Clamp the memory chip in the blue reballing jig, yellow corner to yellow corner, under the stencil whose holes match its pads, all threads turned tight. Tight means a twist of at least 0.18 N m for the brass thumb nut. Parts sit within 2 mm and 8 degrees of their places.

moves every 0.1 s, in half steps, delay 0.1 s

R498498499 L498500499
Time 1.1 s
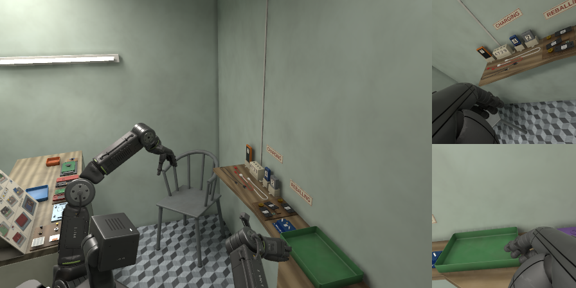C520 R541652437499567574600505497081t513490603i518589604m503590605r489590602l476588586e519645333 L449627528500600500446500416081t513510603i518411604m503411605r489410602l476412586e386620468

R498496499 L498496499
R498488499e500490500 L497488498e502490501
R496478499e500478500 L496478499e500478500
R496464499e500464500 L496464499e497464500
R496452499e500454500 L496454499e500454500
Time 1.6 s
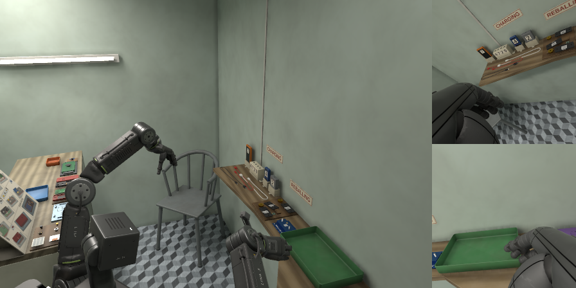C520 R541650437499567574600505497081t513490603i518589604m503590605r489590602l476588586e519642333 L449625527500600500446500416081t513510603i518411604m503411605r489410602l476412586e386618467

R498442499e499446502 L498442499e506450502
R498434499e498440503 L498436499e513446499
R498434499e496440502 L498434499e512444497
R498438499e499442502 L496438499e507444497
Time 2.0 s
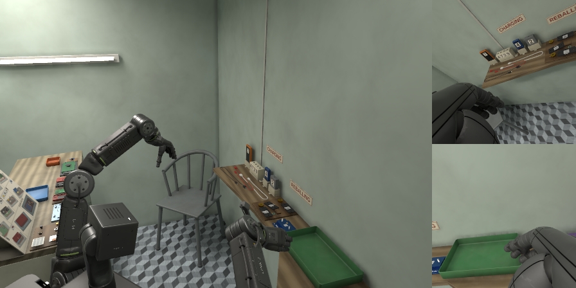C520 R541641437499567574600505497081t513490603i518589604m503590605r489590602l476588586e518633333 L449615528500600500446500416081t513510603i518411604m503411605r489410602l476412586e387609467

R497442498e500444500 L497442498e503444500
R497444498e502446501 L497444498e499446502
R497444500e500444500 L498444499e502446501
R497446500e502446501 L498446499e498446503
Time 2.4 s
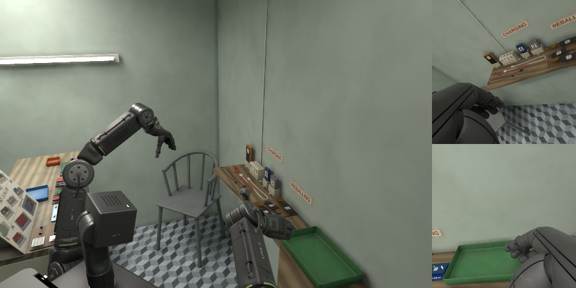C520 R541631437499567574600505497081t513490603i518589604m503590605r489590602l476588586e518624333 L449605527500600500446500416081t513510603i518411604m503411605r489410602l476412586e387600467

R497444500e500444500 L497444500e500446503
R497442498e500444500 L496444499e500444500
R497440498e499444502 L496442499e504444498
R497444498e500446500 L497444498e500446500
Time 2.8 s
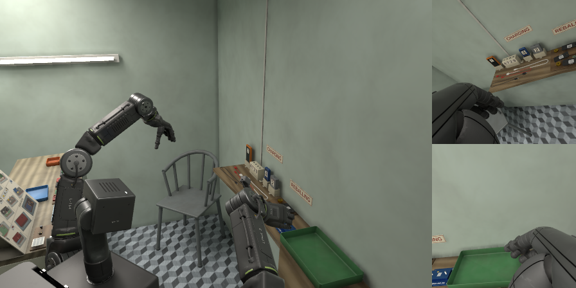C520 R541622437499567574600505497081t513490603i518589604m503590605r489590602l476588586e518615333 L449596528500600500446500416081t513510603i518411604m503411605r489410602l476412586e387590467

R498444499e500444500 L497444498e500446503
R498446499e500444500 L498446499e498446503
R497442500e499442502 L498444499e502444501
R496444499e502444501 L498444499e500446503
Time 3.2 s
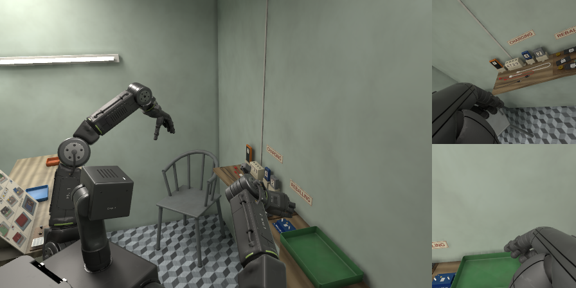C520 R542613437499567574600505497081t513490603i518589604m503590605r489590602l476588586e518605333 L449587528500600500446500416081t513510603i518411604m503411605r489410602l476412586e387581467

R496442499e500444503 L497442498e503444500
R497444498e502446501 L496444499e499446502
R498442499e500444500 L496444499e502446501
R498444499e500444500 L496446499e500446503
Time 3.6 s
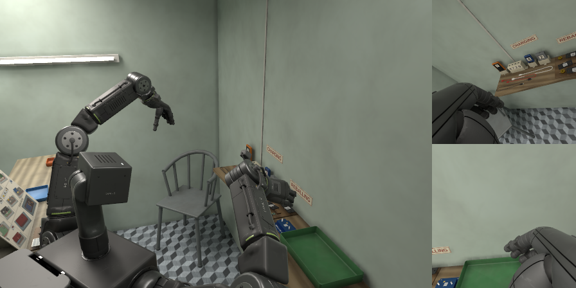C520 R541603437499567574600505497081t513490603i518589604m503590605r489590602l476588586e518596333 L449578528500600500446500416081t513510603i518411604m503411605r489410602l476412586e387572467

R498448499e502446501 L497450498e495448504
R497458498e504452498 L497458498e488448503
R497470498e504466498 L497470498e490462503
Le494478501
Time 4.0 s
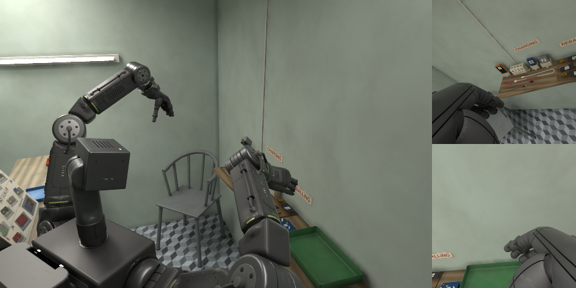C520 R542595437499567574600505497081t513490603i518589604m503590605r489590602l476588586e519588333 L449570527500600500446500416081t513510603i518411604m503411605r489410602l476412586e386563468

hold
hold
R497498500
hold
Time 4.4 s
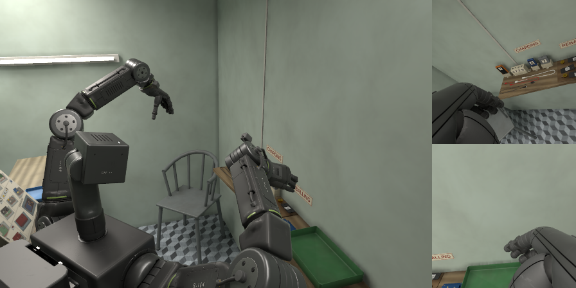C520 R542594437499567574600505497081t513490603i518589604m503590605r489590602l476588586e519587333 L449569527500600500446500416081t513510603i518411604m503411605r489410602l476412586e386562468

hold
R497494498 L496496499
R497488498e500490500 L496488499e502492501
R497478498e500478500 L497478500e502480501
R496466499e502466501 L498466499e502466501
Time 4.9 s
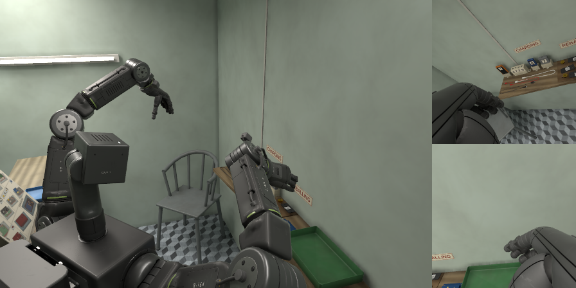C520 R542593437499567574600505497081t513490603i518589604m503590605r489590602l476588586e519586333 L449568528500600500446500416081t513510603i518411604m503411605r489410602l476412586e386561468

R496454499e502454501 L497454498e502456501
R497442500e499446502 L497444498e504450501
R498432499e496438502 L496432499e514446498
R498430499e496438502 L496432499e515444496
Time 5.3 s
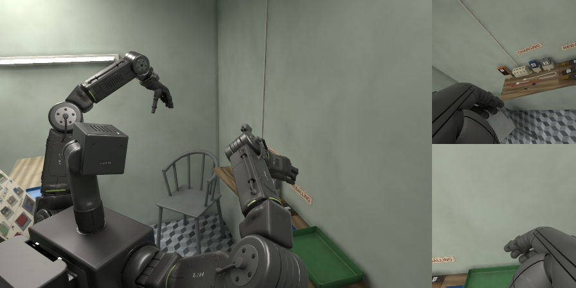C520 R541586437499567574600505497081t513490603i518589604m503590605r489590602l476588586e518578333 L449560528500600500446500416081t513510603i518411604m503411605r489410602l476412586e386554467

R497436498e499442502 L496436499e510444497
R497442498e500444500 L497442498e503444500
R497444498e502444501 L497444498e502446501
R496446499e502446501 L497446498e498446503
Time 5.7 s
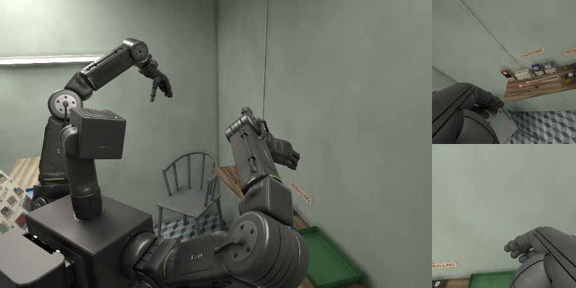C520 R542575437499567574600505497081t513490603i518589604m503590605r489590602l476588586e518568333 L449550528500600500446500416081t513510603i518411604m503411605r489410602l476412586e387544467

R497444500e502444501 L497446498e500446503
R497442500e499444502 L497444498e502446501
R498444499e499444502 L497446500e502446501
R497444498e500444500 L496444499e502446501
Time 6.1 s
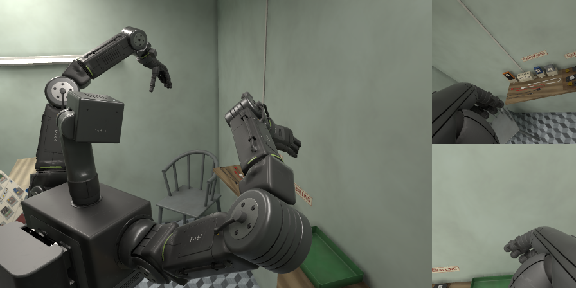C520 R542566437499567574600505497081t513490603i518589604m503590605r489590602l476588586e518559333 L449541528500600500446500416081t513510603i518411604m503411605r489410602l476412586e387535467

R497444498e500444500 L497444498e503446500
R496444499e502446501 L497444498e500446503
R496442499e500444503 L497442498e503446500
R497442498e502444501 L496444499e502446501
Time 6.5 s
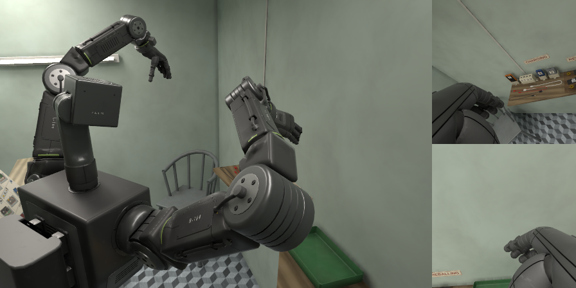C520 R542557437499567574600505497081t513490603i518589604m503590605r489590602l476588586e518550333 L449532527500600500446500416081t513510603i518411604m503411605r489410602l476412586e387526467

R497444498e500444500 L496446499e500446503
R497444498e500444500 L496446499e500446503
R496444499e500444500 L497444498e502446501
R496444499e502444501 L497444498e502446501
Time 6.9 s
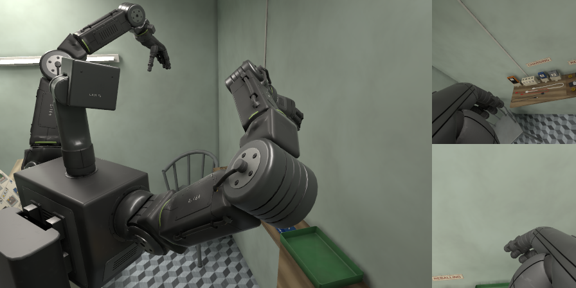C520 R542548437499567574600505497081t513490603i518589604m503590605r489590602l476588586e518541333 L449523528500600500446500416081t513510603i518411604m503411605r489410602l476412586e387517467

R496444499e502444501 L497444498e500446503
R497448498e502446501 L496448499e495448506
R497456498e504450498 L496458499e489446505
R497468498e503462500 L496470499e490460503
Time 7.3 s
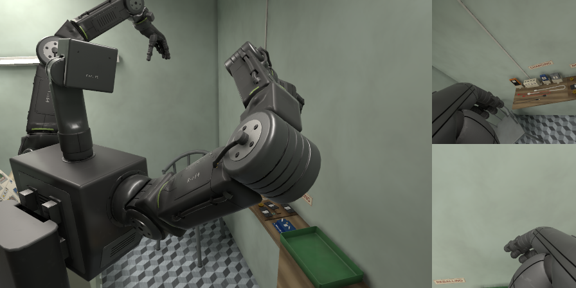C520 R542539437499567574600505497081t513490603i518589604m503590605r489590602l476588586e518532333 L449514528500600500446500416081t513510603i518411604m503411605r489410602l476412586e387508468

L496482499e494476501
R496492499
hold
hold
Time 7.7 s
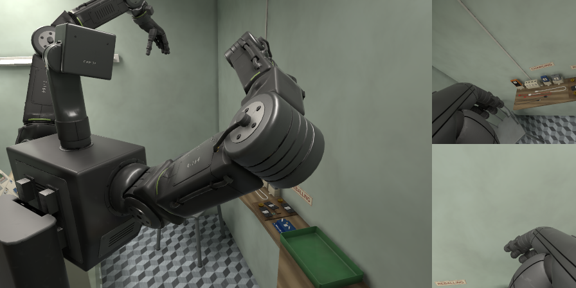C520 R541537437499567574600505497081t513490603i518589604m503590605r489590602l476588586e519529333 L449511528500600500446500416081t513510603i518411604m503411605r489410602l476412586e386505468

hold
hold
hold
R498502499
R506514505498494499500
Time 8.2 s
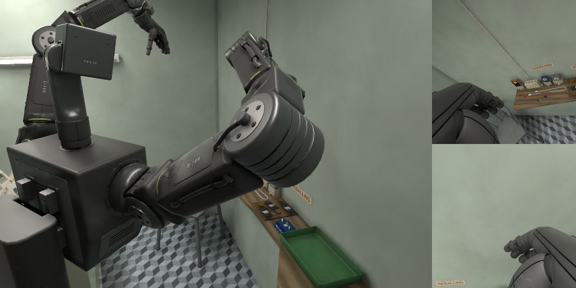C520 R541536437499567574600505497081t513490603i518589604m503590605r489590602l476588586e519529333 L449511528500600500446500416081t513510603i518411604m503411605r489410602l476412586e386505468

R517538514497488498500 L497498498
R527568527494480495500e547546514
R535602537492472494500e563570518
R535636547491462491500e575596522
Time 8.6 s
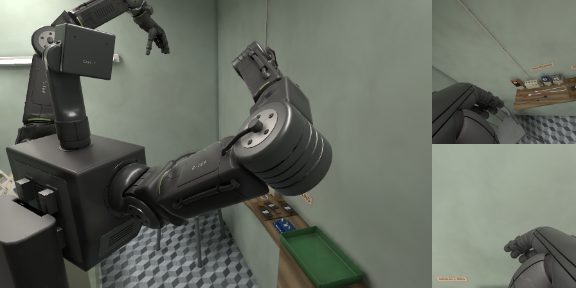C520 R545546441493570571600503506081t513490603i518589604m503590605r489590602l476588586e525536335 L449511528500600500446500416081t513510603i518411604m503411605r489410602l476412586e386505468

R527664554493454490500e577618523
R511688557494446484500e574648524
R493704554500440480500e560670523
R477712550504438474500e540694516
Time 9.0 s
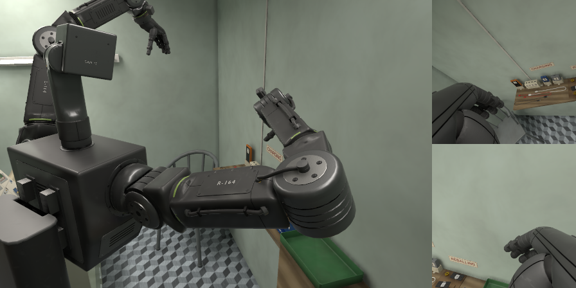C520 R549576450479573565594496535081t513490603i518589604m503590605r489590602l476588586e537558339 L450511528500600500446500416081t513510603i518411604m503411605r489410602l476412586e386505467

R461716536511440468500e509710504
R452716519514446461500e476714492
R443712493517454453500e435710470
R435704470516464447500e398696454
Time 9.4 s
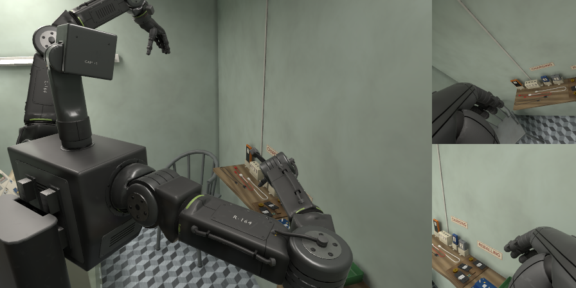C520 R542611455474574562575475562081t513490603i518589604m503590605r489590602l476588586e536592338 L450511528500600500446500416081t513510603i518411604m503411605r489410602l476412586e386504467

R423692449514474443500e364672442
R414674435509482443500e342642435 Le499504509
R409654425503488441500e328608435
R408632419497494443500e325576438
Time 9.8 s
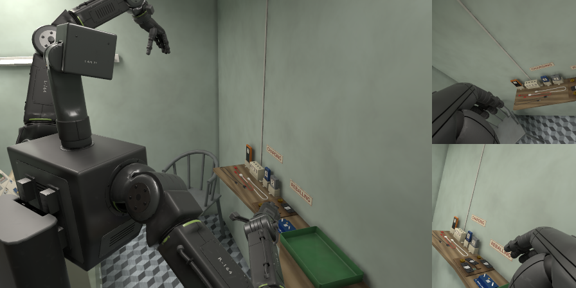C520 R530642446491576564554449568081t513490603i518589604m503590605r489590602l476588586e511618328 L449511527500600500446500416081t513510603i518411604m503411605r489410602l476412586e386504467

R414610418493496445500e331546444
R420588423491498451500e345522452
R430568430489498457500
R442550443489500465500
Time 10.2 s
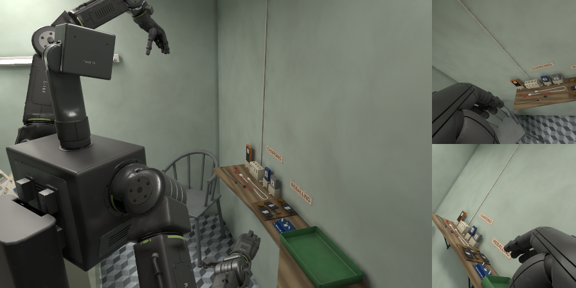C520 R517658433513578561536439571081t513490603i518589604m503590605r489590602l476588586e484624319 L449511528500600500446500416081t513510603i518411604m503411605r489410602l476412586e386505468

R457534457489500475500
R473520473493500485500
hold
hold
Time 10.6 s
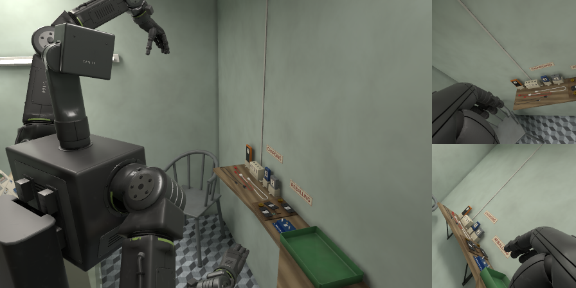C520 R512663427522579558529438573081t513490603i518589604m503590605r489590602l476588586e473623317 L449511528500600500446500416081t513510603i518411604m503411605r489410602l476412586e386505468

hold
R498498499
hold
hold
hold
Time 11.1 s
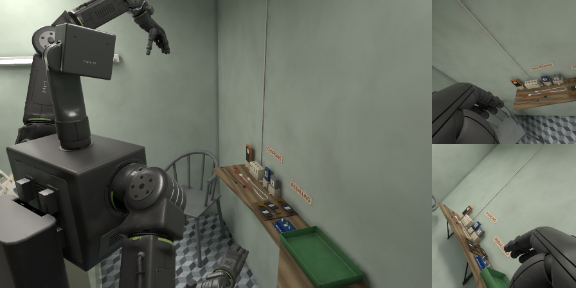C520 R512663427522579558529439573081t513490603i518589604m503590605r489590602l476588586e474623317 L449511528500600500446500416081t513510603i518411604m503411605r489410602l476412586e386505468

hold
R497498498
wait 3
L494504488494506495500
L490508476485514489500
L485512462479522485500
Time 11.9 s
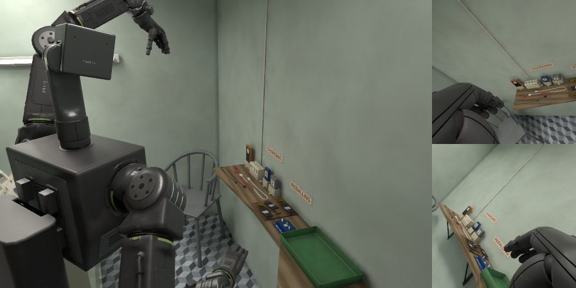C520 R512663427522579558529439573081t513490603i518589604m503590605r489590602l476588586e473623317 L449511527501600498445499417081t513510603i518411604m503411605r489410602l476412586e384505468

L480512453475526480500
L475508445474530478500
L473504439473532476500
L470500429473536476500
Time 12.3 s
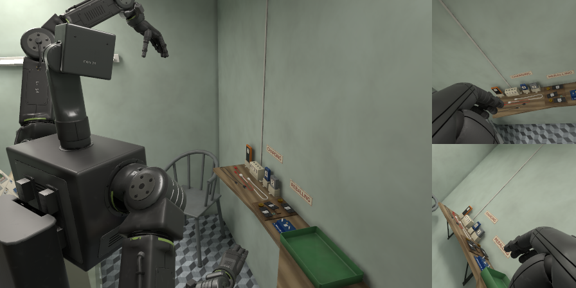C520 R511663427522579558529439573081t513490603i518589604m503590605r489590602l476588586e473623317 L447513519510598484432495426081t513510603i518411604m503411605r489410602l476412586e373507471

L468496425476536475500
L465492425478536476500
L462488426480534476500
L463488431484530478500
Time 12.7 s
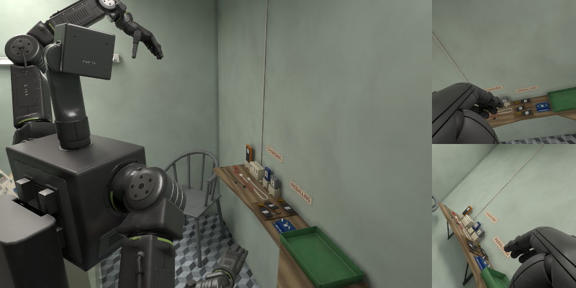C520 R511663427522579558529439573081t513490603i518589604m503590605r489590602l476588586e473623317 L442513507519593468418497442081t513510603i518411604m503411605r489410602l476412586e360512474

L466488438487526483500
L476492458491518489500
hold
L496498492
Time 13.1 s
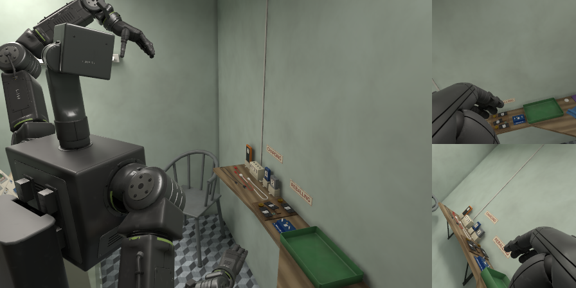C520 R511663427522579558529439573081t513490603i518589604m503590605r489590602l476588586e473623317 L437511498523589459411502454081t513510603i518411604m503411605r489410602l476412586e353516475

hold
hold
hold
hold
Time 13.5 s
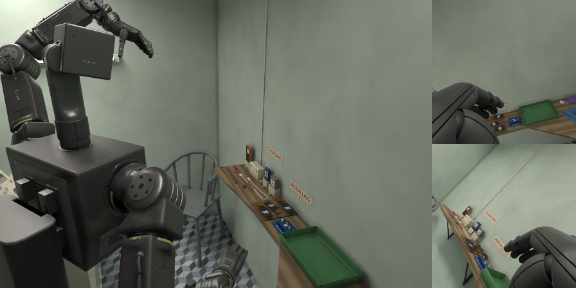C520 R511663427522579558529439573081t513490603i518589604m503590605r489590602l476588586e473623317 L437511497523588458411502455081t513510603i518411604m503411605r489410602l476412586e353516475

hold
L498498496
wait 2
E507508
E528532
E558566
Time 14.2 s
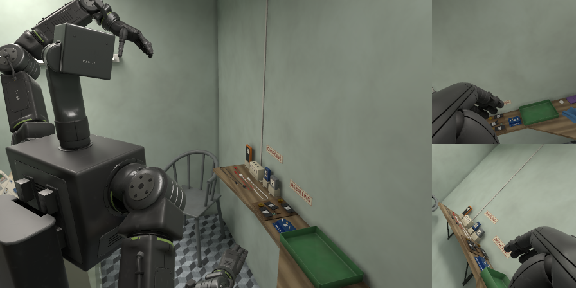C520 R511663427522579558529439573081t513490603i518589604m503590605r489590602l476588586e473623317 L437511497523588458411502455081t513510603i518411604m503411605r489410602l476412586e353516475

E586598
E602617
E601616
E583594
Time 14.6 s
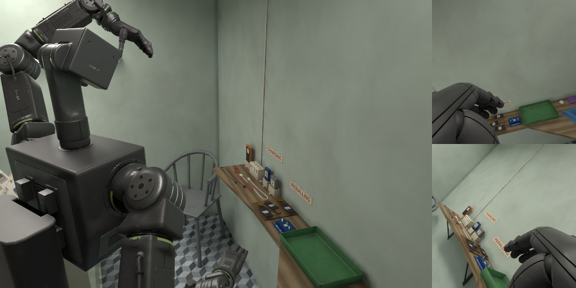C520 R511663427522579558529439573081t513490603i518589604m503590605r489590602l476588586e473623317 L437511497523588458411502455081t513510603i518411604m503411605r489410602l476412586e353516475

E553559
hold
hold
hold
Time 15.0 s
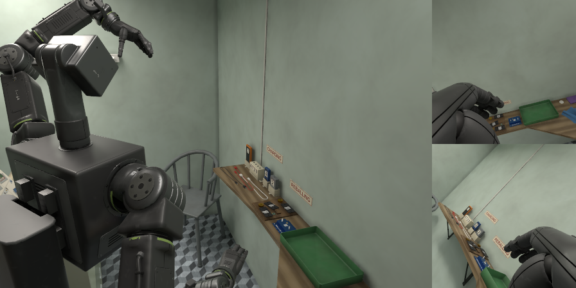C520 R511663427522579558529439573081t513490603i518589604m503590605r489590602l476588586e473623317 L437511497523588458411502455081t513510603i518411604m503411605r489410602l476412586e353516475

hold
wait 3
B505501496
B514502490
B525503483
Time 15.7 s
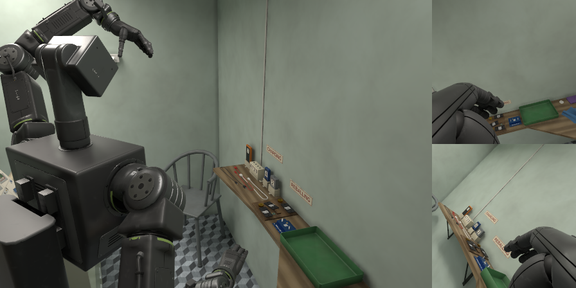C520 R512662427522579558529438573081t513490603i518589604m503590605r489590602l476588586e473623318 L437510497523588459411502455081t513510603i518411604m503411605r489410602l476412586e355516478

B534505478
B542506472
B549507467
B555507462
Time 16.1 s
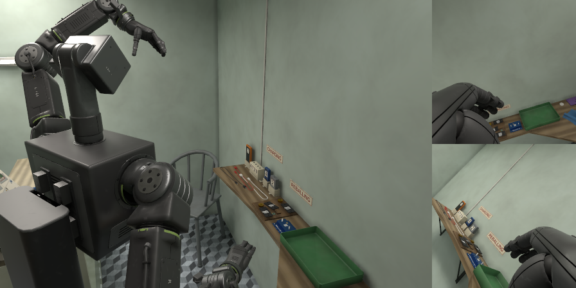C520 R521662434526579556534438571081t513490603i518589604m503590605r489590602l476588586e475623329 L451511509520588457408502461081t513510603i518411604m503411605r489410602l476412586e369516497

B560507459
B563507457
B565507456
B565508456
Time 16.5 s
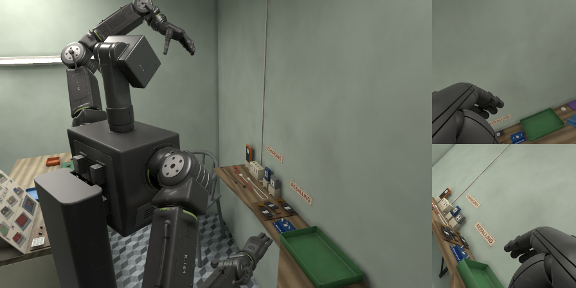C520 R536662444532579552542438567081t513490603i518589604m503590605r489590602l476588586e479623345 L476511527515588455404502472081t513510603i518411604m503411605r489410602l476412586e394516525

B563507457
B560507460
B555507463
B549506467
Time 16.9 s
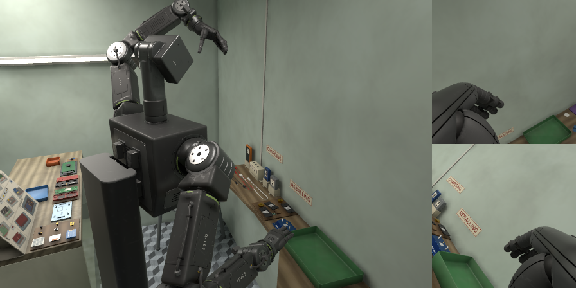C520 R555663452538579548550439561081t513490603i518589604m503590605r489590602l476588586e485623360 L505511542509588453401501484081t513510603i518411604m503411605r489410602l476412586e421516549

B541505471
B533504477
B523504484
B514502491
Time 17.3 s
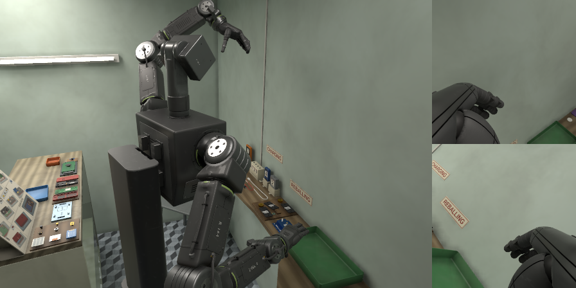C520 R566663456542579545554439557081t513490603i518589604m503590605r489590602l476588586e489623368 L524511549505588453400501492081t513510603i518411604m503411605r489410602l476412586e438516561

B506502496
B503507496
L494498494 B503515493
R497498503499500499500 B507525488
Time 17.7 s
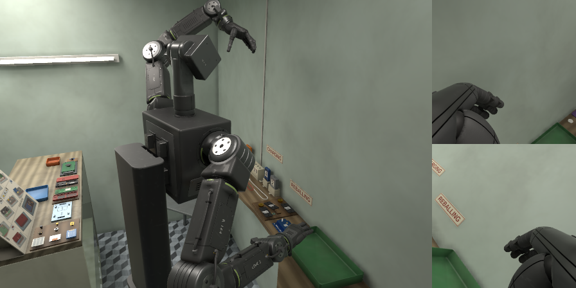C520 R567663456543579545555438556081t513490603i518589604m503590605r489590602l476588586e487623371 L526510550504588453400502493081t513510603i518411604m503411605r489410602l476412586e440516565

B510534483
B514543479
B516550475
B518556473
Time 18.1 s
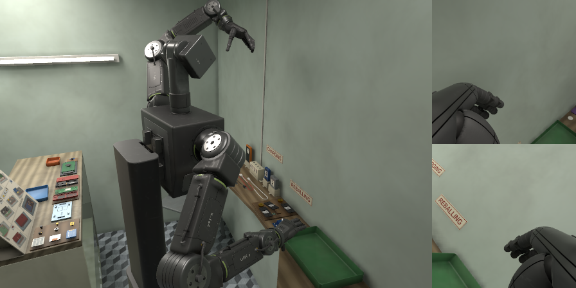C520 R562662466545579542558438554081t513490603i518589604m503590605r489590602l476588586e478623387 L526511562502588453400502498081t513510603i518411604m503411605r489410602l476412586e441517583

B519561470
R500500497 B520564468
B521566467
B521566467
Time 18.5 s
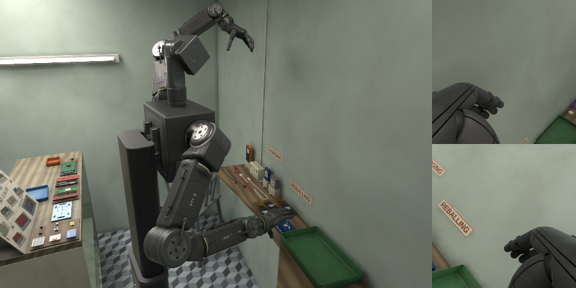C520 R555662483549579538562438548081t513490603i518589604m503590605r489590602l476588586e464623412 L527511581498588453400502507081t513510603i518411604m503411605r489410602l476412586e445516610

B521566467
B521564467
B520561469
B518557472
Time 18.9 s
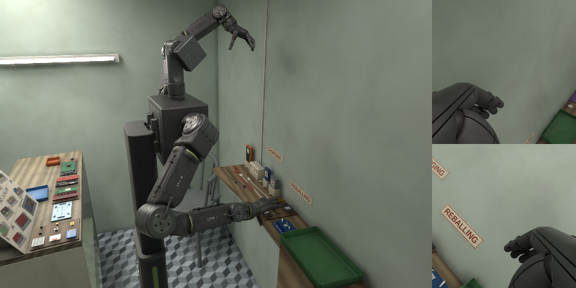C520 R550662502552579533566438543081t513490603i518589604m503590605r489590602l476588586e453623439 L531511603494588453401502516081t513510603i518411604m503411605r489410602l476412586e452516638

B515551475
B513543479
B511535483
B508527487
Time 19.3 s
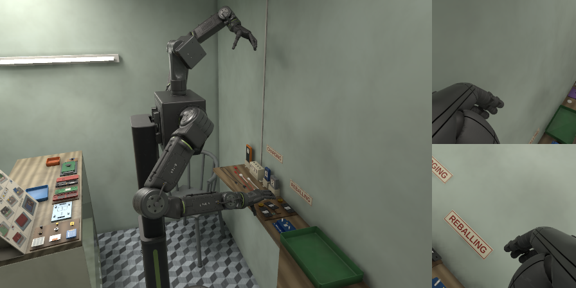C520 R547662517554579529569439538081t513490603i518589604m503590605r489590602l476588586e446623458 L535511619490588453403502523081t513510603i518411604m503411605r489410602l476412586e458516657

B505518491
hold
hold
hold
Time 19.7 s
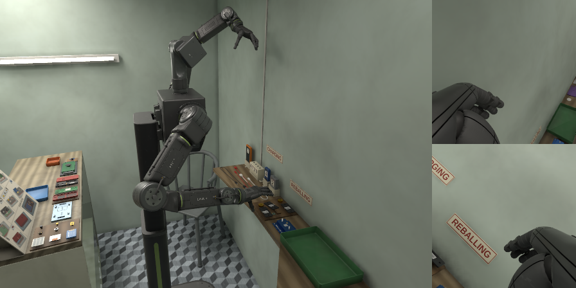C520 R546662521555579528570439537081t513490603i518589604m503590605r489590602l476588586e444623463 L537511624489588454403502525081t513510603i518411604m503411605r489410602l476412586e460516661

hold
hold
hold
hold
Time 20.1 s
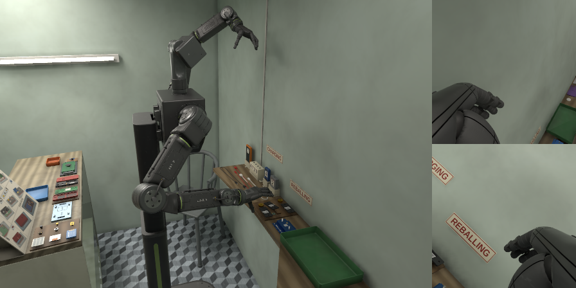C520 R546663520555579528570438536081t513490603i518589604m503590605r489590602l476588586e444623463 L537511622490588454403502525081t513510603i518411604m503411605r489410602l476412586e460516661

Ri499500500m500496500r500499500
Ri498500500m500476497r500485501l500495502
Ri496500500m501455480r500459492l502472506
Ri496500500m501455466r502447467l506450491
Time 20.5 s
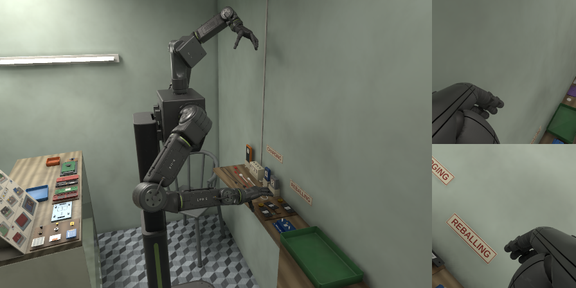C520 R546662521555579528570439537080t513490603i516589604m503574604r489581603l477584588e445623463 L537511623489588454403502525081t513510603i518411604m503411605r489410602l476412586e460516662

Rm501472462r502462457l506452467
Rm501490476r502484466l502474462
Rl501494475
Rm500500497r500499494l501501490
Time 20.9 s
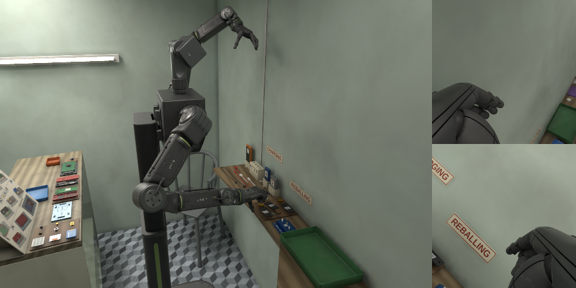C520 R546662521555579528570439537060t513489603i513588604m505537565r491533561l482532557e445623463 L537511623489588454403502525081t513510603i518411604m503411605r489410602l476412586e460516662

R501502503500498500500t500502501i500498501r500501495l501500496
R514514525489478503500t500507501i500493499m500500499
R529532552477452508500t500510498i500488494
R542544572468432513500t500512494i500487489l500500499
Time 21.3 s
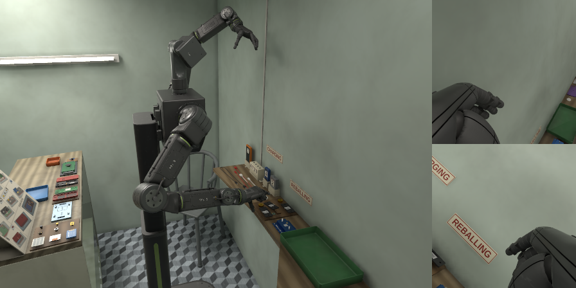C520 R547664523552580529568440542054t513493604i513582605m505537563r492534555l482533551e453623458 L536511623490588454403502525081t513510603i518411604m503411605r489410602l476412586e460516662

R548550577465426515500i500489488
R546548567465430515500i500490492
R538544556466438514500i501490496e734436481
R534538547468444513500t499496490i501491499e700438510
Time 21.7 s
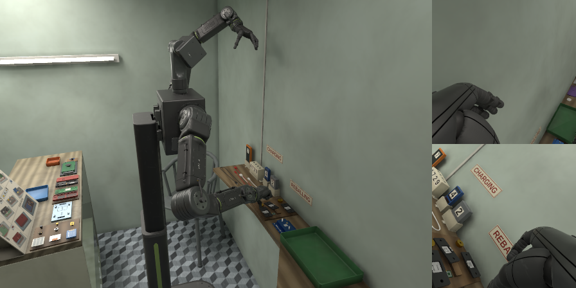C520 R554672537534589531548455576031t513509607i513566592m505537563r492534555l482533550e495617446 L537511622489588454403501525081t513510603i518411604m503411605r489410602l476412586e460516662

R529536547471446512500t499500488i501495500e679442533
R529534549474446511500t500508491e671440554
R529534552474446511500t500511494e665438573
R535536554471444512500t501510497e658438594
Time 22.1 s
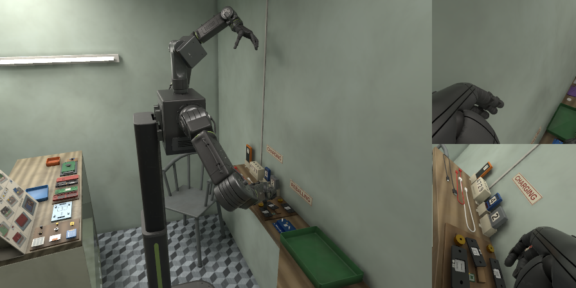C520 R558679545519595525524471593025t513511592i514560592m505537563r492534555l482533550e523608454 L536511622490588454403502525081t513510603i518411604m503411605r489410602l476412586e459516662

R540538557469442511500t500503499i500496499e629464606
R542538563468440510500i500499500
R537540571468436513500t500502500
R530542572472438515500i500501500
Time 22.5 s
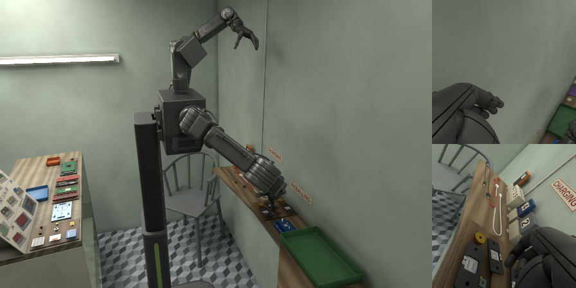C520 R565686554508599511493489599019t513516591i514558591m505537563r492534555l482533550e541606472 L537511622489588454403501525081t513510603i518411604m503411605r489410602l476412586e459516662

R519544558478452511500t501508498i501493497m500500498r500500499l500500499
R511544535487470507500t501501500i500501500m500500499r500500501l501500500
R503548515495486502500m500500501r500500501l500500501
R501544503t500498501m500500501l500500501
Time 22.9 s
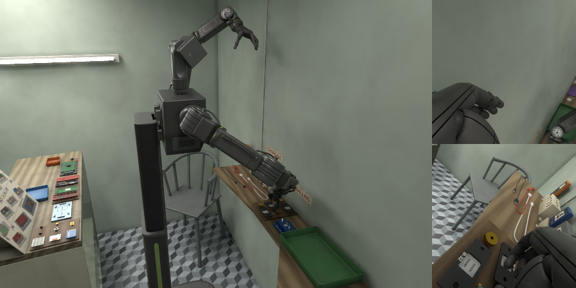C520 R569694563500600500468500595013t514521590i515556590m505537561r492534555l482533550e545612488 L537511623489588454403502525081t513510603i518411604m503411605r489410602l476412586e459516662

R498530499
R497514496
hold
hold
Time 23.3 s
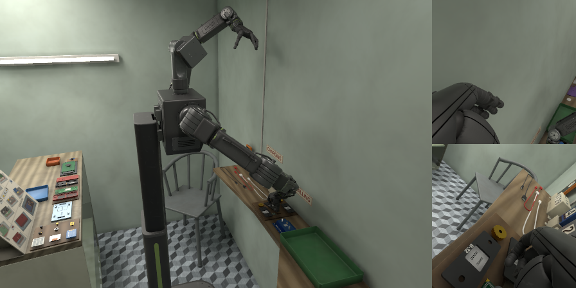C520 R569699563500600500467500594016t514520591i514559591m505537562r492534556l482533551e544615490 L537511622489588454403502525081t513510603i518411604m503411605r489410602l476412586e459516662

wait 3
R499498497
hold
R499498497
hold
hold
R499512497
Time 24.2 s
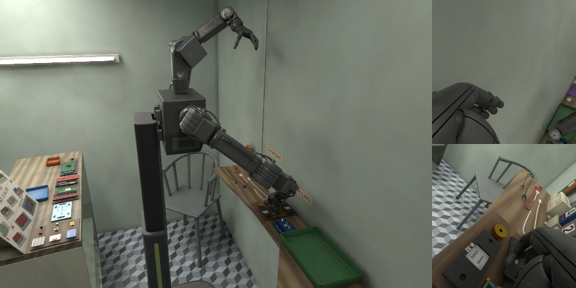C520 R569699563500600500467500594016t514520591i514559591m505537562r492534556l482533551e544615490 L537511623489588454403502525081t513510603i518411604m503411605r489410602l476412586e459516662

R498524495500498500500
R498532495
R498530495
R499522497
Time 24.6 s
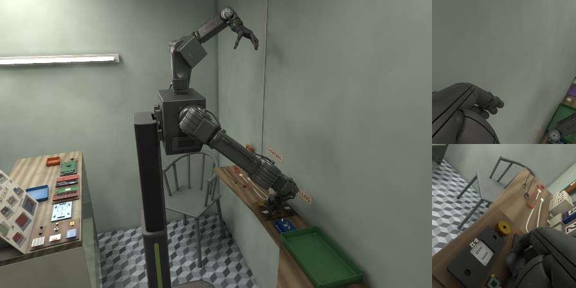C520 R569703562500600500466500594016t514520591i514559591m505537562r492534556l482533551e543618492 L537511623489588454403502525081t513510603i518411604m503411605r489410602l476412586e459516662

R498516499
hold
hold
R498500499
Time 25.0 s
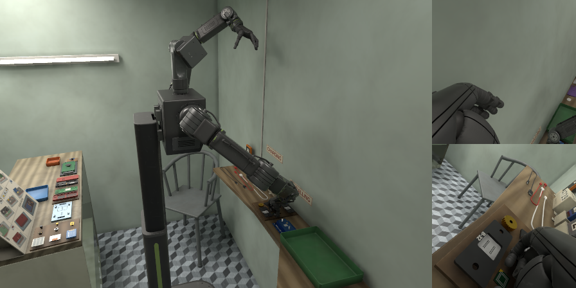C520 R569706562500600500466500594016t514520591i514559591m505537562r492534556l482533551e542619494 L537511623489588454403502525081t513510603i518411604m503411605r489410602l476412586e459516662

Rt500503500i500497500
Rt500505500i500495500
hold
Ri500495500
Ri500495500
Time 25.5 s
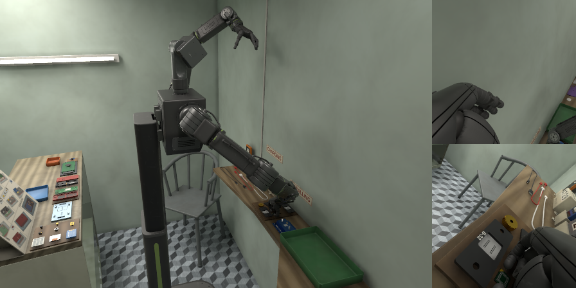C520 R569706562500600500466500594009t514524591i514555591m505537562r492534556l482533551e542619494 L537511623489588454403502525081t513510603i518411604m503411605r489410602l476412586e459516662

Rt500501500
Rt500502500i500495500
Rt500503500i500495500
Rt500499500i500499500
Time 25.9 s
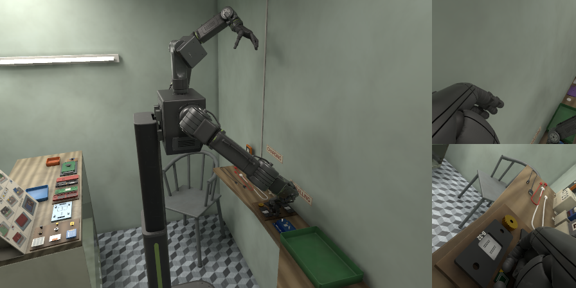C520 R569706562500600500466500594006t514525591i515551592m505536562r492534556l482533551e542619494 L537511623489588454403502525081t513510603i518411604m503411605r489410602l476412586e459516662

Rt501502498i501497498m500500499r500500499l500500499
Rt501504497i501496497m500500497r500500497l501500498
Rt501505498
Rm500500497l501500498
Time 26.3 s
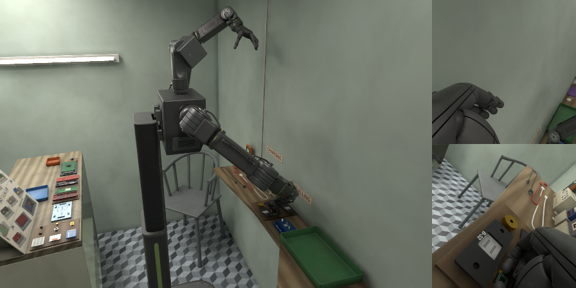C520 R569706562500600500466500594006t515525591i515550592m505537560r492534554l483533549e542619494 L537511623489588454403501525081t513510603i518411604m503411605r489410602l476412586e459516662

Rt500505498m500500497r500500498l500500498
Rr500500498l500500498
Rm500500497r500500498l500500498
hold
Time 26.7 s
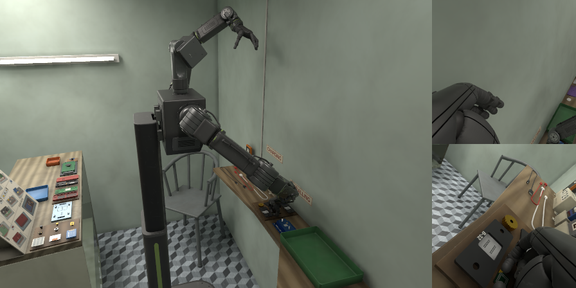C520 R569706562500600500466500594006t515525591i515550591m505537556r492534551l482533546e542619494 L537511623489588454403502525081t513510603i518411604m503411605r489410602l476412586e459516662

R498494499m500500498r500500498l500501498
R498486499e508488497
R499472497
R498454499
R497442496500504500500m500501499r500501499l500501499
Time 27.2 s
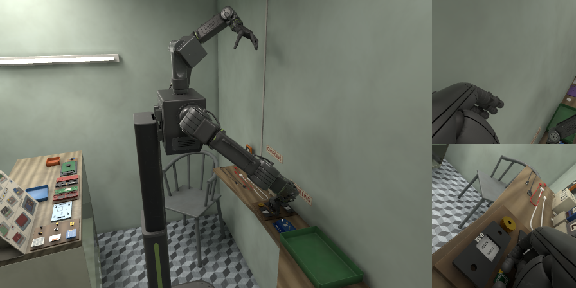C520 R569703562500600500466500594006t515525591i515550591m505537555r492534550l482534545e544616492 L537511623489588454403502525081t513510603i518411604m503411605r489410602l476412586e459516662

R499436493500510500500
R502446483500524500500
R508462472500542500500e505462448
R511478463500560500500
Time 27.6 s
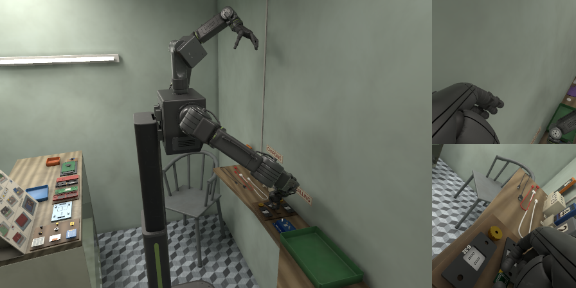C520 R570694561500600500474501596007t515525591i515550591m505538554r492535549l482535544e545610484 L537511623489588454403502525081t513510603i518411604m503411605r489410602l476412586e459516662

R513490453500576500500
R514496448500584500500
R513498450502586501500
R512498452502588501500
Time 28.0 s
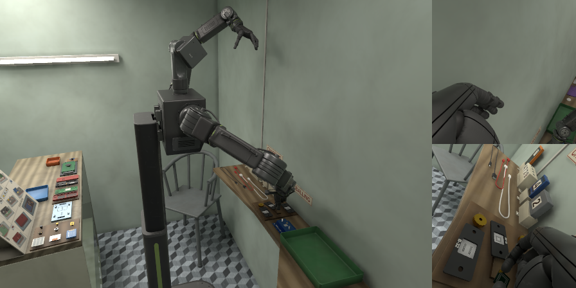C520 R572692553501600499516501599007t515525591i515550591m505538554r492535549l482535544e544604475 L537511622489588454403501525081t513510603i518411604m503411605r489410602l476412586e459517662

R513498450502588501500
R517498446501590498500
R521498443499592497500
R520498445499590497500
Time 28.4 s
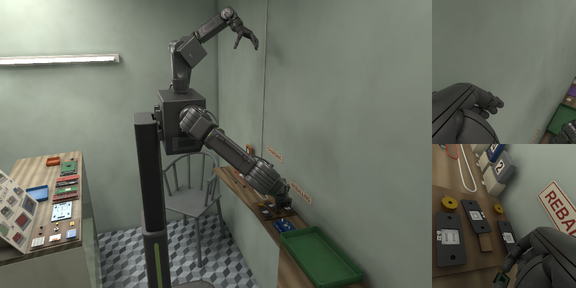C520 R574692545499600500560501580007t515525591i515550591m505538554r492535549l482535544e533612466 L537511622489588454403501525081t513510603i518411604m503411605r489410602l476412586e459517662

R518500448499586497500
R515506454499576497500
R511512463499562497500
R507520474498544499500
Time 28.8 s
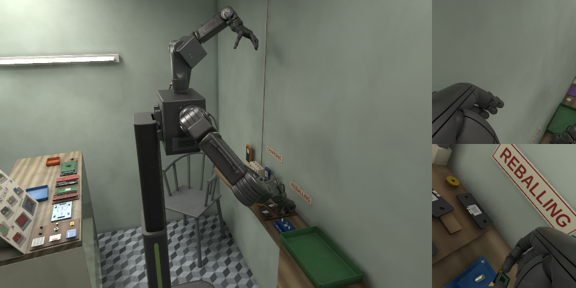C520 R577692537499600501590500543007t515525591i515550591m505538554r492535549l482535544e525619464 L537511622489588454403501525081t513510603i518411604m503411605r489410602l476412586e459517661

R503528486498528499500
R502534492
R497538496
R498530499
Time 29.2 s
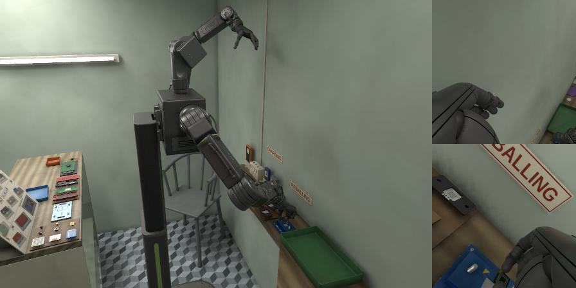C520 R578697534500600500596500528007t515525591i515550591m505538554r492535549l482535544e524622466 L537511622489588454403501525081t513510603i518411604m503411605r489410602l476412586e459517661

R498518499
hold
R498502499
hold
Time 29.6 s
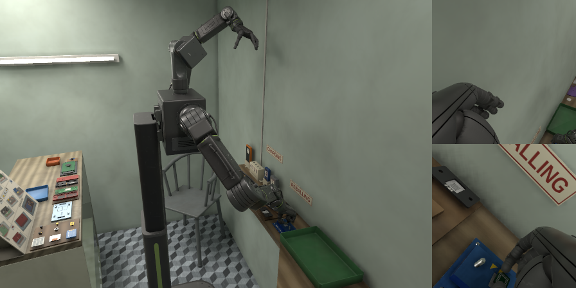C520 R578700534500600500596500528007t515525591i515550591m505538554r492535549l482535544e523623467 L537511622489588454403501525081t513510603i518411604m503411605r489410602l476412586e459517661

hold
R498500499500492500500
R498502499500486500500
R498506499
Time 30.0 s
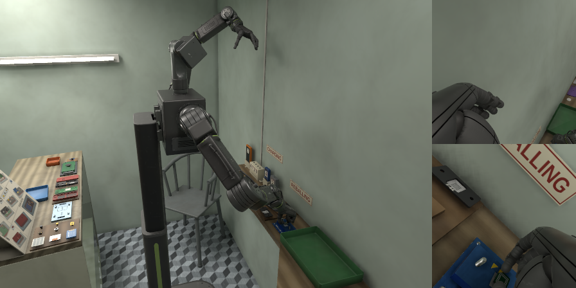C520 R578700534500600500595500531007t515525591i515550591m505538554r492535549l482535544e523623467 L537511623489588454403502525081t513510603i518411604m503411605r489410602l476412586e459517661

R498508499
R497506501
hold
hold
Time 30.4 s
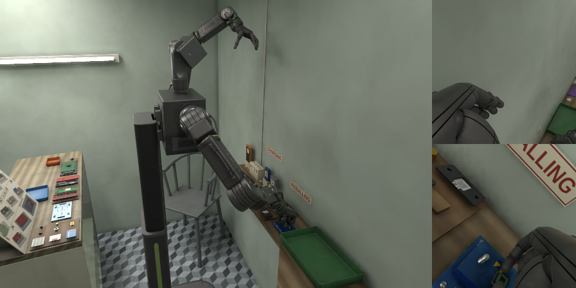C520 R578702534500600500594500534007t515525591i515550591m505538554r492535549l482535544e523623467 L537511622489588454403501525081t513510603i518411604m503411605r489410602l476412586e459517661

hold
Rt500504499i500497499
Rt500501500i500499500
Rt500499500i500501500
Rt500498500
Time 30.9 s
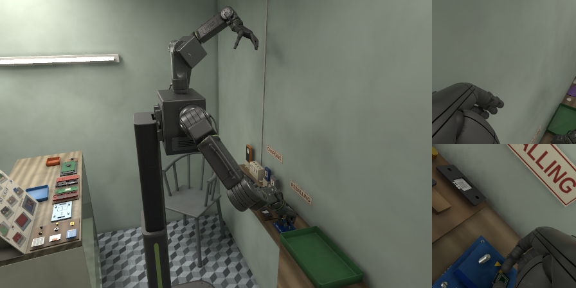C520 R578702534500600500594500534007t514525591i515550592m505538554r492535549l482535544e523623467 L537511622489588454403501525081t513510603i518411604m503411605r489410602l476412586e459517661

Rt500497500i500503500
Rt500497500i499505500m500499503r500500502l500499502
Rt500499500i499505500m500499506r500498503l500498503
Rm500499506r500499505
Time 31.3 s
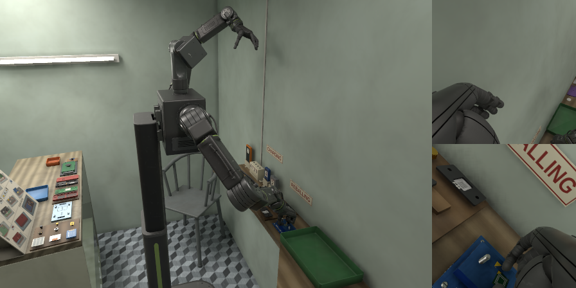C520 R578702534500600500594500534011t514522591i514555592m505537557r492534550l482534546e523623467 L537511622489588454403501525081t513510603i518411604m503411605r489410602l476412586e459517661

R498498499m500500505l501499503
R498490499r500501503
R498480499t500498500i500503500m500500502r500500502
R498464499t499496500i499504500l500500501e509478487
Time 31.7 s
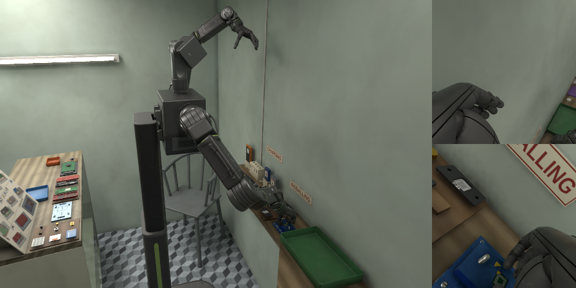C520 R578701534500600500594500534012t514522591i514557592m505536562r492534554l482533548e524623467 L537511622489588454403501525081t513510603i518411604m503411605r489410602l476412586e459517661

R498452499l500500501
R498460499i500502500l500500501
Rl500500501
R498492499
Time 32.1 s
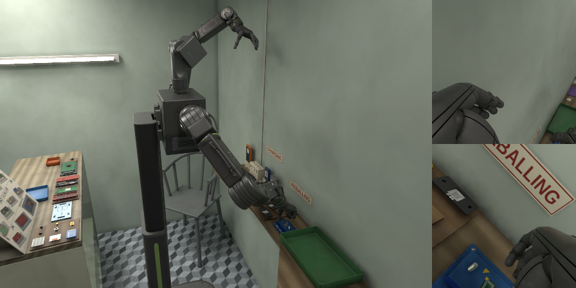C520 R578694534500600500594500534017t514519591i514560592m505536562r492534555l482532549e525619464 L537511622489588454403502525081t513510603i518411604m503411605r489410602l476412586e459516662

hold
R498498499
hold
R492498523498496499500t500494500i499505500
R484496569496492498500t499493500i499507500
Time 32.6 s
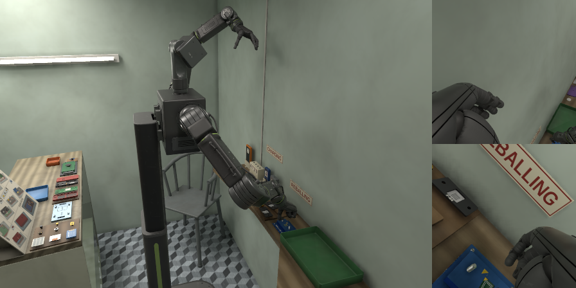C520 R578694535500600500594500534019t513517591i514561592m505536562r492533555l482532550e525619465 L537511622489588454403501525081t513510603i518411604m503411605r489410602l476412586e459516662

R475496611493488496500
R469494637492488498500
R468496643490486497500t500499500e527542607
R468494643490486497500e526536613
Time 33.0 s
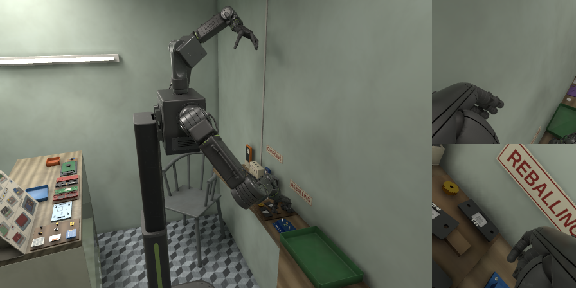C520 R574694554501600495591501541028t513512591i513567592m505536562r492533555l482532550e528627478 L537511623489588454403501525081t513510603i518411604m503411605r489410602l476412586e459516662

R469496637491486495500e523530616
R471498629493488496500
R476510602495490497500
R484524564
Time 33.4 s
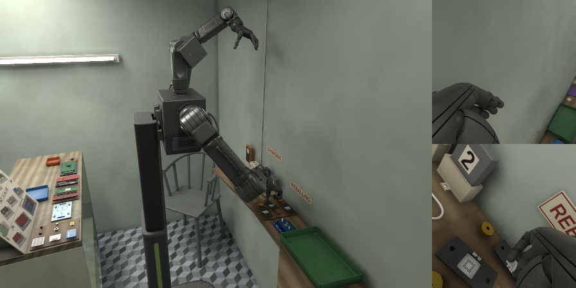C520 R570694576504599491588501547028t513512591i513567592m505536562r492533555l482532550e531631497 L537511623489588454403501525081t513510603i518411604m503411605r489410602l476412586e459516662

R491530527
hold
hold
hold
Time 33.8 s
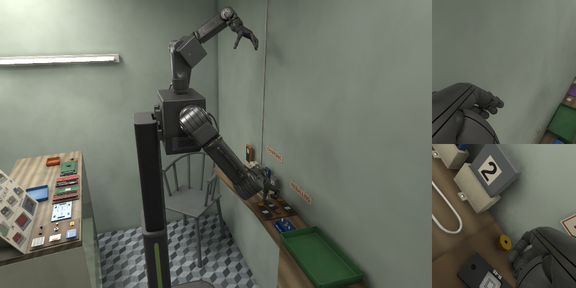C520 R568698580504599490588501548028t513512591i513567592m505536562r492533555l482532550e530633501 L537511623489588454403502525081t513510603i518411604m503411605r489410602l476412586e459516662

R499500497
hold
R500502500
R498512499500496500500
R498522499500494500500
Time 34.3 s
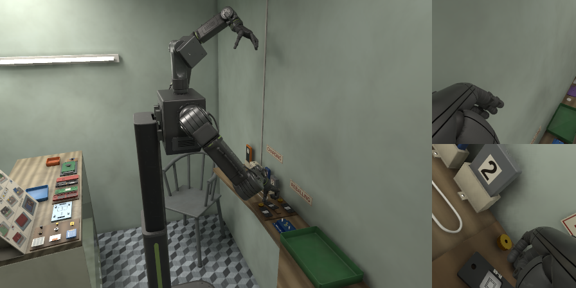C520 R569698580504599490588501548028t513512591i513567592m505536562r492533555l482532550e530633501 L537511623489588454403502525081t513510603i518411604m503411605r489410602l476412586e459516662

R498528499503494499500
R498528499503496499500
R498522499
R498518499
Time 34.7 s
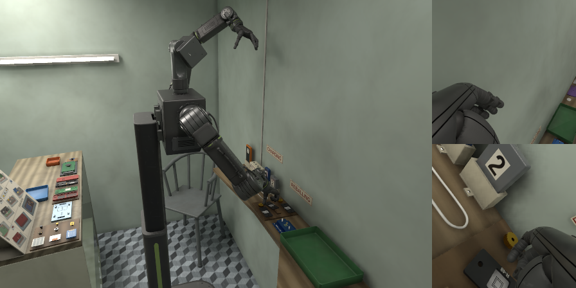C520 R569703580505599491586501551028t513512591i513567592m505536562r492533555l482532550e529634502 L537511623489588454403502525081t513510603i518411604m503411605r489410602l476412586e459516662

hold
hold
hold
Rt500503500i500497500
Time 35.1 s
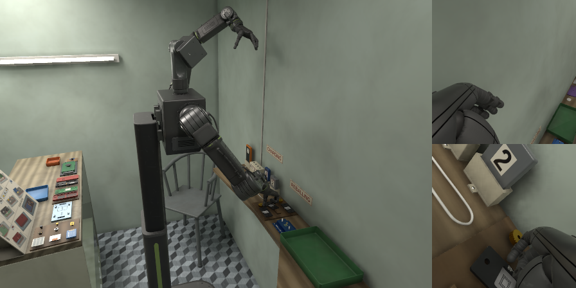C520 R569704580505599491586500551028t513512591i513567592m505536562r492533555l482532550e528634503 L537511623489588454403502525081t513510603i518411604m503411605r489410602l476412586e459516662

Rt501506500i501495500
Ri501495500
Ri501495500
Rt500497500i500499500
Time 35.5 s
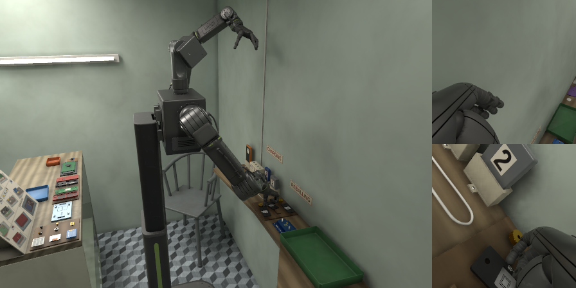C520 R569704580505599491586500551021t513516591i514563592m505536562r492533555l482532550e528634503 L537511623489588454403502525081t513510603i518411604m503411605r489410602l476412586e459516662

Rt500500499i500496499
Rt499502499i500496498m500500498r500500498l500501498
Rt500504499i501495498m500500497
Rt500504499r500500498
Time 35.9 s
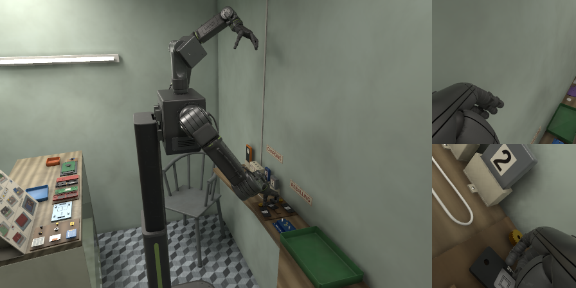C520 R569704580505599491586500551021t513515591i514561591m505536561r492534554l482533549e528634503 L537511623489588454403502525081t513510603i518411604m503411605r489410602l476412586e459516662

Rt501505499i501495499m500500498r500500498l500500498
Rt501506499i501494499m500500498r500500498
Rm500500497r500500498l500500498
Rt500507498i501492498r500500498l500501498
R499488497t500508498i501491498m500500498
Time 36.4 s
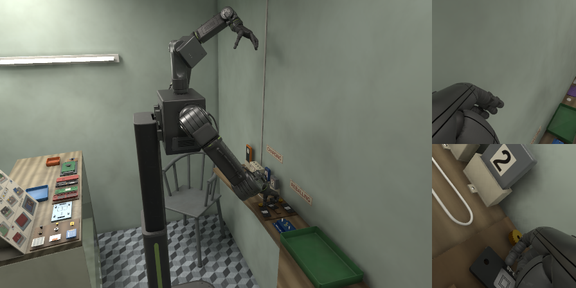C520 R569704580505599491586500551021t514515591i514561591m505536557r492534551l482533546e528634503 L537511623489588454403502525081t513510603i518411604m503411605r489410602l476412586e459516662

R499464497t500509497i501491497m500500498r500501498l500501498
R498442495500496500500e522480480
R497432492500492500500
R500440479499476502500i502490496m500501498r499501498l500501499
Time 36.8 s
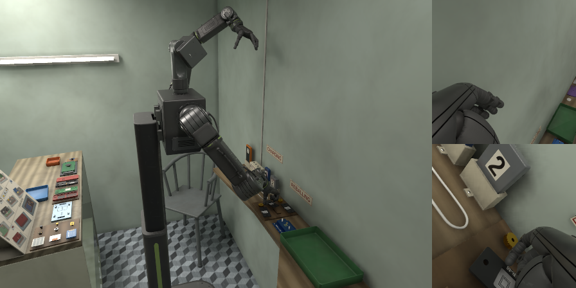C520 R569698580505599491585500552021t514516591i514561592m505536555r492534549l482535544e531632499 L537511623489588454403501525081t513510603i518411604m503411605r489410602l476412586e459516662

R504456462500456504500
R509474444500432504500
R511488431501416507500
R510494424501408507500e552406426
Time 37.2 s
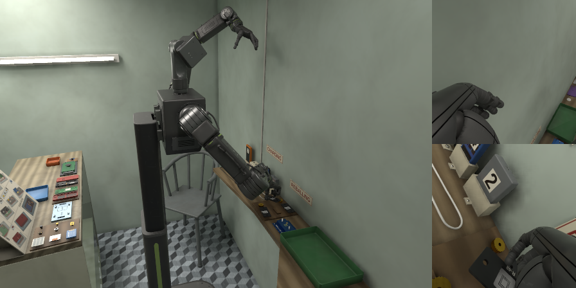C520 R569692574506600492569502573021t513516591i515561592m505537553r491535547l481536543e536624488 L537511623490588454403502525081t513510603i518411604m503411605r489410602l476412586e459516662

R510496421503404508500
R511496422503408508500
R516496427502416505500
R520496432502424505500
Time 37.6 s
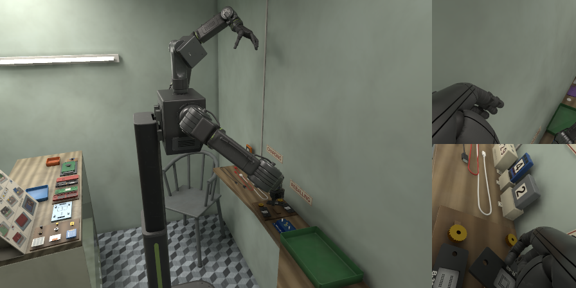C520 R570692562505600495521504598021t513516591i515561592m505537553r491535547l481536543e545607481 L537511622489588454403502525081t513510603i518411604m503411605r489410602l476412586e459516662

R518496431502420505500
R515496429503412506500
R510494426503404506500
R510494426505402507500e503514524
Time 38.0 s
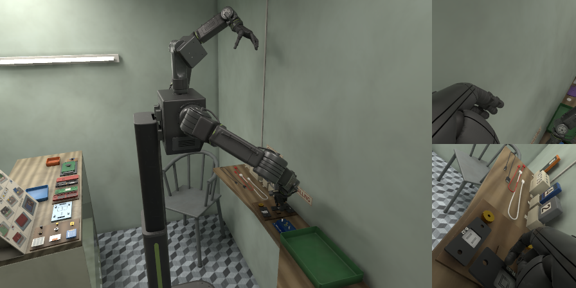C520 R574692550504600496475505597021t513516591i515561592m505537553r491535547l481536543e545606479 L537511623489588454403502525081t513510603i518411604m503411605r489410602l476412586e459516662

R510496426503404506500e514508539
R510500429501406507500e519504550
R510504438500420504500t502509497i501490496r500501499
R508512450500438504500
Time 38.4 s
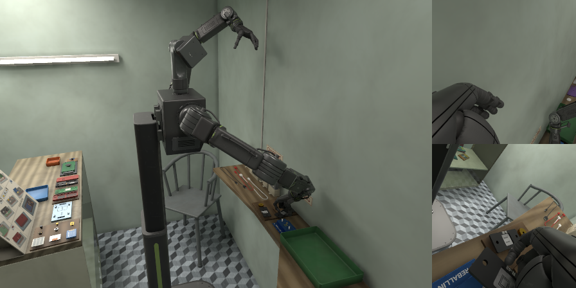C520 R576691538502600500429501570021t513516591i515561592m505537553r491535547l481536543e547607485 L537511622489588454403501525081t513510603i518411604m503411605r489410602l476412586e459516662

R505520469499462502500
R499528484497480501500
R498522495
hold
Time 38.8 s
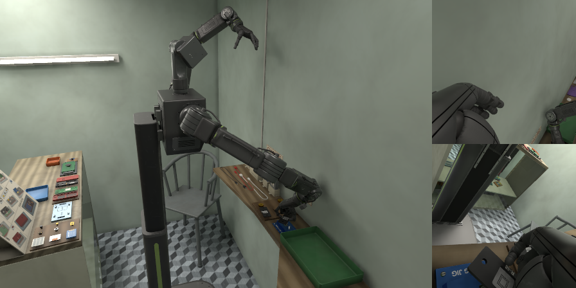C520 R577695533500600500415500552021t515516591i514561592m505537553r491536547l481536543e547610490 L537511622489588454403501525081t513510603i518411604m503411605r489410602l476412586e459516662

R498504499
hold
hold
hold
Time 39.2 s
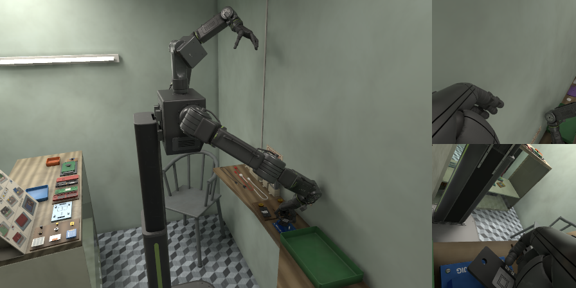C520 R577696533500600499415500552021t515516591i514561592m505537553r491536547l481536543e547610491 L537511623489588454403501525081t513510603i518411604m503411605r489410602l476412586e459516662

R497500496t499509497
R498504495500502500500
R498508495
R499510497
R499516497
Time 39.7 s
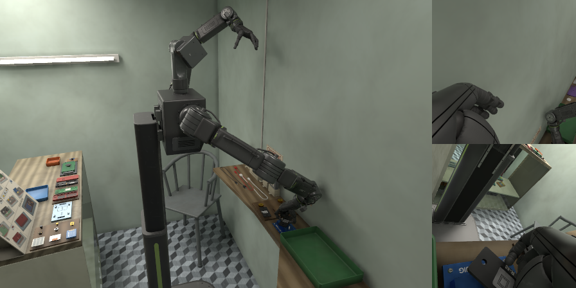C520 R577697532500600499415500553021t515516591i514561592m505537553r491536547l481536543e547611491 L537511623489588454403502525081t513510603i518411604m503411605r489410602l476412586e459516662

R499520497
R498520499
R497518501
hold
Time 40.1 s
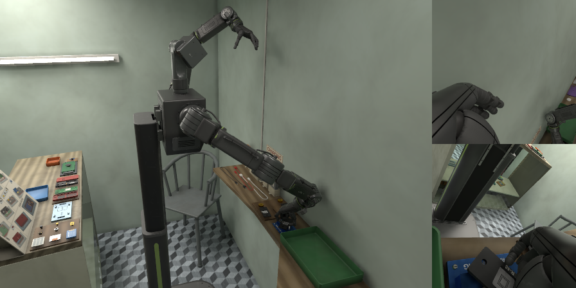C520 R577700532500600500415500553021t515516591i514561592m505537553r491536547l481536543e546613495 L537511623489588454403501525081t513510603i518411604m503411605r489410602l476412586e459516662

hold
hold
hold
Rt500505499i501495498
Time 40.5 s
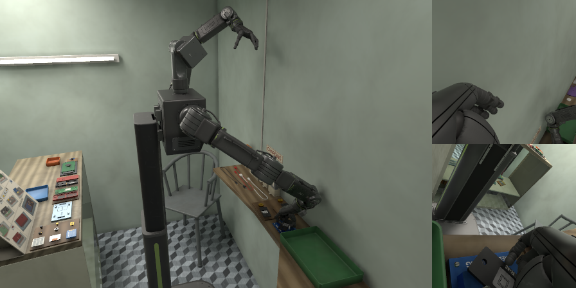C520 R577701532500600499415500553021t515516591i514561592m505537553r491536547l481536543e546614495 L537511623489588454403502525081t513510603i518411604m503411605r489410602l476412586e459516662

Rt501500500i500499500
Rt500499500i500501500
Rt500498500i500502500
Rt499497500i500503500
Rt497495500i499506500m500499504r500499503l500499503
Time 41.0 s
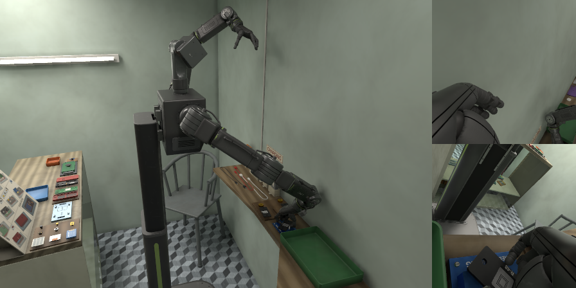C520 R577701532500600499415500553023t515515591i514563592m505537553r491536547l481536543e546614495 L537511623489588454403501525081t513510603i518411604m503411605r489410602l476412586e459516662

Rm500500505
Rm500500505r500498506l500499503
Rt500499500m500500505
Rt501500500m500500504r500500503l501498503
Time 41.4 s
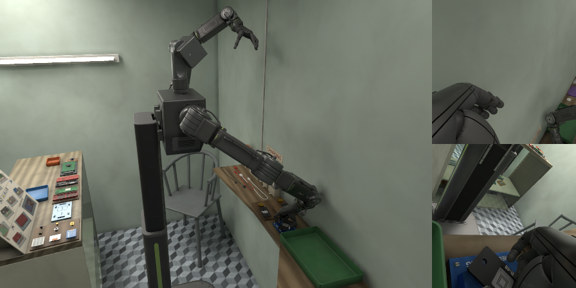C520 R577701532500600499415500553030t512510591i513568592m505537558r491534551l481534546e546614495 L537511623489588454403502525081t513510603i518411604m503411605r489410602l476412586e459516662

R496490498m500500503r500500502
R496474498500502500500r500500502
R498466499500516500500t500499500i499501500m500500501l500500502
R498470499500542500500r500500501e498478444
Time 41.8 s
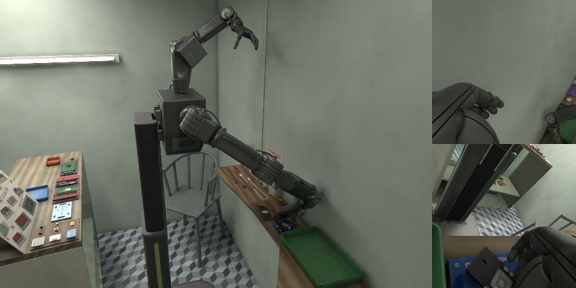C520 R577699532500600499415500553030t513510591i513568592m505537562r491534554l482533549e546612492 L537511623489588454403501525081t513510603i518411604m503411605r489410602l476412586e459516662

R500480500500570500500r500500501e485482429
R500490500500594500500e476486417
R500494500501606498500e468488411
R498498499503614499500
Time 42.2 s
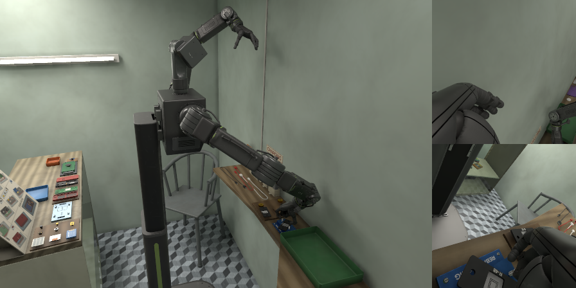C520 R577696532500600498442501582031t513509591i513569592m505537562r491534556l482533550e543609479 L537511623489588454403501525081t513510603i518411604m503411605r489410602l476412586e459516662

R500498500503616499500
R500498500501616498500e480468440
R499498502501602498500
R498496504503576499500
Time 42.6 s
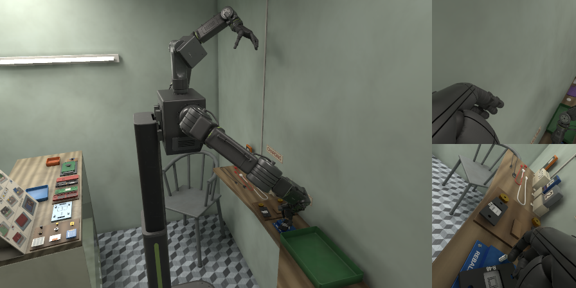C520 R578696532500600498504502600031t513509591i513569592m505537562r491534556l482533550e539604468 L537511622489588454403502525081t513510603i518411604m503411605r489410602l476412586e459516662

R496498503503550499500
R498500499501536498500
R498500499500530500500e527464517
R493498505502526501500e505496503
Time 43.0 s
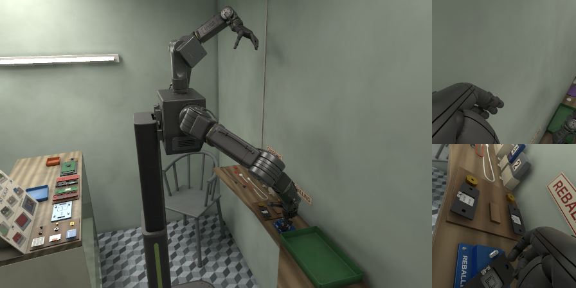C520 R578697532500600499534501594031t513509591i513569592m505537562r491534556l482533550e543598469 L537511622489588454403501525081t513510603i518411604m503411605r489410602l476412586e459516662

R493496505502526501500e469534477
R495498502500528500500e451552465
R500498496498544499500
R500500496498566499500
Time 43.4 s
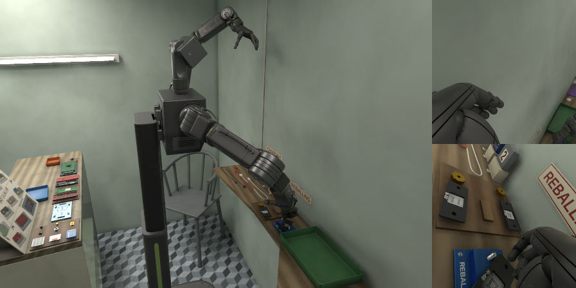C520 R577696533499600500548501588031t513509591i513569592m505537562r491534556l482533550e537604464 L537511623489588454403501525081t513510603i518411604m503411605r489410602l476412586e459517662

R503498495499590497500
R505498496499606497500
R505496496500614496500
R502498496500616496500
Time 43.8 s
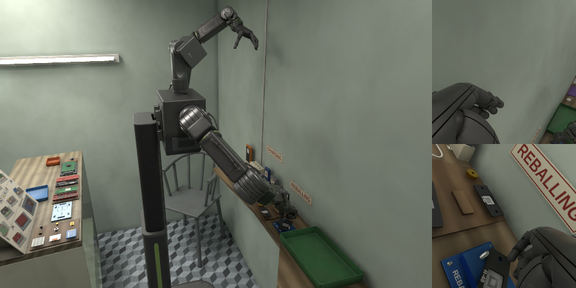C520 R577696533498600500584502555031t513509591i513569592m505537562r491534556l482533550e524618463 L537511622489588454403501525081t513510603i518411604m503411605r489410602l476412586e459517661

R500498500500618496500e467572555
R498500499499618497500
R497500501498608499500
R497498510498584499500e475562577
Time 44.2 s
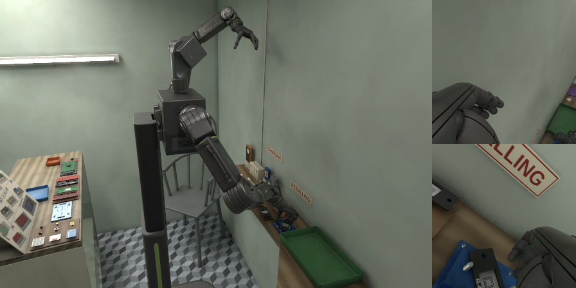C520 R578696533500600501600500491031t513509591i513569592m505537562r491534556l482533550e519630472 L537511622489588454403501525081t513510603i518411604m503411605r489410602l476412586e459516662

R501494516499560497500e423590600
R499494511499546497500e360612646
R492504494497544501500e354600658
R486510484496544503500e382564655
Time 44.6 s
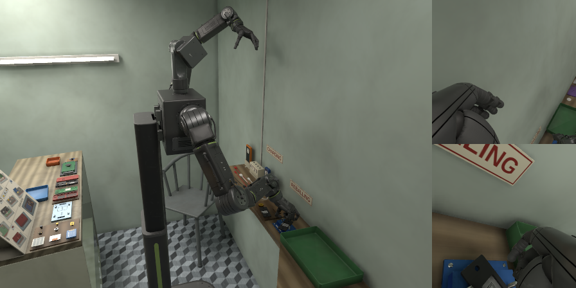C520 R579694535502600502590499456031t513509591i513569592m505537562r491534556l482533550e503645491 L537511622489588454403501525081t513510603i518411604m503411605r489410602l476412586e459516662

R484512487496534503500e432530611
Re469512567
hold
hold
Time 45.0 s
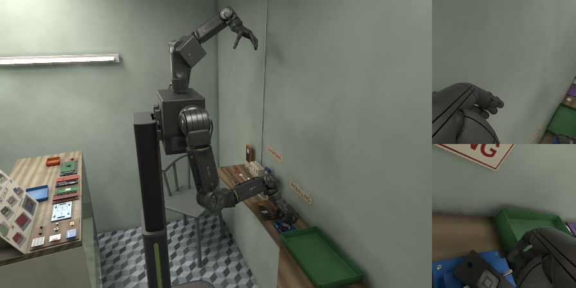C520 R577696533500600500580500440031t513509591i513569592m505537562r491534556l482533550e494649505 L536511623490588454403502525081t513510603i518411604m503411605r489410602l476412586e459516662

hold
hold
hold
hold
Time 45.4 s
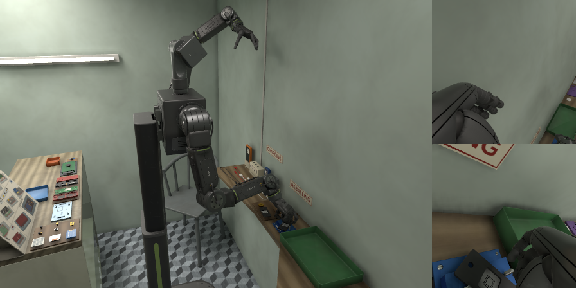C520 R577696533500600500580500440031t513509591i513569592m505537562r491534556l482533550e494649505 L537511623489588454403501525081t513510603i518411604m503411605r489410602l476412586e459516662

hold
R500500500
hold
hold
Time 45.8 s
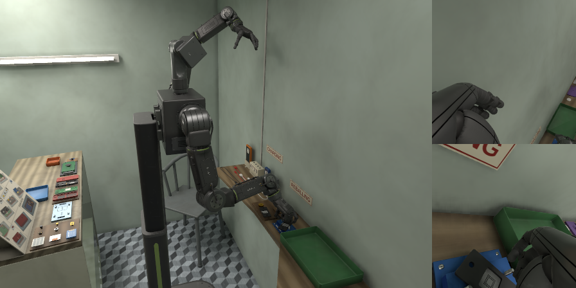C520 R577696533500600500580500441031t513509591i513569592m505537562r491534556l482533550e494649505 L537511623489588454403502525081t513510603i518411604m503411605r489410602l476412586e459516662

R498498499
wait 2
R499510497
R500522496
R500528496
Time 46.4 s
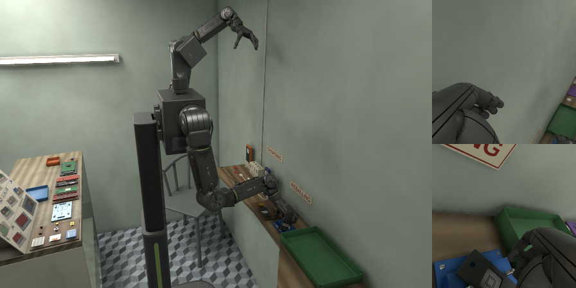C520 R578698533500600500580500441031t513509591i513569592m505537562r491534556l482533550e494649505 L537511623489588454403502525081t513510603i518411604m503411605r489410602l476412586e459516662

R500526496
R499518497
R499514497
R498508499
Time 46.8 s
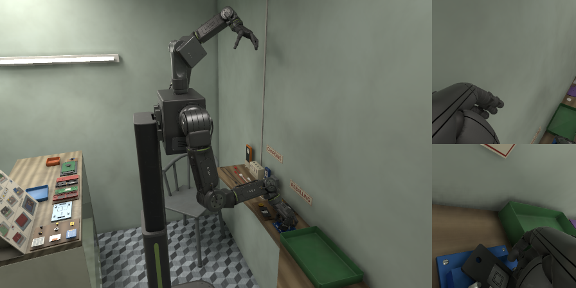C520 R578701533500600500580500441031t513509591i513569592m505537562r491534556l482533550e494649506 L537511623489588454403502525081t513510603i518411604m503411605r489410602l476412586e459516662

hold
hold
Rt500502500i500498500
Rt500505500i500496500
hold
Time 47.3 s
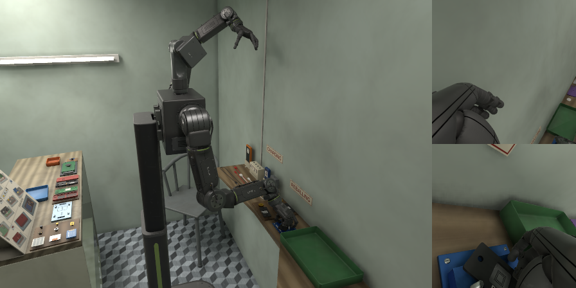C520 R578702533500600500580500441029t513511591i513568592m505537562r491534556l482533550e494649506 L537511623489588454403502525081t513510603i518411604m503411605r489410602l476412586e459516662

Rt501505500i501495500
Rt501504500i501495500
Ri501495500
Ri500495500
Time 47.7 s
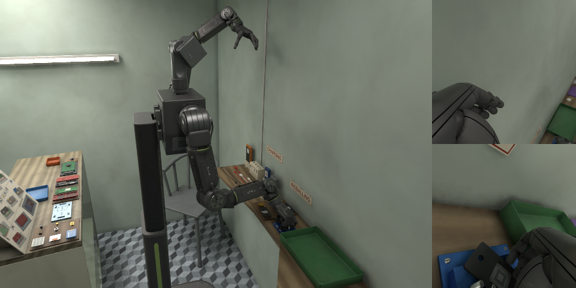C520 R578702533500600500580500441021t514516591i514562592m505537562r491534556l482533550e494649506 L537511623489588454403502525081t513510603i518411604m503411605r489410602l476412586e459516662

Rt499499499i500498499
Rt499502499i500496499m500500498r500500498l501500498
Rm500500497
Rt501505499i501496499r500500497
Rm500500497l500500498
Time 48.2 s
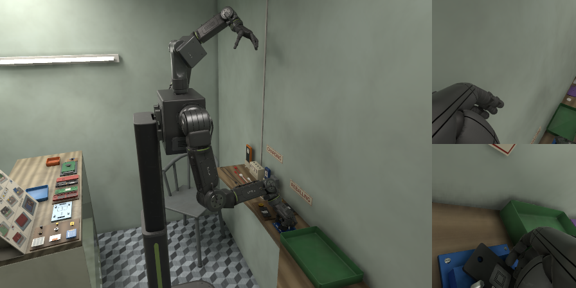C520 R578702533500600500580500441021t513515591i514561591m505537560r492534554l482533549e494649506 L537511623489588454403502525081t513510603i518411604m503411605r489410602l476412586e459516662

Rr500500498
Ri500495499r500501498
Rl500501499
R499490497500498500500
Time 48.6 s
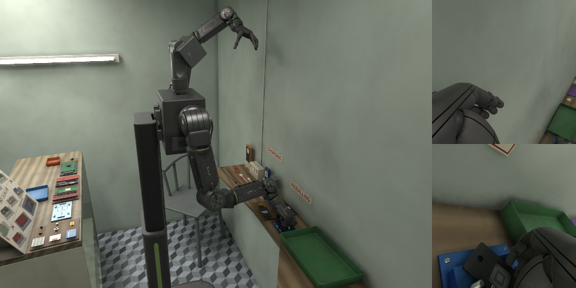C520 R578702533500600500580500441021t514516591i514561592m505537558r492534551l482533547e494649506 L537511623489588454403502525081t513510603i518411604m503411605r489410602l476412586e459516662

R499470497
R498456499500490500500m500500499
R500454500500476500500m500500498r500501498l500500499
R500466500500456500500t500503499
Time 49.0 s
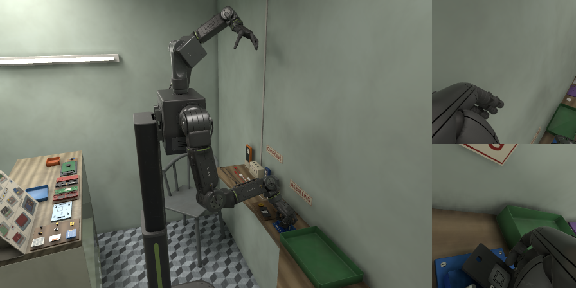C520 R578696533500600500583500445021t514516591i514561592m505537557r492535551l482534546e494649504 L537511623489588454403501525081t513510603i518411604m503411605r489410602l476412586e459516662

R500480500500438500500m500500498l500500498
R500492500500426500500
R500496500502420501500t499504499r500500499l500501499e514480408
R500498500502416501500t499505499i501494498m500500498
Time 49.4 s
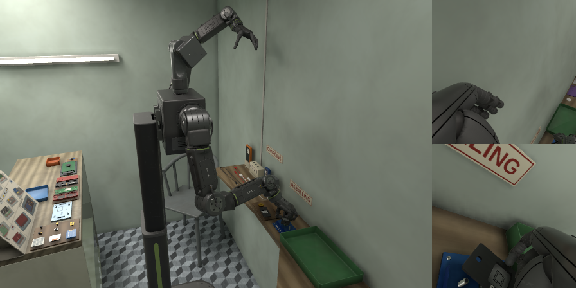C520 R578694533500600499598500480021t514516591i514561592m505537555r492536549l482534544e494647492 L537511623489588454403502525081t513510603i518411604m503411605r489410602l476412586e459516662

R500500500502416501500t499506498i501493497m500501498r500500498l500501499
R500504500502428501500t500507498i501492497
R500510500502448501500t501508498i502491497r500501499
R498512499502468501500
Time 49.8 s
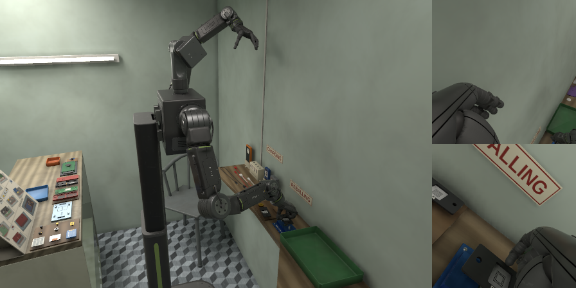C520 R578695533500600499598500522021t513516591i514561592m505538553r492536547l481535543e499642479 L537511622489588454403501525081t513510603i518411604m503411605r489410602l476412586e459516662

hold
R498504499t500506498i500493497
Rt500503499i500496499
hold
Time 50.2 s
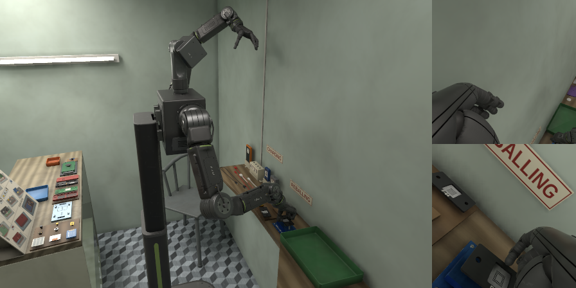C520 R578696534500600500596500528021t514516591i514561592m505538553r492536547l481535543e500641477 L537511623489588454403502525081t513510603i518411604m503411605r489410602l476412586e459516662

Rm500499501r500499501
Ri501495498l501500501
hold
R498500499504500500500
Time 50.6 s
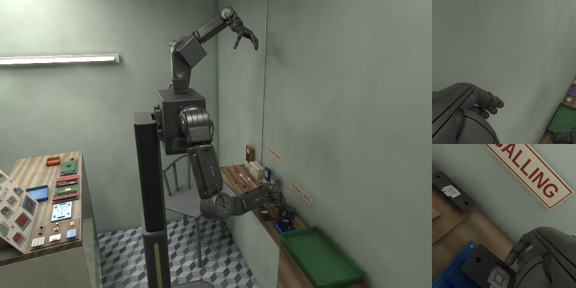C520 R578696534500600500596500528021t514516591i514561592m505537554r492535548l482535544e500641477 L537511623489588454403502525081t513510603i518411604m503411605r489410602l476412586e459516662

R498502499511502501500
R499506497513504500500
R499510497
R499512497
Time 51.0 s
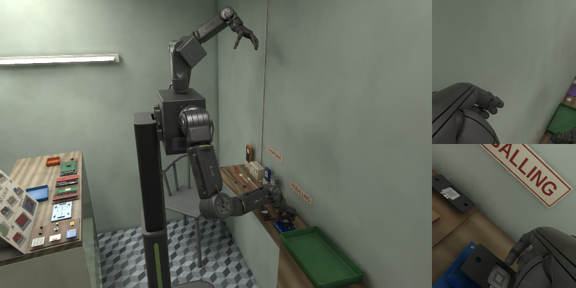C520 R578697534499600505596499527021t514516591i514561592m505537554r492535548l482535544e499641477 L537511623489588454403502525081t513510603i518411604m503411605r489410602l476412586e459516662

R498518499
R498520499
R498518499
R500512500
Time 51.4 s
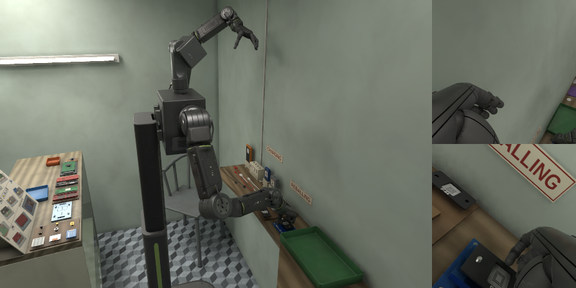C520 R578700534499600506596499527021t514516591i514561592m505537554r492535548l482535544e498642478 L537511623489588454403502525081t513510603i518411604m503411605r489410602l476412586e459516662

R498508499
hold
R498500499
hold
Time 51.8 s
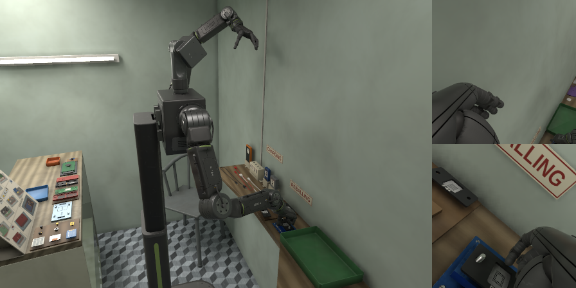C520 R578701534499600506596499527021t514516591i514561592m505537554r492535548l482535544e498642478 L537511623489588454403502525081t513510603i518411604m503411605r489410602l476412586e459516662

hold
Rt500502499i500498499
Rt499500500i500499500
Rt500499500i500501500
Rt500498500i500502500
Rt500497500i500503500
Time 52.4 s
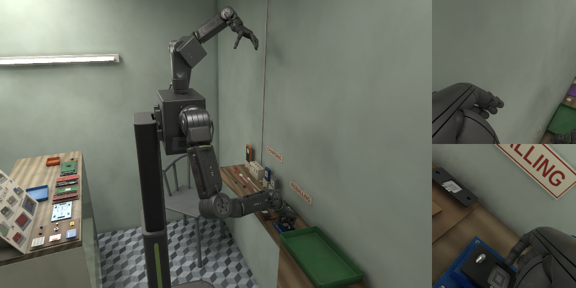C520 R578701534499600506596499527022t514515591i514562592m505537554r492535548l482535544e499642478 L537511623489588454403501525081t513510603i518411604m503411605r489410602l476412586e459516662

Rt498495500i499506500m500500504r500499502l500499501
Rm500500505r500498503l500498504
Rm500499506r500499505
Rt501500500m500500504l500500503
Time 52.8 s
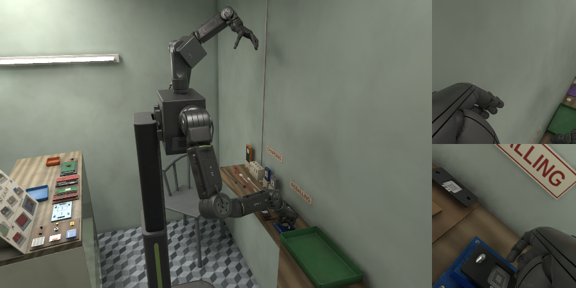C520 R578701534499600506596499527029t512510591i513568592m505537559r492534552l482533547e499642478 L537511623489588454403502525081t513510603i518411604m503411605r489410602l476412586e459516662

Rm500500503r500501503l500500501
R498494499r500500502l500500501
R498484499l500500501
R498470499m500500501
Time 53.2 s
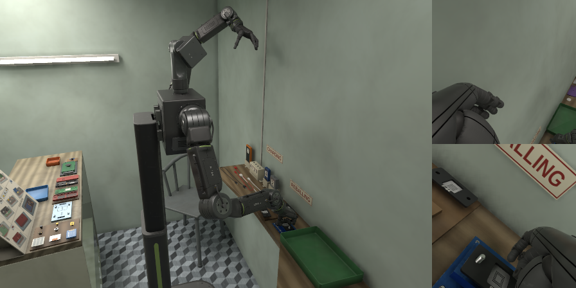C520 R578701534499600506596499527029t513511591i513568592m505537562r492534555l482533549e499642478 L537511623489588454403501525081t513510603i518411604m503411605r489410602l476412586e459516662

R497454501r500500501l500500501
R496454503
R496468500
hold
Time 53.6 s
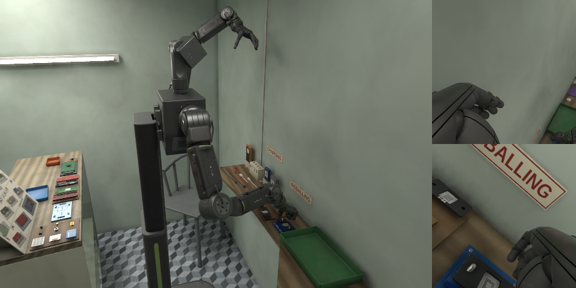C520 R578694534500600506596499527029t513511591i513568592m505537562r492534556l482533550e499641476 L537511623489588454403501525081t513510603i518411604m503411605r489410602l476412586e459516662

R498496499
hold
hold
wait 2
Rt500498503i499503504
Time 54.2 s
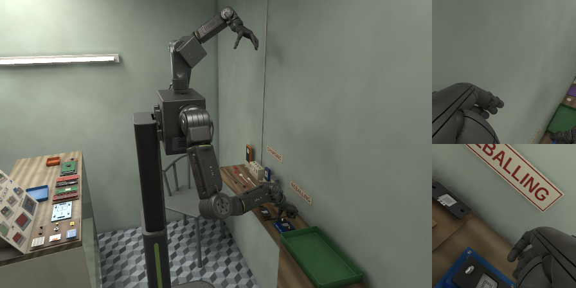C520 R578694534500600506596499527029t513511591i513568592m505537562r492534556l482533550e499641476 L537511623489588454403501525081t513510603i518411604m503411605r489410602l476412586e459516662

Rt501493509i499509510
Rt502486512i499516512
Rt499483509i500514508
Rt500487504i501511502
Rt499493500
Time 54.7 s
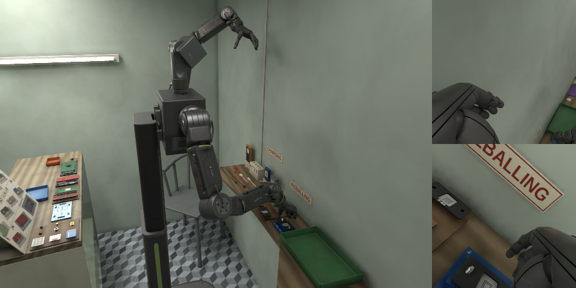C520 R578694534499600506596499527054t514495604i512586604m505537562r492534556l482533550e499641476 L537511623489588454403502525081t513510603i518411604m503411605r489410602l476412586e459516662

Rt500497499
Rt499498499
R495498506500498500500t499506501i500497501
R477498540498492499500t499512501i500492501
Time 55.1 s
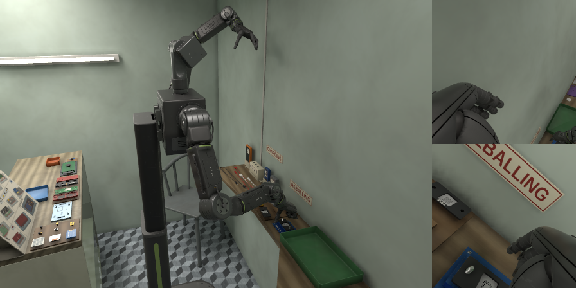C520 R578694534500600506596499527060t513490603i513589604m505537562r492534556l482533550e499641476 L537511623489588454403502525081t513510603i518411604m503411605r489410602l476412586e459516662

R458496580496484498500t500516501i500489501e500514534
R443496612496480500500t500513500i500488500
R438494626496476500500t500512500i500487500
R435494628496476500500i500486500
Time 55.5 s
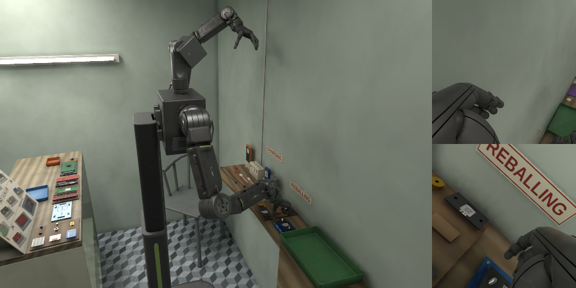C520 R572693547499600504594499535037t513507604i513576605m505537562r492534556l482533550e498644483 L537511622489588454403501525081t513510603i518411604m503411605r489410602l476412586e459516662

R436496627496476498500i500497500l501500500
R436494627496476498500t500509499i500495500m500500499r500500499
R438498621496478498500t500502500i500497500m499500500r499500500
R450508596496482500500m500500499
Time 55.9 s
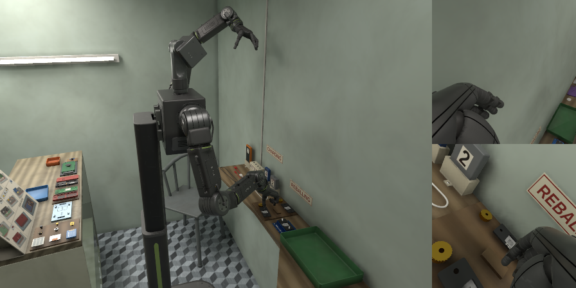C520 R561693568500600501588500547023t513516604i513567605m505537562r492534555l482533550e497647496 L537511623489588454403501525081t513510603i518411604m503411605r489410602l476412586e459516662

R467518564498488499500t501505499i501490499m500500499r500500499l500500499
R481518531t500501500i500498500m501500500r501500500l500499500
R492512511502496501500t500499500i500501500m500500501
Rr500500501l500500501
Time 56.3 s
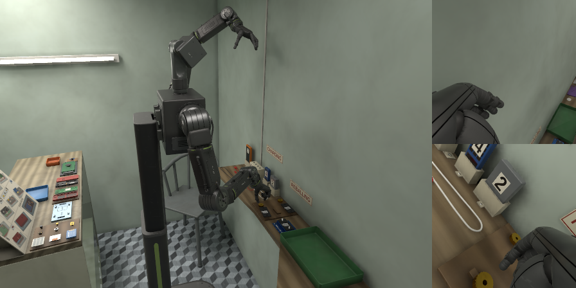C520 R556695579500600499585500553018t513518604i513560605m505536562r492534555l482533549e497648502 L537511623489588454403502525081t513510603i518411604m503411605r489410602l476412586e459516662

hold
hold
hold
hold
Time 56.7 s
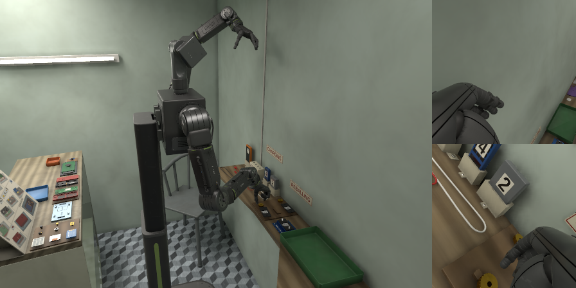C520 R556695579500600500584500554022t513515604i513563605m505537562r492534556l482533550e497648502 L537511623489588454403502525081t513510603i518411604m503411605r489410602l476412586e459516662

hold
R500498496
hold
hold
R497500496
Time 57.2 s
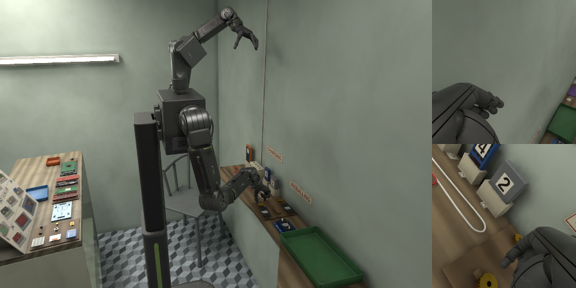C520 R556695579500600500584500554022t513515604i513563605m505537562r492534556l482533550e497648501 L537511623489588454403502525081t513510603i518411604m503411605r489410602l476412586e459516662

hold
hold
hold
R501510498
R503522499
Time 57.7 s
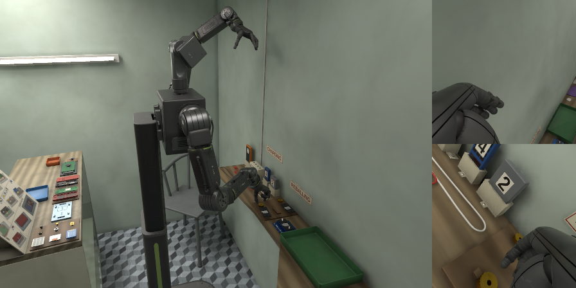C520 R556696579500600500584500554022t513515604i513563605m505537562r492534556l482533550e497648501 L537511623489588454403502525081t513510603i518411604m503411605r489410602l476412586e459516662

R503528499
R500526500t500503500i500498500
R498520499t500505500i500496500
R498516499
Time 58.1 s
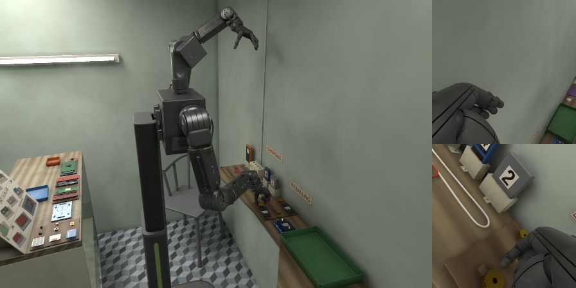C520 R556700579500600500584500554019t513517604i513562605m505537562r492534556l482533550e497648502 L537511623489588454403502525081t513510603i518411604m503411605r489410602l476412586e459516662

Rt500504500i500496500
Rt500503500i500496500
Rt500503500
Rt500503500i500496500
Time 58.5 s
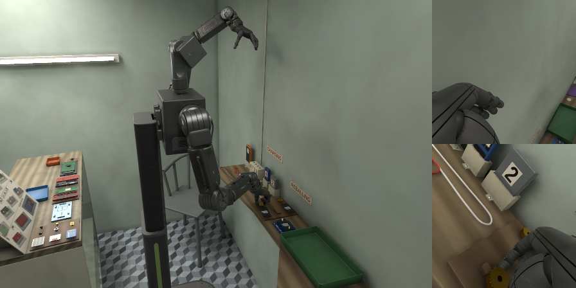C520 R556702579500600500584500554014t513521604i513558605m505537562r492534556l482533550e497648503 L537511623489588454403502525081t513510603i518411604m503411605r489410602l476412586e459516662

Rt500499500
Rt500505499i500495499m500500499r500500499
R499486497t501512497i501489497m500500497r500500497l500500498e514496491
R498462499t501519495i502485495l501500498e519494485
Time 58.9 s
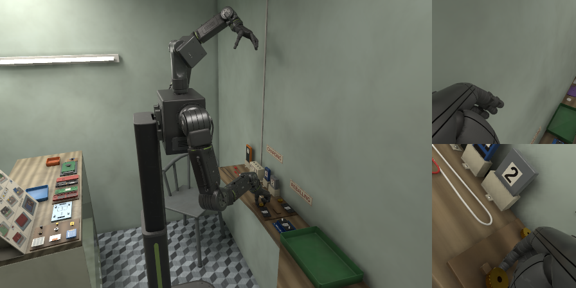C520 R556701579500600500584500554012t513522604i513556605m505537561r492534555l482533550e497648502 L537511623489588454403502525081t513510603i518411604m503411605r489410602l476412586e459516662

R503444490500494500500t501517495i502485495m500500497e526492473
R509440473500484500500t501517495i502483495m500500497r500500498l501500498e532486456
R523452444500464500500r500500498e550472422
R539472410500440500500m500500497r500500498l500500498
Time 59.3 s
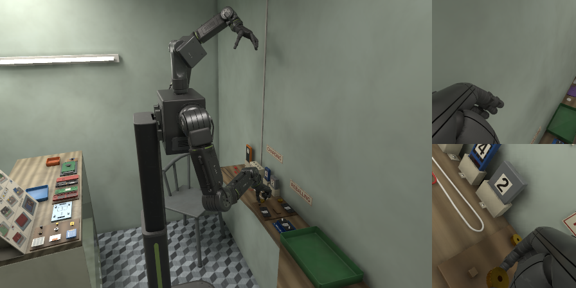C520 R558693576500600500580500560010t513523604i512556605m505537558r492534552l483533547e502646495 L537511623489588454403502525081t513510603i518411604m503411605r489410602l476412586e459516662

R552486380500422500500r500500498l500500498
R560494364501412503500
R564496357501410503500m500500498r500500498l500500498
R566496356501410503500
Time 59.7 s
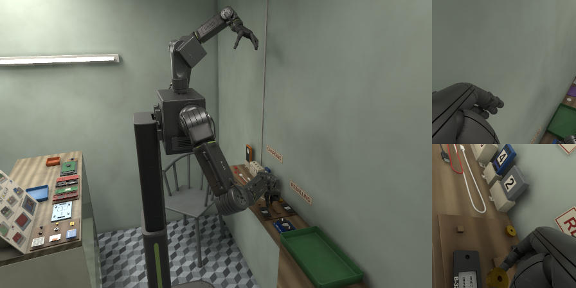C520 R566692556500600498544502590010t513523604i512556605m505537555r492534550l482533545e518632474 L537511622490588454403502525081t513510603i518411604m503411605r489410602l476412586e459516662

R566494356502412501500
R567492359503410499500m500501498r500501498l500501499
R557496379504420500500
R542506411504440500500
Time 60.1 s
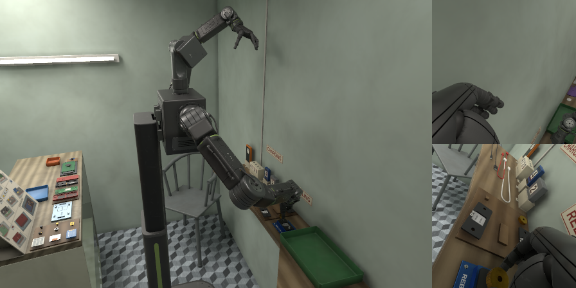C520 R577691533500600498495502600011t513523604i512555605m505537553r492534548l482534544e527620467 L537511622490588454403502525081t513510603i518411604m503411605r489410602l476412586e459516662

R523510447504462500500
hold
Ri503483494r499501499l500501499
R499500497
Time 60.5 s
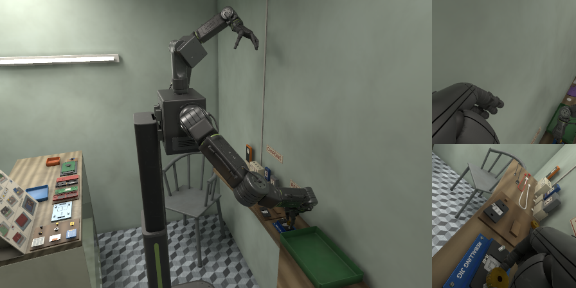C520 R580693526500600500479500598011t513523604i512555605m505538552r492535547l482534543e529620470 L537511622489588454403501525081t513510603i518411604m503411605r489410602l476412586e459516662

hold
hold
R498502499
R498504499
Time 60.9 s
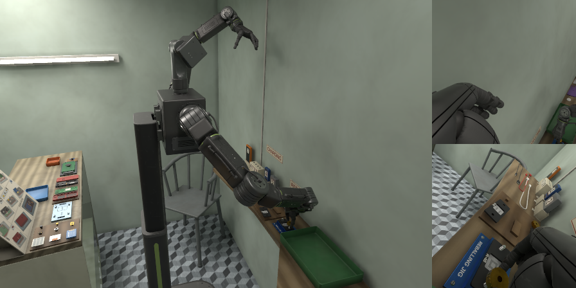C520 R580693526500600500479500598011t513523604i513555605m505538552r491535547l482535543e529620470 L537511622489588454403502525081t513510603i518411604m503411605r489410602l476412586e459516662

R498508499
R498512499
R498516499
R498518499
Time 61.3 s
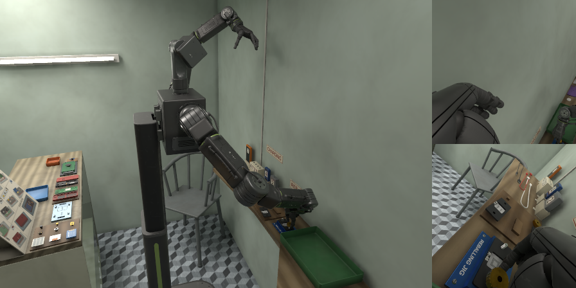C520 R581695526500600500479500598011t513523604i513555605m505538552r491535547l482535543e529621471 L537511622489588454403501525081t513510603i518411604m503411605r489410602l476412586e459516662

hold
R498506499
hold
R498500499
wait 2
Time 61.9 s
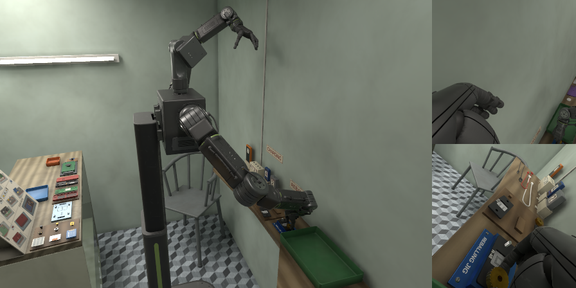C520 R580697526500600500479500598011t513523604i513555605m505538552r491535547l482535543e529622472 L537511623489588454403502525081t513510603i518411604m503411605r489410602l476412586e459516662

R498498499500512500500
R498496499500526500500
R498496499498554499500
R497498496498578499500
R497498496498602499500
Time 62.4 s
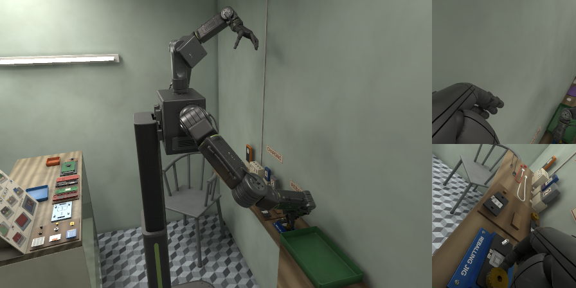C520 R580697526500600499497501600011t512523604i513555605m505538552r491535547l482535543e525622467 L537511623489588454403501525081t513510603i518411604m503411605r489410602l476412586e459516662

R497498496500616500500e449502455
R497498501501624498500e432528475
R496498503504628497500
R499498502502632496500
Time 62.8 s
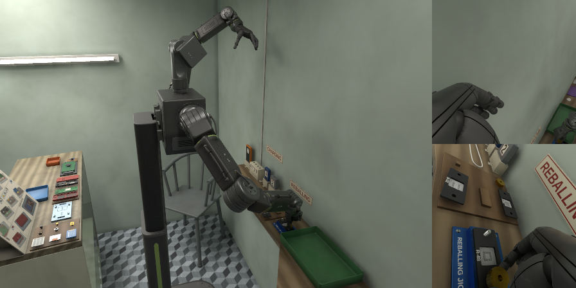C520 R580697526499600498557502582011t512524604i513556605m505538552r491535547l482535543e515625462 L537511623489588454403501525081t513510603i518411604m503411605r489410602l476412586e459516662

R500498500500636496500
R502498496500640496500
R500498496497638496500
R497498496497630496500
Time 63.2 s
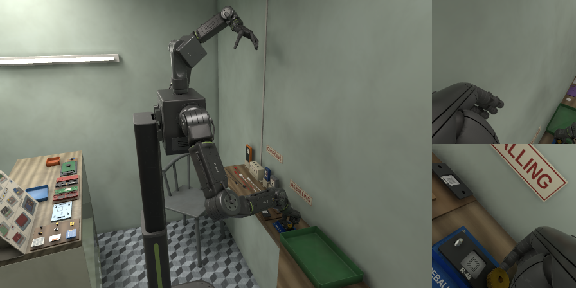C520 R580697526499600501598501520011t511523604i513555605m505538552r491535547l482535543e500640475 L537511622489588454403501525081t513510603i518411604m503411605r489410602l476412586e459516662

R497500496496616498500t503515496i502487496r500501500
R496500498498590499500t501506499i501495499
R496500498498562499500t499500500i500501500r500499500
R498498499498522499500t500499500i500501500r500499500
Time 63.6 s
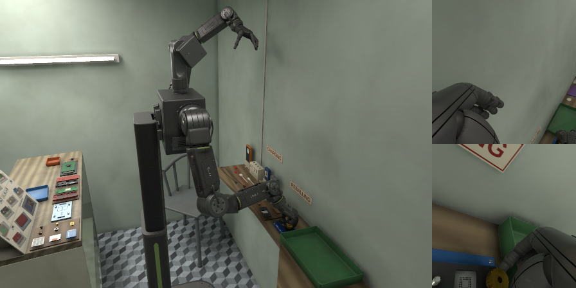C520 R580696526500600501591500460012t511522605i513555605m505538552r491536547l482535543e495647493 L537511623489588454403501525081t513510603i518411604m503411605r489410602l476412586e459516662

R499498497498482499500t500498500i499502500
R499498497499436502500t501498500i500502500
R499498497499398502500t501496500i500504500e519464386
R498498499500372500500i500502500
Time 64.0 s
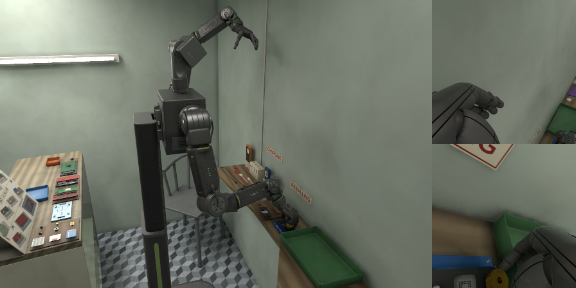C520 R581696526500600500596500471016t511519605i513558605m505538552r491535547l482535543e496645486 L537511623489588454403502525081t513510603i518411604m503411605r489410602l476412586e459516662

R496498498502362501500m500499502r500500501l500500501
R496498500502358501500t501499500i500501500m500500505r500501504l500499503
R496496498504358502500m500500505r500499504l501498505
R498498495504362502500t501500500m500500505l500499503
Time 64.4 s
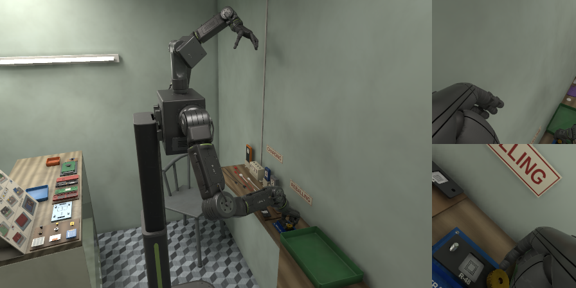C520 R580697527500600498588501547020t511517605i513560605m505537556r491535549l481534544e508632466 L537511622490588454403502525081t513510603i518411604m503411605r489410602l476412586e459516662

R501496489502366501500i500501500m500500505r500498503l501498503
R504496488502368501500m500499504r500499503l501499502
R503494495504366500500t501502500i500499500m500500503r500500504l501500503
R501492503506382501500t501506500i500496500
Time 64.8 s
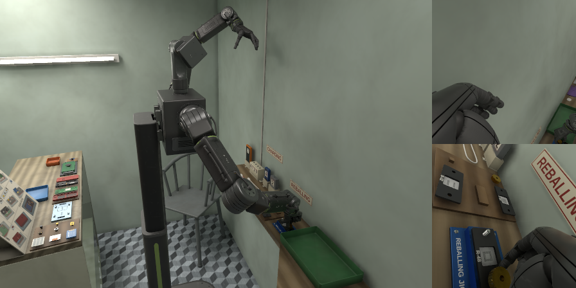C520 R580697525500600497531503595020t512517605i513562605m505537561r492533553l482532548e523621464 L537511622489588454403501525081t513510603i518411604m503411605r489410602l476412586e459516662

R499492506506406501500i499500500m500500501
R498494504504442502500t500505500i500501500
Rt500504500
Rt499500500i500499500
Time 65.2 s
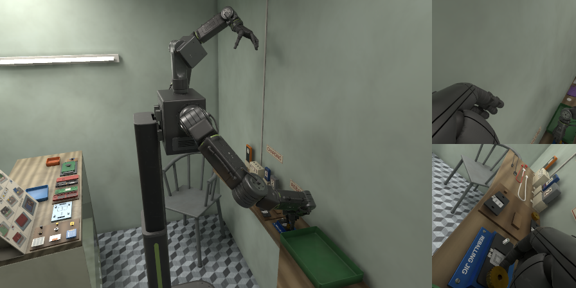C520 R581697526500600500481500598014t513522605i513561605m505537562r492534555l482533550e529622471 L537511623489588454403501525081t513510603i518411604m503411605r489410602l476412586e459516662

R497498501500498500500t500505499i500493499m500500499r500500499
Rt501511496i501487497m500500497r500500498l500500498
Rt501517494i502483495r500500497
Rm500500497
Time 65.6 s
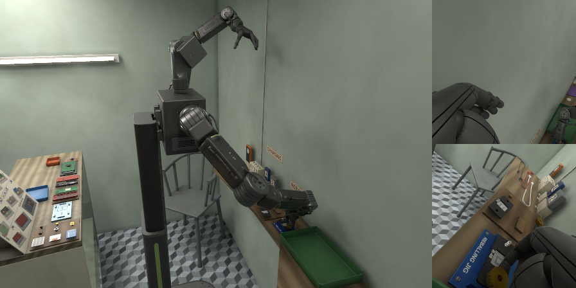C520 R580697526500600500479500598010t513524604i513557605m505537560r492534554l482533549e529622472 L537511622489588454403501525081t513510603i518411604m503411605r489410602l476412586e459516662

Rt501517495i502485496m500500497r500500498l501500498
R496496503r500500498
Rm500500497r500500498l501500498
Rr500500498l500500498
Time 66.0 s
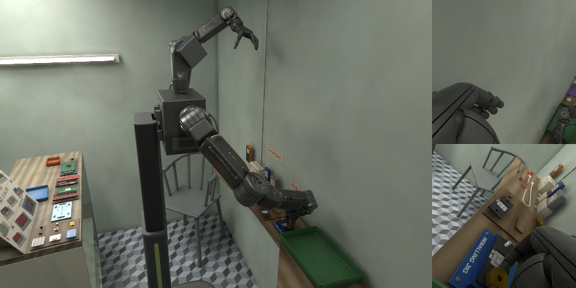C520 R580696526500600500479500598010t512524604i513556605m505537557r492534551l483533546e529622472 L537511622489588454403501525081t513510603i518411604m503411605r489410602l476412586e459516662

hold
Rt502518494m500500498r500500498l500500498
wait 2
R498498504500512500500m500501498r500501499l500501499
R498498504500526500500
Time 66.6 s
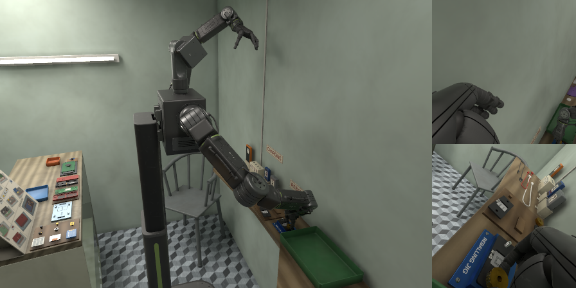C520 R580696526500600500480500598010t512524604i513556605m506537554r492534549l482533544e529622472 L537511622489588454403501525081t513510603i518411604m503411605r489410602l476412586e459516662

R497498501500552500500
R497498501498578499500
R498500499498602499500r500501499l500501499
R497500501498616499500e447502454
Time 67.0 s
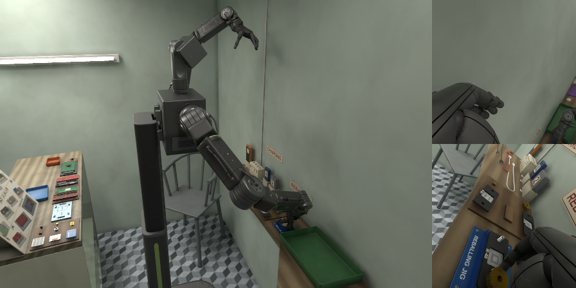C520 R580697526500600498518502598011t512524604i513556605m506538553r492535548l482534543e524621465 L537511622489588454403501525081t513510603i518411604m503411605r489410602l476412586e459516662

R496500503501624498500e430528474
R497498505502630496500
R498498504502634496500
R501498503502636496500t505517495r499501500
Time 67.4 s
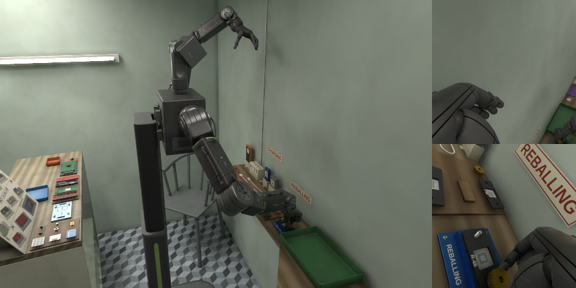C520 R580697526499600499577502563011t510524604i513556605m506538552r492535547l482535543e511628463 L537511622489588454403501525081t513510603i518411604m503411605r489410602l476412586e459516662

R501498498500638496500
R501500498497638496500
R499500497496630498500
R498500499496616498500t504516495i502490497
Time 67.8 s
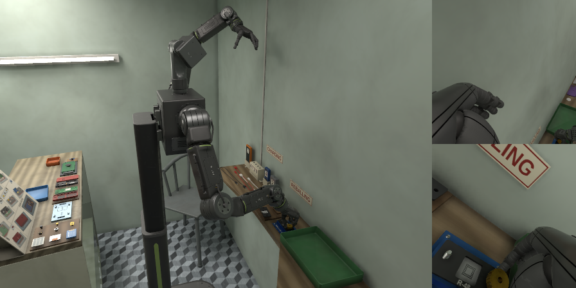C520 R580696526500600501600500492011t511523604i513555605m506538552r491536547l482535543e498643481 L536511622489588454403502525081t513510603i518411604m503411605r489410602l476412586e460516661

R498500499498590499500t501506499i500496499
R497500501498562499500t499500500i500501500
R498500499497522501500t500499500i500501500
R496500498497482501500t501498500i500502500
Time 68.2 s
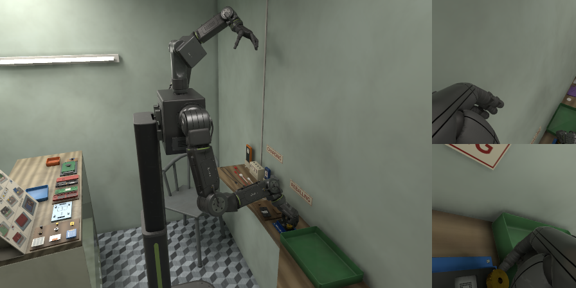C520 R581696527501600500588500453014t510521605i513557605m506538552r491536547l482535543e496648495 L537511623489588454403501525081t513510603i518411604m503411605r489410602l476412586e459516662

R496500498499436502500t501498500i500502500
R496498498499398502500t501497500i500503500
R496498498502372501500t501496500m500499502r500500501l500500501e539440362
R496498498502362501500t501497500m500500505r500498503l500499503
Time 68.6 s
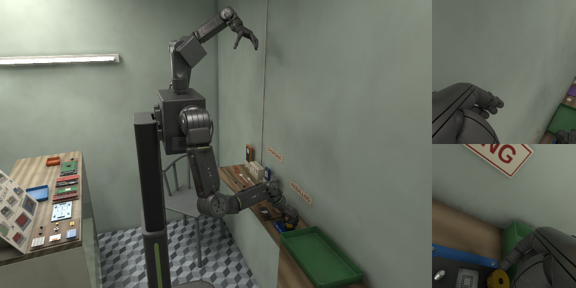C520 R580696527500600499600500498018t511518605i513560605m506537553r491536547l482535543e498643481 L536511623490588454403502525081t513510603i518411604m503411605r489410602l476412586e459516662

R496498498502358501500t501499500i500501500m500500505r501497504l501497504
R497498496501358503500t501500500m500500505r500499505l500499503
R499498493501362503500i500501500m500500505
R501498489501366503500r500501503l500500501
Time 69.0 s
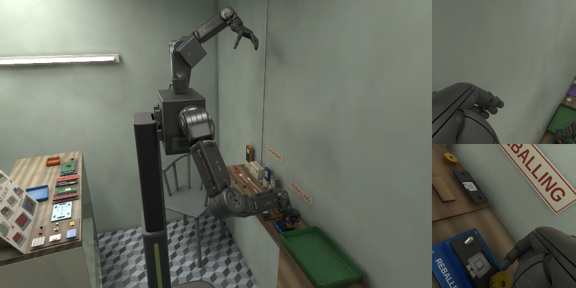C520 R580697527500600498570502571020t512517605i513561605m506537559r491534553l481533547e513627463 L537511622490588454403502525081t513510603i518411604m503411605r489410602l476412586e459516662

R503496490504368502500m500500503r500500502l501500501
R503494495506366501500t501502500r500499502l501499503
R501492503506382501500t501505500i500496500
R499492506506406501500t500505500r500500501
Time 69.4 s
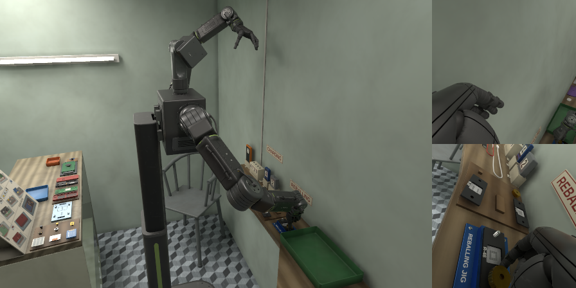C520 R580697526500600498504502600018t513519605i513561605m506537562r491534555l482533549e525621467 L537511622489588454403502525081t513510603i518411604m503411605r489410602l476412586e459516662

R497494505504442502500t500505500
Rt500504500i500496500
Rt500500499
Ri500497500
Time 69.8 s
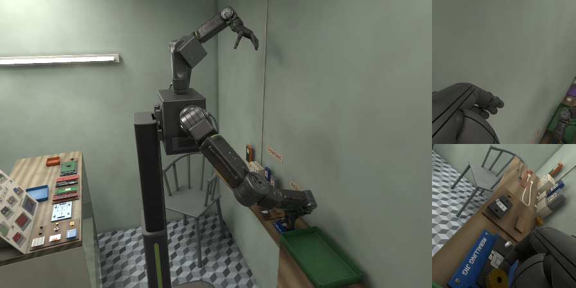C520 R580697526500600500479500598013t513521605i513556605m506537562r492534556l482533550e529622472 L537511622489588454403501525081t513510603i518411604m503411605r489410602l476412586e459516662

Rt500504499i500499500
R498498499t501512498i501493498m500500499r500500498l500500499
Rt501519496i502486496m500500497l501500498
Rt501520495i502484495r500500497
R497498501500508500500t501519494m500500497l501500498
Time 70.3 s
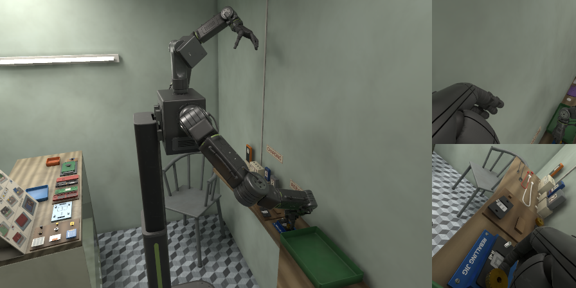C520 R580696526500600500479500598011t513523604i513555605m506537560r492534554l482533548e529622472 L537511622489588454403501525081t513510603i518411604m503411605r489410602l476412586e459516662

R497498501501522498500i503484494m500500497r500500498l500500498
R498498499501546498500r500500498l500500498
R498500499500572500500m500500497r500500498l500500498
R498500499498596499500
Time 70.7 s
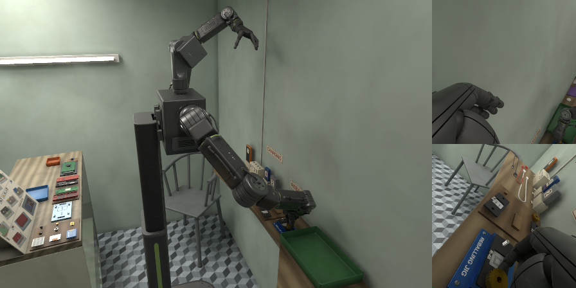C520 R580697526500600500494500600011t511523604i514555605m506537557r492534551l482533546e526621468 L537511622489588454403501525081t513510603i518411604m503411605r489410602l476412586e459516662

R498500499498614499500t504518495i501484495m500500498r500500498l500501498
R496500503501624498500m500500498r500500498e434522470
R496500503503628499500
R498500504504632497500
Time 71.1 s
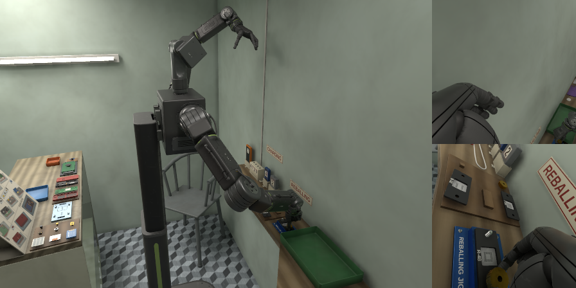C520 R580697526499600498554502584011t512523604i513556605m506537554r492534549l482533544e516624462 L537511623489588454403502525081t513510603i518411604m503411605r489410602l476412586e459516662

R500500500500636496500t505518494m500501498r500501499l500501499
R501500498498638495500
R499500497497640496500
R499500497498632499500
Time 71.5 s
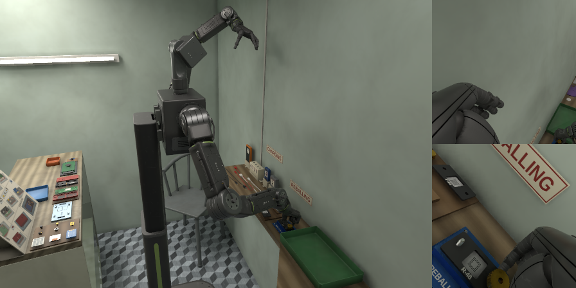C520 R580696526500600500597500524011t512523605i513555605m506538552r492534548l482534543e501639474 L537511622489588454403501525081t513510603i518411604m503411605r489410602l476412586e459516662

R496500498498620499500t503517495i502486496r500501499l500501500
R496500498498596499500t501508498i501494498
R496500498497570501500t499500500i501500500r500499500l500499500
R498500499497530501500t500499500i500501500r500499501l500499500
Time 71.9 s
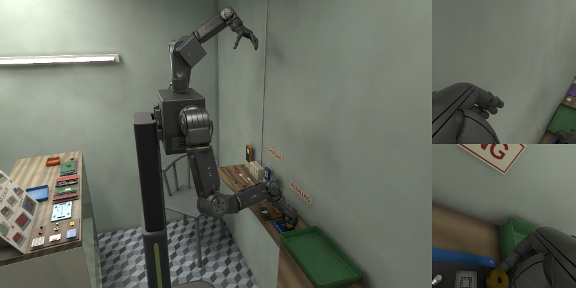C520 R580696526500600501592500461012t512522604i513556605m506538552r492535547l482535543e496647493 L537511623489588454403501525081t513510603i518411604m503411605r489410602l476412586e459516662

R496500498497490501500t501498500i500501500
R496500498497444501500t501498500i499502500
R496500498499404502500t501496500i500504500
R498498499500376500500e535446365
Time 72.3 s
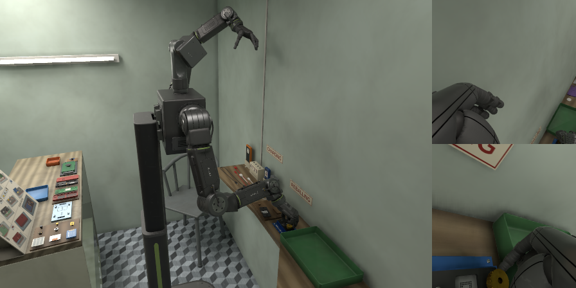C520 R580696526500600499595500468016t512520605i512558605m506538552r492534548l482534543e496646487 L537511623489588454403502525081t513510603i518411604m503411605r489410602l476412586e459516662

R498498499502362501500i500502500m500499503r500500502l500500501
R498498499502358501500m500499505l500499503
R496498498503358504500m500500506r500501504
R498498495503364504500i500501500m500500505r500500503l501499505
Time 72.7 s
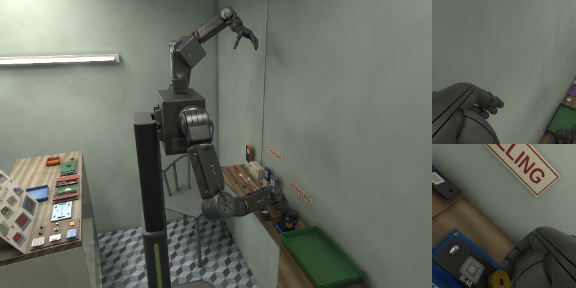C520 R580697527500600499590501544020t512517605i512561605m506537556r492534550l481534545e508632466 L537511622490588454403502525081t513510603i518411604m503411605r489410602l476412586e459517662

R499496488502370501500m500500505r500500503
R504496488502372501500
R504494493504368500500r500500502
R502492501506376501500t500506500i500496500m499500501r500500502l500500501
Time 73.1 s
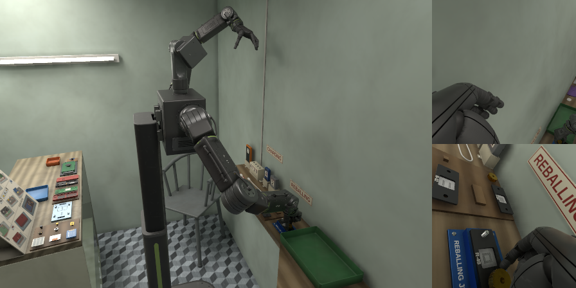C520 R580697526500600497536503593020t512517605i512562605m506537561r492534554l482533549e523621464 L537511622489588454403501525081t513510603i518411604m503411605r489410602l476412586e459516662

R499492506506398501500
R497494505504432500500i500496500
R496496503502464501500t500505500i500495500
Rt501500500
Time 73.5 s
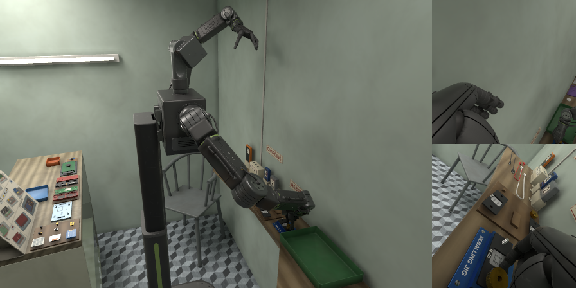C520 R580697526501600500482501598014t512521605i513558605m505537562r492534555l482533550e529622471 L537511622489588454403501525081t513510603i518411604m503411605r489410602l476412586e459516661

Ri500495500
Rt501506498i501496499
Rt501514496i502490497m500500498r500500498l500500499
R500498500500502500500t501520494i502484494m500500497l501500498
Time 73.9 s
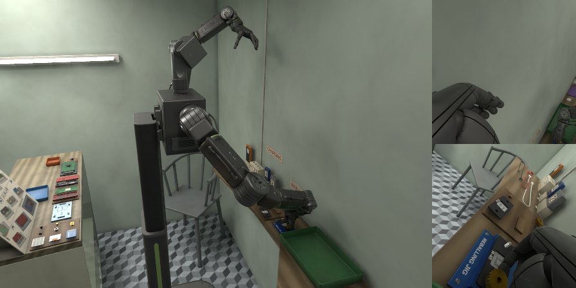C520 R580697526500600500479500598012t513522604i513556605m505537561r492534555l482533550e529622472 L537511622489588454403502525081t513510603i518411604m503411605r489410602l476412586e459517662

R498498499500512500500i502484494r500500497
R498498499500526500500t501519494m500500497l501500498
R498498499500552500500i503484495r500500498l500500498
R498500499500576500500m500500497r500500498l500500498
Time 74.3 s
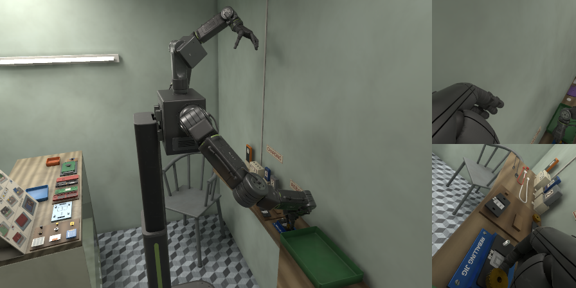C520 R580697526500600499491501600011t512523604i513555605m505537558r492534552l483533547e527622469 L537511622489588454403501525081t513510603i518411604m503411605r489410602l476412586e459516662

R498500499498600499500r499500498l500500498
R498500499498616499500e449500455
R497500501501624498500m500500498r500500498l500500498e432528475
R496500503502630496500
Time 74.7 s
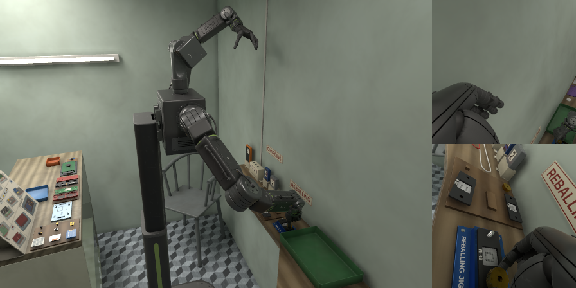C520 R580697526499600498550502587010t511524604i514556605m505537555r492534550l482533545e519622462 L537511623489588454403502525081t513510603i518411604m503411605r489410602l476412586e459516662

R498500504502632496500
R500500500500636496500t506518494m500501498r500501498l500501499
R501500498499638497500
R500500496499638497500
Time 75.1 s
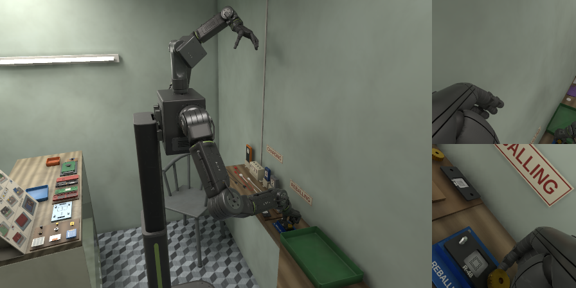C520 R580697526499600500595501530011t510523604i514555605m505538553r492535548l482534543e503636470 L537511622489588454403501525081t513510603i518411604m503411605r489410602l476412586e459516662

R499500497498630499500
R496500498496616498500t504515496i501488496r500501500l500501500
R496500498496590500500t501506499i500495499
R496500500497562501500t499500500i500501500r500499500l500499500
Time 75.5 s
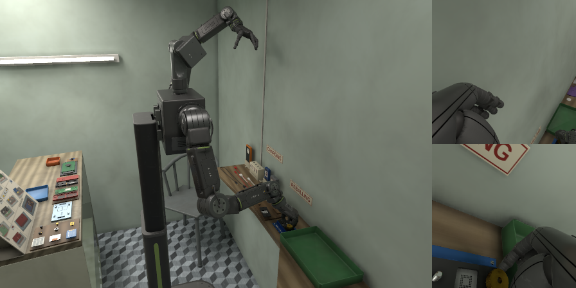C520 R580696526500600501593500464012t511522604i513555605m505538553r492536548l482535543e496647490 L537511623489588454403502525081t513510603i518411604m503411605r489410602l476412586e460516662

R496500498497522501500t499499500r500499500l500499500
R496500498499484502500t500499500i500502500
R496500498500436500500t501498500i501502500e507480427
R498498499500398500500t501496500i501504500
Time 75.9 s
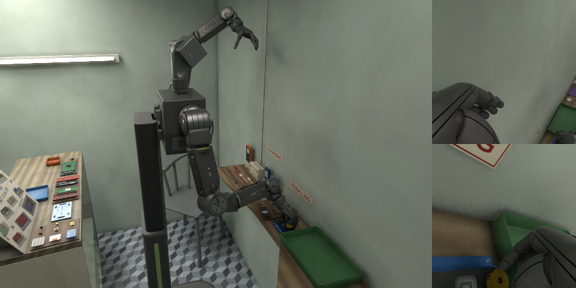C520 R580697526500600500593500464015t511520604i514558605m505538553r492534548l482534543e496647491 L537511623489588454403502525081t513510603i518411604m503411605r489410602l476412586e459516662

R498498499500372500500i500503500
R498498499501362503500m500499504r500500502l501500503
R496498498502358501500t501499500i499501500m500500505r500499505
R496498498504358502500i499501500m500500505l501499505
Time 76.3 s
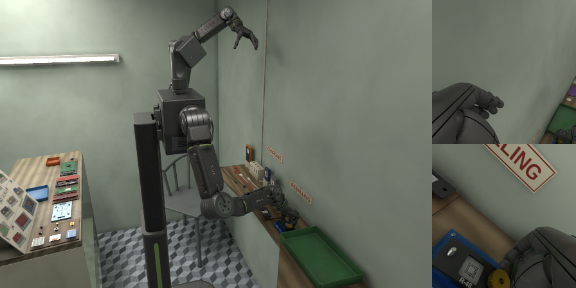C520 R580697527500600499593501538019t511517604i514561605m505537556r492534550l482533545e504636470 L537511622490588454403502525081t513510603i518411604m503411605r489410602l476412586e459516662

R497498494504364502500t501500500m500500505
R501496489502370501500m500499504r500500502l500500503
R504496488502370501500m500499503r500500502l500500501
R503494495504368502500t501501500i500499500m500500502r500500503l500500502
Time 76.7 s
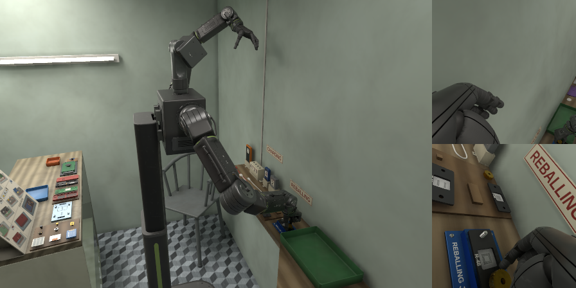C520 R580697526500600497541503591020t512517604i513561605m505536561r492533554l482533549e520621462 L537511622489588454403501525081t513510603i518411604m503411605r489410602l476412586e459516662

R501492503506380501500t501505500i500495500l500500501
R499492506506404501500
R498494504504438500500t500505500i500495500
Rt500504500i500495500
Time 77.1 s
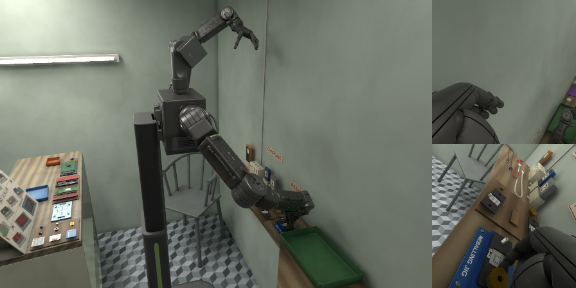C520 R580697526500600500483501599014t513521605i513557606m505537562r492533556l482533550e528621471 L537511622489588454403501525081t513510603i518411604m503411605r489410602l476412586e459516662

Rt500499500i500495500
Rt500504499i500495499r500500499
Rt500512497i501489496m500500498r500500498l500500498
Rt501519494i503483493m500500497r500500497
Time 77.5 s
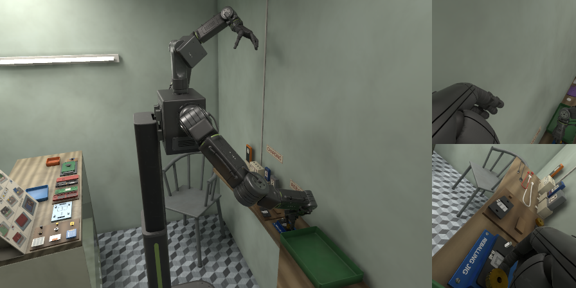C520 R580697526500600500479500598012t513522604i513556606m505537562r492533555l482533550e529621472 L537511622489588454403502525081t513510603i518411604m503411605r489410602l476412586e459516662

Ri503483494l501500498
Rt501518494i503483494m500500497r500500497l501500498
R498498499
Rm500500497r500500498l500500498
Rt501517495i502482494r499500498l500500498
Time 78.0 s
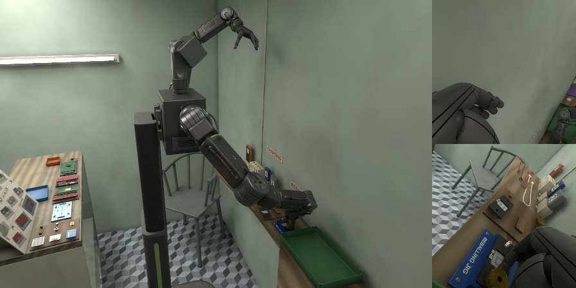C520 R580697526500600500479500598011t513523604i513555605m505537556r492533551l483533546e529622472 L537511622489588454403501525081t513510603i518411604m503411605r489410602l476412586e459516662

hold
Rm500500498r500500498l500500498
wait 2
R498498499500512500500m500501498r500501499l500501499
R498498499500526500500
R498498499500552500500
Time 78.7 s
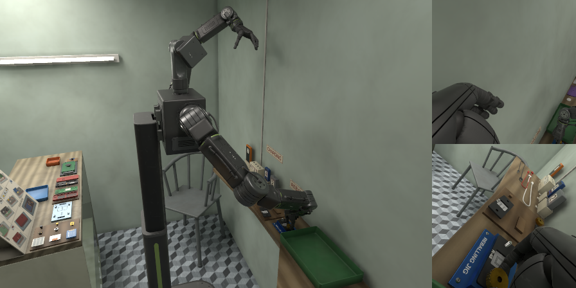C520 R580697526500600500482500598011t513523604i513555605m505538554r492534548l482533544e528622471 L537511623489588454403501525081t513510603i518411604m503411605r489410602l476412586e459516662

R499498497500578500500
R499500497498604499500r499501499l500501499
R497500496498620499500e445504453
R496500500501626498500
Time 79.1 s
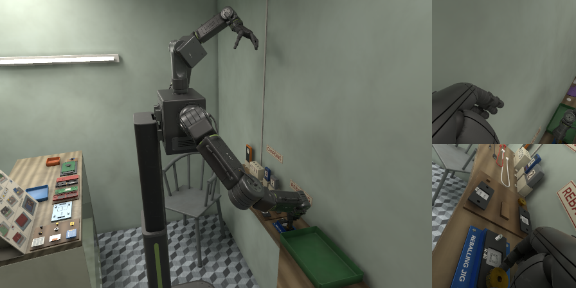C520 R580697526499600498526502596011t513523604i512556605m505538553r492535548l482534543e522621463 L537511623489588454403502525081t513510603i518411604m503411605r489410602l476412586e459516662

R497500501502628496500e413560502
R499500502502630496500r500501500
R501498498500634496500
R500498496500636496500
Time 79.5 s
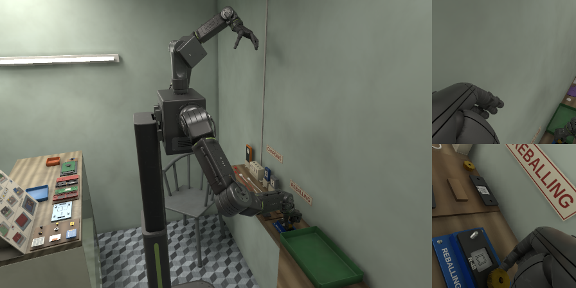C520 R580697527499600500583501555011t510523604i513555605m505538553r491535547l482535543e507632466 L537511622489588454403501525081t513510603i518411604m503411605r489410602l476412586e459516662

R500500496497638496500
R498500495496630498500
R497500496496616498500t503515496i502486496
R497500496496590498500t501506499i501495499
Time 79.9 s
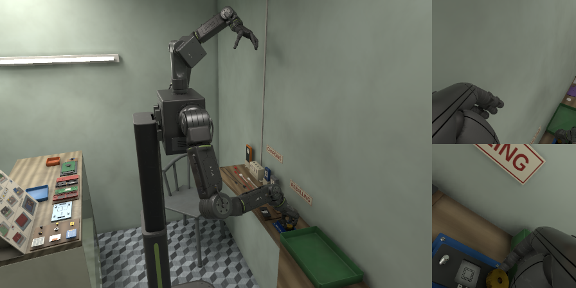C520 R580697526500600501599500484011t511522604i513555605m505538553r491536547l482535543e497645486 L536511623489588454403502525081t513510603i518411604m503411605r489410602l476412586e459516662

R496500498498562499500t499500500i500501500e490522583
R496500498497522501500t500499500i500501500e488512548
R496500498499482502500t500499500i500502500
R497500496499434502500t501498500i500502500
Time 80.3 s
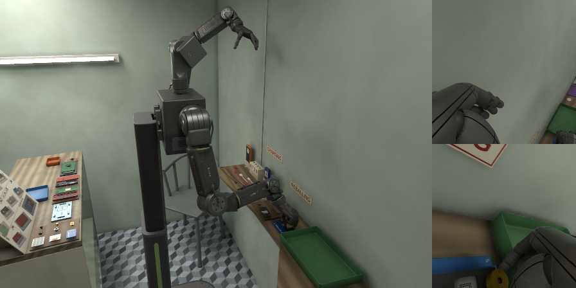C520 R580697526500600500589500454014t511521605i513557605m505538553r491536547l482535543e495648495 L537511623489588454403501525081t513510603i518411604m503411605r489410602l476412586e459516662

R499498497500396500500t501496500i500504500m500500501r500500501l500500501
R498498499500372500500m500499504l500499503
R498498499502362501500i500503500m500500505r500498505l501498503e563422355
R496498500502360501500t501499500m500500505r500499503l500499503
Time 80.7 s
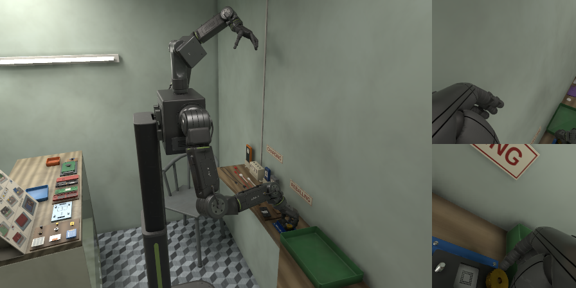C520 R580697526500600499600500508019t512517605i513561605m505537555r491535548l482534544e499641477 L536511623490588454403502525081t513510603i518411604m503411605r489410602l476412586e459516662

R496498498504360502500m500500505
R497498494504362502500m500499504r500500502
R501496489502366501500m500499503l501500501
R502496488502366501500l501500501
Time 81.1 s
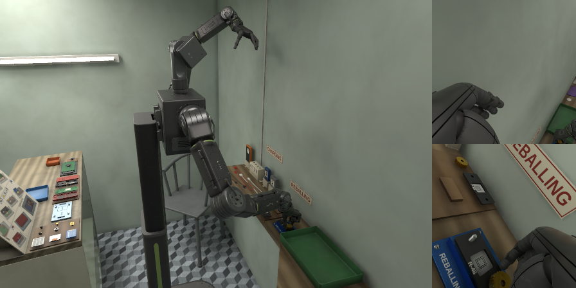C520 R580697527499600498563502578020t513517605i513562605m505537561r492534552l481533547e516625463 L537511622490588454403502525081t513510603i518411604m503411605r489410602l476412586e459516662

R503494495504364500500t500502500i500498500m500500501r500500503l501499503
R499492502506382501500t500506500i500495500
R498494504506408501500i500495500
R498494504504444502500t500505500i500494500l500500501
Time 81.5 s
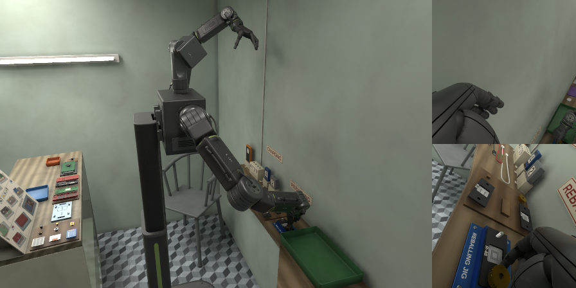C520 R580697526501600499497501600015t513520605i513560606m505536562r492534555l482533549e526623469 L537511622489588454403502525081t513510603i518411604m503411605r489410602l476412586e459516662

R497496501502470501500t500505500i500499500
Rt500501499i500497499
Rt500508498i501491498m500500499r500500499l500500499
Rt501514495i502484495m500500497r500500497l501500498
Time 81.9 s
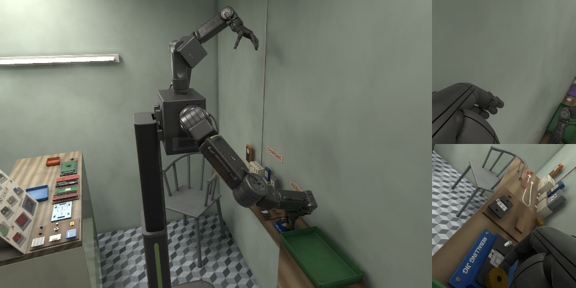C520 R580697526500600500478500598012t513522605i513557605m505536562r492534555l482533550e528623472 L537511622489588454403501525081t513510603i518411604m503411605r489410602l476412586e459516662

Rt502518494i503482494
R498498499500506500500m500500497l501500498
R498498499500516500500m500500497r500500498l501500498
R498498499500534500500t501517495r500500498
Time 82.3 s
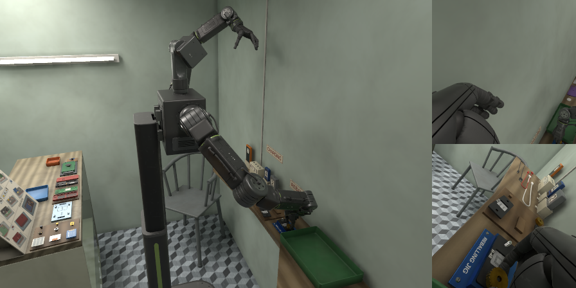C520 R580697526500600500481500598010t513524604i513556605m505537558r492534552l483533547e528623472 L537511623489588454403501525081t513510603i518411604m503411605r489410602l476412586e459516662

R498500499498560499500m500500497r500500498l500500498
R498500499498584499500
R498500499498606499500m500500498r500500498l500500498
R496500498500618500500
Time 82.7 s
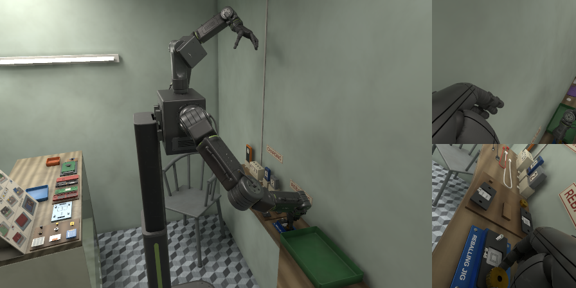C520 R580697526500600498522502597010t512524604i513556605m505537555r492534550l482533545e522622465 L536511623489588454403502525081t513510603i518411604m503411605r489410602l476412586e459516662

R497500501501624498500m500501498r500501498l500501499
R496500503504626497500e417558508
R499500502502630496500
R500500500500634496500t505517495r500501499l500501499
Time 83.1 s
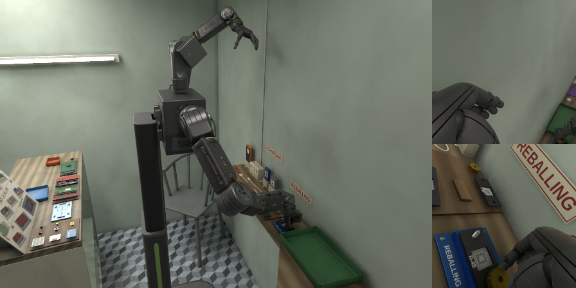C520 R580697526499600500580501560011t510523604i513555605m505538553r492535548l482534544e510629464 L537511622489588454403501525081t513510603i518411604m503411605r489410602l476412586e459516662

R500500496497638496500
R500500496497636496500
R499500497497628496500t505519494i502484495r499501499l500501499
R498500499496612498500t503513496i501489497r500501499
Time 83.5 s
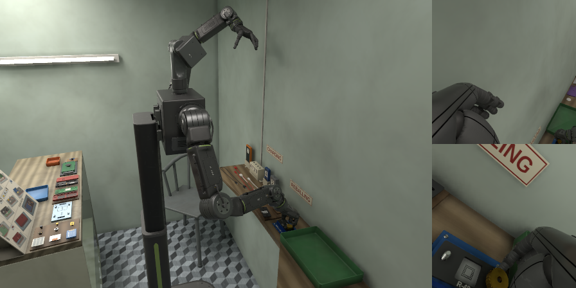C520 R580697526500600501599500489011t512523604i513555605m505538553r492536548l482535543e497644482 L536511623489588454403502525081t513510603i518411604m503411605r489410602l476412586e460516662

R496500498498586499500t500504499i500497499r500499500l500500501e493530596
R498500499498554499500t499500500i500501500r500499501l500499501
R498500499498514499500t500499500i501501500
R496500498497474501500t500498500i500502500
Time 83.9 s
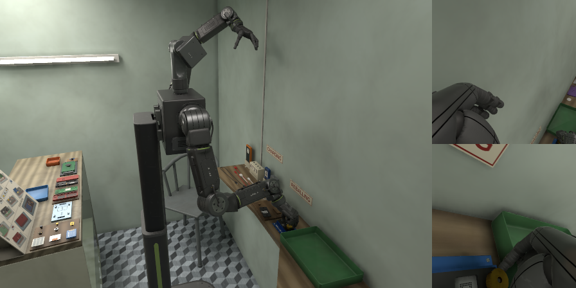C520 R580697526500600500588500453014t511521605i513557605m505538553r492535548l482534544e496647494 L537511623489588454403501525081t513510603i518411604m503411605r489410602l476412586e459516662

R497498496499426502500t501498500i500502500
R497498496499392502500t501497500i500503500
R498496499502370501500e544434360
R498498499502360501500t501497500i500502500m500499504r500500502l501499502
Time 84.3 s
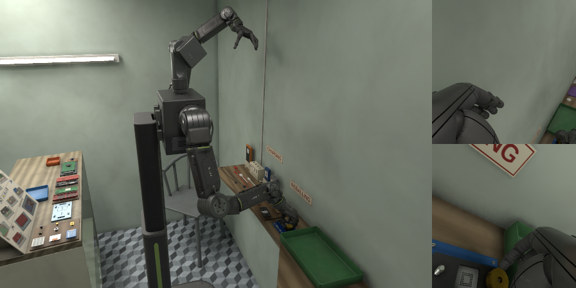C520 R580697526500600499600500502018t512518605i514560605m505538553r492535548l481534544e498642479 L536511623490588454403502525081t513510603i518411604m503411605r489410602l476412586e459516662

R498498499504358502500i499501500m500499506r500498503l501499504
R497498496504360502500t500499500i499501500m500499506r500499505
R499496493504366502500m500500505
R501496489502370501500r500500503l500500501
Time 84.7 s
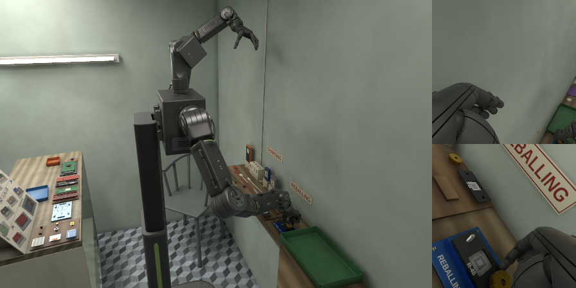C520 R580697527499600498568502574019t512517605i513561605m505536560r492534553l482533547e515626462 L537511622489588454403501525081t513510603i518411604m503411605r489410602l476412586e459516662

R503496490502370501500m500500502l500500501
R504494497504368500500t500503500i500499500m500500502r500500502l500500502
R500494504506384501500t500506500i500496500m500500501l500500502
R499494506506412501500
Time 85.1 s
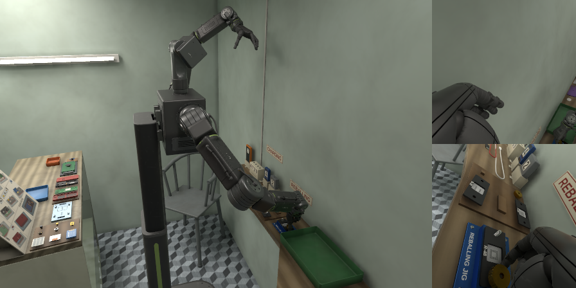C520 R580697525500600498502502600017t512519605i513561605m505536562r492534555l482533549e526621467 L537511622490588454403502525081t513510603i518411604m503411605r489410602l476412586e459516662

R498494504504448500500t500505500i500501500
R497496501502474501500t500504500i500503500
Rt500503499i500497500
Rt501509497i501489498m500500498r500500498l501500499
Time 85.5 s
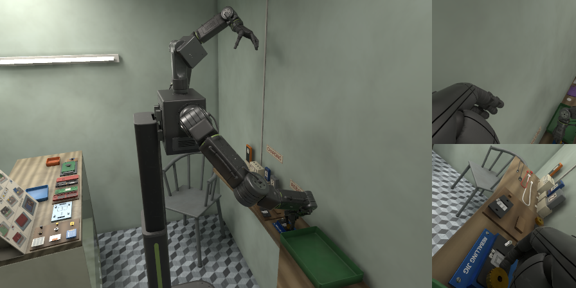C520 R580697526500600500479500598013t512523605i513560605m505536562r492534555l482533550e529621472 L537511622489588454403501525081t513510603i518411604m503411605r489410602l476412586e459516662

Rt501515495i502482496m500500497l501500498
Rt502517495i503484495r500500497
Rt501517495i502484495m500500497l501500498
R497498501500502500500m500500497r500500498l500500498
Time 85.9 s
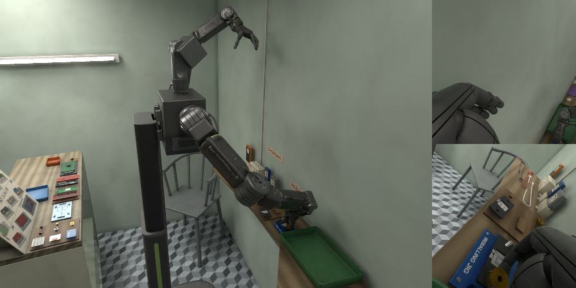C520 R580697526500600500479500598010t513524604i513556605m506536559r492534553l483533548e529621472 L537511622489588454403501525081t513510603i518411604m503411605r489410602l476412586e459516662

R498498499500510500500t501518494r500500498
R500498500500524500500m500500497r500500498l500500498
R500498500498550499500
R500498500498576499500m500500497r500500498l500501498
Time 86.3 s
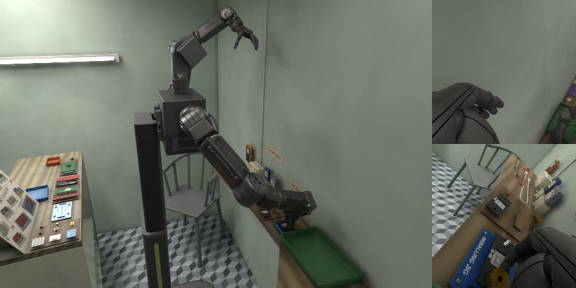C520 R580697526499600500490500599010t512524604i512556605m506536555r492534550l482533545e528621470 L537511622489588454403501525081t513510603i518411604m503411605r489410602l476412586e459516662

R498500499498602499500
R498500499499618497500e445504453
R497500501501626498500m500501499r500501498l500501499
R498500504502628496500e414558500
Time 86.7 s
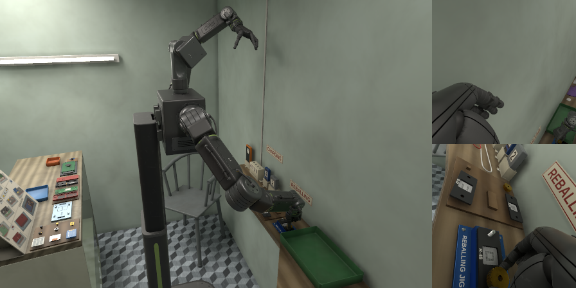C520 R580697526499600498549502587010t512524604i512556605m506537553r492534549l482534544e519622462 L536511623489588454403502525081t513510603i518411604m503411605r489410602l476412586e459516662

R499498502502630496500
R500498500502634496500
R502498496499636497500t505517495r500501499l500500499
R500500496499638497500
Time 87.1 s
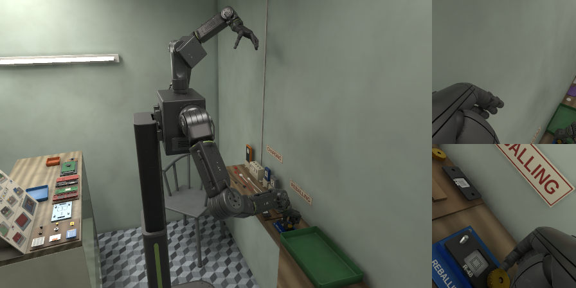C520 R580697526499600501595501532011t511523604i513555605m506537553r492535547l482535543e504636469 L537511622489588454403501525081t513510603i518411604m503411605r489410602l476412586e460516661

R500500496496630498500
R497500496496618498500t503516496i502488497r499501500
R496500498496594498500t501507499i501495499r499500500
R496500498498566499500t499500500i500501500r500499500e490522587
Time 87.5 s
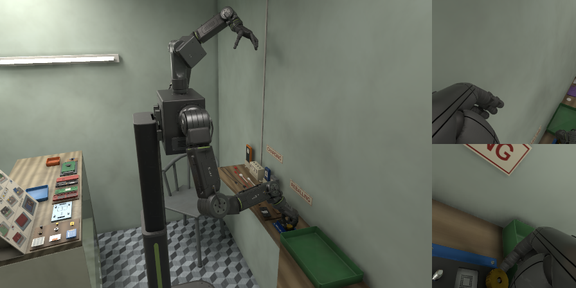C520 R580697526500600500594500465012t512522605i513555605m506537553r491536547l482535542e496646490 L537511623489588454403502525081t513510603i518411604m503411605r489410602l476412586e460516661

R496500498497526501500t500499500i500501500r501499500e488512553
R496500498499486502500t501499500i500502500
R496500498499440502500t501499500i500502500
R498500499499400502500t500497500i499504500
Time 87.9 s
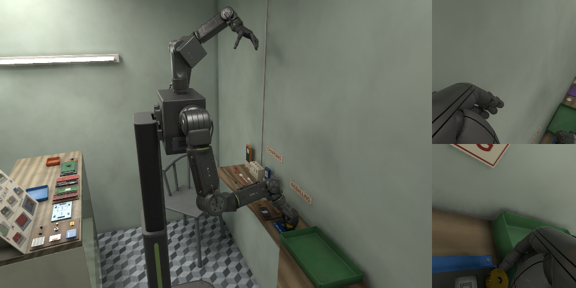C520 R580697526500600500593500463015t512520605i513558605m506537553r492535547l482535542e494647493 L537511623489588454403502525081t513510603i518411604m503411605r489410602l476412586e459516662

R498500499499374502500i500502500
R498498499502362501500t500497500m500500501r500500501l500500501
R496498498502360501500m500499504r500499502l500499503
R495498497504360502500i500501500m500500505r499499505l501498503
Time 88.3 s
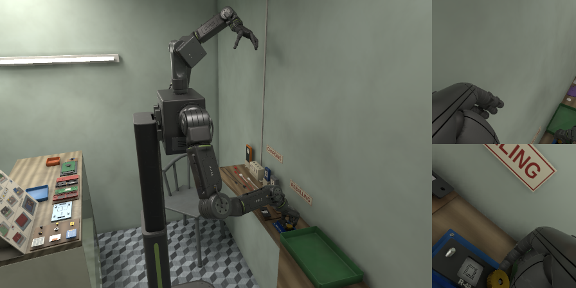C520 R580697527500600499593500536019t512517605i513560605m506537554r492534548l481534543e502638472 L537511622490588454403502525081t513510603i518411604m503411605r489410602l476412586e459516662

R497498494501362503500m500500505r499499504l501499504
R499498488501366503500t501500500m500500505
R504496488502366501500i500501501m500500504r500501503l500500502
R503496495504364502500t501502500i500500501m500500503r500500504l500500503
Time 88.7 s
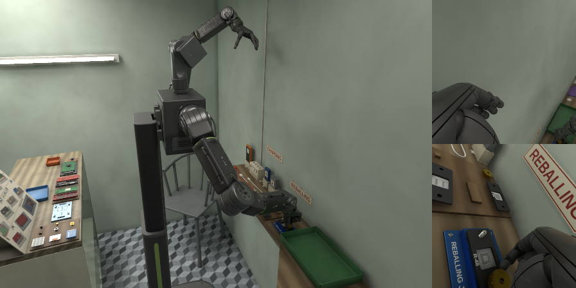C520 R580697526500600497542503591020t512517605i513561605m506537561r492534552l482533547e519623463 L537511622489588454403501525081t513510603i518411604m503411605r489410602l476412586e459516662

R499494502506378501500t500506500i500495500
R498494504505404503500i500493500
R496496503504440502500t500506500i500493500
R497496501t500505500i500499500
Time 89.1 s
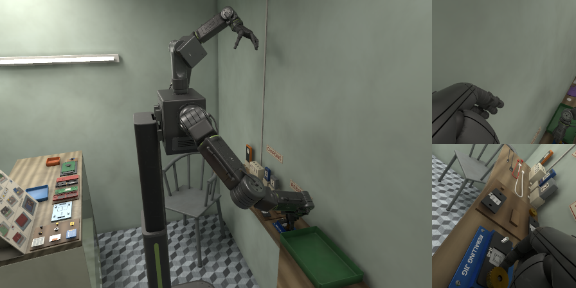C520 R581697526500600499483501599013t513522605i512557606m506537562r492533556l482533550e528623471 L537511623489588454403501525081t513510603i518411604m503411605r489410602l476412586e459516662

Rt500502499i501495499
Rt501510497i502489497m500500499r500500498l500500499
Rt501516495i503482495m500500497l500500498
R498498499500500500500t501519494i503481493r500500497l501500498
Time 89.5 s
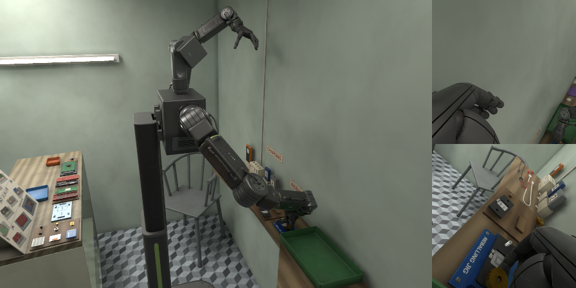C520 R580697526500600500479500598011t513523604i513556606m506537561r492534554l482533549e528623472 L537511622489588454403502525081t513510603i518411604m503411605r489410602l476412586e459516662

Ri503480493m500500497l501500498
Rm500500497r500500498l501500498
R498498499500502500500r500500498
R498498499500514500500m500500497r500500498l500500498
R498498499500530500500
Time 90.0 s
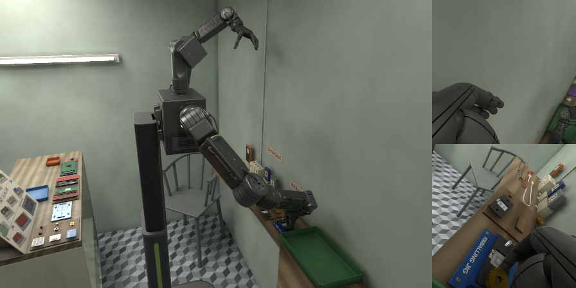C520 R580697526500600500479500598011t513523605i513555606m506537557r492533552l483533546e528623472 L537511623489588454403501525081t513510603i518411604m503411605r489410602l476412586e459516662

R496498498500558500500m500500498r500500498l500500498
R498500499498582499500t503519494m500500498r500500498
R497500496498604499500
R497500496498618499500
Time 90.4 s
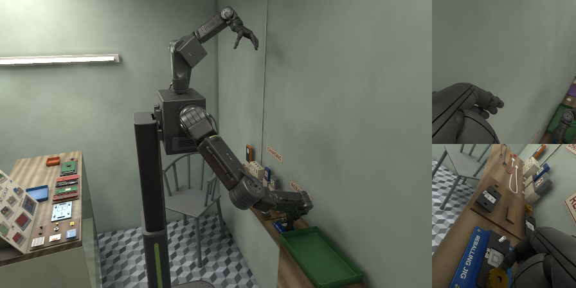C520 R580697526500600499513501599010t512523604i513555606m506537554r492533549l482533544e522622465 L537511623489588454403501525081t513510603i518411604m503411605r489410602l476412586e459516662

R496500500501624498500t503518494m500501499r500501499l500501499
R496500503502626496500
R499500502503628495500
R500498500500634496500
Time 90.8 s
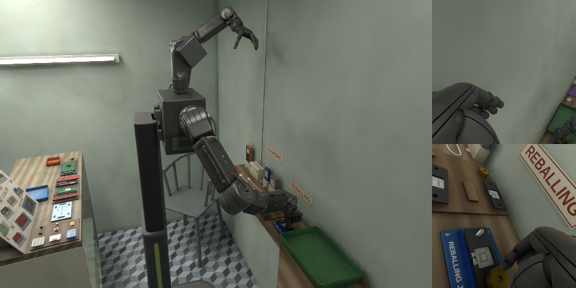C520 R580697526498600499573502568011t511523604i513555606m506538553r492534548l482534543e511628463 L537511622489588454403501525081t513510603i518411604m503411605r489410602l476412586e459516662

R499498497500638496500
R499500497497638496500t505519494i502482494r500501499l500501499
R497500496497628496500
R496500498496614498500t504515496i502486496
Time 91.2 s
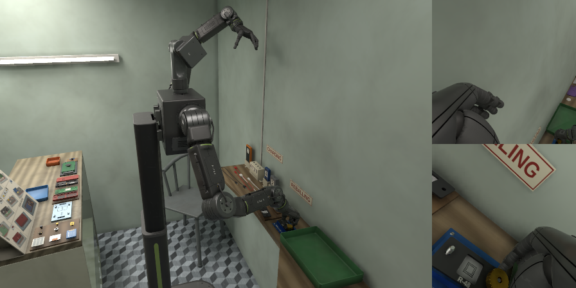C520 R580697526500600501600500499011t512522604i513555605m506538553r492535548l482535543e498643481 L537511622489588454403501525081t513510603i518411604m503411605r489410602l476412586e459516662

R496500498498588499500t500505499i501495499l500499500
R496500498497558501500t499500500i501500500r500499501l500499501
R496500498497516501500t499499500i501501500
R496500498497478501500t500498500i500502500
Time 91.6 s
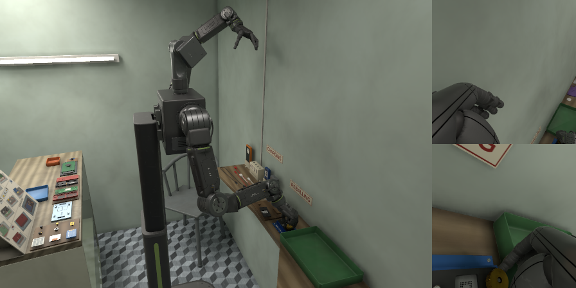C520 R580697526500600500589500454013t511521605i513556606m506538553r492534548l482534543e496647494 L537511623489588454403501525081t513510603i518411604m503411605r489410602l476412586e459516662

R498498499500432500500t500498500i500502500
R498498499502396501500t501495500i500505500m500500501r500500501l501500501
R499498497502370501500t501497500m500499505r500500503l500500502e541436361
R498498499502360501500m500498506r500499503l500499502
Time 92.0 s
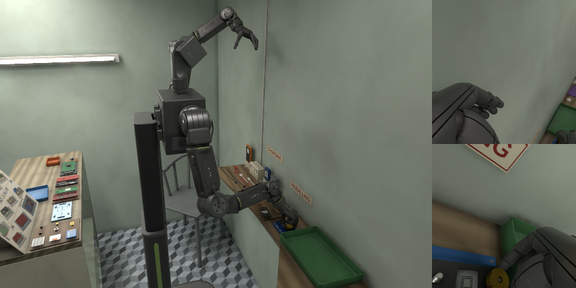C520 R580697526500600499600500490019t511518605i513560606m506538554r492534549l482534544e498643480 L537511623490588454403502525081t513510603i518411604m503411605r489410602l476412586e459516662

R498498499502358501500m499499506r500500505l501498503
R496498498502360501500t501500500m499500505l501499504
R499496493502364501500
R501496489502370501500i499500500r500500502
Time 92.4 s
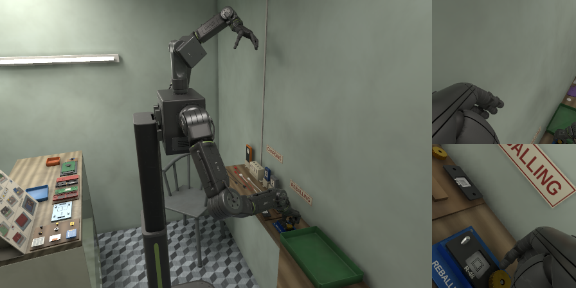C520 R580697527500600498576501565020t512517605i513562606m505536561r492534554l482533548e514626463 L537511622490588454403502525081t513510603i518411604m503411605r489410602l476412586e459516662

R503494490504370502500l500500501
R500494496504368502500t500502500i500497499l500500501
R496494503506382501500t500505500i501496499
R490494506506408501500t500505500i502503500
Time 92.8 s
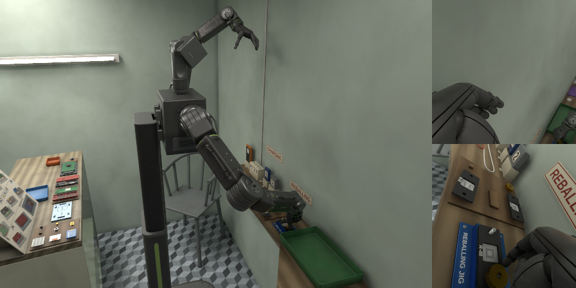C520 R581697525500600498512502599022t513518605i511569606m505537562r492534555l482533550e526621467 L537511622489588454403501525081t513510603i518411604m503411605r489410602l476412586e459516662

R494494503504444500500t500505500i501508500
R497496501502472501500t500504500
Rt500500499i500500499
Rt501505499i501492500
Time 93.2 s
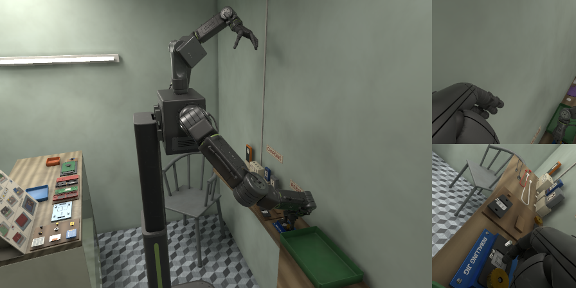C520 R580697526500600500479500598020t513522605i513573605m505537562r492534555l482533550e529621472 L536511622490588454403502525081t513510603i518411604m503411605r489410602l476412586e459516662

Rt501511497i501485499m500500497r500500498l500500498
Rt501517495i501482498
Rr500500497l501500498
Rt501519494i501488497m500500497l501500498
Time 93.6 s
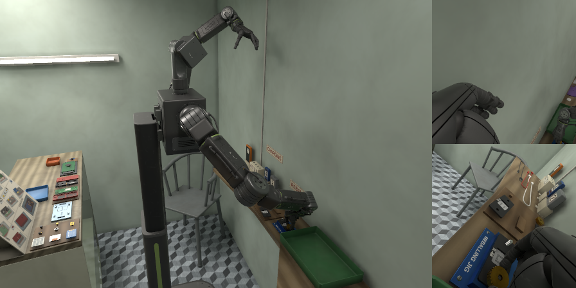C520 R580697525500600500479500598010t513526604i513559605m505537559r492534554l482533548e529621472 L537511622489588454403501525081t513510603i518411604m503411605r489410602l476412586e459516662

R497498505500504500500r500500498
R497498505500514500500m500500497r500500498l500500498
R497498505498530499500m501500497r500500498l500500498
R497498505498556499500r499500498
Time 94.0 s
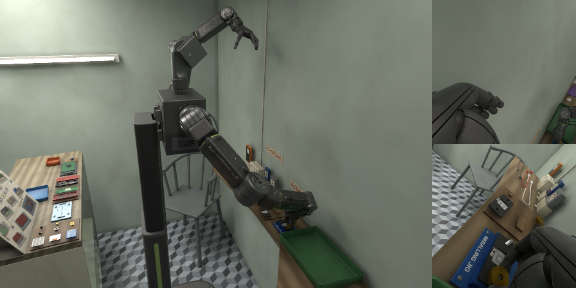C520 R580697525500600500483500598009t513526604i513558604m505537556r492533551l483533546e528621471 L537511622489588454403501525081t513510603i518411604m503411605r489410602l476412586e459516662

R498498504498582499500m500500498r499500498l500500498
R496500503498608499500
R497500505501622498500e436516459
R496498507504630497500m500501499r500501499l500501499e413550486
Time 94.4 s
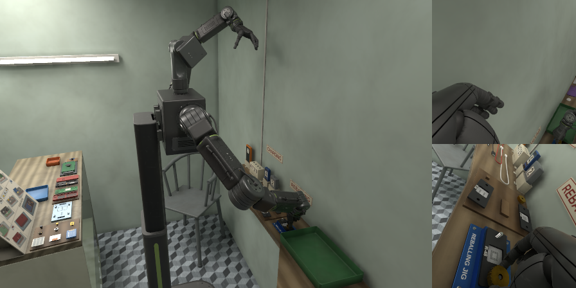C520 R580697525499600497529503596009t512526604i513559604m505537554r492533549l482533544e522621463 L536511622489588454403502525081t513510603i518411604m503411605r489410602l476412586e459516662

R499498506504634497500e392584520
R503498504502636496500
R504498500500638496500t506519494r500501499l500501500
R503498499498640495500
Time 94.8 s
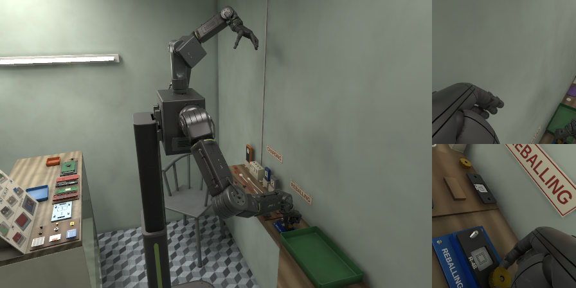C520 R580697526498600500586502551010t510525604i513558604m505538553r492534548l482534543e505635469 L537511622489588454403501525081t513510603i518411604m503411605r489410602l476412586e460516662

R503498499497636496500
R501500498497626496500
R501500498496610498500t504513496i501494499r500501500
R501500498496584498500t501503500i500499500r500501500
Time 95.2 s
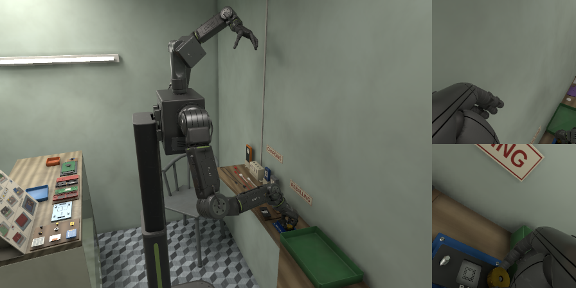C520 R580697526499600501598501480010t511525604i513557604m505538553r492535548l482535543e495647490 L536511623490588454403502525081t513510603i518411604m503411605r489410602l476412586e460516662

R502500496496556498500t500499500i500501500r500499500
R500500496498530499500t500499500i500501500r500499500
Rt501499500i500502500
Rt501499499i500503500
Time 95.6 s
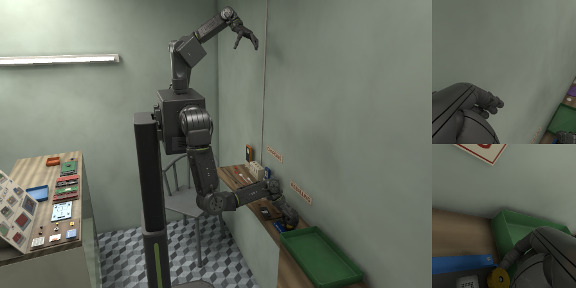C520 R580697526500600500587500450014t510522605i513559604m505538553r492534548l482535543e494648498 L537511623489588454403501525081t513510603i518411604m503411605r489410602l476412586e459516662

Ri500501500
Ri500499500
Rt500499500i500497500
R498498499500490500500
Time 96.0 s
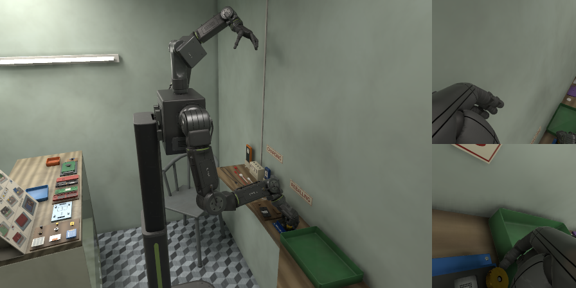C520 R580697526500600500586500449015t511521604i513559604m505538553r492534548l482535543e494648499 L537511623489588454403502525081t513510603i518411604m503411605r489410602l476412586e459516662

R498498499500474500500
R498498499500450500500t501497500i500501500m500499503r500500502l500500501e502488440
R499498497500430500500
R499498497500410500500
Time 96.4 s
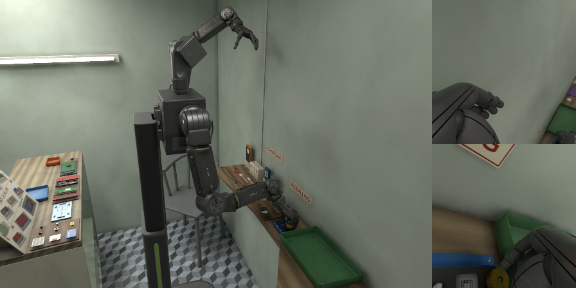C520 R580697526500600499595500470017t512518604i513559604m505537555r492534549l482535544e495647491 L537511623489588454403502525081t513510603i518411604m503411605r489410602l476412586e459516662

R499498497502394501500i499501500m500500503r500500503l500500501
R498498499502384501500i499502500m500500505r500500503l501498503
R498498499502378501500i499502501m500500505r500500503
R498498499502378501500r500500503l500499502
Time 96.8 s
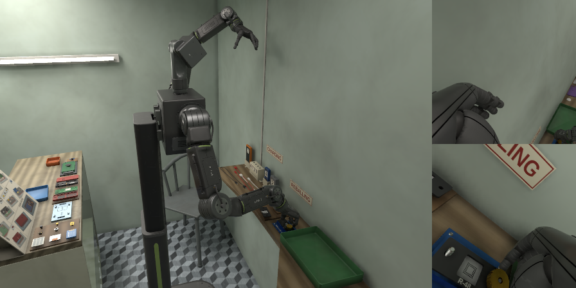C520 R580697527500600498595501532019t512517604i513561605m505536560r492534552l482533547e501638473 L537511622490588454403502525081t513510603i518411604m503411605r489410602l476412586e459516662

R497498496504378502500m500500502l500500501
R499498493504386502500l500500501
R500496491504398502500r500500501l500500501
R501496494504418500500t501500500l500500501
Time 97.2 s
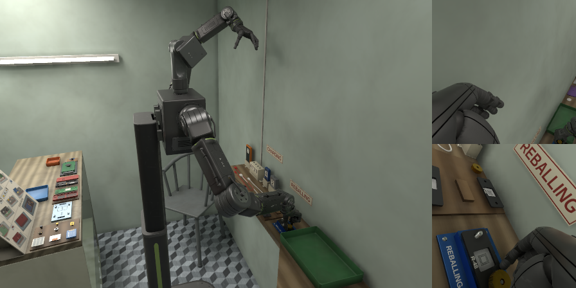C520 R580698526500600498555501583020t512517604i512563606m505536562r492534554l482533548e517624462 L537511622489588454403501525081t513510603i518411604m503411605r489410602l476412586e459516662

R499494497503440499500r500500501l500500501
R497496501503464499500i501497499l500500501
Rl500500501
hold
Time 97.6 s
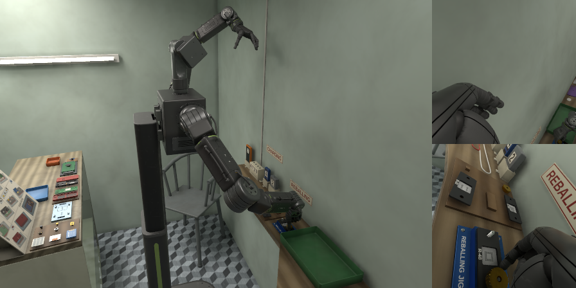C520 R580697526500600500531500595019t513517604i513561605m505536562r492534555l482533549e521622464 L537511622489588454403502525081t513510603i518411604m503411605r489410602l476412586e459516662

Rl501500501
Rt500504500i500497500
hold
Rt500504500
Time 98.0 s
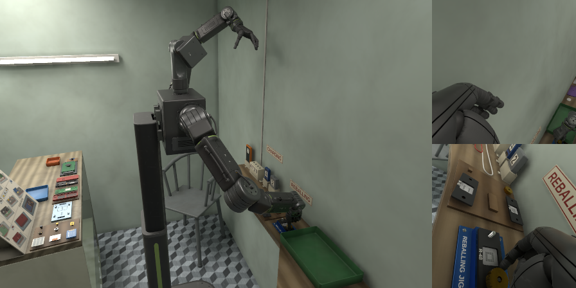C520 R580697526500600500530500595016t513520604i513559605m505536562r492534555l482533550e521622464 L537511622489588454403501525081t513510603i518411604m503411605r489410602l476412586e459516662

Rt500504500i500497500
hold
Rt500499500i500497500
Rt500501500i500499500
Rt501516495i502486496m500500499r500500499l500500499
Rt503530488i504473489m500500497r500500497l500500498
Rt504536482i506468483
R498498499500508500500t504535483i505468483m500500497l501500498
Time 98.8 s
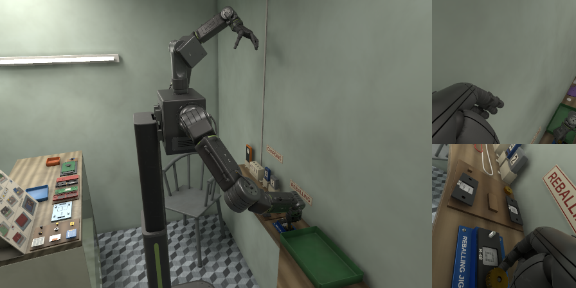C520 R580697526500600500531500595010t513524604i515555605m505536560r492534554l482533549e521622464 L537511622489588454403501525081t513510603i518411604m503411605r489410602l476412586e459516662

R497498501500520500500i504468483m500500497r500500498l501500498
R498498499500538500500r500500498
R498500499500554500500t506535483m500500497r500500498l500500498
R498500499500568500500r500500498l500500498
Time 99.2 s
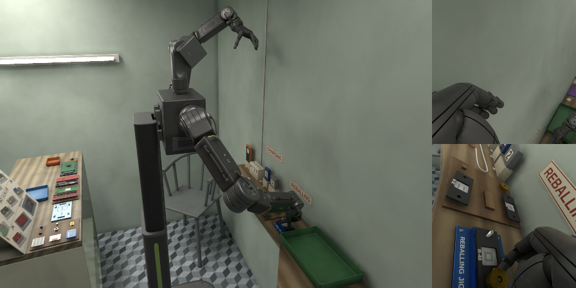C520 R580697526500600500543500590009t510524604i514555605m505537557r492534551l483533546e519622462 L537511622489588454403502525081t513510603i518411604m503411605r489410602l476412586e459516662

R498500499498576499500
R500498500500580500500t508534483m500500498r500500498l500501498
R500498500501580498500
R501498498499574497500
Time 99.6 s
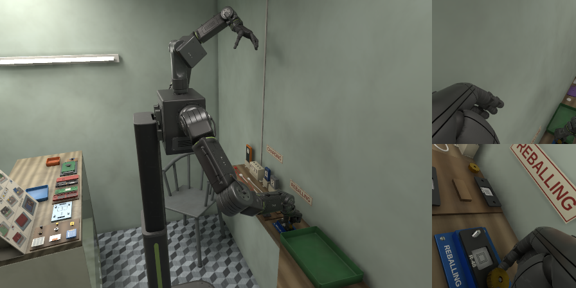C520 R580697526499600500576501565009t510524604i514555605m505537554r492534549l482533544e511628463 L537511622489588454403501525081t513510603i518411604m503411605r489410602l476412586e459516662

R499498497499570497500t509535482m500501499r499501499l500501499
R499498497498562499500
R499500497498556499500
R499500497498548499500
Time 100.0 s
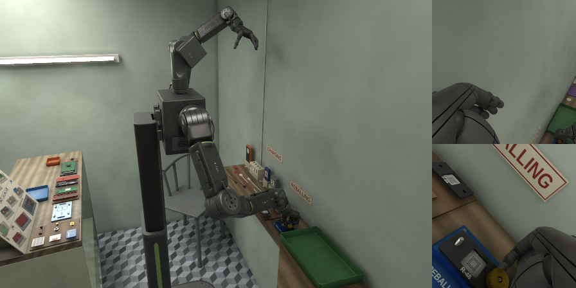C520 R580697526500600500595500532010t509524604i514555605m505537553r491535548l482535543e503636470 L537511623489588454403501525081t513510603i518411604m503411605r489410602l476412586e459516662

R499500497498540499500t511535482r500501499
R499498497498532499500
R499498497500524500500
Rt513535482r500501499
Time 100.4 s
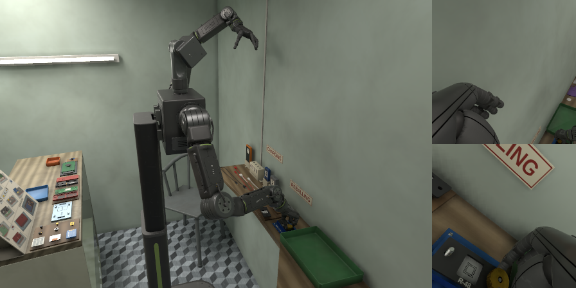C520 R580697526500600500599500510009t508524604i514555605m505538553r491536547l482535543e500641476 L537511623489588454403502525081t513510603i518411604m503411605r489410602l476412586e459516662

R499500497500508500500
hold
hold
Rt514535482
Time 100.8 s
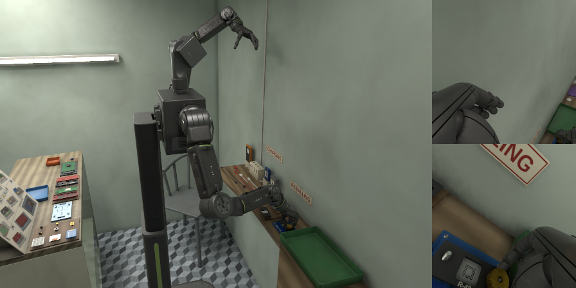C520 R580697526500600500600500505010t509524604i515555605m505538553r491536547l482535543e499641477 L537511623489588454403502525081t513510603i518411604m503411605r489410602l476412586e459516662

hold
R499498497500502500500
R499498497500506500500
R499498497500514500500
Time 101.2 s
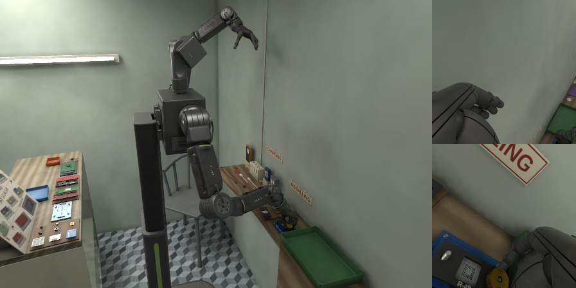C520 R580697526500600500600500505010t510524604i515555605m505538553r491536547l482535543e499641477 L537511623489588454403502525081t513510603i518411604m503411605r489410602l476412586e459516662

R498500499501522498500t514536481i505469484
R498500499501528498500
R498500499500530500500
R498500499500530500500
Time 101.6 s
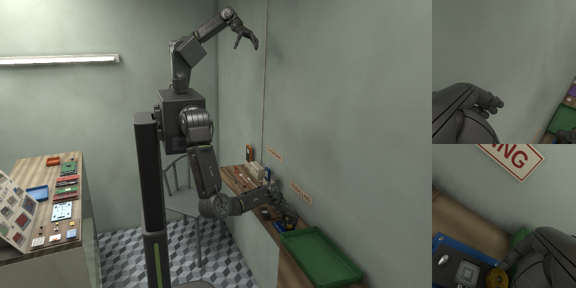C520 R580697526500600500600500494010t511524604i513555605m505538553r491536547l482535543e497643481 L537511623489588454403502525081t513510603i518411604m503411605r489410602l476412586e459516662

R498498499500528500500
R498498499500526500500
R498500499500520500500
R499498502500514500500i506471485
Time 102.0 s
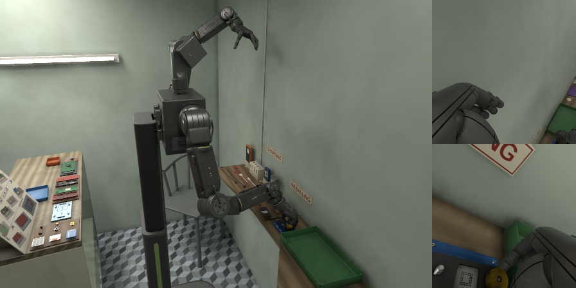C520 R580697525500600500598500479010t513524604i513554604m505538553r491536547l482535543e496645485 L537511622489588454403501525081t513510603i518411604m503411605r489410602l476412586e459516662

hold
R501498507
hold
hold
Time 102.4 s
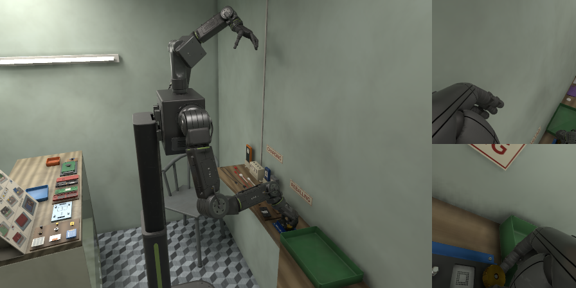C520 R580697525500600499597500474009t514524604i513554604m505538553r491536547l482535543e496645486 L537511622489588454403502525081t513510603i518411604m503411605r489410602l476412586e460516662

hold
Rt507524490i503480492
Rt502506499i501495499
Rt500499500i500501500
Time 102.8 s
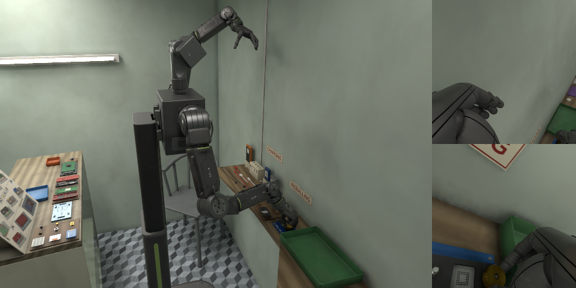C520 R580697525500600499597500474010t513524604i513554604m505538553r491536547l482535543e496645486 L537511622489588454403501525081t513510603i518411604m503411605r489410602l476412586e460516662

Rt501499500i500501500
Rt502499500i500501500
Rt502499500i500502500
Rt501493499i500506500m500499502r500500501l500500501
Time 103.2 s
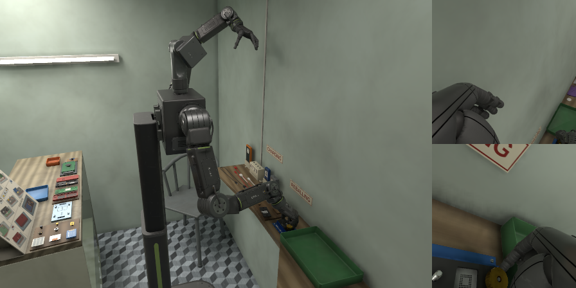C520 R580697526500600500597500474014t513521604i512557605m505538553r491536547l482535543e497645487 L537511623489588454403501525081t513510603i518411604m503411605r489410602l476412586e459516662

Ri500508500m500500505r500497503l501498502
Rt499496500i500505500m500500505r500499504l500499504
Ri500501501m500500505r500498504l500499503
R498496499i500498501m500500505r500500505
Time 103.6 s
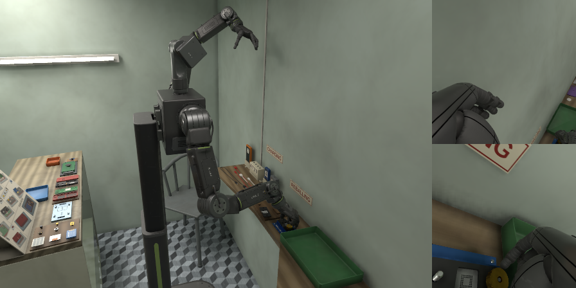C520 R580697526500600500597500474023t513515604i512564605m505537558r492534550l482533546e496645487 L537511623489588454403502525081t513510603i518411604m503411605r489410602l476412586e459516662

R498482499l500500501
R498472499t500501500l500500501
R498476499m500500501r500500502l500500501
R498486499l500500501
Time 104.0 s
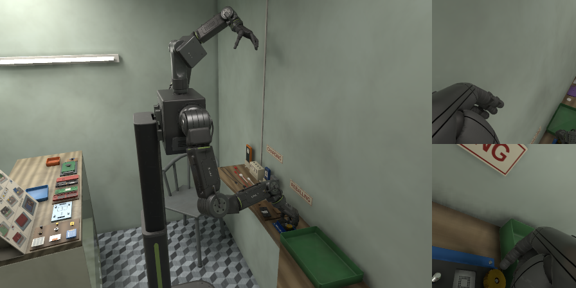C520 R580694526500600500597500474022t513516604i512562606m505537562r492534554l482533547e496645486 L537511623489588454403501525081t513510603i518411604m503411605r489410602l476412586e459516662

Rl500500501
Rl500500501
Rl501500501
Ri500501499l501500502
R499498529495482497500t500499500
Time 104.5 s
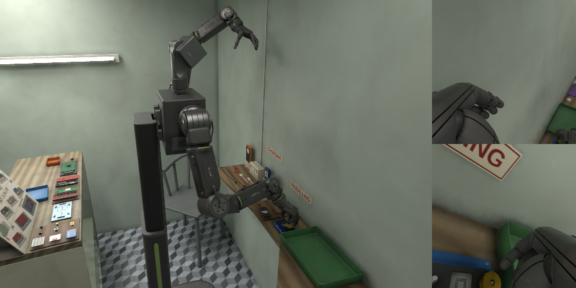C520 R580693526500600500597500474021t513516604i512562606m505537562r492534556l482533549e497645486 L537511623489588454403502525081t513510603i518411604m503411605r489410602l476412586e459516662

R500498568488456493500i500501500
R501498602481432488500
R500498620478420486500
R500498624478416486500
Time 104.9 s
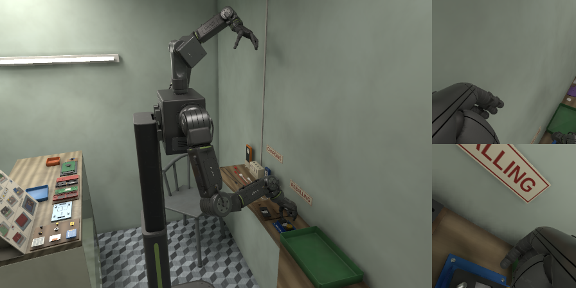C520 R581693539506599492600494505023t513515604i512564606m505537562r492534556l482533550e501645488 L537511623489588454403502525081t513510603i518411604m503411605r489410602l476412586e459516662

R500498624477416488500
R498498623477416488500
R499498622477416488500
R499496622477414488500
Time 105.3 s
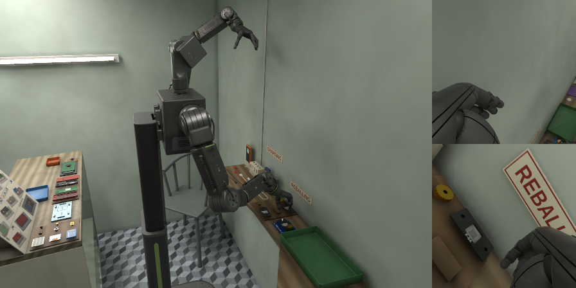C520 R581693560519597483586492551023t513515604i512564606m505537562r492534556l482533550e509643494 L537511623489588454403502525081t513510603i518411604m503411605r489410602l476412586e459516662

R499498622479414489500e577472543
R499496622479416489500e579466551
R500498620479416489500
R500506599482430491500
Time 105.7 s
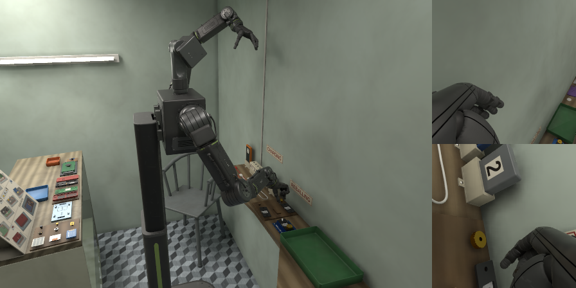C520 R582693580534593483552496586023t513515604i512564606m505537562r492534556l482533550e522639502 L537511623489588454403502525081t513510603i518411604m503411605r489410602l476412586e459516662

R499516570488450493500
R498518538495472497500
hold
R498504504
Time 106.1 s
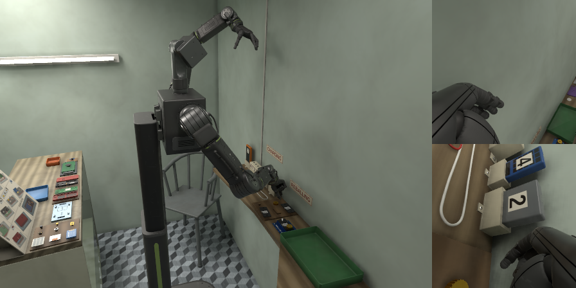C520 R582695590540591486531501595023t513515604i512564606m505537562r492534556l482533550e527635508 L537511623489588454403502525081t513510603i518411604m503411605r489410602l476412586e459516662

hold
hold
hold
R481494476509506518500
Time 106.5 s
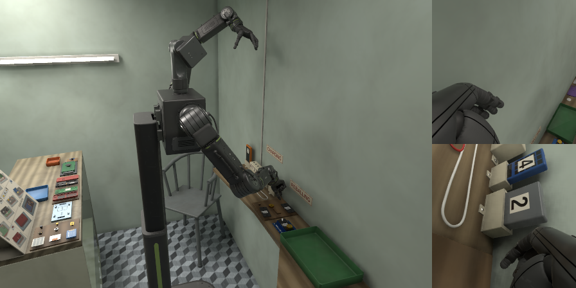C520 R582695590540591487530500595023t513515604i512564606m505537562r492534556l482533550e527635508 L537511623489588454403502525081t513510603i518411604m503411605r489410602l476412586e459516662

R461490454514514537500
R445486437522518552500
R442486434522518557500
R451494443520516549500
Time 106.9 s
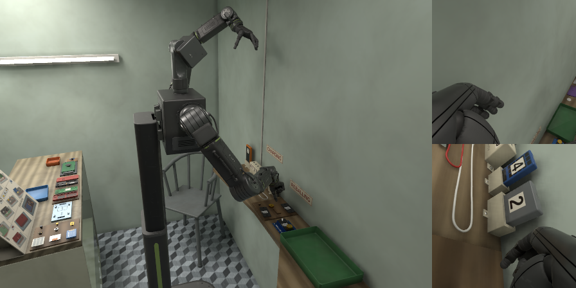C520 R575694582517598494538499592023t513515604i512564606m505537562r492534556l482533550e526635498 L537511623489588454403502525081t513510603i518411604m503411605r489410602l476412586e459516662

R463504458513512536500
R479508475508508520500
R489506490
R496502498503500504500
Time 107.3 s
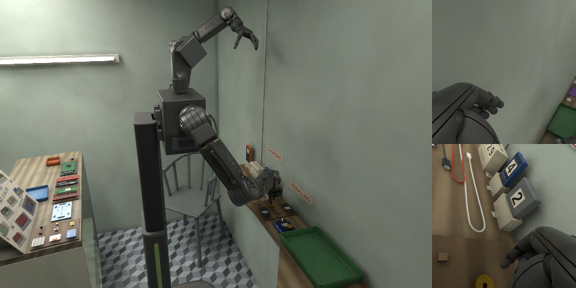C520 R570695577501600499544500590023t513515604i512564606m505537562r492534556l482533550e525635492 L537511623489588454403502525081t513510603i518411604m503411605r489410602l476412586e459516662

R498500499
hold
hold
hold
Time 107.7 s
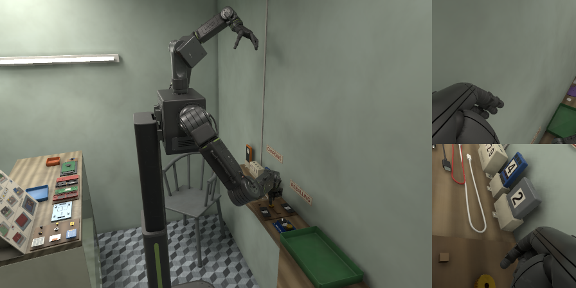C520 R570695577500600500543500590023t513515604i512564606m505537562r492534556l482533550e525635492 L537511623489588454403502525081t513510603i518411604m503411605r489410602l476412586e459516662

hold
R496510498
R495522497
R495530497
R496528498t500503500i500496500
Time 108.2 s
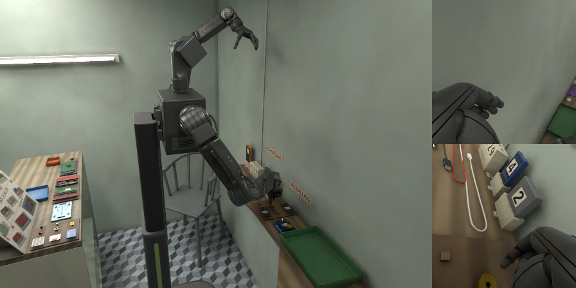C520 R569697577500600500543500590023t513515604i512564606m505537562r492534556l482533550e524635493 L537511623489588454403502525081t513510603i518411604m503411605r489410602l476412586e459516662

R496522498t500505500i500494500
R499516497i500494500
R499510497t500504500i500494500
Rt500503500i500494500
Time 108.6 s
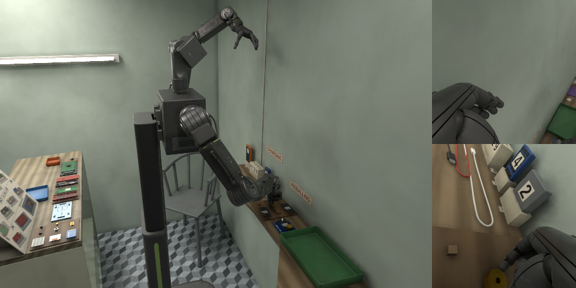C520 R569701577500600500543500590016t513519604i512558606m505537562r492534556l482533550e524636494 L537511623489588454403502525081t513510603i518411604m503411605r489410602l476412586e459516662

Rt500503500i501494500
Rt500502500i501495499
Rt501509498i502490497m500500499r500500498l500500499
Rt501516496i502484494m500500497l500500498
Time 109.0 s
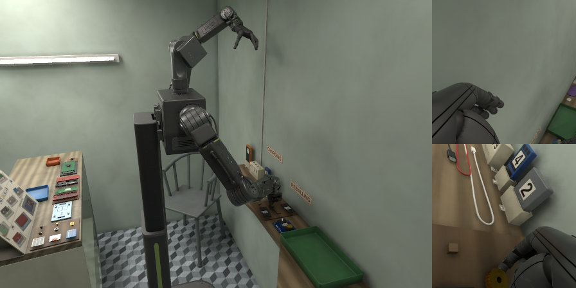C520 R569702577500600500543500590014t513520605i513555606m505537562r492534556l482533550e524636494 L537511623489588454403502525081t513510603i518411604m503411605r489410602l476412586e459516662

Rt502519495i503483494r500500497
R498494499t502519495i503482494m500500497l501500498
R498476499t502519494m500500497r500500498l501500498
R499454497r500500498
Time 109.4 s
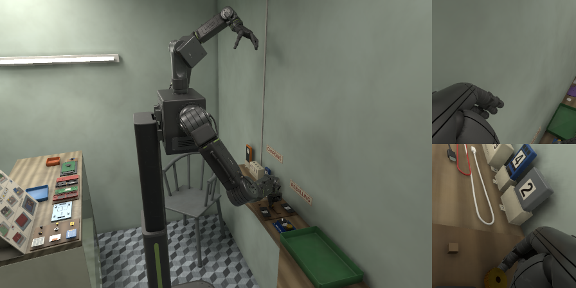C520 R569701577500600500543500590012t513521604i514554606m506537559r492534553l482533548e524636494 L537511623489588454403502525081t513510603i518411604m503411605r489410602l476412586e459516662

R499442488500492500500m500500497r500500498l500500498
R501444476500480500500
R505460453500456500500m500500498r500500498l500500498
R511478431499436502500t503517495m500500498r500500498
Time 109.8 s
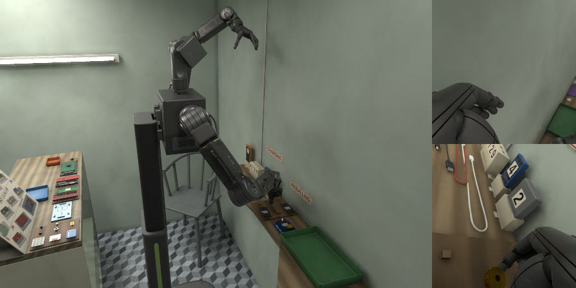C520 R569693575500600500538500593011t513522604i514554606m506537555r492534551l482533546e527632488 L537511623489588454403502525081t513510603i518411604m503411605r489410602l476412586e459516662

R516490414499420502500
R518494406502414501500m500501498r500501498l500501498
R517496403502412501500
R517496403504410502500
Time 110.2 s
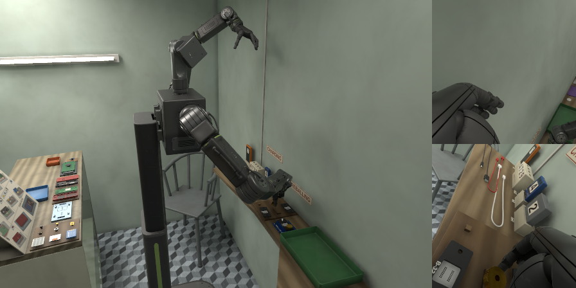C520 R572691561500600499495501600011t514522604i514554606m506538553r492534548l482534544e533624482 L537511623489588454403501525081t513510603i518411604m503411605r489410602l476412586e459516662

R516496405502410501500
R516496409502414501500r499501499l500501500
R512504430502432501500
R507512452501454503500e522486523
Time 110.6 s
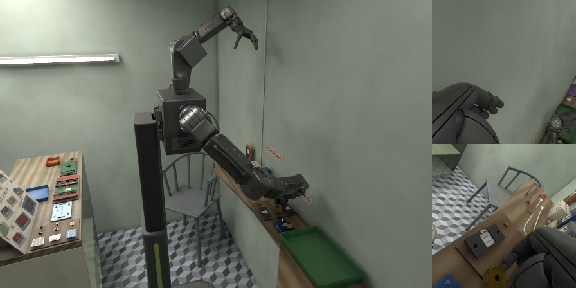C520 R575691546501600500448501585012t514522604i514554606m506538553r492535547l482535543e537621483 L537511623490588454403502525081t513510603i518411604m503411605r489410602l476412586e459516662

R502512474499476502500
hold
hold
hold
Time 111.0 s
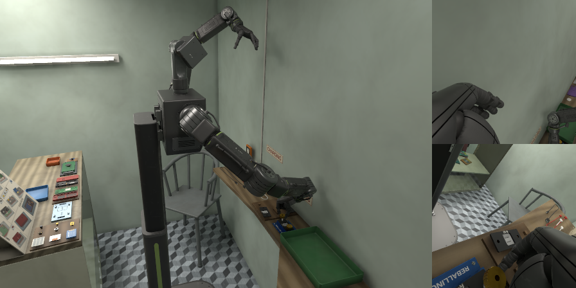C520 R576693541500600500436500576012t514522604i514554606m506538553r491535547l482535543e539619485 L537511623489588454403501525081t513510603i518411604m503411605r489410602l476412586e459517662

hold
R498500499
R499500502
R502502505
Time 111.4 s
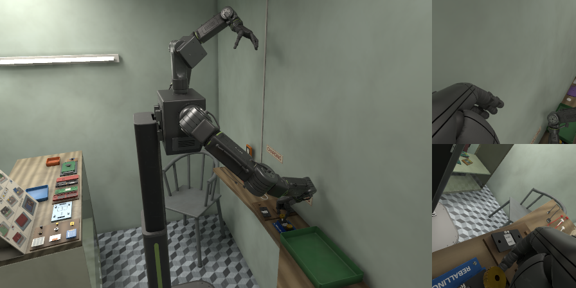C520 R576693541500600500436500576012t514522604i514554606m506538553r491535547l482535543e539620485 L537511623489588454403502525081t513510603i518411604m503411605r489410602l476412586e459517662

R503506506e510494516
R503508504e510494515
R500512500e509494514
R498516499
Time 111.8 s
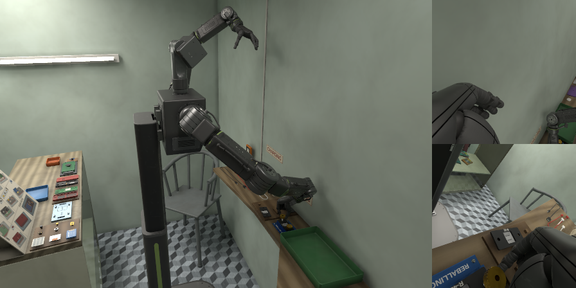C520 R576695542500600500436500576012t514522604i514554606m506538553r491535547l482535543e540619487 L537511623489588454403501525081t513510603i518411604m503411605r489410602l476412586e459516662

R498516499
R498510499
Rt503517495r500501500
hold
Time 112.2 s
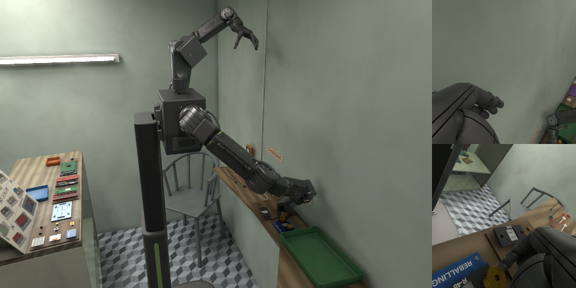C520 R576697542500600500436500576012t514522604i514554606m506538553r491536547l482535543e540619489 L537511623490588454403502525081t513510603i518411604m503411605r489410602l476412586e459516662

hold
R496498495500512500500
R495498493500526500500
R495498493501550498500
R495498493501570498500
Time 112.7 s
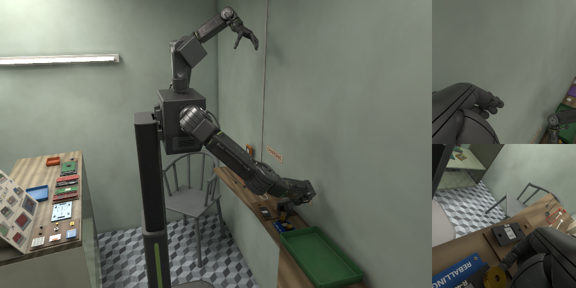C520 R576697542500600499445500584012t513522604i514554606m506538553r491536547l482535543e538620485 L537511623489588454403501525081t513510603i518411604m503411605r489410602l476412586e459516662

R494498495499592497500
R497500494498608499500t505518495e460494422
R497500494498618499500
R494500495500622500500
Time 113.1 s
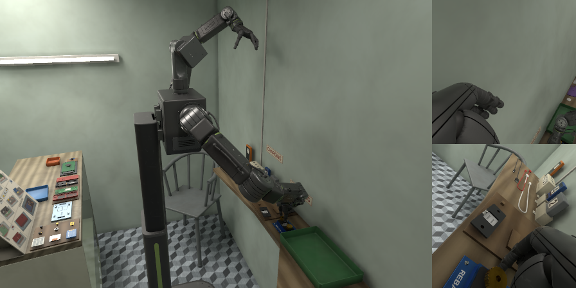C520 R577697542500600498498502600011t513523604i514555606m506538553r491536547l482535543e532619472 L537511623489588454403501525081t513510603i518411604m503411605r489410602l476412586e459516662

R492500498503622499500t506516495e441522458
R490500502504620497500e420554480
R492500503504622497500e402582505
R495500502502624496500
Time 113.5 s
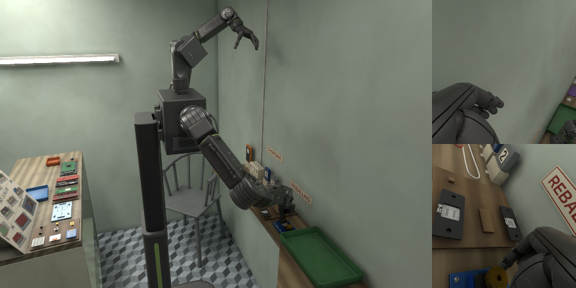C520 R576697542499600499562502579011t514523604i514555606m506538553r491536547l482535543e521625467 L537511622489588454403501525081t513510603i518411604m503411605r489410602l476412586e459516662

R498498499500626496500
R499498497500626496500
R499500497499624497500
R498500499499622497500
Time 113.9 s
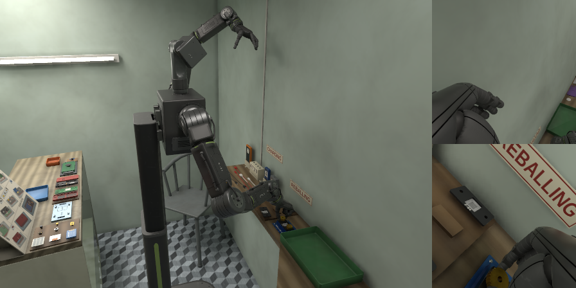C520 R576697541499600500598501521011t516523604i514555606m506538553r491536547l482535543e507639478 L537511622489588454403501525081t513510603i518411604m503411605r489410602l476412586e459516662

R497500501499614497500
R497500501497602496500t501513496i501485495e464542621
R497500501498580499500t500505499i500495499e471530607
R497500501498556499500t501500500i500501500e466522595
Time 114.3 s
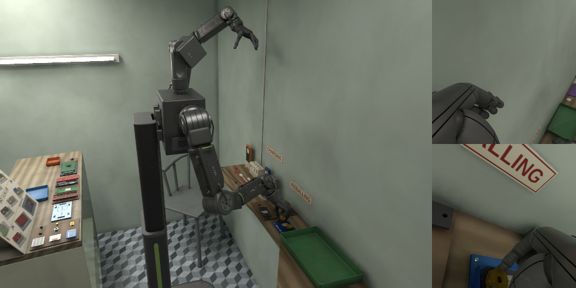C520 R576697541500600500593500462012t515521604i513554606m506538553r491536547l482535543e500647496 L537511623489588454403501525081t513510603i518411604m503411605r489410602l476412586e459516662

R496500500498518499500t501499500i501502500
R496500498498478499500t501499500i500502500
R497498496500430500500t500498500i500502500
R499498497499392502500t499495500i500506500m500500501r500499501l500499501
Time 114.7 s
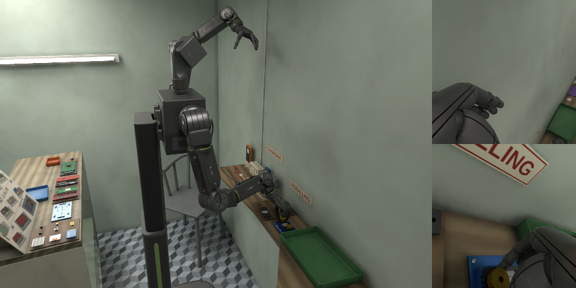C520 R576697542500600500594500466015t516520604i514558606m506538553r491536547l482535543e497648498 L537511623489588454403502525081t513510603i518411604m503411605r489410602l476412586e459516662

R499498497500366500500t499496500i500506499m500499505r500500503l500500502
R498496499502356501500t498498500i499503499m500500505r500499503l500499503
R496496498502352501500t498500500m500500505r500498504l501498503
R496496498504354502500m500500505r500498504l501498504
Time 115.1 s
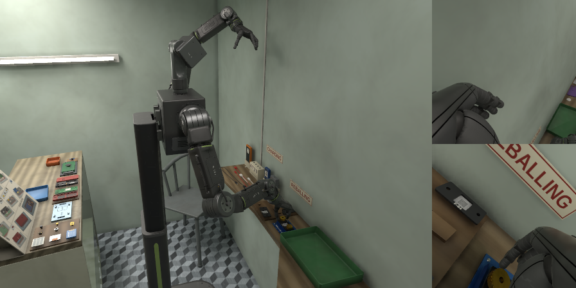C520 R576697542500600499591501542021t514517604i513562605m506538558r491535551l482534546e505639477 L537511622490588454403502525081t513510603i518411604m503411605r489410602l476412586e459516662

R497498496504356502500t499500500
R502496492503362504500t499500500m500499503l500500503
R505496491502362501500r500500502
R505494494504360502500
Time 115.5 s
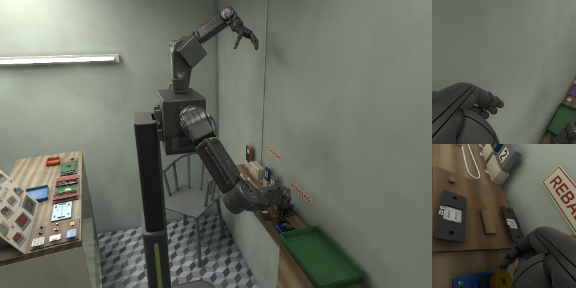C520 R575697541500600497532503595020t513517604i513562605m506537562r491533554l482533550e524624469 L537511622489588454403501525081t513510603i518411604m503411605r489410602l476412586e459516662

R503492499506356501500
R500492504505356503500t500502500i500498500
R497492505505378503500t500505500i500496500
R497494505503408504500i500496500e550486581
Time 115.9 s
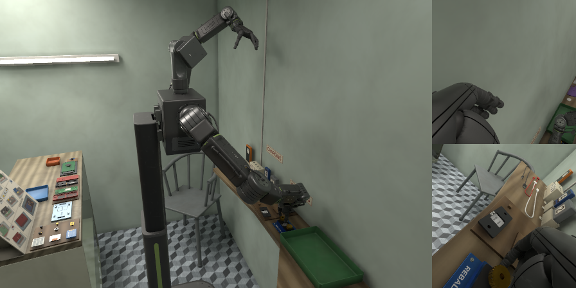C520 R576697541501600499455501590018t513519604i513561605m506537562r491533555l482533550e535623482 L537511622489588454403502525081t513510603i518411604m503411605r489410602l476412586e459516662

R497494501501446503500t500504500i500496500
Rt500504500i500496500
Rt500499500i500496500
R498498499500498500500t500501500i500499500
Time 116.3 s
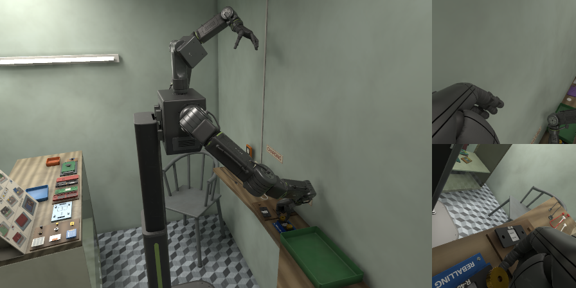C520 R576697541500600500436500577013t513521605i513557605m506536562r491533555l482533550e538621487 L537511623489588454403501525081t513510603i518411604m503411605r489410602l476412586e459516662

Rt500507498i501493498m500500499
Rt501514496i502487496m500500497r500500498l501500498
Rt501518494i502483494
R498498499500506500500t501517495m500500497r500500497
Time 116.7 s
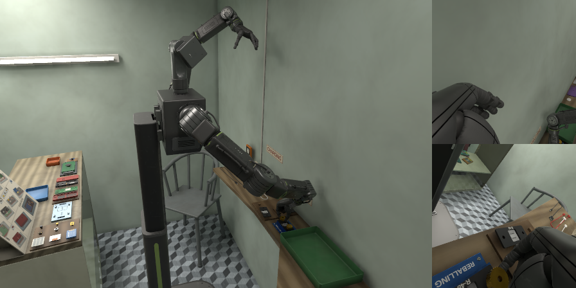C520 R576697541500600500436500576011t513523604i513556605m506537560r492533554l482533549e539621488 L537511623489588454403501525081t513510603i518411604m503411605r489410602l476412586e459516662

R498498499500516500500i503483495m500500497l501500498
R498498499500534500500r500500498
R498498499501558498500m500500497r500500498l500500498
R496498498501580498500
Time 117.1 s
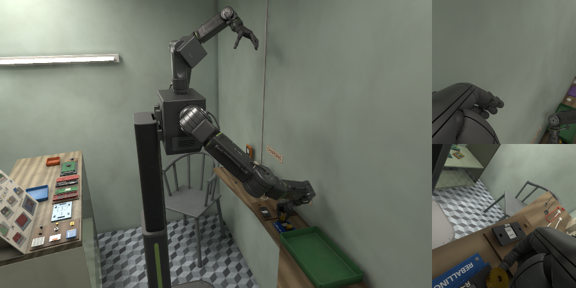C520 R576697542500600499449500586010t512523604i514555605m506537557r492533551l483533547e536622484 L537511623489588454403502525081t513510603i518411604m503411605r489410602l476412586e459516662

R496498498501600498500m500500497r500500498l500500498e457500423
R499500497498612499500
R499500497498618499500t504517495r500501498l500501498
R498500499500620500500m500501499
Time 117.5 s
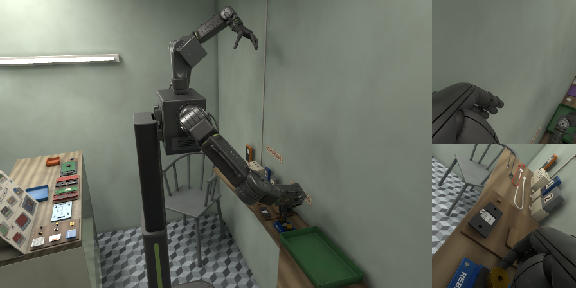C520 R576697541500600498506502600010t511524604i514556605m506537554r492533549l482533545e529621472 L537511622489588454403502525081t513510603i518411604m503411605r489410602l476412586e459516662

R496500500503620499500
R495500502504620497500e421556490
R497500501502622496500t504517495r500501499l500501499
R500500500500624496500
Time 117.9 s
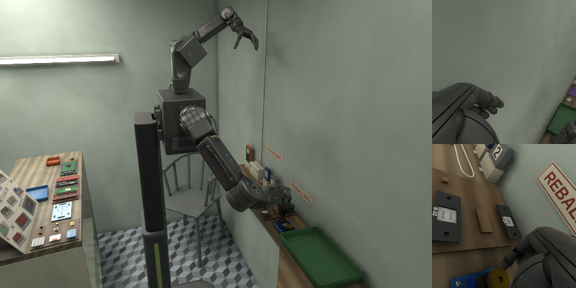C520 R576697542498600500567501574011t511523604i514555605m506538553r492534548l482534544e519627468 L537511622489588454403501525081t513510603i518411604m503411605r489410602l476412586e459516662

R501500498498626495500
R499500497497624496500t506517495r500501499
R499500497497624496500
R499500497498620499500e451556614
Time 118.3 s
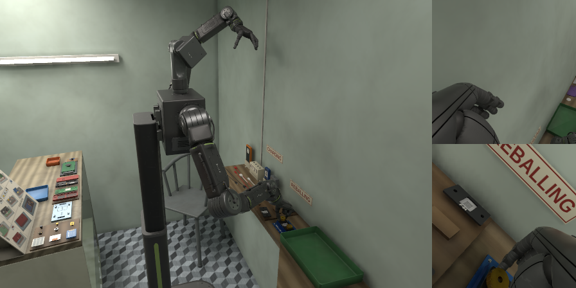C520 R576697542500600501599500514011t512523604i514555605m506538553r492536547l482535543e504641481 L536511622489588454403502525081t513510603i518411604m503411605r489410602l476412586e459516662

R498500499498610499500e461546622
R498500499498594499500t502510497i500492497e467534618
R496500500496572498500t500501500i500499500
R496502500497540501500t499500500i500501500e480512568
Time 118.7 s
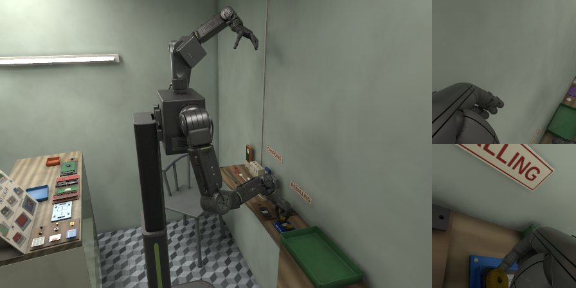C520 R576697542500600501591500459012t512522604i513555605m506538553r492536547l482535543e498648499 L537511623489588454403501525081t513510603i518411604m503411605r489410602l476412586e460516661

R496500500497502501500t500499500i500502500
R496500498497458501500t501499500i501502500
R497498496498412499500t501498500i501502500
R497498496500380500500t501496500i501503500
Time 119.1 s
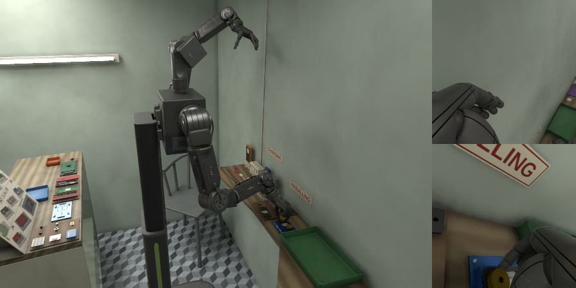C520 R576697542500600499596500471015t512520605i514558605m506538553r492536547l482535543e497648497 L537511623489588454403502525081t513510603i518411604m503411605r489410602l476412586e459516662

R499498497502360501500m500500501r500500501l500500501e556444355
R498498499502354501500i499502500m500499504r500499503l500499503
R498498499501352503500t500499500m500500505l500499502
R497498496501356503500m500500505r500499505l501498504
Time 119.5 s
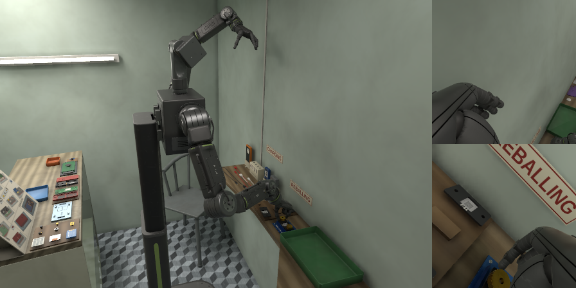C520 R576697542500600499587500550019t513517605i514561605m506537556r492535549l481534545e508637475 L537511622490588454403502525081t513510603i518411604m503411605r489410602l476412586e459516662

R499498493501358503500i499501500m500500505l500500503
R501498489504362502500
R503496490504360502500m500500503r500500502l500500501
R505494496505358503500l500500501
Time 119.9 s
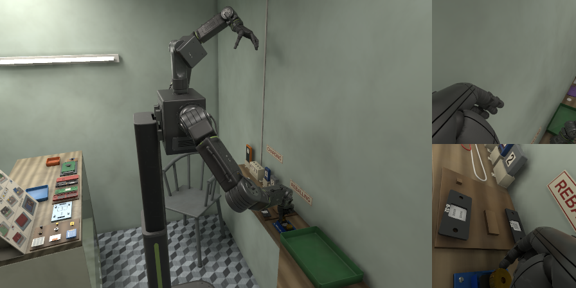C520 R575698541500600497525503597020t513517605i513561605m506537561r492534553l481534548e525623469 L537511622489588454403502525081t513510603i518411604m503411605r489410602l476412586e459516662

R501492503505354503500r500499502l501499502
R499492506505364503500t500505500i500496500
R497492505505390503500i500495500
R498494504504424502500t500505500i500495500e543488568
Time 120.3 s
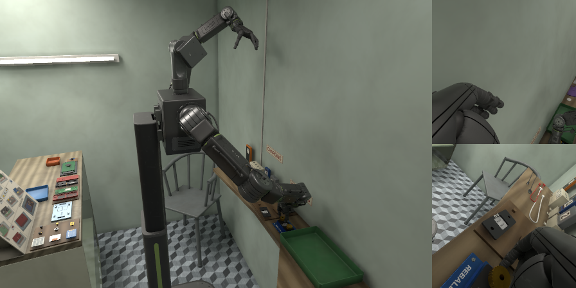C520 R576697541501600499451501587016t513520605i513559605m506537562r492533555l482533550e535622483 L537511622489588454403501525081t513510603i518411604m503411605r489410602l476412586e459516662

R497496501502458501500t500505500i500495500
Rt499500500i500495500
Rt500503499i500497499
Rt500510497i501491497m500500499r500501499l500500499
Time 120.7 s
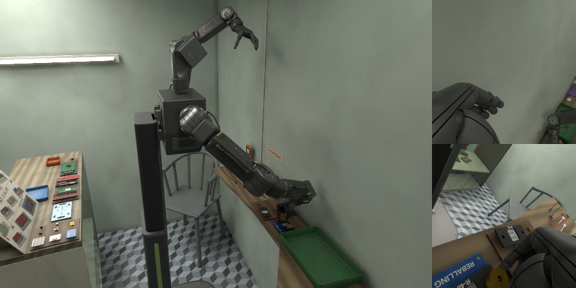C520 R576697542500600500436500577013t513521605i513556606m506537562r492533555l482533550e539621487 L537511623489588454403502525081t513510603i518411604m503411605r489410602l476412586e459516662

Rt501517495i502485495m500500497r500500498l500500498
Rt501518494i503483494r500500497
R498498499500508500500i503482494m500500497l501500498
R498496499500522500500t501517495m500500497r500500498l501500498
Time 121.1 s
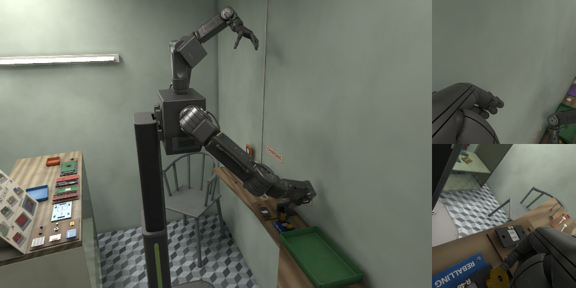C520 R576697542500600500436500577011t513523604i513555605m506537559r492533552l482533548e539621487 L537511623489588454403501525081t513510603i518411604m503411605r489410602l476412586e459516662

R496498498500544500500r500500498
R498498499498566499500m500500497r500500498l500500498
R498498499498588499500
R499498497500606500500m500500498r500500498l500500498
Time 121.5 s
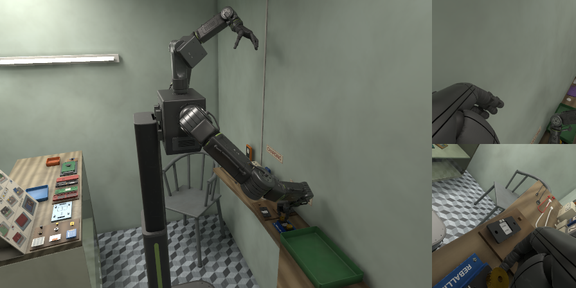C520 R576697542500600499464501593011t512523604i513555605m506537556r492533550l483533546e534622480 L537511623489588454403502525081t513510603i518411604m503411605r489410602l476412586e459516662

R499498497500616500500t503518495m500500498
R497500496501620498500
R496500498501620498500t503517495m500500498r499501499l500501499
R496500500502620496500
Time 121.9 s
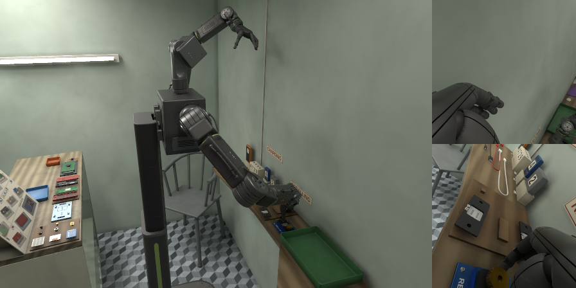C520 R576697541499600498530502595011t512524604i513556605m506537554r492533549l482533544e526622469 L537511623489588454403502525081t513510603i518411604m503411605r489410602l476412586e459516662

R497500501502620496500
R497498501502622496500
R500498500500624496500r500501499l500501499
R499498497499626497500
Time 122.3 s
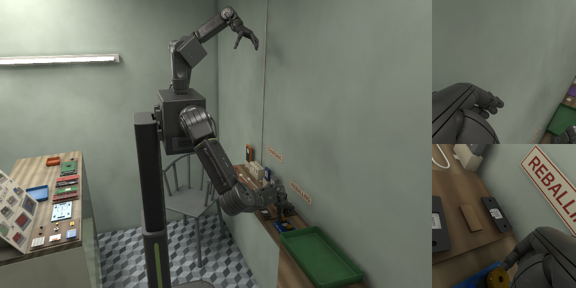C520 R576697542499600500583501556011t511523604i512555605m506537553r491534548l482534544e513633471 L537511622489588454403501525081t513510603i518411604m503411605r489410602l476412586e459516662

R499500497499626497500
R499500497497624496500e442566610
R498500499496616498500
R498500499496604498500t503515495i502486495r500501500e464540624
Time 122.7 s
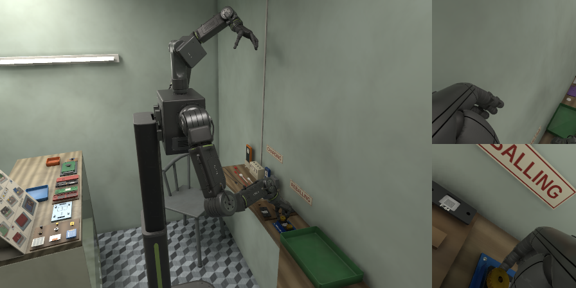C520 R576697542500600501599500490011t512523604i513555605m506537553r492535547l482535543e502644487 L536511623489588454403502525081t513510603i518411604m503411605r489410602l476412586e459516661

R496500498498584499500t501507499i501494499
R496500498497560501500t500501500i500501500r500499500e473520594
R496500498497524501500t501500500i500502500r500499500
R496500498497486501500t501499500i500502500
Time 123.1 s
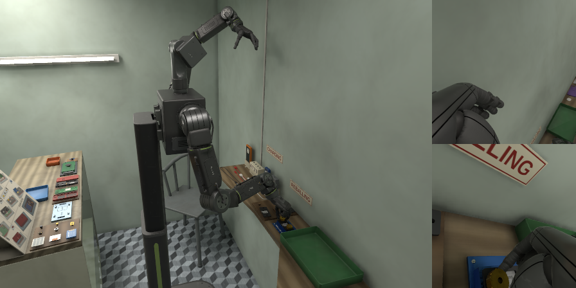C520 R576697542500600501588500453013t511521605i513556605m506537553r492535547l482535543e497648502 L537511623489588454403501525081t513510603i518411604m503411605r489410602l476412586e459516662

R496500498498438499500t501498500i500502500
R499498497500398500500t501495500i500504500
R497498496499370502500t501496500i500504500m500499504r500500503l501498502
R496498498499358502500m500500505r500499503l500498505
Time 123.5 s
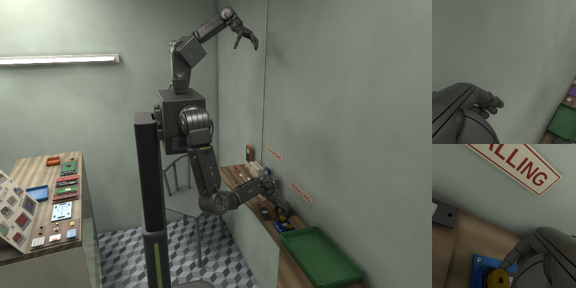C520 R576697542500600499600500497019t512517605i513560605m506537554r492534548l482534543e499646489 L537511623490588454403502525081t513510603i518411604m503411605r489410602l476412586e459516662

R496498498502354501500m499501506r500499506l500499503e589416369
R496498498504354502500m499500505l500500502
R498498495503356504500m500500504l500500501
R500498491501360503500m500499503r500500502
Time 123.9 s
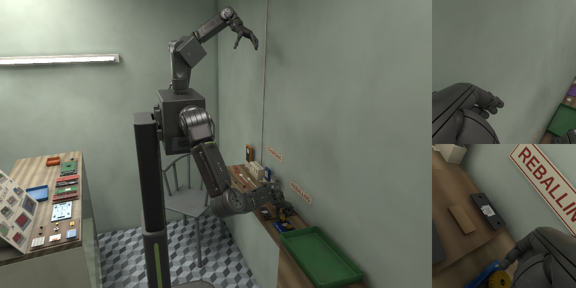C520 R575697543500600499569501572020t512516605i513562605m505537561r492533554l482533547e515631470 L537511622490588454403502525081t513510603i518411604m503411605r489410602l476412586e459516662

R504498488502362501500t500501500l500500501
R504496493504360502500l500500501
R501494498505356503500r500500501l500500501
R498492504505354503500t500502500i500499500l501500502
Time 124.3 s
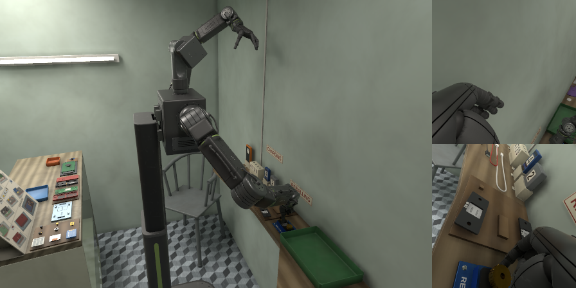C520 R576698541500600497497503600019t512517605i513562605m505536562r492533555l482533548e529622473 L537511622489588454403502525081t513510603i518411604m503411605r489410602l476412586e459516662

R497492505505372503500t500506500i500495500
R498494504504400502500
R499496502502438501500t500505500i500495500l500500501e536488557
R498496499i500495500
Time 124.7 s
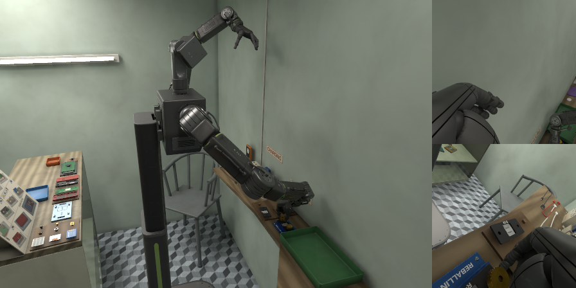C520 R576697542501600500440500580013t513522605i513558605m505536562r492533555l482533550e537622486 L537511623489588454403501525081t513510603i518411604m503411605r489410602l476412586e459516662

R498496499499488502500t500500499i500495500
Rt500505499i501495499
Rt501512497i502489497m500500498r500500498l500500498
R498498499500500500500t502519494i503483494m500500497
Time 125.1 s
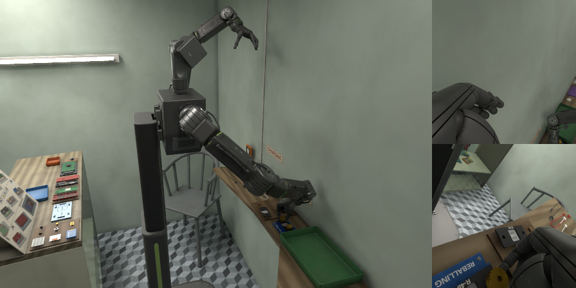C520 R576697542500600500435500576011t513522605i513556606m505536562r492533555l482533550e539621488 L537511623490588454403502525081t513510603i518411604m503411605r489410602l476412586e459516662

R498498499500504500500r500500497l501500498
R496498498500514500500t501519494i502482494m500500497l501500498
R496498498500530500500m500500497r500500498
R496498498501554498500r500500498l500500498
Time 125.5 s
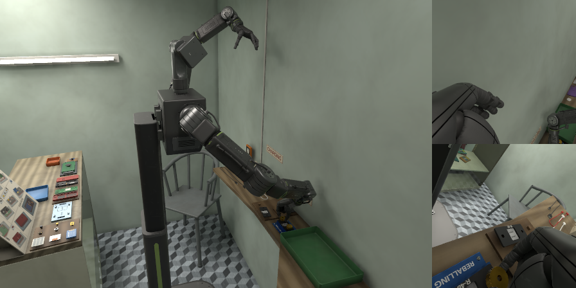C520 R576697541500600499441500580010t512523604i512555605m505536558r492533552l483533547e538621486 L537511623489588454403501525081t513510603i518411604m503411605r489410602l476412586e459516662

R498498499501576498500m500500497r500500498l500500498
R498498499501596498500
R498500499500610500500t503518494m500500497r500500498l500500498
R499500497498618499500
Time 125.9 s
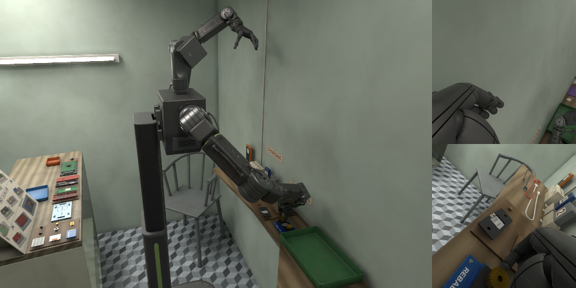C520 R576697541500600499486501599010t512523604i512556605m505536555r492533550l482533545e531622475 L537511622489588454403502525081t513510603i518411604m503411605r489410602l476412586e459516662

R497500496500620500500
R496500500501620498500m500501499r500501499l500501499
R496500503504620497500
R497500501502620496500
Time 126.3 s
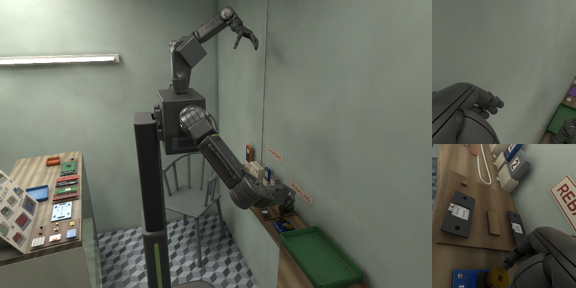C520 R576697542499600499551502586010t511524604i512556605m505537553r492534549l482534544e523624467 L537511623489588454403501525081t513510603i518411604m503411605r489410602l476412586e459516662

R500500500500622496500
R501500498499624497500m500501500r499501499l500501499
R499500497497626496500
R499500497497626496500
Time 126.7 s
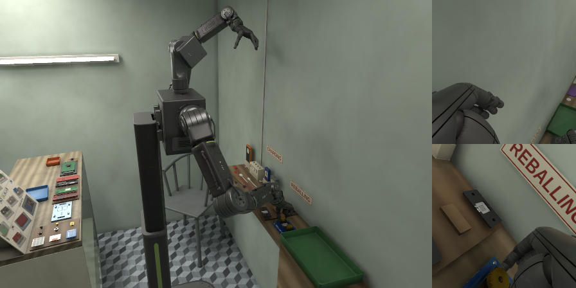C520 R576697542499600501594501534011t511523604i512555605m505538553r491535548l482535543e508637475 L537511622489588454403501525081t513510603i518411604m503411605r489410602l476412586e459516662

R499500497496622498500e449560613
R499500497498612499500t505519495r500501499
R498500499498598499500t503512497i502489497e467536618
R498500499498576499500t500503499i500498499r500500501e471526607
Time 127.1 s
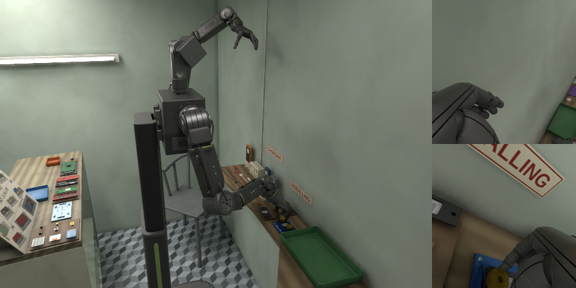C520 R576697542500600501596500470012t512522605i513554605m505538553r491535547l482535543e500646493 L537511623489588454403502525081t513510603i518411604m503411605r489410602l476412586e459516662

R496500498497548501500t500500499i500501500r500499501e472518583
R496500498497508501500t501500500i500502500
R496500498497468501500t501499500i500502500
R496500498497420501500t501498500i500503500
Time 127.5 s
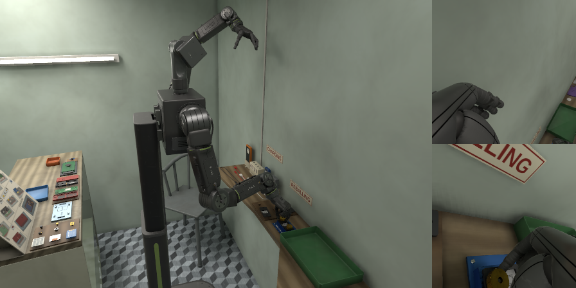C520 R576697542500600500591500458015t511520604i513557605m505538553r492534548l482535543e497648501 L537511623489588454403502525081t513510603i518411604m503411605r489410602l476412586e459516662

R497500496499386502500t501496500i500505500m500499502r500500501l500500501
R497498496500364500500i500504500m500499505r500499503l500498504e548448358
R496498498502356501500t501498500l500499503
R496498498502352501500m500500505r500500505l501498503
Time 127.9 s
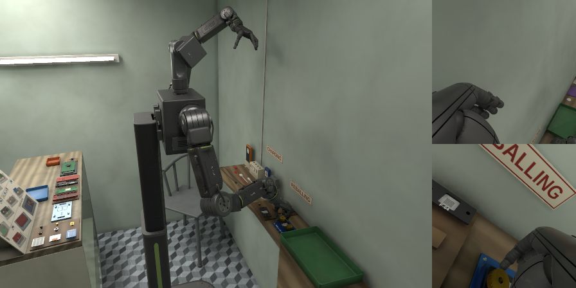C520 R576697542500600499597500526020t512517604i512562605m505537557r492534550l482533546e503642481 L536511622490588454403502525081t513510603i518411604m503411605r489410602l476412586e459516662

R496498498503354504500m500500505r500500504l501499503
R498498495503358504500l501500503
R500498491503362504500r500500502
R504496488502362501500m500500501l500500501
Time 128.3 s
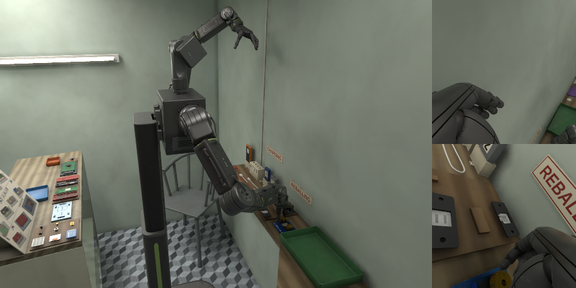C520 R575698542499600498547502588020t512517604i513562605m505537562r492534554l482533549e521626469 L537511622490588454403502525081t513510603i518411604m503411605r489410602l476412586e459516662

R505494494504358500500r500500501l500500501
R502492501506354501500
R500492504505358503500t500503500i500497500l500500501
R497494505505384503500t500505500i500495500
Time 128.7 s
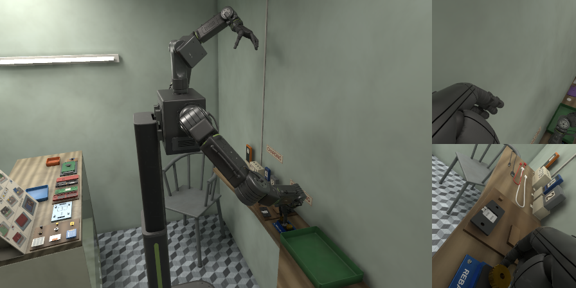C520 R576697541501600499469502595019t512517604i513562605m505537562r492534555l482533550e533622478 L537511622490588454403502525081t513510603i518411604m503411605r489410602l476412586e459516662

R498494504503416504500i500495500
R497496501501452503500t500504500i500495500e530488545
Rt500503500i500495500
Rt500499500i500499500
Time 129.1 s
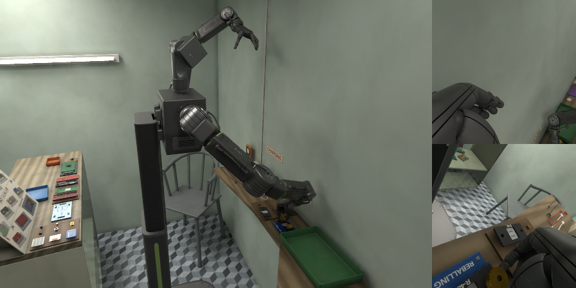C520 R576697542500600500436500577013t512522604i512557606m505537562r492534555l482533550e539621487 L537511623489588454403501525081t513510603i518411604m503411605r489410602l476412586e459516662

Rt501506499i501492498r500500499l500500499
Rt501513496i502486495m500500497r500500497l501500498
Rt502517495i503482494
R498498499500506500500l501500498
R498498499500518500500t502517495i503482494m500500497r500500498l500500498
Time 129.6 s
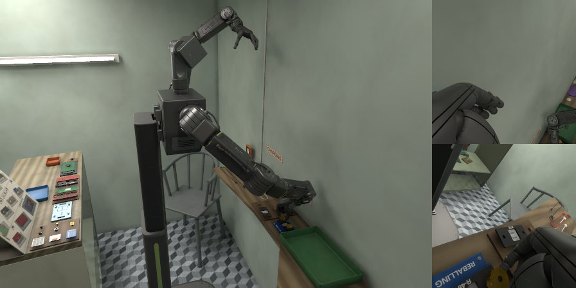C520 R576697542500600500436500577011t513523604i513555605m506537559r492534553l483533548e539621488 L537511623489588454403502525081t513510603i518411604m503411605r489410602l476412586e459516662

R496498498500540500500r500500498
R496498498500562500500m500500497r500500498l500500498
R496498498501584498500m500500497r500500498
R499498497501602498500
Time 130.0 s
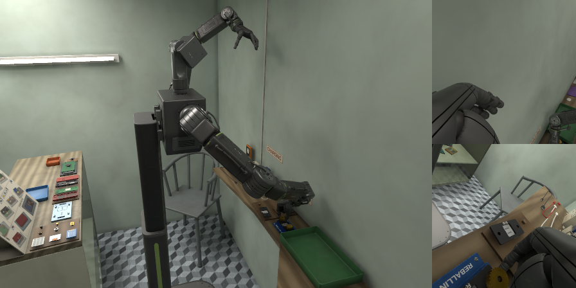C520 R576697542500600499456501590011t512523604i513555605m506537556r492533551l482533546e535622480 L537511623489588454403501525081t513510603i518411604m503411605r489410602l476412586e459516662

R499500497498616499500m500500498r500500498l500501498
R499500497498622499500
R496500498501622498500
R496500500504620497500m500501499r500501499l500501499
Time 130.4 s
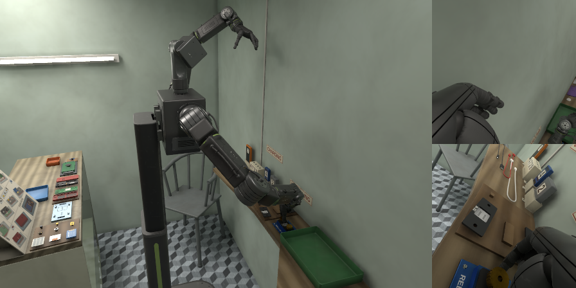C520 R576697541500600497518503598010t512523604i513555605m506537554r492533549l482534544e527621469 L536511623489588454403502525081t513510603i518411604m503411605r489410602l476412586e459516662

R497500501504620497500
R497500501502622496500
R498498499500624496500
R499498497500626496500t505517495r500501499
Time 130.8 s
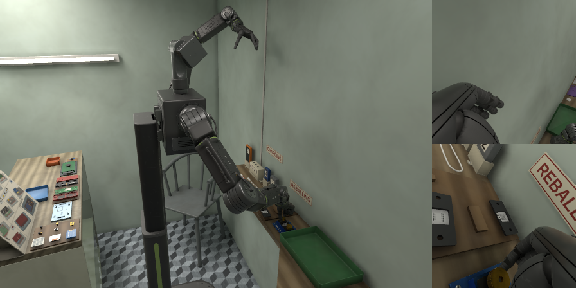C520 R576697542499600499576501565011t511523604i513555605m506538553r492534548l482535543e514632470 L537511622489588454403501525081t513510603i518411604m503411605r489410602l476412586e459516662

R499500497499626497500
R499500497499624497500
R498500499497618496500
R498500499497608496500t503517495i503484495r499501500
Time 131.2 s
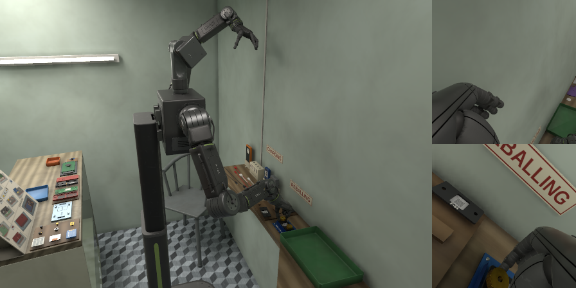C520 R576697541499600501600501501011t513523604i513555605m506538553r492535547l482535543e502644486 L537511623489588454403502525081t513510603i518411604m503411605r489410602l476412586e459516661

R498500499498588499500t501508498i501492498r500501500e470530613
R497500501498566499500t500501500i500501500r500499500e474520597
R496500500497532501500t500499500r500499500
R496500498497496501500t501499500i500502500
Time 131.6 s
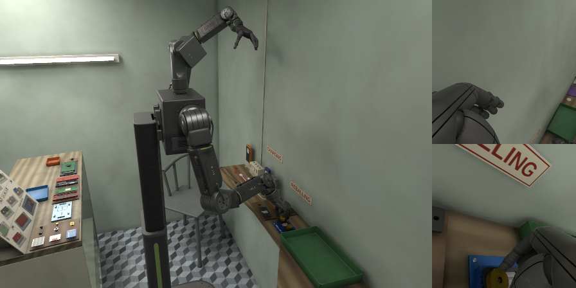C520 R576697542500600501589500455013t511521605i513556605m506538553r492535547l482535543e498648502 L537511623489588454403501525081t513510603i518411604m503411605r489410602l476412586e459516662

R496500498500448500500t501498500i500502500
R499498497500404500500t501497500i500503500
R497498496500374500500t501497500i500503500
R497498496500360500500m500499504r500500502l500499503
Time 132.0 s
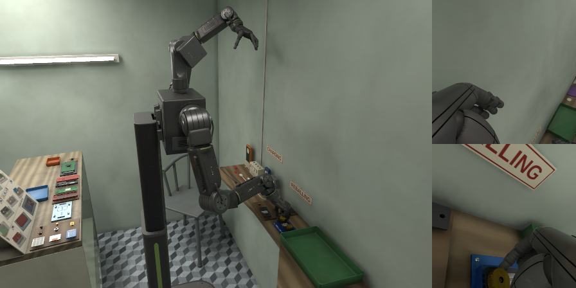C520 R576697542500600499599500483017t512519604i513559605m506538553r492535547l482535543e499646490 L537511623489588454403502525081t513510603i518411604m503411605r489410602l476412586e459516662

R496498498502354501500m500499506r500499505
R498498499504354502500t500499500i500501500m500499506r500499504
R499498497503354504500m500500505l501498503
R499496493503360504500r500500502l501499503
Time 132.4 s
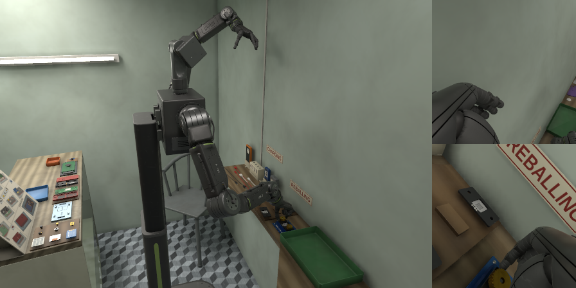C520 R575697542500600499579501562019t513517604i513561605m506537559r492534552l482534546e513632471 L537511622490588454403502525081t513510603i518411604m503411605r489410602l476412586e459516662

R503496490502362501500m500500502
R505494491504360502500r500500502
R504494497504356500500r500500502l500500501
R499494502505354503500m500500501l500500501
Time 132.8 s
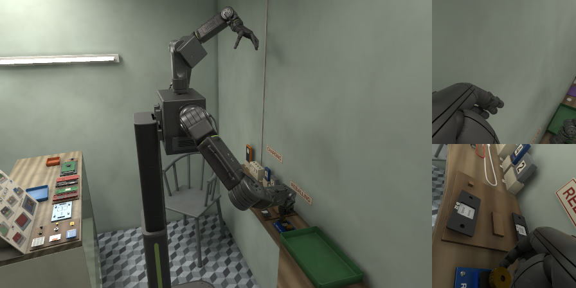C520 R576698541500600497511503599019t513517604i513561605m506537562r492534554l482533549e529622473 L537511622489588454403502525081t513510603i518411604m503411605r489410602l476412586e459516662

R497494505505368503500t500505500i500495500
R498494504505396503500r500500501
R498494504504430502500i500495500
Rt500504500i500495500
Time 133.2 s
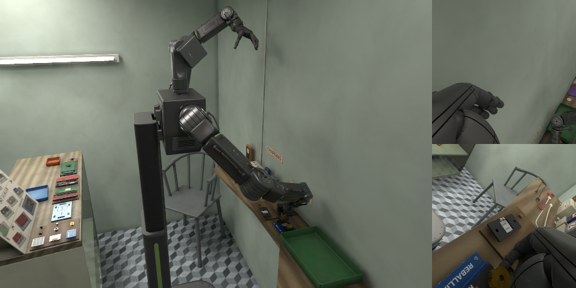C520 R576697541501600500444500583014t513521604i513558605m506537562r492534555l482533550e537622486 L537511623489588454403501525081t513510603i518411604m503411605r489410602l476412586e459516662

Rt499500500i500499500
R496498498t500507498i501493498m500500499r500500499
Rt501514496i502486496m500500497r500500498l500500498
Rt502518494i503483494r500500497l501500498
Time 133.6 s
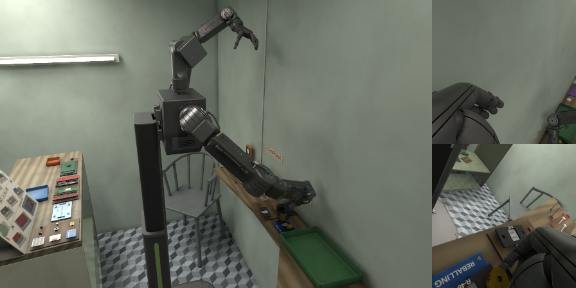C520 R576697542500600500436500577012t513522604i513556605m506537562r492534555l482533550e538622488 L537511622489588454403502525081t513510603i518411604m503411605r489410602l476412586e459516662

Rm500500497
R498498499500512500500t502518495i503483494m500500497r500500498l501500498
R496498498500526500500i502483494r500500498
R496498498498550499500m500500497r500500498l500500498
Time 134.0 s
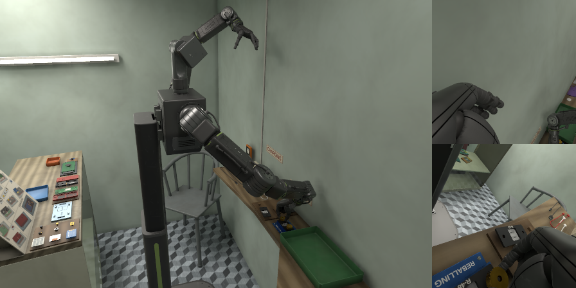C520 R576697542500600500438500579011t513523604i514555605m506537558r492533552l483533547e537622487 L537511623489588454403501525081t513510603i518411604m503411605r489410602l476412586e459516662

R496498498498570499500e472502442
R498498499500592500500m500500497r500500498l500500498
R499500497500608500500
R499500497500618500500
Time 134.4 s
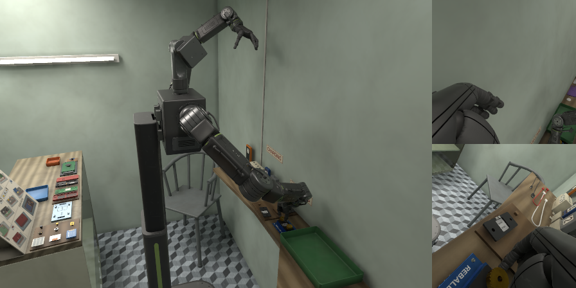C520 R576697542500600499474501597011t512523604i514555605m506537555r492533550l482533545e531622476 L537511623489588454403502525081t513510603i518411604m503411605r489410602l476412586e459516662

R497500496501622498500t504518494m500501498r500501498l500501499
R496500498501622498500
R496500500502620496500
R496498503502620496500t503516495r499501499l500501499
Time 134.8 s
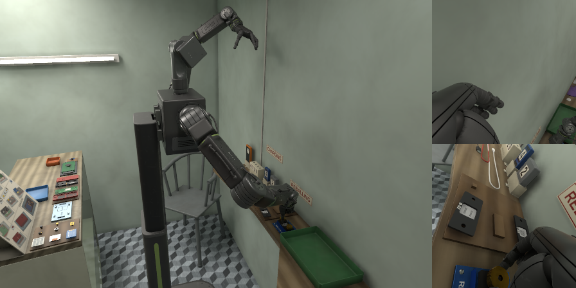C520 R576697541499600498541502591010t512524604i513556605m506538553r492534548l482534544e523624468 L537511623489588454403502525081t513510603i518411604m503411605r489410602l476412586e459516662

R499498502502622496500
R500498500500624496500
R499500497500626496500
R498500499497626496500
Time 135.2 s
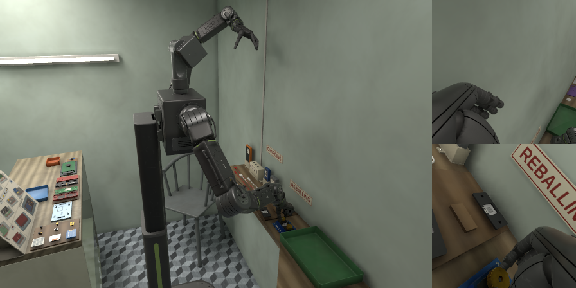C520 R576697542499600500589501545011t512523604i513556605m506538552r491535547l482534543e508637475 L537511622489588454403501525081t513510603i518411604m503411605r489410602l476412586e459516662

R498500499499624497500t505517494r500501499l500501500
R498500499499614497500
R498500499498602499500t503513496i501487496r500501500e466538620
R498500499496578498500t501505499i500496499r500500501l500499500
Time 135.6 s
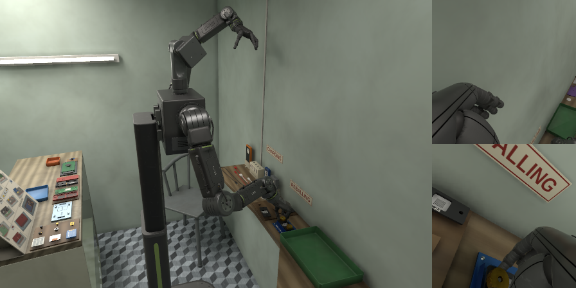C520 R576697541500600501598500479011t513523604i513555605m506538552r491536547l482535543e499646493 L537511623489588454403502525081t513510603i518411604m503411605r489410602l476412586e459516662

R497500501496554500500t499500500i500501500r500499500e483514579
R498500499498516499500t500499500i501502500r500499500
R496500498498478499500t500499500i500502500
R497498496500430500500t500498500i500502500
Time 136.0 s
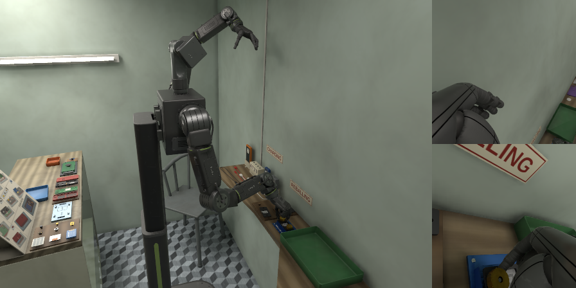C520 R576697542500600500589500454014t512521604i513557605m506538552r491535547l481534543e497648501 L537511623489588454403502525081t513510603i518411604m503411605r489410602l476412586e459516662

R499498497500392500500t500497500i500503500
R499498497500366500500e543452362
R498498499502356501500t500497500m500499502r500500502l501500501
R496498498501354503500m500499506r500499503l501498502
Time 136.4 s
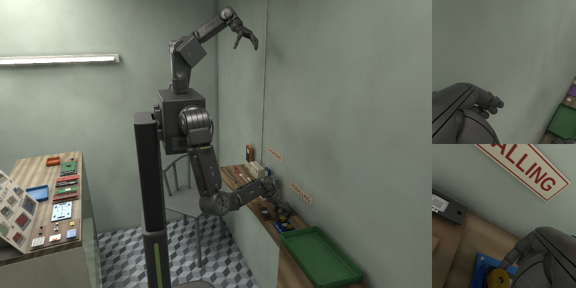C520 R576697542500600499599500511018t512518604i513560605m506538552r491535547l481534543e502642482 L536511623490588454403502525081t513510603i518411604m503411605r489410602l476412586e459516662

R496496498503354504500t501499500i500501500m500498506l501499504
R498498495503356504500m500499506r500499505
R500496491504360502500m499500504r500500504l500500502
R504496488502362501500m499501503l500500501
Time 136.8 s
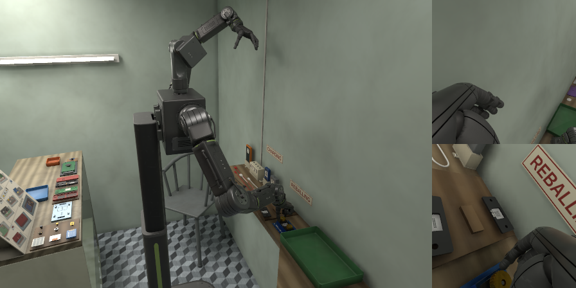C520 R575698543499600498558502581019t513517604i513561605m506536560r492533552l482533547e521626469 L537511622490588454403502525081t513510603i518411604m503411605r489410602l476412586e459516662

R504494493504360500500r500500502l500500501
R503494499505356503500i499500500l500500501
R500494504507356504500t499502500i499499500m500500501r500500502l500500503
R499494506505378503500t499504500i499496500
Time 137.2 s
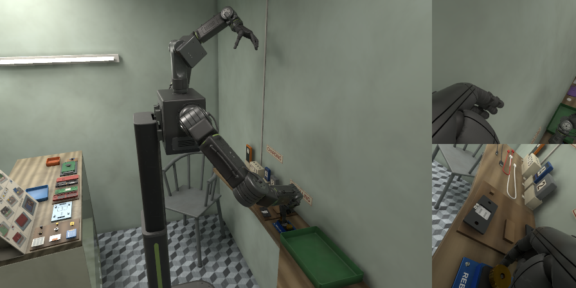C520 R576698541501600498483502599019t513517604i513562605m505537562r492533555l482533548e533622478 L537511622490588454403502525081t513510603i518411604m503411605r489410602l476412586e459516662

R498494504504408502500t500504500i500496500
R497494501502446501500t500504500i500496500
Rt500504500i500495500
hold
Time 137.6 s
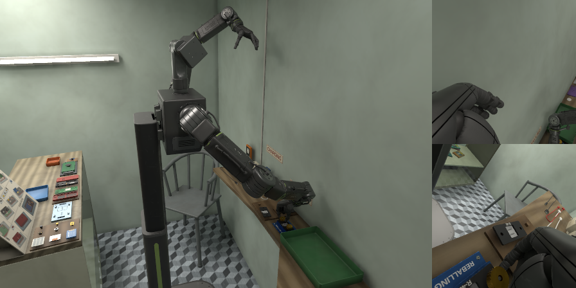C520 R576697541500600500438500578013t513521604i513558605m505536562r492534556l482533550e538621487 L537511623489588454403501525081t513510603i518411604m503411605r489410602l476412586e459516662

Rt500499500i500499500
Rt501506498i501494498r500500499l501500499
Rt501513496i502487496m500500498r500500497l501500498
R498498499500504500500t502518494i503483494m500500497
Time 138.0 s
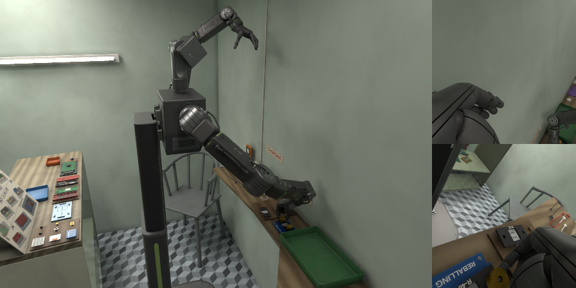C520 R576697541500600500436500577012t513522604i513556605m505536562r492534555l482533550e538621488 L537511622489588454403502525081t513510603i518411604m503411605r489410602l476412586e459516662

R498498499500514500500t502517495l501500498
R498498499500534500500m500500497r500500498l500500498
R498498499500558500500i502484495r500500498
R496498498498580499500m500500497r500500498l500500498
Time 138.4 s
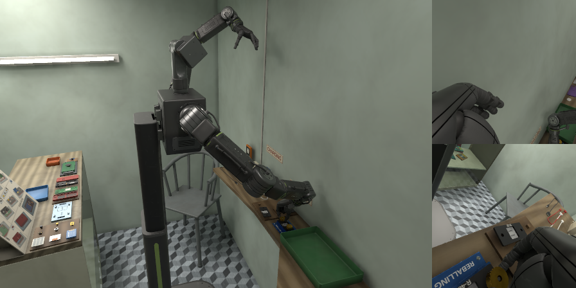C520 R576697542500600500445500583010t512523604i514555605m505536558r492533552l482533547e536622484 L537511623489588454403501525081t513510603i518411604m503411605r489410602l476412586e459516662

R496498498500600500500e459500424
R496500498498612499500m500500497r500500498l501501498
R499500497501620498500
R496500498501620498500
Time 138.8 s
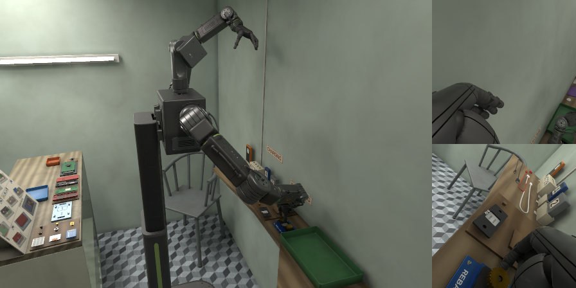C520 R576697541500600498498502600010t512524604i513556605m505536555r492533550l482534545e529622472 L537511623489588454403502525081t513510603i518411604m503411605r489410602l476412586e459516662

R496500500504620497500m500501498r500501498l500500498
R496500503504620497500
R499500502502622496500
R500500500500624496500t505516495r500501499l500501499
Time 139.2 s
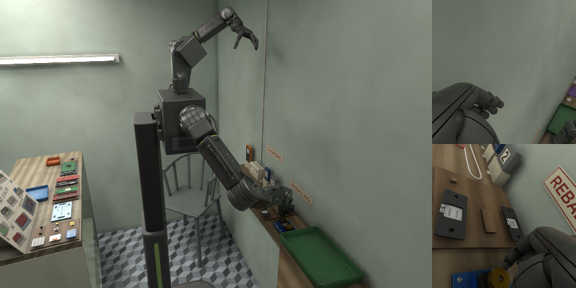C520 R576697542499600499561501579011t511524604i513556605m505537553r492534548l482534543e518628468 L537511622489588454403501525081t513510603i518411604m503411605r489410602l476412586e459516662

R501500498499624497500
R499500497499624497500
R499500497499624497500
R498500499496620498500t505518495i502485495r499501499
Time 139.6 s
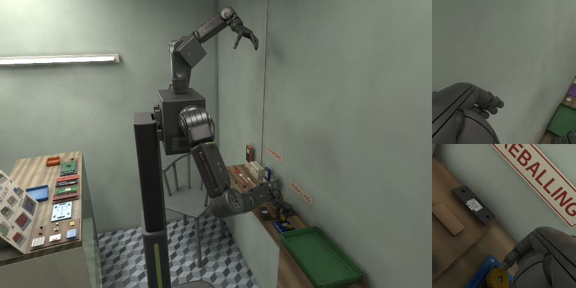C520 R576697542499600501598501522011t512523604i513555605m505537553r492535547l482535543e504641481 L536511622489588454403501525081t513510603i518411604m503411605r489410602l476412586e459516662

R498500499496612498500e458548627
R498500499496594498500t502510498i501492498
R497500501498572499500t500501500i500499500r501499501e480520594
R497500501497548501500t499500500i500501500
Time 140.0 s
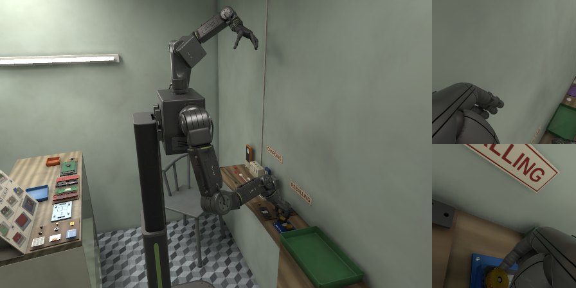C520 R576697541500600501593500462012t512522604i513555605m505537553r491536547l482535542e498648499 L537511623489588454403502525081t513510603i518411604m503411605r489410602l476412586e460516661

Rt500499500i500502500
Rt501499500i500502500e495502522
Rt501498500i500502500
Rt501497499i500503500
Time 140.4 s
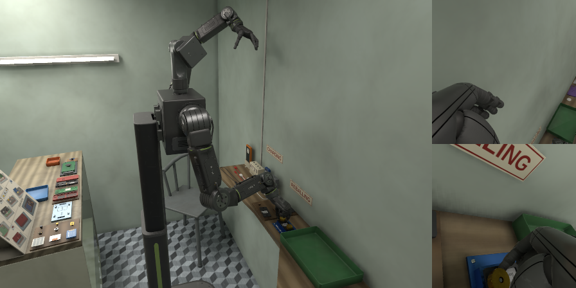C520 R576697542500600500586500449015t512520605i513558605m505537553r492535548l482535543e497648504 L537511623489588454403501525081t513510603i518411604m503411605r489410602l476412586e459516662

R496500498i500501500
Rt500498500i500501500m500499504r499500503l500498502
Ri500501500m500500505r499499503l500499504
R499500497m500500506r499501504l500499503
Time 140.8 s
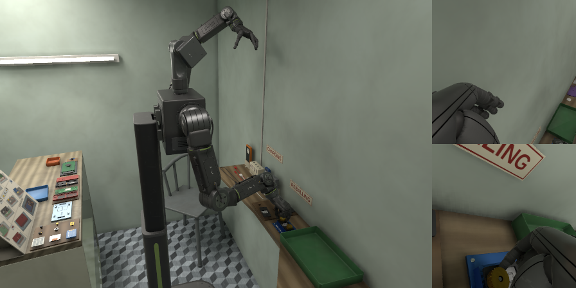C520 R576697542500600500586500448018t512518604i513560605m505537555r492534549l482534544e497648504 L537511623490588454403502525081t513510603i518411604m503411605r489410602l476412586e459516662

Rm500500505r500500504l500499505
Ri499501500m500500504r500500504
Rm500500502
Rm500500501
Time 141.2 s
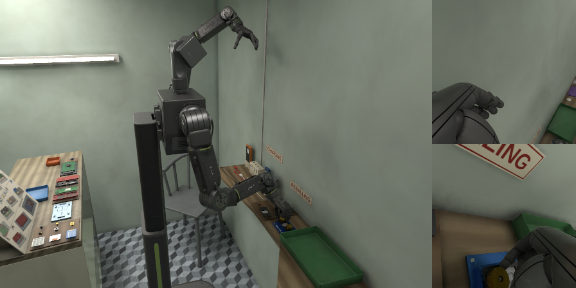C520 R576697542500600500586500449019t512517604i513561605m505537561r492534554l482532549e497648504 L537511623489588454403502525081t513510603i518411604m503411605r489410602l476412586e459516662

Ri500501500
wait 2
R498500499500486500500
R498500499500470500500
R497500496500442500500
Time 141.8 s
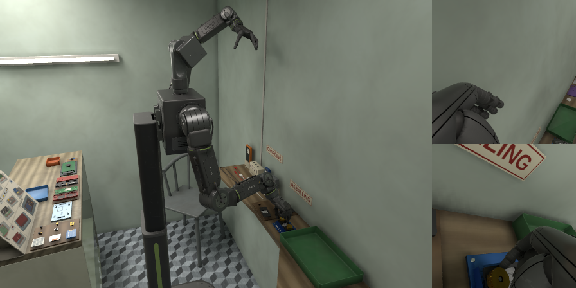C520 R576697542500600499589500454020t512517604i513562605m505537561r492534555l482532549e497648502 L537511623489588454403502525081t513510603i518411604m503411605r489410602l476412586e459516662

R500498496500420500500
R500498496502398501500e524470386
R499498497502380501500m500500501
R499498497502370501500
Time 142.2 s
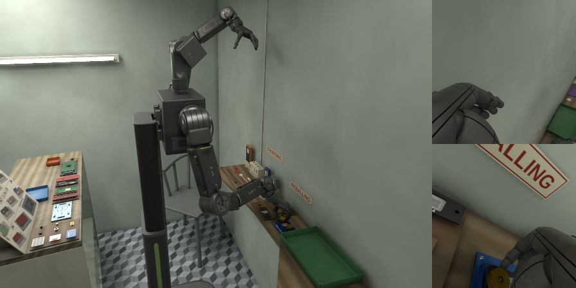C520 R576697542500600499600500504020t512517604i513562605m505537562r492534555l482532549e500645486 L537511623490588454403502525081t513510603i518411604m503411605r489410602l476412586e459516662

R496496498502366501500r500500501
R496496498504366502500l500500501
R497496496504366502500
R501498494503366504500
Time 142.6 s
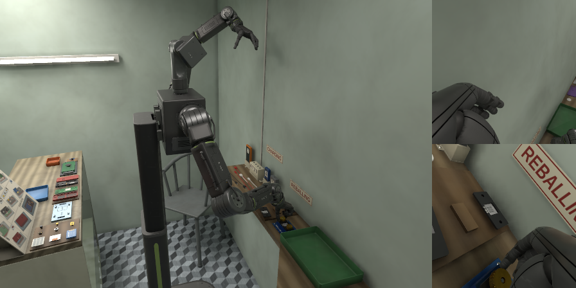C520 R575698542500600498568501573020t512517604i513562605m505536562r492534556l482532550e515631470 L537511622490588454403502525081t513510603i518411604m503411605r489410602l476412586e459516662

R505496491502368501500
R506494492504368502500
R506494497504366500500
R505492503506374501500t491501499
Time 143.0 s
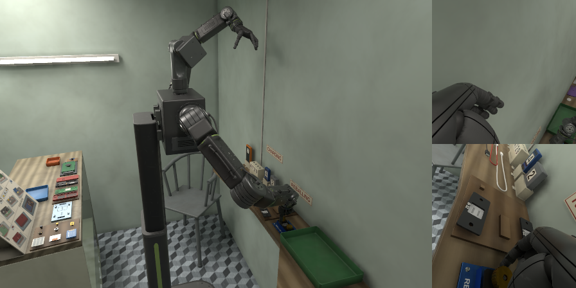C520 R575698541500600497500503600020t523516604i513562605m505536562r492534556l482532550e529622472 L536511623490588454403502525081t513510603i518411604m503411605r489410602l476412586e459516662

R507494504506386501500t488501500
R509494505504412500500t482500500
R512494504502438501500t481500501i500499500
R504498502499464502500t493504500i500496500
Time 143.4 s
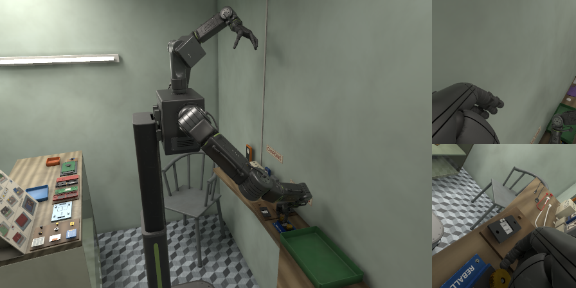C520 R576698541500600500448500586019t511518604i513562605m505537562r492534556l482532550e536622484 L537511622489588454403501525081t513510603i518411604m503411605r489410602l476412586e460516662

Rt501504500
Rt502505500i500496500
Rt502504500i500496500
Rt501501500i500496500
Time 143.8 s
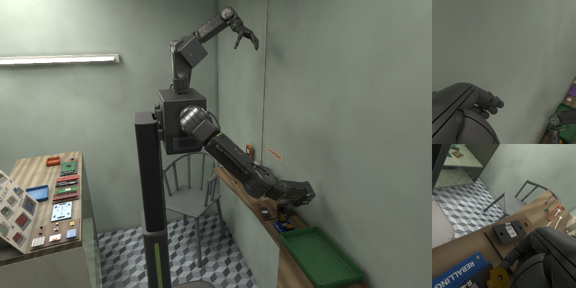C520 R576697541500600499442500582013t512522604i513558605m505536562r492534556l482532550e537622486 L536511622490588454403502525081t513510603i518411604m503411605r489410602l476412586e459516662

Rt501499500i500498500
Rt502512497i502488497m500500499r500500499l501501499
Rt503527490i504476490m500500497r500500497l501500498
R498500499t505536482i506466482
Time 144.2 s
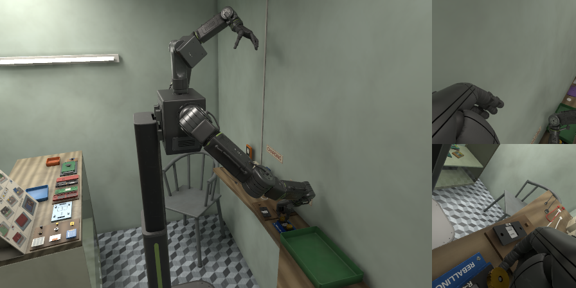C520 R576697541500600499442500582010t513524604i514556605m505537561r492534555l482533549e537622486 L537511623489588454403501525081t513510603i518411604m503411605r489410602l476412586e459516662

Rm500500497l501500498
R498498499501510498500t504535482m500500497r500500498l501500498
R498498499501522498500r500500498
R498498499500542500500m500500497r500500498l500500498
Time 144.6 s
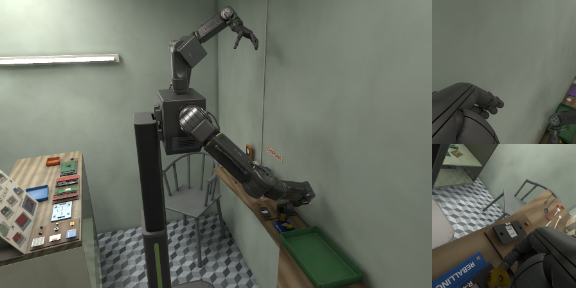C520 R576697541500600499446501584009t511525604i513556605m505537557r492534552l483533547e536622485 L537511622489588454403502525081t513510603i518411604m503411605r489410602l476412586e459516662

R497500501500558500500
R498500499500572500500t507534482m500500498r500500498l500500498
R498500499501580498500m500500498r500500498e467498442
R500500500501584498500
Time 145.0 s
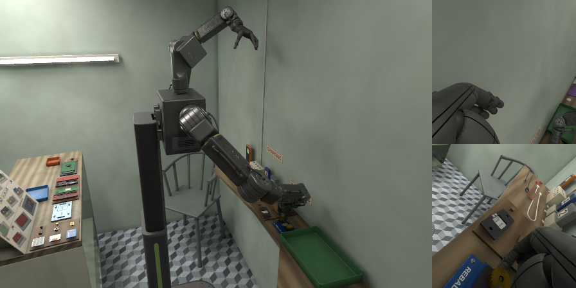C520 R576698541500600499480501598009t510525604i514556605m505537555r492534550l482533545e531623477 L537511622489588454403502525081t513510603i518411604m503411605r489410602l476412586e459516662

R498500499501586498500m500501498r500501498l500501499
R498500499500584500500
R498500499500582500500
R498500499501578498500
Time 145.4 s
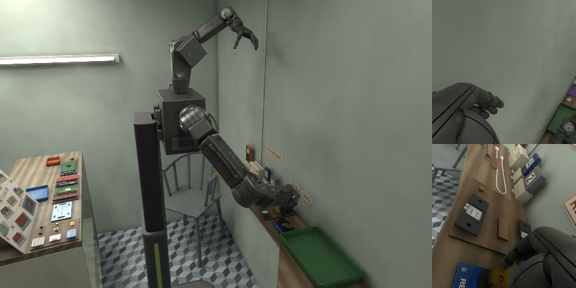C520 R576698541500600499527501596009t512525604i514556605m505538553r492535548l482534544e527622469 L537511623489588454403502525081t513510603i518411604m503411605r489410602l476412586e459516662

R498500499501576498500
R498500499501574498500r499501499l500501499
R498500499500570500500
R501500498500566500500
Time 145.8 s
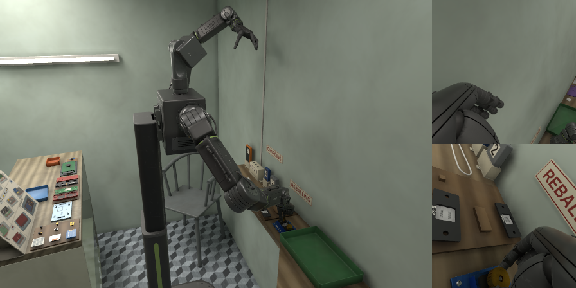C520 R576697541500600500564500577009t511525604i514556605m505538553r491535547l482535543e519627468 L537511622489588454403501525081t513510603i518411604m503411605r489410602l476412586e459516662

R501500498501564498500
R501500498499560497500
R499500497499554497500t509535482
R500500496498548499500
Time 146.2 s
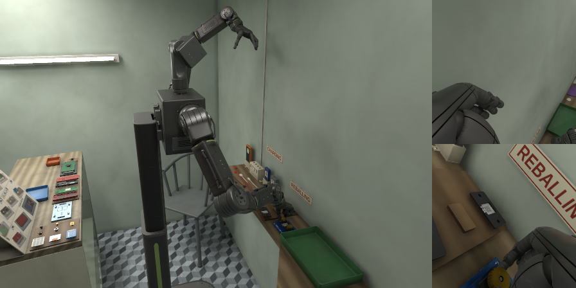C520 R576697542500600500586500550009t509525604i514555605m505538553r491536547l482535543e511634472 L536511623489588454403502525081t513510603i518411604m503411605r489410602l476412586e459516662

R500500496500544500500
R500500496500540500500
R499500497500536500500
R499500497498530499500
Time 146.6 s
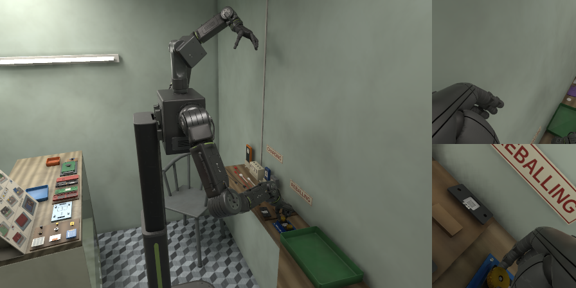C520 R576697542500600500596500529009t510525604i515555605m505538553r491536547l482535543e506639477 L537511623489588454403502525081t513510603i518411604m503411605r489410602l476412586e459516662

R499500497498524499500
R500500496498518499500
R500500496500512500500t512535482
R500500496500508500500
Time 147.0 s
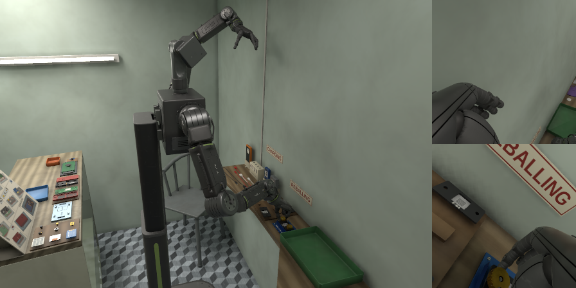C520 R576697542500600500598500518009t508525604i515555605m505538553r491536547l482535543e504641480 L537511623489588454403502525081t513510603i518411604m503411605r489410602l476412586e459516662

hold
hold
Rt513535482i505467483
hold
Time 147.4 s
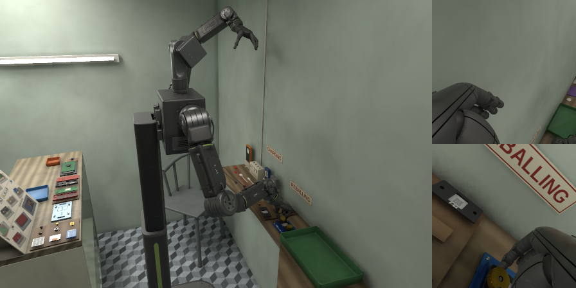C520 R576697542500600500599500516009t509525604i515555605m505538553r491536547l482535543e504641480 L537511623490588454403502525081t513510603i518411604m503411605r489410602l476412586e459516662

hold
R499500497500504500500
R499500497500510500500
R499500497500518500500
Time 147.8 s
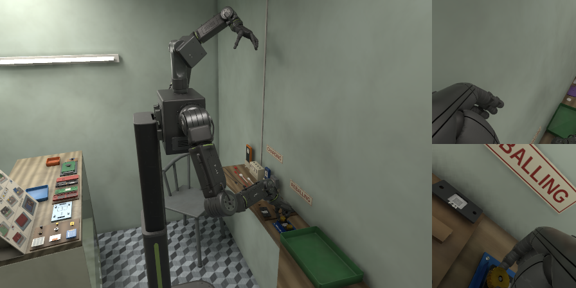C520 R576697542500600500599500514010t511524604i514555605m505538553r491536547l482535543e503642481 L537511623489588454403502525081t513510603i518411604m503411605r489410602l476412586e459516662

R499500497500524500500
R499500497500526500500
R499500497500526500500
R498500495500522500500t513536481i506468483
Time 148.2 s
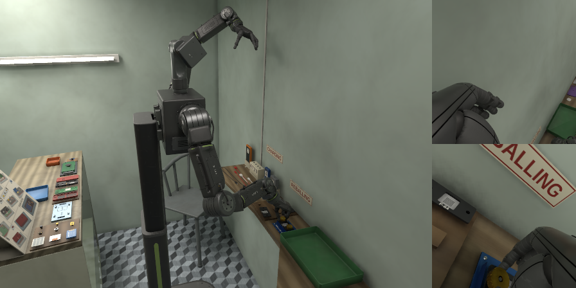C520 R576697542500600500600500501010t510524604i514555605m505538553r491536547l482535543e502643485 L537511623489588454403502525081t513510603i518411604m503411605r489410602l476412586e459516662

R498500495500516500500
R498500495500510500500
Ri507469484
R499500506500502500500
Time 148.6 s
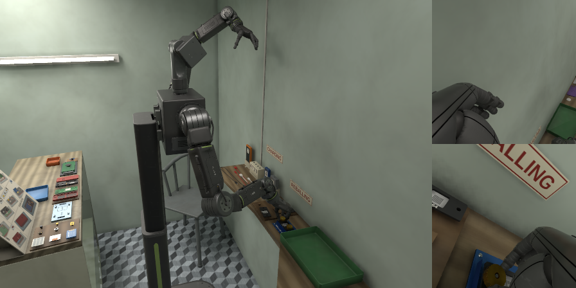C520 R576697540500600500600500493008t515525604i513554604m505538553r491536547l482535543e501644486 L537511622489588454403502525081t513510603i518411604m503411605r489410602l476412586e459516662

Rt507535482
hold
hold
Rt503518493i503484494
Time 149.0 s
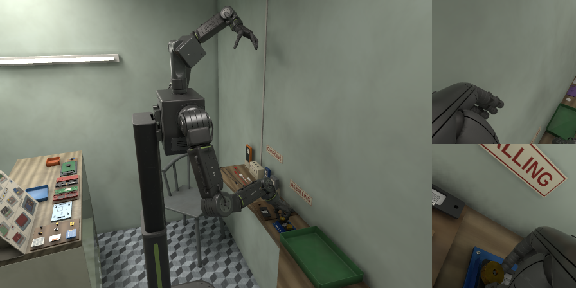C520 R575698539500600499600500492007t516526604i513553604m505538553r491536547l482535543e501644486 L536510622489588454403502525081t513510603i518411604m503411605r489410602l476412586e460516662

Rt501500500i500499500
Rt501499500i500501500
Rt501499500i500501500
Rt502500499i500500499
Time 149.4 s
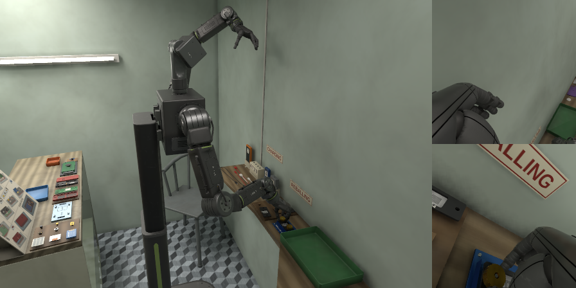C520 R576697541500600500600500492013t515521604i512556605m505538553r491536547l482535543e501644487 L537511622489588454403501525081t513510603i518411604m503411605r489410602l476412586e460516662

Rt502500499i500501499
Rt500492499i500509500m500499504r500500501l500500502
Rt498489500i501512501m500499506r500499505l500499503
Rt497492501i500510501m500499507l500498505
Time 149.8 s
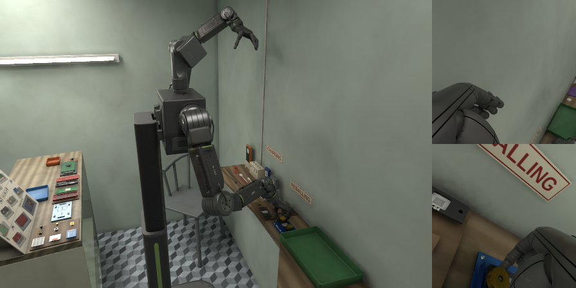C520 R576698541500600500600500493022t516515604i513564605m505537556r491535549l482534544e501644487 L537511623489588454403502525081t513510603i518411604m503411605r489410602l476412586e459516662

Rt497497501i500502501m500500505r500499503
R500490500i500498500m500500504r500500502l500500502
R499476502t499501500r500500502l501500501
R497472501l501500501
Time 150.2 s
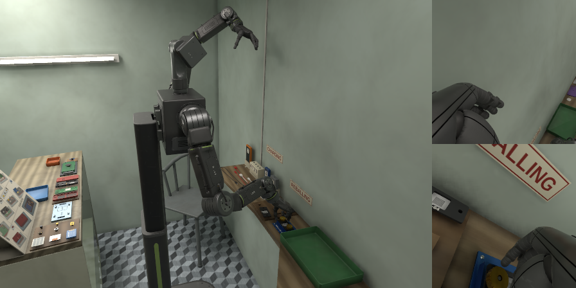C520 R576696541500600500600500493026t513512605i513566605m505536562r491534553l481533548e501644487 L537511623489588454403502525081t513510603i518411604m503411605r489410602l476412586e459516662

R498478499r500500502l501500501
Rl500500501
Rl500500501
hold
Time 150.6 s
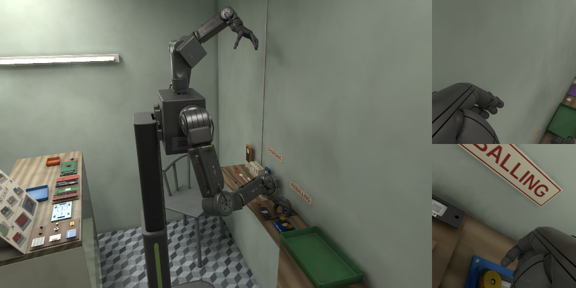C520 R576694541500600500600500493026t513513604i513565605m505536562r491534555l482533550e501644486 L537511623489588454403502525081t513510603i518411604m503411605r489410602l476412586e459516662

Rr500499501
R498496499
R495480497501500498500
R489460490501498494500t500497500i500503500
R475448474502492483500t500495500i500505500
R460448452501486471500
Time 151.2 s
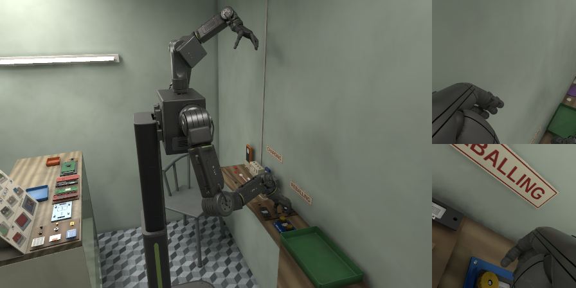C520 R575690541502600500600498494027t513512604i513567605m505536562r491533556l482533550e500644483 L537511623489588454403501525081t513510603i518411604m503411605r489410602l476412586e459516662

R444452434503480461500
R435452425504478454500
R432452423505476451500e408438384
R432454423505476451500e405428393
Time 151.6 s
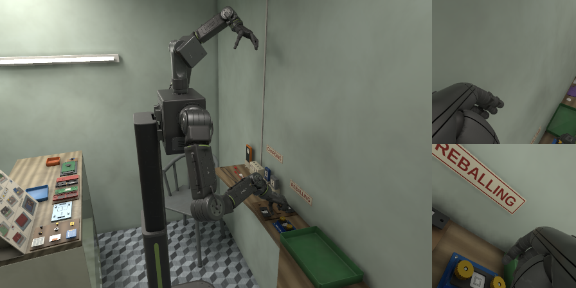C520 R567682531523597503597477504033t513508604i513570605m505536562r491533556l482533550e486637466 L537511623489588454403502525081t513510603i518411604m503411605r489410602l476412586e459516662

R434454424505476451500e399422408
R433454426505476451500e387422432
R433454426506476449500e370428459
R433458429505476453500
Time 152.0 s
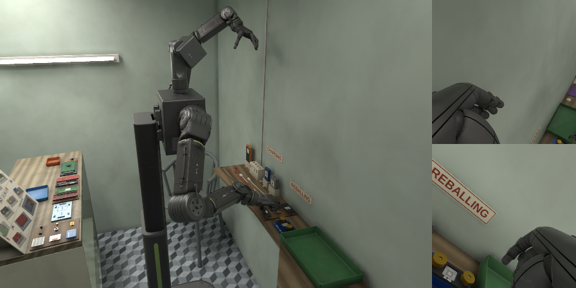C520 R558673518548587511586450514033t513508604i513570605m505536562r491533556l482533550e468624452 L537511622489588454403501525081t513510603i518411604m503411605r489410602l476412586e460516662

R448474448502482467500
R468490470
hold
hold
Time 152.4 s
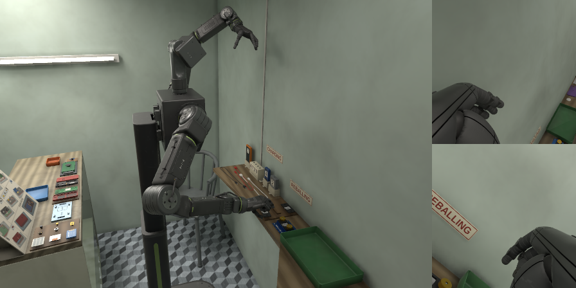C520 R550669511562577517574436521033t513508604i513570605m505536562r491533556l482533550e456619452 L536511622490588454403502525081t513510603i518411604m503411605r489410602l476412586e460516662

hold
hold
hold
hold
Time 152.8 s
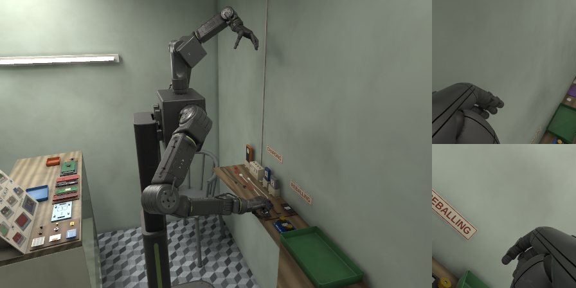C520 R551669510562577517574436521033t513508604i513570605m505536562r491533556l482533550e456619452 L537511622489588454403501525081t513510603i518411604m503411605r489410602l476412586e460516662

hold
hold
hold
hold
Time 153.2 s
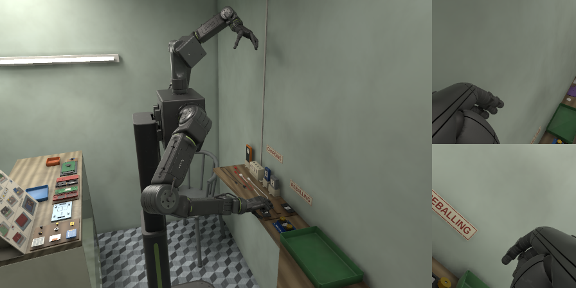C520 R551669510562577517574436521033t513508604i513570605m505536562r491533556l482533550e456619452 L537511622489588454403502525081t513510603i518411604m503411605r489410602l476412586e460516662

hold
hold
hold
hold
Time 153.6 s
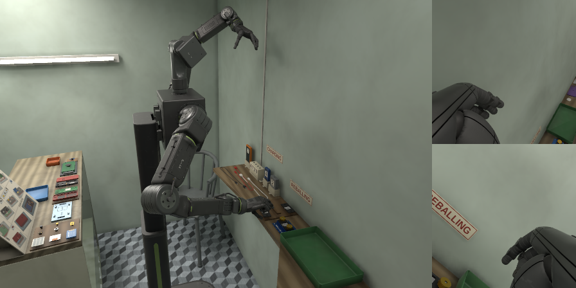C520 R551669510562577517574436521033t513508604i513570605m505536562r491533556l482533550e456619452 L537511622489588454403502525081t513510603i518411604m503411605r489410602l476412586e460516662

hold
hold
hold
hold
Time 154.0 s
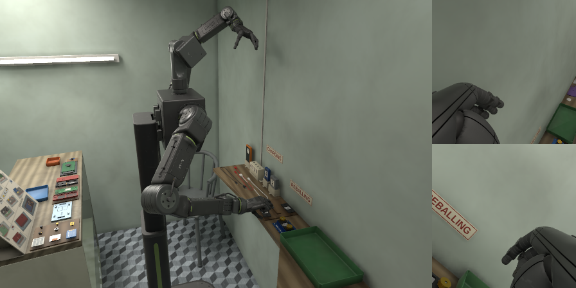C520 R551669510562577517574436521033t513508604i513570605m505536562r491533556l482533550e456619452 L537511622489588454403502525081t513510603i518411604m503411605r489410602l476412586e460516662

done
